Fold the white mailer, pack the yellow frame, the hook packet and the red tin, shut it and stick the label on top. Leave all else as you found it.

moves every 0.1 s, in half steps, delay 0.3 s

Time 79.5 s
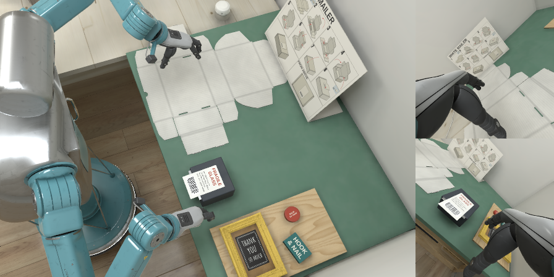C566 R500760300500600500593500538096t515488623i521606624m504606625e440748240 L491739423500600500407500462096t515512623i521394624m504394625e429708473

hold
E508500
E528499
E558499
E590498
E617497
E637496
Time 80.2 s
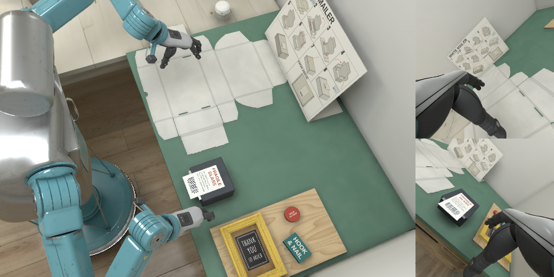C566 R500760300500600500593500538096t515488623i521606624m504606625e440748240 L491739423500600500407500462096t515512623i521394624m504394625e429708473

E648496
E649496
E640497
E621497
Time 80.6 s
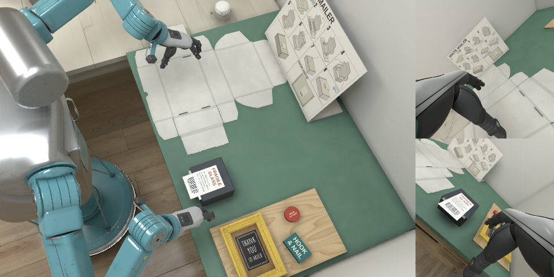C566 R500760300500600500593500538096t515488623i521606624m504606625e440748240 L491739423500600500407500462096t515512623i521394624m504394625e429708473

E594498
E561499
hold
hold
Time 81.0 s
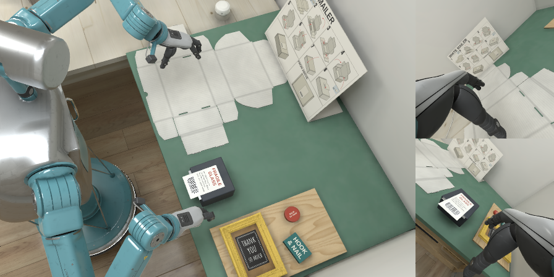C566 R500760300500600500593500538096t515488623i521606624m504606625e440748240 L491739423500600500407500462096t515512623i521394624m504394625e429708473

hold
hold
hold
hold
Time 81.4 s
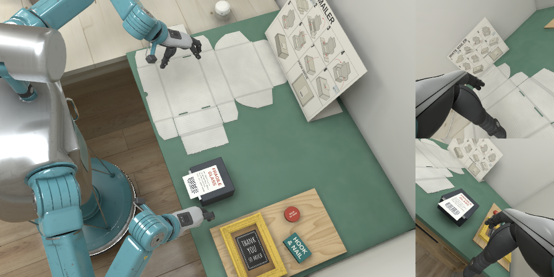C566 R500760300500600500593500538096t515488623i521606624m504606625e440748240 L491739423500600500407500462096t515512623i521394624m504394625e429708473

hold
E492499
E471499
E441498
E410496
E382495
E363494
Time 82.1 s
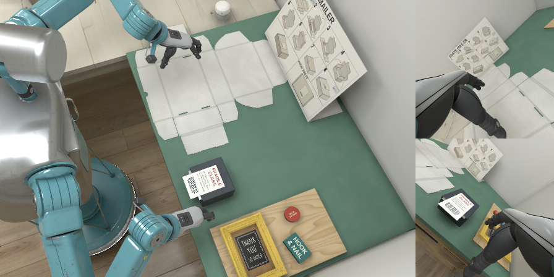C566 R500760300500600500593500538096t515488623i521606624m504606625e440748240 L491739423500600500407500462096t515512623i521394624m504394625e429708473

E353494
E353495
E364495
E385496
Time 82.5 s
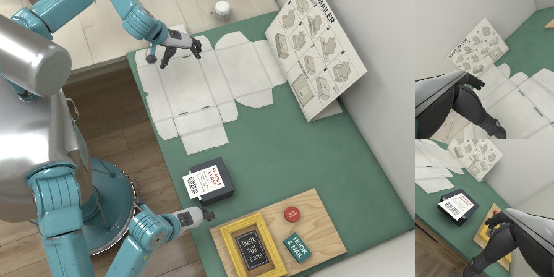C566 R500760300500600500593500538096t515488623i521606624m504606625e440748240 L491739423500600500407500462096t515512623i521394624m504394625e429708473

E414497
E448498
hold
hold
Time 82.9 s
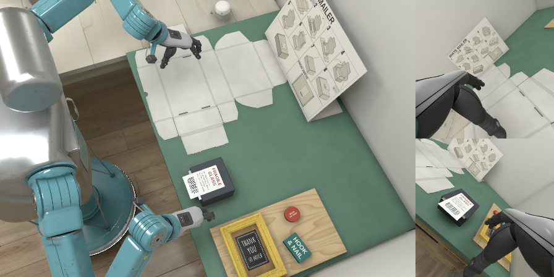C566 R500760300500600500593500538096t515488623i521606624m504606625e440748240 L491739423500600500407500462096t515512623i521394624m504394625e429708473

hold
hold
hold
hold
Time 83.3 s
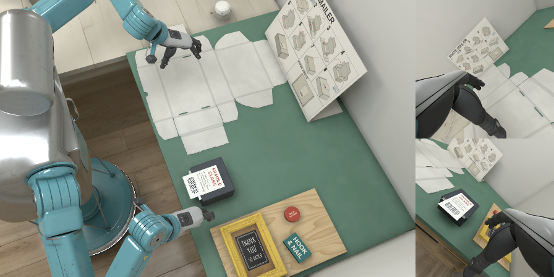C566 R500760300500600500593500538096t515488623i521606624m504606625e440748240 L491739423500600500407500462096t515512623i521394624m504394625e429708473

hold
R500490500e502496502 L498488500e503510495
R498472500e501486504 L498470500e505516487
R498456500500500498500e501470504 L498456498500500498500e502508480
R498450500e502458500 L498450498e500498478
R500450500e504454499 L500450500e501496476
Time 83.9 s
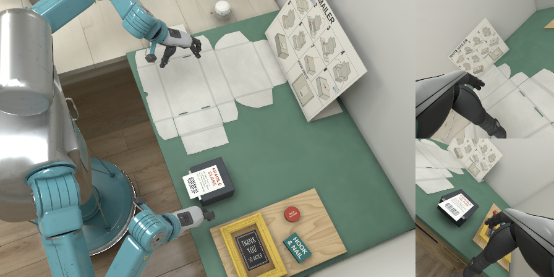C566 R500757300500600500592500538096t515488623i521606624m504606625e440746241 L491735423500600500407500462096t515512623i521394624m504394625e429709472

R502456500e504456501 L502458500e501498476
R502468500500500502500e498462502 L502470500e499502475
R500484500e497480504 L502486502500500502500e500514478
L502500500e503518486
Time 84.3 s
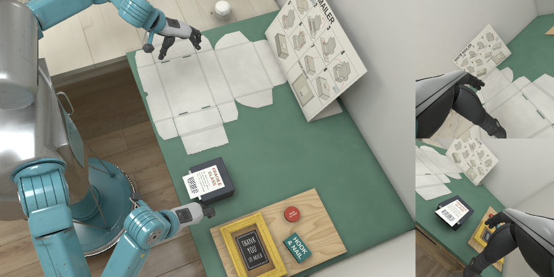C566 R500746300500600500593500538096t515488623i521606624m504606625e441737241 L491724423501600500407501462096t515512623i521394624m504394625e429709467

R502502500 Le503512495
hold
hold
hold
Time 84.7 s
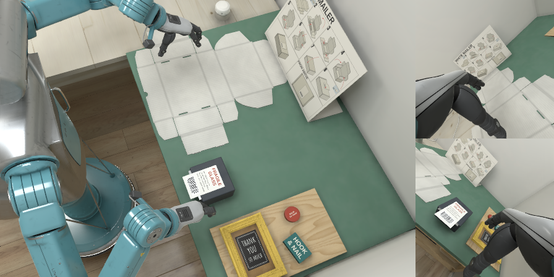C566 R500745300499600500593501538096t515488623i521606624m504606625e440734242 L491723423499600500407499462096t515512623i521394624m504394625e429711464

B496504500
B487514498
B476525497
B467533496
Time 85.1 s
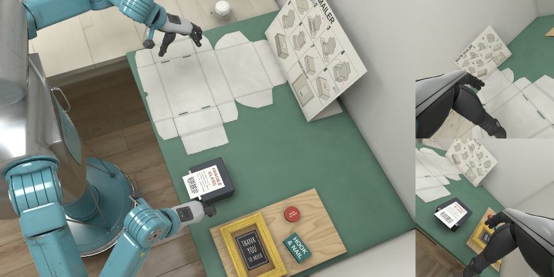C566 R500745300499600500593501538096t515488623i521606624m504606625e440734242 L491723423500600500407500462096t515512623i521394624m504394625e429711464

B464536496
B467534496
B474528497
B484517498
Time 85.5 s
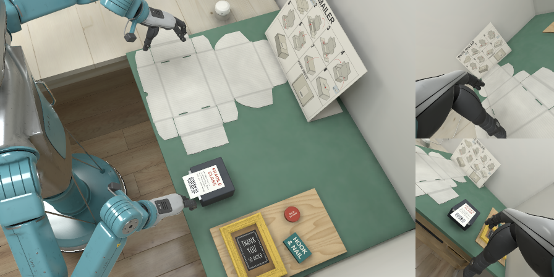C566 R484744306500600500593500537096t515488623i521606624m504606625e427734246 L477723428500600500407500463096t515512623i521394624m504394625e418711468

hold
hold
hold
hold
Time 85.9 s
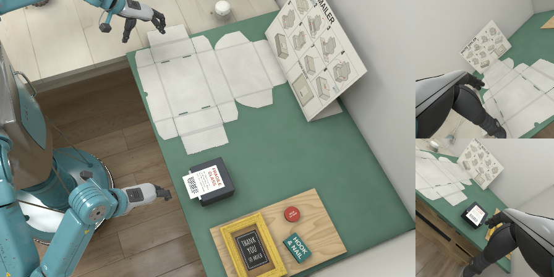C566 R470744311500600500593500536096t515488623i521606624m504606625e410734253 L463723434500600500407500464096t515512623i521394624m504394625e403711475

hold
hold
hold
hold
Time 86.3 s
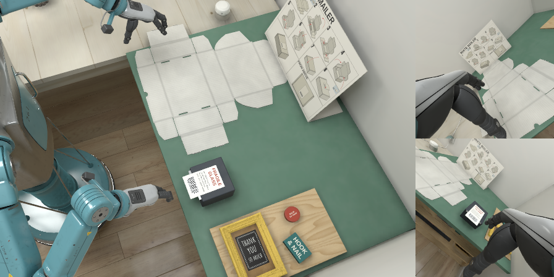C566 R471744310500600500593500536096t515488623i521606624m504606625e411734253 L465723433500600500407500464096t515512623i521394624m504394625e404711475

R513506531503500494500t500501500i500499500m500499500 L512518523501502494500t500499500i500501500m500501500e482498523
R529514562504500487500t500506501i500494501m500493500 L528540548504502489500t500494501i500506501m500507500e465506538
R542518585507500483500t500511501i500489501m500488500 L541554568505502485500t500489501i500511501m500512500e456522539
R546520596510498479500t500515501i500486501m500488500e558500529 L546560573506504481500t500485501i500514501m500512500e454538532
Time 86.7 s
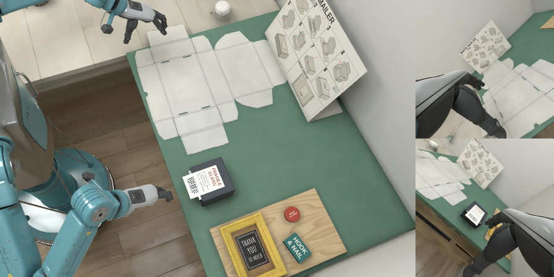C566 R472745311500600501593500536096t515488623i521606624m504606625e411734253 L465723433500600500407500464096t515512623i521394624m504394625e404711475

R547522598510498477500t500513500i500488500m500488500e559538555 L545564575506504479500t500487500i500512500m500512500e455550526
R549520600510500477500t500512500i500489500m500488500e553564577 L545566577507504481500t500488500i500511500m500512500
R549520602510500477500t500506500i500490500m500488500 L547566580507504481500t500494500i500510500m500512500
R546522604510498477500t500506500i500495500m500495500 L547564578506504479500t500494500i500505500m500505500
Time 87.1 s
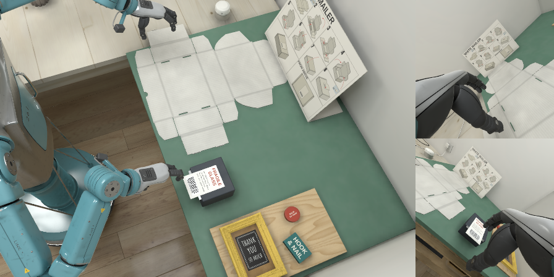C566 R483750332515599506592484536073t515503624i521590626m504593625e424734259 L476737450514599504407515467073t515497624i521410626m504408625e393718484

R546522604508498477500t500501500i500501500 L547566578506504479500t500499500i500499500
R549522602508498477500t500509500i500496500m500498500 L547566578506504479500t500491500i500504500m500502500
R549522602510500477500t500501500i500498500 L547566578506504479500t500499500i500502500
R549524600510500477500t500506500i500496500 L547564578508504479500t500494500i500504500
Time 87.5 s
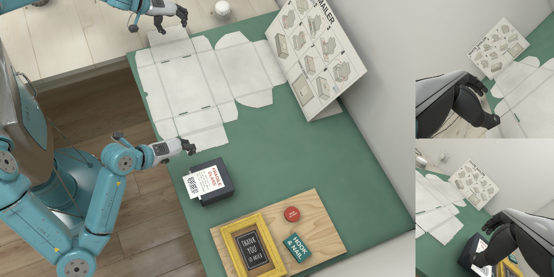C566 R494754354530595512588467535057t515511624i521582626m504583625e432748278 L487751467528596508409529471057t515489624i521417626m504417625e385726487

R554526597508498479500t500499500i500500499 L547564576508504479500t500501500i500500499
R561530590507498483500i500500499 L548564574506504481500i500500499
R577536569506500489500i500501500 L541556564505504483500i500499500
R593542549503500494500e528488560 L532542548504502487500
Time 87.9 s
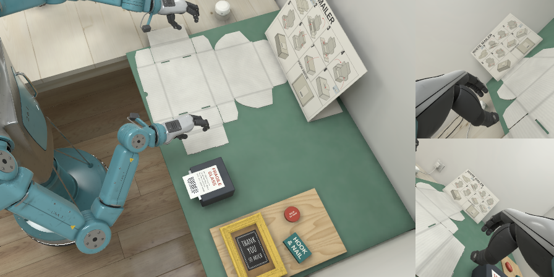C566 R506759375544588518581452534050t515515624i521580625m504581625e435756297 L498765484542590512414544476050t516485624i521420625m504419625e384732484

R599544538e534476557 L518524526501500492500
R600542534e533470563 L506508509501500496500
R584536529e529470562
R565530524e523472553
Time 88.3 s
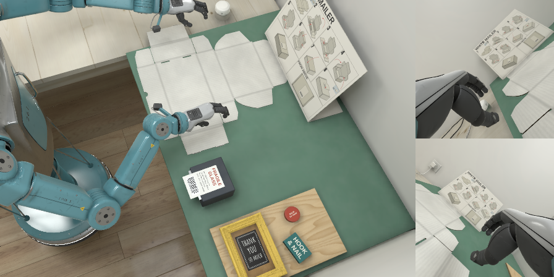C566 R522766387548585520579448533052t515514624i521581625m504581625e438755308 L505774494550585513417552479052t515486624i521419625m504419625e388734480

R538518513
L500498498
hold
hold
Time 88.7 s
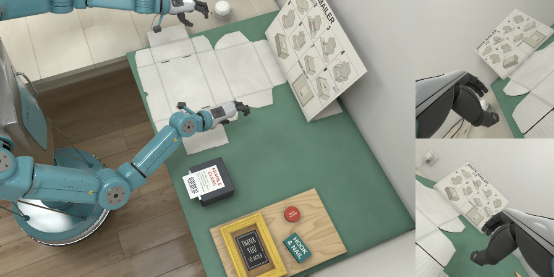C566 R539774392548585520579448533052t515514624i521581625m504581625e446748322 L505774495551585513418553479052t515486624i521419625m504419625e389734479

R506526503 L504526503
R508550503 L506548503
R506552503 L506548501
R504540501 L504536501
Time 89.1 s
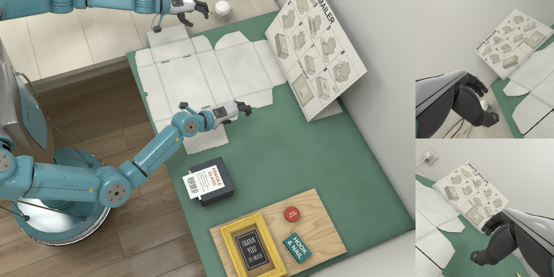C566 R539776393549585520579447532052t515514624i521581625m504581625e445748323 L505776495551585513418553479052t515486624i521419625m504419625e390735478

R500534500 L500532500
R500532500 L500530502
R500520502 L500518500
hold
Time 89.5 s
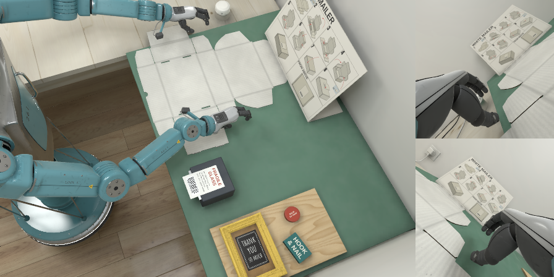C566 R540784393549585520579447532052t515514624i521581625m504581625e444749327 L506784495551585513418553479052t515486624i521419625m504419625e393737474

hold
Rt500497500
R500508498t501496500 L500504498t500502500
R489504504 L494504491t499503500
R476502508t501495501 L483504481
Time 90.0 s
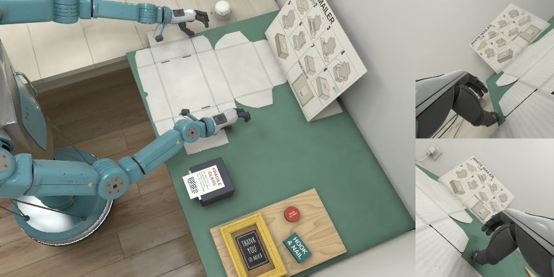C566 R540787393549585520579447533050t515516624i521581625m504581625e443749328 L506787495551585513418553479051t515485624i521419625m504419625e394738471

R466500498t501494501 L472502475500498500500t500504500
R461500481500498500500t501494501 L467502472t501505500
R459502468500496500500t501494500 L463502469500498500500t501506500e451532512
R458504464500496500500 L459502468500498500500e450528509
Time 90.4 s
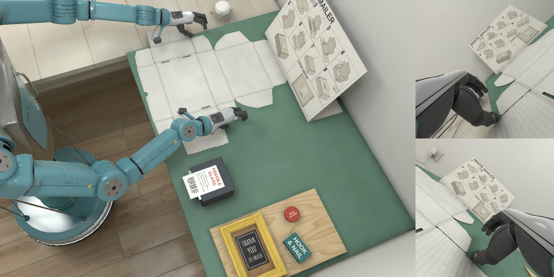C566 R536787394549585520579447532051t515515624i521581625m504581625e441753326 L502787492551585513418553478050t514484624i521419625m504419625e388743473

R458504462 L457502468500498500500t502506501e451530503
R456504460500498500500 L457502468500496500500e455528500
R458504462500496500500 L459504468
R461504467t499496500 L459504468500498500500t501506500
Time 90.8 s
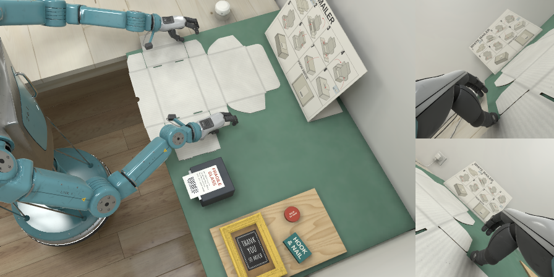C566 R528786388548585522578447534052t516513624i521581625m504581625e437757317 L495787486551585514418553477051t514486624i521419625m504419625e380748475

R475504479 L459504468500498500500t501506500
Rt498496500 L463504471500498500500
R498504498 L477504482500498500500
hold
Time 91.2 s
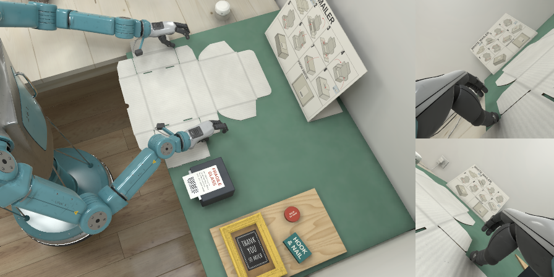C566 R519786381548585523577447535053t516513624i521581625m504581625e431761305 L485786478551585515419553476052t515486624i521419625m504419625e369754474

Rt499497500
hold
Rt498497500 B499500500
B491500500
B478500500
Lt500507500 B470500500
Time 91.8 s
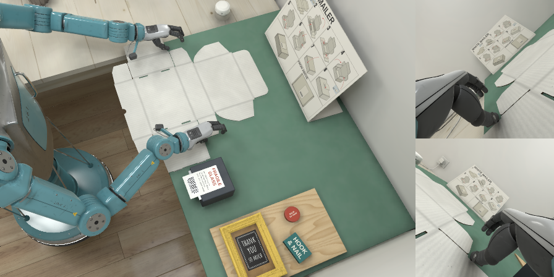C566 R519786381548585523577447535053t516513624i521581625m504581625e431761305 L482786476551585516419553475052t515486624i521419625m504419625e366756474

B474500500
Lt499506500 B487500500
Rt500497500
Lt499504500
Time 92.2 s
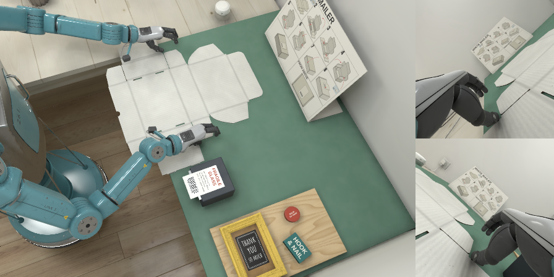C566 R510786377548585523577447535053t514513624i521581625m504581625e420761301 L473786472551585516419553475053t516488624i521419625m504419625e356756470

Rt501498500
Rt501499500 Lt499501500
Rt501500500
Lt499500500
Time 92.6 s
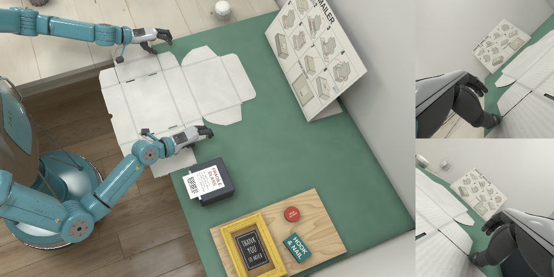C566 R508786376548585523577447535054t514511624i521581625m504581625e420761301 L471786472551585516419553475056t516490624i521419625m504419625e355755470

R502506500500498500500t501500500 Lt499499500
Rt501500501
Rt501500501 Lt499499501
Rt500500501
R504484501t500493500i500506500m500506500 L505486505496498501500t499507500i500494500m500494500
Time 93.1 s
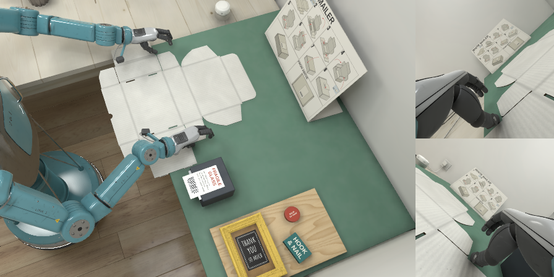C566 R509786376548585523577447536054t515512624i521581625m504581625e420760300 L471786472550585516419553475054t515489624i521419625m504419625e355755470

R508456503502500500500t500485499i500512500m500511500 L509460516489496502500t499515499i500488500m500488500
R489444516511504506500t500483499i500516500m500516500 L515448519477488502500t500518499i500484500m500484500
R451462534526510515500t500483499i500516500m500518500 L516462515458478507500t501517499i500484500m500482500
R422486547535514521500t500487499i500511500m500515500 L519480509444472508500t501513499i500489500m500485500
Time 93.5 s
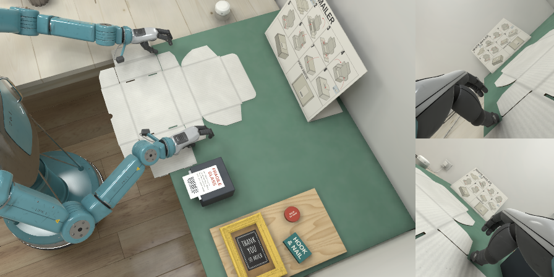C566 R509784376547585523577447536059t515510625i521584625m504584625e422759300 L472784472549586514419551473059t514491625i521416625m504416625e357753472

R415498554539514521500i500508499 L519486509439470509500i500492499
R413504553539514521500e432538539 L517490509439468509500
R413506553539514521500i500503499e442528526 L515490509441468510500
R411506553539514521500e456518517 L515492507441470510500
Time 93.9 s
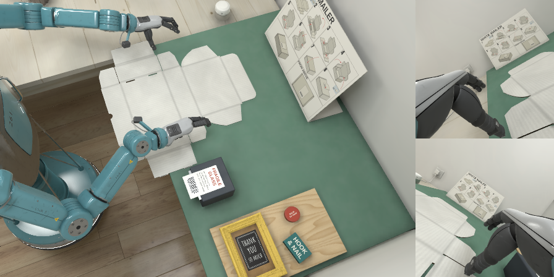C566 R500777383541584534584450523096t515491624i521602625m504602626e416763304 L475778475545589496422537449096t515510624i521398625m504398626e362751472

R411508553538514523500e463514512 L515494507441470510500
R411508555538514523500e467510512 L515494509441470510500
R411508555539514521500e469510515 L515494509441470510500
R414512558537514521500e470508521 L515494507441468510500
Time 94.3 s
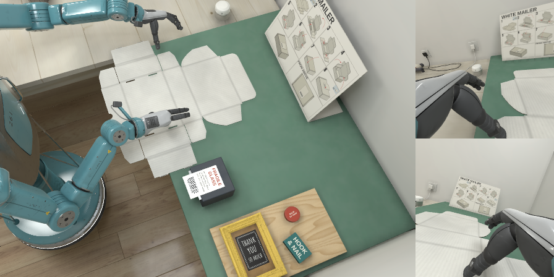C566 R481778396533577554592461500096t515488623i521606624m504606626e404770310 L478775475542584466436501423096t515512623i521395624m504394626e370748469

R420522559533512520500e456510533 L513496506441468510500
R437532558524508514500e448508541 L513496506441470510500
R458542551e462504540 L513496504441470510500
R479536535 L514496502441470510500
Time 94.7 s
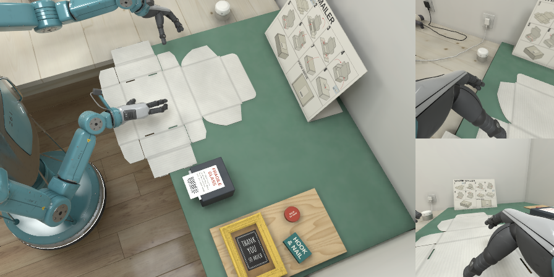C566 R461779409529564571596479480096t515488623i521606624m504606626e397772313 L482773476547567442456460419096t515512623i521395624m504394626e378744466

R493518515 L514500502441470510500
L513512496450474509500
L512532488466482506500
R502500500 L508536487483490503500
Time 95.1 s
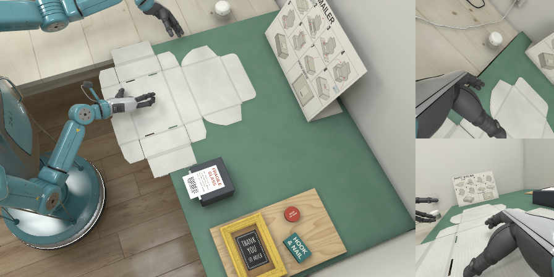C566 R451786420528558577596487475096t515488623i521606624m504606626e389773322 L485771476558541429478425438096t515512623i521395624m504394626e385739465

L503520494
hold
hold
hold
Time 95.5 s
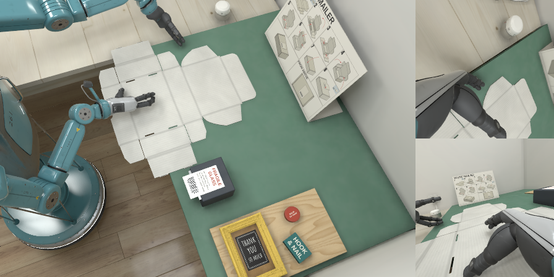C566 R451787420528558577596487475096t515488623i521606624m504606626e388773322 L488776474566524429489409459096t515512623i521395624m504394626e389735462

hold
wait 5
R500514498503500494500
R498528498506500489500
R496524497507500481500
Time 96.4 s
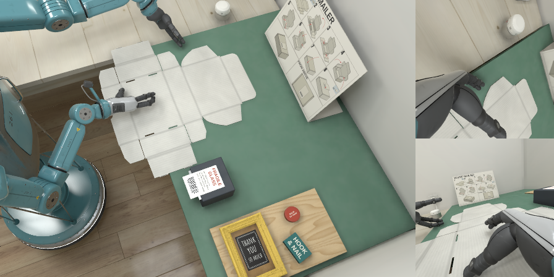C566 R451787420528558577596487475096t515488623i521606624m504606626e389773322 L488776474566524429489409459096t515512623i521395624m504394626e389735462

R494514499508500477500
R494510499511500475500
R494508499511500475500t498500500 L503500496
R496506499507500485500 L510500477
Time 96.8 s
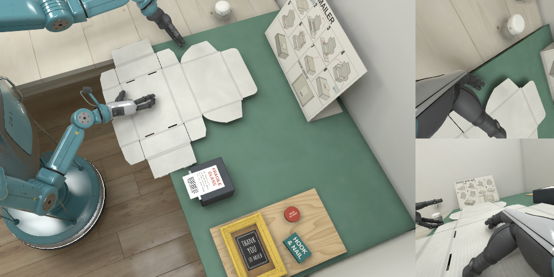C566 R451790420533551579594478474096t517488623i521606624m504606626e386774321 L488776474566524429489409459096t515512623i521395624m504394626e389735462

R500504502501500494500 L520500455
Rt497499500 L525502441
L525500439
R500502500 L522500445
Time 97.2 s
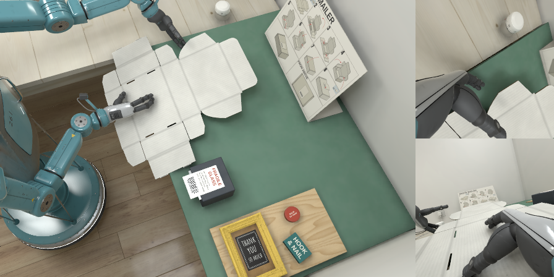C566 R451791420540541582590467473096t517488623i521606624m505606625e384774320 L490776469566525429489410459096t515512623i521395624m504394626e390736460

R500502500500500502500m499500499 L519500451
R504500501496502513500t497499499 L512502470
R506496501489502525500
R506496503489500528500e504498509
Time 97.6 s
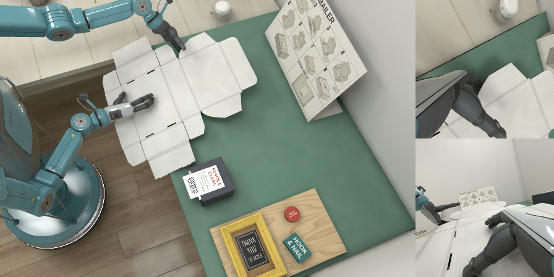C566 R451791420539542582591467473096t516488623i521606624m505607625e384774320 L495776457566525429489410459096t515512623i521395624m504394626e391739454

R506496503495500528500t497500500
R506500503508502522500t500500501m498499501
R502506502521506516500e500500500
R500508502528508511500t502501501m497498502e503500494
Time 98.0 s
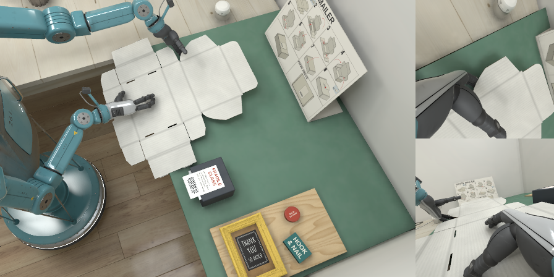C566 R451790420531553579595483474096t513487622i521606624m505608624e384774322 L495777456566524429490409459096t515512623i521394624m504394626e392739453

R501510504529506509500e496502497
R501512504519504507500e494502501
Rm495496501
Li500502501
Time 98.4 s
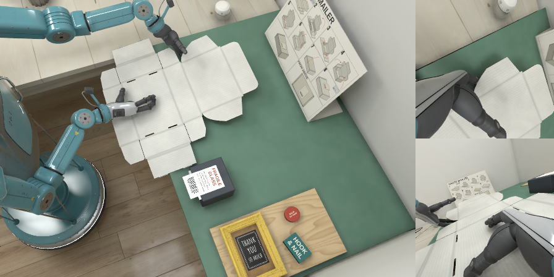C566 R452789421532542585595494468096t514487623i521606624m506608625e384774322 L495776456566524429489409459096t515512623i521393624m504394626e392739453

Rm494495501
Li500503501
hold
Rm493494502 L498496498500504498500i500503501
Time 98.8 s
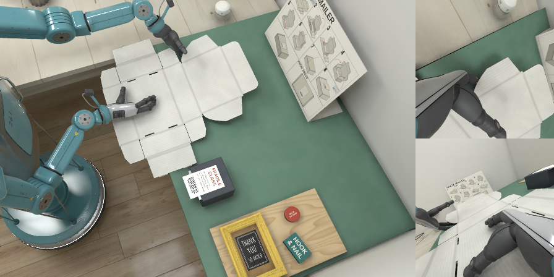C566 R452789421533537587594496466096t515488623i521606624m507608625e383774322 L495776456566524429489409459096t515512623i521392624m504394626e392739453

L483486495509520485500
Rm492494502 L465476490517538473500i500503500
Rm493494501 L457476490521546465500e455534522
Rm492493501 L459482493522548459500i500504501
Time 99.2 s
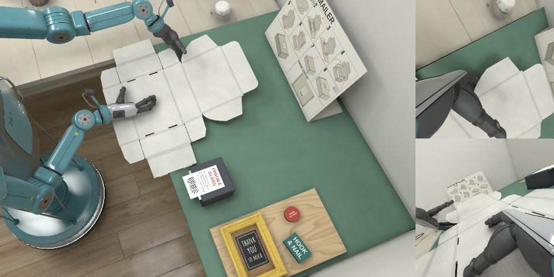C566 R452789421533537587594496466096t515488623i521606624m506608625e383774322 L493775455563523426483411458096t515512623i521393624m504394626e390741454

L461488493522548457500i499507502
L461492493520546457500i499510503
Rm492493501 L459494493521542453500i499511503
Rm492493501 L457496490521540449500i499512504
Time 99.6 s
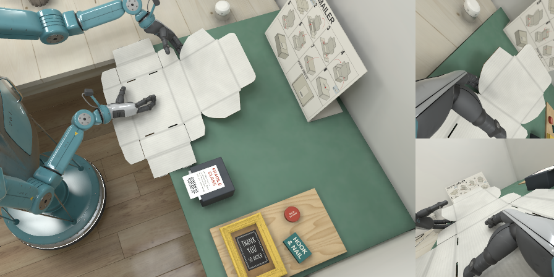C566 R452789421533537587594495466096t515488623i521606624m506607625e383774322 L485771453543521412448426457096t515512623i522394623m504394626e383746458

Rm492493501 L455498490522536447500i500513504
L455502488522532445500i500512503
R498512502 L456506486522530445500
L456508486526528446500i501507501
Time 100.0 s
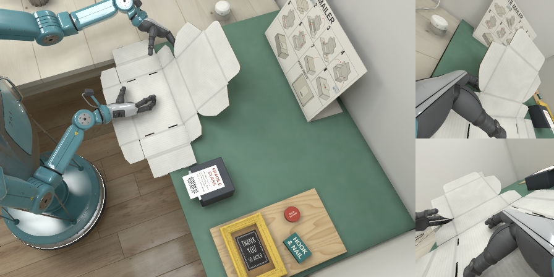C566 R452789421533537587594495466096t515488623i521606624m504607625e383774322 L475770452524524406415458468096t515512623i520398625m504394626e377751460

L457510488532528447500i501504500
L461512491536526449500i502502500
Rm495495501 L465514494541524454500i502502501
Rm496496501 L467514494548524460500i501504501
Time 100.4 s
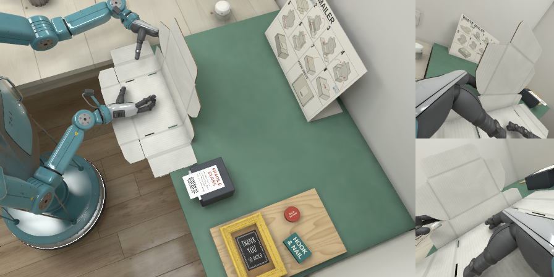C566 R452789421533537587594496466096t515488623i521606624m502605625e383774322 L464771450515536408401506486096t515512623i520405627m504394626e369757458

L466514496553522465500i501504501
Rm496497501 L466516496554522469500i501502500
Rm497497501 L466516496556524473500
L468516498558526480500i500501500
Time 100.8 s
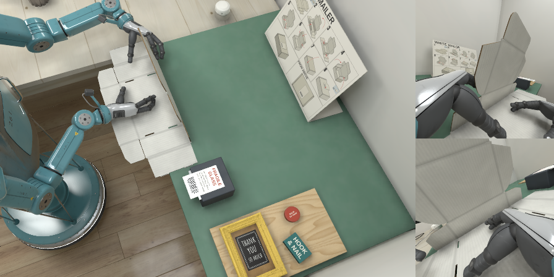C566 R452789421533537587594496466096t515488623i521606624m502605625e383774322 L456775449516561423408538511096t515512623i521405627m504394626e364759459

Rm497498501 L469516501557530488500i500503501
L471520503556534494500
Rm497499500 L477522504551538497500i499503501
L481522503543538500500
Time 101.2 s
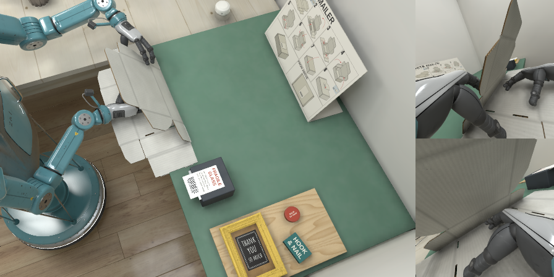C566 R452789421533537587594496466096t515488623i521606624m503604626e383774322 L449779450516586451420540545096t515512623i522402626m504394626e359760462

Rm497500500 L487518502526524503500
hold
Li503512503
Rm496500500
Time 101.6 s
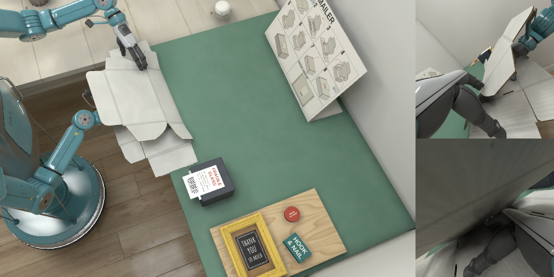C566 R452789421533537587594497466096t515488623i521606624m504605625e383774322 L445782452511597476435525572096t515512623i518394624m504394626e360756467

Li504513503
Rm496501500 Li504514504
Li504515504
Li504516504
Li505516504
Rm496501500 Li505516504
Rm496502500 Li505516504
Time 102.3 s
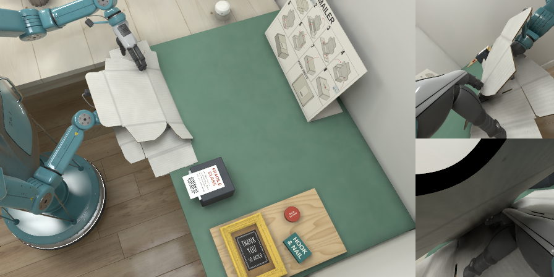C566 R452789421532537587594497466096t515488623i521606624m504605625e383774322 L445782452511597476435525572096t515512623i518394624m504394626e360756467

Li505516504
L494514497
hold
Rm496503500 Li504515503
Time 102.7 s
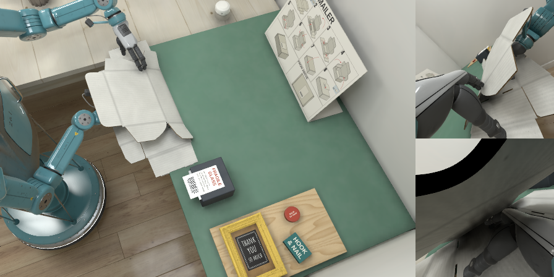C566 R452789421532537587594497466096t515488623i521606624m504605625e383774322 L445782452511597476435525572096t515512623i520395624m504394626e360756467

hold
hold
hold
Rm496504500
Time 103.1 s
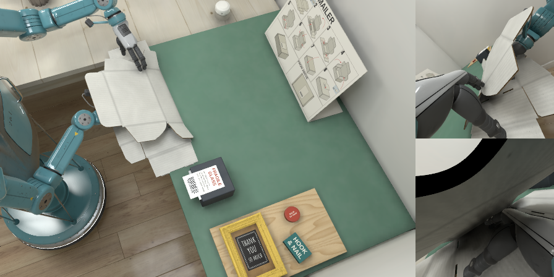C566 R451789421532537587594497466096t515488623i521606624m504605625e383774322 L445782452511596476435525572096t515512623i521396624m504394626e360756467

hold
hold
hold
hold
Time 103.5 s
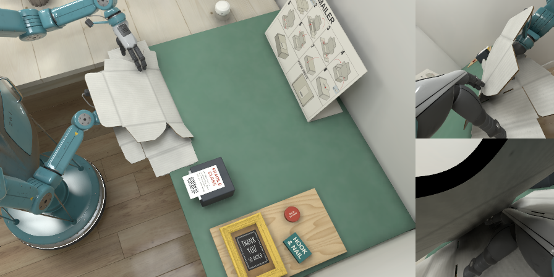C566 R451789421532537587594497467096t515488623i521606624m504605625e383774322 L445782452511596476435525572096t515513623i522396624m504394626e360756467

hold
hold
hold
Rm497504500 Li502514503
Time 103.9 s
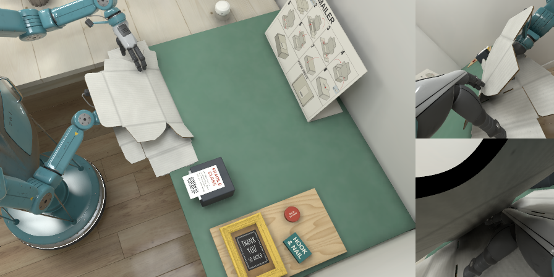C566 R451789421532537587594497467096t515488623i521606624m504606626e383774322 L445782452511597476435525572096t515513623i522397624m504394626e360756467

hold
hold
Rm496503499
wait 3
Li501514503
L496512499499500504500
Rm495502499 L504504499483486505500
L513494498465468504500
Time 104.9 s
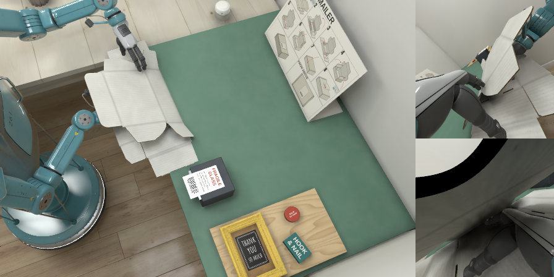C566 R451790421532537587594497467096t515488623i521606624m505607625e383774322 L445782452511597476435525572096t515513623i522397625m504394626e360756467

L523488498452462506500
L527486499446464508500i499509502
L533486500443468512500
L534486502442474516500i499502501
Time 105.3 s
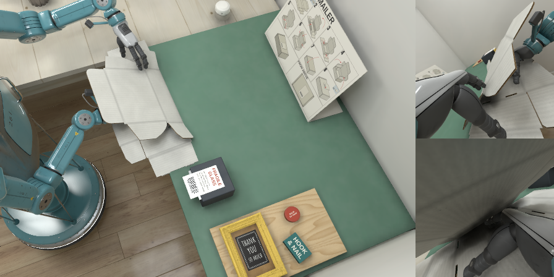C566 R452790421532537587594497467096t515488623i521606624m504607625e383774322 L446781451513593465427533560096t515513623i523403626m504394626e358758465

Rm496501500 L534486502443478522500i499497499
L534488502446480529500i499495499
L534488502449478534500i499493498
L534488504452478538500i500489498
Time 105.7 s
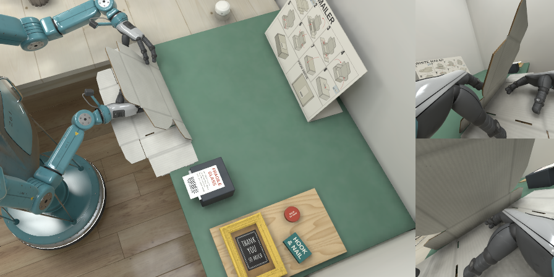C566 R452790421532537587594497467096t515488623i521606624m504607625e383774322 L453777450517573434413543525095t515512623i522411628m504394626e361760460

Rm495501501 L534490504458478541500i500489497
L535490506464478544500i500491498
L537492507467478547500
L537492511471480546500
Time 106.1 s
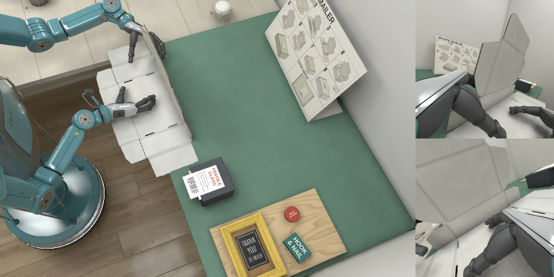C566 R452790421532537587594497467096t515488623i521606624m504607625e384774322 L461772449514543411402520494096t515512623i521400626m504394626e369757458

L519494530481484537500
L498498555489486525500
Rm496501499 L477500573500480510500
L460502578510470500500
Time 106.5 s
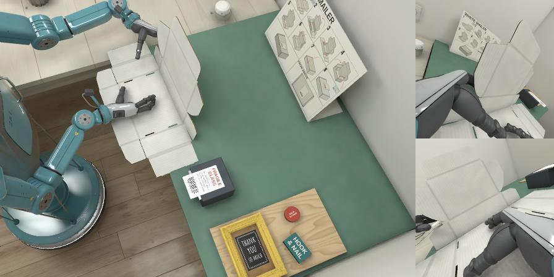C566 R452789421532537587594497467096t515488623i521606624m504606626e383774322 L468770451516527405404483479096t515512623i521396625m504394626e373753460

L439498566524472492500
L424492547534482490500
Rm496501500 L414488527542496491500
L412486515546508492500
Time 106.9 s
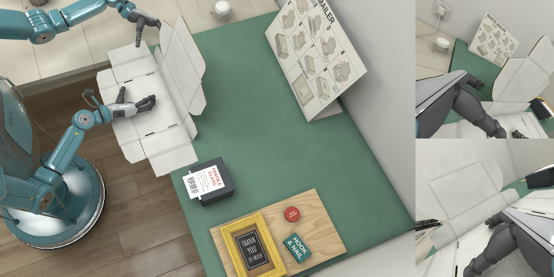C566 R452789421532537587594497467096t515488623i521606624m504606625e383774322 L464770465528530409409477464096t515512623i521396625m504394626e366755464

L419486508544514492500
L434490504536514494500
L461494501521508498500
hold
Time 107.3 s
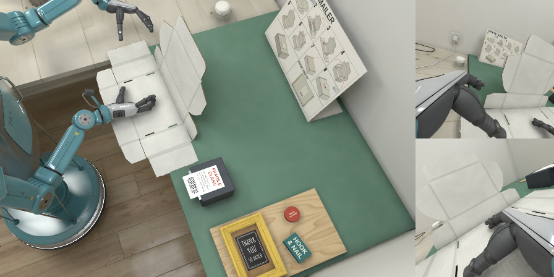C566 R452789421532537587594497467096t515488623i521606624m504607625e384774322 L446768473536553423411496455096t515512623i521396625m504394626e345760467

hold
hold
hold
hold
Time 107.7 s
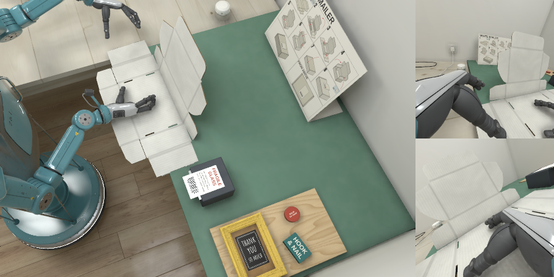C566 R452789421532537587594497467096t515488623i521606624m504607625e384774322 L437767474534565432408506461096t515512623i521396625m504394626e336760469

L502502500
hold
Rm496500500
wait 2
R498476498 L515504484518522493500
R494448491501498504500 L530506467537544488500
R472450464504486509500m501500500e507504440 L534506459545554488500
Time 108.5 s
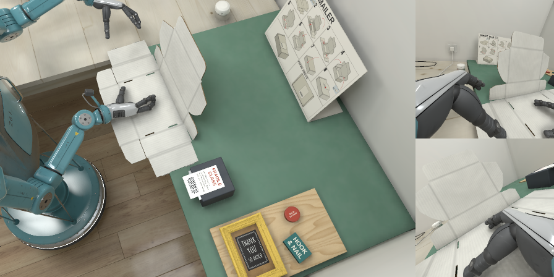C566 R452789421532537587594497467096t515488623i521606624m504606625e384774322 L437767474534564431408506461096t515512623i521396625m504394626e336760469

R447474434506474513500m503500500e511502392 L532508457545556488500
R433488421507468516500m503500500e511492370 L532508455545556486500
R431494421507468516500m502500500e514480368 L534508455545556486500
R431496419507468516500e517466369 L532508455545556486500
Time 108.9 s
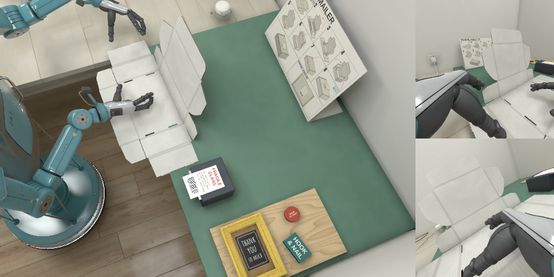C566 R449782418527537589596501471096t515488623i521606624m501607625e384774316 L442769468521577439402518489096t515512623i521396625m504394626e344757472

R431496419509468516500e519452371 L531508455545556486500
R429496418509468516500e520440378 L531508455547554486500
R431502421507468516500e520432388 L531510453545554486500
R443522431505472515500 L532514447545554488500
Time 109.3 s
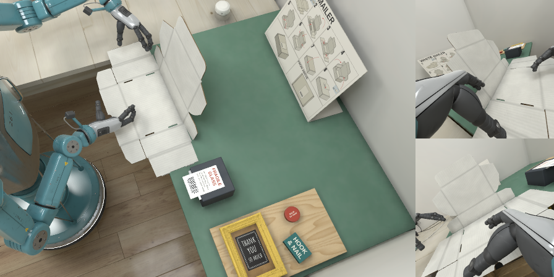C566 R433780401502535594599512494096t515488623i521606624m504607625e386770289 L448771459509592462410524538096t515512623i521396625m504394626e357752473

R457546444505480517500 L535518441543552487500
R482574466501492516500 L540526424528534491500
R504588491497502518500 L543534408513516496500
R525562519495512517500 L541538410
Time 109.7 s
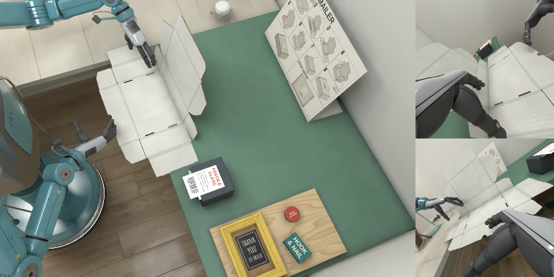C566 R417781384477528593596524517096t515488623i521606624m504607625e389757265 L455774450509599492437512576096t515512623i521396625m504394626e369747471

R536524535493516517500 L534538423
R526504527494512511500 L521538451
L511538475
L504540491
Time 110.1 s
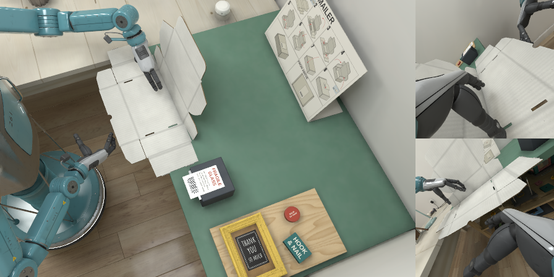C566 R418796383475525593592538514096t515488623i521606624m504607625e388760268 L465782430513599504451503587096t515512623i521396625m504394626e381748458

R500500500 L501538496
L500524500
hold
Lt500498501
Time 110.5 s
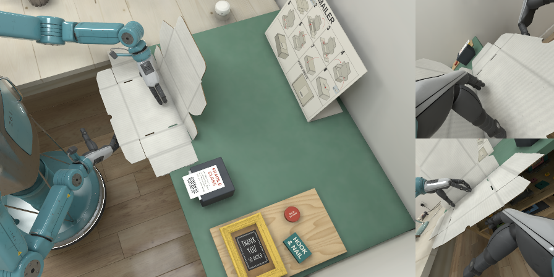C566 R421796385477526594591541510096t515488623i521606624m504607625e389760270 L467789425513599504451503587096t515512623i521396625m504394626e382749455

hold
Lt500497501i501498499
hold
R502500500 Li501497499
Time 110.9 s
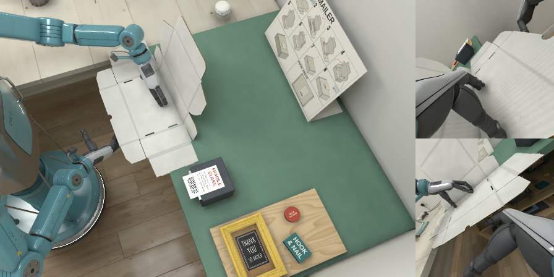C566 R421797385477526594591541510096t515488623i521606624m504607625e389760270 L467791425514599504451503587096t515514622i521396625m504394625e382750455

R504500501 Lt501497501
Lt501496501i500496498
hold
Li499500500
Lt501495502i500499500
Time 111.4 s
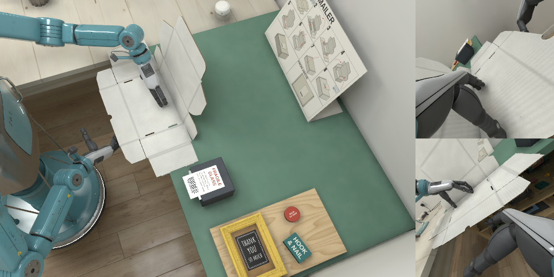C566 R421796385477526594591541510096t515488623i521606624m504607625e389760270 L467791425514599504451503587096t515514622i522394624m504393625e382750455

Lm500501500
hold
R504486503
R509464506502500498500e521492494 Lt501495502
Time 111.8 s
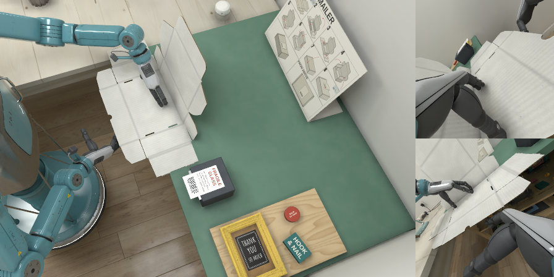C566 R421797385477526594591541510096t515488623i521606624m504607625e389760270 L467791425513599504451503587096t515513623i521394624m504393625e382750455

R513446506503500492500
R511434504503498484500
R515434509504496478500
R528440515504498478500i502500500 Lt502494502
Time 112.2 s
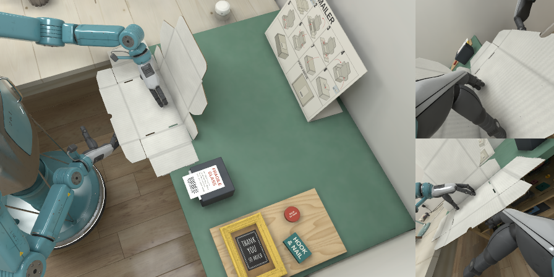C566 R422790385478526594592539511096t515488623i520606624m504607625e392759269 L467791425514599505451503587096t515513623i521394624m504393625e382750455

R543450522501502486500 Lt503494502
R552458530494506499500i503501500e559500531
R556466537488512512500 Lt504494502
R558474541482516523500i504505499
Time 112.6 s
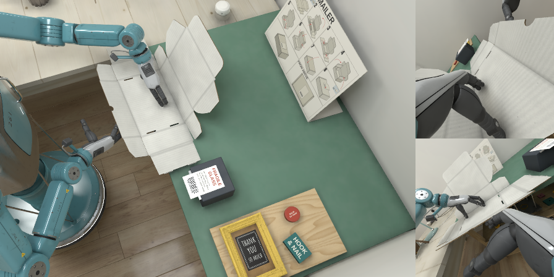C566 R427778388481527594596527511096t515488623i519604625m504607625e396759270 L467789425514599505450502587096t513513622i520394624m504394625e382749455

R557482543476520530500i505506498 Lt505494502m501500500
R557490543476524532500i506506498 Lt506495502i502502501
R553498542476526534500i506506498 Lt507498501
R548508539475528536500e543502601 Li500501500
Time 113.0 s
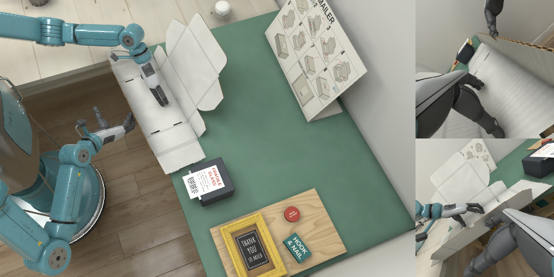C566 R439773395488537592590543495096t515488623i519603625m504607625e410761282 L467790425514599505451502587096t512509623i521393624m503393625e382749455

R537512529481522527500i502507497e533496577 Lt508499501
R520510516492510513500i500506498 Lt509499501
Ri500506498 Li501497499
Ri499506498 Lt509498500
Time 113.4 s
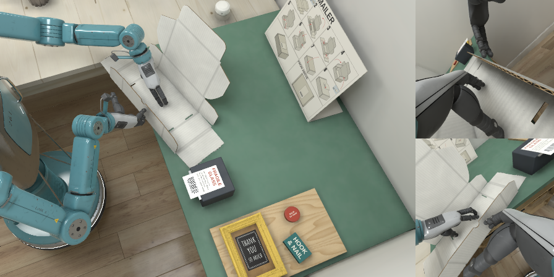C566 R449773402494549587575560471096t515488623i524605625m504607625e419762302 L467791425514599505451503587096t512511623i521397625m504393625e382749455

Ri499505498 Lt509498500i501496498
Li501496498
Ri499504498 Lt510498500
Ri499503499 Lt510498501i501495498
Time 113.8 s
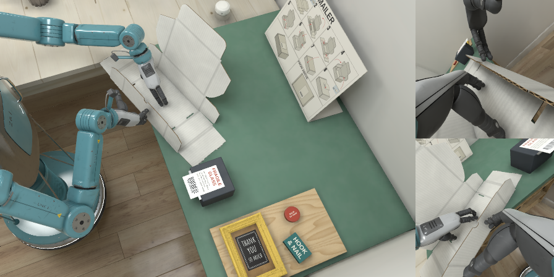C566 R450773403495549587574561470096t515488623i523607624m504607625e419762303 L467791425514599505451502587096t513511623i521396625m504394625e382749455

hold
R502504500i500503499 Li501495498
Lt506498501i500495498
Ri501502499 Li500495498
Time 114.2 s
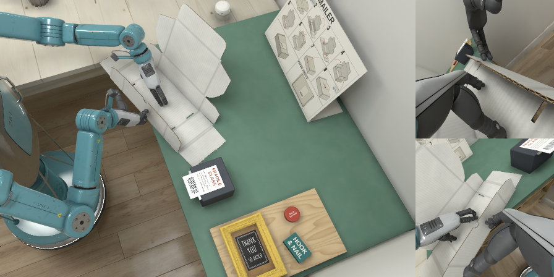C566 R450774403495549587574561470096t515488623i521607624m504607625e419762303 L467791425514599505451502587096t516512623i521396625m504394625e382749455

Lt505498500i500495498
Ri501501500 Lt503498500
R502506502500500502500 Li500499500
Li500501500
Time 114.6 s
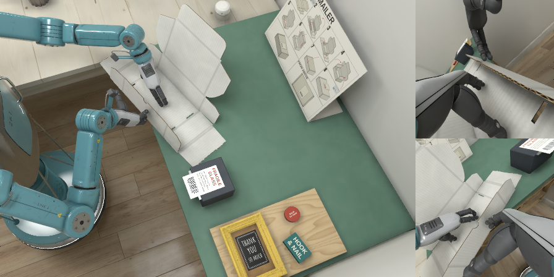C566 R450773403495549587574561470096t515488623i521607623m504607625e419762303 L467791425514599505451502587096t516512623i521394624m504394625e382749455

Ri501500500 L496512501
Lt505498500
Ri501500500 Lt505497500
R502504502 Lm500501501
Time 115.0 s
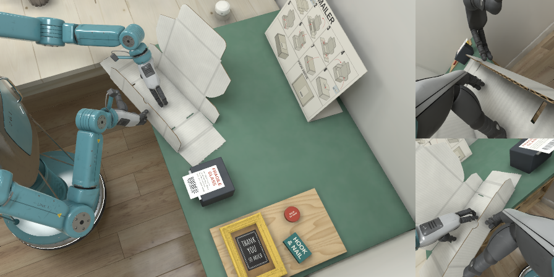C566 R450774403495550587573561470096t515488623i521607624m504607625e419762303 L467791425513599505451502587096t515512622i521394624m504393625e382749455

Ri501500500 Lt505495501
Ri501499500 Lt505493502
Lt504492502
hold
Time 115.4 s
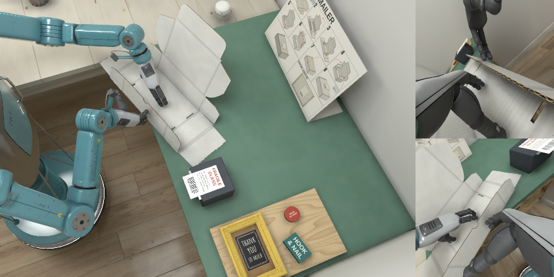C566 R450774402495550587573561469096t515488623i521607624m504607625e419762303 L467791425513599505451502587096t516512622i521394624m504393625e382749455

R502504502i501498500 Lt504493502
Ri501496501
Ri501494502 Lt504494501m500502500
Ri501491503 Lt504494501
Ri501491503 Lt504495501
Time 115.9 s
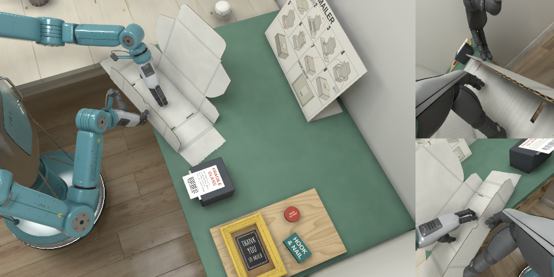C566 R450774402495550587573561469096t515488623i521606623m504607625e419762303 L467791425513599505451502587096t515512622i521394624m504393626e382749455

Ri501493502 Lm500502500
hold
Ri501499500
hold
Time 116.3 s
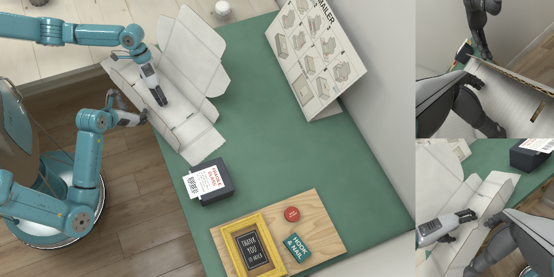C566 R450774402495550587573561469096t515488623i521598626m504607625e419762303 L467791425513599505451502587096t516511622i521394624m504393625e382749455

hold
R498502500503496496500i501501500
R482498487511486484500
R464494473519476471500
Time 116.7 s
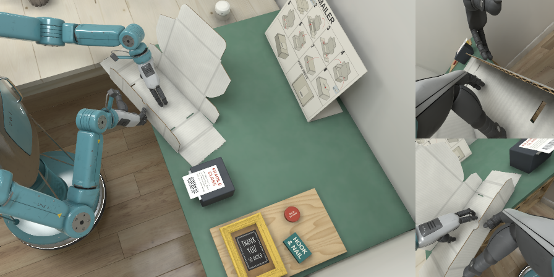C566 R450774402495550587573561470096t515488623i521595626m504607625e419762303 L467791425513599505451502587096t516512622i521394624m504394625e382749455

R453496465523472463500i502499500
R452500463523472463500i501500500
R457506468522476469500i501502500e460484418
R464510473519482475500i500507499e465484435
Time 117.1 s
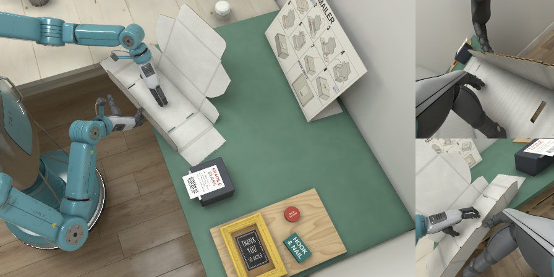C566 R444772399491542590585551484096t515488623i521596626m504607625e415762294 L467791425513599505451502587096t516512622i521394624m504394625e382749455

R471512479516486480500i499508498e466490453
R475510481513488484500i499507498 Lm500502501
R477500484511490486500
R474486485510492490500
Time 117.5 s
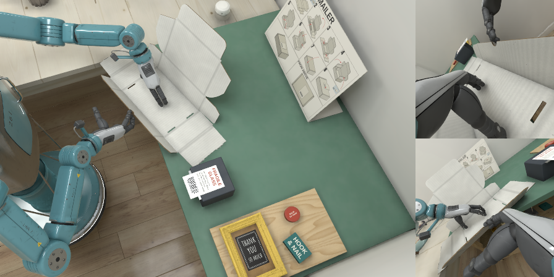C566 R435773392485532594595531505096t515488623i522601626m504607625e406759277 L467791425513599505451502587096t516512622i521394624m504394625e382749455

R476470488
R480462488502498498500
R489476494
R496492499
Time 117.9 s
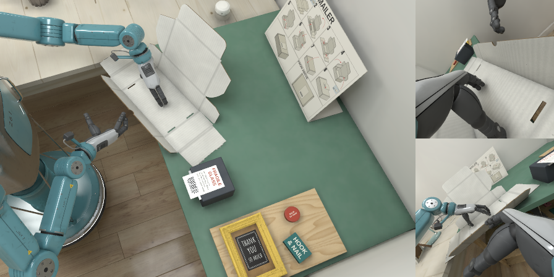C566 R428770388481526595597521513096t515488623i521606624m504607625e399757269 L467791425513599505451502587096t516512622i521394624m504394625e382749455

hold
Lm500501500
R502502500
hold
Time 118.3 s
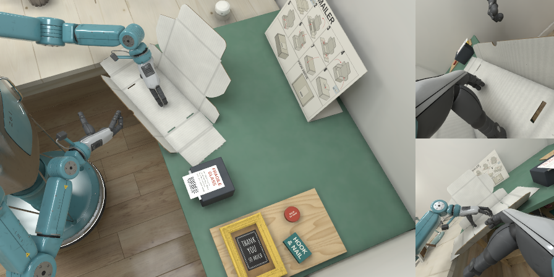C566 R427767387481526595597521514096t515488623i521606624m504607625e399756268 L467791425513599505451502587096t516512622i521394624m504394626e382749455

hold
hold
hold
hold
hold
hold
Lm501501500
hold
hold
hold
hold
hold
Lm500501501
hold
hold
hold
hold
Lm500501500
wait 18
Lm500501500
Lm500501500
Lm500501500
Lm500501500
Lm500501500
Lm500500501
hold
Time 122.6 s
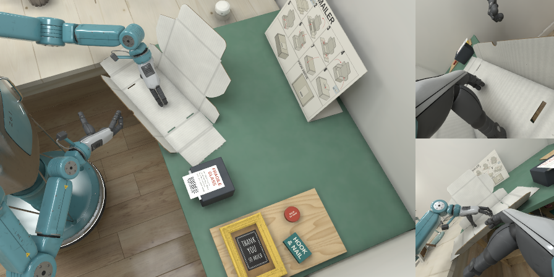C566 R427767387481526595597521514096t515488623i521606624m504607625e399756268 L467791425513599505451502587096t516512622i521394624m504394625e382749455

hold
hold
Lm500500499
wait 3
L498512500496500499500
Lm500500501
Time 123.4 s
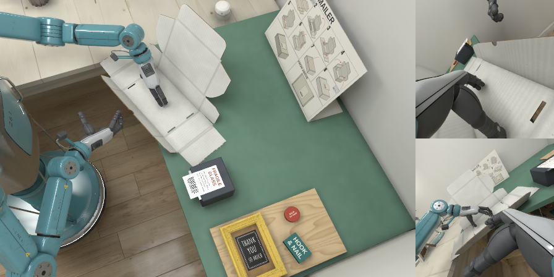C566 R427767387481526595597521514096t515488623i521606624m504607625e399756268 L467791425513599505451502587096t516512622i521394624m504394625e382749455

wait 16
Lm500500499
hold
hold
hold
L496512499m500500501
hold
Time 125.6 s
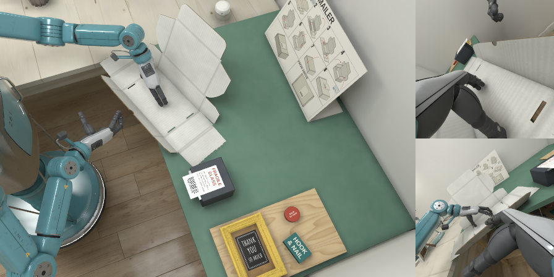C566 R427767387481526595597521514096t515488623i521606624m504607625e399756268 L467791425513599505451502587096t516512622i521394624m504394625e382749455

hold
hold
hold
hold
hold
hold
Lm500499500
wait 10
Lm500499499
hold
hold
hold
Lm500501501
hold
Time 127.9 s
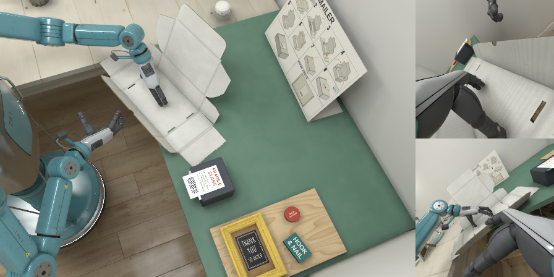C566 R427767387481526595597521514096t515488623i521606624m504607625e399756268 L467791425513599506451502587096t516512622i521394624m504393625e382749455

hold
hold
hold
hold
hold
hold
hold
hold
Lm500501500
hold
hold
hold
hold
Lm500502500
hold
hold
hold
Lm500501501
hold
hold
hold
Lm501500500
hold
hold
hold
Lm500499500
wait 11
Lm499499500
hold
hold
Lm500499500
hold
hold
hold
hold
hold
hold
hold
Lm501499500
hold
hold
Lm501499499
hold
hold
Lm499501500
Lm499501501
R500502500 L498510500
R493514505 L498494498496498499500
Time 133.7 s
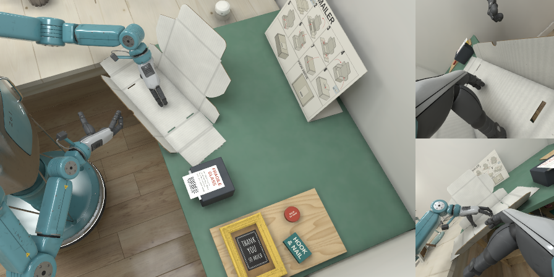C566 R427767387481526595597521514096t515488623i521606624m504607625e399756268 L467791425513599506451502587096t516512622i521394624m504393625e382749455

R488526512500502502500 L497480493496496499500
R483530513499504504500 L500478480498488500500t500499501
R479532513 L500488467498480500500t497502501
R482534511500504502500e473514513 L499496459498476500500t497503501
R484532511499504504500e475514514 L501498460500474500500t497503500
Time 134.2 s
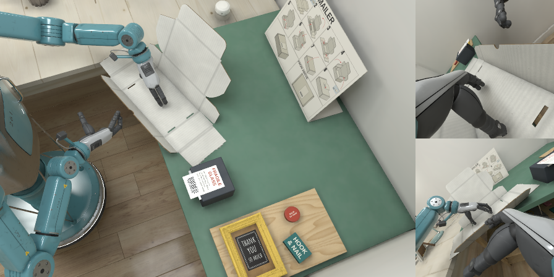C566 R425771389481526595597522513096t515488623i521606624m504607625e397758269 L467788424513599505449503586096t519508623i521394624m504393625e382750455

R484530511 L502500458500476500500
R484530511500502502500 L499502459500478500500e497512483
R489518506500502502500 L489506461502482500500e493508495
R495506503 L480508466500490500500e488510498
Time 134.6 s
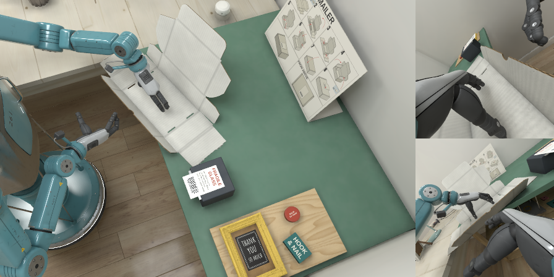C566 R421778392483526595596524511096t515488623i521606624m504607625e391762273 L467787415512599507434503575096t516511623i521394624m504393625e380753452

L475512469500496500500
L470514474500500500500
L470508484500510500500
L474504499500520500500
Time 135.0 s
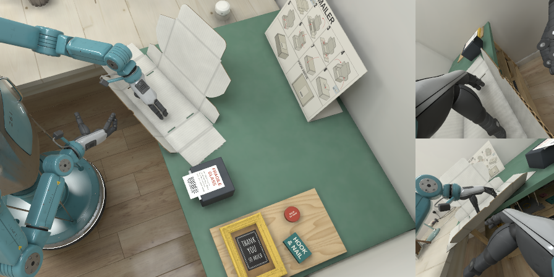C566 R419781393484526595596525510096t515488623i521606624m504607625e386764275 L464788407511599508427502568096t515512623i521394624m504393625e379755449

L477502506500524500500
L476500508500524500500
L478500510500524502500
L478500510500526502500
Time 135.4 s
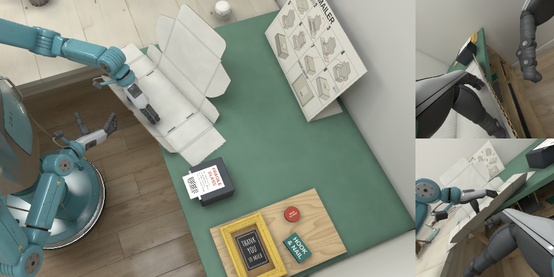C566 R419781393484526595596525510096t515488623i521606624m504607625e387764275 L458790405512599508433502574096t515512623i521394624m504393625e375757450

L480500509500526500500
L480500509500524500500
L480500511500524500500
L482502509500522500500
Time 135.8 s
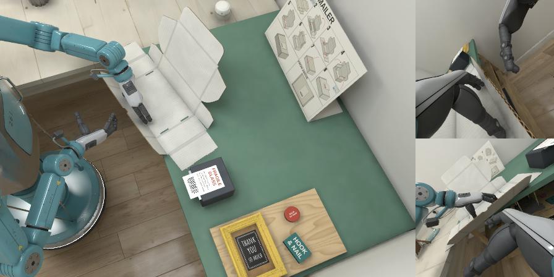C566 R419781393484526595596525510096t515488623i521606624m504607625e387764275 L453790407513599505448502586096t515512623i521394624m504393625e373756455

L489502506500514502500i500501500
hold
hold
hold
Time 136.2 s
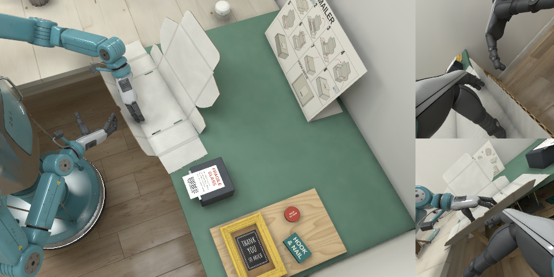C566 R419781393484526595596525510096t515488623i521606624m504607625e387764275 L449790409514599503464502593096t515512623i521394624m504393625e372755459

Li500499501
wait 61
Re519494495
Re538490495
Re546488494
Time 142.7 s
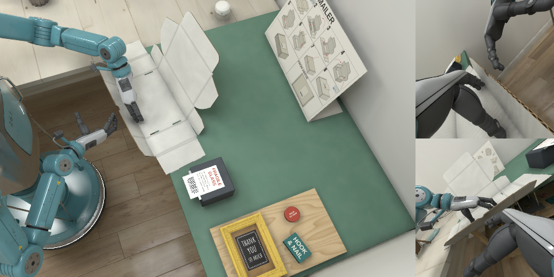C566 R419781393484526595596525510096t515488623i521606624m504607625e387764275 L449790409513599503464502593096t515512623i521394624m504393625e372754459

R499502508500502500500e535496506
R493506537500508500500e503522541
R488510567500514502500e470544576
R485512581500518502500e452548595
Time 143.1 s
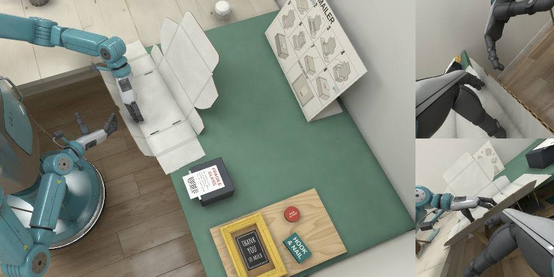C566 R419781393484526595596525510096t515488623i521606624m504607625e393762274 L449790409513599503464502593096t515512623i521394624m504393625e372755459

R487512575500520502500e449538592
R494506554500518500500
R502500533498516500500
R507498519498516500500
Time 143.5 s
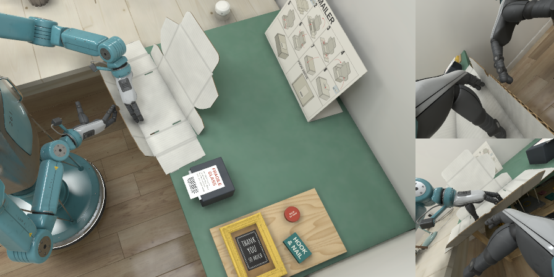C566 R417783407494525597597526499096t515488623i521606624m504607625e386771293 L449790409513599503464502593096t515512623i521394624m504393625e372754459

R509498518500516500500
R509496518500516500500e484506534
R511496516500516500500e490504535
R511494516500516498500e485502536
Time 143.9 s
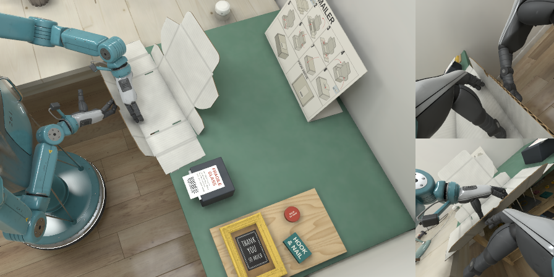C566 R418783414506526596596526487096t515488623i521605624m504607625e380774302 L449790409513599503464502593096t515512623i521394624m504393625e372754459

R509496516500516498500i501501500e484502534
Li501500500
hold
Ri502501500
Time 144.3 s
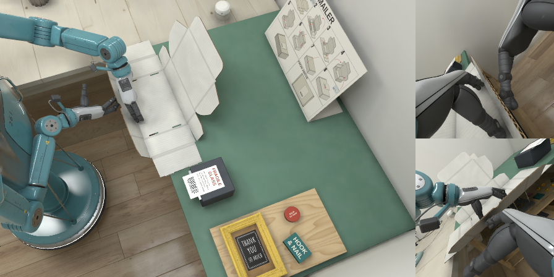C566 R421782418518526595593526475096t515488623i520605624m504607625e377774310 L449790409513599503464502593096t515512623i521394624m504393625e372754459

Ri502502499
hold
Li501501500
Li501502500
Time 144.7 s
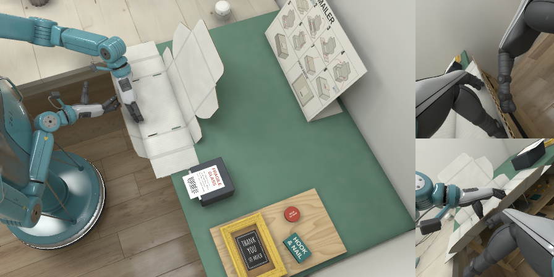C566 R421782419521526594593526473096t515488623i521605624m504607625e377775310 L449790409513599503464502593096t515512623i521394624m504393625e372754459

Li501503501
Li500505502
Li500507502
hold
hold
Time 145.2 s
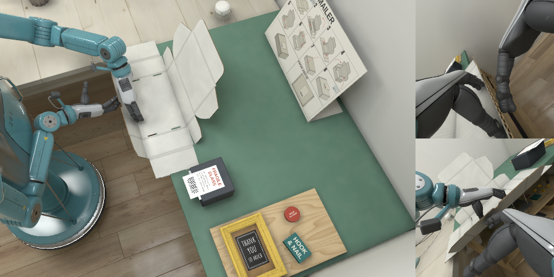C566 R421782419520526594593526473096t515488623i522606624m504607625e377775310 L449790409513599503464502593096t515512623i521395624m504393625e372754459

Li500504501
Ri500501499 Lt501500500i500503501
Ri500500499
Ri500499500 Li501503501
Ri500495502
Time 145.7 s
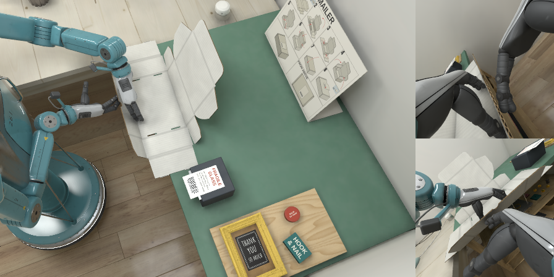C566 R421782419520526594593526473096t515488623i522605624m504607625e377775310 L449790409513599503464502593096t515512623i521401626m504393625e372754459

Ri500493503 Li501501500
Ri500496502
Ri500503500
Ri500506498 Li500501500
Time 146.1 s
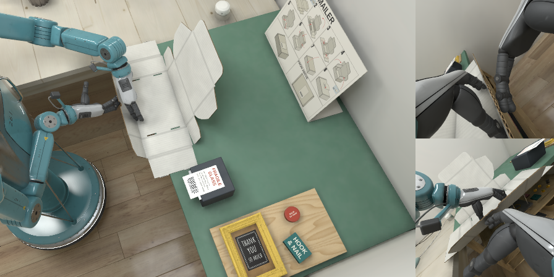C566 R422782419520526594593525473096t515488623i521604624m504607625e377775310 L449790409513599503464502593096t515512623i521404627m504393625e372754459

Li499501500
Ri500505498
Ri500505498 Li499501501
Ri500504499 Li500492499
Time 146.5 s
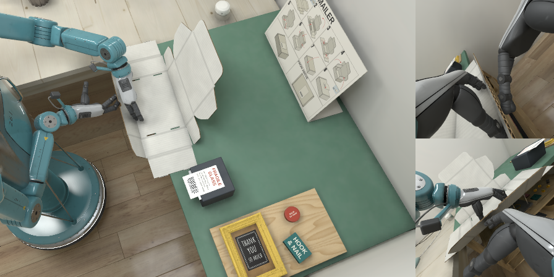C566 R421782419520526594593525473096t515488623i521602625m504607625e377775310 L449790409513599503464502593096t515512623i521404626m504393625e372754459

Ri500504499 Li501490498
Li501491497
Ri501503499
Ri501503499
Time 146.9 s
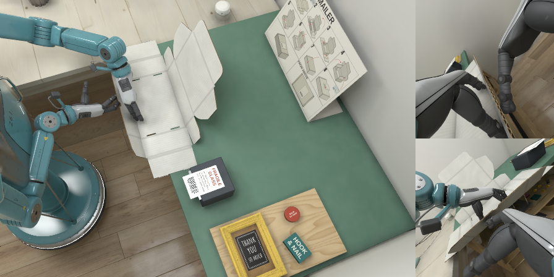C566 R421782419520526594593525473096t515488623i521603625m504607625e377775310 L449790409513599503464502593096t515512623i520401626m504393625e372754459

Li500497499
Ri501503499
hold
hold
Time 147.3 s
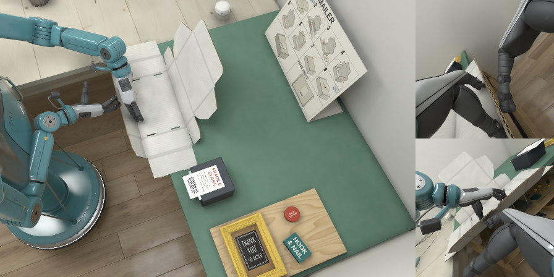C566 R421782419520526594593525473096t515488623i521606624m504607625e377775310 L449790409513599503464502593096t515512623i521398625m504393625e373754459

hold
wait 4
Ri500501500
hold
hold
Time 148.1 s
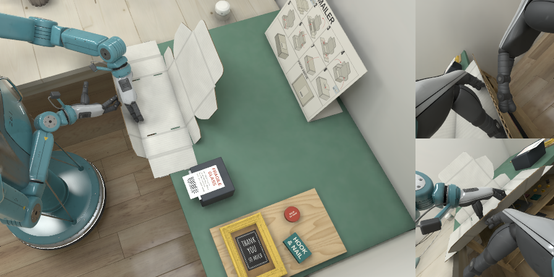C566 R422782419520526594593525473096t515488623i521606624m504607625e377775310 L449790409513599503464502593096t515512623i521396625m504393625e373754459

Lt501500499
hold
Ri501500500
Lt502500500
Lt502498501
Lt502497501
Lt502496502
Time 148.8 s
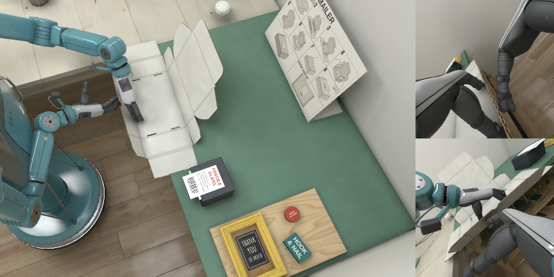C566 R422782419521526594593525473096t515488623i521606624m504607625e377775310 L449790409513599503464502593096t515512622i521396625m504393625e373754459

Lt502495501
hold
Lt501498500
Ri501499500
Lt501500500
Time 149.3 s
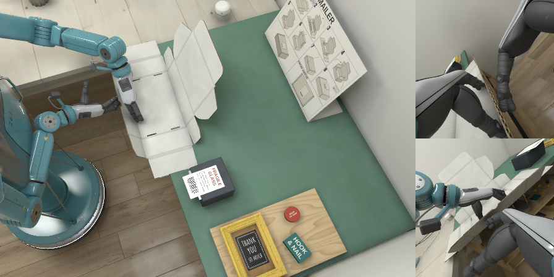C566 R421782419521526594593526473096t515488623i521606624m504607625e377775310 L449790409513599503464502593096t516509623i521396625m504393625e373754459

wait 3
Ri500498500
Ri500497501
Ri500497501 Lt501499500
Ri500501500
Ri500503500 Lt501500500
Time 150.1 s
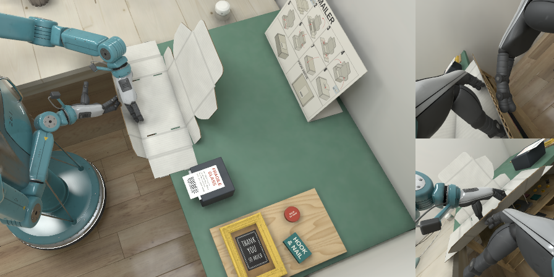C566 R421782419521526594593525473096t515488623i522605624m504607625e377775310 L449790409513599503464502593096t516508623i521396625m504393625e373754459

Lt501500500
Ri500503499
hold
Ri500503499
hold
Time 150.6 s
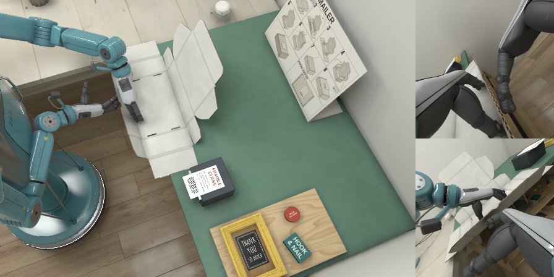C566 R421782419520526594593525473096t515488623i521604625m504607625e377775310 L449790409513599503464502593096t516508623i521396625m504393625e373754459

hold
R501494474500490500500 L531490506500494500500
R501488447500480500500 L565482512500488500500
R505486438500474500500i501500500 L589484524500490500500t499503501
R508486447500474502500i500499500e562478418 L595494535t499504500
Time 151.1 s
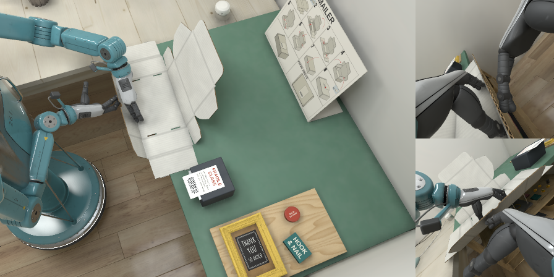C566 R421782418520526595593526474096t515488623i521606624m504607625e377775310 L449790409513599503464502593096t516508623i521396625m504393625e373754459

R506490469500484502500e546482449 L583504535t499504500
R502496490502494500500 L561512525
L532524514
L509530506
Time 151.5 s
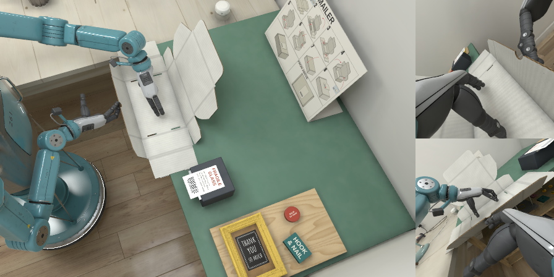C566 R422779406503526596596526490096t515488623i521606624m504607625e386772293 L468788415512599503459502591096t516511623i521396625m504393625e385747454

L502522502
hold
Lt499498501i500498499
hold
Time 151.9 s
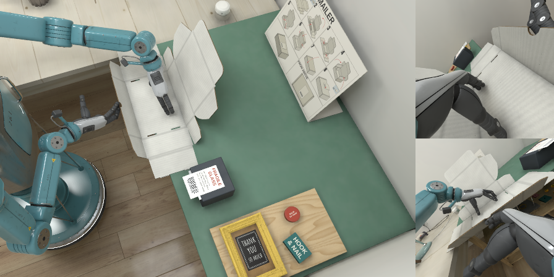C566 R421779406501525597596526492096t515488623i521606624m504607625e388771291 L475791417514599503459503591096t516514622i521396625m504394625e391742449

Lt499497501i500497499
hold
Lt499496501i500496498
Lm499499500
Lt498496501i501500500
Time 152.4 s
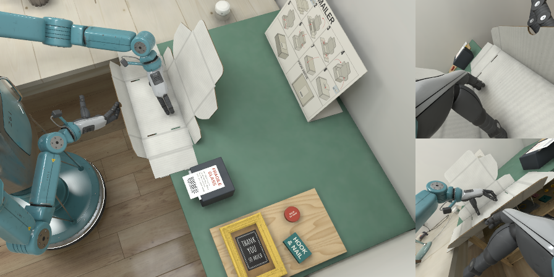C566 R421779406501526597596526492096t515488623i521606624m504607625e388771291 L475791417514599503459503591096t516514622i521396625m505394625e391742449

Lt498495502i500499500
hold
R509496504498500498500 Lt498494502
R527486509499500496500 Li500499500
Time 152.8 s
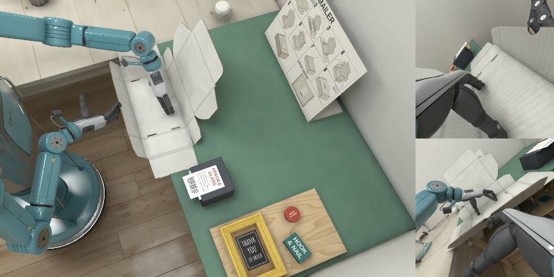C566 R421779406501525597596526492096t515488623i521606624m504607625e388771291 L475791417514599503459503591096t516514622i521395625m505394625e391742449

R544476516496502499500
R553474524492508511500 Lm499500501
R554474528488516522500i501501500e541504564 Lt500495502
R556480530486520530500e539502578 L496516501
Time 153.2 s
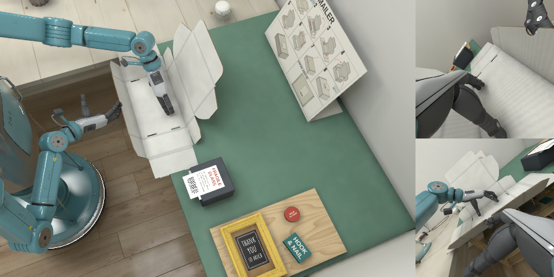C566 R425777407502526596597525491096t515488623i520605624m504607625e392771294 L475791417514599504458503591096t515513623i521394624m504393625e391742449

R557486531486522534500i502503499e533498587 Lt501495502
R557494531485524538500e528494594 Lt502495502
R557502531485526538500e523488596 Li501499500
R554510530485526536500i503505498e518482591 L496516501500500502500t503496502m501502501
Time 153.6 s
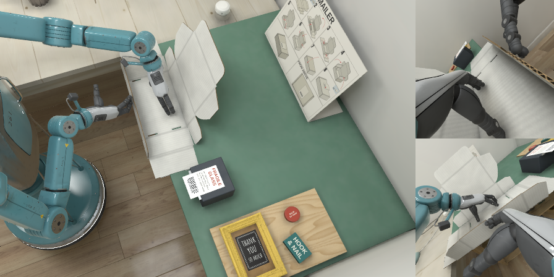C566 R435773412507534594591537480096t515488623i520603625m504607625e398771305 L475791417514599504458503591096t513512623i521394624m503393625e391742449

R542512524488522530500i502504499e514482572 Lt504496502
R522508512493512515500i501501500 Lm502503501
R509508504497504504500i501501500 Lt506497501
R508510501i501500500
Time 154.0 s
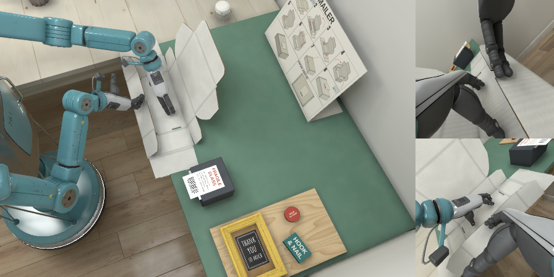C566 R447773419513547587569559458096t515488623i521604624m504605625e404768328 L475791417514599504458503591096t512512623i521394624m503392625e391742449

R506510501500500500500i501500500m501503500 Lt507496501i500501500
Ri501500500m501504500 Lt507496502m502504501
R506508503i501499500m501505499 Lt508496502
Ri500498500m500506499 Lm503504501
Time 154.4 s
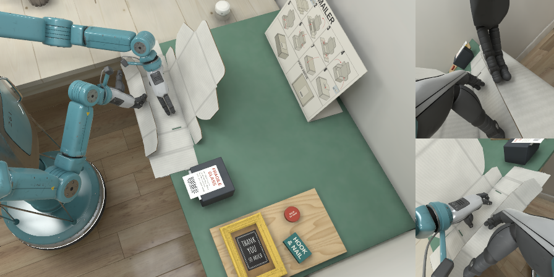C566 R449773419514550586565561454096t515488623i521602625m504604625e404767329 L475791417514599504458502591096t512512623i522394624m503392625e391742449

Ri500497501m500507499
Ri499499500m500508499 Lt508496501m503505500
Ri499505499m501509499
Ri499507498
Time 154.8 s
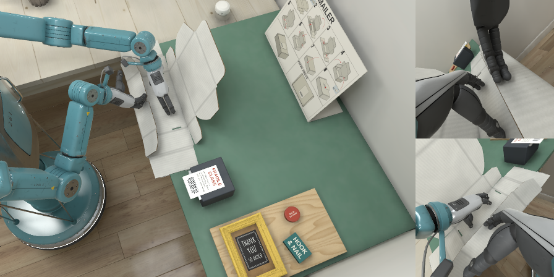C566 R449773419514550585564561453096t515488623i522600625m504603625e404767330 L475791417515599504459503591096t513512623i522394624m503392625e391742449

Ri500506499m501510499 Lt509496502
Ri500505499m501510499
Ri500506498m501510499 Lm500503501
Ri500506498 Lt509496501
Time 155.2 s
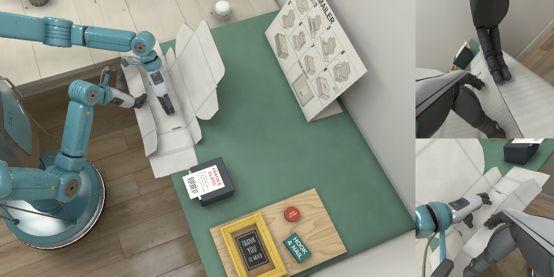C566 R449773419514550585565561454096t515488623i521601625m504604625e404767330 L475791417515599504459502591096t514512623i522394624m505394625e391742449

Ri500506498m501510499
Lt509496501
Ri500506498 Lm500503501
Rm501510498 Lt509496501
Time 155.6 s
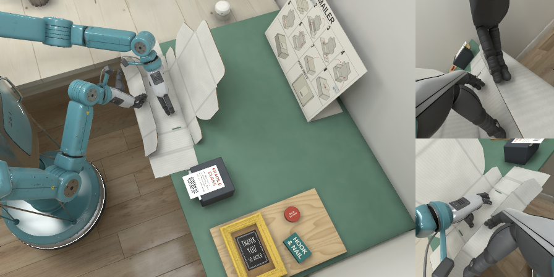C566 R449773419514550585565561454096t515488623i521603625m504605625e404767330 L475791417515599504459502591096t514512623i522394624m505394625e391742449

Ri500506498
hold
R501508494503496494500 Lt509496501
R481504482508484477500 Lm500502501
R463500471513474464500 Lt509495501
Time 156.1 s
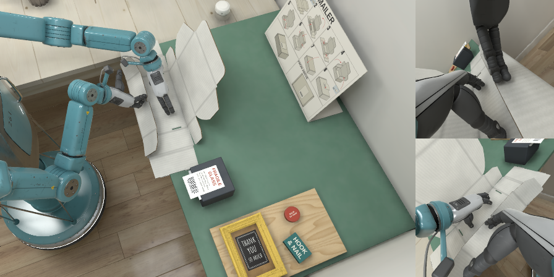C566 R448773420514550585565561454096t515488623i521605624m504606626e404767330 L475791417514599504459502591096t515512623i522394624m505394625e391742449

R449500466515470460500i501500500e482516395 Lt509495501
R447504468517472460500i500497501m500504498e480508397 Lt509494501m499502501
R452512473514476466500i500496502m500502499e477504411 Lt509495501
R458514476511482472500m500499500e476500429 Lt509497500
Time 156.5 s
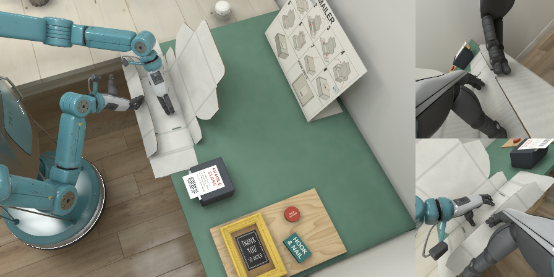C566 R441772415510541591583547470096t515488623i521610622m505612625e401771315 L475791417514599504459502591096t517512623i522394624m505394625e391742449

R467514482510486477500m499498501
R470508484509488481500m499495501 Lt506497500m499503501
R470498484509490485500m499494501
R470482486506492489500 Lt503497500
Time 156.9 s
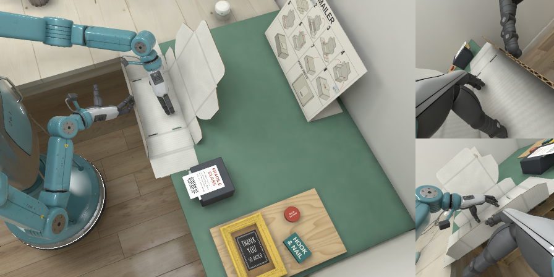C566 R432773410506532595594531484096t515488623i521606624m505613624e397771302 L475791417514599504459502591096t518511623i522394624m505393625e392742449

R470468486503496494500 L496518501m499502501
R475466489 Lt497496501
R489480496 Lt500497501
Lt497496501
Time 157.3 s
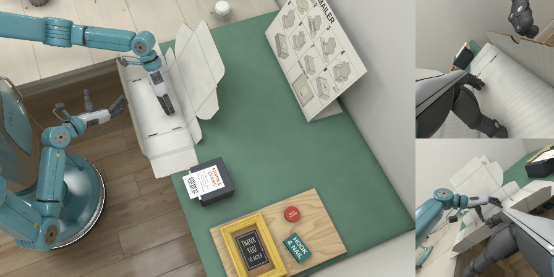C566 R426771407502526596597522492096t515488623i521606624m504607625e393771294 L475791417514599503459503591096t518511622i522394624m504394626e391742449

Lt503497501
Lt503497501
Lt502497501m500501500
hold
Lt500497501
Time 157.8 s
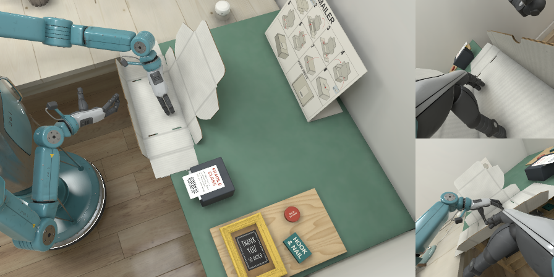C566 R423767406502526597597521492096t515488623i521606624m504607625e392771293 L475791417514599503459503591096t517511622i522394624m504394625e391742449

Lt498496501
Lt503497501m500501501
Lt502497501
hold
Lt500497501
Lt498496501
Lt503497501m500500501
Lt503497501
Lt502497501
hold
Lt500497500
Lt498497500
Lt502497501
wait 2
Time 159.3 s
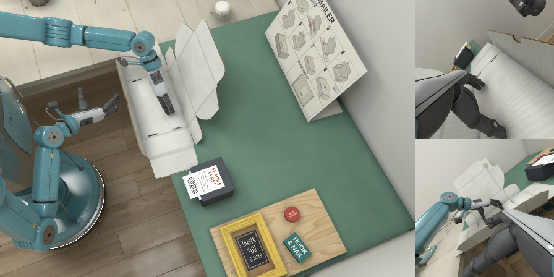C566 R423767406502526597597521492096t515488623i521606624m504607625e392771294 L475791417514599503459503591096t517511621i522394624m504394625e391742449

Lt501497501
Lt500497501m499500500
Lt498497500
Lt502497501
hold
Lt499497501
hold
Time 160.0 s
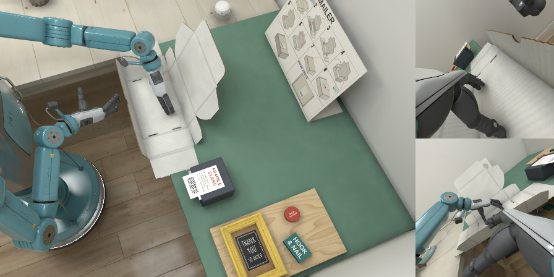C566 R423767406502526597597521492096t515488623i521606624m504607625e392771294 L475791417514599503459503591096t517511622i522394624m504394625e391742449

Lt503497501
Lt501497501
hold
Lt498497501
Lt503497501
Lm500501501
Lt501497501
Lt498497501
Lt503497501
Lt502497501
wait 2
Lt500497501
Lt498497500
Lt503497500
Lt502497500
Lt499497501
Lt503497501
hold
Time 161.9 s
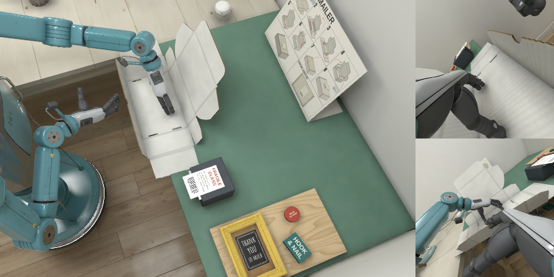C566 R423767406502526597597521492096t515488623i521606624m504607625e392771294 L475791417514599503459503591096t516511621i522394624m504394625e391742449

Lt502497501
hold
hold
Lt500497501
Lt502497501
hold
Lt501497501
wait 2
Lt498497501
Lt503497501
hold
Lt501497501
hold
Lt498497501
Lt503498501m500500501
R502500500500498498500e511498496 Lm501500500
R521496494494488489500e548484480 L496494499t502497501m501500500
R550490483486474477500e595458460 L492460497t501497501
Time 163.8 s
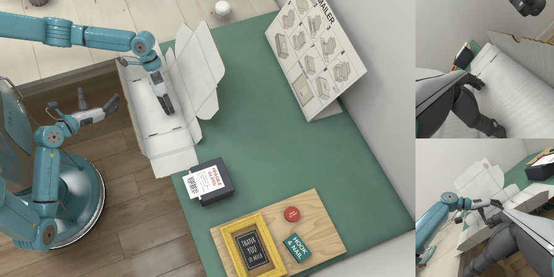C566 R423767406502526597597521492096t515488623i521606624m504607625e392771294 L475791417514599503459503591096t516511622i522394624m504394625e391742449

R569484476479462468500 L493420495t500499500m499500500
R578482471474456463500 L491398496t498503501m499500500
R583480470473454461500 L482410523491484506500t497504500
R582480472475454461500 L469436559479460515500t497503500
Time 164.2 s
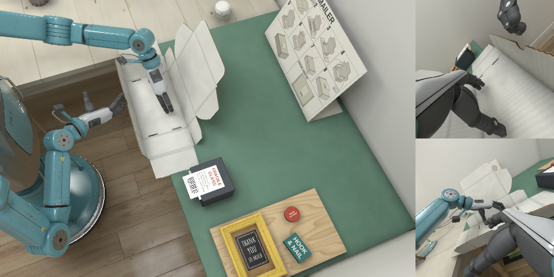C566 R430766404493533594599510504096t515488623i521606624m504607625e402767289 L474785417513599504458502591096t518508623i522394624m505394625e391742450

R576482475476456463500 L462456576473450515500t499502500
R569482476478460466500 L462470576473452515500
R563482477479464470500 L465478569475456516500
R554484481482470474500 L474484554481466513500
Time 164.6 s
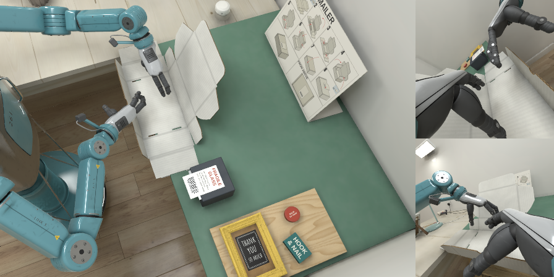C566 R446762397476555580591485538096t515488623i521606624m504607625e428744278 L469768424507600496442508581096t515512623i522394624m504394625e388740458

R547486486486474477500 L481488539486474510500
R543488487486474477500 L484490534488478508500
R545488486486474477500 L488492524493484505500
R548488484484474475500 L494498511
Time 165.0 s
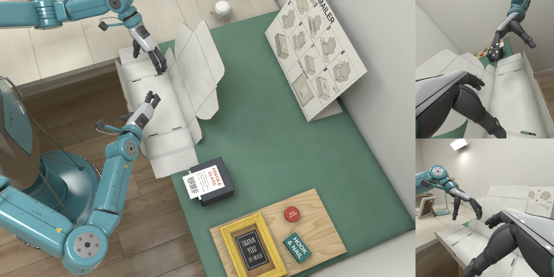C566 R459760392471571564574474562096t515488623i521606624m504607625e441718276 L462763437501598481420512558096t515512623i522394624m504394625e378743467

R550488483482474474500e513388565
R550490481482472474500
R551490479480470474500
R544492494479466470500e502458557 L497498504495492503500
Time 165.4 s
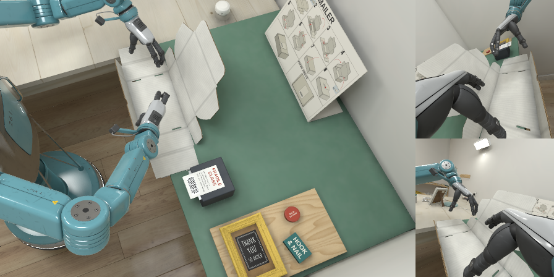C566 R469757388474582551555470578096t515488623i521606624m504607625e448692286 L460761441500597476414512550096t515512623i522394624m504394625e374744470

R520512526479464470500e507490562 L485498514482468511500
R499532553477464467500e509506577 L477500524472448517500
R490538567476460463500e507510585 L473502528468440519500
R489540571477458461500e503514596 L471498527466438518500
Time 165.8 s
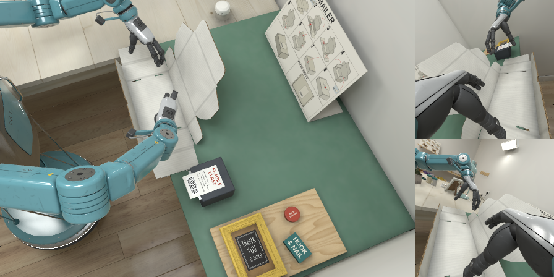C566 R479757387484594530525474593096t515488623i521606624m504607625e450677302 L459761442499596471409511540096t515512623i522394624m504394625e372745471

R489550571476458463500e499526597 L469498525466438520500
R493560564479464468500e498544581 L471498527466438520500
R498578544487478479500e502568555 L469502525466438522500
R506580525496490491500e503576529 L469500525466438522500
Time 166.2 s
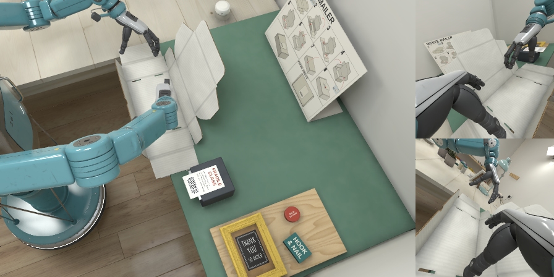C566 R478765399502599512493488599096t515488623i521606624m504607625e451679317 L454760447503587451400503499096t515512623i522394624m504394625e364750472

R504568511e502568511 L469500523468438521500
R503550505e502554500 L477502528468440519500
R502540502e500544498 L491510537470444519500
R502538500e498540498 L517522550477456516500
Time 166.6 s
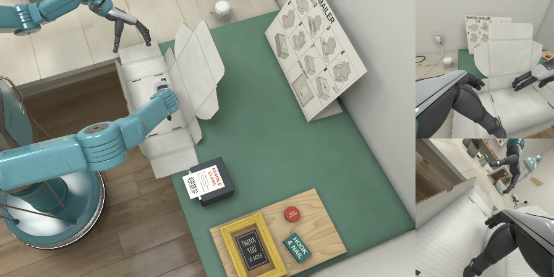C566 R478782407513599505478498598096t515488623i521606624m504607625e451696330 L447760452520573434415479451096t515512623i522394624m504394625e352756471

R500536500e498538498 L552534562488478508500
R500530500e498532498 L578540565
R502516500e498518498 L596540552500500500500
L601536535
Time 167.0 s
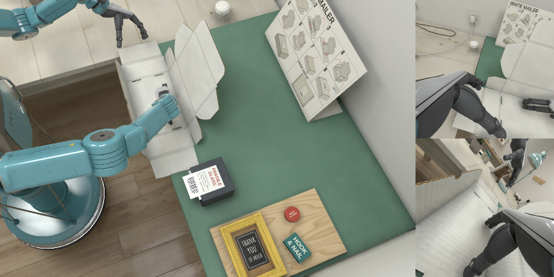C566 R479791408513599505478498598096t515488623i521606624m504607625e451705330 L451764463534564431437461433096t515512623i522394624m504394625e354757469

L592530521
Rt501502501 L569520512
L538510505
Rt501503501
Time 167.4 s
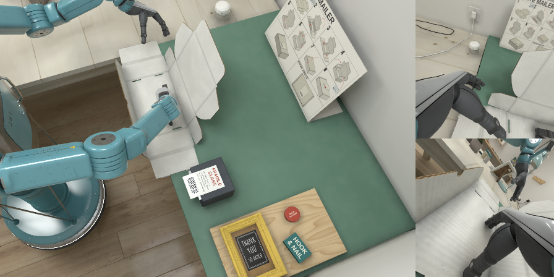C566 R479791408513599506478497598096t515486622i521606624m504606625e451706330 L469771471533564430437460433096t515512623i522394624m504394625e367751468

Rm500500501
L502500500
Rt501503501
Rm500500501
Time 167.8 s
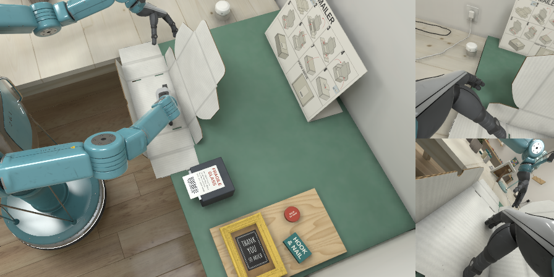C566 R479791408513599506478497598096t515487623i521606624m504606625e451706330 L475773472534564431437461433096t515512623i522394624m504394625e375747466

L504502503
hold
Rt502503501
Rt502504501 L502500500
Rm499500501
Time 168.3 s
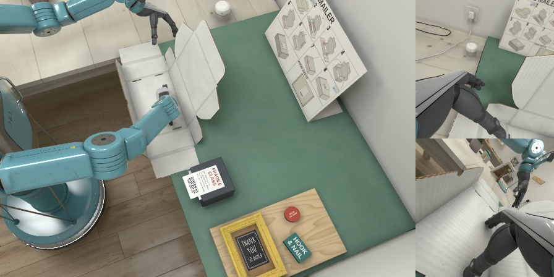C566 R479791408513599506478497598096t515487623i521606624m504607625e451706330 L475773472534564431437461433096t515512623i522394624m504394625e375747466

hold
R498516498
hold
Rm500499501
Rt502505501
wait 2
Rt503506501m500498500
hold
Rt503506501m500497500
hold
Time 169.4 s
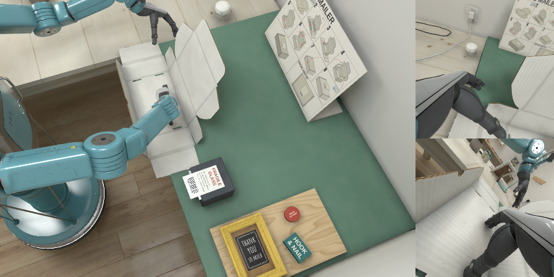C566 R479791408513599506478498598096t515488623i521606624m504608626e451706330 L475772472534564431437461433096t515512623i522394624m504394625e375747466

Rt503505501m500496501
Rt502503500m500495501
R496516497
Rt502504501m500494501
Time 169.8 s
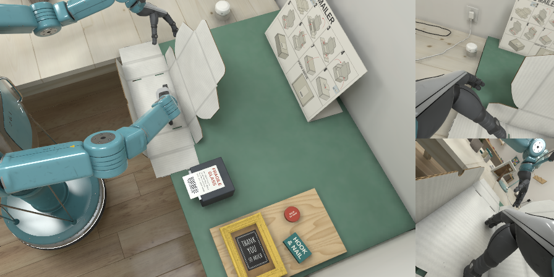C566 R479791408514599505478499598096t515489623i521606624m504609625e451706331 L475772472534564431437461433096t515512623i522394624m504394625e375747466

Ri500499500
Rm500494501
hold
Rm500494501
Rt503506501
Rm501494502
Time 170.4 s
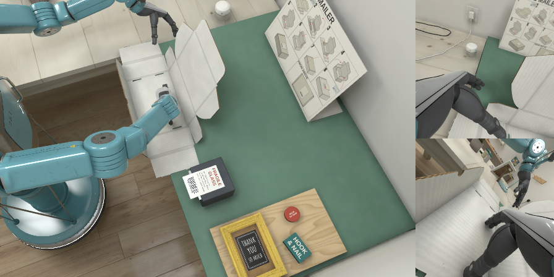C566 R479791408514599505478498598096t515488622i521606624m504607625e451706331 L475772472534564431437461433096t515512623i522394624m504394625e375747466

Rt503505501
hold
hold
hold
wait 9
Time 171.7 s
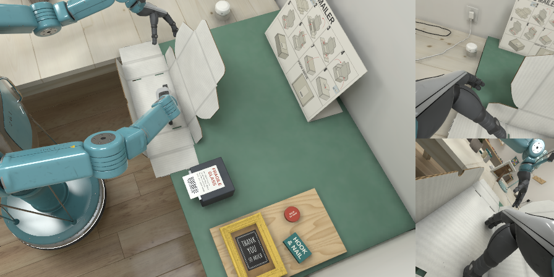C566 R479791408514599505478498598096t516489622i521605624m504606625e451706330 L475772472534564431437461433096t515512623i522394624m504394625e375747466

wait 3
Rm501494500
hold
Rt502505501
hold
Rm500496501
Rm500497501
hold
hold
Rt501504501
hold
Rm500498502
hold
hold
Rm500499501
hold
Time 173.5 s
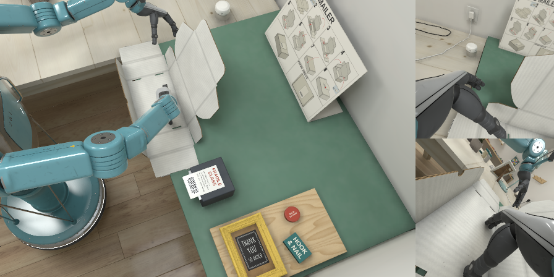C566 R479791408514599505478498598096t516489622i521605624m504605625e451706330 L475772472534564431437461433096t515512623i522394624m504394625e375747466

hold
hold
hold
Rm501500500
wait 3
L509510473
L512520443
Rm500501500 L501522429500498500500
L482518430
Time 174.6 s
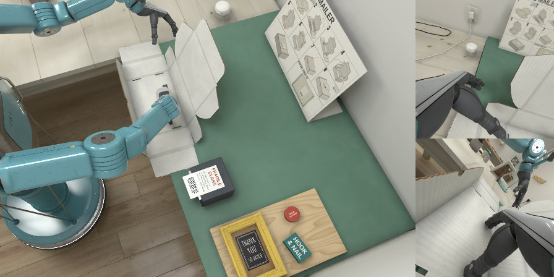C566 R479791408513599505479498598096t515490622i521605624m504606626e451706330 L475772472534564431437461433096t515512623i522394624m504394625e375747466

L460512438
L447504444
L447496444
L454494437i499501501
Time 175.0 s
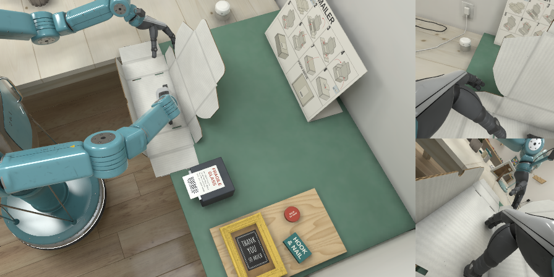C566 R479791408514599505479498598096t515490622i521605624m504606625e451706330 L473776456535564432437462432096t515512623i522394624m504394625e370756459

Rt502503501 L474496428
L490500431
Rm500501500 L480502476500500502500
L459502527500496502500i500505502
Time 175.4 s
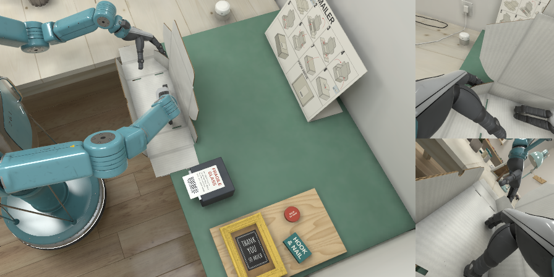C566 R479791408513599505478498598096t515490622i521605624m504606625e451706330 L463775446535564432437462432096t515512623i522393624m504392625e362761457

L443498555498494500500i500504501
L439498554498494500500i500502501
L436498549500494500500i501500500e434498531
L433498545502494500500i501498500
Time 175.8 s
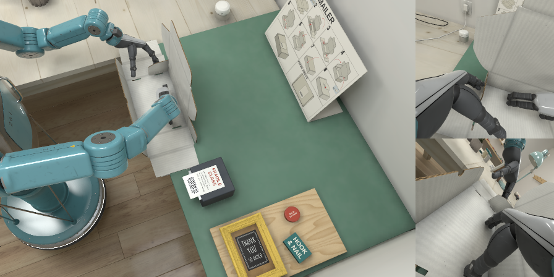C566 R479791408514599505478498598096t515490623i521605624m504606625e451706331 L457775441536565433439462431096t515512623i521393624m504393625e357764455

L436504541505498495500i500499500
L443514534509504485500
L467530525521518471500
L496540511529528461500
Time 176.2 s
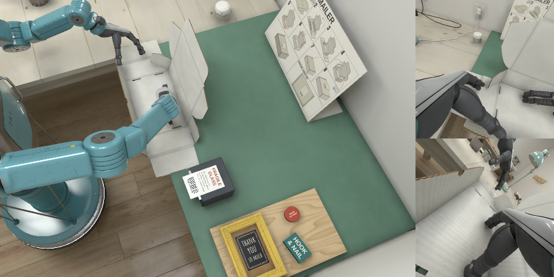C566 R479791408514599505478498598096t515490623i521605624m504606625e451706331 L443774452540565435442462428096t515512623i521395624m504393625e343764461

L532536504524524466500
Rt503503500 L561524501516518477500
L578512494508516487500
L577506489505516495500
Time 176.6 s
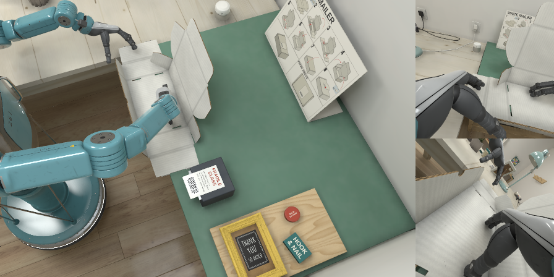C566 R479791408514599505478498598096t515490623i521605624m504606625e451706331 L436780457545565439429485432096t515512623i521394624m504393625e326764461

L550502493502510498500
L519502497
Rm499500501
Rm499499501 L502502498t501498501
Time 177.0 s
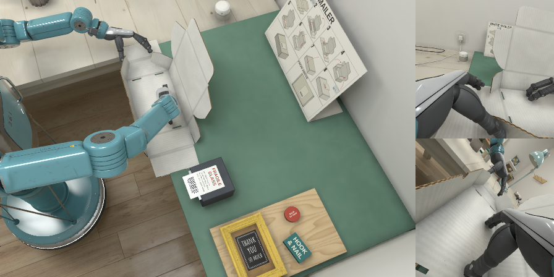C566 R479791408514599504478499598096t515491622i521606624m504607625e451706331 L450783456545564438419500441096t515513622i521394624m504393625e337764463

hold
hold
Rm500499500 Lt502498500
hold
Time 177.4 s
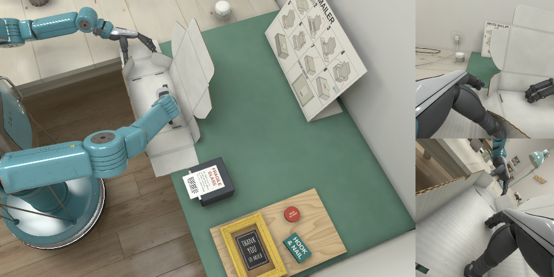C566 R479791408514599505478498598096t515491622i521605624m504607625e451706330 L452783456544564437418500443096t514513622i521394624m504393625e340763463

L514502488500512500500
L539500466500534500500
L545498451500540500500t502499501
Rm501498501 L534498445500532500500
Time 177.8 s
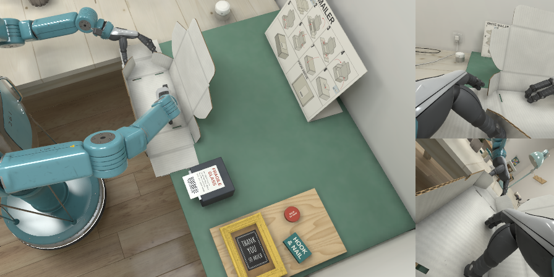C566 R479791408514599504478499598096t515491622i521605624m504607625e451706331 L452783455543564437417500444096t515512623i521394624m504393625e341763464

L522498445500520500500t502500501
L518502446i501500500
Rt503503501 L518504446
L519504451t502499500
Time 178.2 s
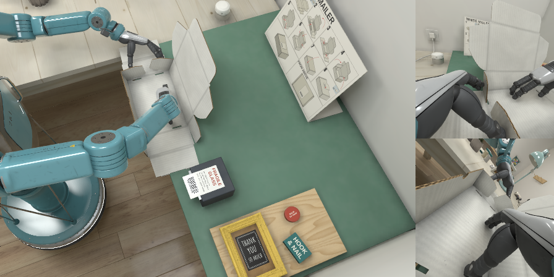C566 R479791408514599504478499598096t515490622i521605624m504607625e451706331 L459782444526565428406500466096t515512623i520394624m504393625e353760466

L515502464
L509502483t501501500
hold
L502502500
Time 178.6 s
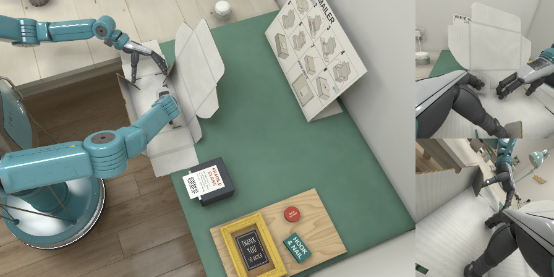C566 R479791408514599505478498598096t515490622i521605624m504607625e451706330 L462782435524564428405500468096t516511623i521394624m504393625e355761462

Lt500501500
Lt499501499
hold
Rt504503500 Lm501500500
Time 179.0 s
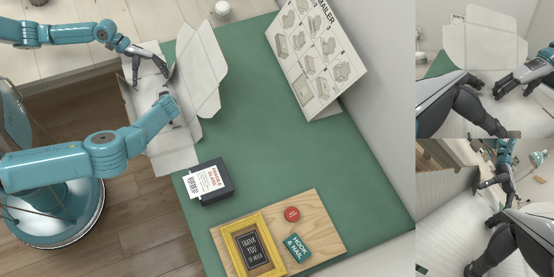C566 R479791408514599505478498598096t516490622i521605624m504607625e451706330 L463782432525564428405500468096t517511623i521394624m504394625e356762460

Lt499501500
Rm500498500
Rt503503501 L498502510
L491500527
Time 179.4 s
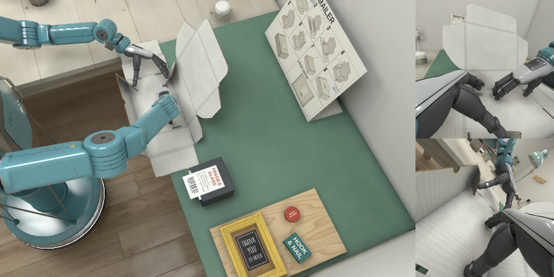C566 R479791408514599505478498598096t516490622i521605624m504607625e451706330 L463782432525564428405500468096t516512623i521394624m504394625e356762460

L486500542m499500500
L486500544i499500500
Rm500498501 L486500544t499500500
L486496544
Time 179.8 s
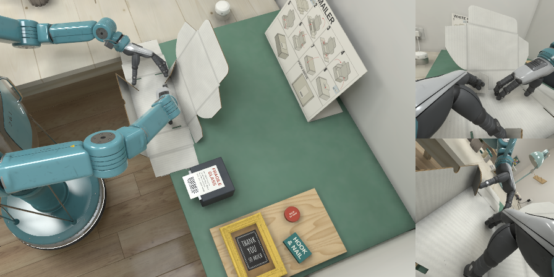C566 R479791408514599505478499598096t516490622i521605624m504607625e451706331 L462782435525564428405500468096t515512623i522394624m505394625e355761462

L481490549
Rt503503501 L476484557t501500500
L479484547
Rm500497501
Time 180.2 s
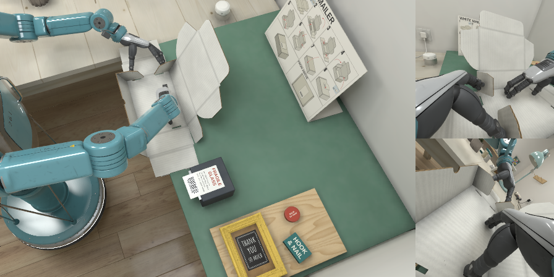C566 R479791408514599504478499598096t516490622i521605624m504607625e451706331 L459782445525564428405500468096t515513623i521394624m504394625e352759466

L499500504
hold
hold
hold
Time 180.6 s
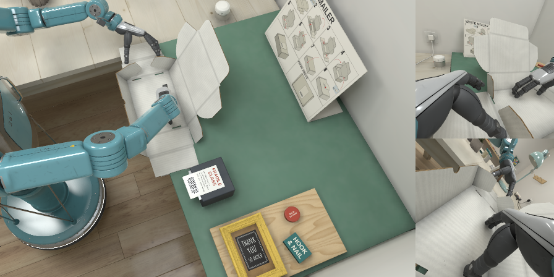C566 R479791408514599505478498598096t516490622i521605624m504606625e451706331 L455779454525564428405500468096t516513623i521394624m504394625e349757471

Rm500498501
hold
hold
hold
hold
hold
hold
Rm500498500
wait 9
Rm500498501
hold
hold
hold
hold
hold
hold
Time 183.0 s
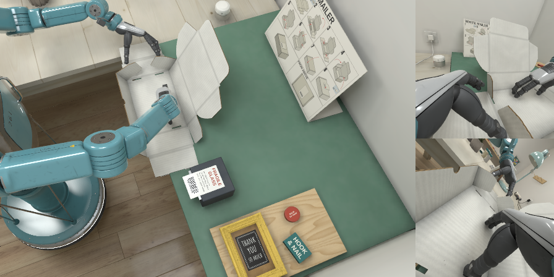C566 R479791408514599505478498598096t517490622i521605624m504606625e451706331 L455779454525564428405500468096t516513623i521394624m504394625e349757471

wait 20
Rm501498500
hold
hold
hold
hold
hold
hold
Rm500497501
hold
hold
hold
hold
hold
hold
hold
hold
hold
hold
Rm500497501
hold
L502502498
L510516488
L519532471500502500500
L524532460
Rm499498501 L522522457
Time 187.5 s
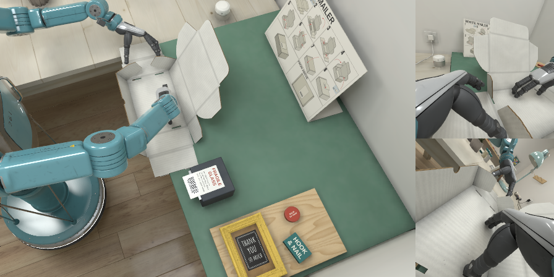C566 R479791408514599505478498598096t517490622i521605624m504606625e451706331 L455779453525564428405500468096t516513623i521394624m504394625e349757471

L518514457i501500500
L516510456t499499500
L516506454
Rm500498501 L516504456
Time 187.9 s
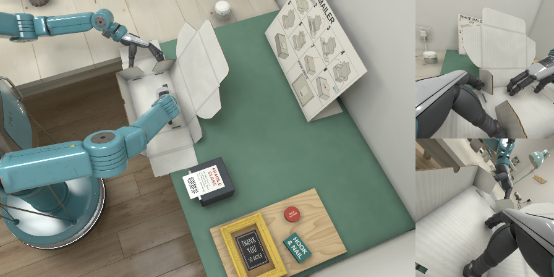C566 R479791408514599505478498598096t517490622i521605624m504606625e451706331 L459785445524564427405500468096t516513623i521394624m504394625e352759466

Rt502503500 L518504458
L517506460t501501500
L511504474
L504502489
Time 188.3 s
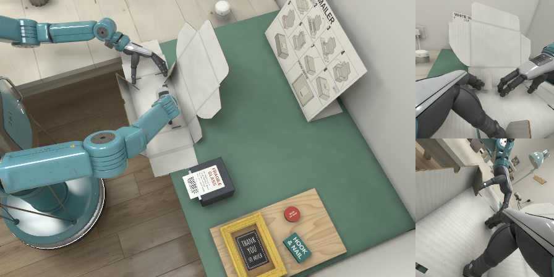C566 R479791408514599505478498598096t517490622i521605624m504606626e451706330 L462786435524564427405500469096t514511623i521394624m504394625e355761462

Rt502503501 L502502498t501500500m501499500
hold
Rm500497500
Lt501501499
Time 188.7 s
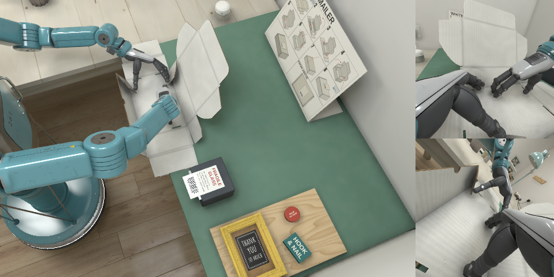C566 R479791408514599505478498598096t517490622i521605624m504607626e451706330 L464786430524565428405500468096t515512623i522394624m504394625e357762459

hold
hold
Rt502503501m501498501 Lt500500499
Lt500499500m500499499
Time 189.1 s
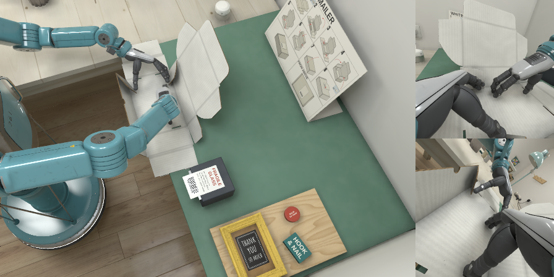C566 R479791408513599505478498598096t516490622i521605624m504606625e451706331 L464786430524564427405500468096t516512623i522394624m505394626e357762459

Lt500498500
Lt500497501
L498500514t500496501m499498500
L490500531t500496501
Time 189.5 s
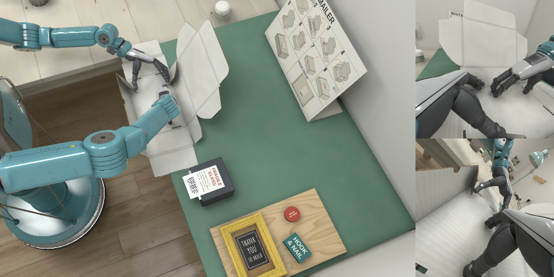C566 R479791408514599505478498598096t517490622i521605624m504606625e451706331 L464786430524564427405500468096t516511622i522394624m505394625e357762459

L487500540t500498501
Rt501503500 L488500543
L489500541t500501499
L487498540t500501499m500501500
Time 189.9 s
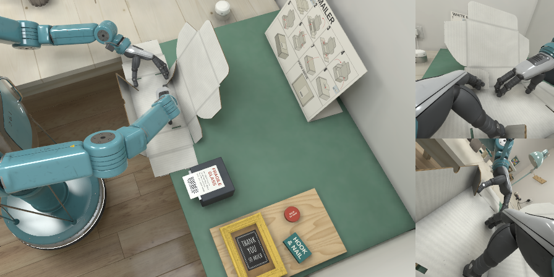C566 R479791408514599505478498598096t517490622i521605624m504606625e451706331 L462786436524564428405500468096t516506623i522394624m504393625e355761462

Rt501503501m500498500 L484492544t500503500
L483486548t499505500
L481476547t499505500
L481468549
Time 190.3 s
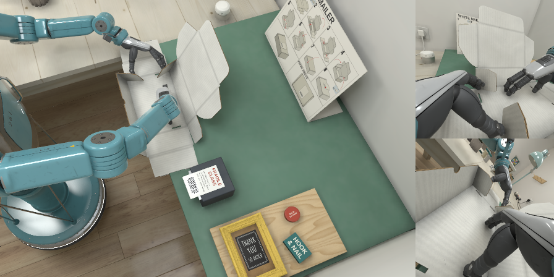C566 R479791408513599505479498598096t516490622i521605624m504607625e451706330 L459784445524564428405500468096t516507623i522394624m504393625e352759466

L488478534
L496492513
hold
hold
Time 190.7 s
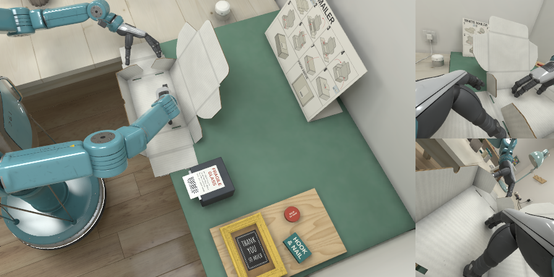C566 R479791408514599504479499598096t516490622i521605624m504606625e451706331 L455779454524564428405500468096t515512623i522394624m504393625e349757470

hold
hold
L502502498
hold
Rm501499501
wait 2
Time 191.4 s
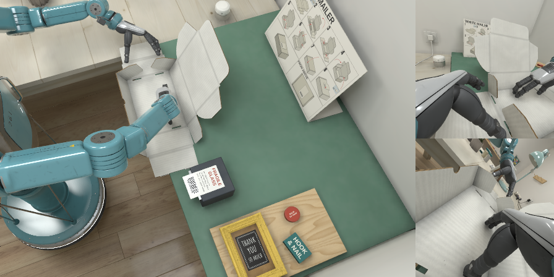C566 R479791408514599505479498598096t516490622i521605624m504606625e451706331 L455779454524564427405500468096t515512623i522394624m504393625e349756471

hold
hold
hold
hold
hold
hold
Rm500498501
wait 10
Rm500498500
hold
hold
Rm501498500
hold
hold
hold
hold
hold
Rm500498501
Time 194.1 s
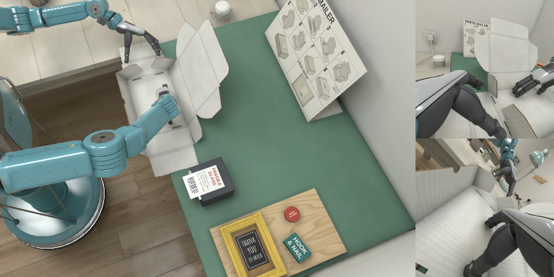C566 R479791408514599504479499598096t516490622i521606624m504607625e451706331 L455779454524564427405500468096t515512623i522394624m504393625e349756471

Ri500501500
hold
hold
Ri500499500
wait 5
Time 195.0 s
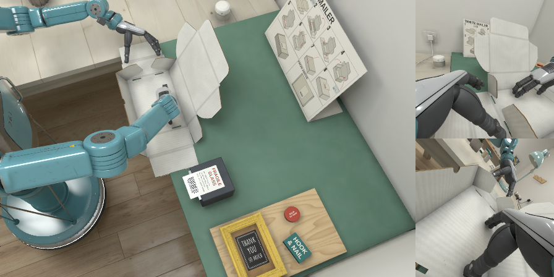C566 R479791408514599504478499598096t516490622i521606624m504607625e451706331 L455779454524564427405500468096t515512623i522394624m504393625e349756471

Rm500497501
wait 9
Rm501497501
hold
hold
hold
hold
Rt502503500
hold
Rt502503501m500497501
hold
hold
hold
hold
hold
hold
Rm500498500
hold
hold
hold
Rt503503500
hold
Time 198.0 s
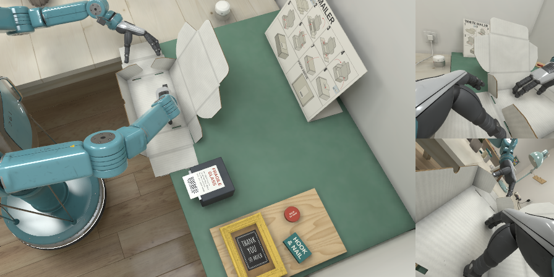C566 R479791408513599505478498598096t516490622i521606624m504606625e451706331 L455779455524564427405500468096t515512623i522394624m504393625e349756471

hold
Rt503503501
hold
R497508495m500497501 L502492500
R495480495e505486483 L499462504
R492444497e508458477 L499438504504506499500
R492406501t499498501m500501500e506428477 L503432496516522493500
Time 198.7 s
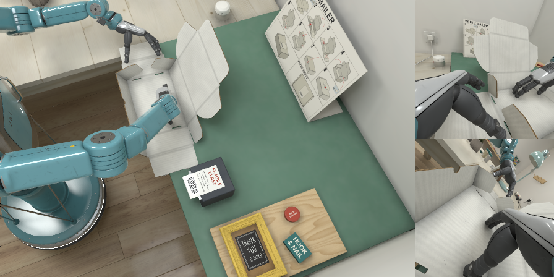C566 R479791408514599505478499598096t516490622i521606624m504606625e451706331 L455779455524564427405500468096t515512623i522394624m504393625e349756471

R491402492503508505500t497497500 L508442487526538489500
R497422469505526515500t497497500 L512460480535548484500
R504446446510544526500t498498499 L512472476538552482500
R508460432512552533500m500501500 L513476474540552483500
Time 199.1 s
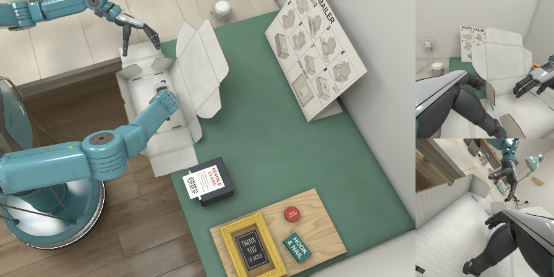C566 R477777408513599505479497598096t518491624i521606624m504605626e452692325 L455766454519569430402506479096t515512623i522394624m504393625e354751476

R508468430512554533500 L513476474540552483500
R507474436511552530500 L511476475540552483500
R505480448510542526500t500499500 L511478475538552482500
R503490470505522515500 L509480475536548482500
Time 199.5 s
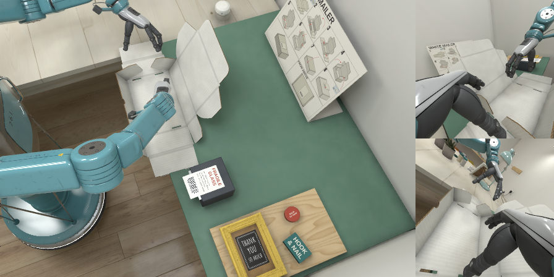C566 R477766398499599510508490599096t516489623i521606624m504606626e452684314 L457761450506584445403518516096t515512623i522394624m504393625e362746477

L508484479531540485500
R500502500498500500500 L504490491518522493500
hold
hold
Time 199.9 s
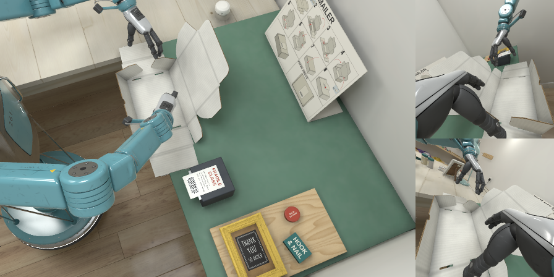C566 R478761387486597520538487591096t515487623i521606624m504606626e450679302 L459757446503595470419520556096t515512623i522394624m504393625e372739476

L500502500498500500500
hold
L500500500500500500500
hold
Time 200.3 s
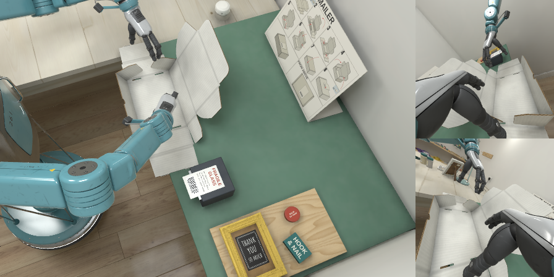C566 R478762387486597519539488591096t515487623i521606624m504606626e450679302 L459755445503597477426518565096t515512623i522394624m504393625e375737476

hold
hold
hold
Re501506494 Le498500500
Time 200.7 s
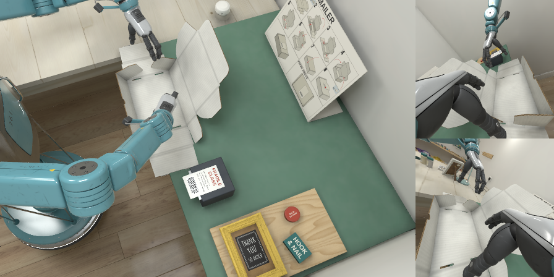C566 R478762387486597519538488591096t515487623i521606624m504606626e450679302 L459755445503597477426518565096t515512623i522394624m504393625e375737476

Re502516488
R500500500e502518486
Re503522484
Re502524480
Re502528480
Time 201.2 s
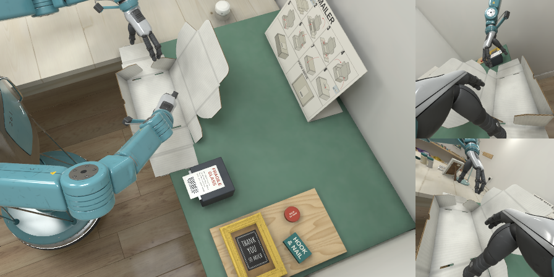C566 R478762387486597519538488592096t515487623i521606624m504606626e450680301 L459756445503597477426518565096t515512623i522394624m504393625e375737476

Re502532480
Re501532482
hold
hold
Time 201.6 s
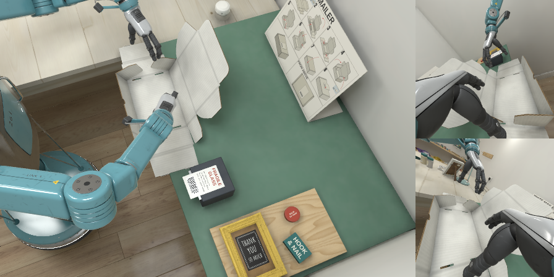C566 R478761388486597519538488592096t515487623i521606624m504606626e451685297 L459755445503597477426518565096t515512623i522394624m504393625e375737476

R500500500 L500500500
hold
hold
hold
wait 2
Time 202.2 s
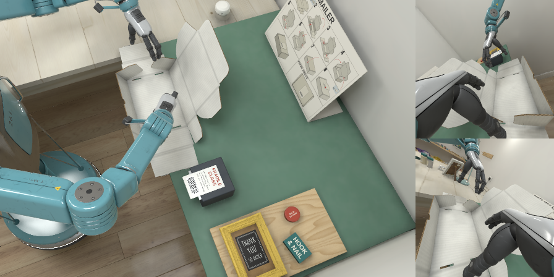C566 R478761387486597519538488592096t515487623i521606624m504606626e451689295 L459756445503597477426518565096t515512623i522394624m504393625e375737476

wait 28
L503504496502502498500
L515518474511516494500
L532534449522530490500
L543548429533542486500
L547558421535546484500
L542574436527536487500
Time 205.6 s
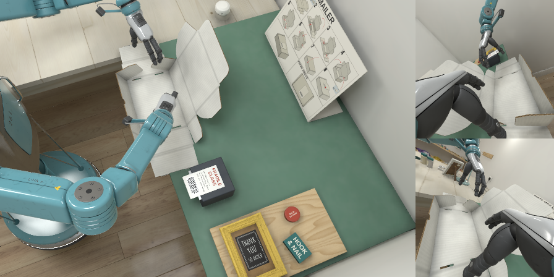C566 R478761388486597519538488592096t515487623i521606624m504606626e451689295 L462760440505599485435515574096t515512623i522394624m504393625e379737472

L534588457518522491500
L520584477509510496500
L510568490
L504552499
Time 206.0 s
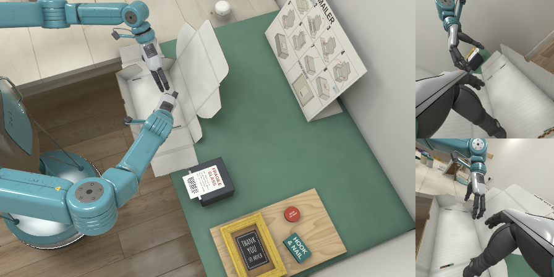C566 R478761387486597519538488592096t515487623i521606624m504606626e451689295 L471773427512599501457504590096t515512623i522394624m504393625e388736463

L502544500
L502540500
L500536498
L498522500
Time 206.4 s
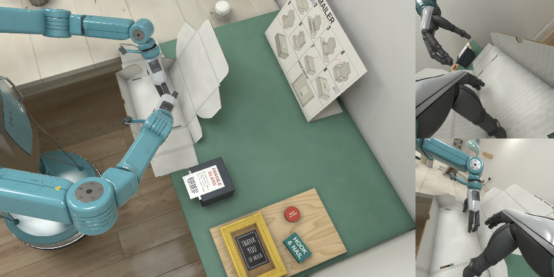C566 R478761387486597519538488592096t515487623i521606624m504606626e451689295 L473788425513599504459502591096t515512623i522394624m504393625e390740455

L498516502
Lt501498501m501500501
Lt501497501
Li499500500m501499501
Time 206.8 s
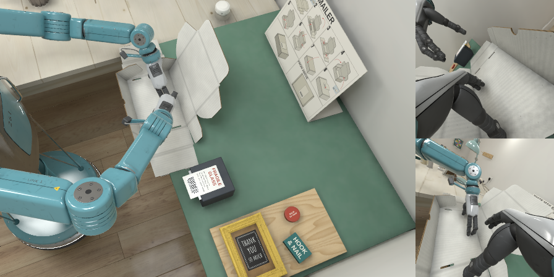C566 R477761387486597519538488592096t515487623i521606624m504606626e451689295 L474791425514599503459503591096t514514622i521394624m504394625e390741454

Lt501496502
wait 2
R500500502502500500500 Lt501496502
R494496513508500501500 Lt502496502i501500500
R484488530515500507500 Lt502495502
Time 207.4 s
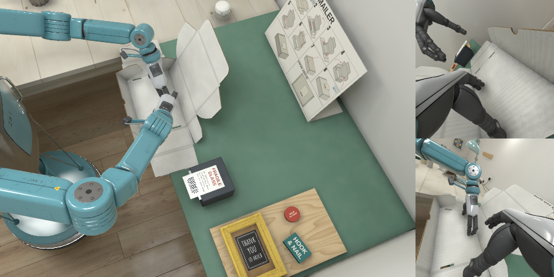C566 R477761387486597519538488592096t515487623i521606624m504606626e451689295 L474791425515599503459503591096t515514622i521394624m504394625e390741454

R473476548526500511500
R464464563536502513500
R463450569546506516500e501538496
R469434570553512520500
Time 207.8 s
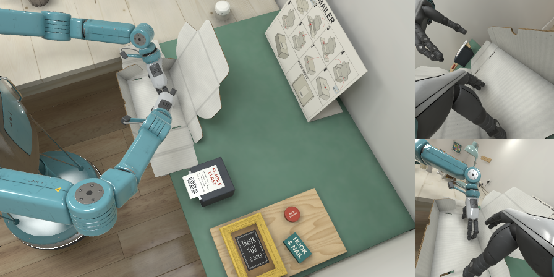C566 R476760391484596525539483591096t515487623i521606624m504606626e451691295 L474791425515599503459503591096t515513623i521394624m504394625e390741454

R481422562555522522500 Lt502494502
R497416548556530526500
R519418530554538530500e488572486
R540428505547548533500e483580481
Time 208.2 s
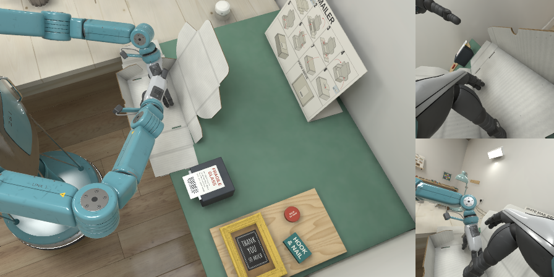C566 R467746408476577559549457576096t515487623i521606624m504606626e451702294 L474791425515599503459503591096t515513623i521394624m504393625e390741454

R556448480538554537500e478578478
R567476457527556543500e474574477 Lt502494502
R566504439514554547500e468570474
R556532427501550549500e464568473
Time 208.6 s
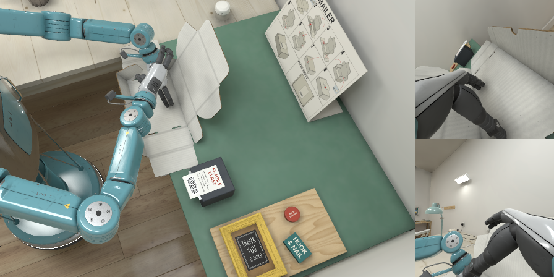C566 R471729414483548586574448543096t515487623i521606624m504606626e449713292 L474791425514599504459503591096t515513623i521394624m504393625e390741454

R539554420493544552500e462562473
R519570416485534552500e461554471 Lt502493502
R500574419479524549500e461546471 Lm501501501
R481572423477514547500e460538473
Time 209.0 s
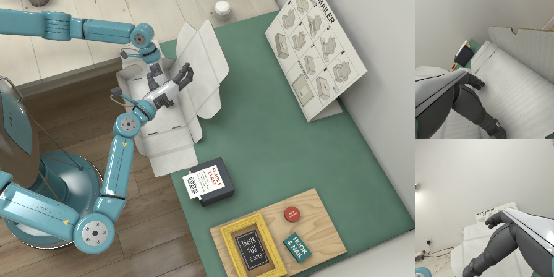C566 R486730399508537593598479499096t515487623i521606624m504606626e441731285 L474791425514599504459503591096t515513623i521394624m504393625e390741454

R468568429478508545500e462532473
R461558436479502539500e466526476 Lm501501500
R457546446482496533500e471520479
R461536456485494528500e477514482
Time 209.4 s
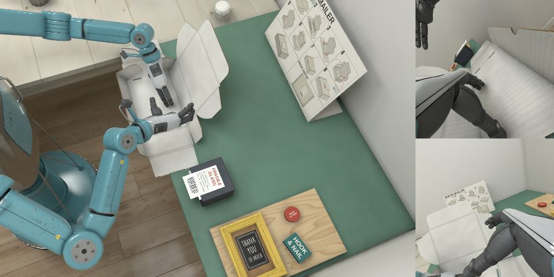C566 R485744383508551586598511485096t515487623i521606624m504606626e434738280 L474791425514599504459503591096t515513623i522394624m504393625e390741454

R467526468488494520500e482510489
R477516480492496513500e487506492 Lt502492502
R490508490e494502497 Lm500502501
Li499500500
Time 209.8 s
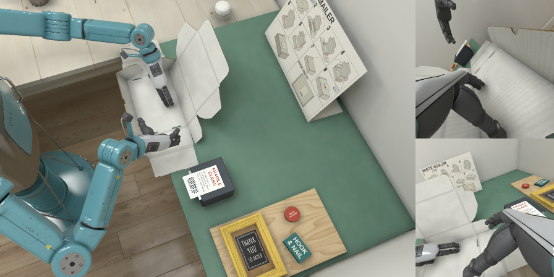C566 R474756370491563577592535483096t515487623i521606624m504606626e426743274 L474791425514599504459502591096t515513623i522394624m504393625e390741454

Lt502492503
hold
R502502500500500502500
hold
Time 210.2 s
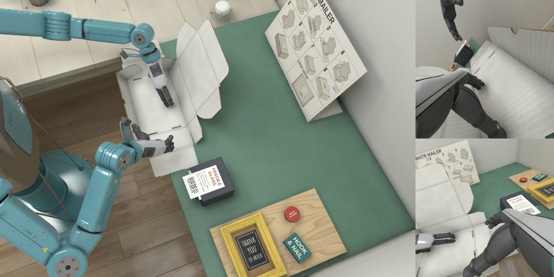C566 R471757368487564576591538483096t515487623i521606624m504606626e425744274 L474791425514599504459502591096t515513623i521394624m504393625e390741454

Lt502491503
hold
Lm501503501
hold
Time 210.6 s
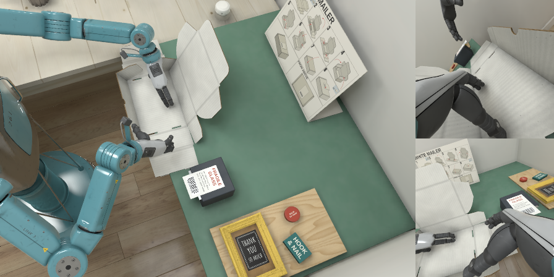C566 R471757368487564575591539483096t515487623i521606624m504606626e425743274 L474791425514599504459502591096t515513623i521394624m504393625e390741454

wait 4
Lt502492502
hold
hold
Li501500500m500504501
hold
hold
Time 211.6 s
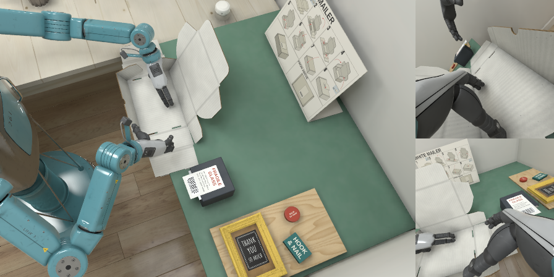C566 R471757368487564575591538483096t515487623i521606624m504606626e425743274 L474791425514599504459502591096t515513623i521394624m504393625e390741454

hold
hold
hold
hold
Lt503491503
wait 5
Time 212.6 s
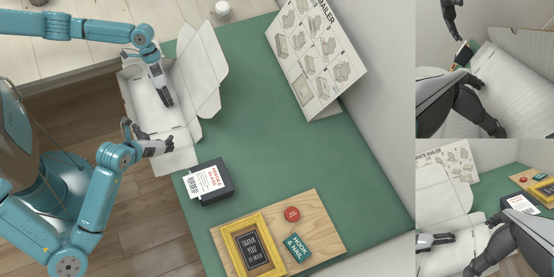C566 R471757368487564575591538483096t515487623i521606624m504606626e425743274 L474791425515599504459503591096t515512623i522394624m504394626e390741454

hold
hold
hold
Lm501505501
hold
Lm501505502
hold
hold
hold
hold
Lt502491503m500504501
hold
hold
hold
Lm500504500
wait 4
Li499500500
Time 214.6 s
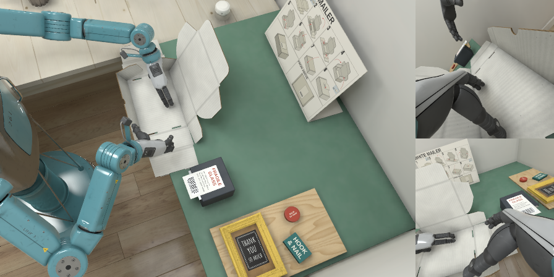C566 R471757368487564575591538483096t515487623i521606624m504606626e425743274 L474791425514599504459502591096t515512623i522394624m504393625e390741454

Lt502492502m501505501
Li499501500
Li500501500
hold
Lt502491503
Lm501505502
hold
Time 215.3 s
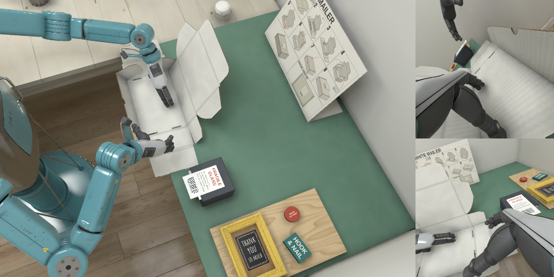C566 R471757368487564575591538483096t515487623i521606624m504606626e425743274 L474791425514599504459502591096t515513623i521394624m504394625e390741454

hold
hold
hold
hold
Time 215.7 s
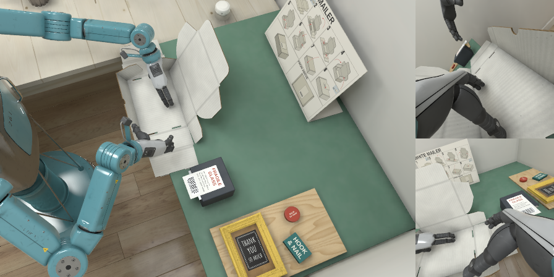C566 R471757368487564575591538483096t515487623i521606624m504606626e425743274 L474791425515599504459503591096t515512623i521395624m504394626e390741454

hold
hold
hold
hold
Lm500505500
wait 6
Lm501504502
hold
R502500502e491522515
Re480544531
Re474552540
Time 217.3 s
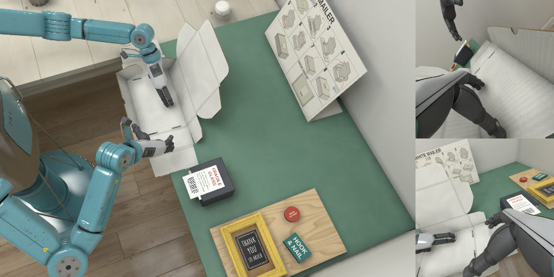C566 R471757368487564575591538483096t515487623i521606624m504606626e425743274 L474791425514599504459502591096t515512623i521395624m504394625e390741454

Re474550544
R502502500e473548550
Re478536541
R502502500
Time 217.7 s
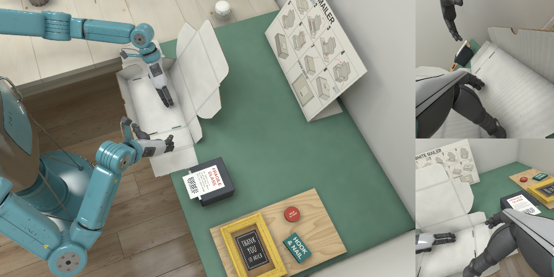C566 R471757368487564576591539483096t515487623i521606624m504606626e421753282 L474791425515599504459503591096t515512623i521395624m504394626e390741454

Lt503492502
hold
hold
hold
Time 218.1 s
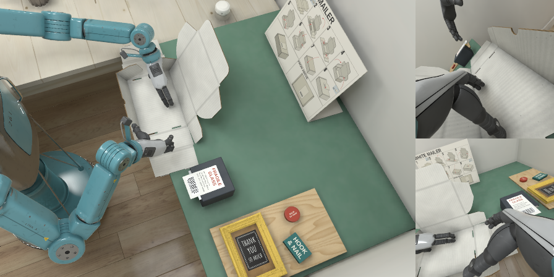C566 R471757368487564576591539483096t515487623i521606624m504606626e418758287 L474791425515599504459503591096t515512623i521395624m504394626e390741454

Lm500505500
hold
hold
hold
hold
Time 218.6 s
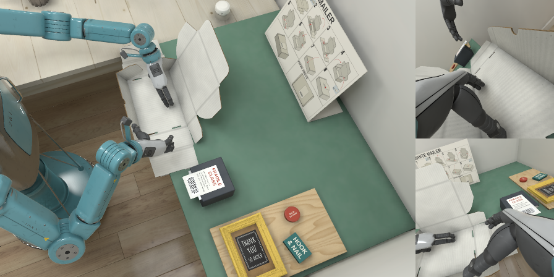C566 R471757368487564575591538483096t515487623i521606624m504606626e418758287 L474791425514599504459503591096t515512623i521395624m504394625e390741454

hold
R533510500
R563518501 Lt502491503m501504502
R577522502
R581524502
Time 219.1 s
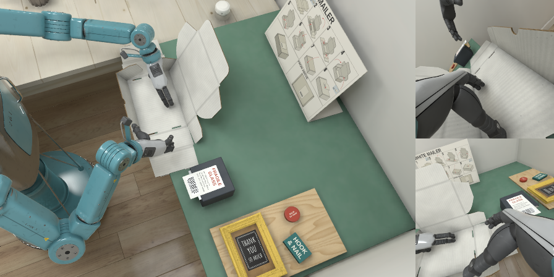C566 R474758368487564575591538483096t515487623i521606624m504606626e419757287 L474791425514599504459502591096t515513623i521395624m504394625e390741454

R580526506500500500500
R579530514
R575534522
R568538529
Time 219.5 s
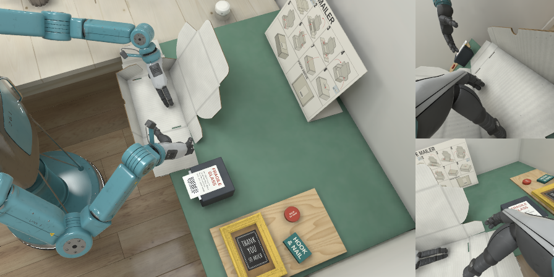C566 R488762368486564575591539484096t515487623i521606624m504606626e423755291 L474791425515599504459503591096t515512623i521395624m504394626e390741454

R551542542 Lm500504501
R529542554
R490538557
R457530549 Lt502493502
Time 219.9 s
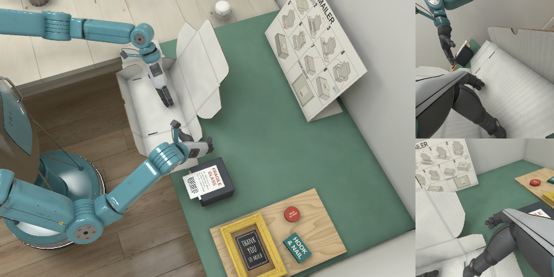C566 R505770374486564576591539484096t515487623i521606624m504606626e431752302 L474791425515599504459503591096t515512623i521395624m504394626e390741454

R434516529
R423504512
R419496510 Lm500503500
R421494520
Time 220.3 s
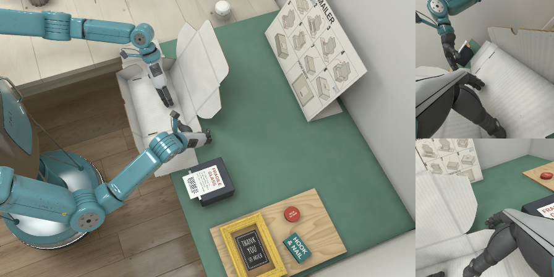C566 R499776384486564575591539484096t515487623i521606624m504606626e429754307 L474791425514599504459503591096t515512623i521395624m504394626e390741454

R434494541
R446496549m500498500 Lm501503501
R464500510500500502500
R477502457500502502500i500496502e482506454
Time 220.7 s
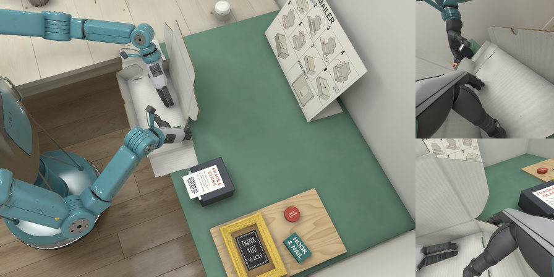C566 R483775387487564575591538483096t515487623i521607623m504608625e420761304 L474791425514599504459502591096t515512623i521395624m504394625e390741454

R483502426500504500500 Lt503492502
R480500419500506500500i500497501
R473500422500506502500i500499500
R466498427500506500500i500501500 Lm500503501
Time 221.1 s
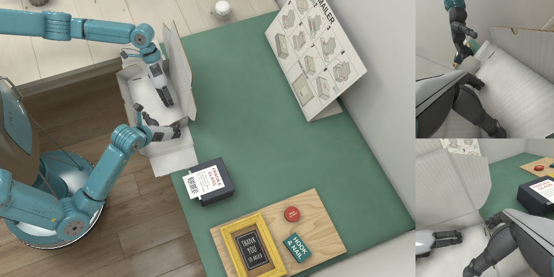C566 R474775383489564576590538481096t515487623i521606624m504606625e414764299 L474791425514599504459502591096t515512623i521395624m504394625e390741454

R462498428500506500500
R463502432501504496500
R476522451501490474500
R494538477502476454500
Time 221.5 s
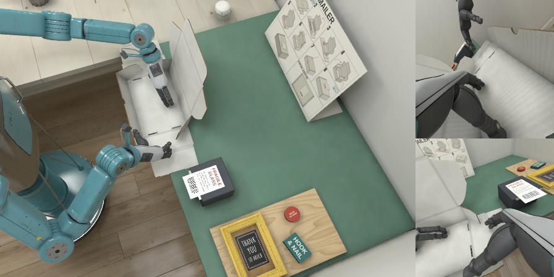C566 R468774368492564576590538477096t515488623i521606624m504606625e407764288 L474791425514599504459502591096t515512623i521395624m504394625e390741454

R518538503501472451500
R538530523501476460500 Lm501503501
R554516540502482476500
R557506547500488490500
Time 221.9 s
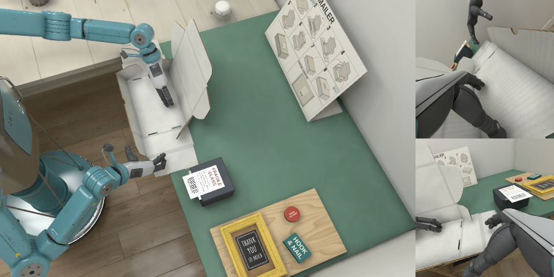C566 R465780360500565576599513489096t515488623i521606624m504606625e393762273 L474791425514599504459502591096t515512623i521395624m504394625e390741454

R539500533501494496500
hold
R504500503
Rt500501500 Lt502493501
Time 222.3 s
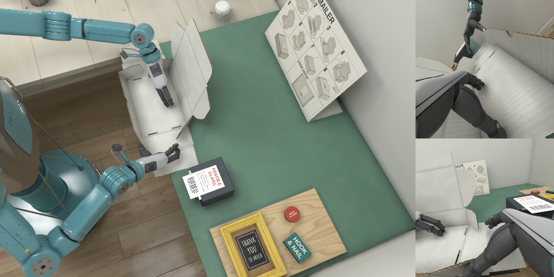C566 R475782368500564577600501499096t515487623i521606624m504606625e402762278 L474791425514599504459502591096t515512623i521395624m504394625e390741454

Lt502494501
Rt501502501 Lt502495501m500502501
Lt502495500
Lm500503501
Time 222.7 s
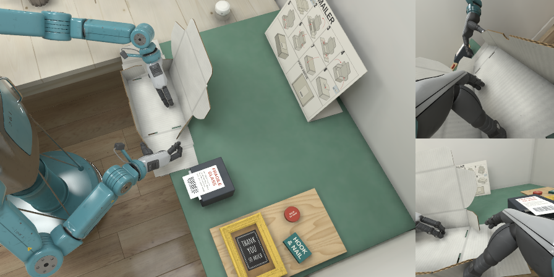C566 R476782368500564577600501499096t514487622i521606624m504606625e402762278 L474791425514599504459502591096t515512623i521395624m504394625e390741454

R511502518500492500500
R530506548500478500500 Lt503495501
R531510566498466500500t502502500
R514516570498458500500
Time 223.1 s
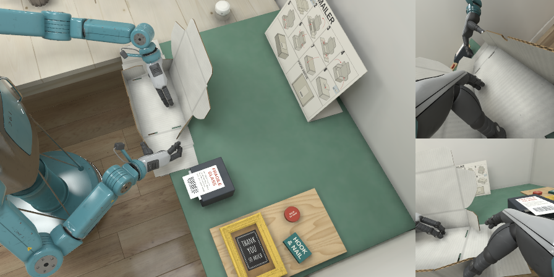C566 R476782370499564577600500502096t515488623i521606624m504606625e404762279 L474791425514599504459502591096t515512622i521395624m504393625e390741454

R497518562500464500500 Lt502495502
R488512555502482500500
R482508554500494500500
R480506555e501514539
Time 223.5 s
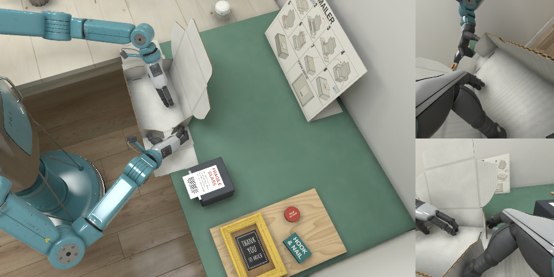C566 R479784382480565574597500526096t516488623i521606624m504606625e417757283 L474791425514599504459502591096t516512622i521395624m504394625e390741454

R482506556t502501500i501499501
R483506552i501499500 Lt502495501
R487504538t501502500 Lm500501500
R495502517
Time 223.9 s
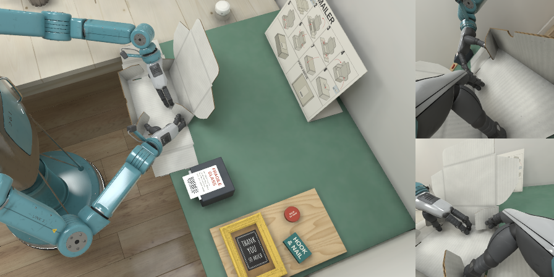C566 R476785393476565573595500531096t516490623i521606624m504606625e421757291 L474791425514599504459502591096t515512622i521395624m504395626e390741454

R501502504i500504499
Rt500501500
hold
Rt499500500
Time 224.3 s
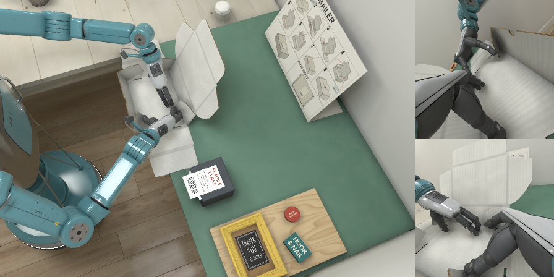C566 R473786399476565573595500531096t517492623i521601626m504606625e420760297 L474791425514599504459502591096t515511623i521395624m504394625e390741454

Rt499500500
Rm500501500 Lt502495501m501502501
hold
Rt499500500
hold
Rm501502500
R505502493
R511500475
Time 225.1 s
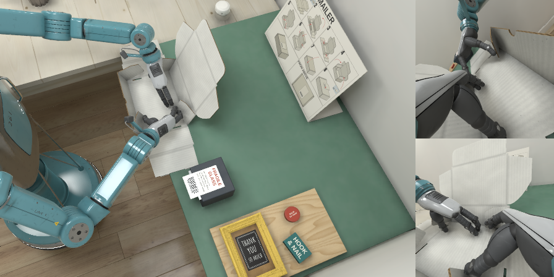C566 R473786399476565573595500531096t516493623i521605625m504606625e420760297 L474791425514599504459502591096t516511622i521395624m504394625e390741454

R515500464
R515500460 Lt501495501m500502501
R515498460m499501499
R513498460
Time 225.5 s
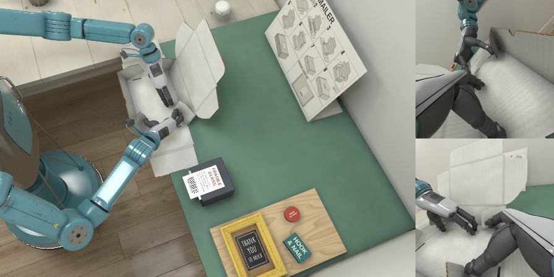C566 R475786396476565573595500531096t516493623i521605625m505607626e420759295 L474791425514599504459502591096t516512622i521395624m504394625e390741454

R514494458m499499500
R516488454t500498500
R517480450t500496500
R515470448t500495500
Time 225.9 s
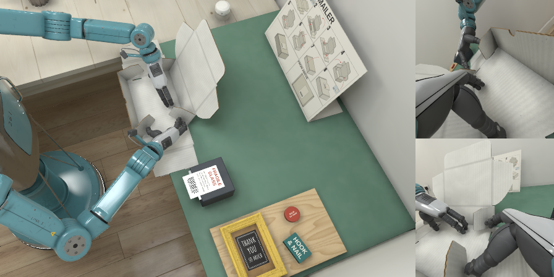C566 R477785387476565573595500531096t515493623i521605625m504608625e421756288 L474791425514599504459502591096t515511622i521395624m504394625e390741454

R509474459
R506488481
hold
hold
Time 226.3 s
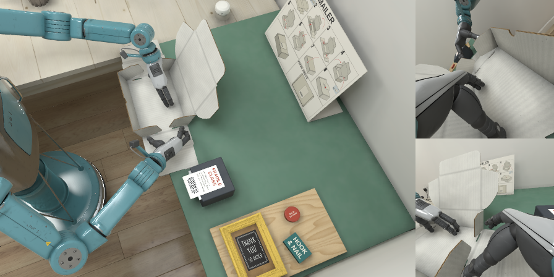C566 R480779375477565573595500531096t515488623i521605625m504607625e421750277 L474791425514599504459502591096t515512622i521395624m504394625e390741454

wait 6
Lm501502500
hold
hold
hold
hold
hold
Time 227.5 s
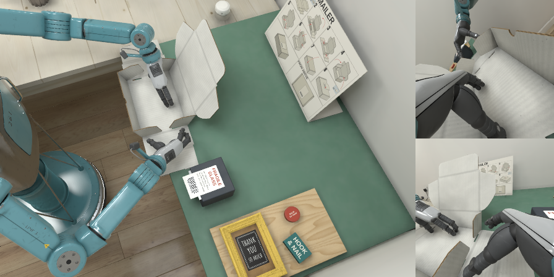C566 R481779374476565573595500531096t515488623i521605625m504607625e421750277 L474791425514599504459502591096t515512622i521395624m504394625e390741454

hold
Lm500502501
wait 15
Lm501502501
hold
hold
hold
hold
hold
hold
hold
Lm500502501
hold
hold
hold
hold
hold
hold
hold
hold
hold
hold
hold
hold
hold
hold
Lm501502500
hold
Lt502495501
hold
R502502502
Lm500502501
R502502500
hold
hold
hold
hold
hold
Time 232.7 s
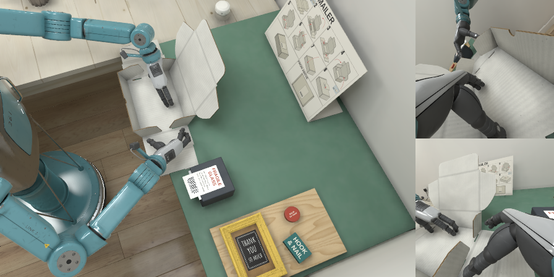C566 R481779374476565573595500531096t515488623i521605625m504607625e421750277 L474791425514599504459502591096t515511622i521395624m504393625e390741454

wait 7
Lt503495501
hold
hold
Re492512509 Lm500503501
Re480530523
Re472542533
Re469544539
Re468542545
Re469538549
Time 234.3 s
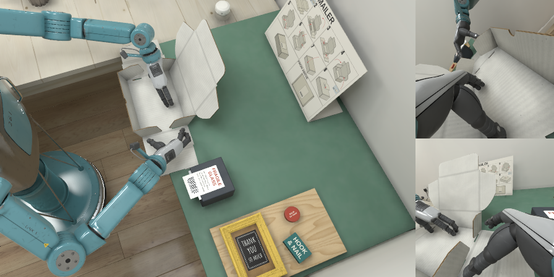C566 R481779375476565573595500531096t515488623i521605625m504607625e418755281 L474791425514599504459502591096t516511622i521395624m504393625e390740454

R502502500500500502500e473532548
Re484518530
hold
hold
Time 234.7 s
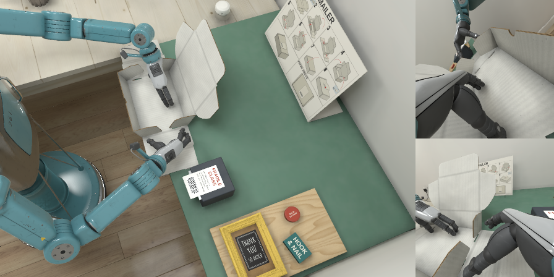C566 R481779374476564573595500531096t515488623i521605625m504607625e412762288 L474791425514599504459502591096t516512622i521395624m504393625e390740454

hold
hold
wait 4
R498502498t500501500i500499500m500499500
R483500483501508504500t500506502i500494501m500494500
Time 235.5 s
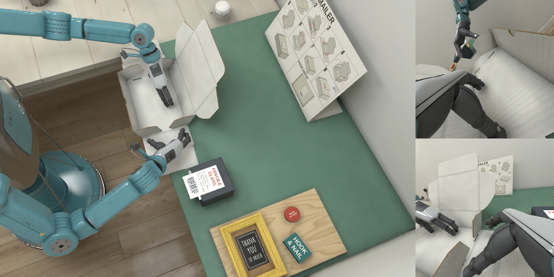C566 R481779374476564573595501531096t515488623i521605625m504607625e410764292 L474791425514599504459502591096t516512622i521395624m504394625e390740454

R468496466503514509500t500511501i500489500m500488500
R459494458504518509500t500515501i500492499m500488500
R457494456504518511500i500495498m500488500 Lt503496501
R458494454502518511500t499510500i500493499m500488500
R458494454502518511500t500511500i500489500m500488500
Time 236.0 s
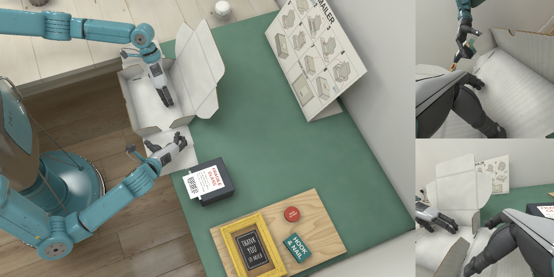C566 R476778370479562575597504524086t516496625i521594627m504598625e402766287 L474791425514599504459502591096t516512622i521395624m504394625e390740454

R458498454504518513500t500505500i500496500m500499500
R459502454503518515500t501515499i500490500m500497500
R466510453503516519500t500501500i500497500m500497500 Lt504495501
R470520454502514523500t500505500i500495500
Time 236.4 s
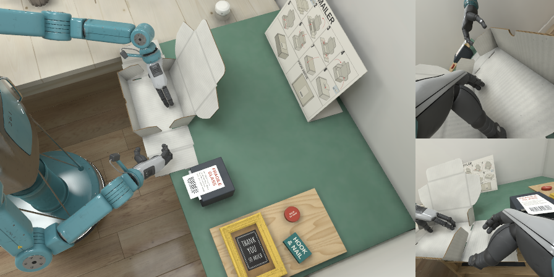C566 R466776360485559579599511510059t515509625i521584625m504584625e389766280 L474791425514599504460502591096t516512622i521395624m504394625e390740454

R474530455502512523500t499497500i500501500m500497500
R477538457500510522500
R487552469501508518500t500498500i500501500
R499564484500506512500
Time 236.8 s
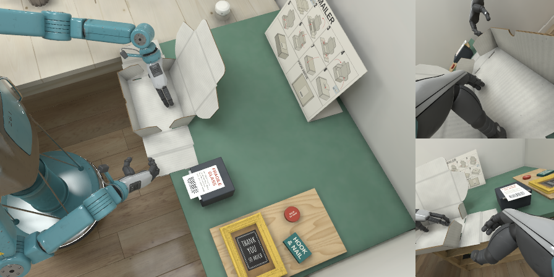C566 R459778351487556582597523500051t516515625i521580625m504582625e380765276 L474791425514599504460502591096t516512622i521395624m504394625e390740454

R518564499 Lm501503500
R539554511
R556532518
R559512521
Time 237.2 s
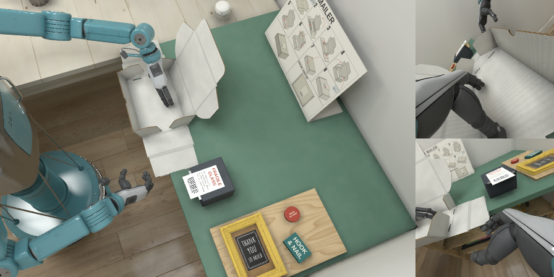C566 R456789344485553583593536494052t515514624i521580625m504581625e374764274 L474791425514599504460502591096t516512622i521395624m504394625e390740454

R540502513500500500500 Lm500503501
R515500505
hold
hold
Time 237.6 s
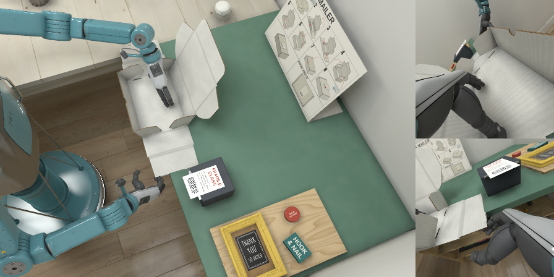C566 R467796347485553583593536494052t515514625i521580625m504581625e385767280 L474791425514599505459501591096t516512622i521395624m504393625e390740454

hold
hold
hold
Lm500503502
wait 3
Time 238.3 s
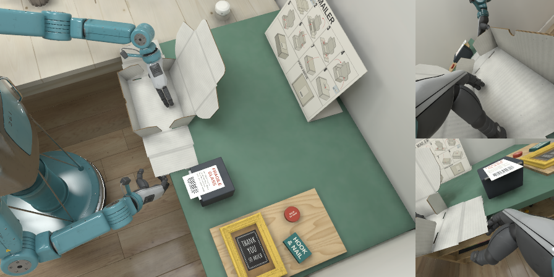C566 R468796347485553583593536494052t515514625i521580625m504580625e385767280 L474791425514599505460502591096t516512622i521395624m504393625e390740454

R506472503502494490500
R511444504504486478500
R517438505507476463500e515490484 Lm500503500
R525446511509468451500e521492487
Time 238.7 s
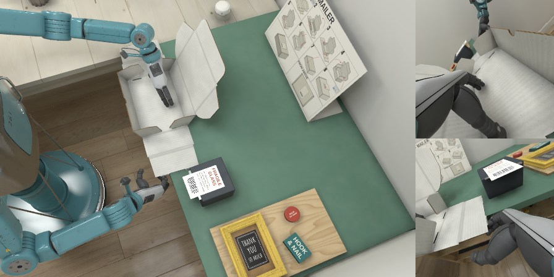C566 R468794348485553583594533496052t515514625i521580625m504580625e385766279 L474791425514599504460502591096t516512622i521395624m504394626e390740454

R537456521507466448500i501500500e541494499
R549462531505468452500 L496518501
R551462542502470454500
R544462549501468451500
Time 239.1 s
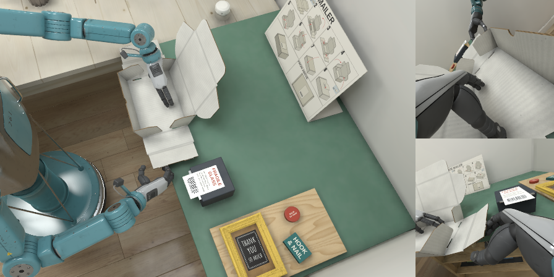C566 R472783349485554583599506514052t515514625i521580625m504580625e388765277 L474791425514599504460502591096t516512622i521395624m504394625e390741454

R529464554501464447500
R514468555502460443500 Lm501503501
R504474556502456443500
R501480553502456443500
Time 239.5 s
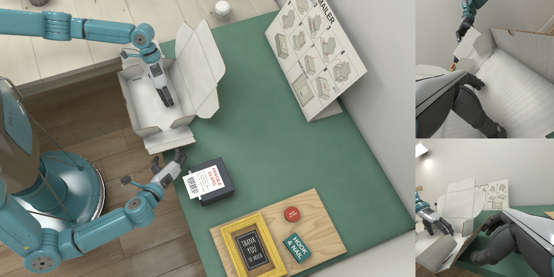C566 R482773360485559580585466540051t515513625i521579625m504580625e404764284 L474791425514599504459502591096t516512622i521395624m504394625e390741454

R496488554500454443500
R494494554498454445500i500502501
R497498552497456447500
R497502548496460453500
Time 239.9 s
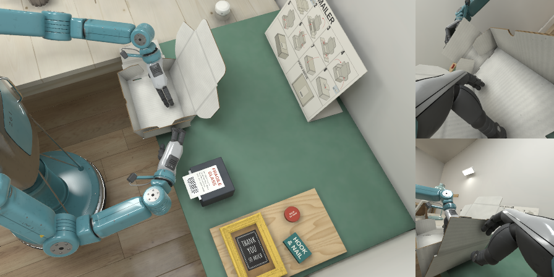C566 R483769370486563576552440560052t515513625i521580625m504580625e412763292 L474791425514599504459502591096t516512622i521395624m504394625e390741454

R497502530495474473500
hold
hold
R502502500500500500500i500500499
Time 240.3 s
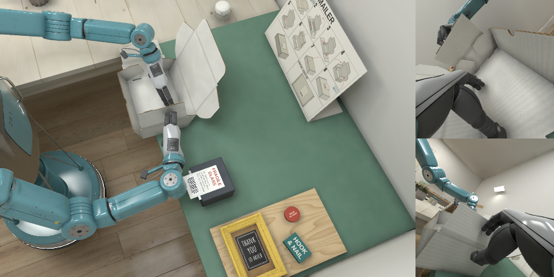C566 R482768380487570570507430571052t515513625i521581626m504580625e424758302 L474791425514599504459502591096t516511622i521395624m504393625e390741454

Ri500499499
Lm501503500
hold
hold
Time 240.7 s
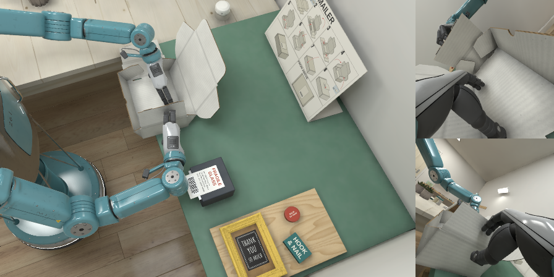C566 R482768380487571570505430572052t515513625i521581626m504580625e425757303 L474791425514599504459502591096t516511622i521395624m504393625e390741454

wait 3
Lm502504501
hold
hold
Ri500501501
Lm501503502
hold
R502502502i500501500
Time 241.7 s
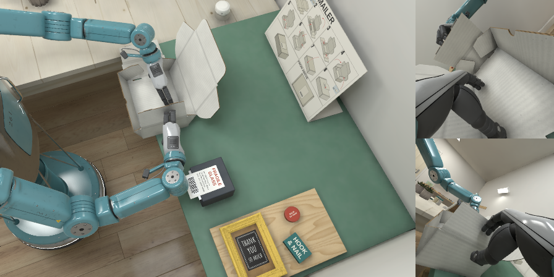C566 R482768380487571570505430572052t515513625i521580625m504580625e425757303 L474791425514599505459502591096t516512622i521395624m505394625e390741454

hold
hold
hold
Lm500503500
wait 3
Ri500501499
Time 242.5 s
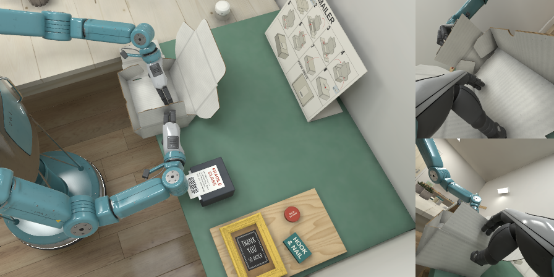C566 R482768380487571570505430572052t515513625i521580626m504580625e425757303 L474791425514599504459502591096t516511622i521395624m505394626e390741454

hold
hold
Lm501502501
hold
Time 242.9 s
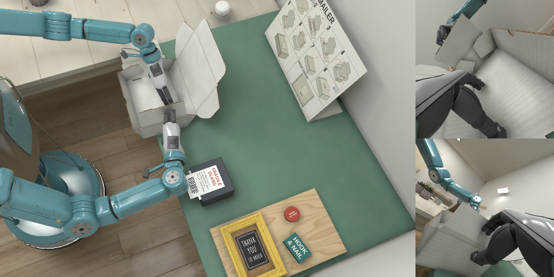C566 R482768380487571570505430572052t515513625i521580625m504580625e425757303 L474791425514599504459502591096t516511622i521395624m504394625e390741454

hold
Ri500502501
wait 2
Lm500502500
hold
Ri500501500
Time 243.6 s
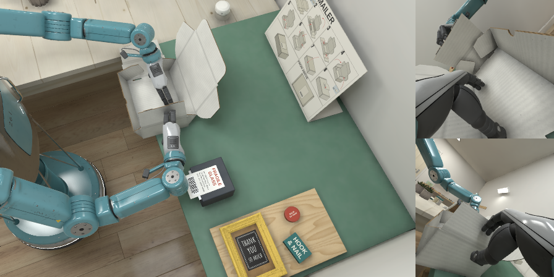C566 R482768380487571570505430572052t515513625i521580625m504580625e425757303 L474791425514599504459502591096t516511622i521395624m504394625e390741454

hold
hold
hold
Lm501502501
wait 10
Ri501501500
hold
hold
Ri500501500
hold
R502504513499490492500
R503510527501476482500
R500516535500474480500
R496520532496484487500
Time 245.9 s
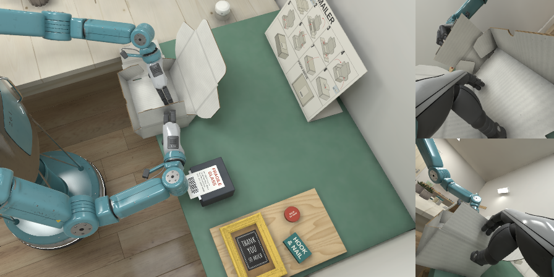C566 R482769380487571569504430572052t515513625i521581625m504580625e425757303 L474791425514599505459502591096t516511622i521395624m504394625e390741454

R496518522497492493500
R500512512i500499500
R501506504498500500500i500498500
hold
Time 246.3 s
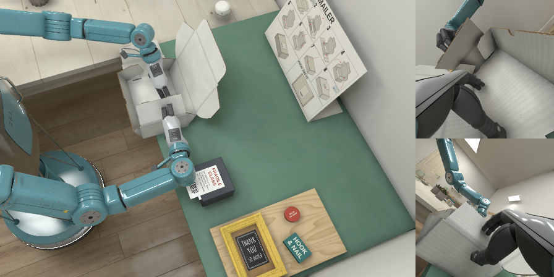C566 R481771387485572567485431571053t515513625i521582625m504580625e431753311 L474791425514599505459502591096t516511622i521395624m504394625e390741454

Ri500497500
hold
Ri500496500
hold
Ri500496500
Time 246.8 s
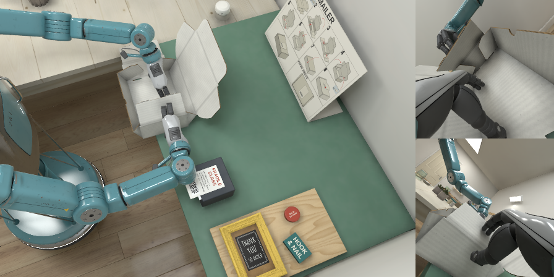C566 R481772387485573567484431571053t515513625i521582625m504580625e432752312 L474791425514599505459502591096t516511622i521395624m504394625e390741454

hold
Ri500496500 Lm500501501
hold
hold
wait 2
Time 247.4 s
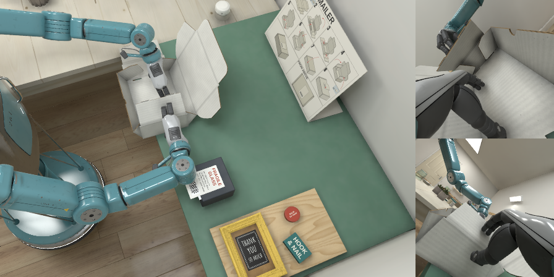C566 R481772387485573567484431571052t515513625i521580625m504580625e432752312 L474791425514599504459502591096t516511622i521395624m504394625e390741454

hold
hold
Ri500498500
hold
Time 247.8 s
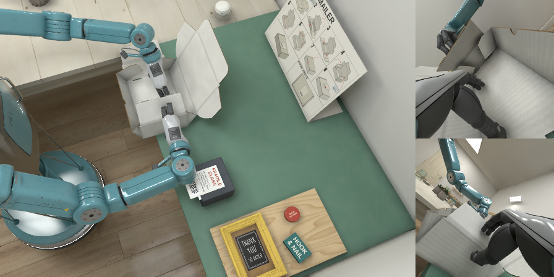C566 R481772387485573567484431571052t515513625i521580625m504580625e432752312 L474791425514599504460502591096t516511622i521395624m504394626e390741454

hold
hold
Ri500499500 Lm501501500
hold
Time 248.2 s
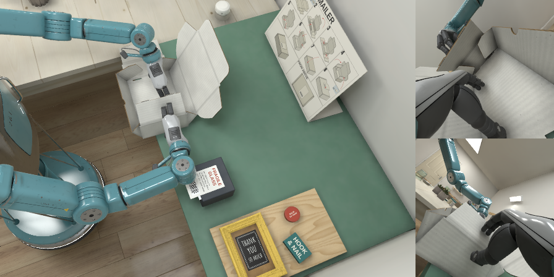C566 R481772387485573567484431571052t515513625i521580625m504580625e432752312 L474791425514599504460502591096t516511622i521395624m504394626e390741454

hold
hold
hold
hold
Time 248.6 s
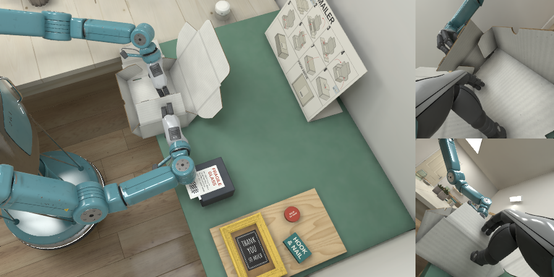C566 R481772387485573567484431571052t515513625i521580625m504580625e431752312 L474791425514599505459502591096t516511622i521395624m504394625e390741454

hold
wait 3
Ri499499500
hold
hold
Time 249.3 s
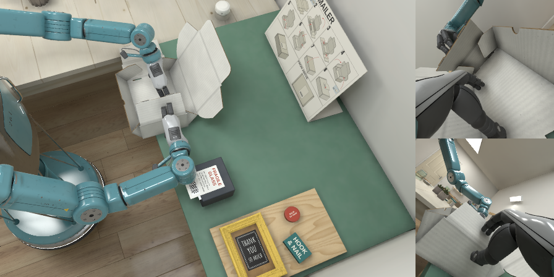C566 R481772387485573567484431571052t515513625i521580625m504580625e431752312 L474791425514599505459502591096t516511622i521395624m504394625e390741454

hold
Ri500499500
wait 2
Ri501499500 Lm501502501
hold
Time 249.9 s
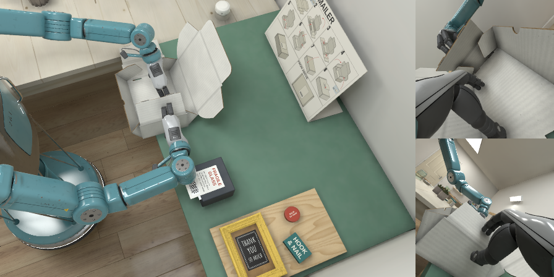C566 R481772387485573567484431571052t515513625i521580625m504580625e431752312 L474791425514599505459502591096t516511622i521395624m504394625e390741454

hold
hold
hold
R500504502
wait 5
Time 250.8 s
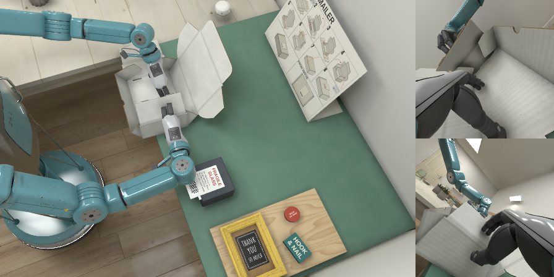C566 R481772387485573567485431571052t515513625i521580625m504580625e431753312 L474791425514599504459502591096t516511622i521395624m504394625e390741454

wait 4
Ri500499499
L496516501
L494490499
L491456496
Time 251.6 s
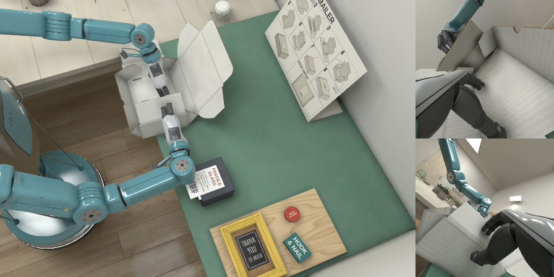C566 R481772387485573567485431571052t515513625i521580625m504580625e431753312 L474791425514599504459502591096t516511622i521395624m504394625e390741454

Ri500499501 L492416497t500500501m499500500
L490396498498498502500t497503500m499499499
L482410521488480508500t496503500e487480540
L469440547475458514500t497503500e462498552
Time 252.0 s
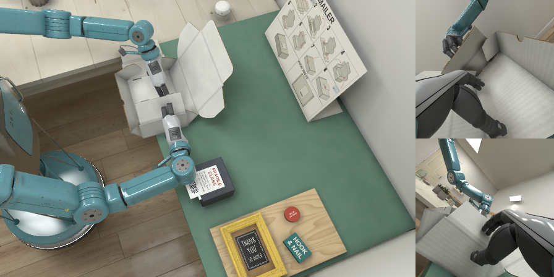C566 R481772387485573567485431571052t515513625i521580625m504580625e431753312 L472782425514599504459502591096t519508623i521395624m505395626e389739457

L462460564468444519500m500499500
L462466566468440521500
L464474563466444520500
L469482559460446519500
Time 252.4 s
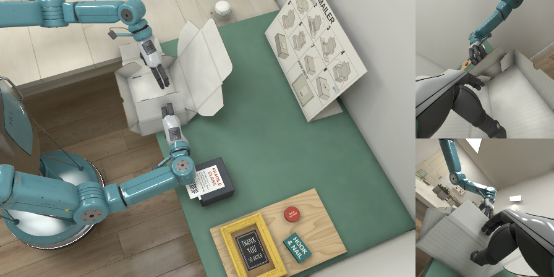C566 R481772387485573567485432571052t515513625i521580625m504580625e431753312 L467767431507600494441509580096t515512623i521395624m504394625e386737465

L474490552456450518500
Ri500501500 L480496545452454516500
L483500540449454515500
L485502540447454515500
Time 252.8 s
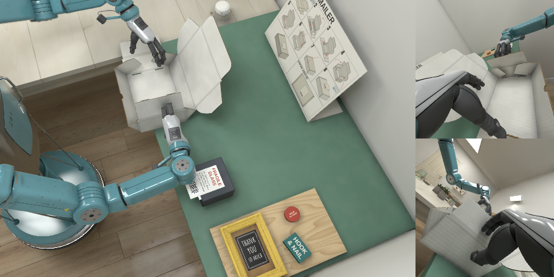C566 R481772387485573567484432571052t515513625i521579625m504580625e431752312 L459761444500593464410515540096t515512623i521395624m504394625e371742475

L483502538449456513500
L481504537449456513500
L481504535449456515500
L481504535449456515500
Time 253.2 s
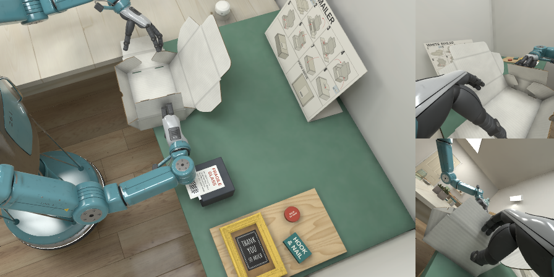C566 R481772387485573567484432571052t515513625i521580625m504580625e431752312 L456761452508573432401512501096t515512623i521395624m504394625e360748476

L482504531451458513500
L483504529453462512500
L489502518468474506500
hold
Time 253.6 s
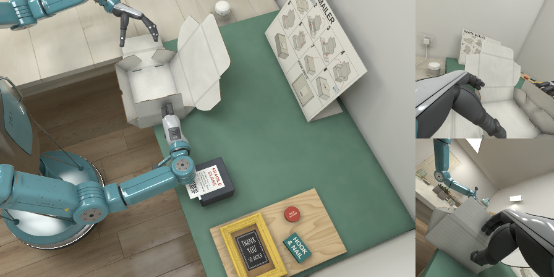C566 R481772387485573567484432571052t515513625i521580625m504580625e431752312 L453760459527545415406495467096t515512623i521395624m504393625e348754474

hold
hold
hold
hold
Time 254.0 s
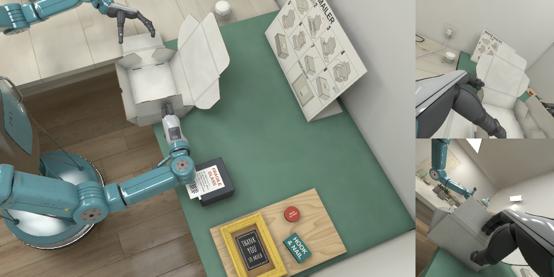C566 R481772387485573567484432571052t515513625i521580625m504580625e431752312 L452760461536534413410487458096t515512623i521395624m504394625e344756473

Ri499501500 L498500500
hold
Ri500501500
Ri501500500
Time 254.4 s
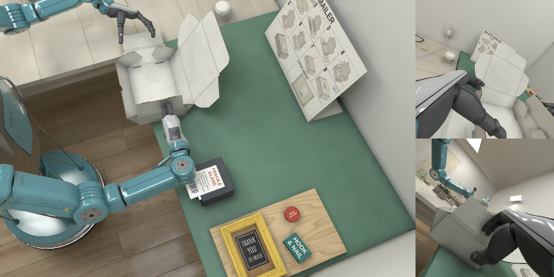C566 R481772387485573567484432571052t515513625i521580625m504580625e431752312 L452760461536534413410487458096t515512623i521395624m504394625e344756473

hold
hold
L514512502487510483500
L528524505474522465500
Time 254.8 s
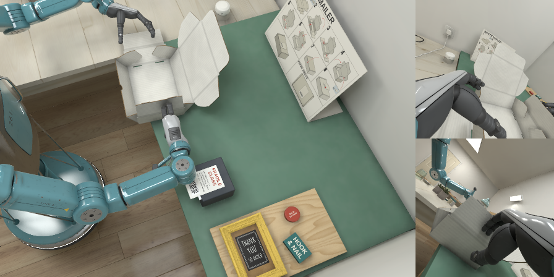C566 R481772387485573567484432571052t515513625i521581625m504580625e431752312 L451760461536534413410487458096t515512623i521395624m504394625e344756473

L533532500471522460500
L528532489476518465500
L518532479487510479500
L511528474
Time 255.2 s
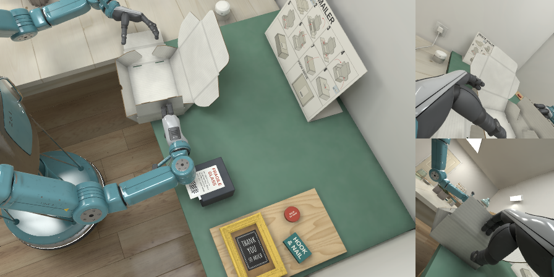C566 R481772388485573567484432571052t515513625i521581625m504580625e431752312 L456763461530513405405500470096t515512623i521395624m504394625e355759466

L505518483
L501508494500500500500
hold
hold
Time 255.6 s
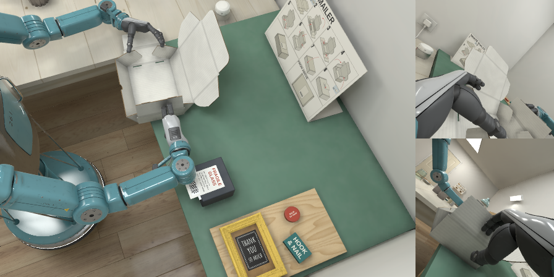C566 R481772387485573567484432571052t515513625i521581625m504580625e431752312 L458768457526505404404507474096t515512623i521395624m504394625e362759461

hold
hold
hold
L500500502
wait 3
L504508503
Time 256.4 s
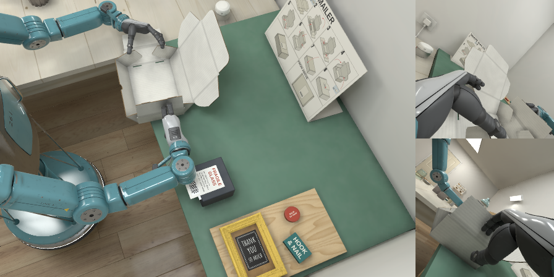C566 R481772387485573567484432571052t515513625i521581625m504580625e431752312 L458768457526505404404507474096t515512623i521395624m504394625e362759461

L505514505500500498500
L504514503
L502512498
L501514496
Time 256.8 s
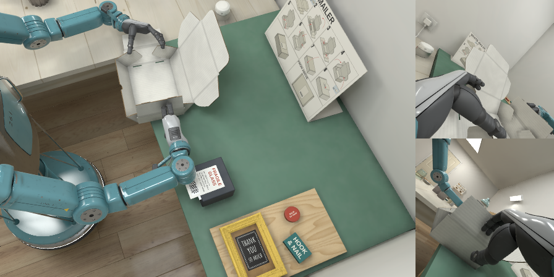C566 R481772387485573567484432571052t515513625i521581625m504580625e431752312 L459770457526505404404507474096t515512623i521395624m504394625e363759461

L501518496m498500500
L501520496502502502500
L501522496t496502499
Lt494502499
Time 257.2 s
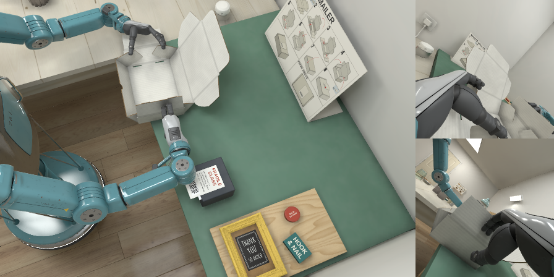C566 R481772387485573567484432571052t515513625i521581625m504580625e431752312 L459771457526504404404509474096t518511623i521395624m507394625e365758461

L498518498499500504500t492504498
Lt491504498
Lt490505498m494500500
Lt490505498m493500500
Lt489505497
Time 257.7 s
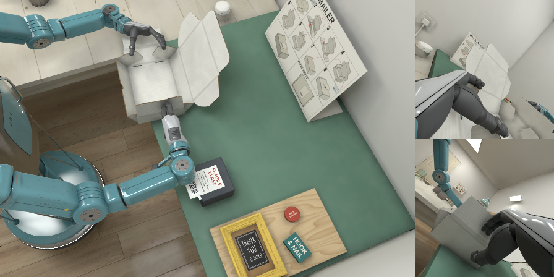C566 R481772387485573567484432571052t515513625i521581625m504580625e431752312 L460772457526505403404511475096t520510624i521395624m509394625e366757460

Lt488505497m492500500
Lt488506497m492500500
Lt488506497m491500500
Lt488506496m491500499
L496522499t487505496m490500499
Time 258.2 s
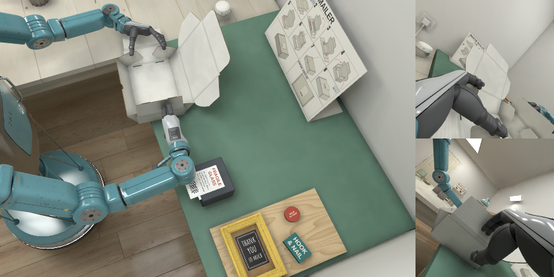C566 R481772387485573567484432571052t515513625i521581625m504580625e431752312 L460771457526504403404510475096t518510624i521395624m507394625e366757460

Lt487505496
Lt487504497m490500500
hold
Lt491502498
Lt493503498
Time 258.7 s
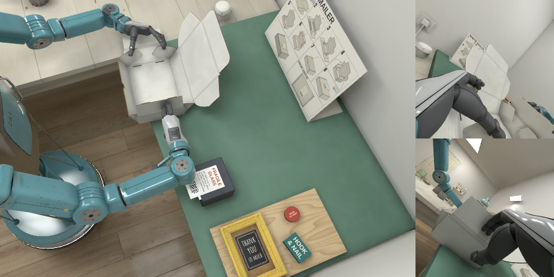C566 R481772387485573567484432571052t515513625i521581625m504580625e431752312 L460771457526505403404511475096t512514622i521395624m505394625e366757461

Lt493488501i500507501m500512500
Lt494489501i500508502m500515501
Li500508502
Li500508501
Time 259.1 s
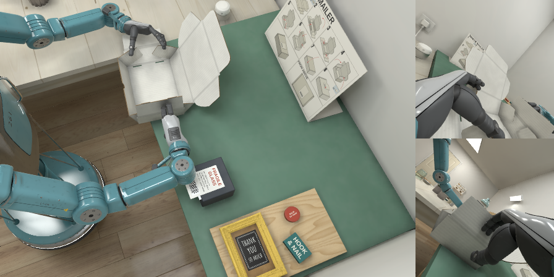C566 R481772387485573567484432571052t515513625i521581625m504580625e431752312 L460771457526505403404511475096t512513622i521395624m504394625e366757461

Li500505500m498500499
Lt494503498i500504500
Lt494504498i500504500m499498500
hold
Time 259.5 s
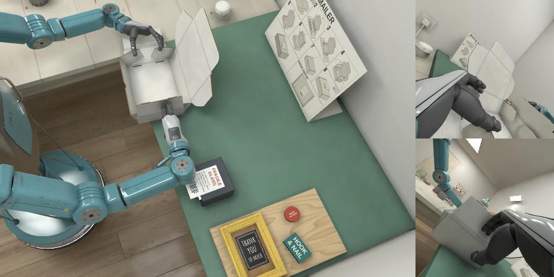C566 R481772387485573567484432571052t515513625i521581625m504580625e431752312 L460772457526505403404510475077t512499625i521404626m507409626e366757461

Rm500501500
hold
hold
L497520495499500506500
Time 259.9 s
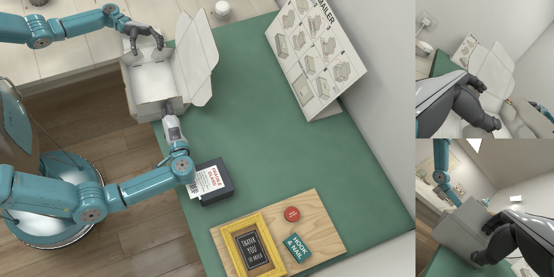C566 R481772387485573567484432571052t515513625i521581625m504580625e431752312 L460772457526505403404510475073t514497625i521410626m508408626e366757461

L497524495498500510500
L497526495498498512500
L497528495498498514500i500501499
hold
Lt494501499
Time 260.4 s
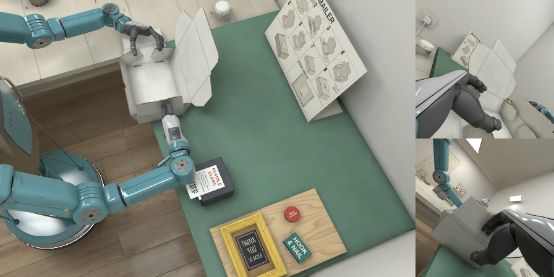C566 R481772387485573567484432571052t515513625i521581625m504581625e431752312 L460772457525505403403507475073t514498625i521411626m510409626e366757461

Lt495498499
hold
Lt496497498
hold
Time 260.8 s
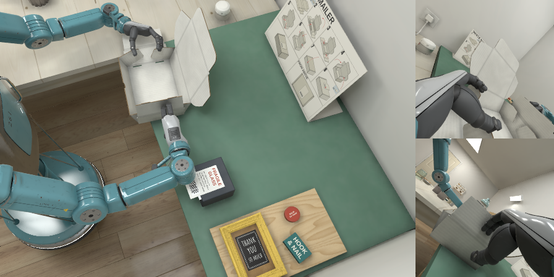C566 R481772387485573567484432571052t515513625i521581625m504581625e431752312 L459772457526505404403504474070t514496624i522413625m511409626e365758461

Lt498493500i499507500m493506499
Lt499489501i499513501m493514500
Rm500500499 Li499513500m493513500
Li500509500
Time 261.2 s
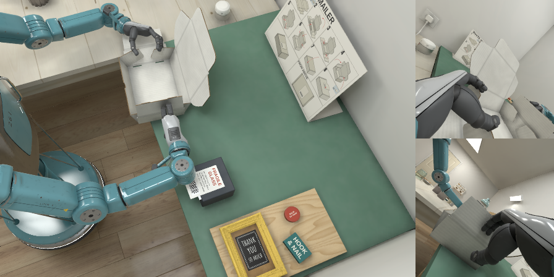C566 R481772387485573567484432571052t515513625i521581625m504581625e431752312 L459772457526505404403505474065t515491623i522413625m511410626e365758461

Lt499496500m496500500
L502514500i500502500m497498501
Rm500500501 Lt498500500m498496501
hold
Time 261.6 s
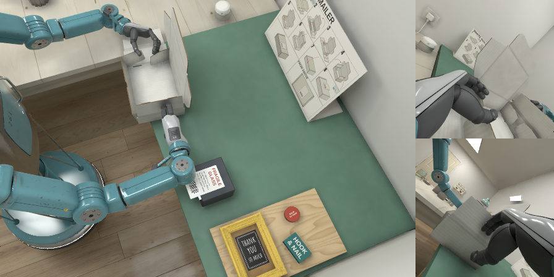C566 R481772387485573567484432571052t515513625i521581625m504580624e431752312 L459774456525505403403503475035t516479625i521428625m506430624e365758461

R502502500
hold
hold
L502512502500500498500
L502512502501500492500
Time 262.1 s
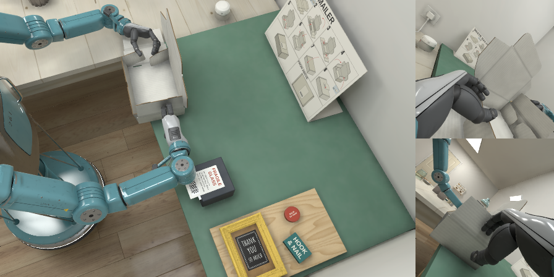C566 R481772387485573567484432571052t515513625i521581625m504580625e431752312 L459774456525505403403502475033t516478625i521429626m505432624e365758461

L502512500504500491500
L500514500503500492500
L500514500503500496500
L500514500502498498500
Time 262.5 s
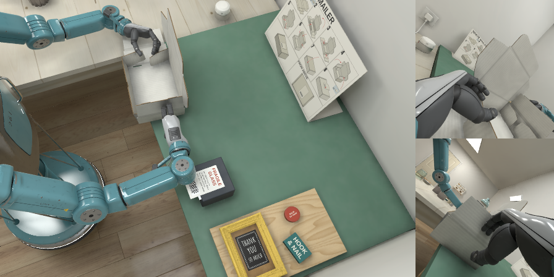C566 R481772387485573567484432571052t515513625i521581625m504580625e431752312 L459774456525504403403508475032t517477624i521429626m505432624e367757460

Lt496504500
hold
Lt497497500
Lt496496500
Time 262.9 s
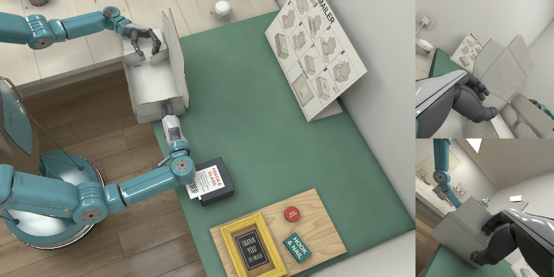C566 R481772387485573567484432571052t515513625i521581625m504580625e431752312 L459774456525505403404511475030t518476624i521429625m505432624e368757460

Lt496495501
Lt496497501
Lt496501501
Lt496505500
hold
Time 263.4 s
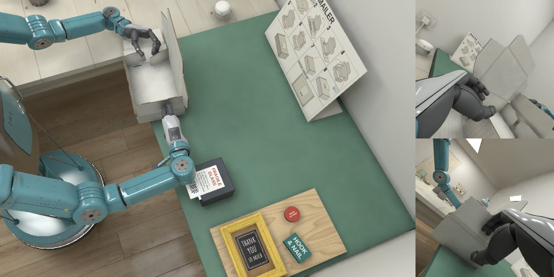C566 R481772387485573567484432571052t515513625i521581625m504580625e431752312 L459775456525505403404511475025t516471625i521429626m505432624e367757460

hold
Lt497506499
Lt497508498
Lt496511498
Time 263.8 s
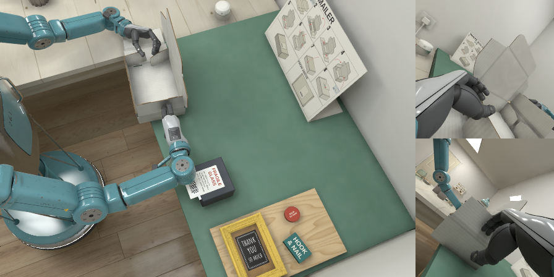C566 R481772387485573567484432571052t515513625i521581625m504580625e431752312 L459775456525505403404511475025t515471625i521429626m505432624e368757460

Lt495513499
Lt494514501
Lt493514502
hold
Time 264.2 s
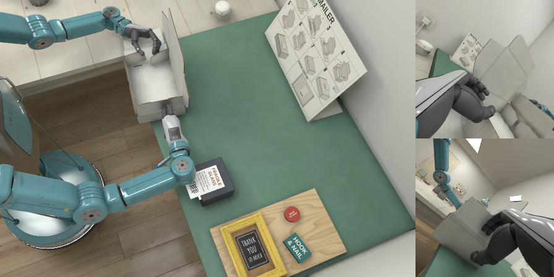C566 R481772387485573567484432571052t515513625i521581625m504580625e431752312 L460774456525505403404511475027t517472623i521429626m505432624e368757460

hold
hold
hold
hold
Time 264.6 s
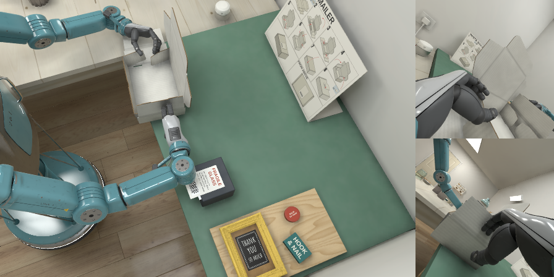C566 R481772387485573567484432571052t515513625i521581625m504580625e431752312 L460774457525505403404511475034t517479624i521429626m505431624e368756460

R499500504 Lt494506500
R494490521500506500500 Lt494508500
R488484543502510500500 Lt494509500
R485492552504508501500 Lt493508500
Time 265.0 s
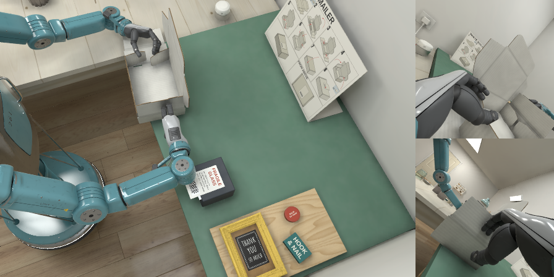C566 R481772387485573567484432571052t515513625i521581625m504580625e431752312 L459774456525505403404511475038t515483625i521429625m505431624e368757460

R485508552 Lm499496501
R488524547498502500500
R491536537494500499500i500504500
R493544525490498498500
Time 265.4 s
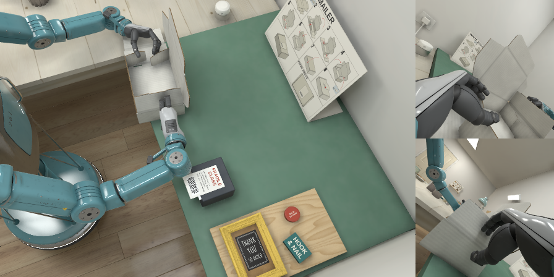C566 R479770396489572569488431571051t515513625i521578625m504580625e428755315 L459774456525505403404511475043t515488626i521429625m505431624e368757460

R497544516486498498500
R499532508490498498500i499500500
R501514504i500499500
hold
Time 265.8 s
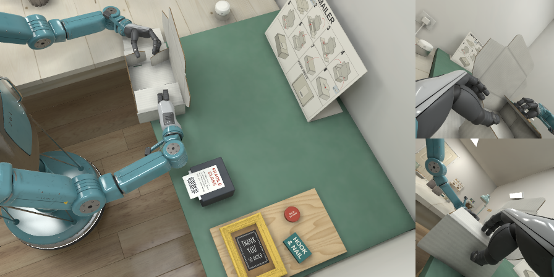C566 R477777402489575565488434574052t515513625i521581625m504580625e428755319 L459774456525505403404511475044t515489626i521429625m505431624e368757460

hold
R507504507482496497500t500503500
R512504512465492494500t500508500
R510508510465492494500t500512500
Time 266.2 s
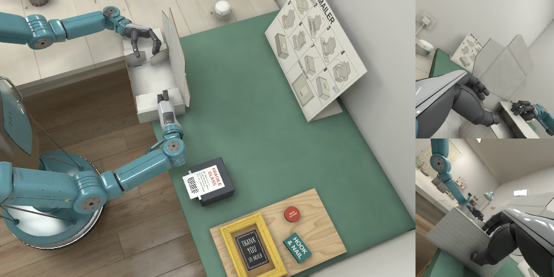C566 R477780403489577563487436576053t515513625i521581625m504581625e428755320 L459774456525505403404511475044t515489626i521429626m505431624e368757460

R506516503472496495500t500501500
R502518502478496496500t500503499i500494500m500497499
R502518502483496495500
R502516500485498495500t500503499i500496500m500498500
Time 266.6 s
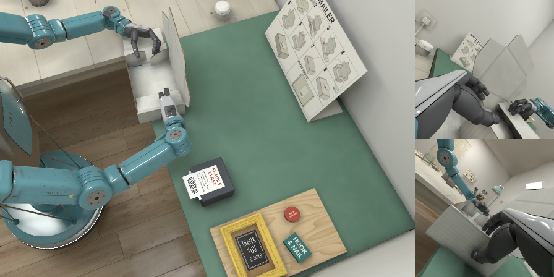C566 R478781404489587547481451585048t516518625i521581625m504581625e433749322 L459774457525505403404511475044t515489626i521429626m505431624e368757460

R503514496486498498500t500503500i500496500m500497501
R503514496486498498500t500503500i500496500
R502512498486498498500t500503500i500495500m500497500
R500510500490498498500t500504499i499494499m500496499
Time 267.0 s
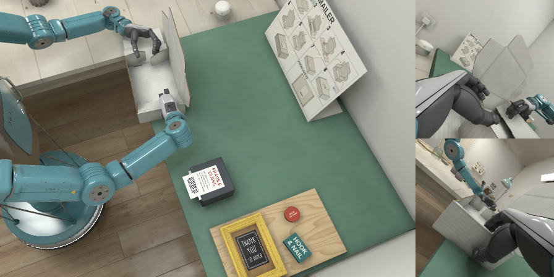C566 R478784403491593535478464591042t516521624i521578625m504579624e435747324 L459774457525505403404511475044t515489626i521429626m505431624e368757460

Rt500505499i499494499m500496499
Rt500506499i500494499m500496499
Rt500506499i500494500m500497500
Rt500506499i500493500m500496500
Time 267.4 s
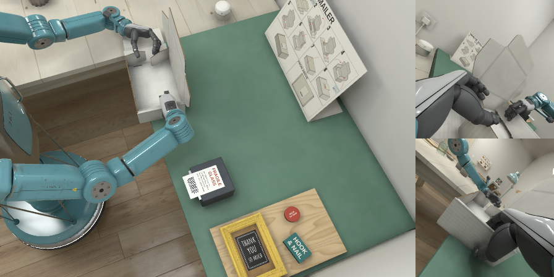C566 R479786403493596526476473593034t516525623i521574625m504576625e436745325 L459774457525505403404511475044t515489626i521429626m505431624e368757460

Rt500507499i500493499m500496500 L502502500500500500500
Rt500509498i500492498m500495499
R502500502t501510497i500492498m500496499 Lt494504499
Rt501511497i500492498m500496499 Lt495505500
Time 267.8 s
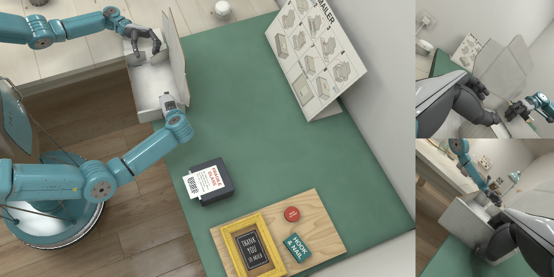C566 R479786402493596526476473593027t516529623i521570625m504572625e436745325 L459774456525505403404511475044t514489626i521429626m505431624e368757460

Rt501512497i500492499 Lt495507500
Rt501513497m500497500 Lt495507499m499499500
R497498504t501514496i499491498m500496499 Lt494505499
R497496504500502498500t501516495i499489497m500495499 Lt494504499
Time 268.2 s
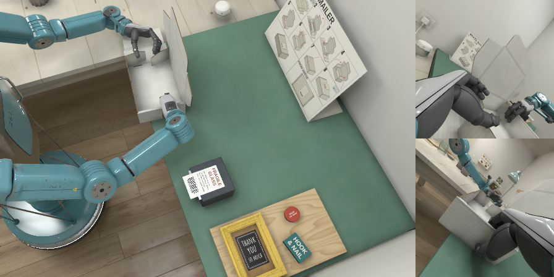C566 R479786402493596526476473593022t516531623i521567624m504568624e436745325 L460774456525505403404511476047t512491626i521429626m504429624e368757460

Rt502517495i499488497m500494499
R498500502502500500500t502514496i500491497m500496499
Rt501511497i500493498m500498499
Rt501507498i500496499m500499500
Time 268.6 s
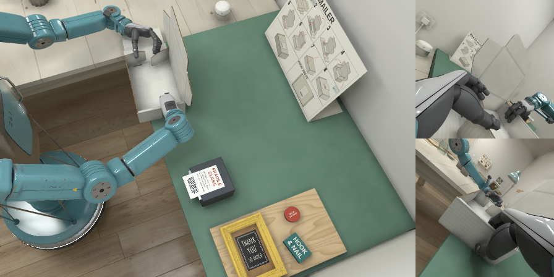C566 R479786403493596526476473593020t516532623i521566625m504567624e436745325 L460774457525505403404511475052t511496626i521429626m504430624e368756460

R500500502t501504499i500498500m501500500
Rt501503500i500499500
R500500502498500500500t501506499i500497499m500499500
R500504500494498499500t502517495i500490497m500496499
R502506498491498496500t503528489i499483494m500492497
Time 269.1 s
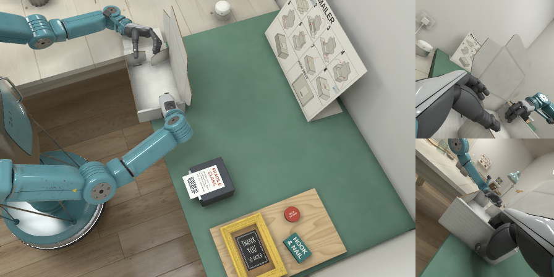C566 R479786403493596526476473593021t516530623i521566625m504567625e436746325 L460774457525505403404511475054t510498626i521429626m504430624e368757460

R502506498489498496500
R503508496488500498500t503528489i499481494m500491497
R503508496486500498500t503528488m500491497
R503510494485500495500i500480493m500490497
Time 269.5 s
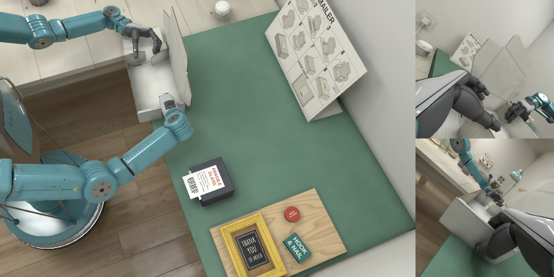C566 R479786402494597523475477594019t516532623i521566625m504567625e436745325 L460774457525505403404511475053t510498626i521429625m504430624e368757460

R503512492485500495500t504528487
R503512492486500498500
R503512492490500498500
hold
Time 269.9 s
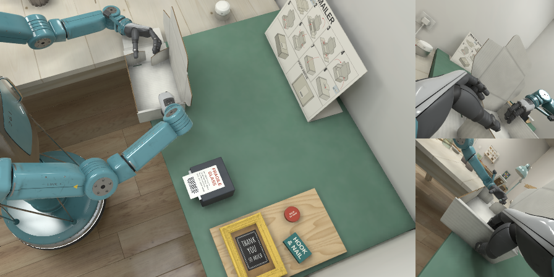C566 R479786402497599513474486596018t516533624i521566625m504566624e438743327 L460774457525505403404511475053t510497626i521429626m504430624e368756460

hold
hold
hold
R501512492500502502500
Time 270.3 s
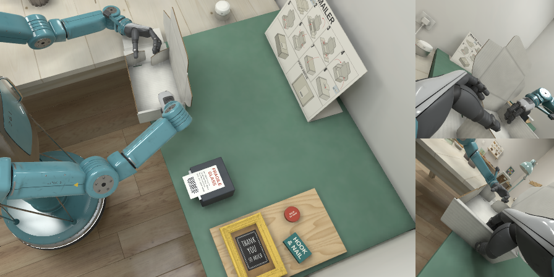C566 R479786402498600510473490596018t517533624i521565624m504566624e438742327 L460774457525505403404511475053t510497626i521429626m504430624e368757460

R501510492504502503500
R503508492506500503500
R503506494508500503500
R501504496508502503500
R501502496508502503500
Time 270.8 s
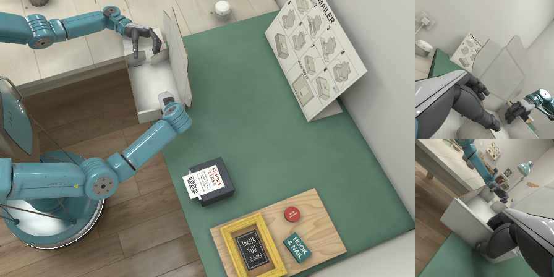C566 R479786402497599513474486596018t516533624i521565624m504566624e438743326 L460774457525505403404511475053t510497626i521429626m504430624e368757460

R502502498510500502500
R502500498510500502500
hold
hold
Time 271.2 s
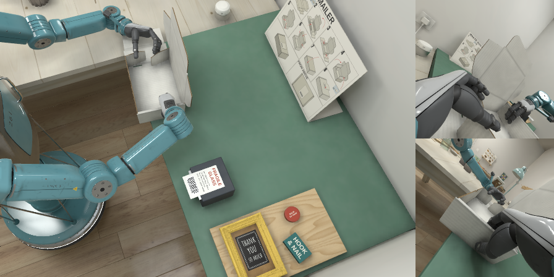C566 R479786402495598521475478594017t516533624i522565625m504566625e437745325 L460774456525505403404511475053t510497626i521429626m504430624e368757460

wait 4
R500500502
R500498502
hold
hold
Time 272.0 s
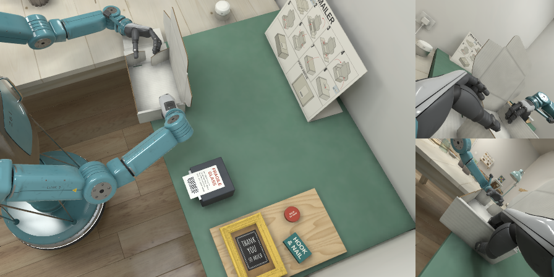C566 R479786402494597523475476594017t517534623i522566625m504566625e436745324 L460774457525505403404511475053t510497626i521429626m504430624e368757460

hold
Rt501515494i499490497m500495498
Rt500501500i500499500m500499500
Rt500499500i500501500m500501500
Rt500499500i500502500m500502500
Rt500499500i500502500m500503500
Rt500499500i500502500m500503500
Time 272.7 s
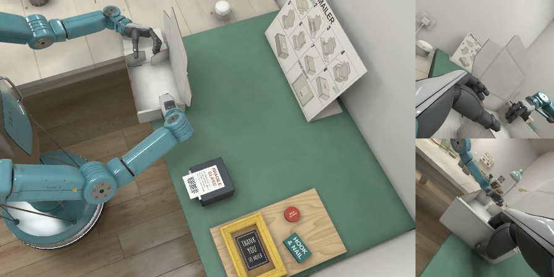C566 R479786402494597523475476594020t516532624i521566625m504567625e436745324 L460774457525505403404511475053t510497626i521429626m504430624e368757460

Rt500491500i500507500m500507500
R500502500t500489500i500508500m500507500
Rt499491500i500507500m500506500
Rt499497500i499504499
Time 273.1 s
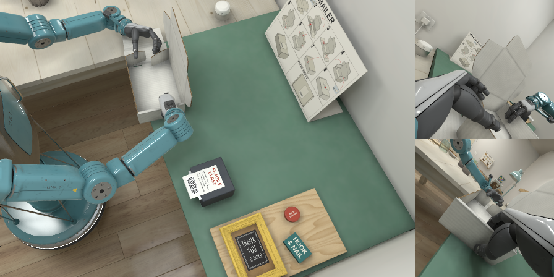C566 R479785402494597523475476594027t516529624i522570625m504571625e436745324 L460774457525505403404511475053t510497626i521429626m504430624e368757460

Ri499502500
Ri499500500m500500499
R499506504490500498500i500498500m500499499
R498514514473498493500i500497500m500498499
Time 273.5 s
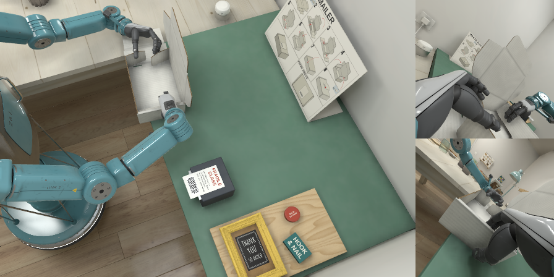C566 R479785402494597523475476594044t515520624i521579625m504578625e436745324 L460774457525505403404511475053t510497626i521429626m504430624e368757460

R498514514469498492500i501497500m500497500
hold
R500502500i500498501m500498501
Rm500498501
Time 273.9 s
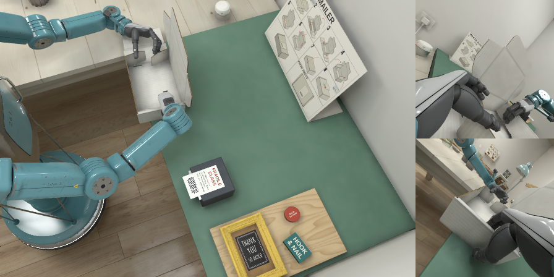C566 R478787403497600509474491596042t515520624i521577625m504577624e438742329 L460774457525505403404511475053t510497626i521429626m504430624e368757460

Ri500498500
hold
R502504500t500504501m500500499
R502506498t500504500m500501500
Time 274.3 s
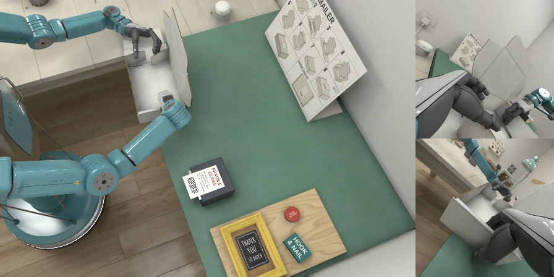C566 R478788403498600507474492596040t515520624i521576626m504575626e438742329 L460774457525505403404511475053t510497626i521429626m504430624e368757460

Rt500504500
Rt500505500
R500502498
R501502496t500504500
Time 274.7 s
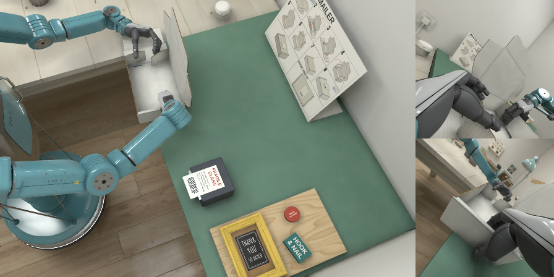C566 R478788403498600507474492596037t515523625i521575625m504576625e438742329 L460774457525505403404511475053t510497626i521429626m504430624e368757460

Rt500500499m500499500
R502502498t501511497i500491499m500495499
Rt502523492i499483496m500491497
R502500498t503530488i499478494m500488496
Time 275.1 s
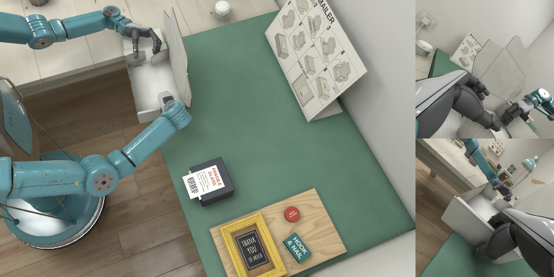C566 R478788403498600507474492596034t515527625i521576625m504576626e438742329 L460774457525505403404511475053t510497626i521429625m504430624e368757460

R500498500i499483495
R500500500t503527489i499481495m500492498
R500500500
R500500500t503526489m501492499
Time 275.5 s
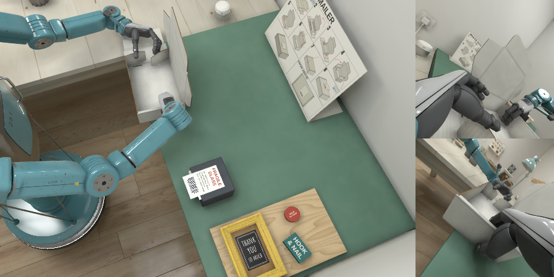C566 R479788402498600507474492596021t515534622i521569624m504570624e438742328 L460774456525505403404511475053t510497626i521429626m504430624e368757460

Rt504527488i500482494m501492498
hold
hold
Rt503525488i499483494m500493498
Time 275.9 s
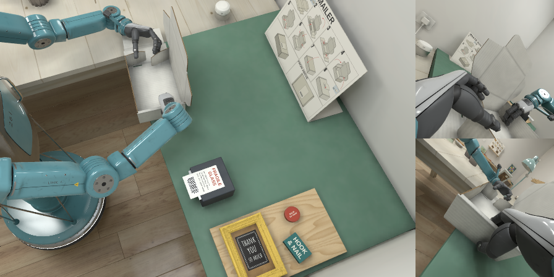C566 R479788401498600507474492596015t515537622i520566624m504567624e438742328 L460774457525505403404511475053t510497626i521429626m504430624e368757460

hold
hold
Rt503522490i500485495m500495499
hold
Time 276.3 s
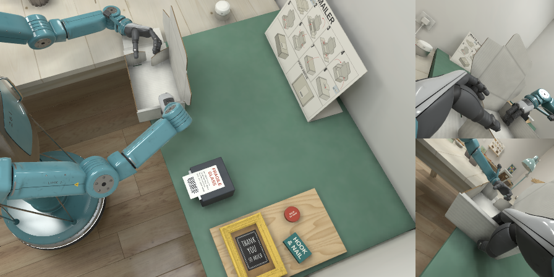C566 R479788401498600507474492596006t515541621i520562623m505563623e438742328 L460774457525505403404511475053t510497626i521429626m504430624e368757460

Rt504522490m500494499
R497500504502500488500t503519492i500487496m500495499
R495500505508500469500t503516493i500489496m500496499
R491500504512498455500t502514494i500491497m500497499
R489500504513498452500t502513494i500492497m500498498
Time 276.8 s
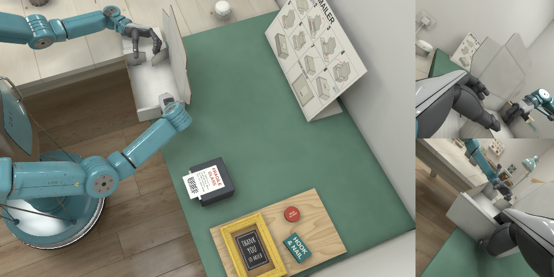C566 R479788401499600507474493596004t515542622i520561624m504562624e438742328 L460774457525505403404511475054t510497626i521429625m504429624e368757460

R489502504513500450500t502513495i500493498m500498499
R491502506515500450500t502512495i500494498 Lt495503499m499501500
R491502506515498450500m500499499 Lt494505498m499504499
R491504504515498450500t501514495i499493498m500497499 Lt494507498m498507498
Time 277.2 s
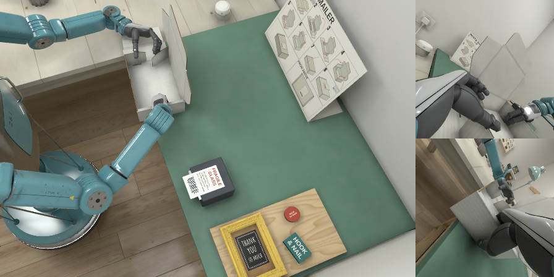C566 R479788402530594514471495596005t515541622i521560624m504562624e433751318 L460774457525505403404511475054t510498626i521429625m504429624e368757460

R491510504515498452500t501513495 Lt494507497
R491514503515498452500 Lt493507497m499502500
R492524501509498459500m500499500 Lt492507497m500501500
R498532502
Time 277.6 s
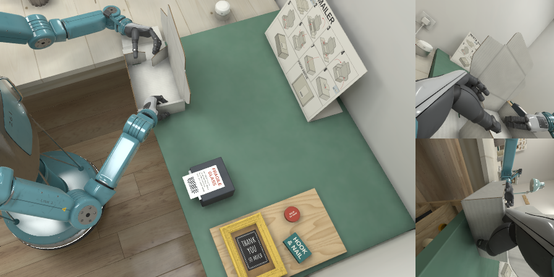C566 R478788403564573524469495595005t517540623i521559624m504561623e422760308 L460773457525505403404511475056t511503625i521429626m502435622e368756460

R502534502500498488500 Lt491500499m500501499
Lt491502498
hold
R502534502
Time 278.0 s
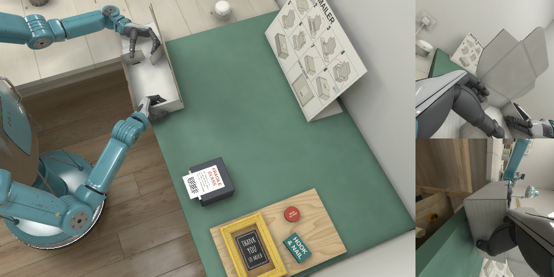C566 R477786403574562527469495595005t517539623i521558624m504560623e418762306 L459773456525505403404510475062t513510623i521429625m502436622e367757460

hold
hold
R504522503498498498500 L499488506t502491501i500493500m502485503
R504512503494498509500 L496470513t502485501
R506504503493498515500 L486464534t504484501m502488503
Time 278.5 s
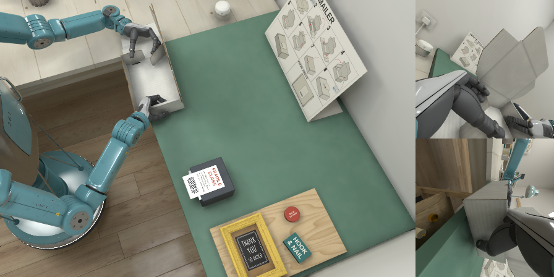C566 R477786403573563527469495595005t517539623i521558624m504560623e418763306 L460773456525505403404510475063t513511623i521429625m502437622e367757460

R504498501494498519500t501514495i500493497m500498499 L474472552t502487500
R506494503494500523500i500492497m500497499 L474482554t500488500
R506496503491500527500 L480490543t500493500i500504499m500502499
R506498501491498529500 L488496524t501482499i499512498m500506499
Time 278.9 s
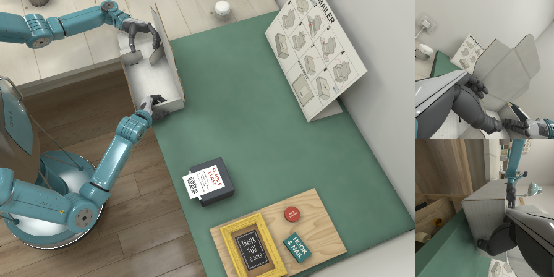C566 R478787403566571524469496595005t516541623i521560624m504561624e422761307 L458769460526505403404510475059t515497624i521423625m504423625e365757462

R506498501493500527500 Lt500496500i500499500m500499500
R504498501495500517500
hold
R500502500500500500500
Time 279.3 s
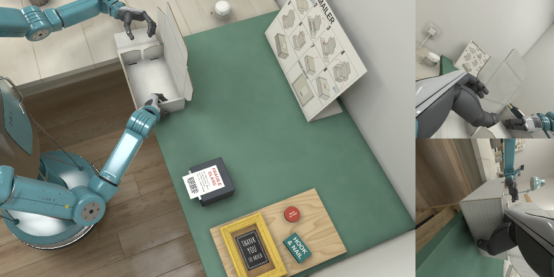C566 R478787403548586519470495595005t516541623i521560624m504562624e429755312 L454766469525505403404511475039t516481624i521429624m504426624e364754467

R500502500
R501502496500500498500 Lt500503500i500497500m500497500
R504502476503500492500 Lt500509500i500492500m500492500
R509506453504500487500 Lt500514500i500486500m500487500
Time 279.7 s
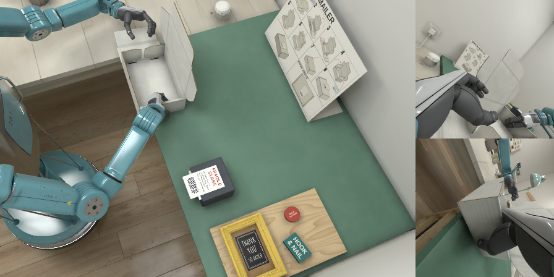C566 R478787403543588518470495595005t516541623i521560624m504562624e430754313 L454766469525505403404511475046t515484624i521422625m504422625e364754467

R510506443504498487500 Lt500517500i500483500m500483500
R514506444504498489500 L501502496502500502500t500518500i500486501m500482500
R516504446 L500502480509496506500t500516499i500486499m500484500
R514502444500498498500 L499502461516492511500i500491498
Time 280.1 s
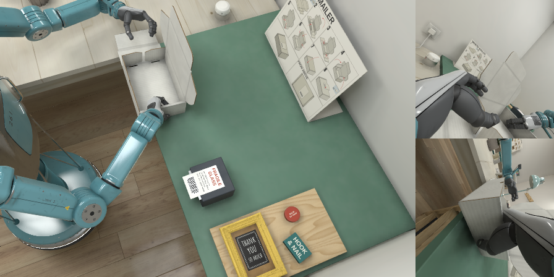C566 R479787398548585520470495595005t516541623i521560624m504562624e428755307 L454766469525505403404511475061t515491624i521415625m504415625e364754467

R516500444 L497502449518492513500
R516502444 L497502447520492514500
R516502444500500500500 L497504447520492514500
R516502444500498500500 L497502449520492514500e457508504
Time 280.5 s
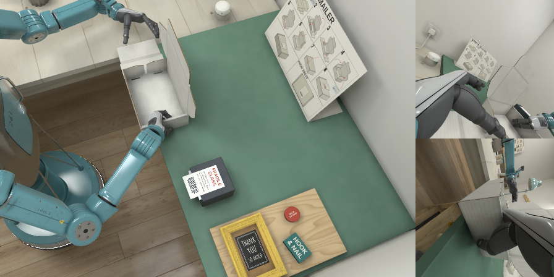C566 R483788384553582522468495595005t516541623i521560624m504562624e426754294 L454766464528514405404508473096t515511623i521396625m504394625e355759465

R516502446 L499502449520492514500e464502510
R515502450 L501506447520492512500
R510502469 L503510448522494512500
L507516452522496512500
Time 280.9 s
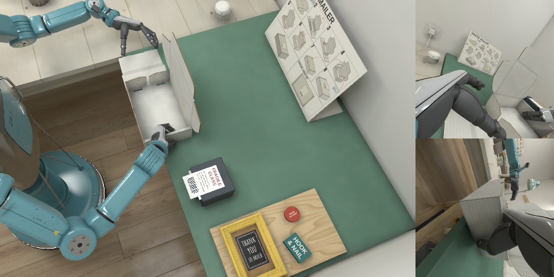C566 R486788372552582523467495594005t516541623i521560624m504562624e425752285 L453768452531532411405502468096t515512623i521398625m504394625e346761465

L514522458523498510500
L517526460525500511500
L517528462525500511500
L514526466521500508500
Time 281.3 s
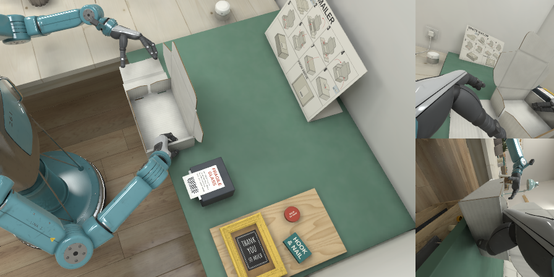C566 R488788367552582523467495594005t516541623i521560624m504562624e425751283 L454770443532547418407500464096t515512623i521398625m504394625e345761466

L510516479513500504500
hold
hold
hold
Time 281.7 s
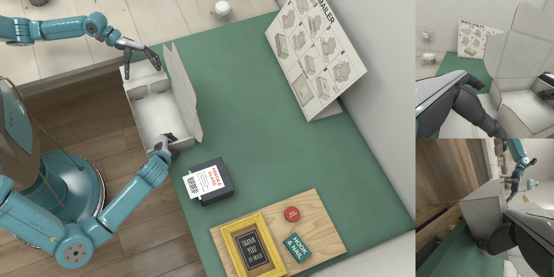C566 R488788367552582523467495594005t516541623i521560624m504562624e425751283 L457777435528562427407500464096t515512623i521398625m504394625e349762463

Rt501506498i500495499m500498499
Rt500499500i500499500m500499500
Ri500501500m500501500
Rt500499500i500502500m500502500
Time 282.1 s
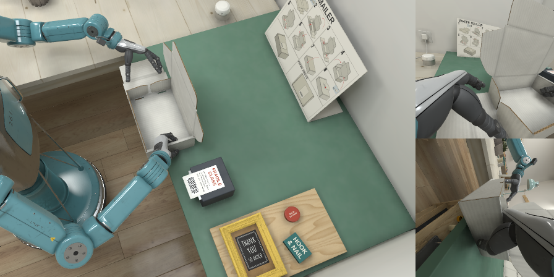C566 R488788367552582523467495594005t516541623i521560624m504562624e425751283 L458777434528564429407500464096t515512623i521398625m504394625e350762463

Rt500499500i500503500m500503500
Rt500498500i500503500m500503500
Rt500487501i500509501m500509501
Rt499480501i500515501m500515501
Rt499477501i500519501m500518501
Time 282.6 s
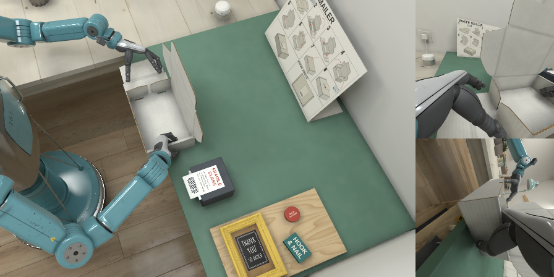C566 R488788367552582523467495594010t516538623i521563625m504564624e425751283 L458777434528564429407500464096t515512623i521398625m504394625e350762463

Rt499478500i500520500m500519500
Rt500479500i500519500m500519500
Rt500480500i500519500m500519500
Rt501482499i500513499m500517500
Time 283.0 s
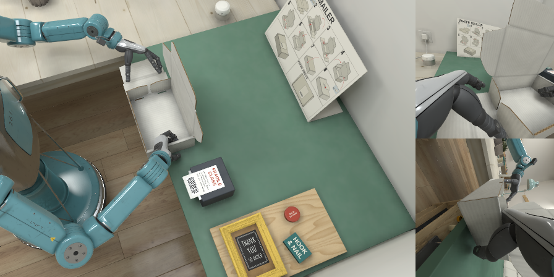C566 R488788367552582523467495594041t515521624i521577626m504578625e425751283 L458777434528564429407500464096t515512623i521398625m504394625e350762463

Rt500486498i500508499
Ri500505499
Rt500496499
hold
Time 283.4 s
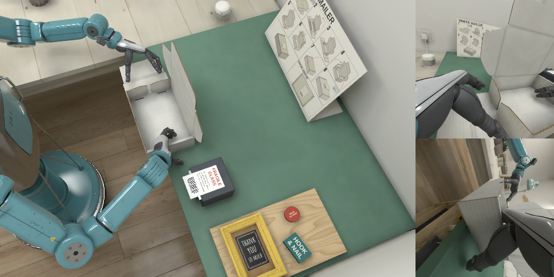C566 R488788367552582523467495594090t515496625i521601625m504601625e425751283 L458777434528564429407500464096t515512623i521398625m504394625e350762463

hold
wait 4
R498480500497498506500
R496446501493496519500
R495414505488496530500
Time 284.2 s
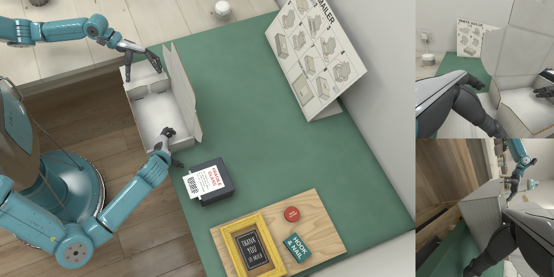C566 R488788367552582523467495594096t515488623i521605625m504606625e425751283 L458777434528564429407500464096t515512623i521398625m504394625e350762463

R492396511485496538500
R487416536485500540500
R484460578485508536500
R486508599487514526500
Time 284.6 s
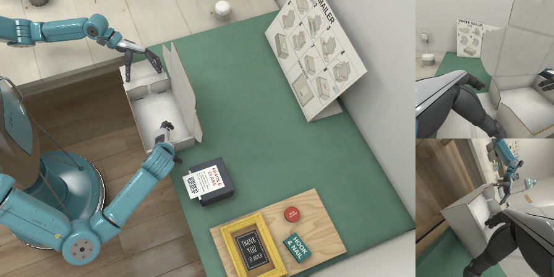C566 R486775368538591519465495594096t515488623i521605625m504606625e431746285 L458777434528564429407500464096t515512623i521398625m504394625e350762463

R492548590491514517500
R497570560494508511500
R501572531
R502564513
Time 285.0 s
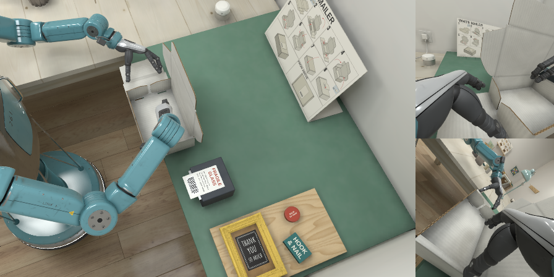C566 R483770383516598508472497596096t515488623i521605625m504606625e441739302 L458778434528564429407500464096t515512623i521398625m504394625e350762463

R501552504
R502544502
R500542500
R500530500
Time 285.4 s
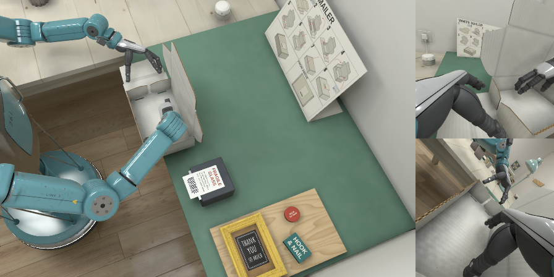C566 R483786390512599506474498597096t515488623i521605625m504606625e439743312 L458777434528564429407500464096t515512623i521398625m504394625e350762463

R500514500
R500512498
hold
Ri500502499
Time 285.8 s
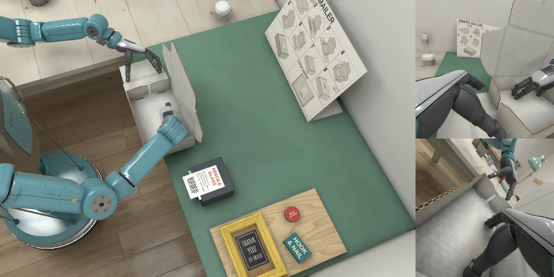C566 R483791390513599506474497597096t515487623i521605625m504606625e438745313 L457777434528564429407500464096t515512623i521398625m504394625e350762463

hold
Ri500503499
Rt500502501
hold
Ri500502499
Ri499500500m500501501 L500496498498496500500
Ri500499500 L502474490492480497500
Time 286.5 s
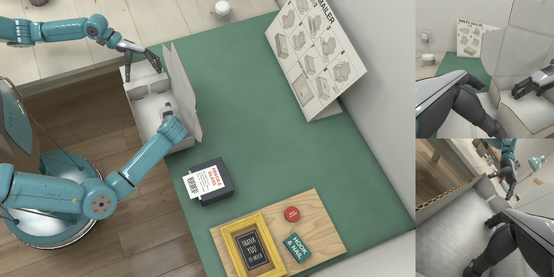C566 R483791390513599506474497597096t515487623i521606624m504606625e438745313 L457777434528564429407500464096t515512623i521398625m504394625e350762463

L503448482487460492500
L508434479484450489500
Rt501502500 L515436482482450489500e503534413
L528454491488462490500e520514445
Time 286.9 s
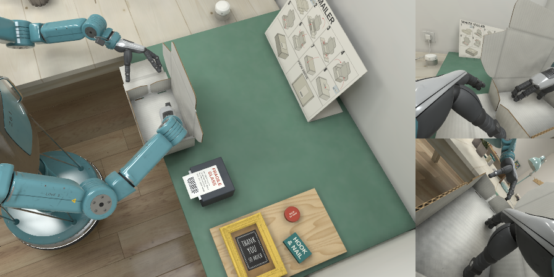C566 R483791390513599506474497597096t515487623i521606624m504606625e438745313 L458775433533562429409500458096t515512623i521398625m504394625e349764461

L541472499493476493500e532498479
L548486505496486497500e540490501
L552490507498490498500e543486512
Rt501503501 L551492509498492498500i500495498e540482515
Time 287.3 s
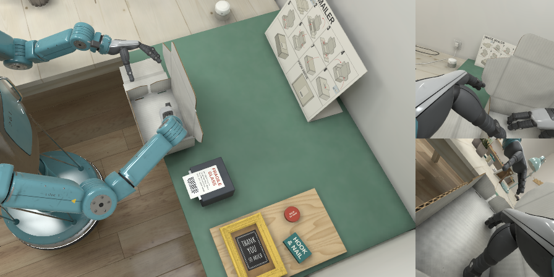C566 R483791390513599506474497597096t515487623i521606624m504607626e438745313 L462762430560551438429500430096t515512623i521398625m504394625e349770446

Rt500504501 L545494508498492498500i500494498e536482515
L528496505i501493498
R498512498500500502500t500505500
Rm501499499 Li501494498
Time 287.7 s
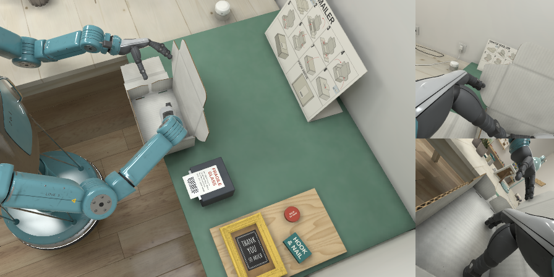C566 R483791390513599506474498597096t516488623i521606624m503607626e438745313 L472759431567548443435500424096t515512623i521398626m504394625e358767447

L498502500
Rt501504501m502498499 L478504496500506500500
Rm501498500 L456506494502512502500
Rt502504502m501498501 L444510494503516505500
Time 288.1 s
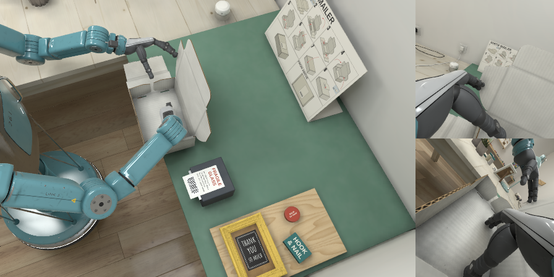C566 R483791390514599505475498597096t515489622i521606624m503608625e438744313 L476758432568547444437500423096t515512623i521394624m504394625e361766448

L443514492505522505500i500501501
L454532498509530508500i500503501
L466552506513540508500
Rt502504501 L481570513514546511500
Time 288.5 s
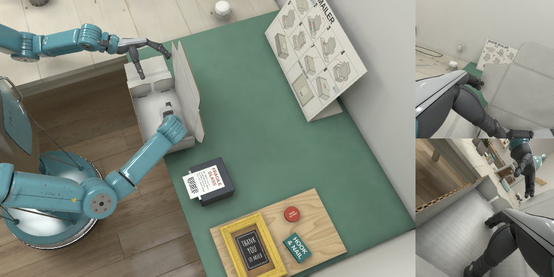C566 R483791390514599505475498597096t515488622i521606624m504607624e438744313 L467759431564549440431500427096t515512623i522391623m504394625e354766452

Rt502504500 L493576515516544511500
L509572497513532508500i500498499
Rm501498501 L521562473507520505500
Rt502504501m501498501 L524544458504510503500i500497499
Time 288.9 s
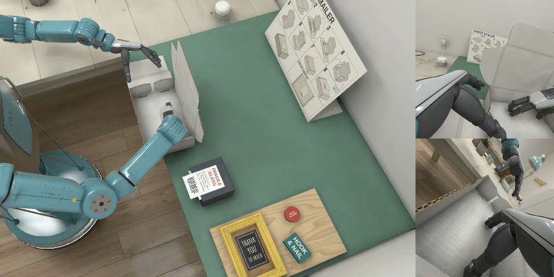C566 R483791390514599505475498597096t515489623i521606624m504606625e438744313 L459770431542558430414501449096t515512623i521396625m504394625e348759468

L523524453
L521510453
L522506447t503497501i500497499
L524506445500498500500t504493503i500497499
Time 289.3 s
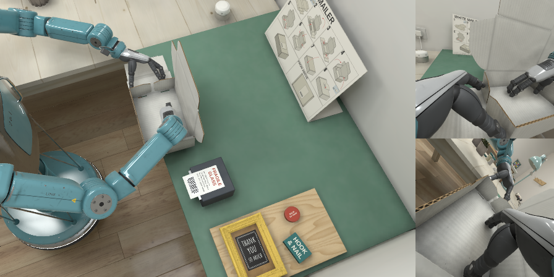C566 R483791390514599505475498597096t515489622i521606624m505606625e438744313 L461783426527564428406500465096t513514622i521397625m504394625e355757467

Rm500503500 L521506449t505490504e522512467
L514506466t506487505
Rt504504501m500505500 L509504483t507485506
Lt507483506
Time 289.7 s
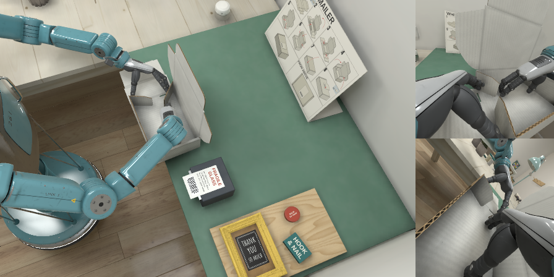C566 R483791390514599506475497597096t514489622i521606624m505603626e438745313 L465784416526564428406499466096t511521619i521394624m504394625e360759462

Rm501507499 Lt507482506i502498499
Rt506503501m501507499 Lt508481507
Rm501508498 Lt508480507
Lt508479507
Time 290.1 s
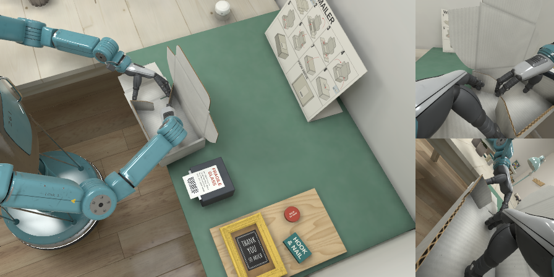C566 R484791390514599506475497597096t513490622i521606624m504602626e438745313 L465784414525565428406499466096t512520620i520394624m504394625e361759461

Rt507504501 L507502497t507480506
L500500510
Rt507505501m501500500 L493500525i500497499
Rm500498500 L492500535t502490502
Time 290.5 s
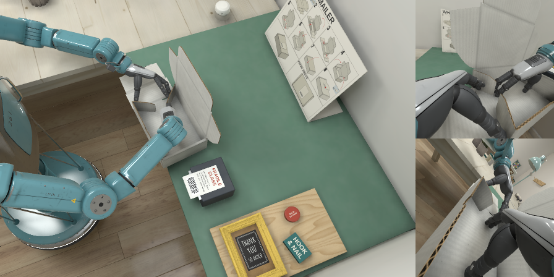C566 R483791390514599505474498597096t514488622i521606624m504610625e438744313 L466785413525565428406499466096t516512623i521397625m504394625e361759461

Rt507504501m500496501 L489498537t498500500
L487498536t495512497
Rt507504501m500495501 L485496536t495514497
L483490538
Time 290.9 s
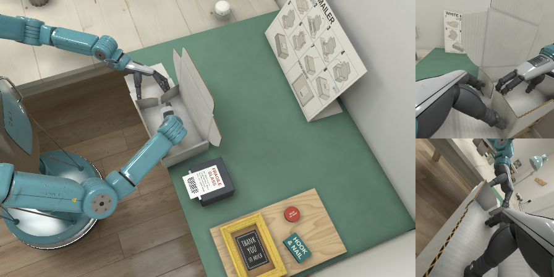C566 R484791390514599505474499597096t515489622i521606624m505611624e438744313 L465785418527564428406500465088t521498627i522396625m504394625e359759464

Rt507504501m499495501 L482486542t498505498
Ri500498500 L480480545
Ri500497500m500496501 L480476541
Ri500500501m500496501 L488484524t500501500
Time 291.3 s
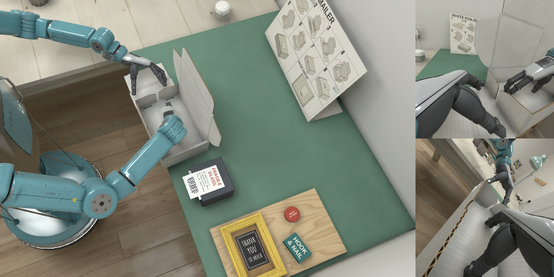C566 R483791390514599505474498597096t515489622i521606624m504608625e438744313 L461783426527564428407500465096t516510624i521395625m504394625e355757469

R496512497 L496496509
Ri500502500m500496501
hold
hold
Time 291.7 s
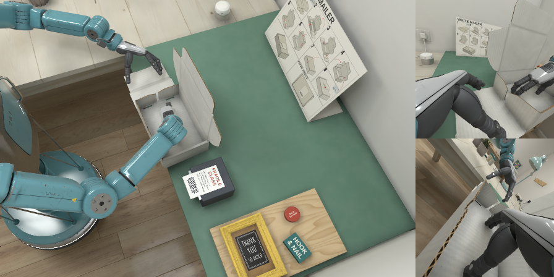C566 R483791390514599505474498597096t516489622i521604624m504607625e438744313 L457779434527564428407500464096t515512623i521395625m504394625e350753475

hold
hold
hold
hold
hold
Rm501497501
hold
Rt506504501
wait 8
Rt505504501
hold
hold
hold
hold
hold
hold
hold
Rm501497500
hold
hold
hold
hold
hold
hold
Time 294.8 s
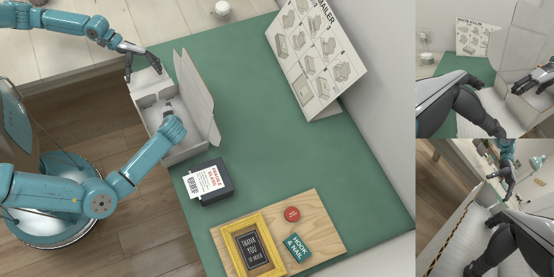C566 R483791390514599506474498597096t515489622i521606624m504606625e438744313 L457779434527564428407500464096t515512623i521395625m504394625e350753475

hold
Rt504504501
hold
Rm500498501
hold
hold
hold
hold
Rm501499501
hold
hold
hold
Rm500499500
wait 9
Rm501500500
hold
hold
hold
hold
Rm500499500
Rm500499500
Rm500500501
hold
hold
hold
Rm500500499
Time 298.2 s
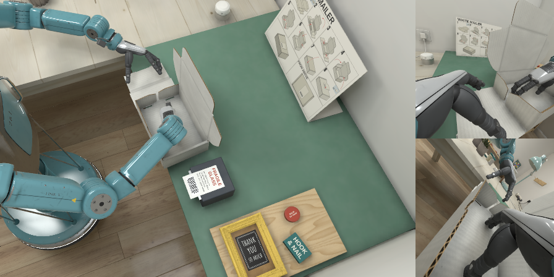C566 R483791390514599506474498597096t515489622i521606624m504606626e438744313 L457779434527564428407500464096t515512623i521395625m504394625e350753475

hold
hold
hold
hold
Rm500500501
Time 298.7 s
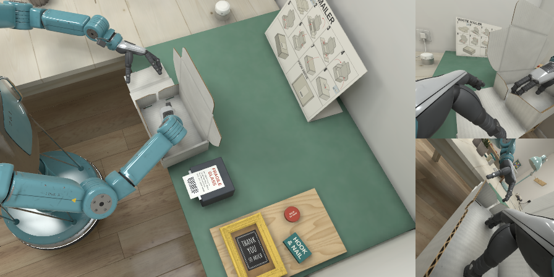C566 R483791390514599505474498597096t515489622i521606624m504606625e438744313 L457779434527564428407500464096t515512623i521395625m504394625e350753475

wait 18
Rm501500500
hold
hold
hold
hold
hold
hold
hold
hold
hold
hold
hold
Rm500500501
hold
hold
hold
hold
hold
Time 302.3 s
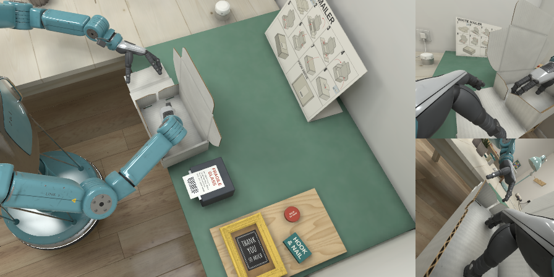C566 R483791390514599506474498597096t515489622i521606624m504606626e438744313 L457779434527564428407500464096t515512623i521395625m504394625e350753475

Rm500500499
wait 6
Rm500499501
hold
hold
hold
hold
hold
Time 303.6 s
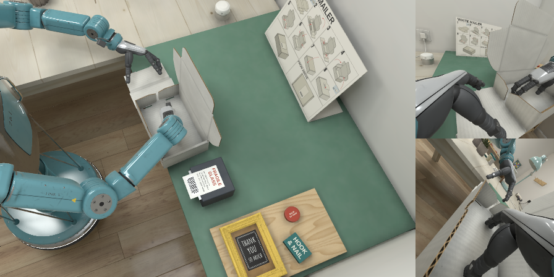C566 R483791390514599505474498597096t515489622i521606624m504606625e438744313 L457779434527564428407500464096t515512623i521395625m504394625e350753475

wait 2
R514494490502496502500 L475496489495488503500t500499500i500502500m500501500
R532478479502492502500 L447492478491476506500t500494502i500507501m500507500
R547480474502490500500t501501500 L426488470486466508500t500489501i500512500m500512500
R549498474500490500500t497497501m500501500 L420484469484460507500t500485501m500512500
R533520484500492500500 L429486475486464508500t500488500m500512500
R513528494t497497500 L446490482489472506500t500490500i500506499m500512500
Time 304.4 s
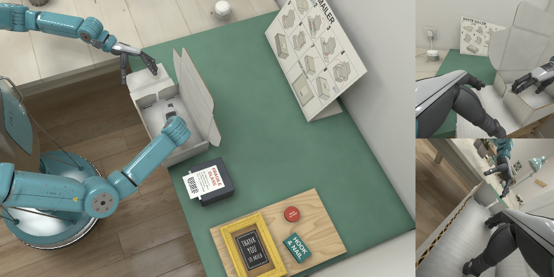C566 R488788387513599506470498595096t519492623i521606624m504606626e441740315 L450778431534562429411495454094t515509624i521402627m504398625e339758471

R502520500t498498499 L473496491493486503500t500489500i500511500m500512500
R500514498 L494500499498496502500t500495500i500505501m500501500
Rt498500500 L505504505t501485499i500511500m500503500
L507502505t500499500i500503500m500503500
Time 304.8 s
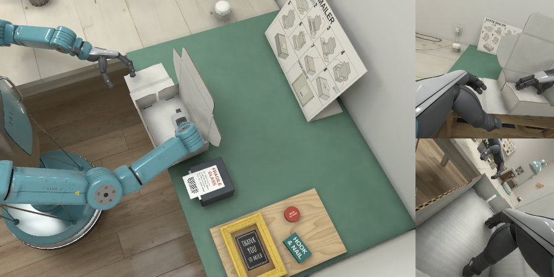C566 R493791385512599507466497594096t517488623i521606624m504606626e442738319 L437775427548557434426486435067t515494625i521411625m504413625e327764462

Rt497501500 L507502505t500495500i500504500
L507502505t499503500i500499500
L511502508i500499500
Rt497501500 L514504511
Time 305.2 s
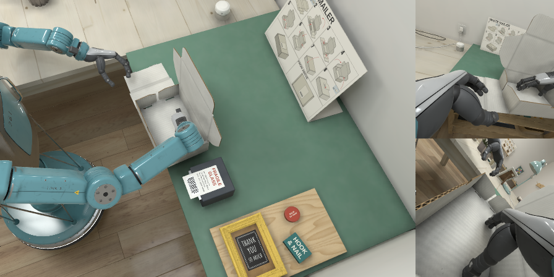C566 R493791385513599507466497594096t517487623i521606624m504606625e442738319 L437775427548557434426486434049t516483624i521421625m504417625e328764462

L511504508
Rt497502500 Lt500501500
Rt497502500
hold
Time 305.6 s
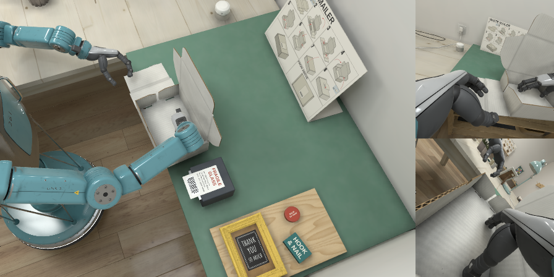C566 R493791385513599507466497594096t516487622i521606624m504606625e442738319 L439775429548558434426486434052t515486624i521420626m504419625e330764463

Rt497503500
Rt497504500
Rt497505501m500499500
Rt497506501 L504502499
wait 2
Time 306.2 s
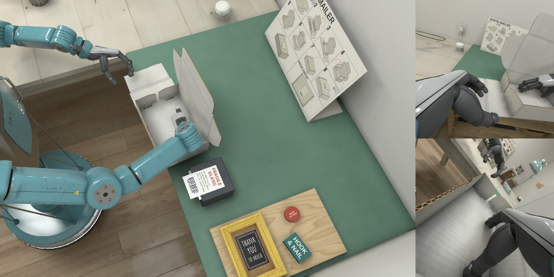C566 R493791385513599507466498594096t516487622i521606624m504607625e442738319 L439775429548557434426486434052t515487624i521420626m504419625e330764463

Rm500498500
Rt497505501
Rm500497501
hold
Ri500499500m500497501
Rm500497501
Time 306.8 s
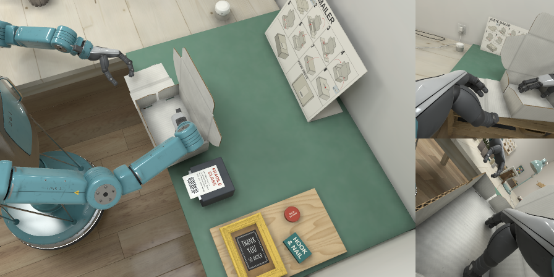C566 R494791385513599507466498594096t515488622i521606624m504607625e442738319 L440775429548557434426486434052t515487624i521420626m504419625e330764463

Rm500496501 Le498512479
Le498524455
Le498528443
Le502524445
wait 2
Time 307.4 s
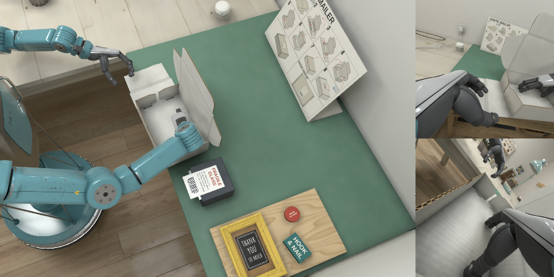C566 R494791385513599507466498594096t515488622i521605624m504607625e442738319 L440775429548557433426486435052t515487624i521420626m504419625e329766458

hold
Rm500496501
hold
Rm501495501
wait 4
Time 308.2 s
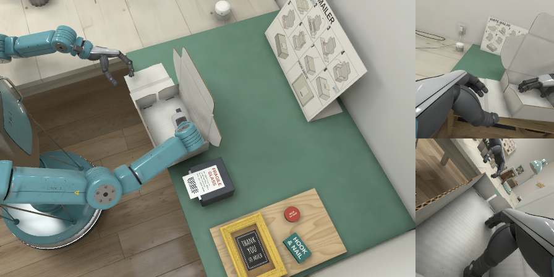C566 R494791385513599507466498594096t515488622i521605624m504607625e442738319 L440775429548557434426486434052t515487624i521420626m504419625e330769451

Rm500495502
Rt498505501
hold
Rm500495501
hold
Ri500501500
Rt499504500
hold
Rm500495500
Rt500504501
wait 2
Rt501504501m500497501
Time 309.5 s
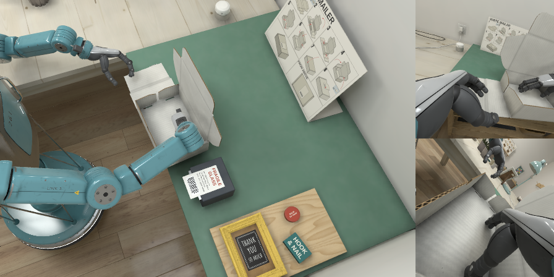C566 R494791385513599507466498594096t514489622i521606624m504605625e442738319 L440775429548557434426486434052t515487624i521420626m504419625e330769451

Rm500498501
hold
Rt501503501m500498501
hold
Rt502503501
Rm500499500
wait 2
Rm500500501
hold
Rt502503500
hold
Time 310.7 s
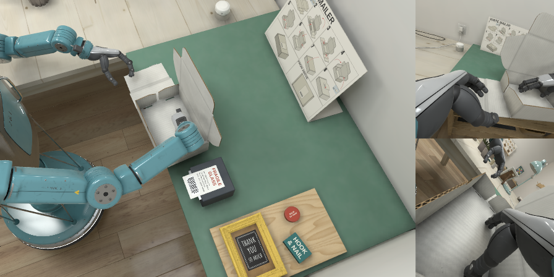C566 R494791385513599507466498594096t515489622i521606624m504605625e442738319 L440775429548557434426486434052t515487624i521420626m504419625e330769451

Rt503503501m499500500
Rm499500500
L500502502
Rt503503501 L479514504493494507500
Rm499501500 L452530508483488515500
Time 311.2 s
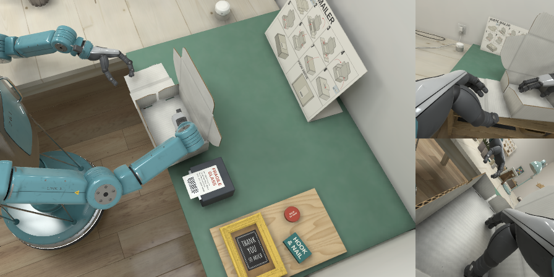C566 R494791385513599507466498594096t515490622i521606624m504606626e442738319 L440775429548557434426486434052t515487624i521420626m504419625e330769451

L439548511478486518500
Rm500502499 L441560512478488518500
L468572510485492514500
Rt504503501 L498578510
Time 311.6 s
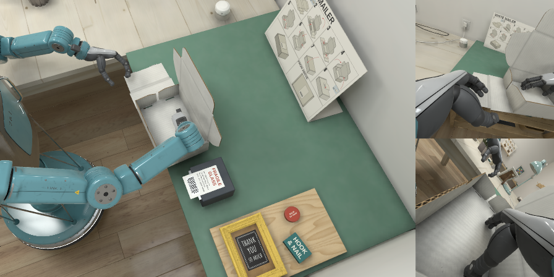C566 R494791385513599507466498594096t515490622i521606624m504606626e442738319 L433780430548555432431475432052t515487624i521420626m504419625e321769449

Rm500501500 L530558516500498502500
L551526523
L543506518
L519500507500500500500
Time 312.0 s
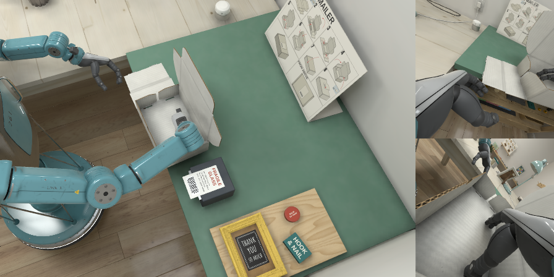C566 R494791385513599506466499594096t515490622i521606624m504607625e442738319 L428795433547553429437464431052t515487624i521420626m504419625e318769448

Rm500500501
hold
Rm500499501
hold
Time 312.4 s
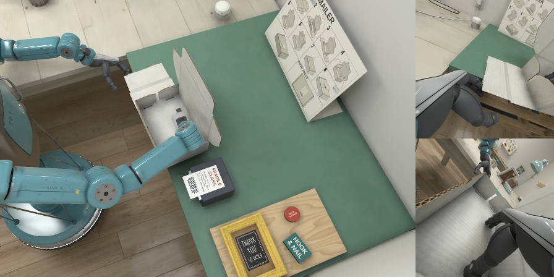C566 R494791385513599506466499594096t515490623i521606624m504607625e442738319 L435796435547553429437464431052t515487624i521420626m504419625e324769449

hold
hold
Rm500499500
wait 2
L504476501505506495500
L506450503511512486500
L513442506517518475500
L521448508522526465500
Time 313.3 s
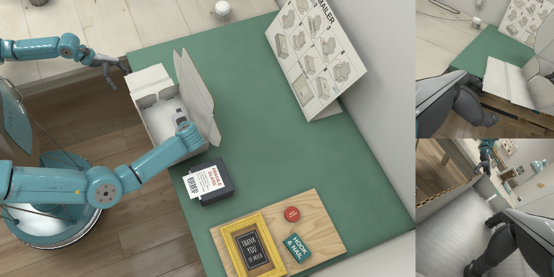C566 R494791385513599507466498594096t515490623i521606624m504607625e442738319 L435796435547553430437465431052t515487624i521420626m504419625e323769449

Rm500498500 L535458510525530462500
L546468514525530462500
L556472516522524467500
L561472513517520473500
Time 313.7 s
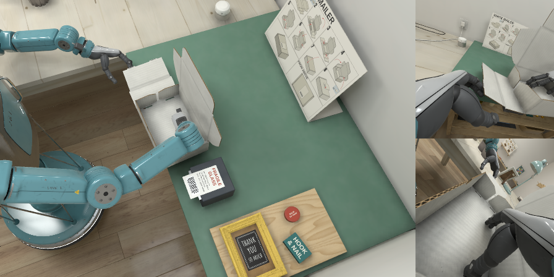C566 R494791385513599507466498594096t515490623i521606624m504607625e442738319 L438784437547553430421489439052t515487624i521420626m504419625e323766456

Rm501498501 L560470503519522473500
L556470494526526468500
L545472486528528467500e556464537
Rt504503501 L535476484528526470500i500498500e544490504
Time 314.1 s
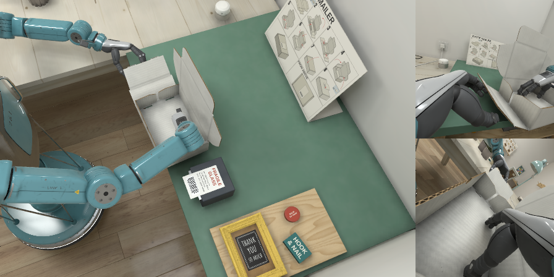C566 R494791385513599506466498594096t515489623i521606624m504607625e442738319 L451777439546553429412521458052t515487624i521421625m504419625e336758472

L523482486518516479500e526506489
hold
R497514495 L503500496500502498500
L500500498
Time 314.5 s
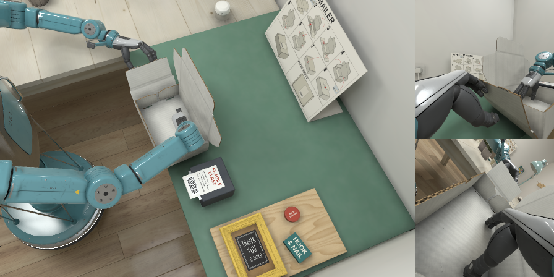C566 R494791385513599507466498594096t516489623i521606624m504607625e442738319 L459772437546556431413544478052t515487624i521421625m504419625e345753476

hold
Li501498500
hold
hold
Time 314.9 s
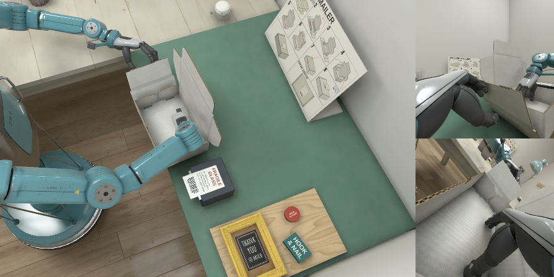C566 R494791385513599507466498594096t515489623i521606624m504606625e442738319 L459771436546556431414546480052t515487624i521420625m504419625e346754475

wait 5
Li500499500
Li501500500
Li501500500
Li500501500
Rm500498500
Li499500500
hold
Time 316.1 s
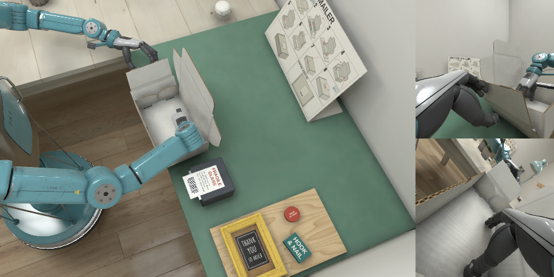C566 R494791385513599507466498594096t516489623i521606624m504607625e442738319 L459771436546556431414546480052t515487624i522419625m504419625e346754475

Rm500498501
hold
Li501500500
hold
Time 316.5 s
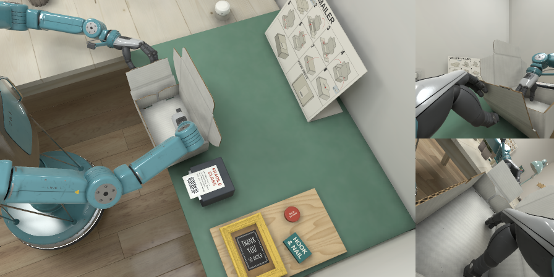C566 R494791385513599507466498594096t515490623i521606624m504606625e442738319 L459771436546556431414546480052t515487624i521420625m504419625e346754475

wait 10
Rm501498500
hold
hold
hold
hold
hold
Li500500501
hold
Rt504503500
Li500499500
hold
hold
Rm500498501
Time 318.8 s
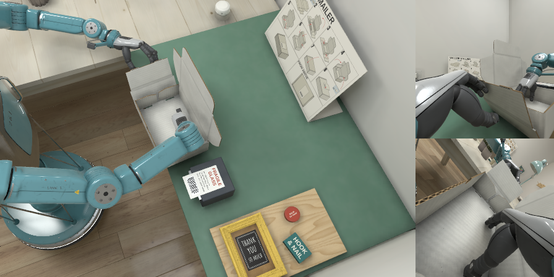C566 R494791385513599507466498594096t515490623i521606624m504607625e442738319 L459771436546556431414546480052t515487624i521420626m504419625e346754475

Li500499499
hold
hold
hold
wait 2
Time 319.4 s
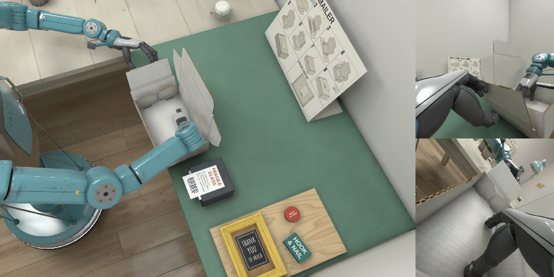C566 R494791385513599507466498594096t515490622i521606624m504607625e442738319 L459771436546556431414546480052t515487624i521420625m504419625e346754475

hold
Li501500501
hold
L508498491508508491500
L518494477521522475500
L526492466529532465500
L531490463533536461500
L531494461536538460500
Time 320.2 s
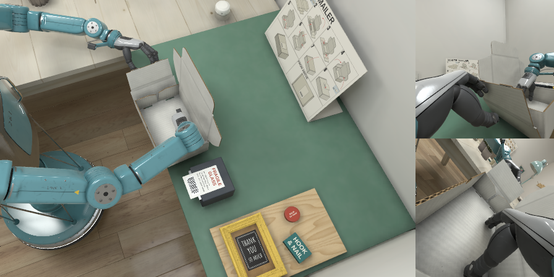C566 R494791385513599507466498594096t515490622i521606624m504606625e442738319 L460771435546557431415551486052t515487624i521420626m504419625e346755473

L532498459536538460500i500499499
L534506457533538461500
Rm500497500 L536516456533540463500
Rt505502500 L532524457534536478500
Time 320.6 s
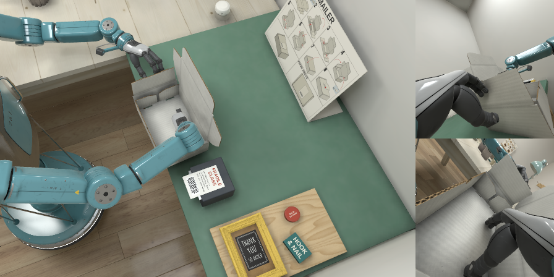C566 R494791385513599507466498594096t515490622i521606624m504607625e442738319 L467769425544560433439575526052t515487624i521420626m504419625e363759460

L525530462537526499500
L517536471533514510500
L511544482524508512500
L505540493515502509500i500501500
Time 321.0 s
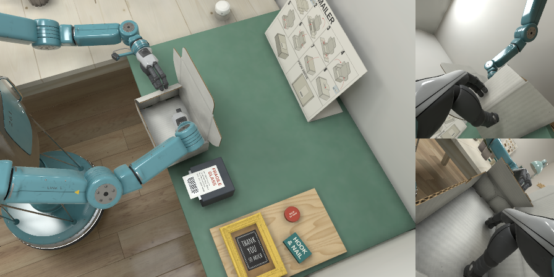C566 R494791385513599507466498594096t515489622i521606624m504606625e442738319 L473772418540566436462575554052t515487624i521419625m504420625e376754455

Rm500498501
Rt504502501 L502508500
L502504500i500501501
hold
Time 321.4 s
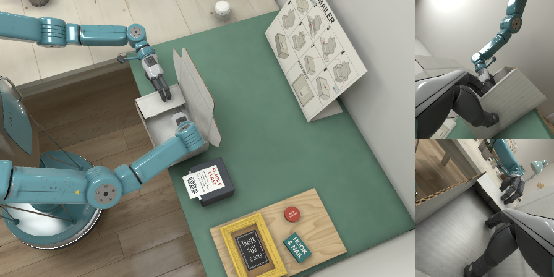C566 R494791385513599507466498594096t515490622i521606624m504606625e442738319 L475780415533577445461564566053t515487624i521419625m504419625e383749454

hold
hold
hold
Lm501501500
Rm500499500
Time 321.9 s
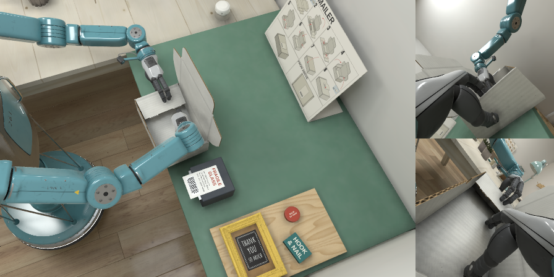C566 R494791385513599507466498594096t515489622i521606624m504606625e442738319 L475780415533577445461564566053t515487624i521419626m504419625e383749453

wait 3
Li499501499m500502500
Rm500500501
Lm499502500
Li500501500
Rt504502500
hold
hold
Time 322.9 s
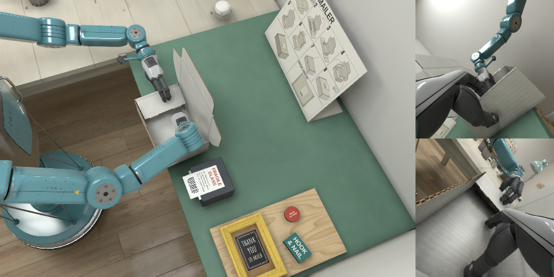C566 R494791385513599507466498594096t515490622i521606624m504606625e442738319 L475780414533577445460564566052t515487624i521420625m504420625e383749453

hold
Lm500501500
Rm501499500
hold
Li501500501
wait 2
Rm500499500 Li500501500
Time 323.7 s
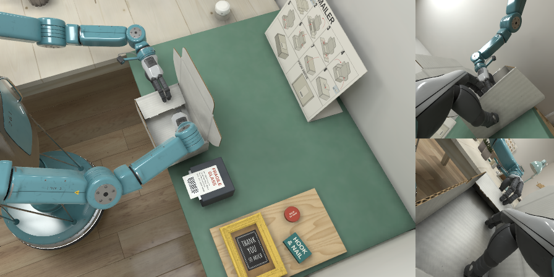C566 R494791384513599507466498594096t515490622i521606624m504607625e442738319 L475780415533577445460564566052t515487624i521420625m504420625e383749453

hold
hold
hold
hold
Lm501501500
Li499501499
hold
Lm500501500
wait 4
Li501501500m499501500
hold
hold
hold
Li500500501
Rm500498501
Lm500501500
hold
hold
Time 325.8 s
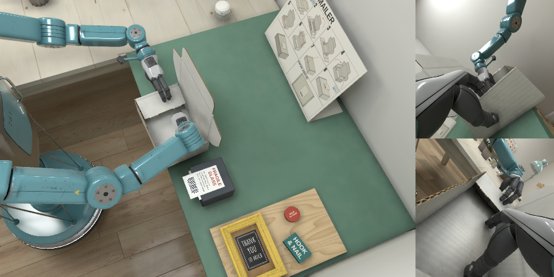C566 R494791384513599507466498594096t515490622i521606624m504607625e442738319 L475780415533577445460564566052t515487624i521420625m504420625e383749453

Li499501500
hold
Li499501499
L502504500502502502500t500497500i500501499
L508508499511504508500t500495500i500504500m500502500
L514514499522504514500t501493500i500505500
L513516498528504515500i500505500m500503500
L507516495530504516500t500495499i500505499m500503499
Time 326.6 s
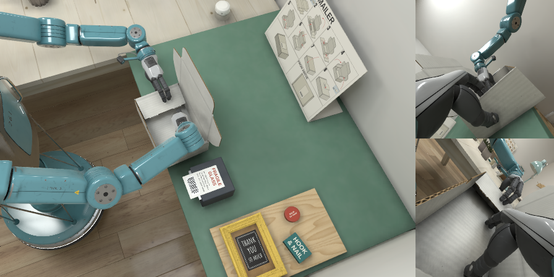C566 R494791384513599507466498594096t515490622i521606624m504606625e442738319 L475780415532577445460563567052t515486624i521420625m504420625e383749453

L505518493529506517500m500503499
L504520491529506517500i500503500
L504520491530504516500t499497500i500504500m500503500
L503520492528504515500
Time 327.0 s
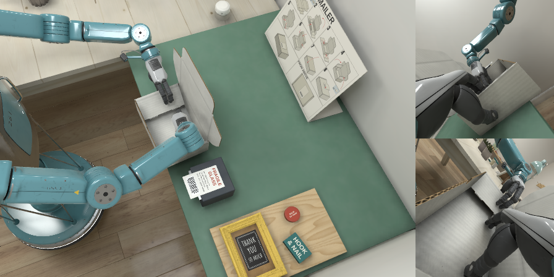C566 R494791384513599507466498594096t515490622i521606624m504606625e442738319 L476783415521590462457543579043t516481624i521424625m504422625e390742453

L503516492522504512500t500495500i500504500e524472488
Rm501499500 L503512494515502509500t500493499i500505499m500503500
Lt500493499i500504500
Lt500496499i500502500m500501500
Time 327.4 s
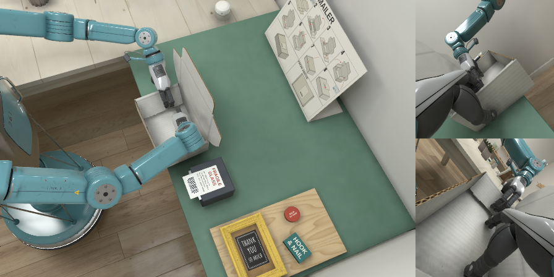C566 R494791384513599507466498594096t515490622i521606624m504606625e442738319 L476787414510597479456523587040t515480624i521426625m504425624e394737451

Lt500498500i500500501
Lt500499500i500499500
Lt500500501i500499500m500499500
Lm500499501
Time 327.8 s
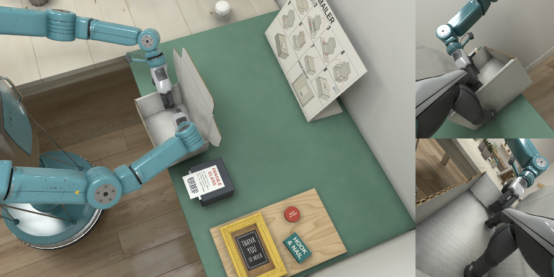C566 R494791384513599507466498594096t515490622i521606624m504606625e442738319 L476788414506599486456515588036t515479624i521428625m504427624e396735450

Lt501500500
hold
hold
Li500499500
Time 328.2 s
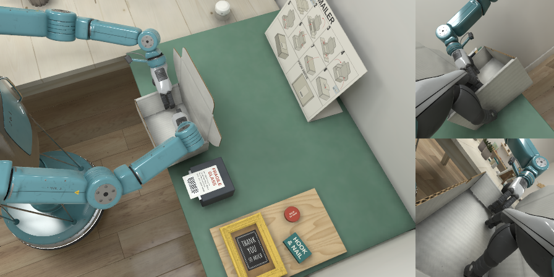C566 R494791384513599507466498594096t515490622i521606624m504606625e442738319 L476788414507599486456516589040t515480625i521426625m504425625e396735450

hold
L500502498502500500500t500494499i500503499m500502499
L500504500506500503500t501483497i500511498m500506498
Rm500498501 L500504500508500503500t502476494i500515497m500508498
L500504500508502503500t502477494
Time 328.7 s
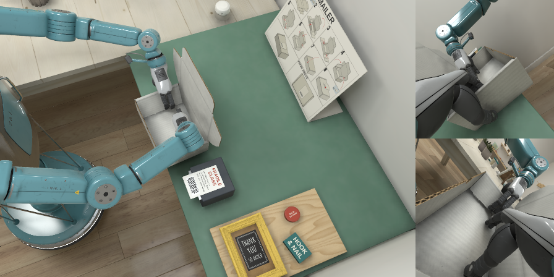C566 R494791385513599507466498594096t515490622i521606624m504606625e442738319 L476788414507599486456516589041t515481624i521425625m504425625e396735450

L500502498506502503500t502477494i499512498m500507499
L502500498506500503500t502478494i499512497m500505499
Rm500501500 L500500500t503477493i499513497m501506499
L500502502502500500500t503475492i500515496m501507499
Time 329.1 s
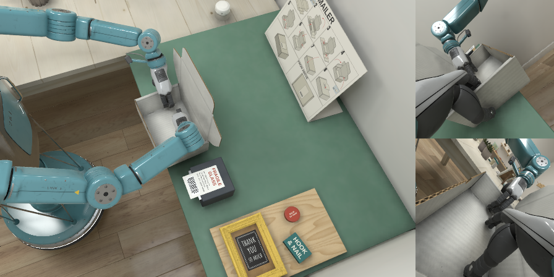C566 R494791385513599507466498594096t517490622i521606624m504605626e442738319 L476789415504600491456510589025t515473623i521434624m504432624e397734449

L499502504t503474491i500516495m501508498
L499502506t503473490i500518494m500509497
Rt501502500 L499504508
L496504509t503472489i499519494m500510497
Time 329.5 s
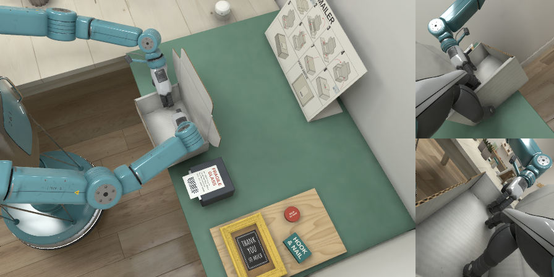C566 R494791385513599507466498594096t517490622i521606624m504605626e442738319 L475789415503600494456507590022t515471623i521434624m504433624e397733450

L496504509i499520493m500511496
L496504509
Rt501502501m500501500 L496502509
hold
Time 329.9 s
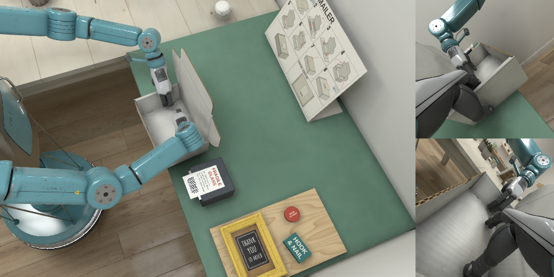C566 R494791384513599507466498594096t517490622i521606624m504606625e442738319 L475789416504600493456508590020t515469623i522434625m504434624e396734451

Lt503476490i498518494m501509498
L502500502
Rt500502500 Lt503478490m500507498
Lt503477490i499516494m500508497
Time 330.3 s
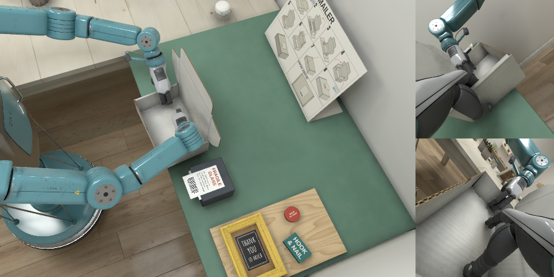C566 R494791385513599507466498594096t517490622i521606624m504606625e442738319 L474789417503600494456507589006t515462622i522442623m504440622e396734452

Lt503476489i499517493m500508497
Lm500509497
Rt500502501 Lt504475489i500517493
hold
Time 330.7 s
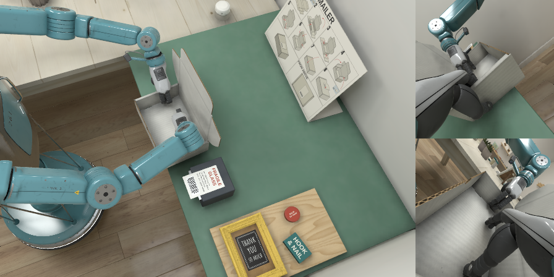C566 R494791385513599507466498594096t517490622i521606624m504606625e442738319 L474789417503600494456507590004t515461622i520443623m504442623e396734452

hold
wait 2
Rt500502500
hold
hold
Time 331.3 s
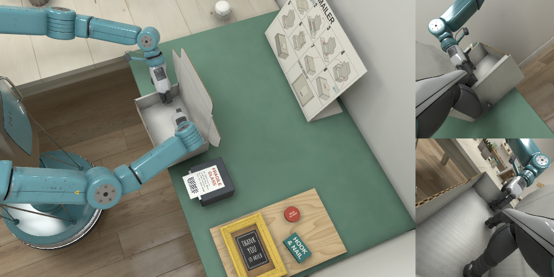C566 R494791385513599506466498594096t517490622i521606624m504607625e442738319 L474789417503600494456507590004t514462623i518443624m503443624e396734451

hold
hold
Rt499502500
Li502517493m501509495
hold
hold
Rm501499500
Rt499502501
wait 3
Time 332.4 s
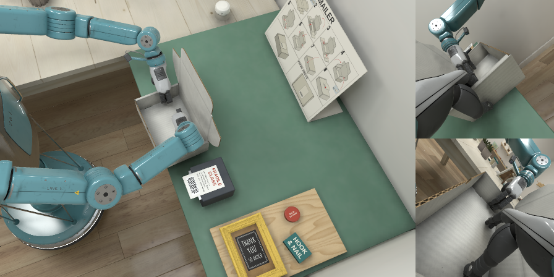C566 R494791385513599506466498594096t517490622i521606624m504607625e442738319 L474789417503600494456507590004t515462623i521444624m504443623e396734451

hold
hold
Rt498502500
Rm501499501
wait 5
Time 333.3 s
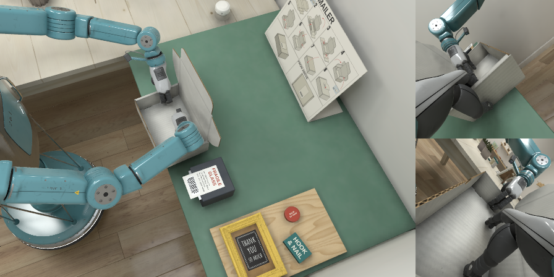C566 R494791385513599507466498594096t516490622i521606624m504607625e442738319 L474789417503600494456507590004t515462623i522444624m504443623e396734451

hold
hold
hold
Lt503475489i499516493m501510495
Rm501499500
hold
Rt497502500
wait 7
Rt497503501
hold
Rm500498501
hold
hold
hold
Rt497503500m501499500 Lm500511494
hold
hold
hold
hold
Rt496502500
hold
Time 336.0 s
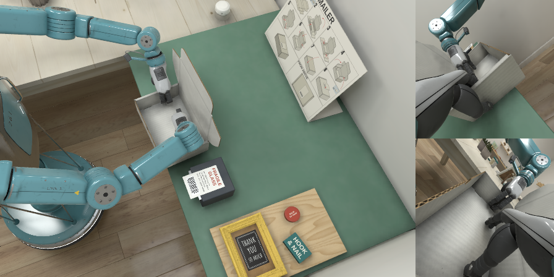C566 R494791384513599506467498594096t516490622i521606624m504607625e442738319 L474789417503600494456507590004t515462623i522444624m503443623e396734451

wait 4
Rt496503500m501498500
hold
hold
Rm501498501
hold
hold
hold
Rm500498501
hold
Lt504475489
hold
Rt499501500
Rt500501500
Rt501501500
Rt502501501m500499500 Li498517492m501512493
hold
Rt502501501
Rt503501501 L500502502505500493500t503479491i497514494m502510494
L496502499514500476500t503482493i497512495m502509495
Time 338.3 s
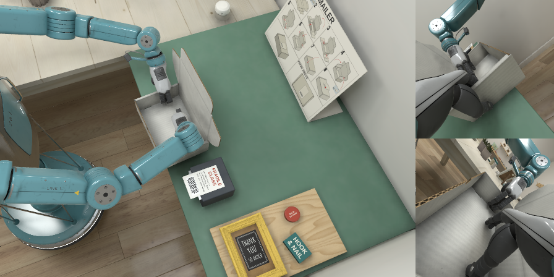C566 R494791385513599507466498594096t513491622i521606624m504606626e442738319 L474789417503600494456507590003t516462623i523444624m503443623e396734451

Rt504501500 L492502499521500461500t502484494i497511496m501509495
L492504497522500455500t502486494i498510496m500508495
Rm499500500 L492506497522500455500t502486495i499509497
Rt504501500 L492506497524500456500t502487495i500508497m500507496
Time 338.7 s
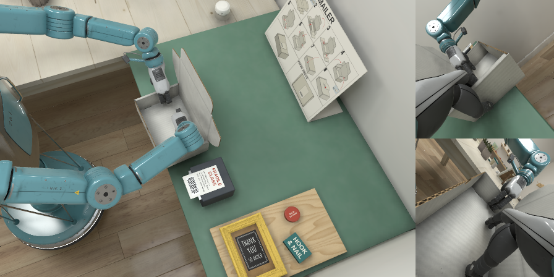C566 R494791385513599507466498594096t514492622i521606624m504605625e442738319 L474789417511599499457506590004t516462623i522444624m505443623e393736455

Rt505500500 L492506497524500456500
L494508497522500455500t501488496
L494510497522500455500
Rt506500501 L494514497522500457500
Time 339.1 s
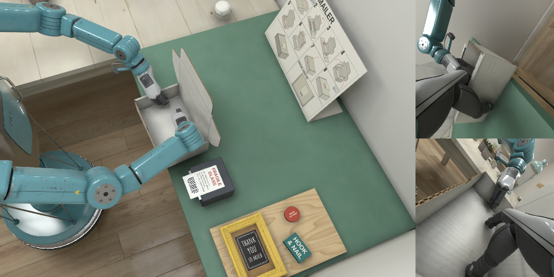C566 R494791385513599507466498594096t514492622i521606624m504606625e442738319 L474789417546587517459504591004t516463623i521444624m505443623e379745464

Rm500500501 L492522497521500463500i499506498m500505498
L492528501514502476500t498483493i499506497m500500501
Rt507501500m500501500
Rt507501500 L495532503
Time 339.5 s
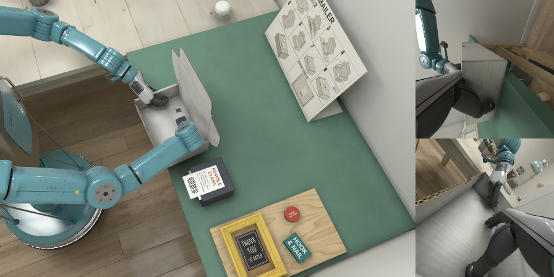C566 R494790385513599507465498594096t514491622i521606624m504606625e442737319 L474787416568567528459504591005t520465624i521446624m504445622e371753462

hold
Rm500501500 Lt498483494
Lm500501500
hold
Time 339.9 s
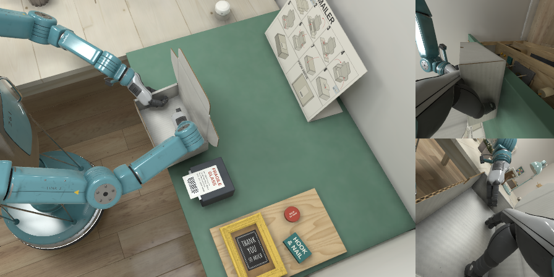C566 R494790385514599507465498594096t515492622i521606624m504606625e442737319 L474787416569566529458504591005t519465624i520446623m504444623e372753462

Rm499501500
Rt505500500
hold
hold
Rt505500501
Rm500501501
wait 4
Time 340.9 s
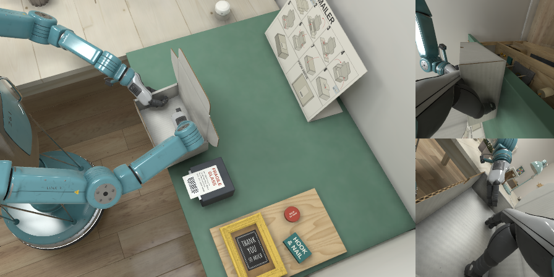C566 R494790385513599507465498594096t515491623i521606624m504606626e442737319 L474787416569566529458504591006t519466624i520446623m504445623e372753462

hold
hold
hold
hold
hold
Rt504501500m500501500
hold
Rm500500499
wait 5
Rm500499501
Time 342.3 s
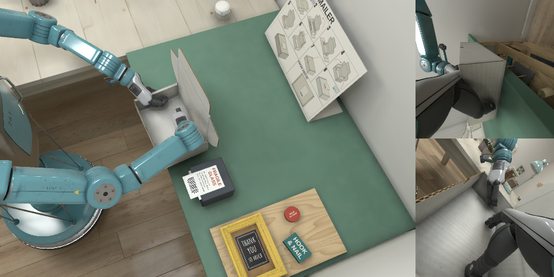C566 R494790385514599506466499594096t515492622i521606624m504607625e442737319 L474787416569566529458504591006t519466624i520446623m504445623e372753462

hold
hold
hold
hold
hold
Rm501499501
hold
Rm501498501
hold
hold
hold
Rm500498500
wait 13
Rm500497501
hold
hold
hold
Rt504501500
hold
hold
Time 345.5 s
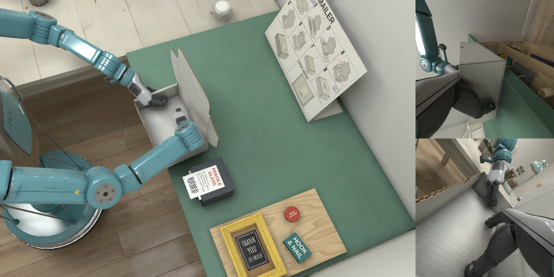C566 R494790385513599507466498594096t515491622i521606624m504607625e442738319 L474787416569566529458504591006t519466624i520446623m504445623e371753462

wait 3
L497524504502504498500
L497518504496504509500
L501512504491502515500t498482494i500507498m500502500
L503506505489502518500t500483494m500503499
L505504505488502522500i500508497
L506504503488502522500t502485494i500510496
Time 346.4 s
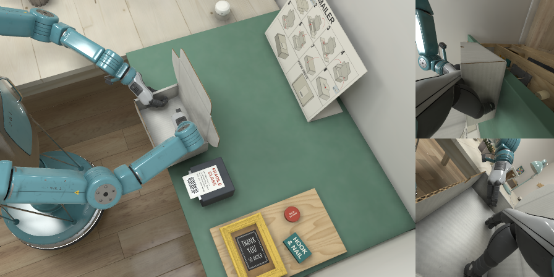C566 R494791385513599507466498594096t516491622i521606624m504606626e442738319 L474788416563573527458503591005t517464624i520445623m504444624e375749464

L504504503491502515500
hold
L502506500500500502500
Rm500499500
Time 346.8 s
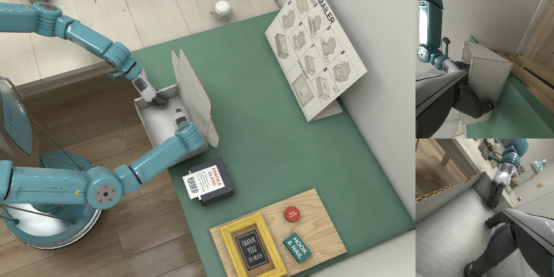C566 R494791385513599507466498594096t516491622i521606624m504606626e442738319 L474788417552583520458504591005t516463624i520444624m504444624e379745465

hold
hold
Lt503485495
hold
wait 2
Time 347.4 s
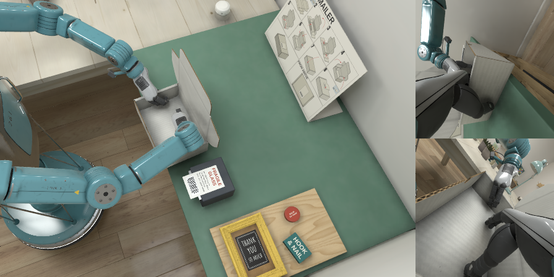C566 R494791385513599506466499594096t516491622i521606624m504606625e442738319 L474788417550584519459505591005t518464624i521444624m504444624e379744465

hold
hold
Rm500499500
hold
hold
hold
Lt504485494
hold
Rm500500501
hold
hold
hold
hold
L500506500
hold
hold
Rm500500499 Lt505485495i499510496m500504498
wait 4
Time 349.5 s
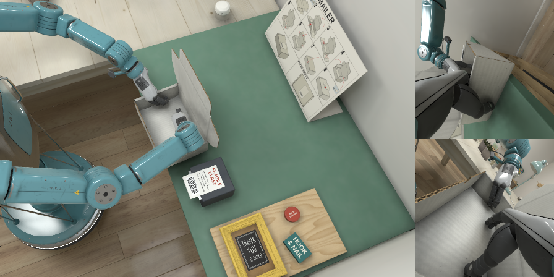C566 R494791385513599506466498594096t516492622i521606624m504606625e442738319 L474788417550584519459505591005t518464624i520444624m504444624e379744465

R495486495
R493458493m500500501 Lt506478490i500515493m501506497
R493424493t499498501 Lt506476490i500516493m501507497
R491412492t497496501 Lt506475489
R491422492 Li498517492m500507497
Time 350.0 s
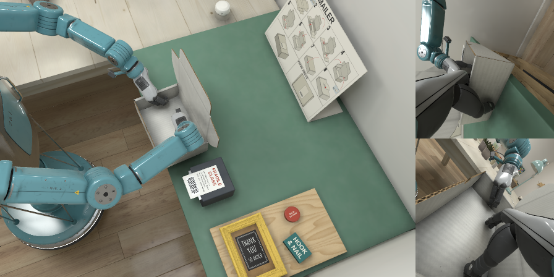C566 R493788384513599506466499594096t518492622i521606624m504606625e443738316 L474788417550584519459505591005t518464624i520445624m504444623e379744465

R494440491t498498500
R493452472495500503500
R489458447491500504500 L497508504
R485456426489500506500 L489508518500502502500i495518491
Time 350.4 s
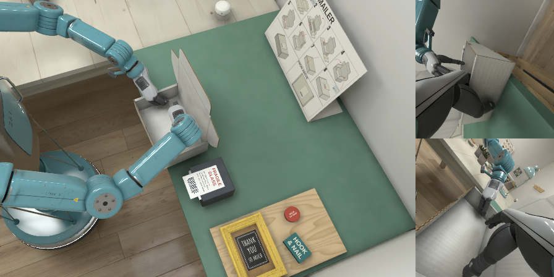C566 R491771382513599507466498594096t516488623i521606624m504606626e445734311 L474788417551584519459505591004t520464624i524445624m505444623e379744465

R483450414486498508500 L477508537500504502500
R481446411484498507500 L473506546500504502500
R483448414485498505500 L473506548500504502500i499517492
R487456425487498506500 L473506546500504502500
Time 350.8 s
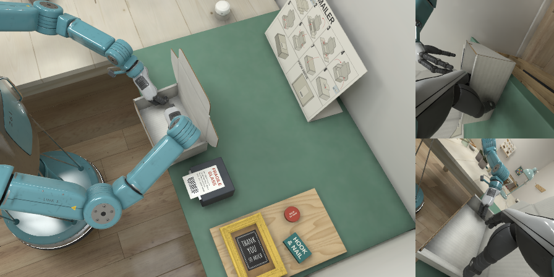C566 R489763372510599502466502594096t515488623i521606624m504606626e445732304 L473788418551584518459505591004t520463624i524445624m505444623e379744466

R490466441491500506500 L473504546500504502500
R494482468 L473504546500504500500
R497494491498500502500 L473504546500504500500t504478491
R500500500 L475504546
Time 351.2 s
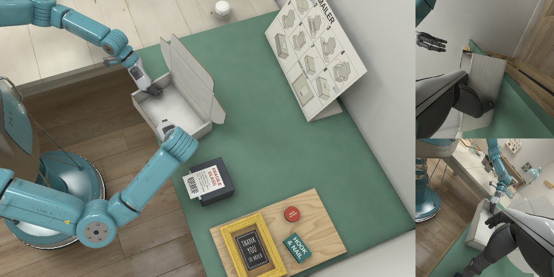C566 R485752353506599491465510593096t515488623i521606624m504606626e445727293 L468788427551585517462504592003t519462623i516444624m504445623e372742473

L478504543500504502500
L485504526
hold
hold
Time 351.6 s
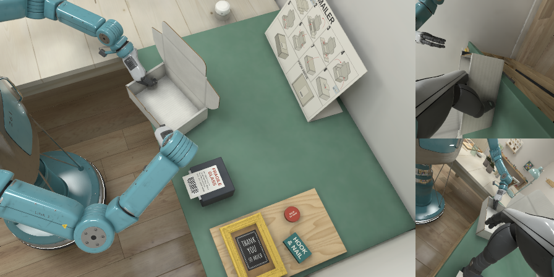C566 R484749349505599489465512593096t515488623i521606624m504606626e445726291 L462788438551585516465504594002t519462623i516444624m504446623e365740480

hold
R505514531507492493500t500505502i500490502m500495500 Lt503478491i503519492m500505498
R511526565517484487500
R517536588524478482500e503518541 L500504502498500500500
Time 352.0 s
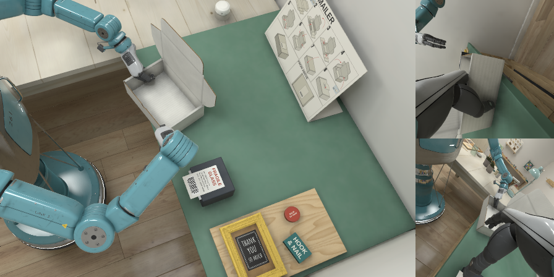C566 R484749349504599489464512593096t515488623i521606624m504606626e445726291 L461788440551585515466504594002t519462623i516444624m504446623e364739481

R517540599526474480500t500505501i500495500m500496500
R518540603528474479500t500504500m500496500 Lt502478491i503520491
R518542601528474479500t500504500i500497500m500496500
R516544590526476480500t500503500i500496500m500496500
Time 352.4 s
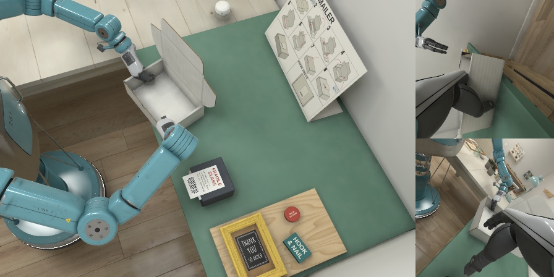C566 R486754361513599501456505589092t516492624i521597626m504602626e445729296 L461788440551585515466504594002t519462623i517443624m504445623e364739481

R513548574521482484500t499503500i500496500m500496500 Li502520490
R509556542512490490500t499503500i500496500m500496500
R504564513t500503500i500496500m500495500
R502566500t500503500i500496500m500495500
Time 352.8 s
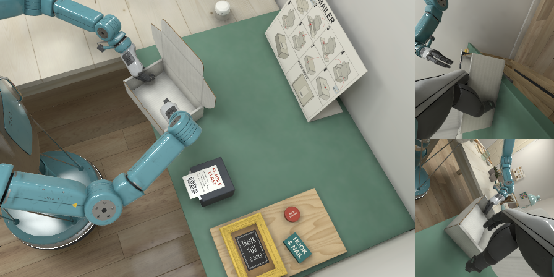C566 R491764385526593526438496578081t516498625i521592626m504597626e445734312 L461788440551585515466504594003t519462624i518443625m504445623e364739481

R500558500t500503500i500496500m500495500
R500536500i500496500m500495500 Lt501478491
R500512500t500502500i500496500m500495500
Rt500502500i500496500m500495500
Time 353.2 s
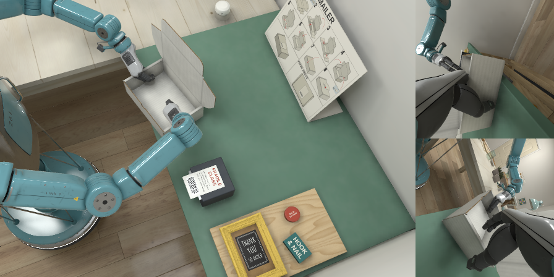C566 R492776389528591530436495576073t515501625i521587626m504592626e443738314 L460788440551585515466504594003t519462624i516444624m504446623e364739481

Rt500502500i500496500m500495500
R500500500t500502500i500495500m500495500
Rt500502500i500495500m500495500
Rt500503500i500495500m500495500 Lt501479491i503521490
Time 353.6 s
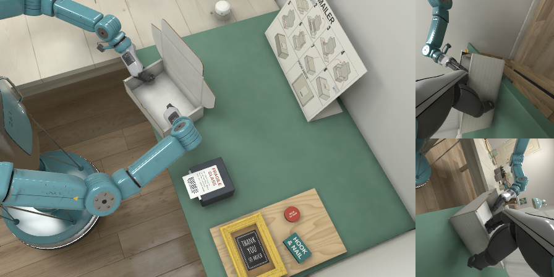C566 R492780389528591530436495576065t515504625i521583626m504586626e442739315 L460788440551585515466504594003t518462624i516444624m504446623e364739481

Ri500494500m500495500
Rt500503500i500494500m500494500
Rt500503500i500494500m500494500 Lt499478491i498520490m500504498
Rt500503500i500494500m500494500
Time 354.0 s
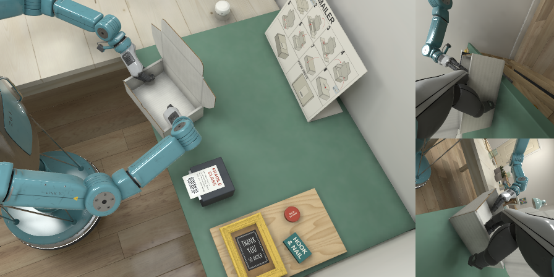C566 R492780389528591530436495577056t515507625i521576626m505579626e442739315 L461788440551585515466504594003t519462624i520444624m504446623e364739481

Rt500503500i500494500m500494500
Rt500504500i500494500m500494500
Rt500505500i500494500m500494500
Rt500506500i500494500m500494500
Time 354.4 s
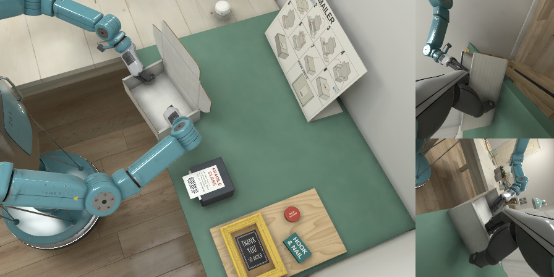C566 R492780389528591530436495577045t515510625i521569626m505572626e442739315 L461788440552584515466505594003t520463624i523444625m504446623e364739481

Rt500506500i500494500m499494500
Rt500507500i500494500m499494500
Rt500507500i500494500m500494500
Rt500508499i500498499m500494499
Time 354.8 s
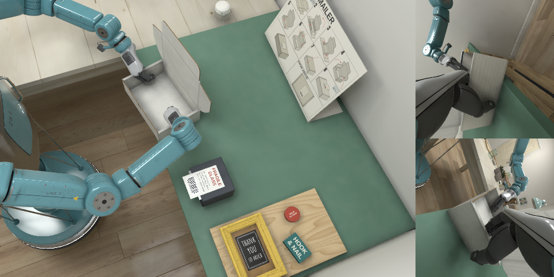C566 R492780389528591530436495577032t515515625i521561626m505564626e442739315 L461788440552584515466505594003t520463624i523444624m504446623e364739481

Rt500508499m500494499
Rt500507500m500494500
Rt500505500m501500500
Rt500505500m500500499 Lt497478491m501504498
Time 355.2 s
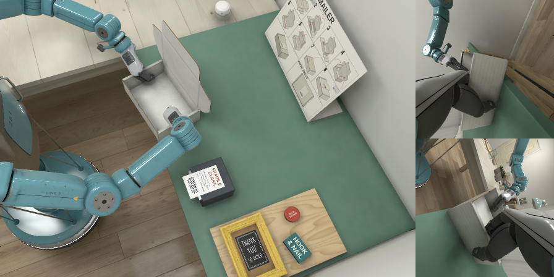C566 R492780389528591530436495577019t515524624i521558626m504557625e442739315 L461788440552584515466505594003t520463624i523444625m504446623e364739481

Rt500506500i501500500m500501499
hold
Rt500505500
Rt500505500i500499500
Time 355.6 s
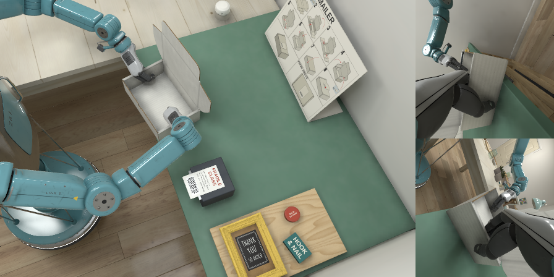C566 R492780389528591530436495576013t515530624i521558625m504557626e442739315 L461788440552584515466505594003t520463624i523444625m504446623e364739481

Rt500505500 Li497521489
R498502500t500506498i499496499m500497499
R485502493500508500500t501515494i499488496m500493497
R468502486500516500500t503525488i499482492m501490495
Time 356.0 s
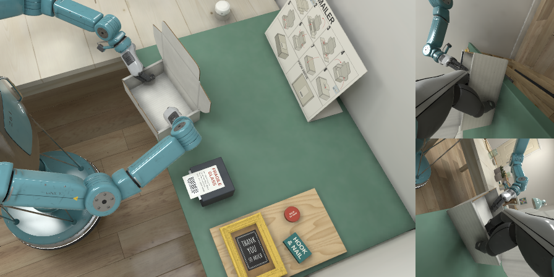C566 R492780389528591530436495577008t516536625i522559626m504558626e442739315 L461788440552584515466505594003t520463624i523444624m505446623e364739481

R460500483500520500500t503527488i499482492m501490495
R458500484500520500500t503527488
R458500486502520500500
R460500487502520500500 Lt501478491
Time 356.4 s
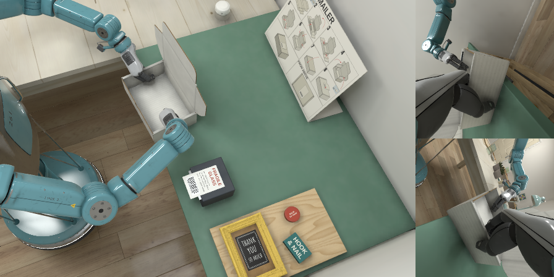C566 R486780386532591526444496583004t516537624i523556625m504556625e438744306 L461788440551585515466505594003t518463624i521445624m505445624e364739481

R460500487500520500500
R461500489500518502500
R477500494500510502500
R492500497500504500500
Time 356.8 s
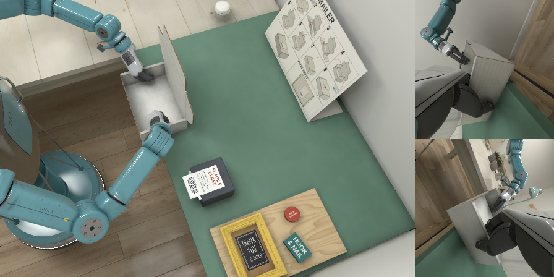C566 R478780383536591521458495590004t516537624i523556625m505555625e432749297 L461788440551585515466505594004t517464624i521446624m505444624e364739481

hold
R500502500 Lt503476490i499518491m500506497
hold
B507498500
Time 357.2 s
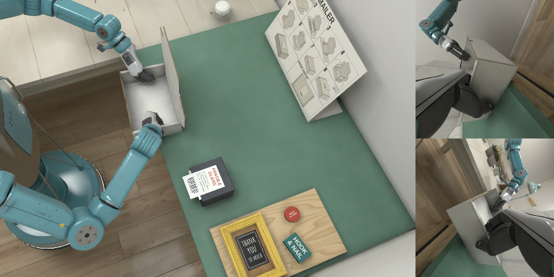C566 R474780382536591519463495593004t516537624i523556625m505556625e430751294 L460788440551585514466505594004t517464624i521446623m505444624e364739481

B518495500
B530491500
Lt505476491 B541488500
B550486500
B555485500
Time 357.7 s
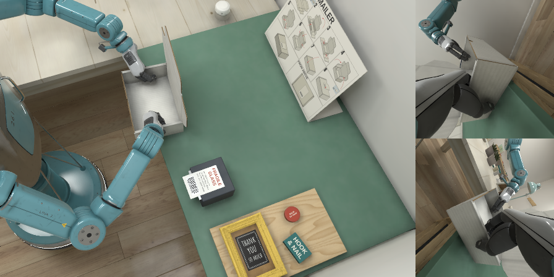C566 R477780382537591519462495593004t516537624i523556625m505556625e433751295 L463788440551585514466505594004t517464624i520446623m504444623e367739481

B558484500
B558483500
B555484500
B549486500
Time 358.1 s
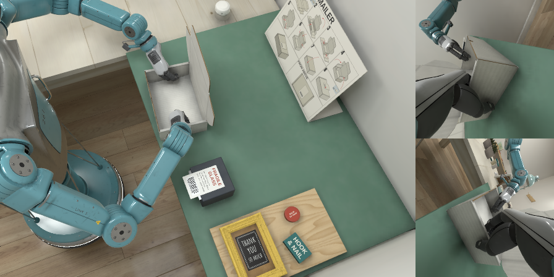C566 R500780384536591519462495593004t516537624i523556625m505555625e455751297 L486788442551585514466505594004t517464625i520446623m504444623e389739483

B541489500
Lt506475490m500506498 B530491500
B519494500
hold
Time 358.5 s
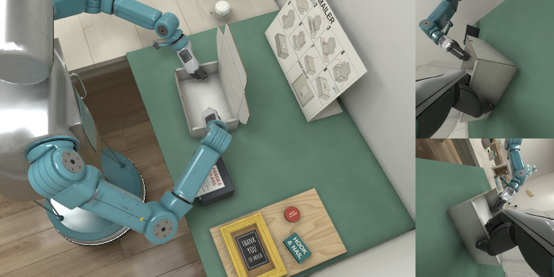C566 R526780387536591520462495593004t516537624i523556625m505555625e481751299 L512788445551585515466504594004t517464625i520446623m504444623e415739486

R500500500
hold
hold
hold
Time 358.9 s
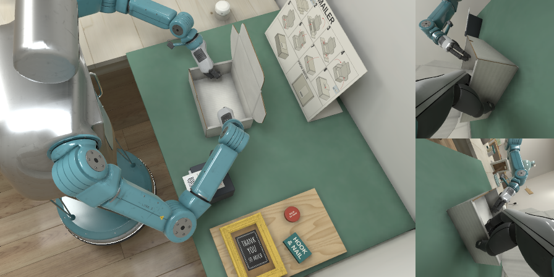C566 R536780388536591520462495593003t516537624i523556625m505555625e491751300 L522788445551585515466504594004t517464625i520446623m504444624e425739487

hold
R506500503 L500500500500500500500
R513500504 L498500500
R517500505
R517500507 L498500500
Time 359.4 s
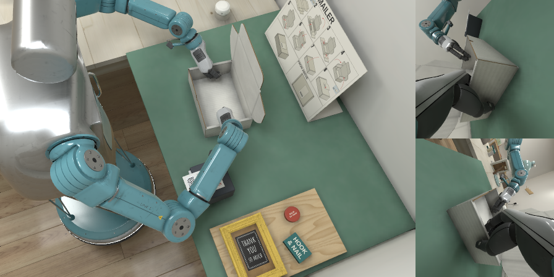C566 R535780387536591519462495593004t516537624i523556625m505555625e490751300 L521788446551585515466504594004t517464625i520446623m504444624e424739486

R517500507
R513500504 L498502500
R508500503 L498502500
hold
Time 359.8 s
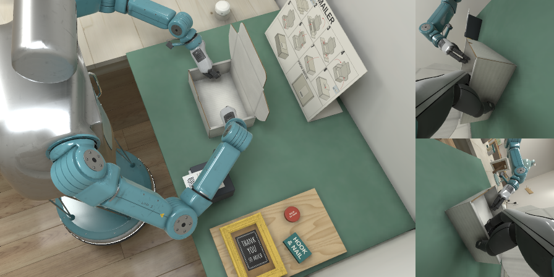C566 R539780389536591519462495592004t516537624i523556625m505556625e492750303 L521788446551584515466504594004t518464625i520446624m504445624e424739487

hold
hold
hold
hold
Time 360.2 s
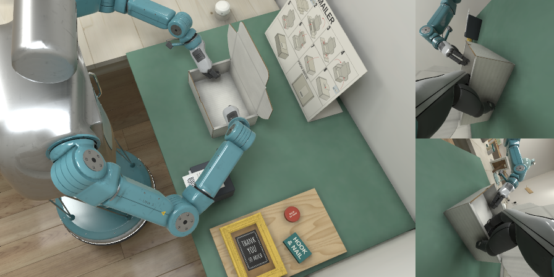C566 R540780389536591520462495592004t516537624i523556625m505556625e493749303 L521788446551584515466504594004t518464625i520446624m504445624e424739487

Rt504527487i497483492
R498500500
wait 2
Lt506476490
Rt503524490i496484493m500494497
Rt503518493i497490496m500493496
Rt501499501i498510503m500487484
Rt500475503i497531503m501485467
Rt498461501i495544500m500487458
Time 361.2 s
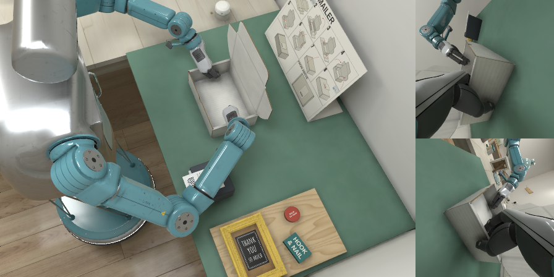C566 R540780389536591520462495592004t516537624i522556625m504556625e493749303 L521788446551584515466504594004t518464625i520446624m504445624e424739487

Rt499464499i495538497m498491461
Rt500472496i496523495m500495476
R508498489t501484497m501495484 Lt505480491m501509496
Rt500491498m501495487 Lt500476488i500516493m501508496
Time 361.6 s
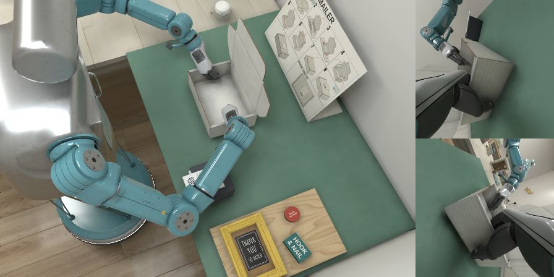C566 R539781390536591520462495592054t515504626i518596627m505549592e493750304 L521788443552584513467506594004t519461624i520443624m504443624e424740486

Ri499501500m501494487
Rm501494488
Rm501494490
R504490489t500502501i500492502m501493493 Lt501484493i500515495m500508497
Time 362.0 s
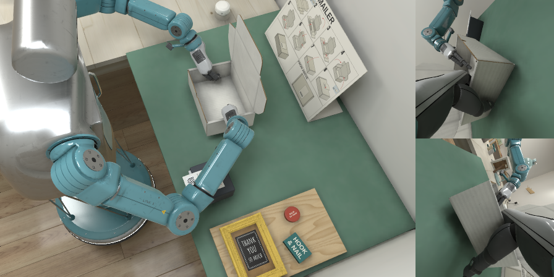C566 R539781390536591519462496592075t515488623i516605624m505551581e493750304 L521787443552584513467506594004t518460623i520442625m504441624e424740486

R495464483t500508502i500489502m501493497 L496508520t500495498i500506498m500503499
R489436474t500512501i500489501m500494499 Lt500501500i500501500m500501500
R496418455501502504500t500513501i500488495 Lt500504501i500502499m501502499
R508412434499502508500i500490491 L496508524t500506501i500506498m501506497
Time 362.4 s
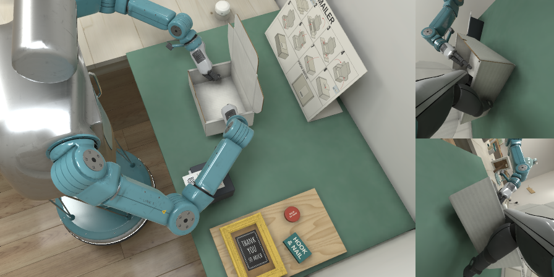C566 R538779390536591518462497592069t515490624i515599626m506549576e493749303 L521787443552584512468507594005t517457622i519437626m504437626e424740486

R527416417496502509500t500505499i500488484 L492484531502496513500t500505501i500511498m501511497
R542424402494504513500t500501497i500490486 L488460543500496522500t500509501i501516497m501515496
R550426391494504513500t500505493i500496492 L485440550499496528500t499515501i501517497m501516496
R500502502500500500500t500507490i500499500m502481484 L500504500500500500500t498519501i502516497m501515496
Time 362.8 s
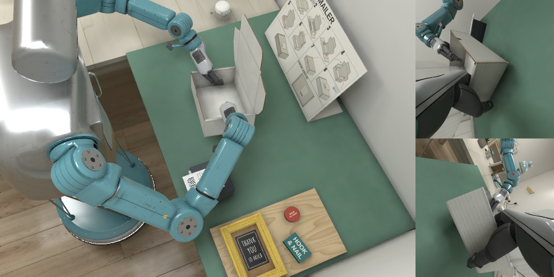C566 R536766383533593515462499592051t515503626i516585619m505554588e496745299 L521784440553584510469509595030t517461623i519416627m503416629e425739486

R492518521503500496500t500502495i499508511m503472476 L502526500502502490500t498521501i502512498m501511496
Rm501491489 Lt499521500i502490500m501492498
Rm500499495 Lt500520500i500482501m500481500
Rm500500499 L499500496498500500500t500516500i500481501m500482501
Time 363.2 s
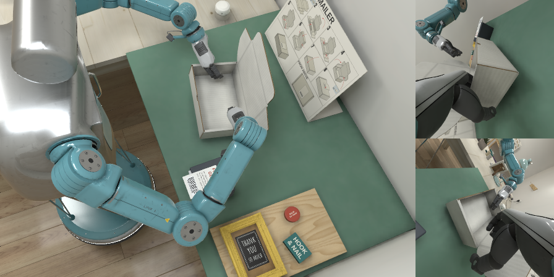C566 R538761377530595509462503592038t515510617i516580613m506544578e499740297 L520778440547588508468509594041t516480624i521426624m504424625e427737487

Li500489500m500490500
hold
Rt500501499i500499499 Li500499500
Rt499506492i500494490 L500478500
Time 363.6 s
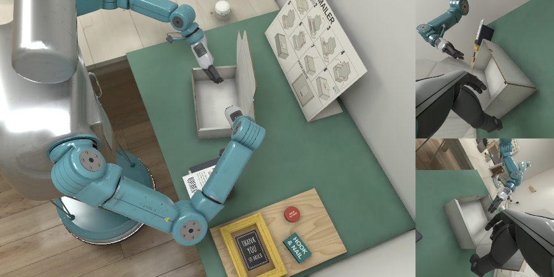C566 R538760376529595511462501592042t516507618i515586619m506543574e499739297 L520777440548588507469510594079t515500624i521406625m504405626e427736487

Rt500505492i501491488 L500448502
R490516512506516491500t500504493i500496493 L494436513484494499500
R476536530514536476500t501504494i501497496 L485446528460488497500
R475550536517538473500t501504496 L477458537444484494500
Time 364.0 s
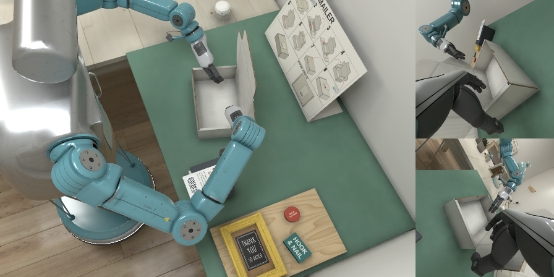C566 R538760376529595511462501592036t515511614i515581614m506543574e499739297 L520773440548588506469510594083t515503624i521404625m504405625e427736488

R486556530514528478500t500502500i501498498 L474468542438480493500
R505562517508516489500t500501500 L476474544436478493500
R519560509t500501499 L476478544434478492500
R530546505 L474480542436480493500
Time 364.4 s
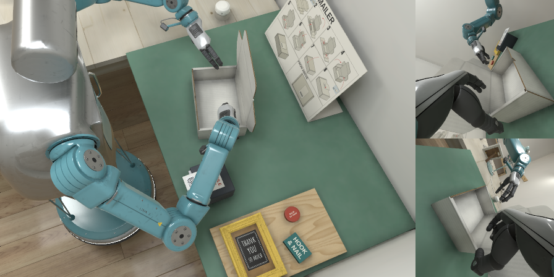C566 R535768382545589511483496598029t516516607i516576607m506543574e492747294 L517762445550585484461539584083t515503624i521404625m504405625e419735492

R538526505500500498500i499500501 L474482540442482494500e449542477
R539510507500496498500 L483488527460486497500
R533502510500490500500 L494496511482494499500
R530500514500484500500
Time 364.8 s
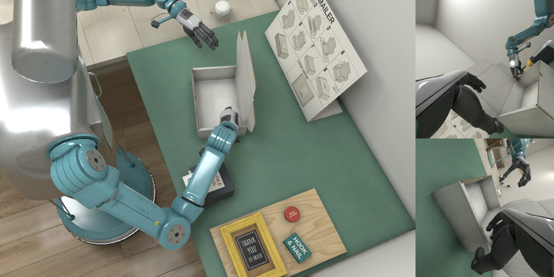C566 R541779384549587511487495599027t516517606i516576607m506543574e488752296 L511755454560565453452576545083t515503624i521404625m504405625e402745489

R528500515500482500500
R527500517500482500500
R527500517500482500500
R527500517500482500500
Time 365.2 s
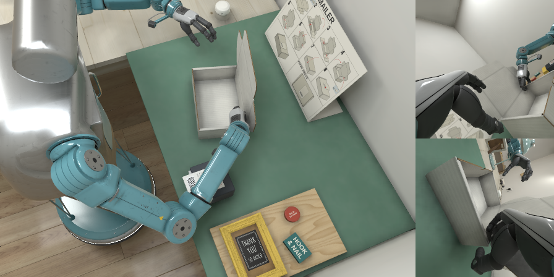C566 R548780387547587516477495597027t516517606i516576608m506543574e492749300 L510755455561561450452579538083t515503624i521404625m504405625e400747488

R525498517500482500500
R501488504500488500500
R468474488
R453456479
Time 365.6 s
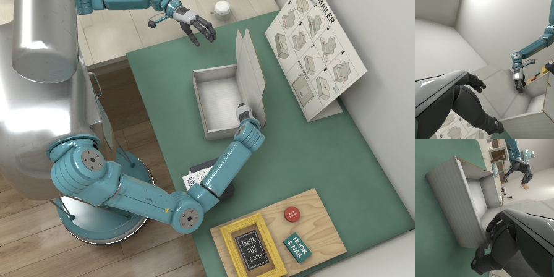C566 R554780391545587522464495593027t516517606i516576608m506543574e497746307 L510755455561561450452579538083t515503624i521404625m504405625e400747488

R455438480
R460434483
R466438486
R477460492
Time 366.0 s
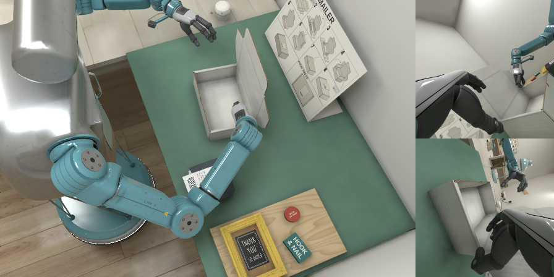C566 R546770388544587523462495592027t516517606i516576608m506543574e496744300 L510755455561561450452579538083t515503624i521404625m504405625e400747488

R492484497
R500498500
hold
hold
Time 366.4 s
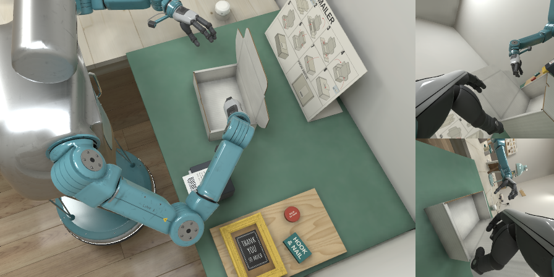C566 R541762386544587523462495592027t516517606i516576608m506543574e497742296 L510755455561561450452579538083t515503624i521404625m504405625e400747488

hold
hold
R502500500 L500498500
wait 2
R502488468497500506500
R502474433492500511500
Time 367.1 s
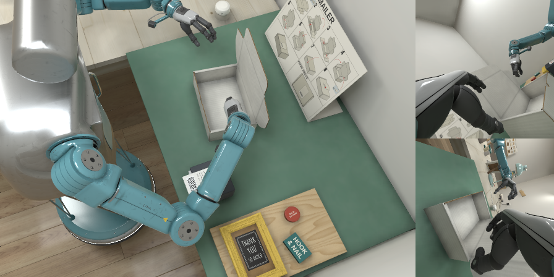C566 R541762386544587523462495592027t516517606i516576608m506543574e497742296 L510755455561561450452579538083t515503624i521404625m504405625e400747488

R504466409487502514500 L498500500
R504464399485502516500
R505466393485500518500
R507472392484500520500
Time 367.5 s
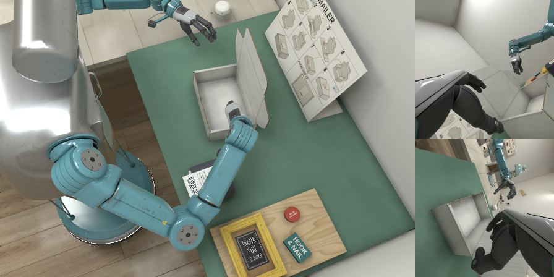C566 R541758376540590520462496593027t516517606i516576608m506543574e497738289 L510754455561561450452579538083t515503624i521404625m504405625e400747488

R511496392484502520500
R515524393485502518500
R519542396485502516500
R520548400487502516500
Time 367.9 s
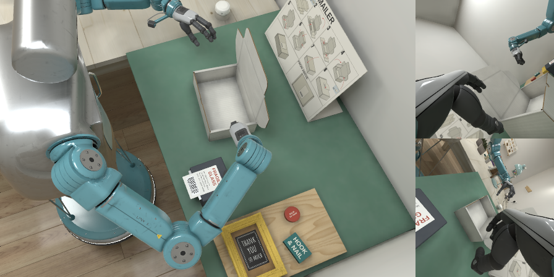C566 R542752353528596509463501593027t516517606i516576608m506543574e495730278 L510755455561561450452579538083t515503624i521404625m504405625e400747488

R520552400487502516500
R520554400485502516500
R519556404485500516500
R518560414487500514500
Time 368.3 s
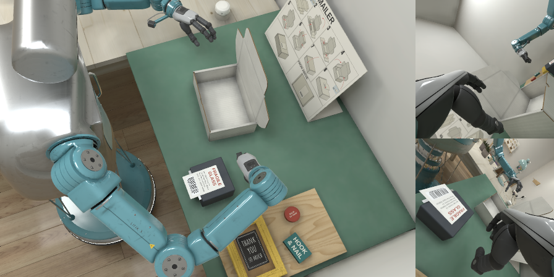C566 R545761330516599500464506593027t516517606i516576608m506543574e492727272 L510755455561561450452579538083t515503624i521404625m504405625e400747488

R510566445490500508500
R504566476
R501544496
hold
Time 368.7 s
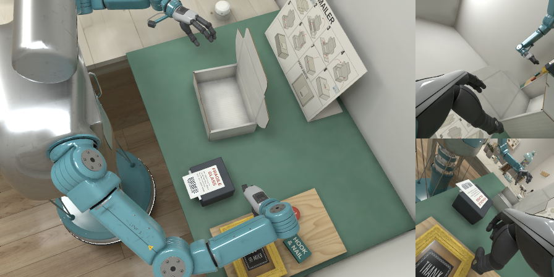C566 R548774310504599491464510593027t516517606i516576608m506543574e492728272 L510755455561561450452579538083t515503624i521404625m504405625e400747488

hold
hold
R500520500500502500500
R502538498
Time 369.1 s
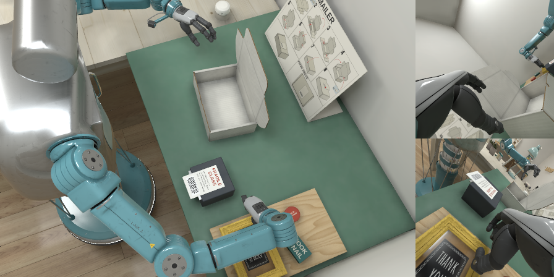C566 R548781309504599490463511592027t516517606i516576608m506543574e492730273 L510755455561561450452579538083t515503624i521404625m504405625e400747488

R502542500500502500500
R502534500500502500500
R500532500
R500530500
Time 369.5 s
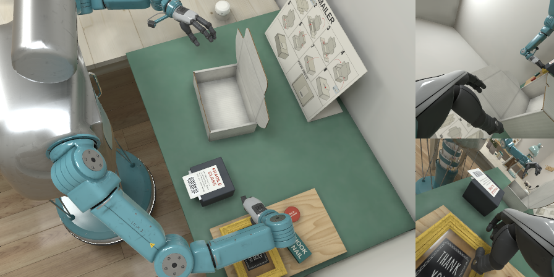C566 R549786309504599490464511593027t516517606i516576608m506543574e491732275 L510755455561561450452579538083t515503624i521404625m504405625e400747488

R498518500
hold
hold
hold
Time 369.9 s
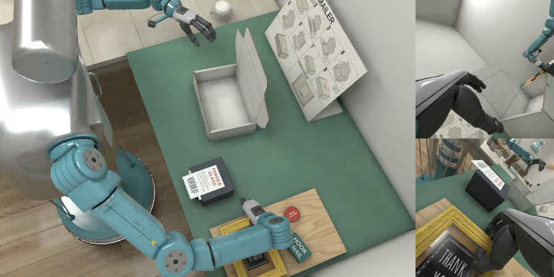C566 R549792309504599490465511593027t516518606i516576608m506543574e491734276 L510755455561561450452579538083t515503624i521404625m504405625e400747488

Rt501504500i501495499
hold
Rt501504500i501495500
Rt501504500i500495500
Rt501504500i500496500
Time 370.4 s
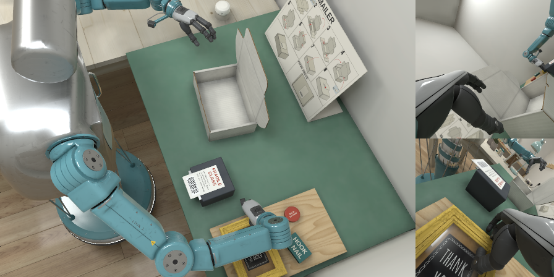C566 R549792309504599489465512593026t516518606i516575608m506543574e491734276 L510755455561561450452579538083t515503624i521404625m504405625e400747488

Ri501495500
R500506502t500498501i500495500
Ri500495500
Ri500495500
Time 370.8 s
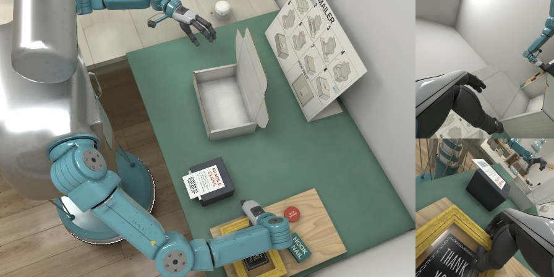C566 R549792308504599489465512593021t516520606i517569607m506543574e491734276 L510755455561561450452579538083t515503624i521404625m504405625e400747488

Ri501495500
Ri501495500
Ri501495500
Rt500503500i500498499m500500499
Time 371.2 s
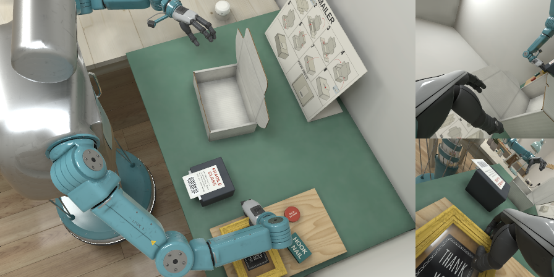C566 R549792309504599489465511593018t517520606i518562608m506543574e491734276 L510755455561561450452579538083t515503624i521404625m504405625e400747488

Rt500506499i501495497m500500497
Rt500509498i501493495
Rm500500497
Rt500505499m500500497
Rm500500497
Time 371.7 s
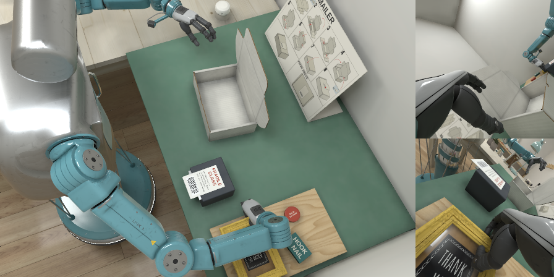C566 R549792309504599489465511593015t517522606i518561608m506543573e491734276 L510755455561561450452579538083t515503624i521404625m504405625e400747488

Rm500500497
Rt500500499i501493497m500500497
Rt500497500i501495498m500500497
Ri501494498m500501499
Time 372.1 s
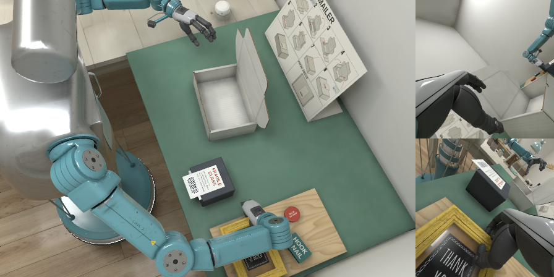C566 R549792308504599489465511593013t516525606i518563608m506544569e491734276 L510755455561561450452579538083t515503624i521404625m504405625e400747488

hold
Rt500500501i501496499m500500502
hold
hold
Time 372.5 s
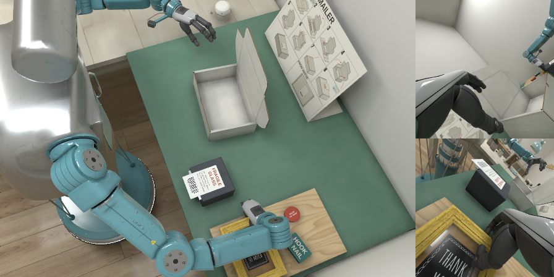C566 R549792309504599490465511593015t516522605i518561608m506544566e491734276 L510755455561561450452579538083t515503624i521404625m504405625e400747488

R497490504509500504500m500500501 L498502465498510498500t500495500i500506500m500506500
R494474509519500507500 L497502428495520495500t500489500i500512500m500512500
R495462515525500511500t500503499i500496498 L495504404493526493500t500488500i500512500m500512500
R494456519525500511500t500504499 L493504391493528493500t500489500i500512500m500512500e532526469
R491454525526500511500 L496502386493528493500t500490500i500505500m500505500e538522468
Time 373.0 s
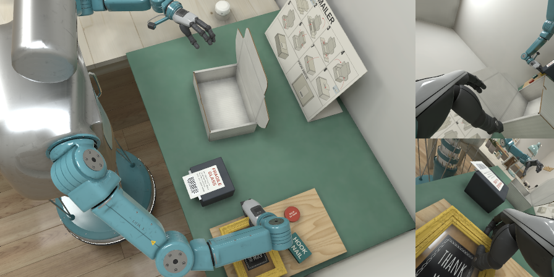C566 R548790310501600496465504594015t517521607i519560608m506544568e491734276 L509755448558559445456581540073t515498625i521410625m504410625e402749486

R489452526530500512500t500504498i501495498 L498500386495528493500t500497500i500505500m500505500e544520467
R488450530530500512500 L508492386499522496500t500497500e550514470
R488448532530502512500 L516486387504516499500m500501500
R485450536530502512500 L520482388506512499500t500489499i500507499m500503500
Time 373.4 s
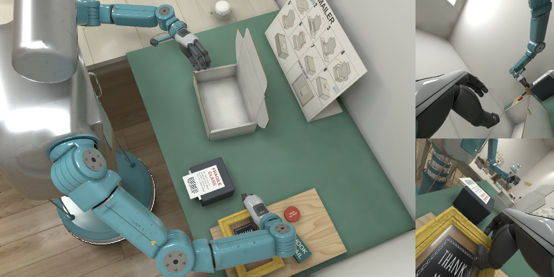C566 R546782315495599514465485593014t517523607i518561608m506544568e492733277 L508755426550554432468584543052t515487625i521420625m504420625e407754480

R483454540530500514500 L523480386506510499500t500499500i500501500m499500500
R484456544530500514500 L523480386506510499500i500499500e570486470
R484456546530500512500 L522480388508510499500t500504500m500499500
R482460543528500511500e495512505 L522480388508510499500
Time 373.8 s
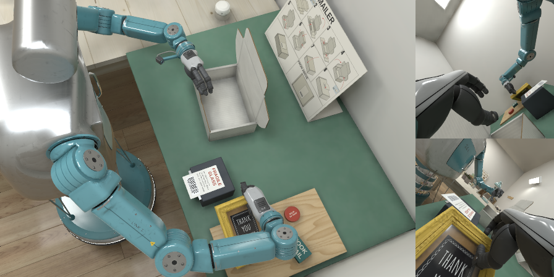C566 R543769324486591539468458585014t517523607i518561608m506544568e492735278 L511752398542556428475583550041t515480624i521425625m504423625e423755472

R483466538525500511500 L523482386506510499500
R492480523515500507500 L526488387504508499500
L532494390504506499500
R500498500502500500500 L538500391e560482417
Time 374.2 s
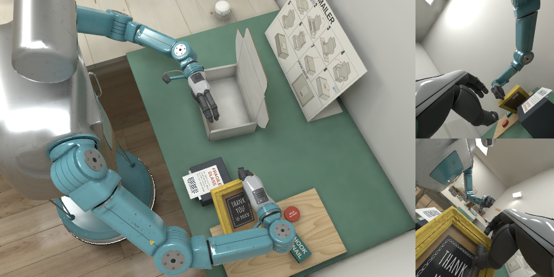C566 R539761333479581555472441576014t517523607i518561608m506544568e491737279 L515748376537559428480580556047t515484624i521422625m504422625e435752466

L540506393e552478414
L537508409e542474422
L531506428e533472439
L517506460
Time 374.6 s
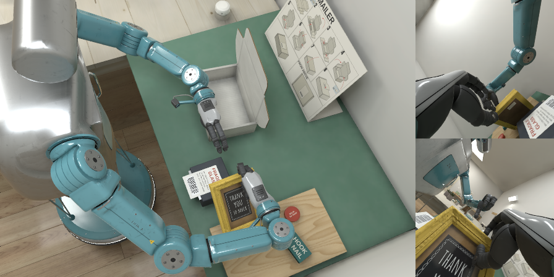C566 R538759336478577559473436572014t517523607i518561608m506544568e491738280 L522747351534561428483579558047t515484624i521422625m504422625e449748449

L506502489
hold
hold
hold
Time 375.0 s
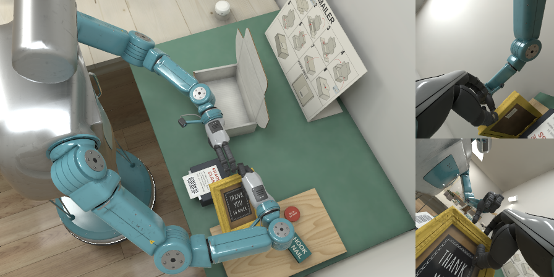C566 R538759336477577559473436572014t517523607i518561608m506544568e491738280 L527748338534561428482579558047t515484624i521422625m504422625e456743436

hold
L506524489496500497500t500495500i500505500m500504500e492514474
L511546475493500493500e485522449
L512550466t500495500m500504500e490514441
L512538468498498498500t500496500i500505500m500504500e499500449
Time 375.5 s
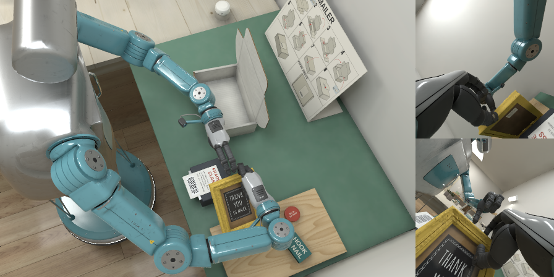C566 R538759336478577559473437572014t517523607i518561608m506544568e491738280 L527749338535560428483580558047t515484624i521422625m504422625e456743436

L507522481t500496500m500504500e501496470
Lt500496500i500504500m500504500e500498490
L500500500500500500500t500496500i500504500m500504500
Lt500496500i500504500m500504500
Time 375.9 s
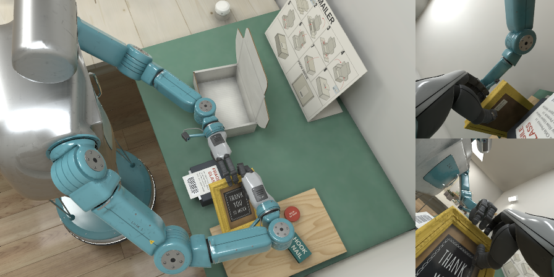C566 R538759336478577559473437572014t517523607i518561608m506544568e491738280 L530758332537557426485582555035t515479624i521429625m504428625e454746425

Lt500496500i500504500m500504500
Lt500496500i500505500m500504500
Lt500496500i500505500m500504500
Lt500496500i500505500m500504500
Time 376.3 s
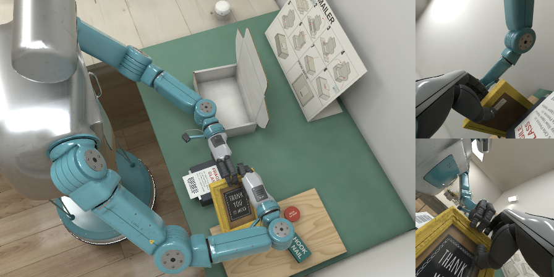C566 R538759336478577559473437572014t517523607i518561608m506544568e491738280 L530758332537557426485582555025t515474624i521434625m504433625e454746423

Lt500496500i500505500m500504500
Lt499496500i500499500m500504500
Lt499496500i500499500m500504500
Lt499500500i500501500m500499500
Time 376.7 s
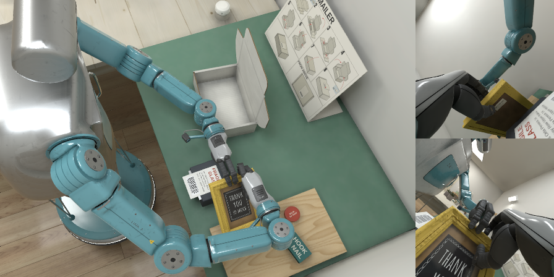C566 R538759336478577559473437572014t517523607i518561608m506544568e491738280 L530758332537557426485582555016t516469624i521439626m504437625e454746423

R500500500t500502499i501496499 Lt501489496i500510497m500503498
Rt500501499i500499499 Lt502478491i499517494m500507496
Rt500499500i500501500 Lt504469486i499521491m500511495
Rt500498500
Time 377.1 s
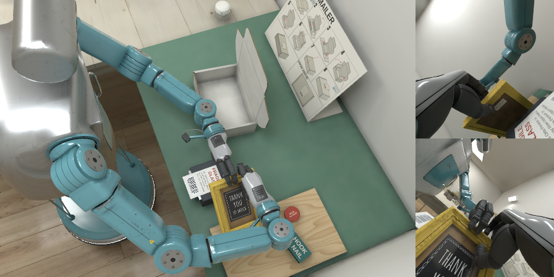C566 R538759336478577559473436572014t517523607i518561609m506544568e491738280 L530758332537557426485582555013t515467624i521440626m504439625e454746423

Rt500497500i500502500
Rt500497500i500503500
Rt499494500i499507499m500500501
Rt497490503i498513499m500500503
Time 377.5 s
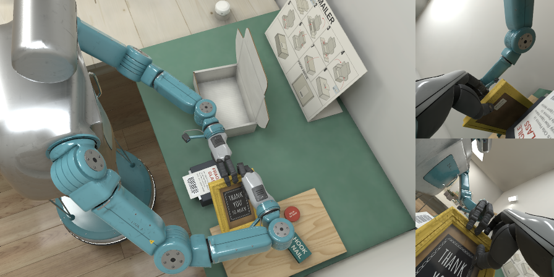C566 R538759336478577559473437572016t517522607i518562609m506544568e491738280 L530758332537557427484582556009t516465624i524442625m504440624e454746423

Rt497489504m500500504
Rt498491503m500500504
Rt499495502m500500503
hold
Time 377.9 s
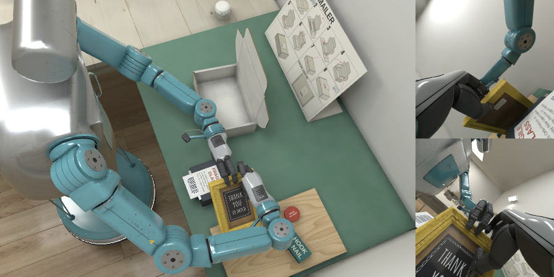C566 R539759336478577559473437573031t515513609i517574608m506544571e491738280 L530759332537557427484582556009t516465624i525442625m504441624e454746423

Rt500499501
Rt500500501
R500498498 Li495520491
R505478485t501501501
R512452470t501501500
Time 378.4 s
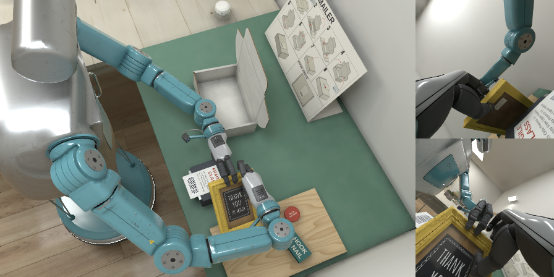C566 R539759336478577559473437573036t514509611i516576608m506544574e491738280 L530759332537557427484582556009t517465624i525442625m504441624e454746423

R516434456t501504497
R517428448t501505496 L500496502
R515436448t501506496 L500474510496500499500e510490526
R512452455 L500450520494500501500e518480548
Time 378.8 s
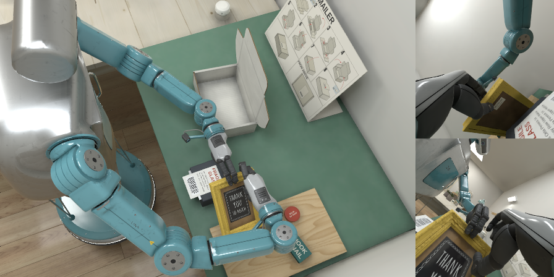C566 R540754332478577559473437573035t515510612i516576608m506544574e492736278 L530758331537557427485582556008t515465623i517441625m504441624e454745423

R507474475 L498442524e519474550
Rt500501499 L498448520496500501500e517476542
R498500500 L500468512496500501500t503473488e510486524
hold
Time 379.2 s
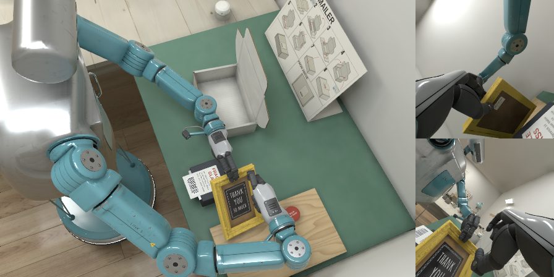C566 R543740321478577559473437573029t516516607i516576608m506544574e495728276 L530753334537556426484583554008t516464623i517441625m504441624e456743428

hold
L498498500
Lt502473488
L499496504498502498500
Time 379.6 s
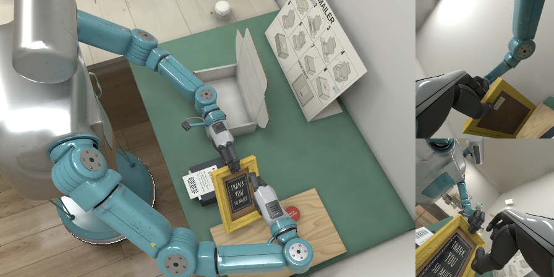C566 R543739320478577559473437573028t516517606i516576608m506544574e495728276 L530746336536555425483583553008t516464623i517441625m504441624e459740434

L497482528499506494500
L494464556500510488500
L490452577501512484500
L488450587501514484500t501473488e495478572
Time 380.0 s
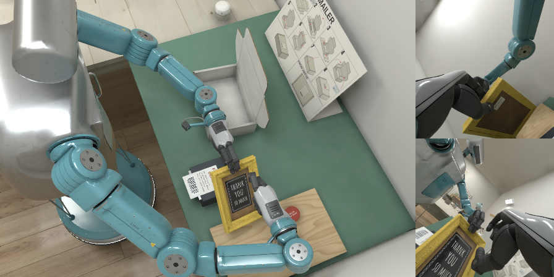C566 R543739320478577559473437573028t516517606i516576608m506544574e495727276 L530745337536554424484584552008t516464623i517441625m504441624e459740434

L485464595500514490500
L482476598497512493500
L480490602497508495500
L480496602496508497500
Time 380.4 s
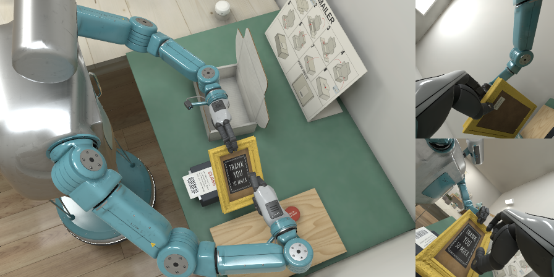C566 R543739320478577559473437572028t516517606i516576608m506544574e495727276 L528735354534552422498584554008t515464623i517441625m504441624e458736451

L480500602496508499500e464518542
L480500602496508499500t500473488i503522490e463522534
L482506602496506499500e465522526
L487508603496504499500e471512523
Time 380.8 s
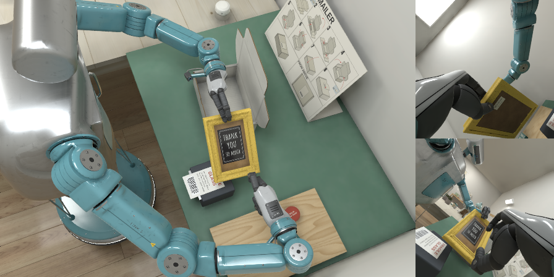C566 R543739320478577559473437572028t516517606i516576608m506544574e495727276 L524733373531550419504584553008t515464623i517441625m504441624e452737461

L495512605496504499500i496517492m501513494e479502525
R500500500 L499516606494502499500t506474489i495513494m501515493e487502516
L502518604e490502508
L500520600494500501500t511474489i498515494m500516492e496494509
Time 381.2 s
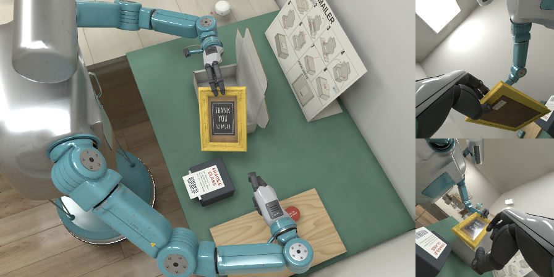C566 R543739320478577559473437572028t516517606i516576608m506544574e495727276 L520734398528548417507586551008t509464623i525445624m504437626e444740470

L498522589494500501500e501494506
L497518573e502498498
L497512540498500500500t512474489i499516492
L498506512498500500500
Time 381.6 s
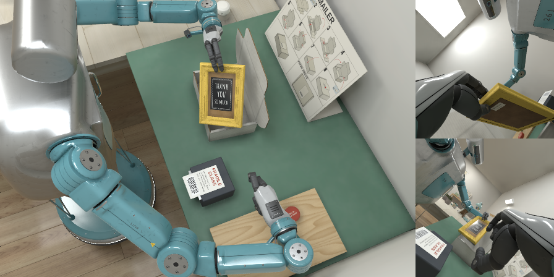C566 R543739320478577559473437573028t516517606i516576608m506544574e495727276 L520738420528545415507587548008t508463622i521444625m504437626e443740472

R500500500 L500500500
hold
hold
hold
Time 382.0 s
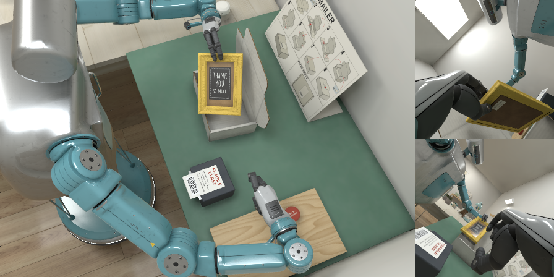C566 R543739320478577559473437573028t516517606i516576608m506544574e495727276 L520740428528544414508588547008t511464623i523443625m503438626e443740472

R494516531487504496500 L502506498494488501500t509473488i497518492
R489532563473506491500 L505512497489474502500
R485542583465508490500e487514492 L504514499489470504500
R485548593462508487500e494510501 L504512499489472502500
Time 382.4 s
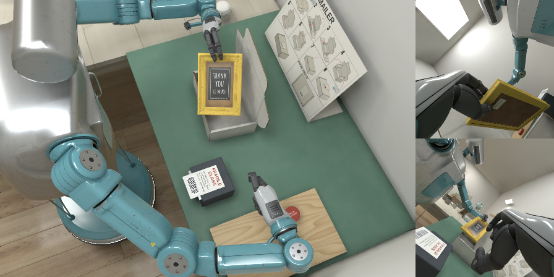C566 R543739320478577559473437573028t516517606i516576608m506544574e495727276 L520740428528544414508588547008t512464623i523443625m503439625e443740472

R485552597462508487500 L502508498492482501500t509473488
R483550596462510487500
R486544587466508488500
R490536569474506489500 Lt509472488i494519491
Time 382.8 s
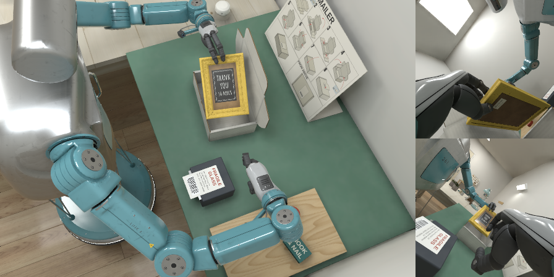C566 R541750339487592536473462589028t516517606i516576608m506544574e493731277 L522743427545538419496591541008t514464623i526444625m504439625e432749472

R493520539485504493500
R498506514
Lt508471487i490519491
hold
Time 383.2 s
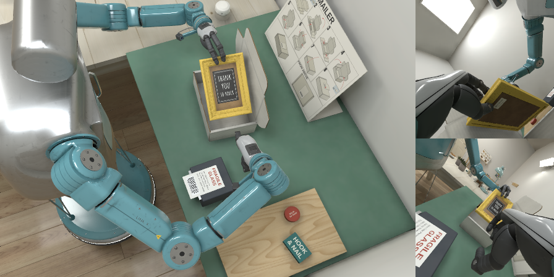C566 R538759355496599514476485596028t516517606i516576608m506544574e496733283 L522743427546538420495591540008t516465624i529445624m504439625e432749472

R499500504 L502502500
R497506526496500499500 L506516501502496500500i498520491m501511494
R495514552492500499500 L510534500506492503500
R494518568490500498500 L509552497504492503500t500473488i498521490m501506497
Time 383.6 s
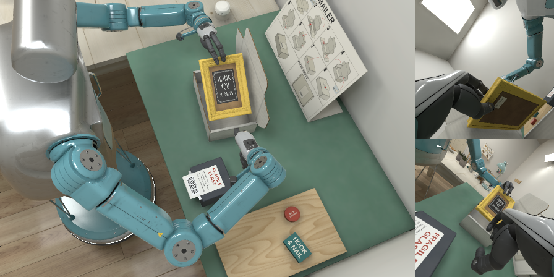C566 R538759355497599513476486596028t516517606i516576608m506544574e496733283 L522743427546538419495591540008t517465624i522442625m503441625e432749472

R495518570491500496500 L505560495500496502500t498472488i492522489m501508496
R495518570492500497500 L501558492
R493518570492500497500 L502554490500498502500
R495526562492500497500 L501546492499496504500i499520491
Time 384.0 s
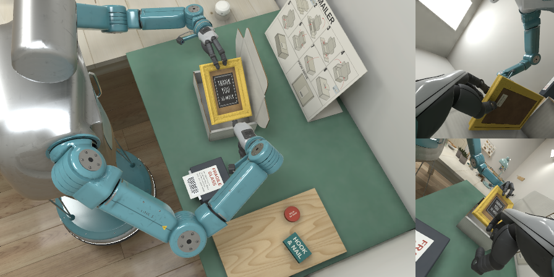C566 R537762367498600507476492597028t516517606i516576608m506544574e500735293 L524752427549541423492590543008t522466624i529444625m504442624e432752469

R495534550492500497500 L501536494497496506500e499506494
R496542532 L501528494497496508500
R499546514 L503520494496494509500i491521489m500512494
R499550504500500500500 L501512496
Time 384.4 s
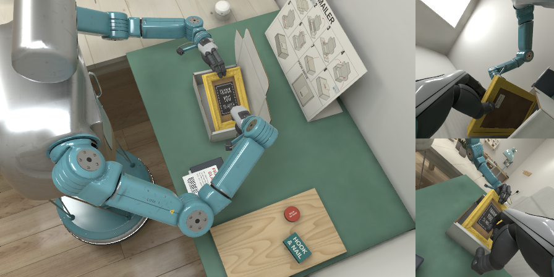C566 R537767379499600502476498597028t516517606i516576608m506544574e503736302 L524762426549542423490590542008t519465624i521442625m504443624e433754466

R500546500 L500502498500498502500
R500528500 Lt505471487i495520490m501513493
hold
Li497519491
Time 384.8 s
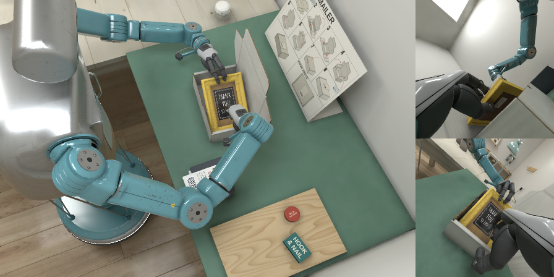C566 R536777383500600500476500597028t516517606i516576608m506544574e502739307 L525767424549543424483590540008t517465624i525444625m504440625e432755465

Li501517492m501510494
Li503516493m501509495
hold
R500500498t500503500i500497500 Lt501472487i500519491m500507496
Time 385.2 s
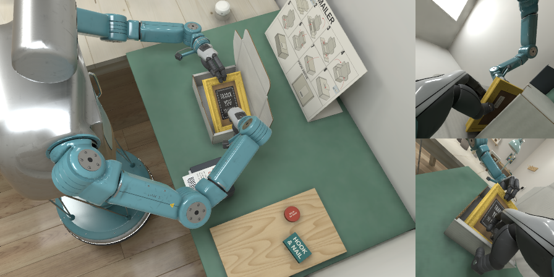C566 R537780384500600500476500597028t516517606i516576608m506544574e501740307 L525767424549543424483590540007t517465624i517443625m504443623e432755465

R507500493500494500500t501505500i501495500
R516500491500488500500 Lt500473488i497521490m499508496
R520500491500486500500t501503500i501495500
R518500491500486500500t500502500i500495500 Li494521490m500511495
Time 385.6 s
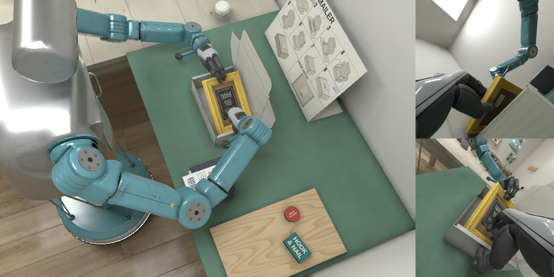C566 R537780383500600500475500597026t516518606i516575608m506544574e501740307 L525767424549543424483590540008t519465624i524443625m506442623e432755465

R509500494i500495500
Rt499496500i500495500
Rt500496500i501495500
R500498500i501495500
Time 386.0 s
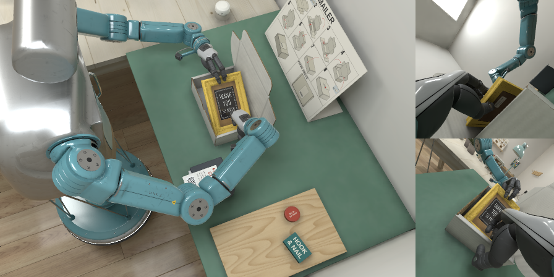C566 R540780381500600500467500594019t517522606i517569608m506544574e503738309 L525767424549543425483590541008t518465624i524443625m505440624e432755465

Ri500495500
Ri500495500
Ri501495500
Ri501495500
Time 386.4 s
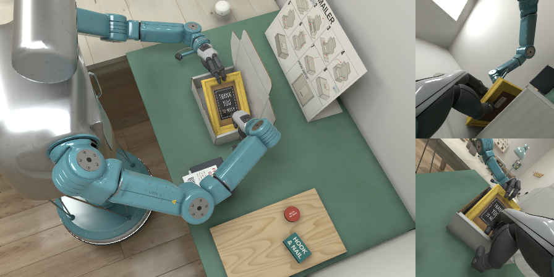C566 R540780381500600500466500594019t516519606i518563608m506544574e503738309 L525767424549543425483590540008t517465624i524443625m506440624e432755465

Ri501495500
Ri500497500
Rt500502500i500499499
Rt500505499i500497497m500500498
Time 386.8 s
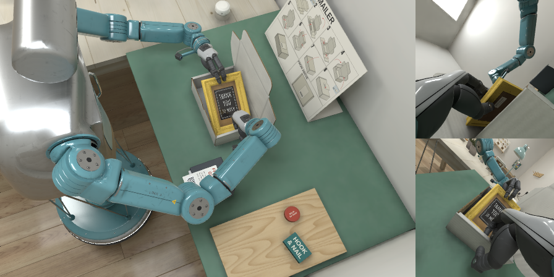C566 R541780381500600500466500594016t517519607i519558608m506544574e503738309 L525767424549543425483590540008t517465624i524443625m506440624e432755465

Rt500510498i501493496m500500497
Rt501509498m500500497
Rt501508498i501493497m500500497
Rt501506498i501494498m500500497
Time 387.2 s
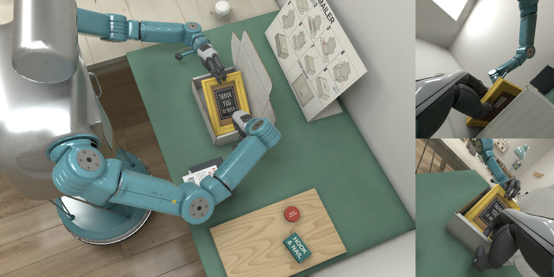C566 R541780381500600500466500594011t517523606i519554606m506544573e503738309 L525767424549543425483590540008t517465624i524443625m506440624e432755465

Rt501506498i502492497m500500497
R500502500m500500497 L499500494505504495500
Rm500500497 L500502488510508490500
Rm500500497 L501500486512508488500
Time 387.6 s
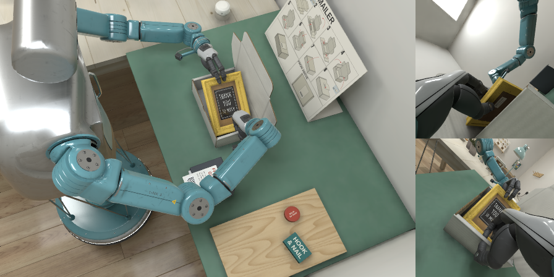C566 R541780381500600500466500594003t517529606i519551606m507544569e503738309 L525767424549543425483590541008t517465624i524443625m506440624e432755465

L501500486514508488500
Rm500501497 L501500486514508488500
L501502486512508488500
L499502492507506493500
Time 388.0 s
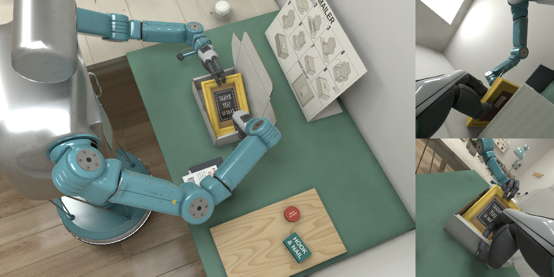C566 R541780381500600500466500594002t517531607i519552607m507544565e503738309 L525768422549546426491587548008t518465624i524443625m506441624e434753465

hold
hold
L502500500500496502500
L504500501497490504500
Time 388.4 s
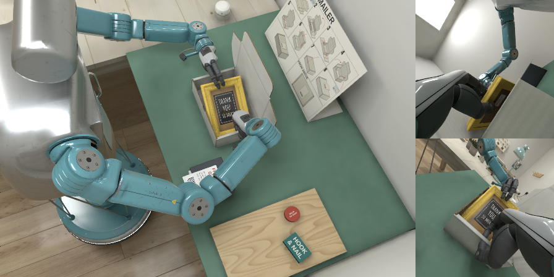C566 R541780381500600500466500594002t517531607i519552607m507545563e503738309 L524768420548548427499584554007t519465624i524443625m506443624e436752464

L504500503497488504500
L503498505497490504500
L504498503498494502500
hold
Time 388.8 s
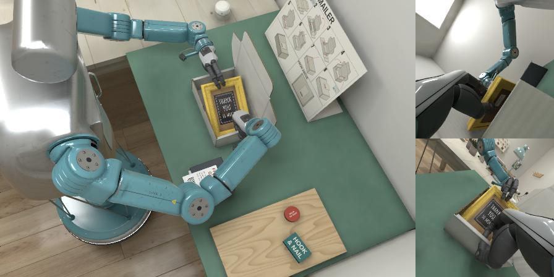C566 R541780381500600500466500594002t517531607i519552607m507545563e503738309 L525768420550548428495584554007t519465624i524443625m506442624e433754465

hold
Lt499472488m499508496
Lt499478492i496517492m500506497
Rt500503497 L500498498t500492498i498505498m500502499
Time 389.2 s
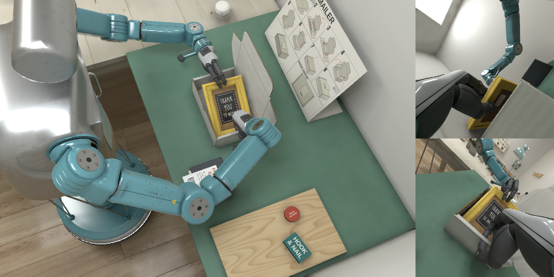C566 R541780381500600500466500594002t517531607i519552607m507545563e503738309 L526768421552549430492585553007t519465624i524443625m506442624e432754465

L501496496t501500500i501500500m501500500
Rt500502497 L501494496t501501500i503499500m500499500
L501494496t501501499i501498500m500498500
Ri502492495 L500496498t500501499i501498500m500497500
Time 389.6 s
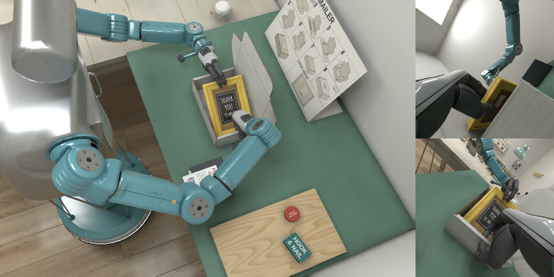C566 R541780381500600500466500594002t517531607i519552607m507545563e503738309 L526768420552548430492585553009t518466624i521443625m505442624e432754465

L501496496t499504499i500493500m500494500
L501494496t498511500i499488500m500488501
L501494496500500502500t496517500i498483500m499484501
L500496500494500509500t496522499i498482500m499483501
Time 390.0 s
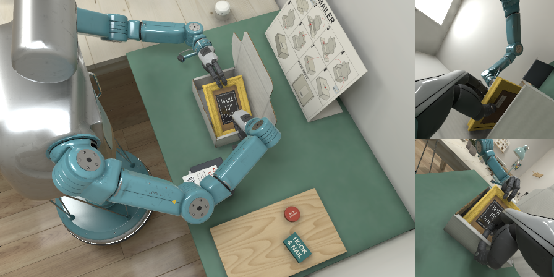C566 R541780381500600500466500594003t517530607i519551607m507545563e503738309 L526767420552548430492585553014t519469624i524441625m506440624e432754465

L500496502487500516500t496525498i499481500m499481500
L501498504482500519500t497527497i499482500m499480500
L502498502484500520500t498522496i499486500
L502500502491500515500t500513498
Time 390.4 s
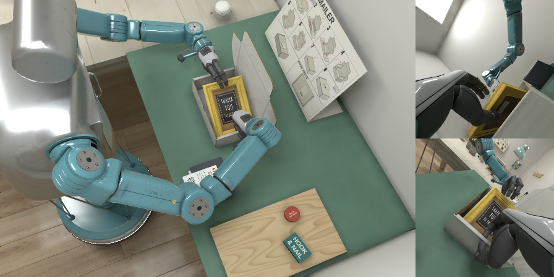C566 R541780381500600500466500594003t517530607i519551607m507545563e503738309 L526765419551549429490585551048t516487624i522424625m505424625e432754465

L501504504498500512500t500504499m500498500
L502506502504500509500t501499501
L500508500509500506500t501494502e499490516
L500512500515500507500t501491503
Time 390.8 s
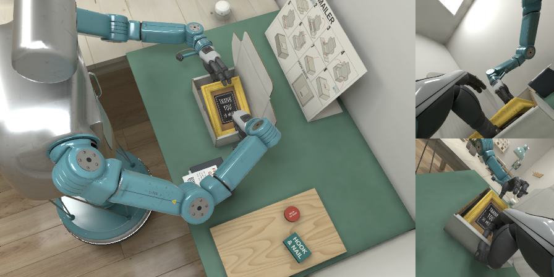C566 R541780381500600500466500594003t517530607i519551607m507545563e503738309 L526765420544548424477588542096t513517620i521405625m504404625e433754465

L502516500518502511500t501489503
L505516497522502514500t501489502
L505516495524502512500t501490501
L505514495522502512500t501492501
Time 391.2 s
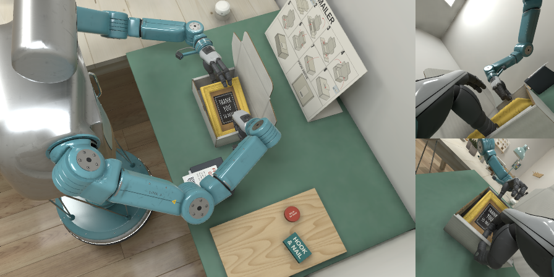C566 R541780381500600500466500594003t517530607i519551607m507545563e503738309 L526768420541557428472582549093t514512622i521404625m504404625e433752468

L505516495522500512500t500494501
L505516495524500512500
L505514493524502512500
L506516491522502512500
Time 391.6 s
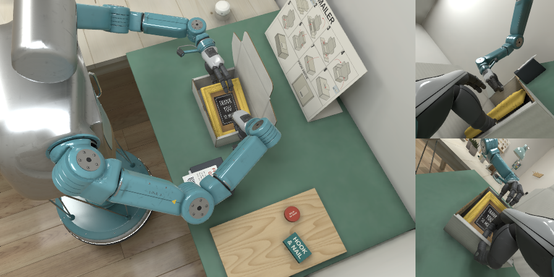C566 R541780381500600500466500594003t517530607i519551607m507545563e503738309 L526772419534571439465570562083t516502624i521404625m504404625e435747472

L504518491522502514500t500499500
L504520489522504514500
L504520489522506512500
L504522491523506510500t499499501e529472495
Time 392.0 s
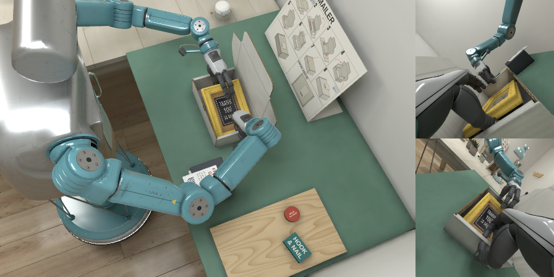C566 R541780381500600500466500594003t517530607i519551607m507545563e503738309 L527777418526584452460554574082t515501624i521404625m504404625e439742473

Rt499503498 L503524492525506511500
L503528494524506512500
L500530498522506512500t499496501
L497526504523506510500t500495501
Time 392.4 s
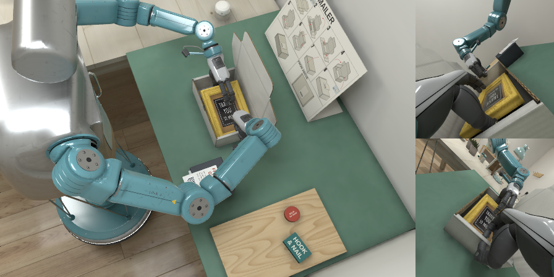C566 R541780381500600500466500594003t517530607i519551607m507545563e503738309 L527782417516593467459537583085t515504624i521404625m504404625e445737472

L495520507523506510500
L497510506t500496500
Lt500500499
L500504502502500500500
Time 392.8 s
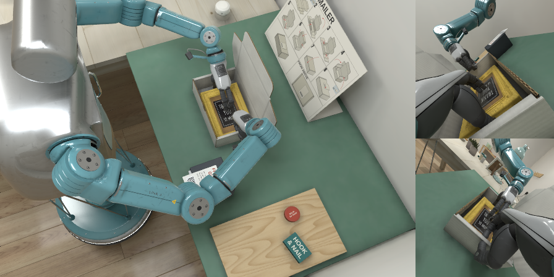C566 R541780381500600500466500594003t517530607i519551607m507545563e503738309 L527788418507598483461519590083t515502625i521404625m504404625e450733469

Lt500502500
Lt500503500
L500500500504500501500
L503488496525504511500
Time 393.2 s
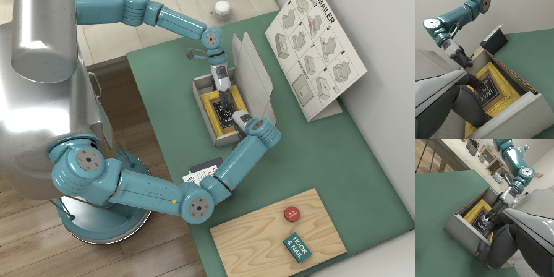C566 R541780381500600500466500594003t517530607i519551607m507545563e503738309 L526789419505599487461514591081t515500624i521404625m504404625e451733468

L505474493549506521500
L506468491564506526500
L503470496568506527500
L502472502568504527500
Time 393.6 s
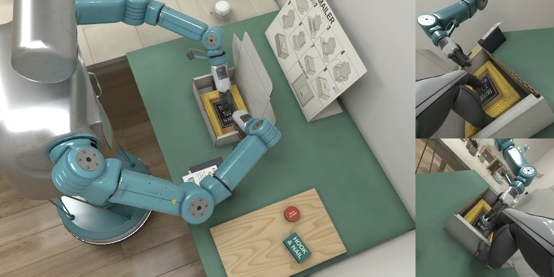C566 R540780381500600500466500594003t517530607i519551607m507545563e503738309 L526787419500600500463500593083t515502625i521404625m504404625e456726465

L498478510566502526500
L492488523553500520500
L487498536538500513500
L485504540519500507500
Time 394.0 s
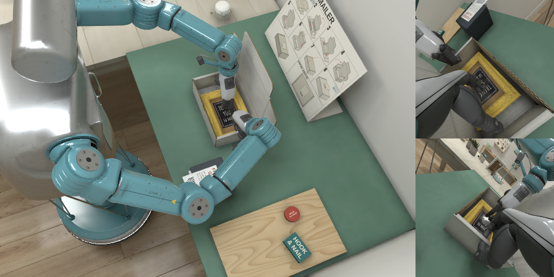C566 R541780381500600500466500594003t517530607i519551607m507545563e503738309 L526780420483586549471448581083t515502624i521404625m504404625e468714443

L486506534
L489500528
L492490521
L499460504489500496500
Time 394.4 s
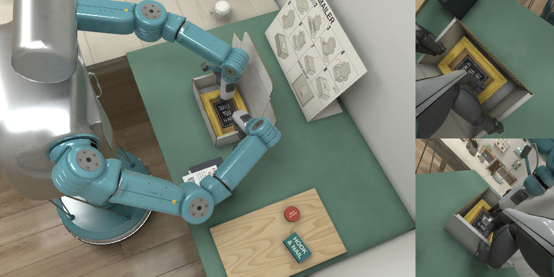C566 R541780381500600500466500594003t517530607i519551607m507545563e503738309 L523779428476570567476429566083t515502624i521404625m504404625e469713441

L506430487472500489500
L503418492455498482500
L497422504439496475500
L493440517437490466500
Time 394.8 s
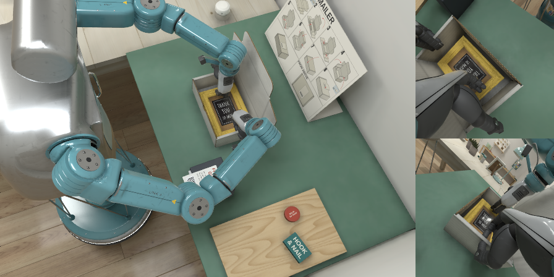C566 R540780381500600500466500594003t517530607i519551607m507545563e503738309 L523773431478575563474434570083t515502624i521404625m504404625e467710451

L489460525440482463500
L485474526440478461500
L483482527440478461500e393554586
L484486530442478461500
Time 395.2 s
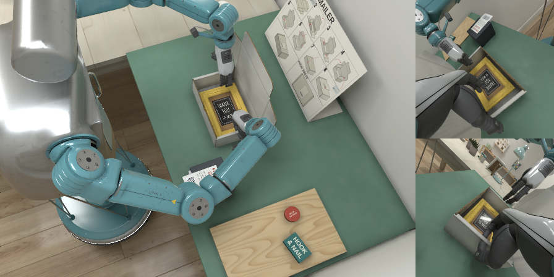C566 R540780381500600500466500594003t517530607i519551607m507545563e503738309 L522759431494597525461475588083t515502624i521404625m504404625e453712476

L485486528442476459500
L483488525442476459500
Rt498502498i502492494 L483490527442478461500
L484496534444478461500
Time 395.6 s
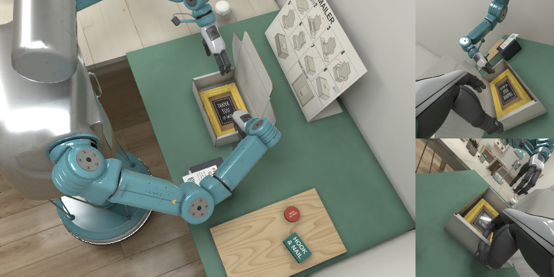C566 R540780381500600500466500594003t517530607i519551607m507545563e503738309 L520754435523596483447527580083t515502624i521404625m504404625e430725492

L480506543449478464500
L478522557468486476500
L479532559486494489500
L487524536494498497500
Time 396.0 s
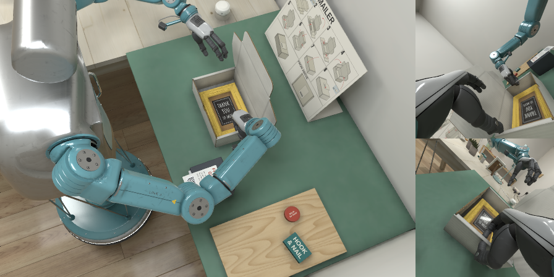C566 R540780381500600500466500594003t517530607i519551607m507545563e503738309 L517751440553571453450570550083t515502624i521404625m504404625e410743490

L496510511
hold
hold
hold
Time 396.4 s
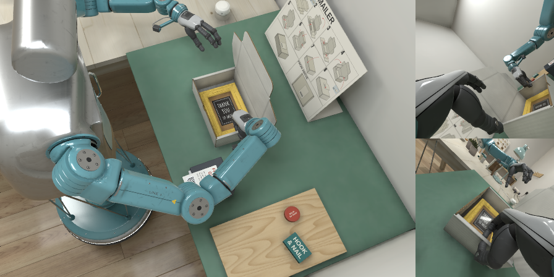C566 R540780381500600500466500594003t517530607i519551607m507545563e503738309 L514755450560561449454579540083t515502624i521404625m504404625e405748486

hold
L502502498
hold
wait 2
Rt499501499i501496497
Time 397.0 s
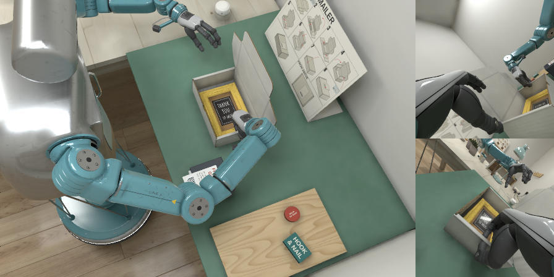C566 R540780381500600500466500594003t517530606i519551607m507545563e503738309 L514755450560561449453579539083t515502624i521404625m504404625e405748486

Rt500501500i500499500
Rt500499500i500501500
Rt500498500i500502500
Rt500497500i500502500
Rt499496500i499503500
Rt499492500i498513500m500499504
Rt500492501i498516501m500499506
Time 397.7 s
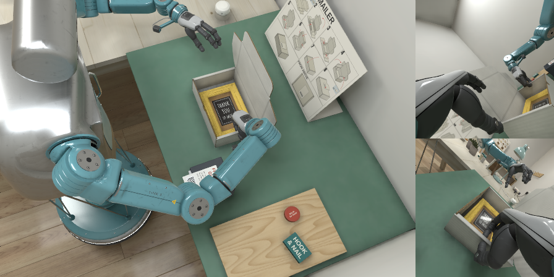C566 R541780381500600500466500594005t517528606i519552607m507545563e503738309 L514755450560561449453579539083t515502624i521404625m504404625e405748486

Rt500496500m500500507
Rt501500500m499500506
Rt501503499m499500505
Rt501504500i500501500m500499504
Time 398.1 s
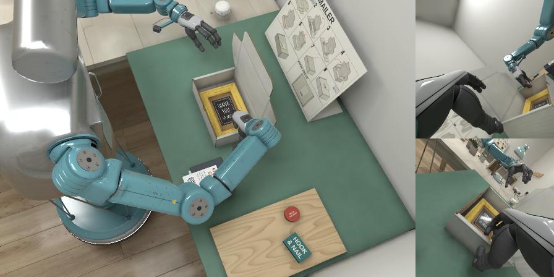C566 R541780381500600500466500594020t516520607i517566607m507544567e503738309 L514755450560561449453579539083t515502624i521404625m504404625e405748486

Rt500503500
Rm500500501
R500484500
R500458500
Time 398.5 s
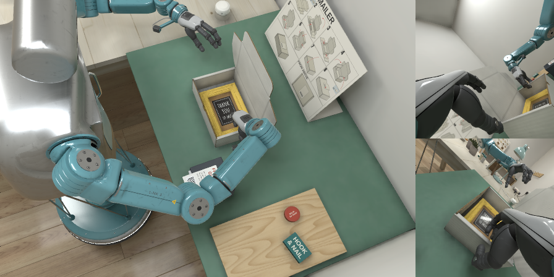C566 R541780381500600500466500594019t517523606i517570608m506543573e503738309 L514755450560561449453579539083t515502624i521404625m504404625e405748486

R500440500
R500438500e515472497
R502454500e513476498
R500480500
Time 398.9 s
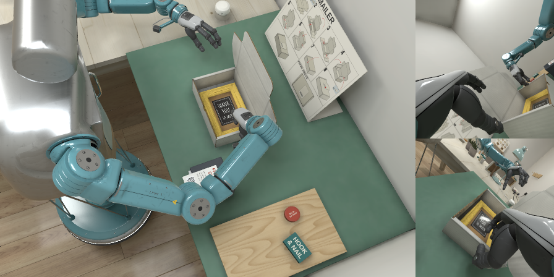C566 R541774381500600500466500594018t517524607i517570608m506543574e504737309 L514755450560561449453579539083t515502624i521404625m504404625e405748486

hold
R500500500
hold
Rt500499501i500501502m500500501
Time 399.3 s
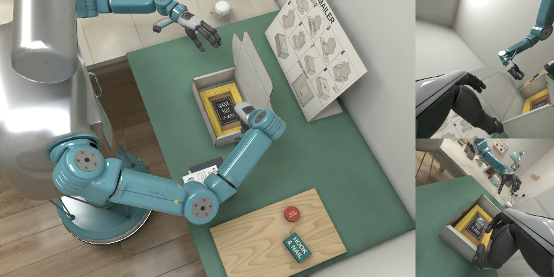C566 R541766381500600500466500594018t517524607i517570608m506543574e506732308 L514755450560561449453579539083t515502624i521404625m504404625e405748486

Rt501494509i499508511m500501512
Rt502482516i500522517m499512533
Rt499471516i502529514m498541547
Rt500471508i504523506m498555539
Rt498481500i503510500m499545518
Rt498491498i503505499m500525502
Ri502504499m500513499
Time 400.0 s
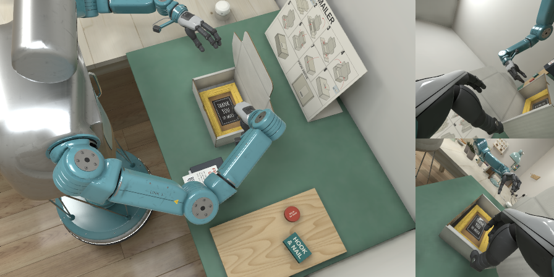C566 R541766381500600500466500594065t518501625i518597626m504565617e506732308 L514755450560561449453579539083t515502624i521404625m504404625e405748486

hold
Rm500505500
R505498483498510498500t500505502i500494501m500492500
R514492456499528494500t500511501i500489501m500488500
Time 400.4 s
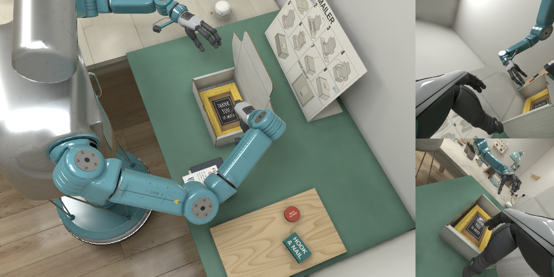C566 R541766381500600500466500594096t516488623i521603625m504602625e506732308 L514755450560561449453579539083t515502624i521404625m504404625e405748486

R521486429497544491500t500511501i500487501m500488500
R527484409496556489500t500512501i500494500m500495500
R534488402496556489500t500508499i500496500m500495500
R540496404498548489500t500499499i500499500m500499500
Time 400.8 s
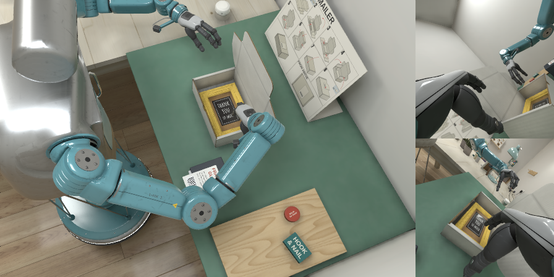C566 R543765375503600499480502598088t515493624i521597626m504596625e503733298 L514755450560561449453579539083t515502624i521404625m504404625e405748486

R546502405497540491500t500499500i500495500m500495500
R550506405497534493500t500501500i500499500m500498500
R552508406497532493500t500504500i500499500m500499500
R551508408497532493500t500509500i500497500m500499500
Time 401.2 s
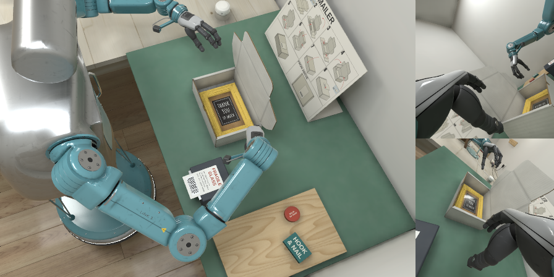C566 R549763356509599494515504599074t515503625i521592626m504592625e498731284 L514755450560561449453579539083t515502624i521404625m504404625e405748486

R549508407497532493500t500513500i500493500m500496500
R549508407497532491500t500499500i500500499m500499500
R549510407497532491500i500503500m500501500
R552508406497532493500
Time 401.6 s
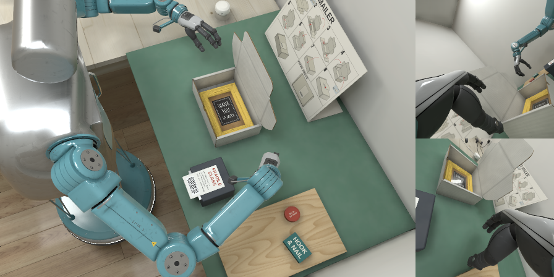C566 R560765335512599490540505592069t515505625i521589626m504590625e492728274 L514755450560561449453579539083t515502624i521404625m504404625e405748486

R552508406497532493500
R551508408497532491500
R549512407497532493500
R549514407497530493500e504492501
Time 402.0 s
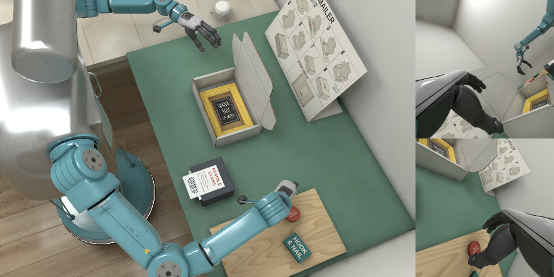C566 R571767314514598485561504579069t515505625i521589625m504589625e489726268 L514755450560561449453579539083t515502624i521404625m504404625e405748486

R542526426497524493500
R524544458499514496500
R509544485498506498500
R502524498
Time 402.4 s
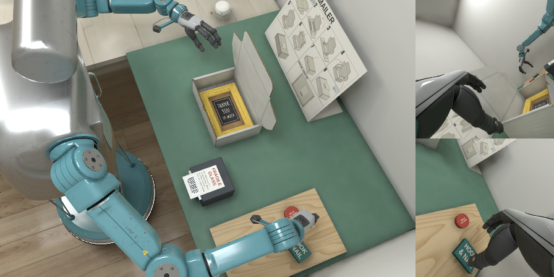C566 R582769294514597480578501563070t515504625i521590626m504589625e489725267 L514755450560561449453579539083t515502624i521404625m504404625e405748486

hold
hold
hold
R500518498
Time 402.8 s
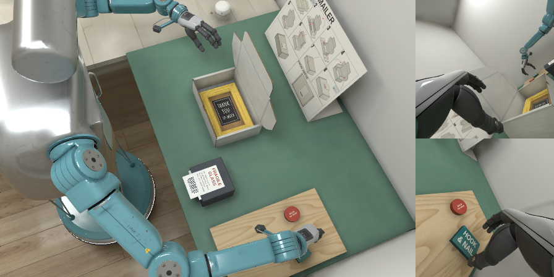C566 R585776288515597478582500557070t515504625i521590626m504589625e489727269 L514755450560561449453579539083t515502624i521404625m504404625e405748486

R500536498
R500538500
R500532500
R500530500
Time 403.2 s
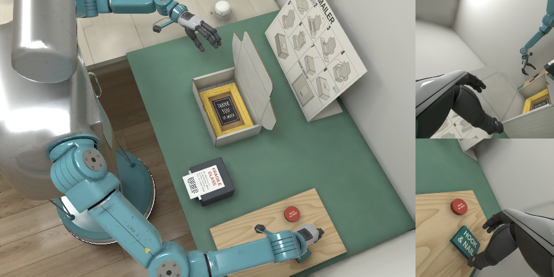C566 R585778288515596478582500557070t515504625i521590626m504589625e489727269 L514755450560561449453579539083t515502624i521404625m504404625e405748486

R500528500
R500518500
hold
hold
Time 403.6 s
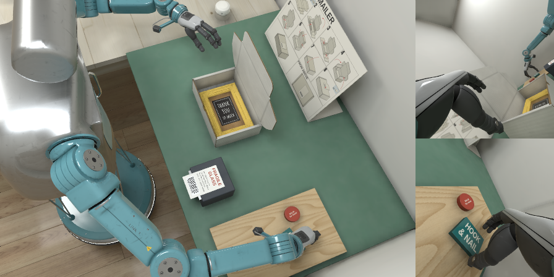C566 R585786288515597478582500557070t515504625i521590626m504589625e489731272 L514755450560561449453579539083t515502624i521404625m504404625e405748486

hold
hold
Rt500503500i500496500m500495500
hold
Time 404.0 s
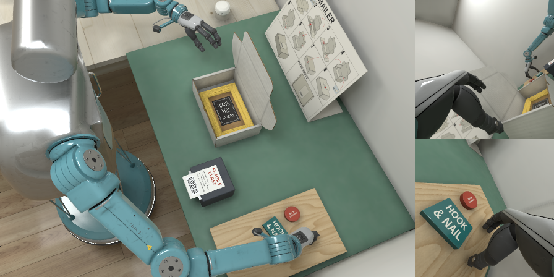C566 R585788288515596478582500557070t515504625i521590626m504589625e489731272 L514755450560561449453579539083t515502624i521404625m504404625e405748486

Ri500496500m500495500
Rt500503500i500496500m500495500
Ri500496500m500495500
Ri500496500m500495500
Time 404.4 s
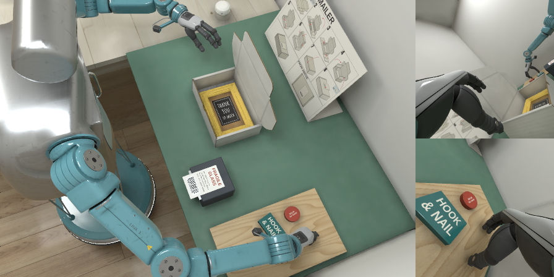C566 R585788288515596478582500557065t515506625i521587626m504586625e489731272 L514755450560561449453579539083t515502624i521404625m504404625e405748486

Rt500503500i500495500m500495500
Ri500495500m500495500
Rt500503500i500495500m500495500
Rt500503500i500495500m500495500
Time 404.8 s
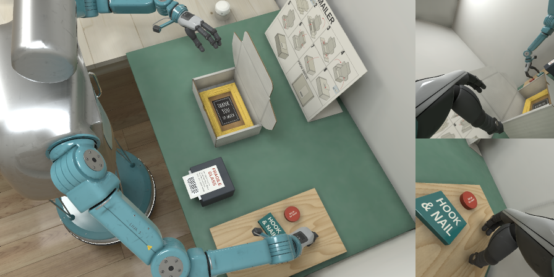C566 R585788288515596478582500557058t516509625i521582626m504580625e489731272 L514755450560561449453579539083t515502624i521404625m504404625e405748486

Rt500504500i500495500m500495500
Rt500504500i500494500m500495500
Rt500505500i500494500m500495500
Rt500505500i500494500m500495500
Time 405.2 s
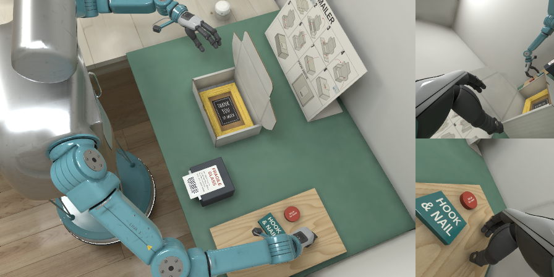C566 R585788288515596478582500557048t516512625i521576626m504574625e489731272 L514755450560561449453579539083t515502624i521404625m504404625e405748486

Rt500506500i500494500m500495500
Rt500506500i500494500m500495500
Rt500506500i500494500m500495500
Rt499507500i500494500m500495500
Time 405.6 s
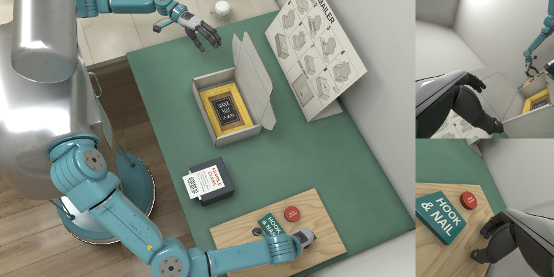C566 R585788288515596478582500557035t516518625i521568626m504567625e489731272 L514755450560561449453579539083t515502624i521404625m504404625e405748486

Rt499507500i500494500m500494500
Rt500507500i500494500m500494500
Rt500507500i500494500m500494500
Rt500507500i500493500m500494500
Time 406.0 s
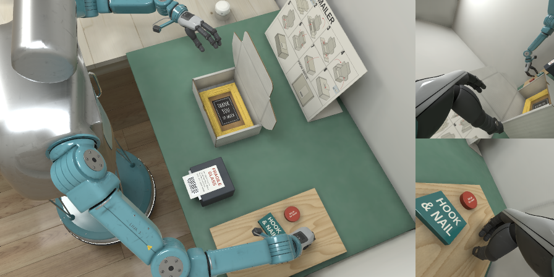C566 R585788288515596478582500557021t515525625i521561626m504561626e489731272 L514755450560561449453579539083t515502624i521404625m504404625e405748486

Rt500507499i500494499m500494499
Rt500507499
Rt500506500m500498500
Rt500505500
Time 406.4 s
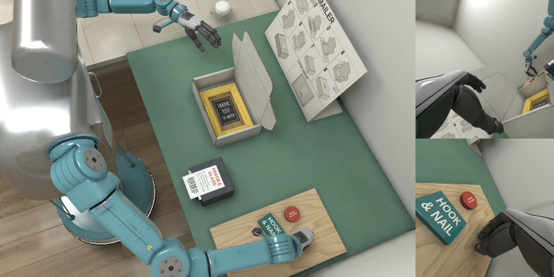C566 R585788288515596478582500557007t515532625i521555626m504555626e489731272 L514755450560561449453579539083t515502624i521404625m504404625e405748486

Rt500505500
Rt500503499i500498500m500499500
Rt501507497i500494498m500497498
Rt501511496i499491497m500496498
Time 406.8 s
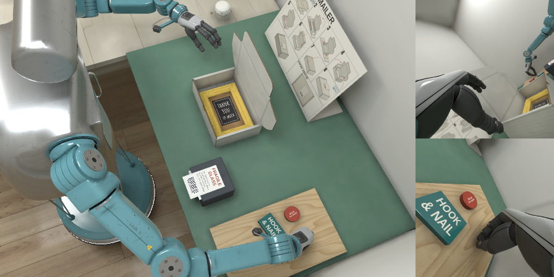C566 R585788288515596478582500557000t515540625i521551625m504551626e489731272 L514755450560561449453579539083t515502624i521404625m504404625e405748486

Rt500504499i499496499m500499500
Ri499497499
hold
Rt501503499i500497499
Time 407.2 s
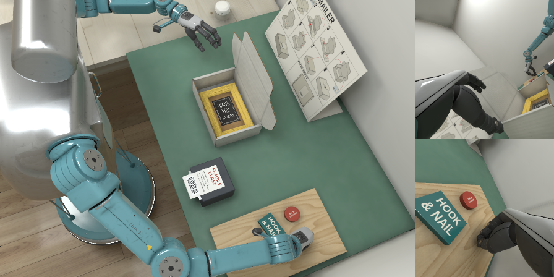C566 R585788288515596478582500557000t515541624i522550625m504549624e489731272 L514755450560561449453579539083t515502624i521404625m504404625e405748486

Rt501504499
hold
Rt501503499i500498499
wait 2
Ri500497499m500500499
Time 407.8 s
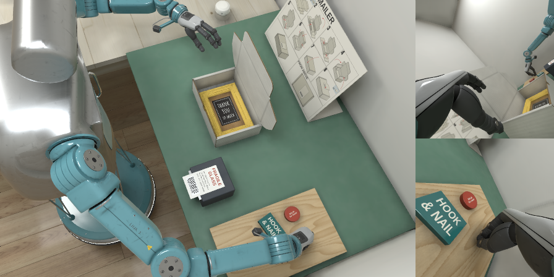C566 R585788288515596478582500557000t515541624i521551626m504549625e489731272 L514755450560561449453579539083t515502624i521404625m504404625e405748486

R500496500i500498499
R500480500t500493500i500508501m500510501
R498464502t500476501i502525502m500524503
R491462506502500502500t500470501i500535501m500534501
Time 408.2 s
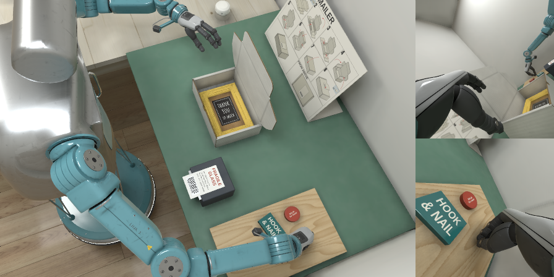C566 R585788288515596478582500557000t515541624i522551626m504550625e489731272 L514755450560561449453579539083t515502624i521404625m504404625e405748486

R483470515506500503500t500473500i499524499m500525499
R474482520508500503500i498514498m500515498
R467494525507500505500m500506499
R467498527507500505500
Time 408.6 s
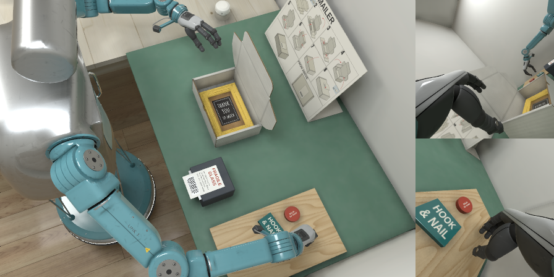C566 R583781289514597479582500557044t515518625i523578627m504576627e489729270 L514755450560561449453579539083t515502624i521404625m504404625e405748486

R467498527507500505500
R467498525507500505500
R467500527509500506500
R467500527509500508500
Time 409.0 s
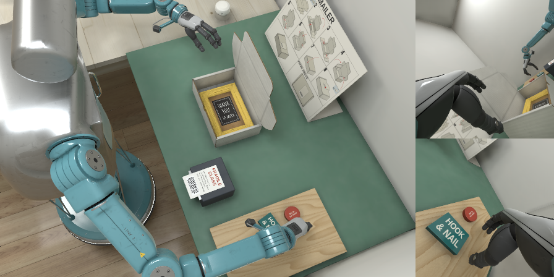C566 R576779295511598485582500557064t515507625i521586626m504586625e484727264 L514755450560561449453579539083t515502624i521404625m504404625e405748486

R469502525507500505500
R474512520506500503500
R481520515504500503500
R490514508
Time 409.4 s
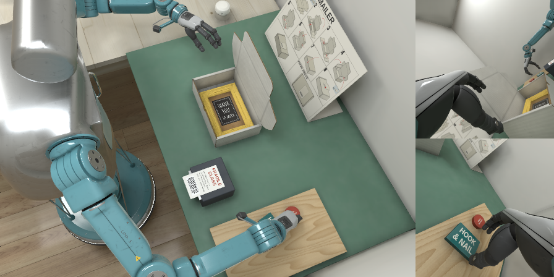C566 R569779300507599490582500557064t515507625i521586626m504586625e482726262 L514755450560561449453579539083t515502624i521404625m504404625e405748486

R498504502502500502500
hold
hold
hold
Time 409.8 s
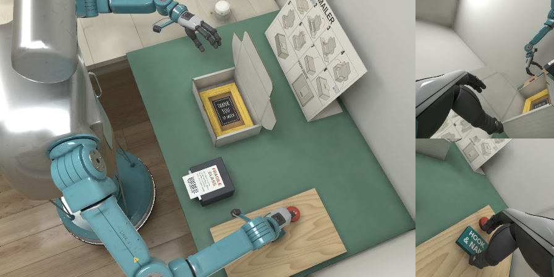C566 R566782303505600492582500557064t515507625i521586626m504586625e480727261 L514755450560561449453579539083t515502624i521404625m504404625e405748486

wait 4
R500512500
R500524500
R500530500500502500500
R500526498
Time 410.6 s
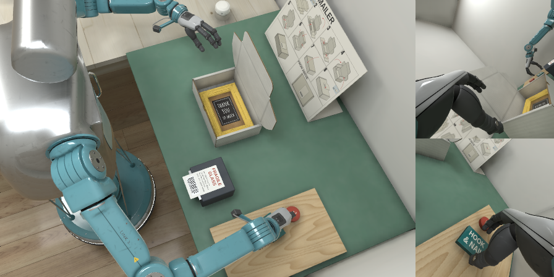C566 R566783303505600493582500557064t515507625i521586626m504586625e480727261 L514755450560561449453579539083t515502624i521404625m504404625e405748486

R500516498
R500506500
hold
hold
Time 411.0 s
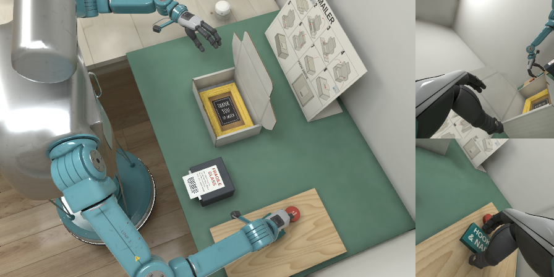C566 R566788303505600493583500556064t515507625i521586626m504586625e480729262 L514755450560561449453579539083t515502624i521404625m504404625e405748486

Rt500505500i500496500m500495500
hold
Ri500496500m500495500
Rt500504500i500495500m500495500
Rt500504500m500495500
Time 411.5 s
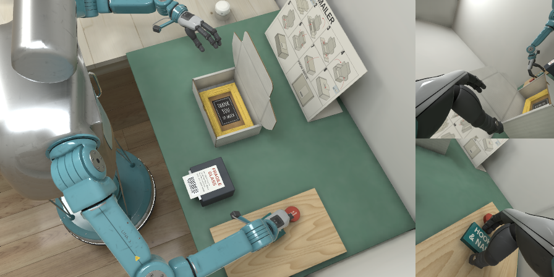C566 R566788303505600493583500556058t515510625i521583626m504583625e480730262 L514755450560561449453579539083t515502624i521404625m504404625e405748486

Ri500495500m500495500
Rt500504500i500495500m500495500
Rt500499500i500494500m500500499
Ri500498500m500501500
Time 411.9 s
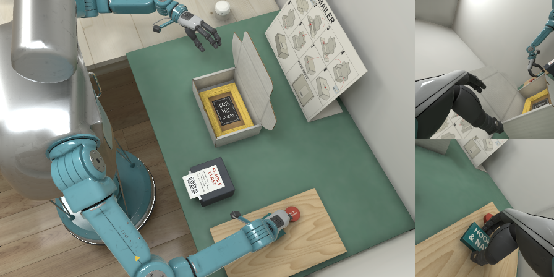C566 R566788303505600493583500556049t515514625i521578626m504577625e480730262 L514755450560561449453579539083t515502624i521404625m504404625e405748486

Rt500505499i500497499m500498499
Rt501512499i500495499m500496500
Rt501516498i500492498m500494499
Rt501514498
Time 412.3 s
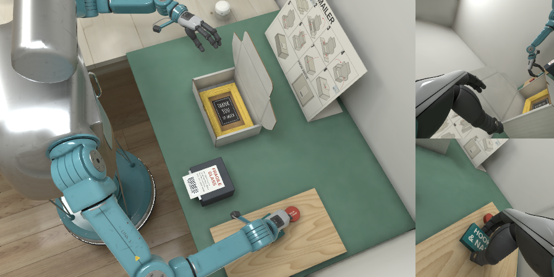C566 R566788303505600493583500556049t515512625i521575626m504577625e480730262 L514755450560561449453579539083t515502624i521404625m504404625e405748486

Rt501514498i500491499m500494499
hold
hold
hold
hold
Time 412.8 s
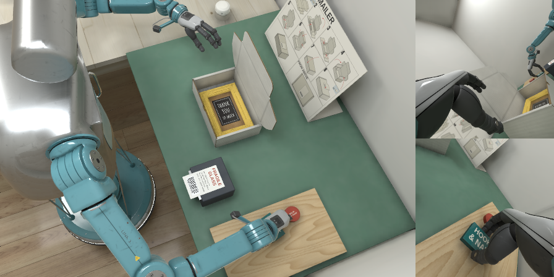C566 R566788303505600493583500556045t515516624i521575625m504575625e480730262 L514755450560561449453579539083t515502624i521404625m504404625e405748486

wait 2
R499474504
R496450511500502500500
R488444534500504500500
R479450559500504500500
R474452579500506500500
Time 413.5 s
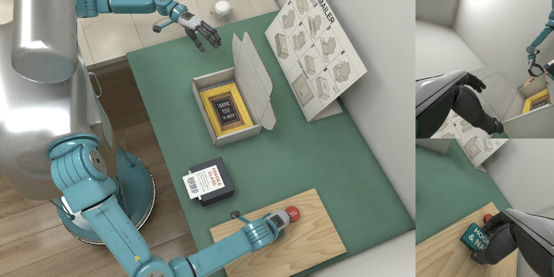C566 R566786303505600493583500556044t516516624i521575626m504575625e480729262 L514755450560561449453579539083t515502624i521404625m504404625e405748486

R470454590500506500500
R468454596500508500500e529514532
R468460598500508500500
R468470600500508500500
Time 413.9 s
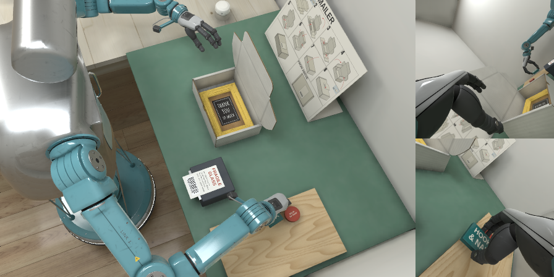C566 R561773317505600492585500553044t516516624i521575626m504575625e483728264 L514755450560561449453579539083t515502624i521404625m504404625e405748486

R467482602502508500500
R467490604502510500500
R467492604500510500500
R467494606500510500500
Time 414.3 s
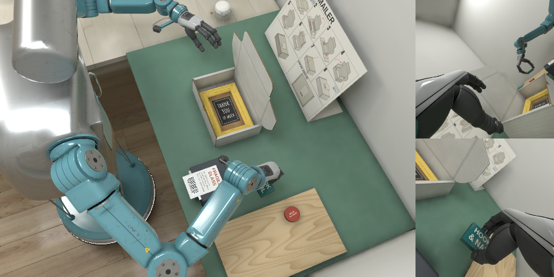C566 R555766336504600492588500548044t516516624i521575626m504575625e488732271 L514755450560561449453579540083t515502624i521404625m504404625e405748486

R467494606500510500500
R465498603500508500500
R463500603500506500500
R463504603500504500500
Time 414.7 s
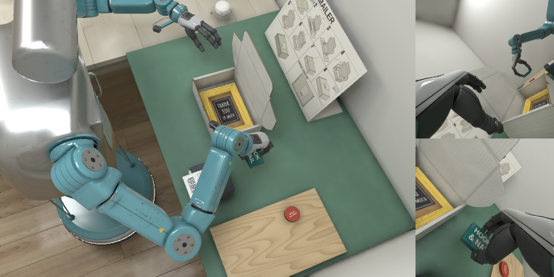C566 R547764362504600492591500540044t516516624i521575626m504575625e497741294 L514755450560561449453579540083t515502624i521404625m504404625e405748486

R463506603500504500500e505504594
R466516600500504500500e498502589
R470528588500504500500e490506577
R480548555
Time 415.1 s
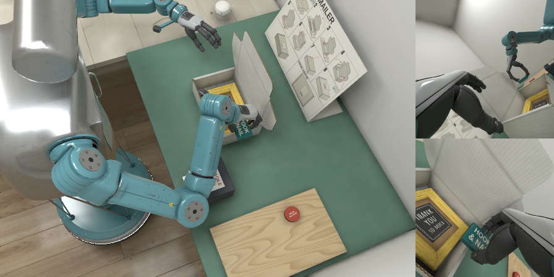C566 R540765384503600492593500536044t516516624i521575626m504575625e500743316 L514755450560561449453579540083t515502624i521404625m504404625e405748486

R492556521
R498540502
R500514498
hold
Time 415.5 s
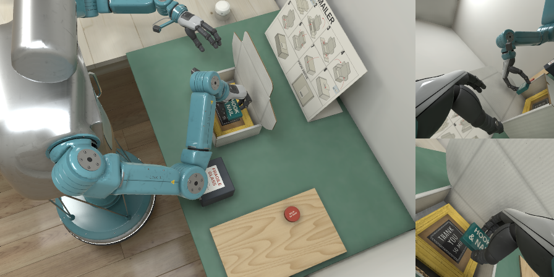C566 R535771399503600491594501534044t516516624i521575626m504575625e498745326 L514755450560561449453579539083t515502624i521404625m504404625e405748486

hold
R500522500t499514498m501494498
R500544500
R500544500
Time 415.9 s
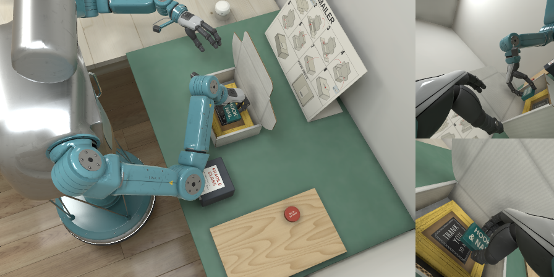C566 R535776400503600491594500534044t516516624i521575626m504575625e496747326 L514755450560561449453579539083t515502624i521404625m504404625e405748486

R500534500
R500530500
R500526500
R500516500t501514498
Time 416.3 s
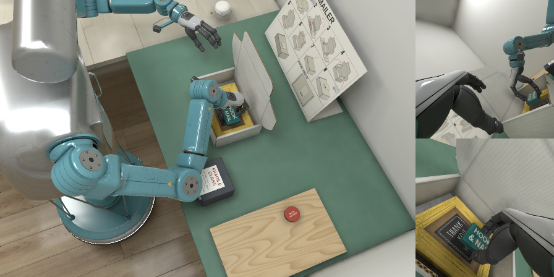C566 R535783400503600491594500534044t514516624i521575626m505575625e494750325 L514755450560561449453579539083t515502624i521404625m504404625e405748486

hold
hold
Rt501510499i499494499m500496499
Rt500503500i500498500m500499500
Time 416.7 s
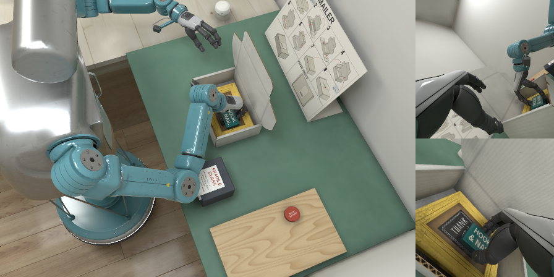C566 R535788400503600491594500534044t514516624i521575626m505575625e493751325 L514755450560561449453579539083t515502624i521404625m504404625e405748486

Rt500499500i500501500m500501500
Rt500499500i500501500m500501500
Rt500499500i500502500m500502500
Rt500498500i500502500m500502500
Rt500495500i500507500m500506500
Rt500495500i500507500m500506500
Rt501498500
hold
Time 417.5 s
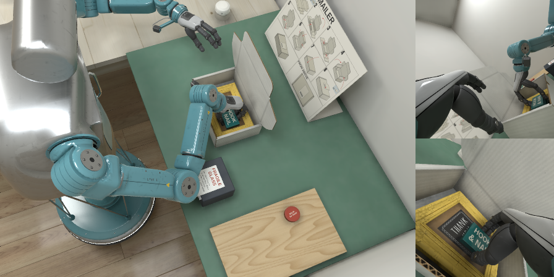C566 R535788400503600491594500534051t514512625i521578626m505578625e493751325 L514755450560561449453579539083t515502624i521404625m504404625e405748486

hold
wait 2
R500488500
R500476500
R500472500
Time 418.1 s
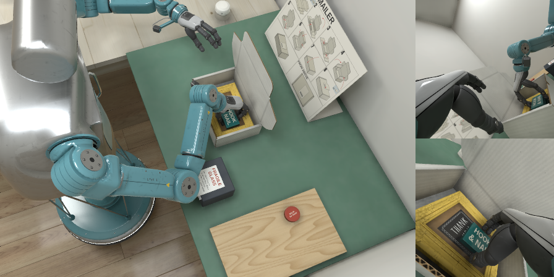C566 R535788400503600491594500534060t515509625i521584626m504584625e493751325 L514755450560561449453579539083t515502624i521404625m504404625e405748486

R500476500
R500484500
hold
hold
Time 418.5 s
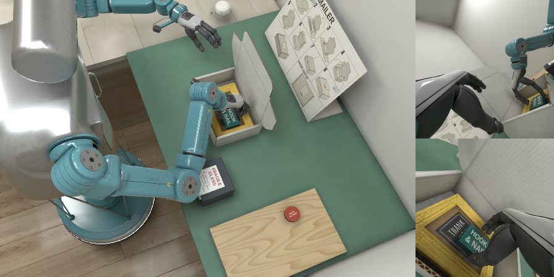C566 R535784400503600491594500534060t515509625i521584626m504584625e494750325 L514755450560561449453579539083t515502624i521404625m504404625e405748486

hold
R500468500t500495500i500506500m500506500e514486502
R501436496e522474504
R508422479502502500500e524472492
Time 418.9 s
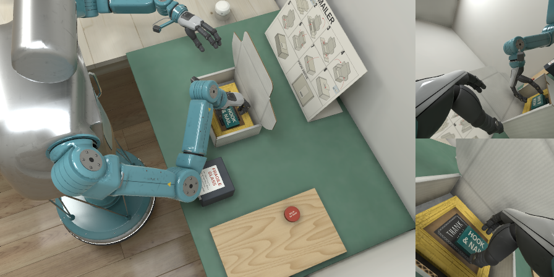C566 R535782400503600491594500534060t515509625i521584626m504584625e494749325 L514755450560561449453579539083t515502624i521404625m504404625e405748486

R514426456
R523452427500504500500
R531482406500504500500
R533496396502504502500
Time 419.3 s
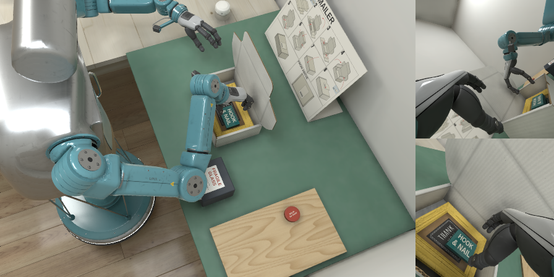C566 R536767395503600492594500533070t515505625i521590626m504589625e499744323 L514755450560561449453579539083t515502624i521404625m504404625e405749486

R533498396502504502500
R535498397502504500500
R541500398502504500500e486482410
R550504403502504500500e486476420
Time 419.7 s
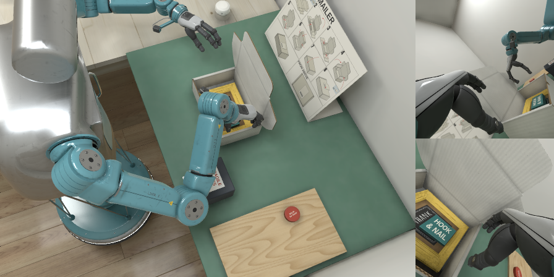C566 R542764376502600493595500531070t515505625i521590626m504589625e499744309 L514755450560561449453579539083t515502624i521404625m504404625e405749486

R559508409502506500500
R564510414502506500500
R568510415504506501500
R568510415
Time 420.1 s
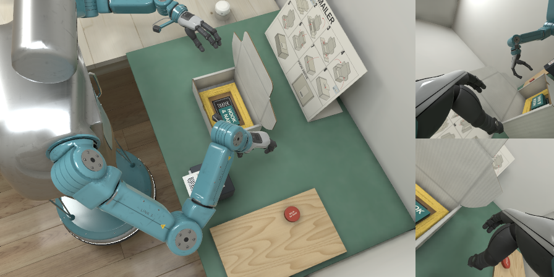C566 R553765352501600495596500527070t515505625i521590626m504589625e495739287 L514755450560561449453579539083t515502624i521404625m504404625e405748486

R568510415502504500500
R568510415502506500500
R568512415502506500500
R566518418502506500500
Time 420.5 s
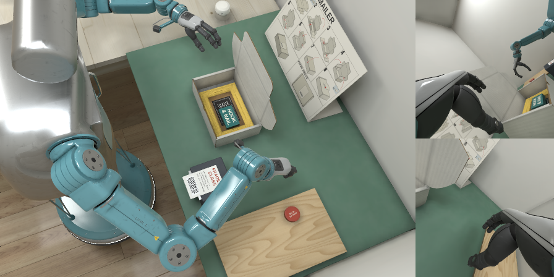C566 R567767334500600498597500524070t515505625i521590626m504589625e493735279 L514755450560561449453579539083t515502624i521404625m504404625e405748486

R560530425502506500500
R537546454
R513556482
R502540498500500498500
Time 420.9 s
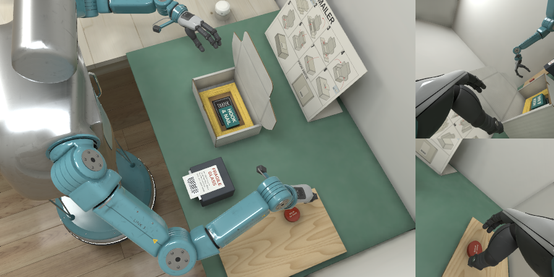C566 R580770318499600499598501520070t515505625i521590626m504589625e493733278 L514755450560561449453579539083t515502624i521404625m504404625e405748486

R500514500
hold
hold
R500518500
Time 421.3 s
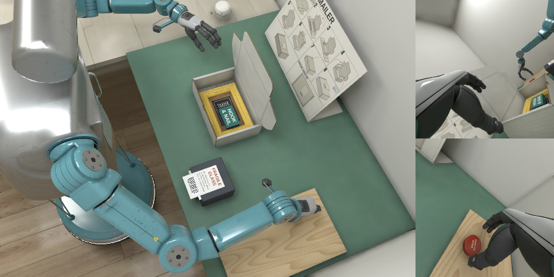C566 R583779313500600500598500519070t515505625i521590626m504589625e493735280 L514755450560561449453579539083t515502624i521404625m504404625e405748486

R500538500
R500544500
R500536502
R500522500
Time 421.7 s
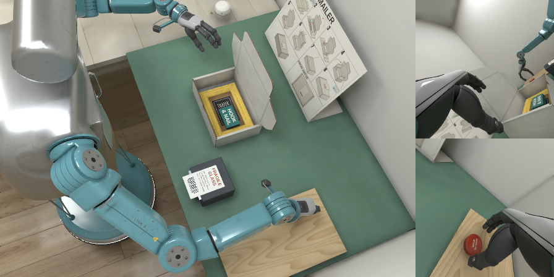C566 R583782313500600500598500519070t515505625i521590626m504589625e493735280 L514755450560561449453579539083t515502624i521404625m504404625e405748486

hold
hold
hold
Rt500504500i500497500m500495500
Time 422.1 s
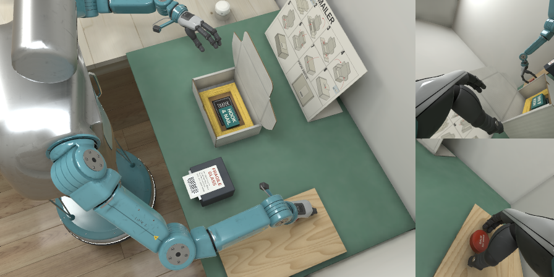C566 R583788313500600500598500519070t515505625i521590626m504589625e492738282 L514755450560561449453579539083t515502624i521404625m504404625e405748486

hold
Rt500504500i500497500m500495500
Rt500504500i500496500m500495500
Rt500504500m500495500
Rt500504500i500496500m500495500
Rt500504500i500496500m500495500
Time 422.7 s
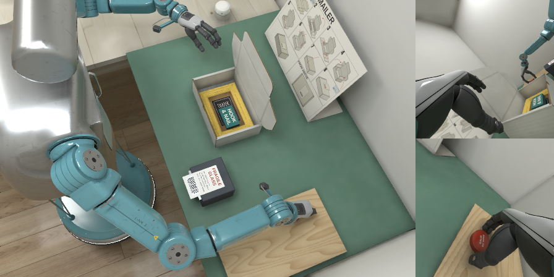C566 R583788313500600500598500519062t515508625i521587626m504584625e492738282 L514755450560561449453579539083t515502624i521404625m504404625e405748486

Rt500504500i500496500m500495500
Rt500504500i500496500m500495500
Rt500504500i500495500m500495500
Rt500504500i500495500m500495500
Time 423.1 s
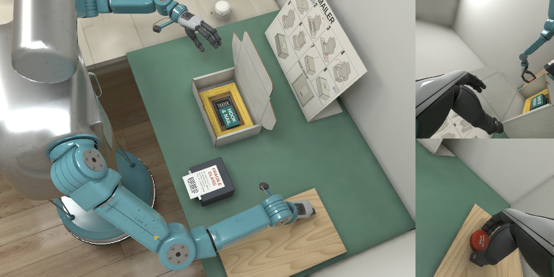C566 R583788313500600500598500519053t515512625i521583626m505579625e492738282 L514755450560561449453579539083t515502624i521404625m504404625e405748486

Rt500499500i500494500m499500500
Ri500494500
Rt500504499i500498499m500498499
Rt500511499i500496499m500496499
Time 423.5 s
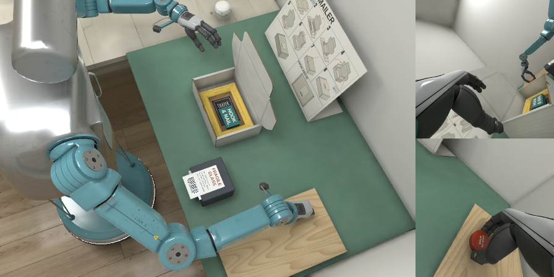C566 R583788313500600500598500519046t515515625i521577626m504574626e492738282 L514755450560561449453579539083t515502624i521404625m504404625e405748486

Rt501516498i500494499m500495499
Ri499492499m500495499
Rt501514498i499491499m500494499
Ri499490498
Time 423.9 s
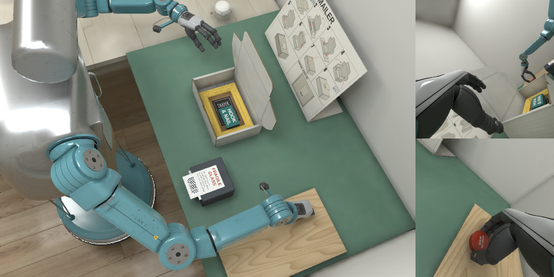C566 R583788313500600500598500519044t515515624i521575625m504574625e492738282 L514755450560561449453579539083t515502624i521404625m504404625e405748486

hold
hold
hold
hold
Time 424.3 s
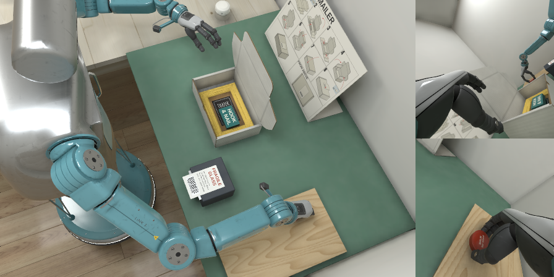C566 R583788313500600500598500519043t515516624i521575626m503573625e492738282 L514755450560561449453579539083t515502624i521404625m504404625e405748486

hold
R499474504
R494450511
R481444535500498500500
R467452561e503492494
R457456580500496500500
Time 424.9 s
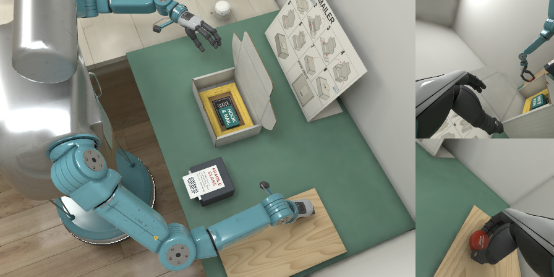C566 R583783314500600500598500519043t515516625i521575625m503573625e493737281 L514755450560561449453579539083t515502624i521404625m504404625e405748486

R452456587500496500500
R449458592500496500500
R447460592500496502500
R441470589500494502500
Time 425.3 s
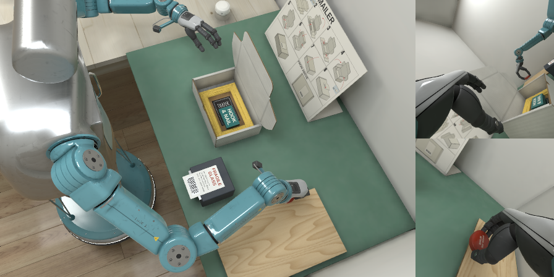C566 R576774328500600500598500521043t515516625i521575625m503573625e493736280 L514755450560561449453579539083t515502624i521404625m504404625e405749486

R434478586500494500500
R426486584502492500500
R424490584502492502500
R428494587500492502500
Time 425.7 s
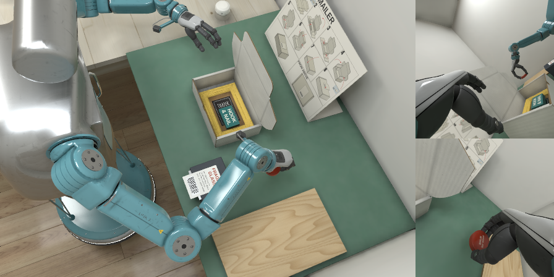C566 R563766348500600499597500525043t515516625i521575625m503573625e495738286 L514755450560561449453579539083t515502624i521404625m504404625e405749486

R433494590500494500500
R444498596500496500500e512510571
R455500602
R463502605500498502500
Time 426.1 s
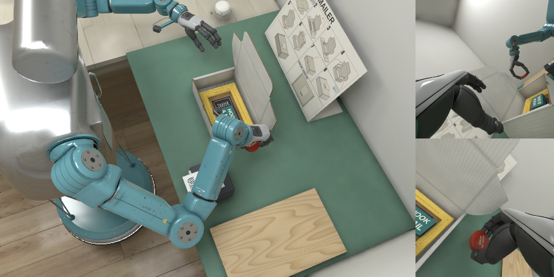C566 R546764369500600500595500530043t515516625i521575625m503573625e497743298 L514755450560561449453579539083t515502624i521404625m504404625e405749486

R462504607
R462504607502496500500
R461504605
R463512601
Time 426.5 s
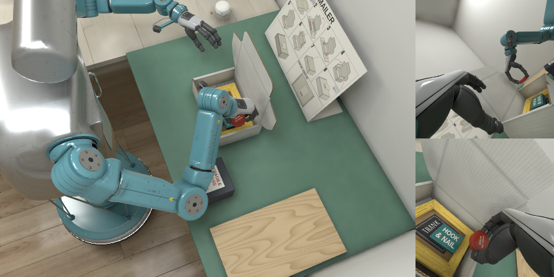C566 R537765392499600499595501532043t515516625i521575625m503573625e499744318 L514755450560561449453579539083t515502624i521404625m504404625e405748486

R467526592500498500500e485494574
R480546557
R492558521
R497542504t499514498i500492499
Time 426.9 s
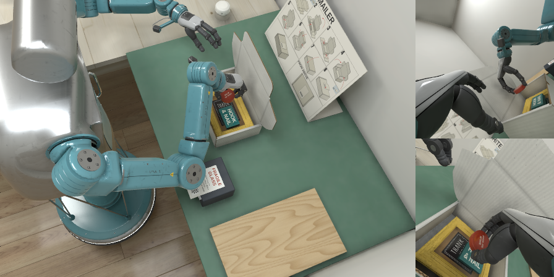C566 R529768414499600499594501533043t515516625i521575625m503573625e496744337 L514755450560561449453579539083t515502624i521404625m504404625e405748486

hold
R500502500
R500500498
R500504498
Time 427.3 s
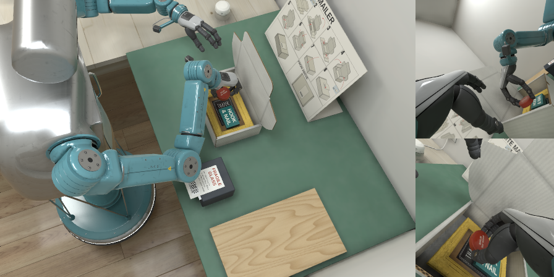C566 R528776417499600500594501534043t515516624i521575626m503573625e494746338 L514755450560561449453579539083t515502624i521404625m504404625e405748486

R500522500
R500540500
R500542500t502514498m501494498
R500536500
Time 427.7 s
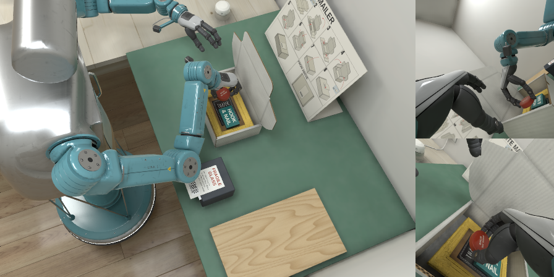C566 R528777417499600500594501534043t514516624i521575626m503573626e493746338 L514755450560561449453579540083t515502624i521404625m504404625e405748486

R500530500500500498500
R500526500
R500516500
R500506500
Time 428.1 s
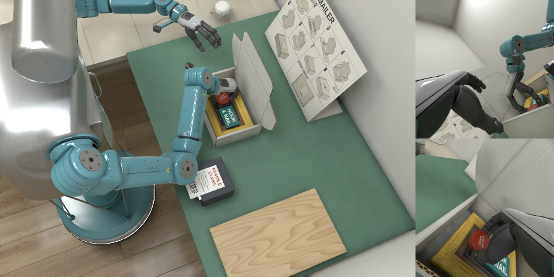C566 R528786417500600500594500534043t515516625i521575626m504573625e491750337 L514755450560561449453579539083t515502624i521404625m504404625e405748486

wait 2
Rt500507499i500496499m500497499
Rt500499500i500499500m500499500
Ri500501500m500501500
Rt500499500i500502500m500502500
Rt500499500i500503500m500503500
Rt500498500i500503500m500503500
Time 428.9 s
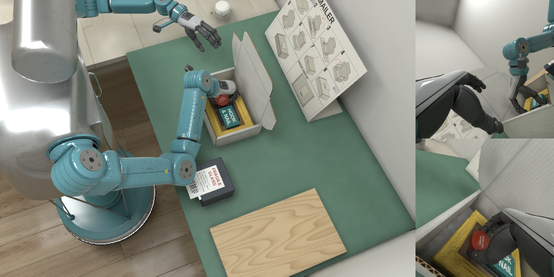C566 R528788417500600500594500534046t515514625i521576626m504574625e490750337 L514755450560561449453579539083t515502624i521404625m504404625e405748486

Rt500493500i500507500m500509500
Rt500495500
Rt500498500
hold
hold
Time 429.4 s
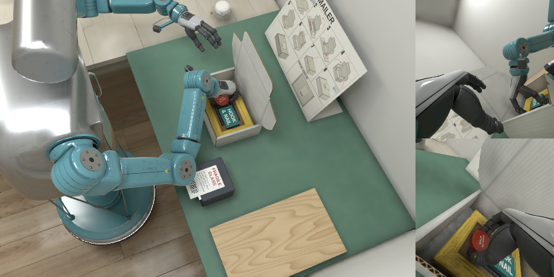C566 R528788416500600500594500534058t515509625i521582626m504582625e490751337 L514755450560561449453579539083t515502624i521404625m504404625e405748486

hold
R500492500
R500482500
R500474500
R500472500
R500480500
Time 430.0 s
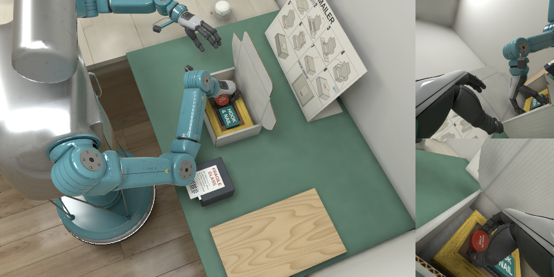C566 R528787417500600500594500534059t515510625i521584626m504584625e491750337 L514755450560561449453579539083t515502624i521404625m504404625e405748486

R500492500
hold
R500500500
hold
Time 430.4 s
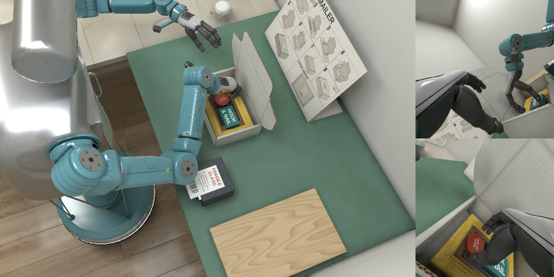C566 R528782417500600500594500534059t515510625i521584626m504584625e491749337 L514755450560561449453579539083t515502624i521404625m504404625e405748486

hold
Le503518482
Le504536464
Le508540457
Le510538455
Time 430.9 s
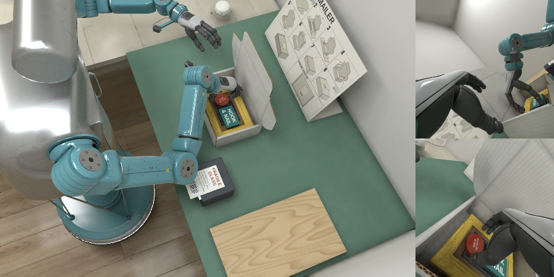C566 R528782417500600500594500534059t515510625i521584626m504584625e492749337 L514755450560561449454579540083t515502624i521404625m504404625e405750484

L500500500e515538452
Re506496499 Le513530460
hold
hold
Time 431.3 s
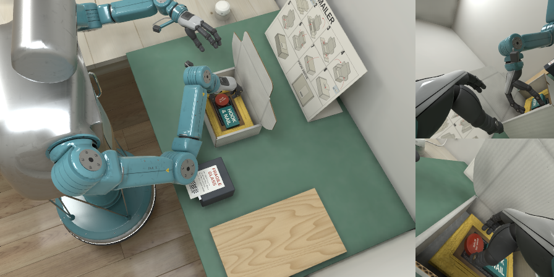C566 R528782416500600500594500534059t515510625i521584626m504584625e492749337 L514755450560561449454579539083t515502624i521404625m504404625e407756477

hold
R500468500t500505500i500496500m500496500 L504514487513518508500t500497500i500504500m500504500
R500434500t500510500i500491500m500490500 L507526473525536517500t500491500i500510500m500509500
R500410498500500498500t500512500i500488500m500488500 L510532467531544522500t500489500i500512500m500512500
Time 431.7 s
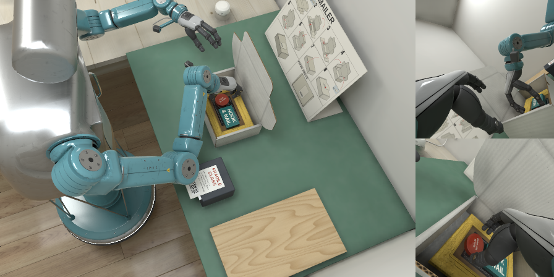C566 R528782416500600500594500534059t515510625i521584626m504584625e492748337 L514755450560561449453579539083t515502624i521404625m504404625e408760472

R501400494501500496500t500503500i500499500m500499500 L508534465530546524500t500489500i500512500m500512500
R502396486503500492500t500507499i499496499m500498499e535452498 L508538465531546522500t500489500i500512500m500512500
R501396482504500489500t500502500i500497500m500497500e550434483 L508542467529542519500t500490500i500512500m500512500
R502396478504500487500i500496500m500498500e555418477 L504544478518526513500t500490500i500512500m500512500
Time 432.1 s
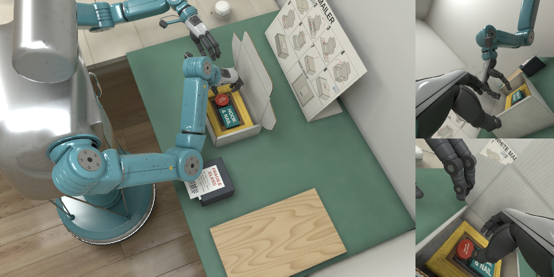C566 R529764416502600501594498534040t515520625i521574626m504574625e496743339 L515763443534579449460562568061t515492625i521416625m504416625e423752476

R502396478504500487500t500506499i500494499m500497500e551410477 L501546492507510505500t500490500m500511500
R502396480504500487500t500501500i500499500m501500500e538416480 L500538500t500490500i500505500m500505500
R504398480504500487500t500505499i500497500m500498500e524432488 L500528500t500500499
R515400486507500485500t500498500i500502500 L500516498t500496499i500506499m500503499
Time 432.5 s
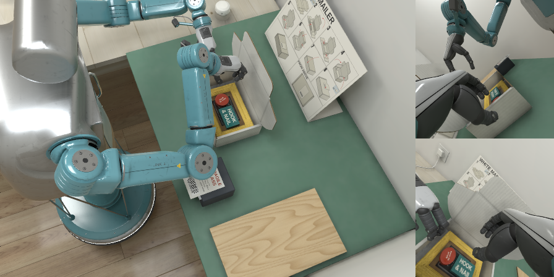C566 R529744412510599504594489534036t515522625i521572625m504573625e504731336 L515771438516588455470548583038t515482625i521429626m504429626e433746475

R531410495507500481500i500501500 Lt500496499i500507499
R559434511509500475500 Lm500504500
R579460524509500473500
R574494528507500481500
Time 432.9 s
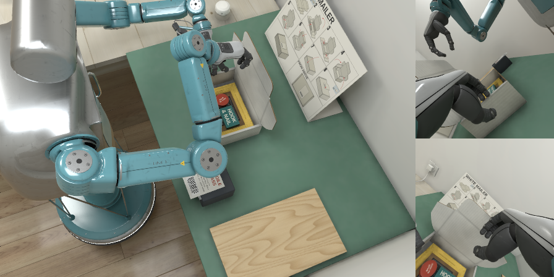C566 R532722409522597508591476533031t515525624i521570625m504571625e510716333 L515775438517588455471548583028t515476624i521433625m504433625e434747473

R557520524 Lm500502500
R532540514e499516496
R511544504500500498500e498522489
R502530500e499516492
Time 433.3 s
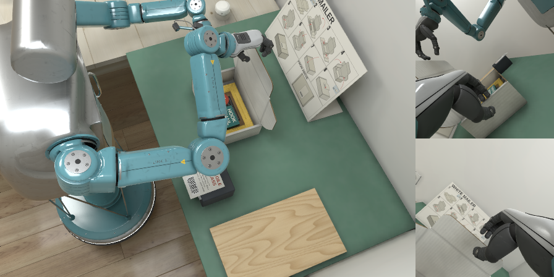C566 R547716413536592513587461531033t515523624i521571625m504571625e511712333 L515775438517587455471548583023t515472624i521435625m504434625e434747473

R500512502
hold
hold
Rt500501500i500498500m500497500
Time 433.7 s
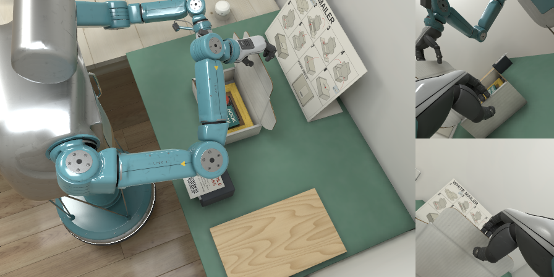C566 R550723414537592513586460531033t515523624i521571625m504571625e511715332 L515775438517587455471549583022t515472624i521435625m504434625e434747473

Rt500504500i500496500m500495500
Ri500496500
Ri500496500m500495500
Rt500503500i500496500m500495500
Ri500496500m500495500
Rt500503500i500496500m500495500
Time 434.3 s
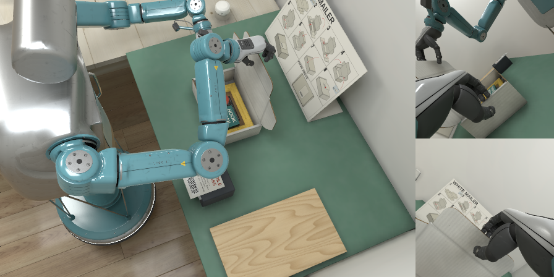C566 R550723414537592513586460531026t515526624i521567625m504566625e511715332 L515775438517587455471549583022t515472624i521435625m504434625e434747473

Rt500503500i500496500m500495500
Rt500503500i500496500m500495500
Rt500503500i500495500m500495500
Rt500504500i500495500m500495500
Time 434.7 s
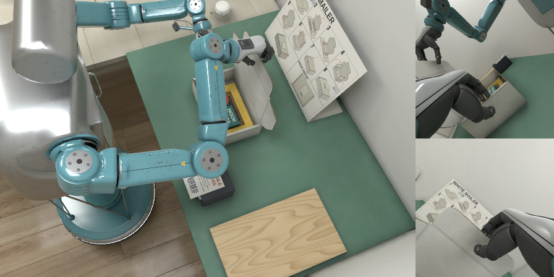C566 R549723414537592513586460531019t515528624i521563625m504561625e511715332 L515775438517587455471549583022t515472624i521435625m504434625e434747473

Ri500495500m500495500
Rt500504500i500495500m500495500
Rt499504500i500495500
Ri500495500
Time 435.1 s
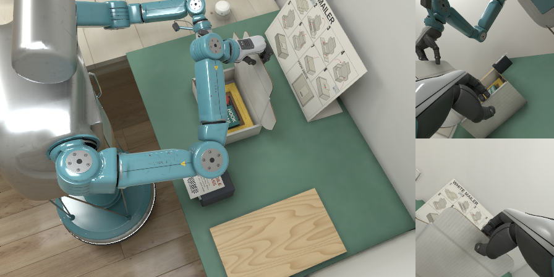C566 R549723414537592513586460531009t516532624i521558625m504555625e511715332 L515775438517587455471548583022t515472624i521435625m504434625e434747473

Rt500505499i500496499m500497499
Rt502516494i499490495m501493496
Rt503527487i498483490m501490494
Rt504530485i498483490m501489493
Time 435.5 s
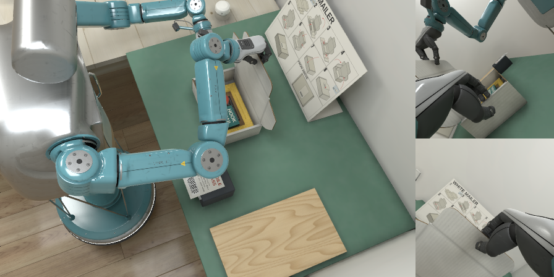C566 R549723414537592513586460531002t515535624i521552626m504551626e511715332 L515775438517587455471548583022t515472624i521435625m504434625e434747473

Rt504529486i498482491m501488494
hold
Rt504528487
hold
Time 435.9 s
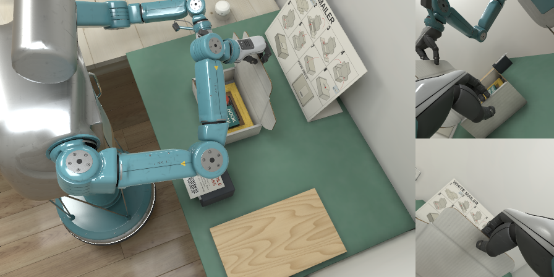C566 R549723414537592513587461531000t515538623i521550624m503550625e511715332 L515775438517587455471549582022t515472624i521435625m504434625e434747473

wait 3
R500500498501500496500
R492502497507500485500
R483506493512500470500
R479508490513500464500
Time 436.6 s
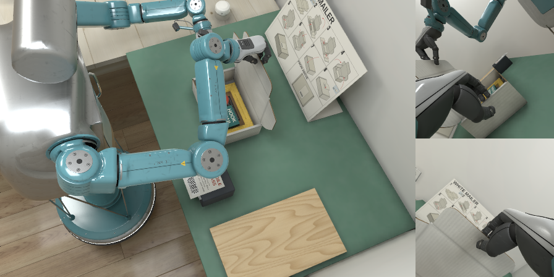C566 R549723414537592513586461531000t515538623i521550625m502550625e511715332 L515775438517587455471549582022t515472624i521435625m504434625e434747473

R479510492515500462500
R481514493515502462500t504529487m503488493
R483516493515502462500e492528478
R485520493513500462500
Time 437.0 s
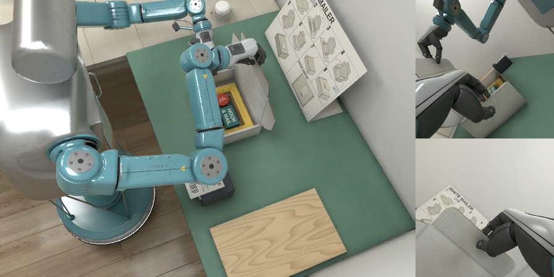C566 R547723413553582519577443529000t515538623i521550625m502550625e511720327 L515775438517587455471549582022t515472624i521435625m504434625e434747473

R485522495513500462500
R485524495515500462500
R487528496515500462500
R487532496513500462500e487528494
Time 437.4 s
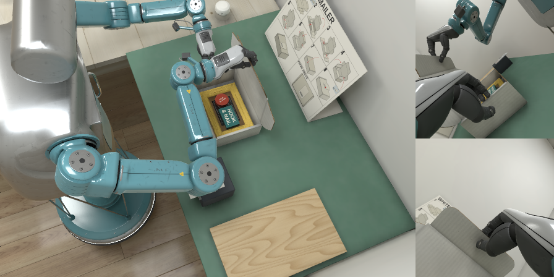C566 R543724412574561526558421521000t516538623i521551625m508550626e509727323 L515775438517587455471548583022t515472624i521435625m504434625e434747473

R487536496513500462500
R489542496513500464500t503527487m497486492
R488546498512500468500
R494536499506500479500
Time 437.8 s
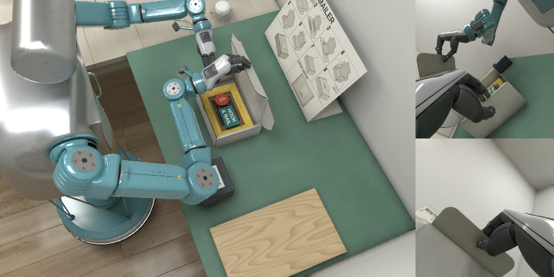C566 R539727410590531532529405510000t516539623i521551625m508551626e505735321 L515775438517587455471548583022t515472624i521435625m504434625e434747473

R502520500
hold
hold
R504534503t502514495i499490496m502493496
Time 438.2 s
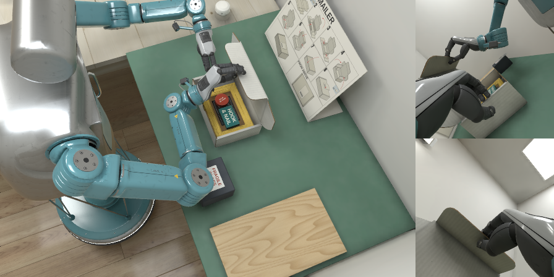C566 R537732410594510534510401503000t515539623i521551625m503551626e502739322 L515775438517587455471548582022t515472624i521435625m504434625e434747473

R503558505500500502500t501500500i500499500m500499500e488518512
R507568507500500500500t500499500i500501500m500501500
R513564508t500500499i500502500m499502500
R513548506t500500499i500501499
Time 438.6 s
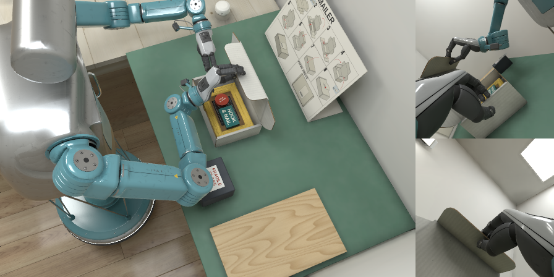C566 R537736410594509534509400503000t514538624i520551625m503551626e501741323 L515775438517587455471548583022t515472624i521435625m504434625e434747473

R508528503t500500499i500499498m501496497
R504520501t501494499i500507499m501506498
R504518501t501487500i501514499m501507496
R504514501i501514498m501509495
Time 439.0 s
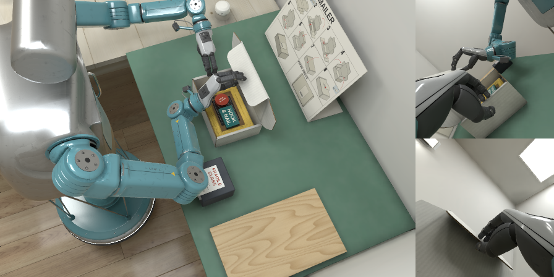C566 R538745411594507534507400502011t514533624i520557626m501561629e499744325 L515775438517587455471548583022t515472624i521435625m504434625e434747473

R504512503t500495501i501510499m502506496
Rt500501501i500506499m503502497
Ri500502500
Rt500502500i500499500m502497499
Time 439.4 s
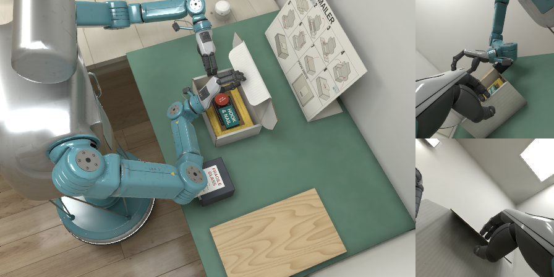C566 R538747411594508534508400503034t515522624i521571624m502572625e498745325 L515775438517587455471548583022t515472624i521435625m504434625e434747473

R502504500500500500500i500497501m501495500
Ri500496501m500494501
Ri500495501m500493501
Ri500495500m500493500
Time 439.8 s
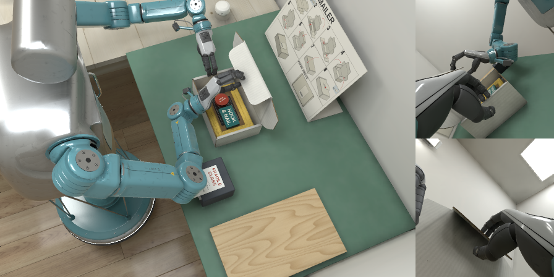C566 R538748411594509534508400503035t515524625i521575624m505574623e498745325 L515775438517587455471548583022t515472624i521435625m504434625e434747473

Ri500495500
Rm500494499
Ri500497500m499494499
Ri500497500
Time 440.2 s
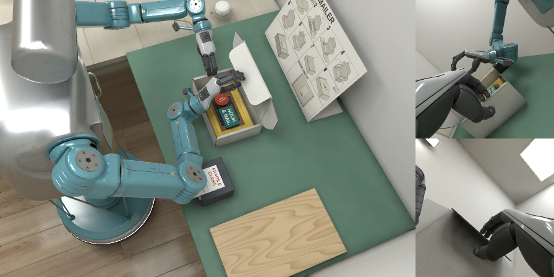C566 R538748411594508534508400503031t515525624i521571625m505571625e498745325 L515775438517587455471548583022t515472624i521435625m504434625e434747473

hold
hold
R498486500497500506500
R492468497496500509500m499496499
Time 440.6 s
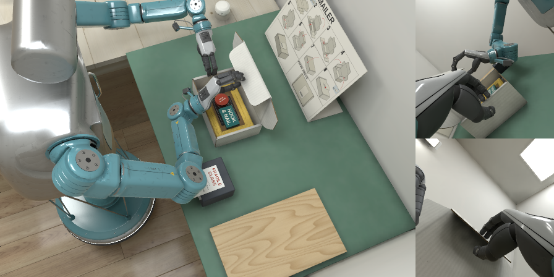C566 R538748411594508534508400503029t515525624i521568626m505569625e498745325 L515775438517587455471548583022t515472624i521435625m504434625e434747473

R494456497496500511500e517478487
R498454500496500513500i500500499e518476491
R496456497495502515500i500501499m500500501e514478488
R492460490493502515500i500502500
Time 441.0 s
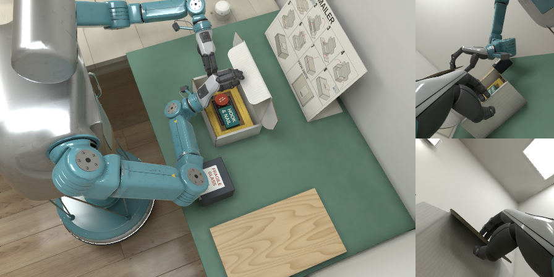C566 R536742410593514534513401505027t515525624i521567626m504566624e500742323 L515775438517587455471548583022t515472624i521435625m504434625e434747473

R479470482494500513500m500501501
R468478476496500509500m500502500
R464484473499500508500m500502500
R466490474499500508500e501500484
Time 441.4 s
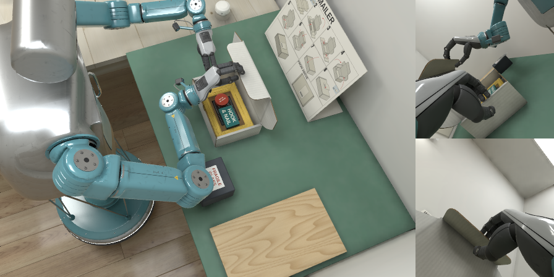C566 R535734409591525532523403509027t515525624i521568625m504566625e502739321 L515775438517587455471548583022t515472624i521435625m504434625e434747473

R479496484
Rm500501500
hold
hold
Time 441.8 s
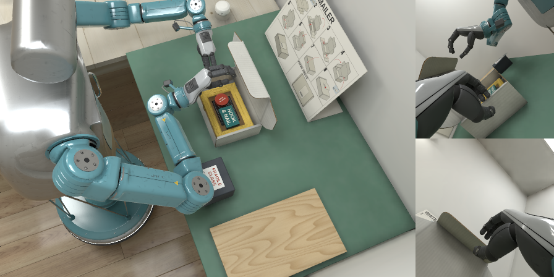C566 R527731403589531532529405510029t515525624i521569625m504568625e502739316 L515775438517587455471548582022t515472624i521435625m504434625e434747473

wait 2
R514504468507498518500 L499482506499496504500i500503499m500501500
R529510432516496533500 L498456512497488508500t500502500i500500499m500499500
R537512405524494545500e494480387 L496450522485470514500t500503501i500495501m500497501
R542514394527492552500e487462368 L492466533474452520500t500503501i500493501m500496501
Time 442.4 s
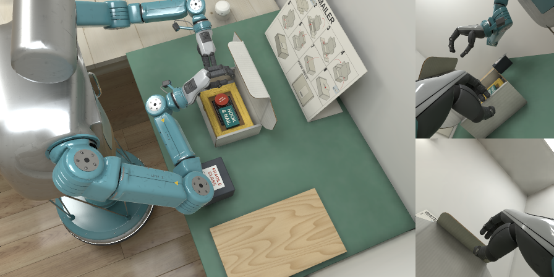C566 R527732403589532533531405510029t515525624i521569625m504569626e502739316 L515775438517588455471548582022t515472624i521436625m504434625e434747473

R546516390529492556500e475446357 L491474541469444523500
R552520393529494556500e462432361 L491476541469444523500i500498500
R564522414530494558500e460426385 L491476539467444523500
R578526437531494563500 L489478539467444523500
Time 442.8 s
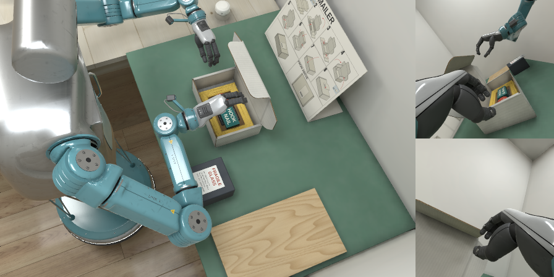C566 R536736379568556547566425494029t515525624i521569625m504569626e499732286 L514765445520582447440553560028t515475624i521432625m504432626e423750478

R590528453533494565500 L491480541469444525500
R593528468533492565500 L493478539469444525500
R592532488530494556500 L502476533467444523500
R583534511524496545500 L515474529467444523500
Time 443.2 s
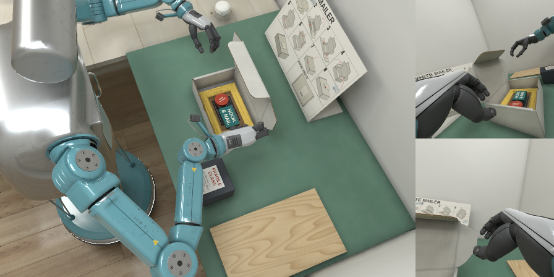C566 R551742365537567565592465484029t515525624i521569625m504569626e491718267 L512760453530574440414549516029t515475625i521431625m504431626e409751482

R550528539513496527500 L528474525469446525500e505504497
R514516559 L538470523469446525500e530518479
R489508563e527516543 L543470522467442523500
R484504554e520512536 L547474521469442523500
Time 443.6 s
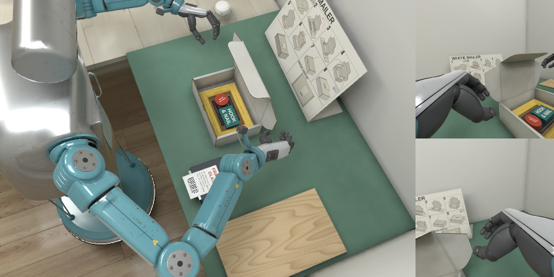C566 R566747367512561578599500485029t515525624i521569625m504569626e496716272 L516754460543566439410531470029t515475625i521431625m504431626e404750484

R488502532 L557484510474452520500
R496502511 L566496496481464515500
L556506471490478510500
L537506454
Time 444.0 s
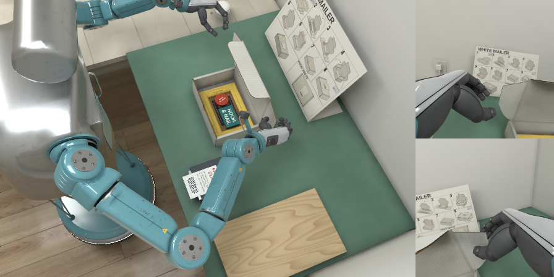C566 R564748377512561578599500485029t515525624i521569625m504569626e500719278 L525748464555562444424509436029t515475625i521431625m504431626e412754478

L524504447
L517500452
L510500469
hold
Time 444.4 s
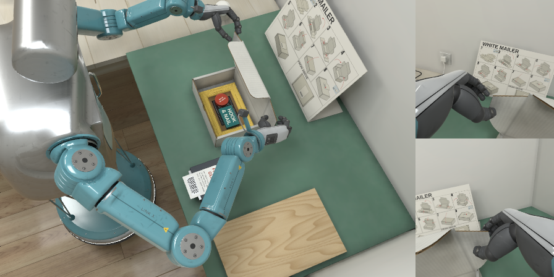C566 R564749378512562578599500485029t515525624i521569625m504569626e500719279 L536749456558562447433500426029t515475625i521431625m504431626e427756468

hold
hold
R500500500
hold
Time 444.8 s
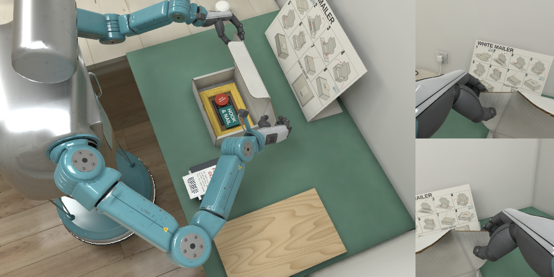C566 R564749378512562578599500485029t515525624i521569625m504569626e500719279 L537749452558562447433500426029t515475625i521431625m504431626e429756465

Rt500505500i500495500m500494500 Lt500494500i500505500m500506500
hold
Rt500505500i500495500m500494500 Lt500494500i500505500m500506500
Rt500504500i500495500m500494500 Lt500495500i500505500m500506500
Rt500504500i500495500m500494500 Lt500495500i500505500m500506500
Rt500504500i500495500m500494500 Lt500495500i500506500m500506500
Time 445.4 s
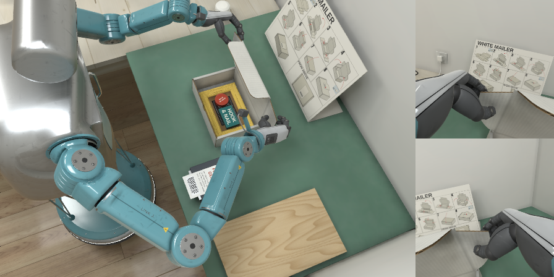C566 R564749378512562578599500485021t515529624i521565625m504564626e500719279 L537749452558562447433500426020t515470625i521435625m504436626e429756465

Rt500504500i500495500m500494500 Lt500495500i500506500m500506500
Rt500504500i500495500m500494500 Lt500495500i500506500m500506500
Rt500504500i500495500m501494499 Lt500500499i500506499m500501499
Rt499500500i500494500m501499499 Lt500498499i500505500m500503499
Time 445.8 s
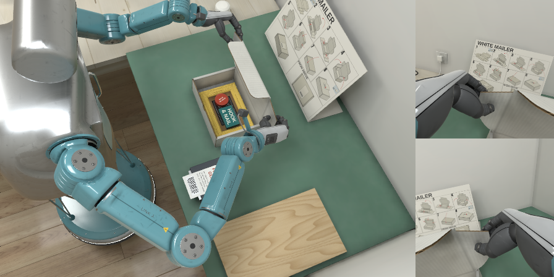C566 R564749378512562578599500485011t516533624i521560625m504558626e500719279 L537749452558562447433500426010t515466625i521440626m504442626e429756465

Rt500504499i500498499m500497498 Lt501490497i500504498m500505497
Rt501511496i499495497m500495497 Lt501483495i499507497m500507497
Rt502517494i499492496m500492497 Lt502479493i499509495m501508496
Rt502518493i499492496m501491496 Lt502481493i499508496
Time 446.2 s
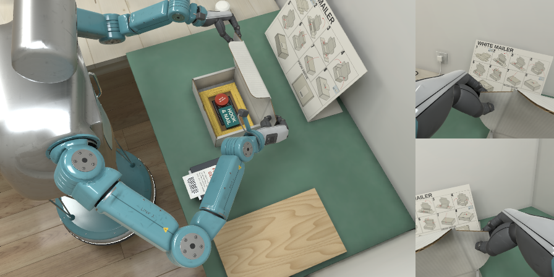C566 R564749378512562578599500485004t515534625i521553626m504555626e500719279 L537749452558562447433500426004t515465625i521448626m504444626e429756465

Lm501509496
hold
Li500509496
hold
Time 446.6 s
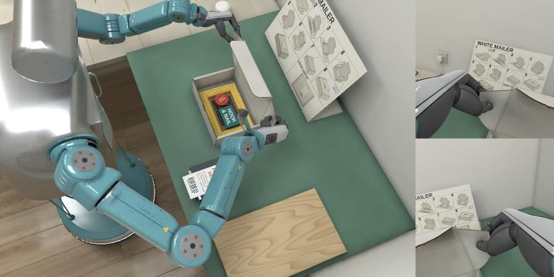C566 R564749378512562578599500485000t516538624i521551624m504554626e500719279 L537749451558562447433500426000t515461624i520449624m505445626e429756465

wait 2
R494500499502510500500 L496500499498492498500
R486500498502524500500 L487502494498476498500
R480500496504534499500 L482502489496466497500
R478500498504538499500 L480502486496462497500e496524457
R479500502504538499500 L482502485499462496500e499514473
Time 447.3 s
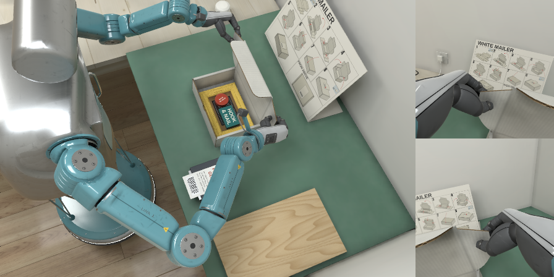C566 R563749378514561578598500483000t516538624i521551624m504554626e500720279 L537749451560561448434500425000t515461624i521449624m505445626e429757465

R479500504504536499500 L485500483499462496500e504504487
R477500506505536497500t503515495m500489495 L487502479497462495500e512498490
R472500511505536497500 L488500476497464495500e518494489
R466502518507534495500 L488500467497466493500e521494485
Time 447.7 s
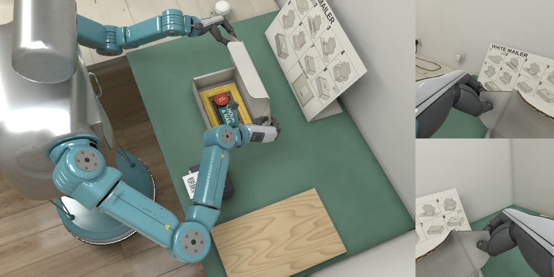C566 R560749377537559572589500454000t514538623i521551624m504556627e501728285 L533749449575558468460500408000t515461624i521449624m505444626e428762456

R462504528509530494500 L487502457498470489500e519500471
R459504533509520494500 L489504447498480487500t503485494m500510495e511508459
R459506537510508492500e488540547 L494506444498492487500e501512462
R458512531510500492500i500490496m501494497e475548528 L488512451498500487500t502484494i498511495m500506497e487514473
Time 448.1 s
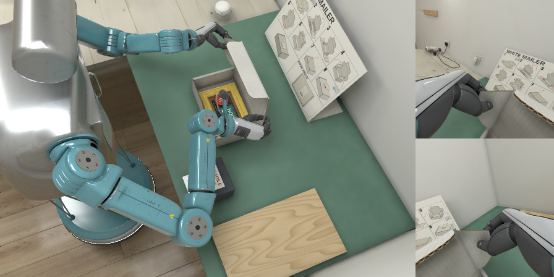C566 R555749378555555563576499435000t514539623i521552624m503555626e502733293 L531749446582555486483500401000t515460624i522448625m505445626e430761454

R456520517510498492500e468550510 L479520460498502487500i499510496m500504499e472518485
R464520510507496493500i499490496e471540503 L479520468499504492500
R479514513 L492514476
Lt500486495m500508496
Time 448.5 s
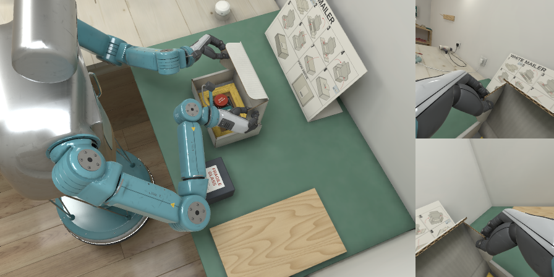C566 R547750383565546560568500427000t517538624i521554625m504552625e497744303 L527750437589545495495500400000t517461624i521446625m504447625e428764447

L504506487
hold
R487512514502492502500 L501514482498506500500
R475524516504492499500e474528499 L490524474497506495500
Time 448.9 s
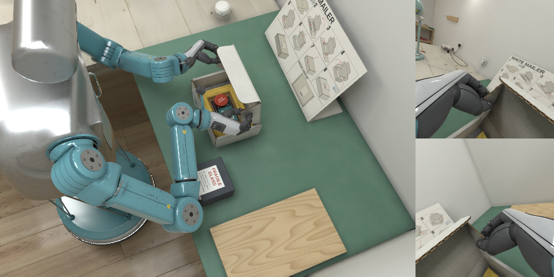C566 R544751383568542560567499426000t517539624i521555625m504553625e495747303 L525752435591542496496500400000t517460624i522444626m504446626e427766447

R467536514507492495500t499513495e458544496 L483536469497508493500
R466542510507492495500e453544491 L481542470497508491500
R468546508507492497500e452540487 L483548472497508491500t500484494
R472550507507492497500t501515494e450536487 L486550475497510493500
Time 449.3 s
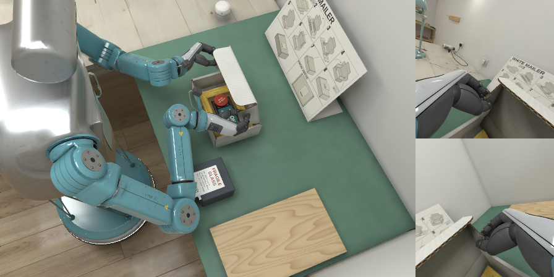C566 R540754382569538561567499425002t517539624i521557626m504555626e490752302 L522754433593538497496500400001t517460624i523442626m504444626e422767446

R476552508507490495500e450534485 L487552479499510496500
R481552507507490495500e450530485 L491552484497508493500
R486542508504492499500e461520489 L495544485497508495500
R490524508e483508495
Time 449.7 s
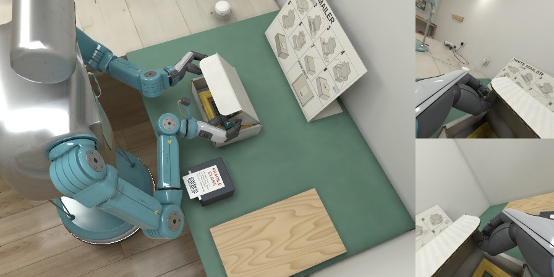C566 R534762381571530563567499425002t516539623i521558626m504555626e480760300 L516762430596529496496501400002t516459624i523441627m504444627e414770446

hold
hold
hold
R496516511 L506518489
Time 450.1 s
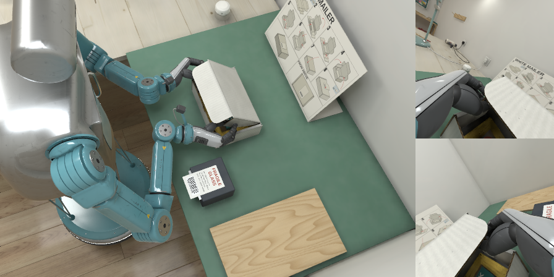C566 R533766380572526564567499425001t516540623i521558626m504555626e475762299 L515766430597525496496501400002t515459624i523441627m504443627e411771447

R494522511e485506495 L504524489
Re484506497
R498512512 L506514491t503485494i497517494
hold
hold
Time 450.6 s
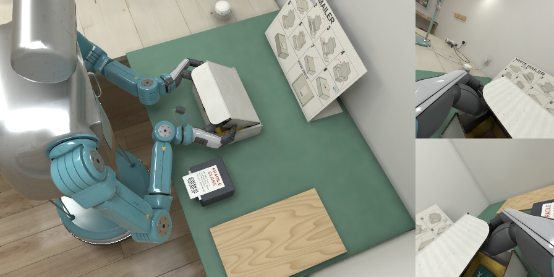C566 R533767380572526564567499425001t516540623i521558626m504555626e473763298 L514767430597525496496500400002t515459623i523441627m504443627e410771446

R502508500 L500512498t502489496i498513496m501508497
R505508493t502513495i499485494m500490495e494498477 L493514503499506506500t500496499i499504499m500503499
R505506497500492502500e495498483 Lt500501500i500499500m500499500
Re500498490 L498508498t500502500i500498500m500499500
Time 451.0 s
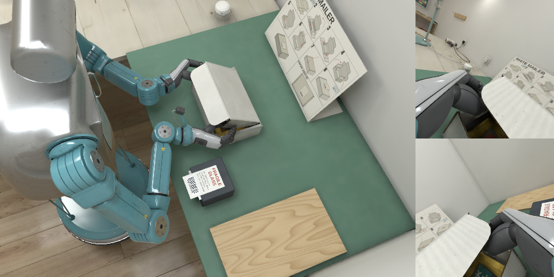C566 R532768380572526564567500425001t516540623i521558626m504555626e472764298 L514768429597525496496500400001t516459623i523441627m504443627e410771447

R499502506498494502500 L500506498t500502500i500498500m500498500
R499504506 L496504497t499503500i500498499m500498499
L472502487t499506500i500495499m500494499
L445502478t499512501i499491499m500489499
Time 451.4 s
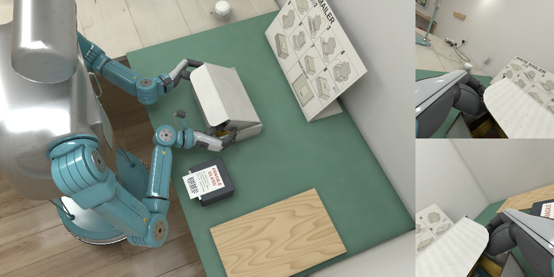C566 R533768378571526566568500427000t515539623i520555625m503554626e471763296 L513769430596527495495500400005t516460624i523439627m504442627e408771448

L433500490497502506500t500517501i499486498m500484498e451502514
L434500515492504511500t500520500i498482497m500483498e449494535
L448500552489508518500t500521500i499484499m500484499e450482562
L468498578485512526500t500520500i499485501m500485500
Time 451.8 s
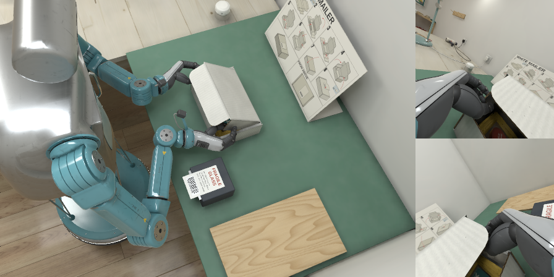C566 R533768379570527566569499427000t515540623i520555625m503553626e471763296 L507769427596528493493500400017t515466624i523433626m504435626e403772447

L498492581478518533500t500519500i500487501m500485500
L524488569471524539500t500512500
L549484558468528543500t500506500
L563484546466530543500
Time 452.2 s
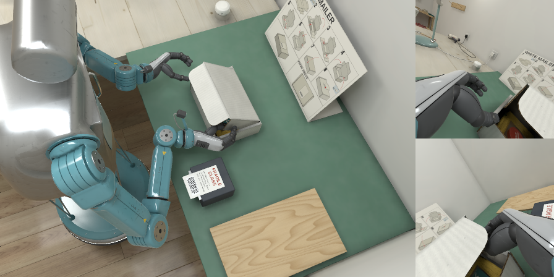C566 R533768379570527566569499428000t516539623i520555625m503553626e471763295 L496770437591539485488491401061t515490624i521413625m504415625e393768460

L574488538463536534500
Rt503515495i500489496m502493497 L586494532460544521500
L592500529458546507500
L593504527458544496500
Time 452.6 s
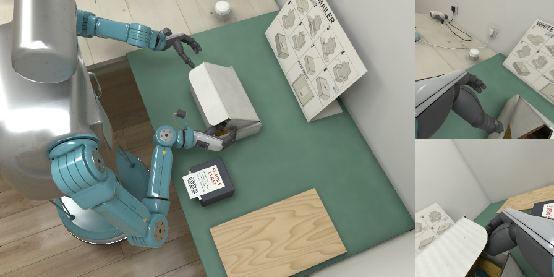C566 R533768379570527566569499428000t516539623i520555625m503553625e471763295 L506767450567558454475460412082t515502625i521405625m504405625e408756478

L585508511456542486500
L573512491452536475500
L557518466451526469500
L543522443453518469500
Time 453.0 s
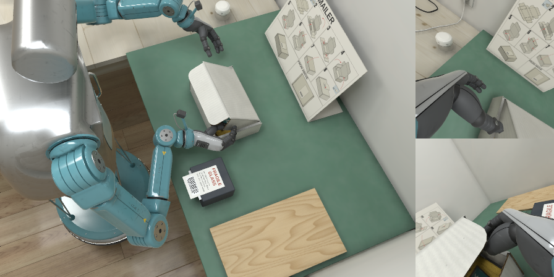C566 R533768379570527566569499428000t516540623i521555625m505554626e471763296 L525766454543541419451436441082t515502625i521405625m504405625e423749479

L533520431463512477500
L527514428479506490500
L515512438493502495500
L500516457499500492500
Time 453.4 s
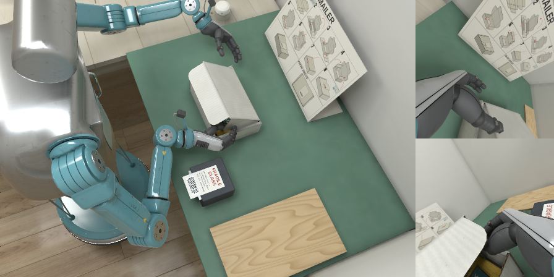C566 R533768379570527566569500428000t516540623i521555625m505554626e471763296 L535766447531505405430434474082t515502625i521405625m504405625e431752470

L492516476503498492500
L496508491
L498504498500500498500
hold
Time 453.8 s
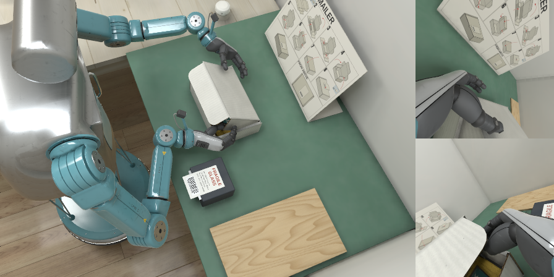C566 R533768379570527566569500428000t516540623i521555625m505554626e471763295 L538769433528494404424438482082t515502625i521405625m504405625e433757461

hold
hold
R502504498t501507497i499494498m500496498 L494502499500496498500t498499499
R503504496t501500500i500499500m500499500 L488502498502492498500t497499499
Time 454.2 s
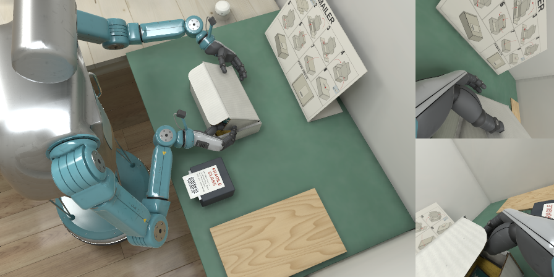C566 R533768379570527566569500428000t516540623i521555625m505554626e471763295 L537770433528494404423439481083t517502625i521405625m504405625e433757461

R503502496t500499500i500501500m500501500
Rt500499500i500502500m500502500 L498500498500498498500
Rt500499500i500503500m500503500 L500502498t497501500
R496500499t500498500i500504500m500504500 Lt497501500
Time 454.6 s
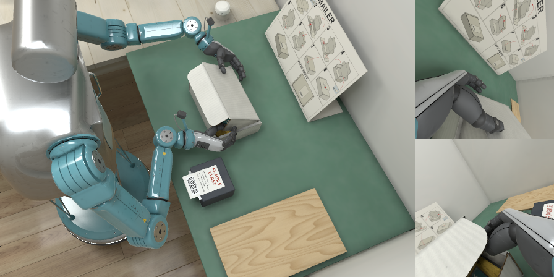C566 R533769378569528567569500428001t517538624i521555625m505554626e471763295 L536770433531495405424439478081t517501624i521405625m504405625e430759461

R472498489t499491500i500509500m500511500
R448494474t499485500i500513500m500513499 Lt496500500
R449488456t499481500i500517500m500516499
R468482443t499480500i500518500m499518499e488478441
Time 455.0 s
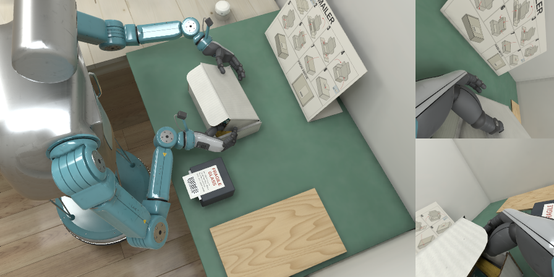C566 R533769378569528567570500428006t516536624i521558625m505557626e471763294 L536770433532495405423440478082t516502624i521405625m504405625e429759461

R502474435494496499500t500484500i500516500m499516500e510458431 Lt496500500
R529466438484492499500e527440428
R544456461466482498500t500496500m500505500e545432443
R546450490450472495500e556432461
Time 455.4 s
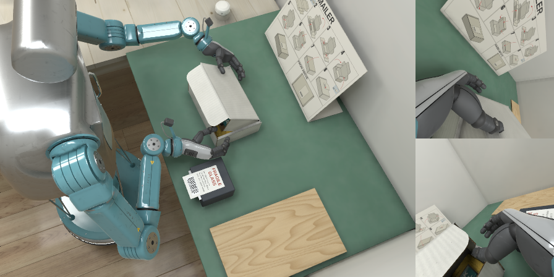C566 R523766368569528567570499429048t515515624i521578625m504578625e467758281 L536770433531495405423440478082t516502624i521405625m504405625e429759461

R546448504442468494500e559432476
R541448509440468493500e556432484 Lt496499500
R532450516438468493500e551442497
R522452526439470491500e550454513
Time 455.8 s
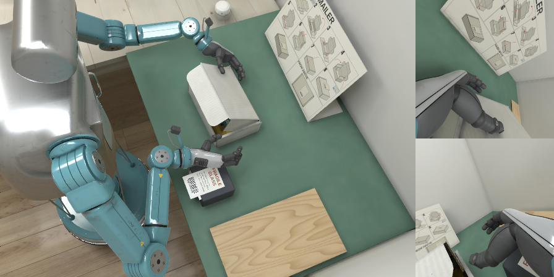C566 R532757361559546566580479444062t515508624i521585625m504585625e478744271 L536770433532494405423440478083t515502624i521405625m504405625e430759461

R505454540439470487500e553470534
R489458551440470485500e554482550
R479460559440470485500e557484567 Lt496499500
R475460562442470485500e557480579
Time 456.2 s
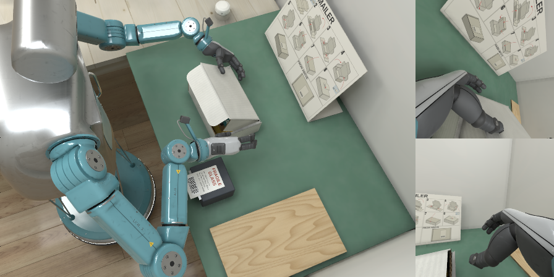C566 R538748364549568554587458474062t515508624i521585625m504585625e487735272 L536770433532495405423440478083t515502624i521405625m504405625e430759461

R465468569452476487500e552486593
R456480573463482491500e544494604
R446496574478490496500e528506607
R441508571492496501500e512516604 Lt495498500
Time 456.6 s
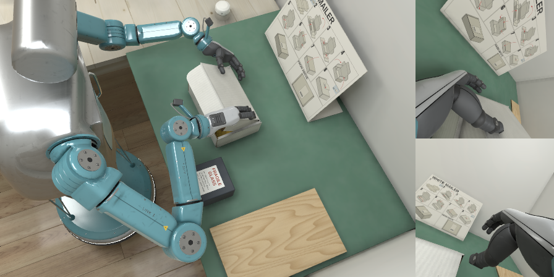C566 R534739375547583531583447516062t515508624i521585625m504585625e499731286 L536770433532495405423440478083t515502624i521405625m504405625e430759461

R439510570497500504500e502520602
R441514569499500504500e494520599
R448518564e489518585
R455522559e485516572
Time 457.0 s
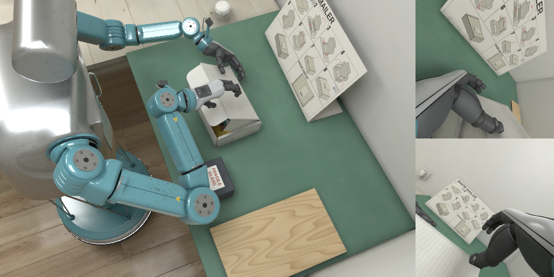C566 R523738391548586519579448533062t515508624i521585625m504585625e506732308 L536770433532495405423440478083t515502624i521405625m504405625e430759461

R462524554e481514562
R469524545e481512549 Lt496498500
R481516527
hold
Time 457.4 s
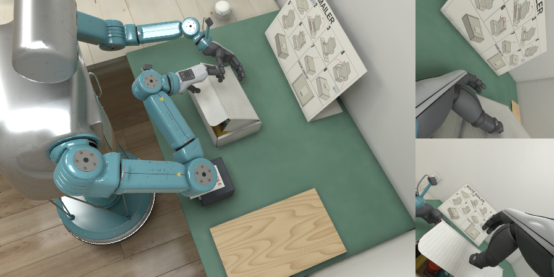C566 R512742405547586519580450533062t515508624i521585625m504585625e504735327 L536770433532495405423440478082t515502625i521405625m504405625e430759461

hold
hold
hold
R509518504499498504500
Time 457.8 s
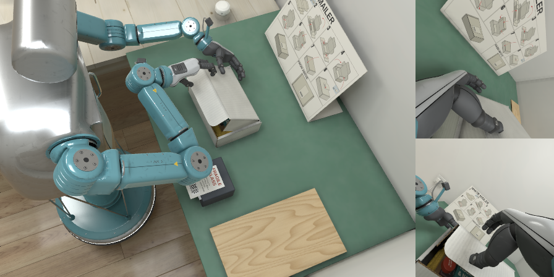C566 R507745411547586519580450533062t515508624i521585625m504585625e501737334 L536770433532494405423440478082t515502625i521405625m504405625e430759461

R519534507497494508500
R523536510497494508500
R523532510497498506500
R523528510497500506500
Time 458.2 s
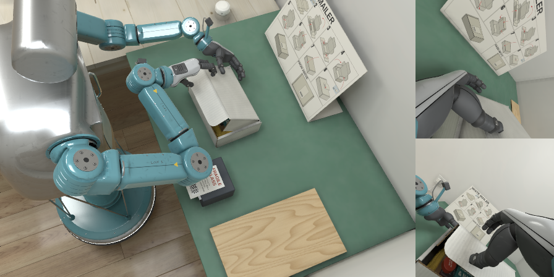C566 R508746412546587519580451533062t515508624i521585625m504585625e501738334 L536770433532494405423440478082t515502625i521405625m504405625e430759461

R525524511499500506500
R528522511499500504500
R528520511 Lt497499499
R517512507t501502501e505494497
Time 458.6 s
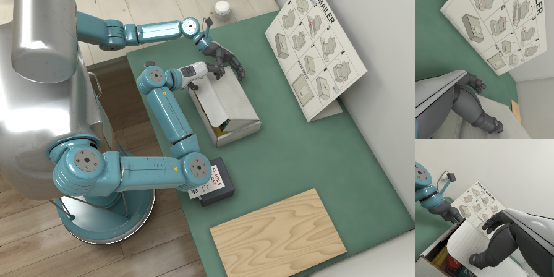C566 R512754414541590517582456536063t515508624i521585625m504585625e501739331 L536770433531495405423440478082t515502625i521405625m504405625e429759461

R508506503500500500500
Lt498500500
Rt500503500
Rt500504500
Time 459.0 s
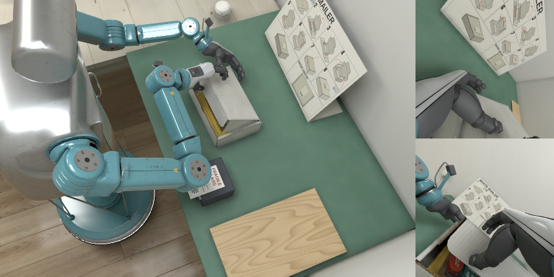C566 R517757416539591517583458537064t515506624i521585625m504585625e501739330 L536770433531495405423440478081t514501624i521405625m504405625e429759460

R498508500 L494504499503496492500t499500500
R496514497 L490508498506494487500
R494518497t501504500 L490508498507496485500
R496518497 L494508497504498487500
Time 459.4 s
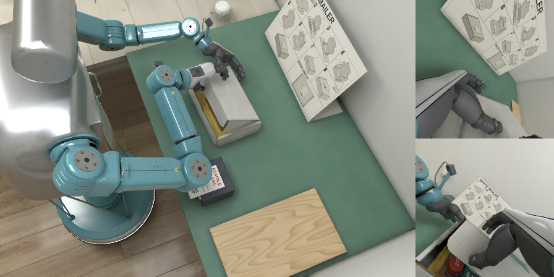C566 R517757416538591517583458537064t515507625i521585625m504585625e501739330 L536770433532495405423440478082t514501624i521405625m504405625e429759460

R496518497 L494508497504498489500t495502500
R496516499t500504500 L494510497506500489500
R496516499t500505500 L494510497506500487500
R494514499 L496510497506500489500t494502499
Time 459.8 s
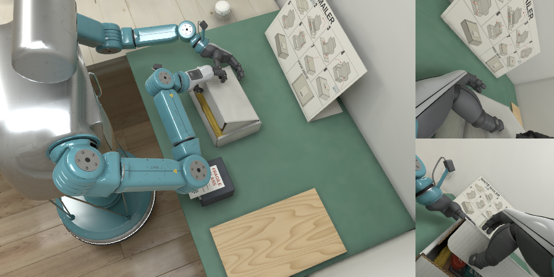C566 R516761415538591517583458537063t515507625i521585625m504585625e500741329 L535771432534495406419448473081t517500624i521405625m504405625e426761459

R494514497 L496512497504500489500t493501499
R496512497 L494512497504500489500
R498508500t501505500 L494512497504500491500t492501499
L496510497503500492500t491501499
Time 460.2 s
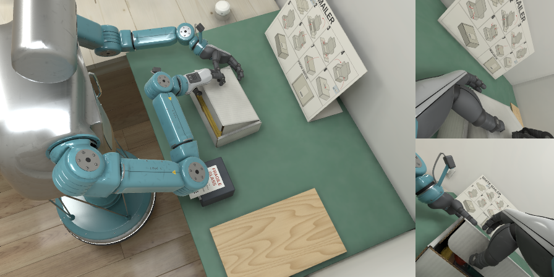C566 R515765415539591517583458537063t515507624i521585625m504585625e499743328 L534772432533496406415456471082t518502625i521405625m504405625e425763457

L496512497503500492500
L494512497503498492500t490501499e491502503
Rt500506500 Le491502504
Lt489500499
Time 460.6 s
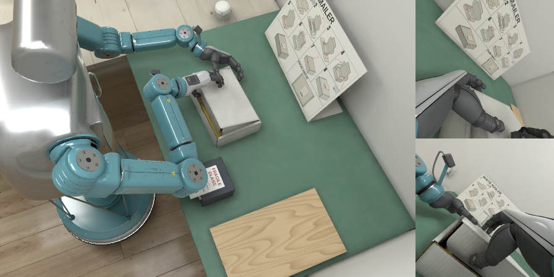C566 R514767414539591517583458537063t515507624i521585625m504585625e498744328 L534773432533496406412461471083t518502624i521405625m504405625e425763456

Rt500507500
Lt488500499
R498494500
R485490493500498500500t500508500 Lt488500499
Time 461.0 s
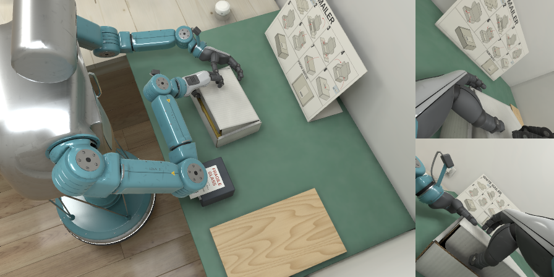C566 R514767414539591517583458537064t515507624i521585625m504585625e498744328 L533773432534496406412463470082t518502624i521405625m504405625e424763457

R475486483 L496510497t488500498
R478474474e508494487 L496514497503500492500
R494466466t500502500e514486478 L494518499506498487500t492501499
R524468466t500496500e519480465 L494518499506498487500t495501499
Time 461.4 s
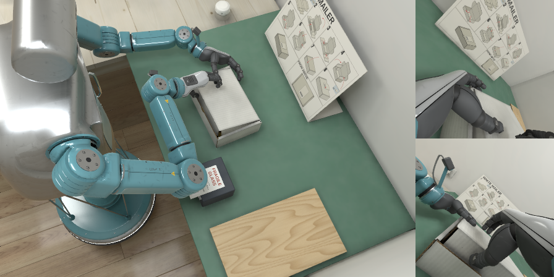C566 R512766413538591517583458537061t515509625i521585625m504585625e498744328 L533774432534497406412463470082t514502624i521405625m504405625e424763457

R550480472t500495500 L496518499504500491500t496501499
R558504484t500495500 L498512500t498502499
R552526493 Lt497502500
R531536499 Lt496501500
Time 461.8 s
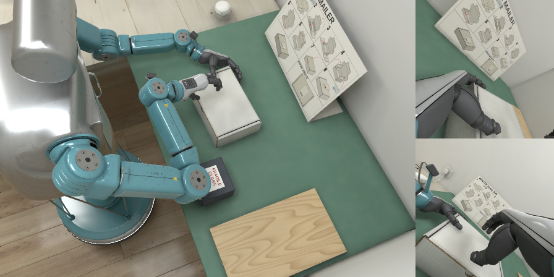C566 R515759406539591517583458537059t515511624i521585625m504585625e501740321 L533777431534497406410471468082t511501624i521405625m504405625e424764454

R510538500 Lt496501500
R502534500 Lt496499500
R500530500
R500518502 Lt496499500
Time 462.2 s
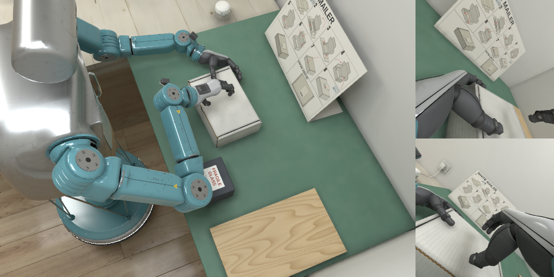C566 R522765405538591517583458537062t515508624i521585625m504585625e501741317 L532777432534497406410471468084t514503624i521405625m504405625e424764454

Re502496498
Lt497498500
Rt501498500
hold
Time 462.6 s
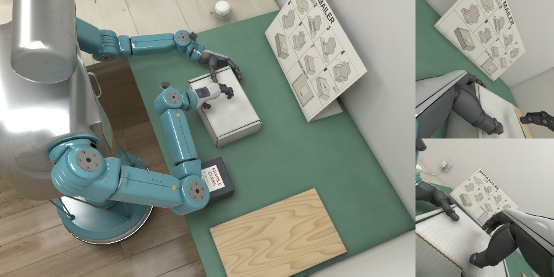C566 R522769405538591517583458537061t514509624i521585625m504585625e500743316 L532777431534498406410471468083t514503624i521405625m504405625e424764454

Rt502497500
R502504500 L500504500
R502492500 L501490504
R502476500t502497500 L503476509t497499499
R500466500t500499500 L504466513
R498468500 L502466511t503500500
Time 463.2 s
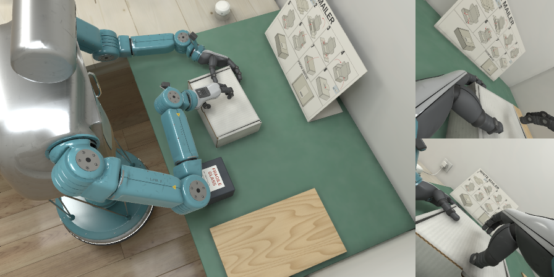C566 R523769405538591517583458538062t515508624i521585625m504585625e500742316 L532777432534498406410471468082t513502625i521405625m504405625e424764454

R500480500t499501500 L501480506
hold
hold
hold
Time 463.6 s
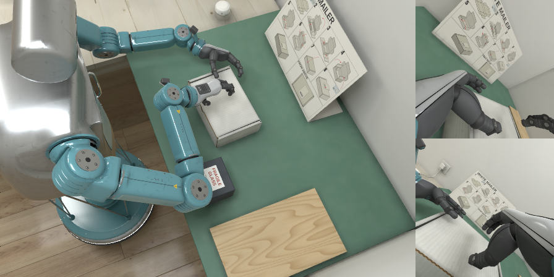C566 R523763405538591517583458537063t516507624i521585625m504585625e501741316 L533771434534497406409472468082t513501624i521405625m504405625e423763456

R500496502 L500496500
R500484502e480514498 L500484500t501501500e499490494
R498470500e460518497 L500470500500500498500e501474486
R498460498e454508498 L498458500e503460484
R500450498500500498500e455498502 L498450500e500456488
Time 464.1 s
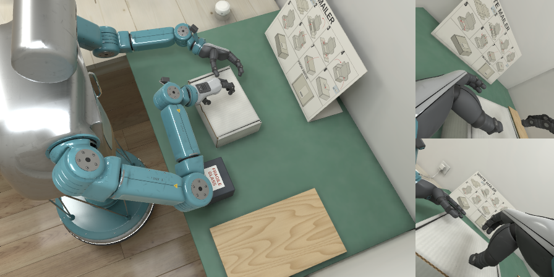C566 R523761405539591517583458537063t515508624i521585625m504585625e502740317 L533770434534497406410472468082t514501624i521405625m504405625e423763457

R500452500e460490505 L500452500e500454490
R500456500e465484504 L500456500e502454490
R500458500e469480505 L500458500e502454490
R500462500e471478503 L500460500e501454492
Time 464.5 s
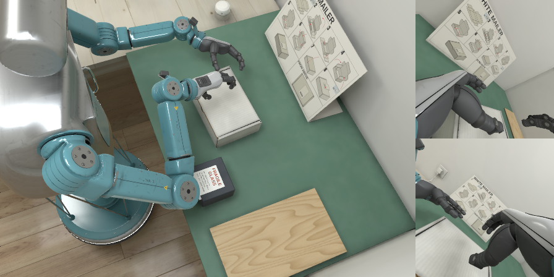C566 R522751405539591517582457538063t515508624i521585625m504585625e493742317 L533760434534497406409473468082t515502624i521405625m504405625e424756454

R500462500e471476503 L500462500e501454492
R500462500e471474503 L500462500e504454491
R500462500e471474505 L500460500e504454491
R500462500e470476507 L502462500e504454491
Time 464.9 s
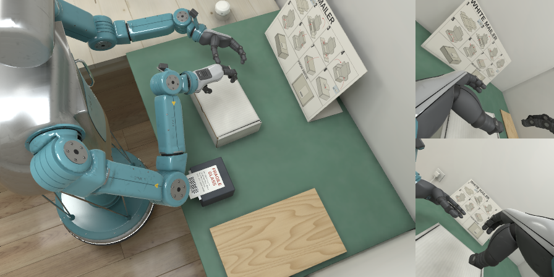C566 R522742405539590517582457538063t515508624i521585625m504585625e486737319 L533750434534497406409473468083t515502624i521405625m504405625e424746452

R500462500e468478508 L502464500e504456491
R500464500e465480512 L500464500e504456491
R502470500500500500500e461480511 L500468500e504456491
R500482500e457486511 L500482500e506460489
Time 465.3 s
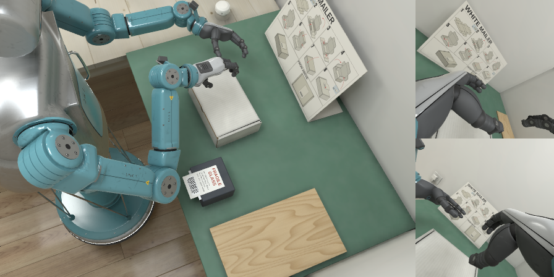C566 R522733405539590517582457538063t515508624i521585625m504585625e478731321 L533741434534497406409472468083t515502624i521405625m504405625e425733450

Re466500510 Le504480491
hold
hold
R502496500500500500500
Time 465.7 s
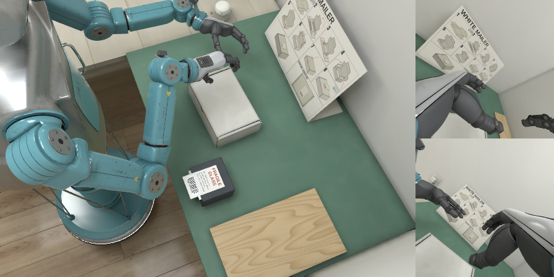C566 R522728405539591517582458538063t515508624i521585625m504585625e471728323 L533736434534497406409473468083t515502624i521405625m504405625e426726448

hold
R496502491t500504500i500496500m500496500 L498502502509498504500t500496500i500505500m500505500
R486512465503500494500t500510500i500490500m500490500e492510452 L487516504533496508500t500490500i500511500m500510500e465506534
R475522435506502487500t500512500i500488500m500488500e477516415 L477528502554494514500t500488500i500513500m500513500e450506554
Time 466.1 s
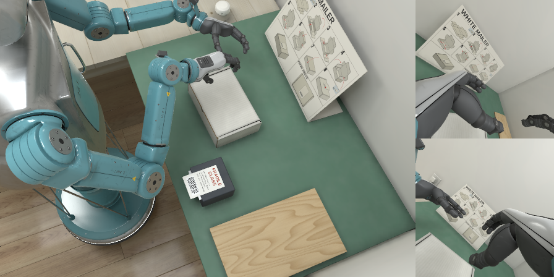C566 R523729405539591517582458538063t515508624i521585625m504585625e470729323 L533737434534497406409472468083t515502624i521405625m504405625e426726447

R465530412507502483500t500511500i500488500m500488500 L470534497564494516500t500488500i500513500m500512500
R461532401507502483500t500510500i500495500m500495500 L472534495568494516500t500489500i500513500m500512500
R459534399507502483500t500502500i500495500m500495500 L474538497568494516500t500489500i500512500m500512500
R461534400509502481500t500503500i500497500m500496500 L474538499569494514500t500490500i500512500m500511500
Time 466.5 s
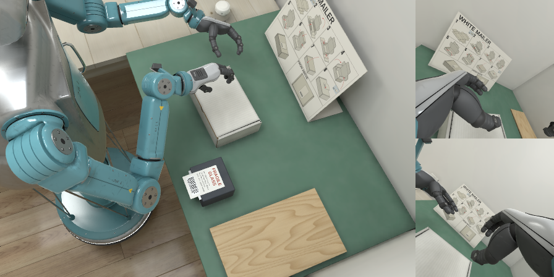C566 R518733393546587520579450535040t515519624i521573625m504574625e464732307 L529743434536532413413478456058t515491624i521418625m504417625e418727456

R461536400507502481500t500499500i500499500m500499500e433470376 L474536497567494514500t500491500i500511500m500511500
R459536399507502481500t500506499i500496499m500498499e437456385 L480530498555494512500t500490500i500504500m500510500
R461536400507504481500t500503500i500499500m500499500e438446395 L492516501531496508500t500490500i500505500m500504500
R461536401507504481500t500504499i500497499m500498499e443440410 Lt500496500m500503500
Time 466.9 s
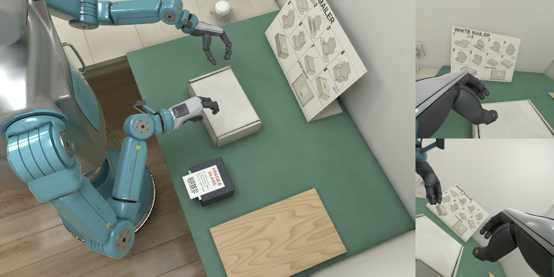C566 R509740371558578524572437531031t515523624i521569625m504569625e449729280 L523753435534574442417495445032t515479624i521433625m504431625e414729457

R458544405507502483500t500499500i500501500m500500501e452440426 Lt500496500
R455552409507502483500t500499500e463448445 Lt500497499m500502500
R454556415507502483500i500501501 Lt499500500m501500500
R454560418507502485500 Lt500497499i500502500m500501500
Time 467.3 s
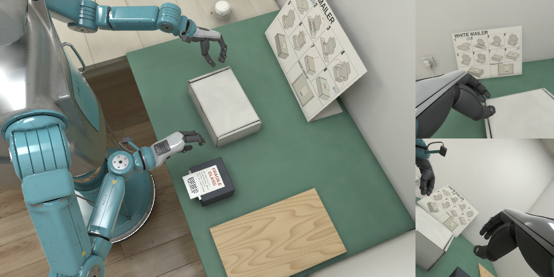C566 R502746352567569527564428527025t515527624i521567625m504567625e439720263 L521756435532582453418500443019t515471625i521437625m504436625e414729455

R457566421507502485500 Lt500492498i500505498m500502499
R467570435506502487500 Lt500499500i500501500m499500500
R490570468505502493500 Li500498501m500500501
R507560493 Li500497501m500499501
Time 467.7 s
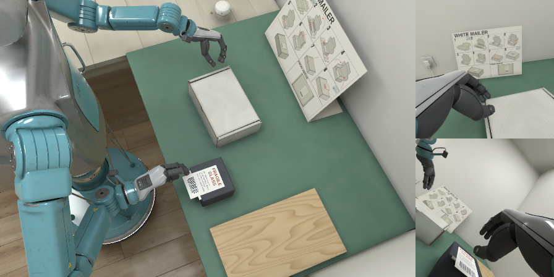C566 R491761331576558530554419522027t515526624i521568626m504568626e431710254 L521756435532582453418500443013t515467624i521440625m504438625e414729455

R510534502
hold
hold
hold
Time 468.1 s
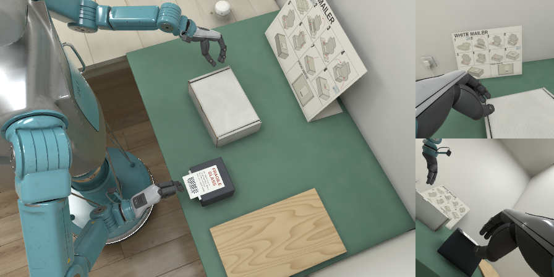C566 R490773327578554531551416519027t515526624i521568626m504568626e430715258 L522756435532582453418500443015t515468624i521438625m504438626e414729455

hold
R521508508
R540514515498500500500
R545512518
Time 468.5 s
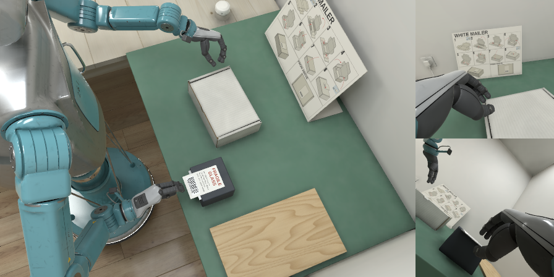C566 R490773327578555531551416520027t515526624i521568626m504568626e430715258 L522756435532582453418500443015t515468624i521438625m504438626e414729455

R538508515
R521502508
hold
R500500500
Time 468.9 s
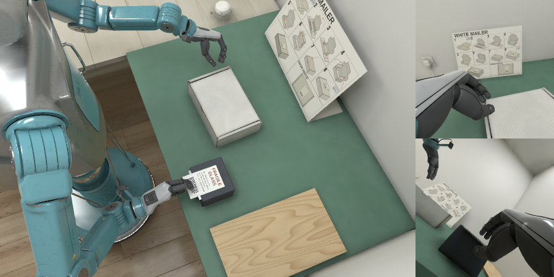C566 R499775330578555530551416520027t515526624i521568626m504568626e433719262 L522756435532582453418500443015t515468624i521438625m504438626e414729455

hold
Rt500502501i500496500m500496500
Rt500504501i500494500m500494500
Rt500505500i500494499m500494499
Rt500506500i500494500m500494500
Rt500506500i500495500m500494500
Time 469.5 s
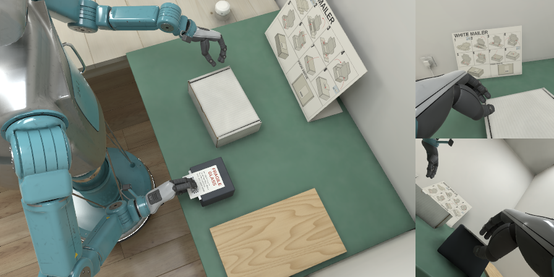C566 R500775330578555530551416520025t515526624i521566626m504566626e433719262 L522756435532582453418500443015t515468624i521438625m504438626e414729455

Ri500495500m500495500
Rt500505500i500494500m500494500
Rt500506500i500494500m500494500
Rt500506500i500499500m500499500
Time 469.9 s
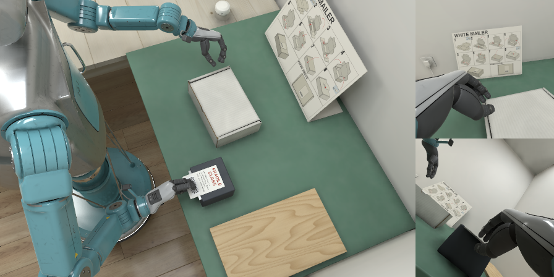C566 R499775330578555530551416520011t515533625i521559626m504559626e433719262 L522756435532582453418500443015t515468624i521438625m504438626e414729455

R500502500500500500500t500506499m500500499
Rt500504498i499495498m500496498
Rt500508497i499490497m500493497
Rt501511496i499487496m500491497
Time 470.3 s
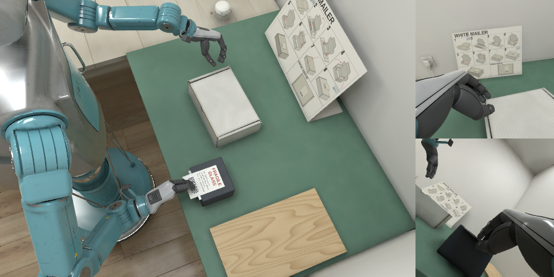C566 R499775330578555530551416520004t515537625i521556626m504556627e433719262 L521756435532582453418500443015t515468624i521438625m504438626e414729455

Rt501513496
Ri499490496
hold
Rt501511496
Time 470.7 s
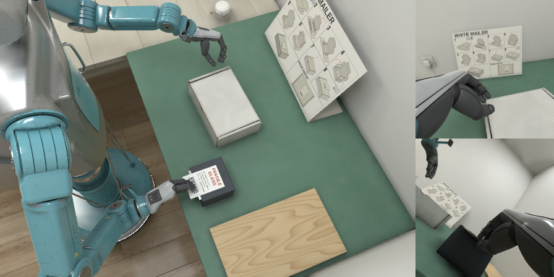C566 R500775331578554530550416520001t515539624i521554626m504555626e433719262 L521756435532582453418500443015t515468624i521438625m504438626e414729455

hold
hold
hold
hold
hold
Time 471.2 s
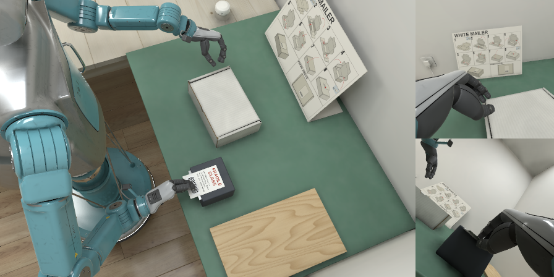C566 R500774331579554530550416520000t515540624i521554626m504555626e433719262 L521756435532582453418500443015t515468624i521438625m504438626e414729455

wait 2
R494490497
R487476494
R479466492
R477460492
R477458490
R475454489
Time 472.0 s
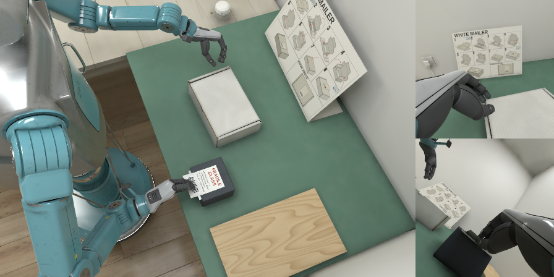C566 R499772330578555530551416520000t515541624i521552625m504553625e433717260 L522756435532582453418500443015t515468624i521438625m504438626e414729455

R472448489
R470442488
R474438489
R477440492
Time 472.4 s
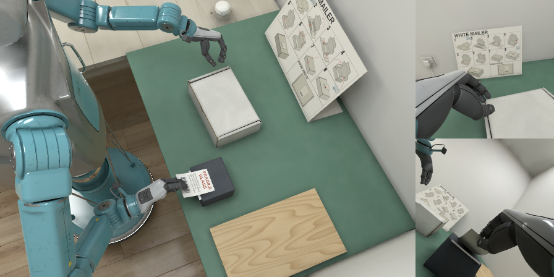C566 R493763328578555530551417520000t515541624i521552625m504552625e432710254 L522756435532582453418500443015t515468624i521438625m504438626e414729455

R487462496
R496486497
hold
hold
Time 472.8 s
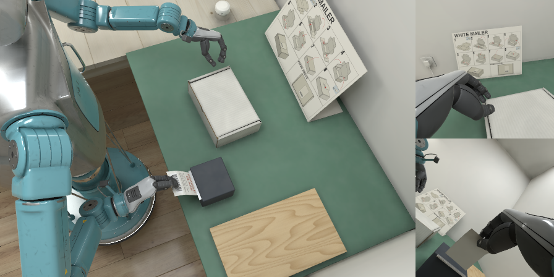C566 R487749326578555530551417520000t515541624i521552625m504552625e433700247 L522756435532582453418500443015t515468624i521438625m504438626e414729455

R522500522
R545498545500498498500
R563496558500496500500
R570496565
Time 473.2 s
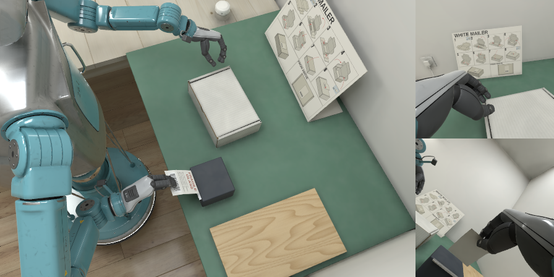C566 R487748326578555530551416520000t515541624i521552625m504552625e434701248 L522756435532582453418500443015t515468624i521438625m504438626e414729455

R571494568500496500500
R571492568500496500500
R571494568500496500500e534548549
R569496569500496500500
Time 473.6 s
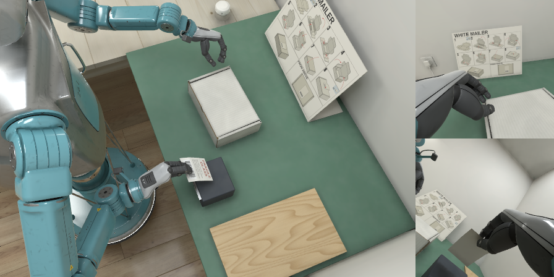C566 R501747339578554532550416521000t515541624i521552625m504552625e436712256 L522756435532582453418500443015t515468624i521438625m504438626e414729455

R560498576500496502500
R546498583
R526502592500498500500
R511506597
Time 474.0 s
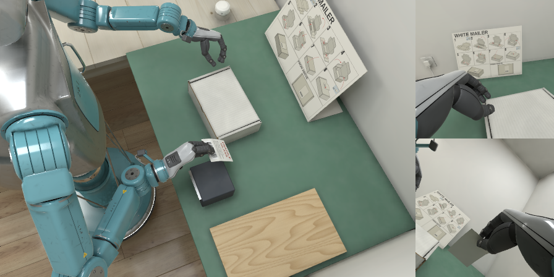C566 R515746352577554533549416522000t515541624i521552625m504552625e442720264 L522756435532582453418500443015t515468624i521438625m504438626e414729455

R502508600t500509496m501497498e515538588
R502508600
R505508598
R507510595
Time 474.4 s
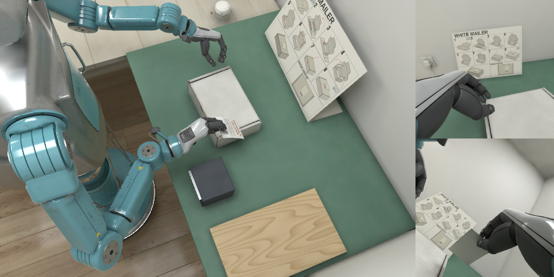C566 R522747372577554534549416523000t515541624i521552625m504552625e446731282 L522756435532582453418500443015t515468624i521438625m504438626e414729455

R514518580
R518524558
R513516531
hold
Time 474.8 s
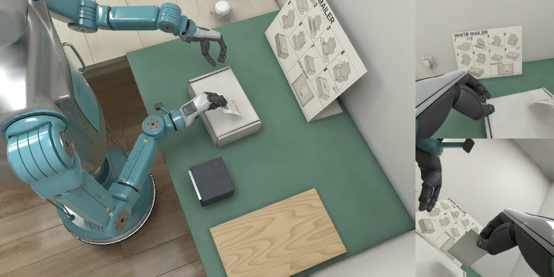C566 R524749395577554534549416523000t515541623i521551625m505552625e450737306 L522756435532582453418500443015t515468624i521438625m504438626e414729455

R500500500
hold
hold
R500500500
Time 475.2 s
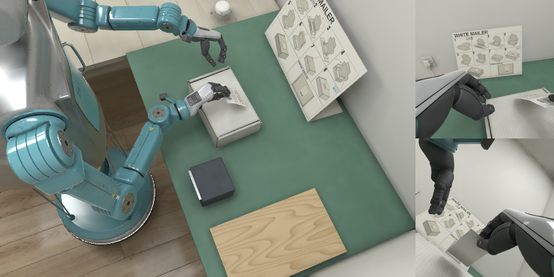C566 R526752401577554535549416523000t515541623i521551625m505552625e451737311 L522756435532582453418500443015t515468624i521438625m504438626e414729455

R500506500
R502516502
R500524502
R492530499
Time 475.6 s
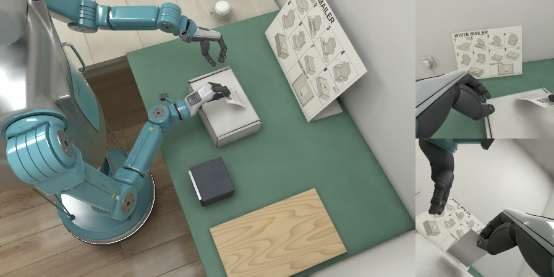C566 R526752401576554535549416523000t515541623i521551625m505552625e451737311 L522756435532582453418500443015t515468624i521438625m504438626e414729455

R485536493 L506504491
R477540490 L519510475
R478544488 L529516463
R481544491 L534518459e532492481
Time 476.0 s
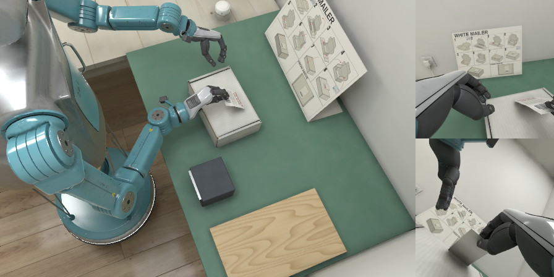C566 R525759401576554535549416523000t515541623i521551625m505552625e451737312 L522756435532582453418500443015t515468624i521438625m504438626e415729455

R487534494 L532518459e531490487
L529518461e531492477
R498504500 L528518458
L528516458
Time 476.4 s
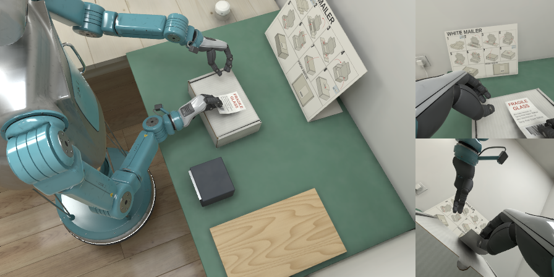C566 R520767399577554535549416523000t515541623i521551625m505552625e449738311 L529760426532582453418500443015t515468624i521438625m504438626e421728450

L524518456
L521518453
L520518455
L518516457e523490472
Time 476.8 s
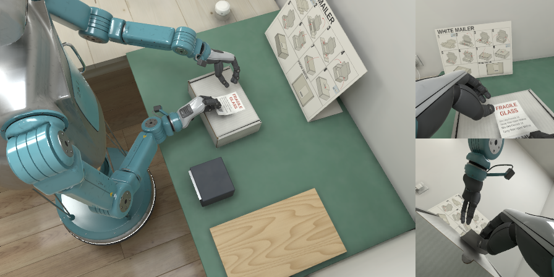C566 R520768399576554535549416523000t515541623i521551625m505552625e449738311 L534764417532582453418500443015t515468624i521438625m504438626e427727442

L514518466e519490485
L505522485e511494496
L499524496e504498503
L496526501e501498504
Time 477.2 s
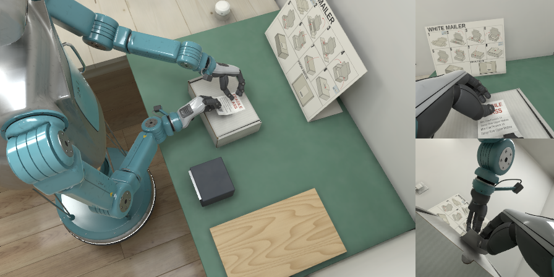C566 R520768399576554535549416523000t515541623i521551625m505552625e449738311 L538767408532582453418500443015t515468624i521438625m504438626e431725437

L498520500e501498504
hold
hold
L496514501m500497502
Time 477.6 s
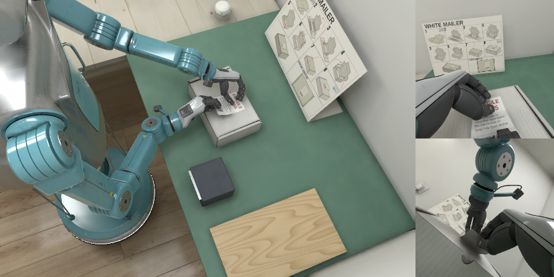C566 R520768399576554535549416523000t515541623i521551625m505552625e449738311 L538771407533582453418501443014t515468624i521438625m504440624e432724437

Lm500496503
Rt500505499i500496499m500499500 Lm500495503
Rt500501500i500499500m500499500 Lm499495503
Rt500499500i500501500m500501500 Lm499494503
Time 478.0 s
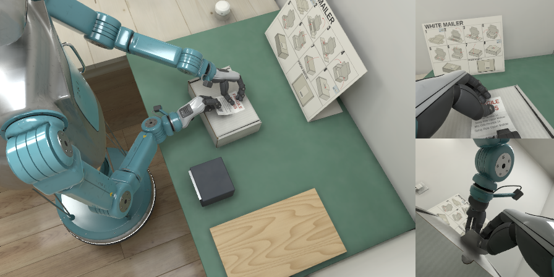C566 R520768399576554535549416523000t515541623i521551625m505552625e449738311 L538771407533582453418501443014t515468624i521438625m505440624e432724437

Rt500498500i500502500m500502500 Lm499494504
Rt500498500i500503500m500503500 Lm499493504
Rt500497500i500503500m500503500
Rt500489500i500510500m500510500
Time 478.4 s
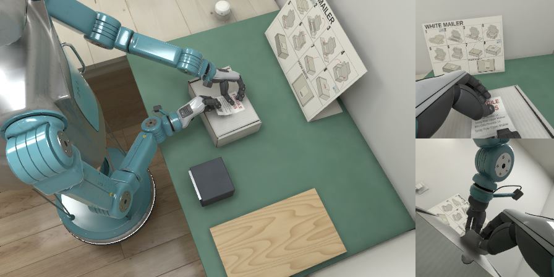C566 R520768399576554535549416523000t515539624i521552625m505553625e449738311 L538771407533582453418501443014t515468624i521438625m504440624e432724437

Rt500485500i500512500m500512500 Lm499492504
Rt500484500
Rt500488500 Lm499491505
hold
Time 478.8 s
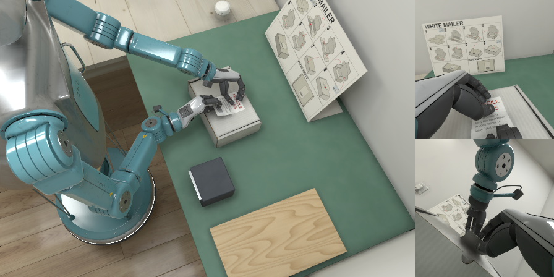C566 R520768399576554535549416523011t515533624i521559625m505559625e449738311 L538771407533582453418501443014t515468624i521438625m504440624e432724437

Lm499490505
Rt499499500 Lm499489505
Rt499500500
Rt499502500 Lm499489505
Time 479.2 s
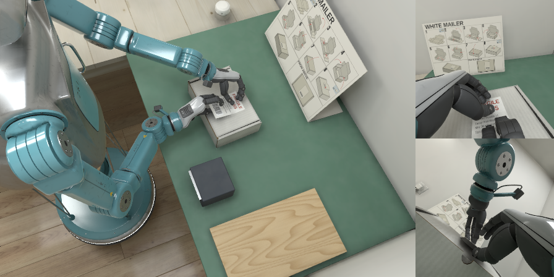C566 R520768399577554535549416523032t516520624i521566625m505567625e449738312 L538771407533582453418501443014t515468624i521438625m504440625e432724437

Rt499503500 Lm499488505
R495500495t499503500
R487500492t500505500 Lm499487505
R482502489t501505500
R480500488
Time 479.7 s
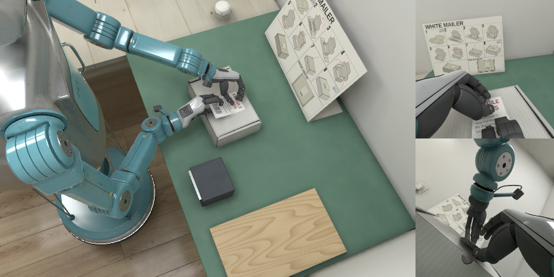C566 R520767399577554535549416523030t515521624i521566625m505567625e449738311 L538771407533582453418501443014t515468624i521438625m504440625e432724437

R481494482 Lm499487505
R487486469 Lm499486505
R497476447
R506462424
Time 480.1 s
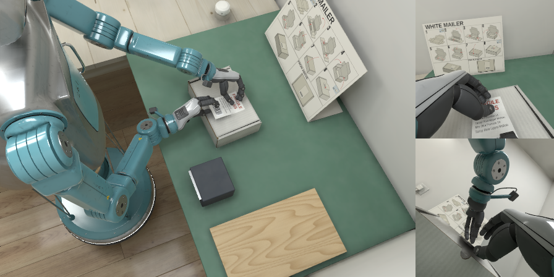C566 R516767397576554535549416523025t515526624i521566625m505567625e447738308 L538771407533582453418501443014t515468624i521438625m504439625e432724437

R516454409 Lm498485505
R530452404e513464405
R534458411e520460414
R532466424
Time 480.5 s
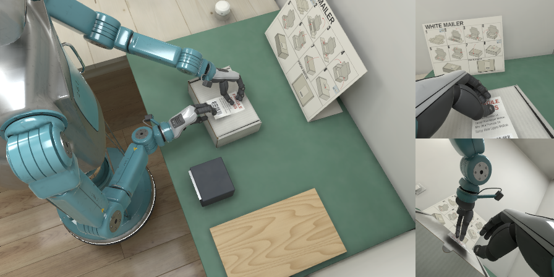C566 R515760383576555535549416523025t515527624i521566625m505567625e444735291 L538771407533582453418501443014t515468624i521438625m504439625e432724437

R521478449
R512490478
R505498497 Lm499485504
hold
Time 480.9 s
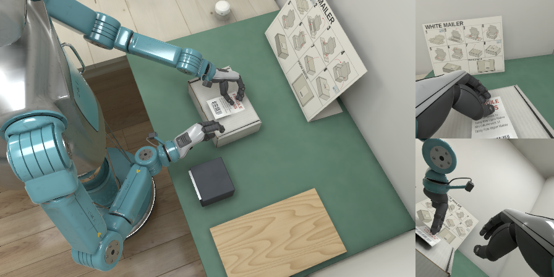C566 R520752365576555535549416523025t515527624i521566625m505567625e447727275 L538771407533582453418501443015t515468624i521438625m504438625e432724437

hold
Lm500485505
hold
R504504501
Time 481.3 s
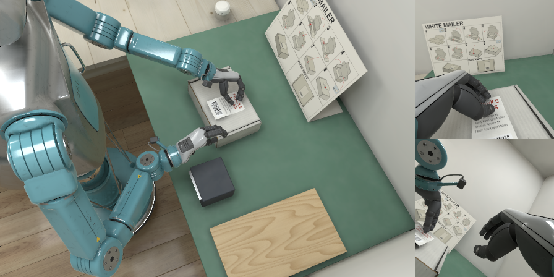C566 R521751363576554535549416523025t515527624i521566625m505567625e447727275 L538771407533582453418501443015t515468624i521438625m504438625e432724437

hold
hold
Lm499486506
hold
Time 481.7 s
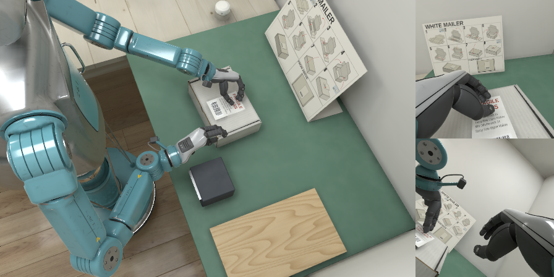C566 R521751363576554535549416523025t515527624i521566625m505567625e447727275 L538771407533582453418501443015t515468624i521438625m505437625e432724437

L500512502m498486506
L498494500505500507500
L496476497514502513500
L492476488531506522500e531472499
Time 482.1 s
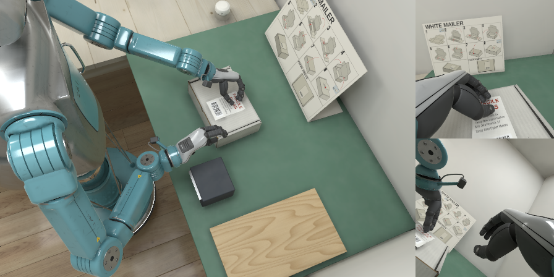C566 R521751363576554535549416523025t515527624i521566625m505567625e447727275 L538771407533582453418501443015t515468624i521438625m504437625e432725437

L487488481543508530500m501506498e551454497
L485504483545508531500m501512495e557448490
L488516488538506525500m501512496e548452482
L493524495522504514500m501507497e531466485
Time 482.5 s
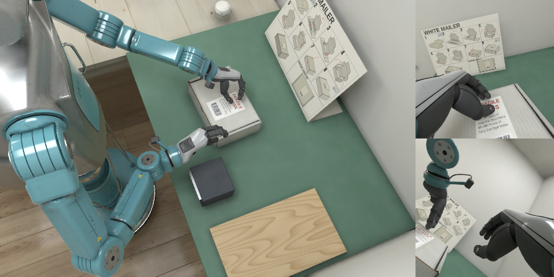C566 R522751363576554535549416523025t515527624i521566625m505567625e447727275 L536767406524590463417500445022t515468624i521438625m503424631e435722437

L498530500e514482492
L500520500e505494497
L496508497e502500502
L485488491e498498522
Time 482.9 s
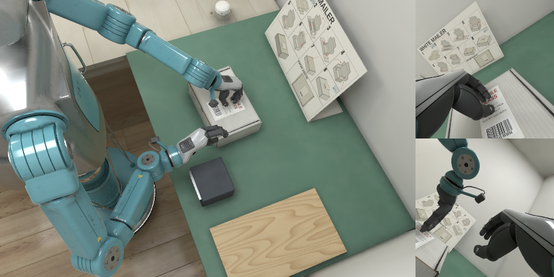C566 R522751363576554535549416523025t515527624i521566625m505567625e447727275 L533771404507599489414500449016t515468624i521438625m504436626e445712434

L470472484e499492538
R500500500 L457478478e495496540
L449500477e487510526
L464522483
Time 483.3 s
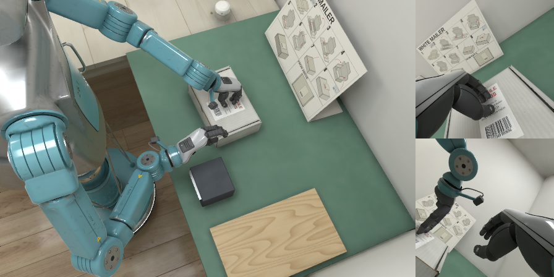C566 R522751363576554535549416523025t515527624i521566625m505567625e447727275 L531770404507599489414500449016t515468624i521438625m504437625e446710438

L487532494
L500522498
L500510498
L498508498
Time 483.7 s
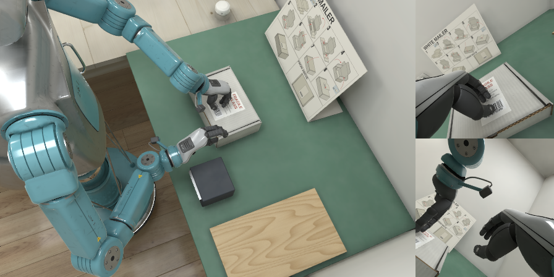C566 R521751363576554535549416523025t515527624i521566625m505567625e447727275 L523771400507599488414500449016t515468624i521438625m504437625e443713441

hold
Lm499498502
hold
L498504498
L498482500m500497502
L498458502
L494442511496500499500m501500500
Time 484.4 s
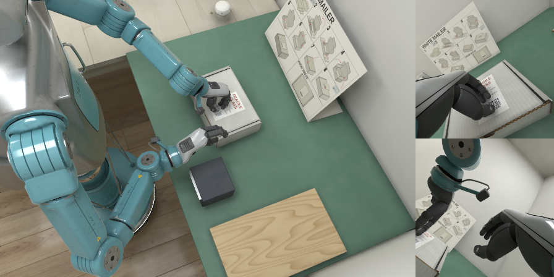C566 R521751363576554535549416523025t515527624i521566625m505567625e447727275 L523772400507599489414501449015t515468624i521438625m504439624e444713441

L485446526492498497500m500501499
L472456554487498492500e465498579
L458466576482498489500e441504601
L450470586480496486500e424504604
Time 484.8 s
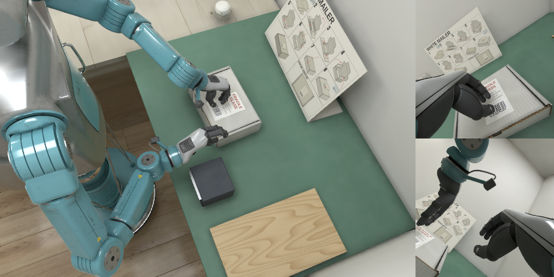C566 R521751363576554535549416523025t515527624i521566625m505567625e447727275 L522762402508599486414500448016t515468624i521438625m504437626e443712447

L448472588480496486500e415500599
L450472588478496486500e410492592
L450474586478496488500
L450472586480498488500
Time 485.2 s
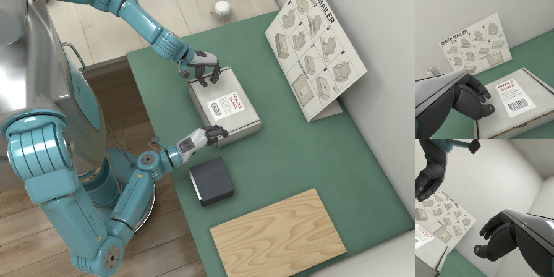C566 R521751363576554535549416523025t515527624i521566625m505567625e447727275 L512755420518594473416501446015t515468624i521438625m504438625e428712469

L450472585480498488500
L458476576482496489500
L467482559486496489500
L482490533491498494500
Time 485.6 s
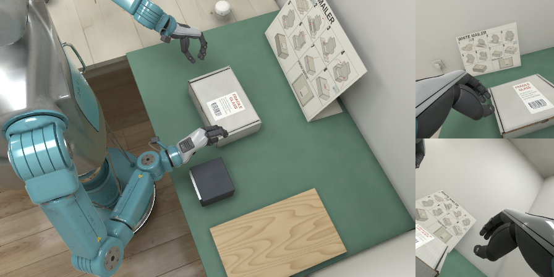C566 R521751363576554535549416523025t515527624i521566625m505567625e447727275 L503749436527588460417500444015t515468624i521438625m504438625e412709482

L494496511
hold
hold
R493496493t500496500i500504500m499504500 L490496500t500504500i500496500m500497500
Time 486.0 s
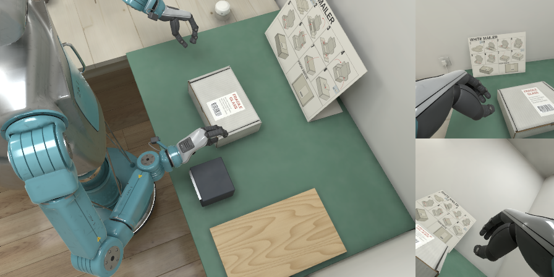C566 R521751363576554535549416523025t515527624i521566625m505567625e447727275 L497745446533582453418500443015t515468624i521438625m504438625e397703491

R489490484t500491500i500510500m499509500 L482492501t500509500i500491500m500492500e486484510
R485488479t500486500i500515500m500514500 L475490502t500514500i500486500m500486500
R485488481t500485500i500515500m500515500 L477488502t500517500i500483500m500484500
R487490481 L477488502t500516500i500484500m500484500
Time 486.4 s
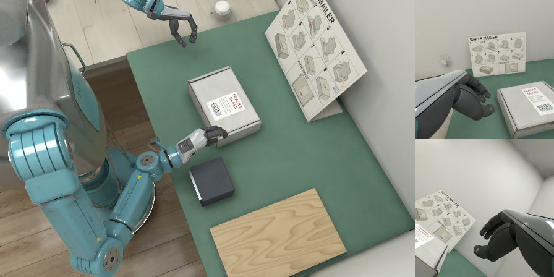C566 R520750362576555535549416523032t515524624i521570625m504571625e447726273 L495744446533582453418500443022t515471624i521435625m504435625e396702492

R487488481 L478488500i500490500
R487488481 L475490502
R487488481 L475490502
R487488481 L477488502
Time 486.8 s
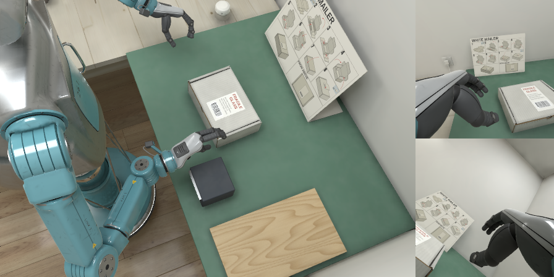C566 R518748358576555535549416523060t515510624i521584625m504585625e445723270 L491742447533582453418500443056t515488624i521417625m504417625e393699493

R487490483 L480488500
R492494488 L488494500
hold
L500500500
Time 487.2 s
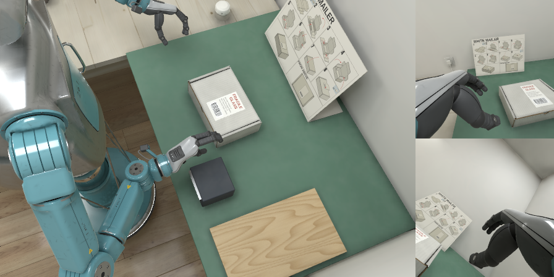C566 R515745354576555535549416523061t515509624i521585625m504585625e444720265 L486740447533582453418500443062t515492624i521415625m504414625e388697495

hold
hold
hold
hold
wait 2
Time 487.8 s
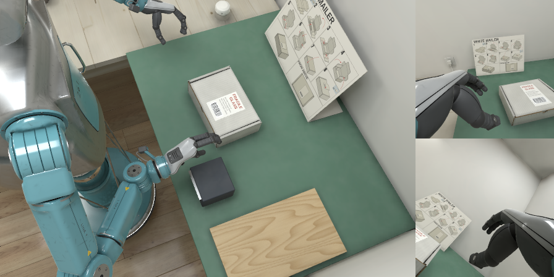C566 R514745353576554535549416523061t515509624i521585625m504585625e444719264 L485739447533582453418500443062t515492624i521415625m504414625e387696496

R498498500 L500500502
hold
hold
hold
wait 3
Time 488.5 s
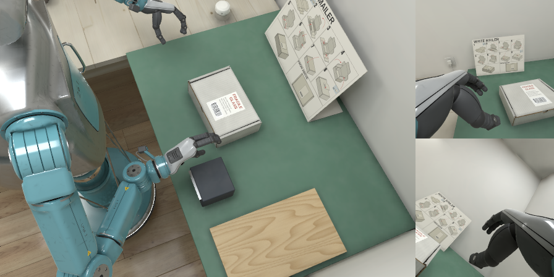C566 R514745353576554535549416523061t515509624i521585625m504585625e444719264 L485739447533582453418500443062t515492624i521415625m504414625e387695496

hold
hold
hold
hold
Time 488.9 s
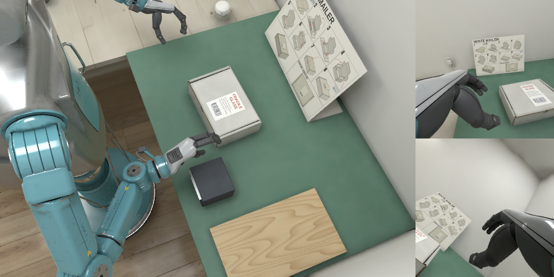C566 R514745353576554535549416523061t515509624i521585625m504585625e444719264 L485739447533582453418500443062t515492624i521415625m504414625e387695496

hold
hold
hold
hold
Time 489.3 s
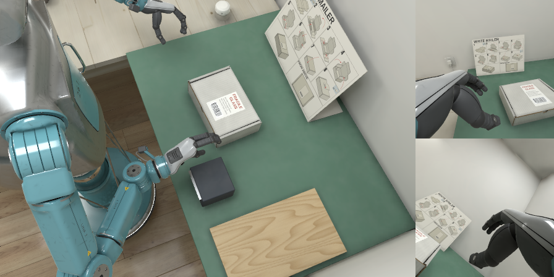C566 R514745353576554535549416523061t515509624i521585625m504585625e444719264 L485739447533582453418500443062t515492624i521415625m504414625e387695496

done
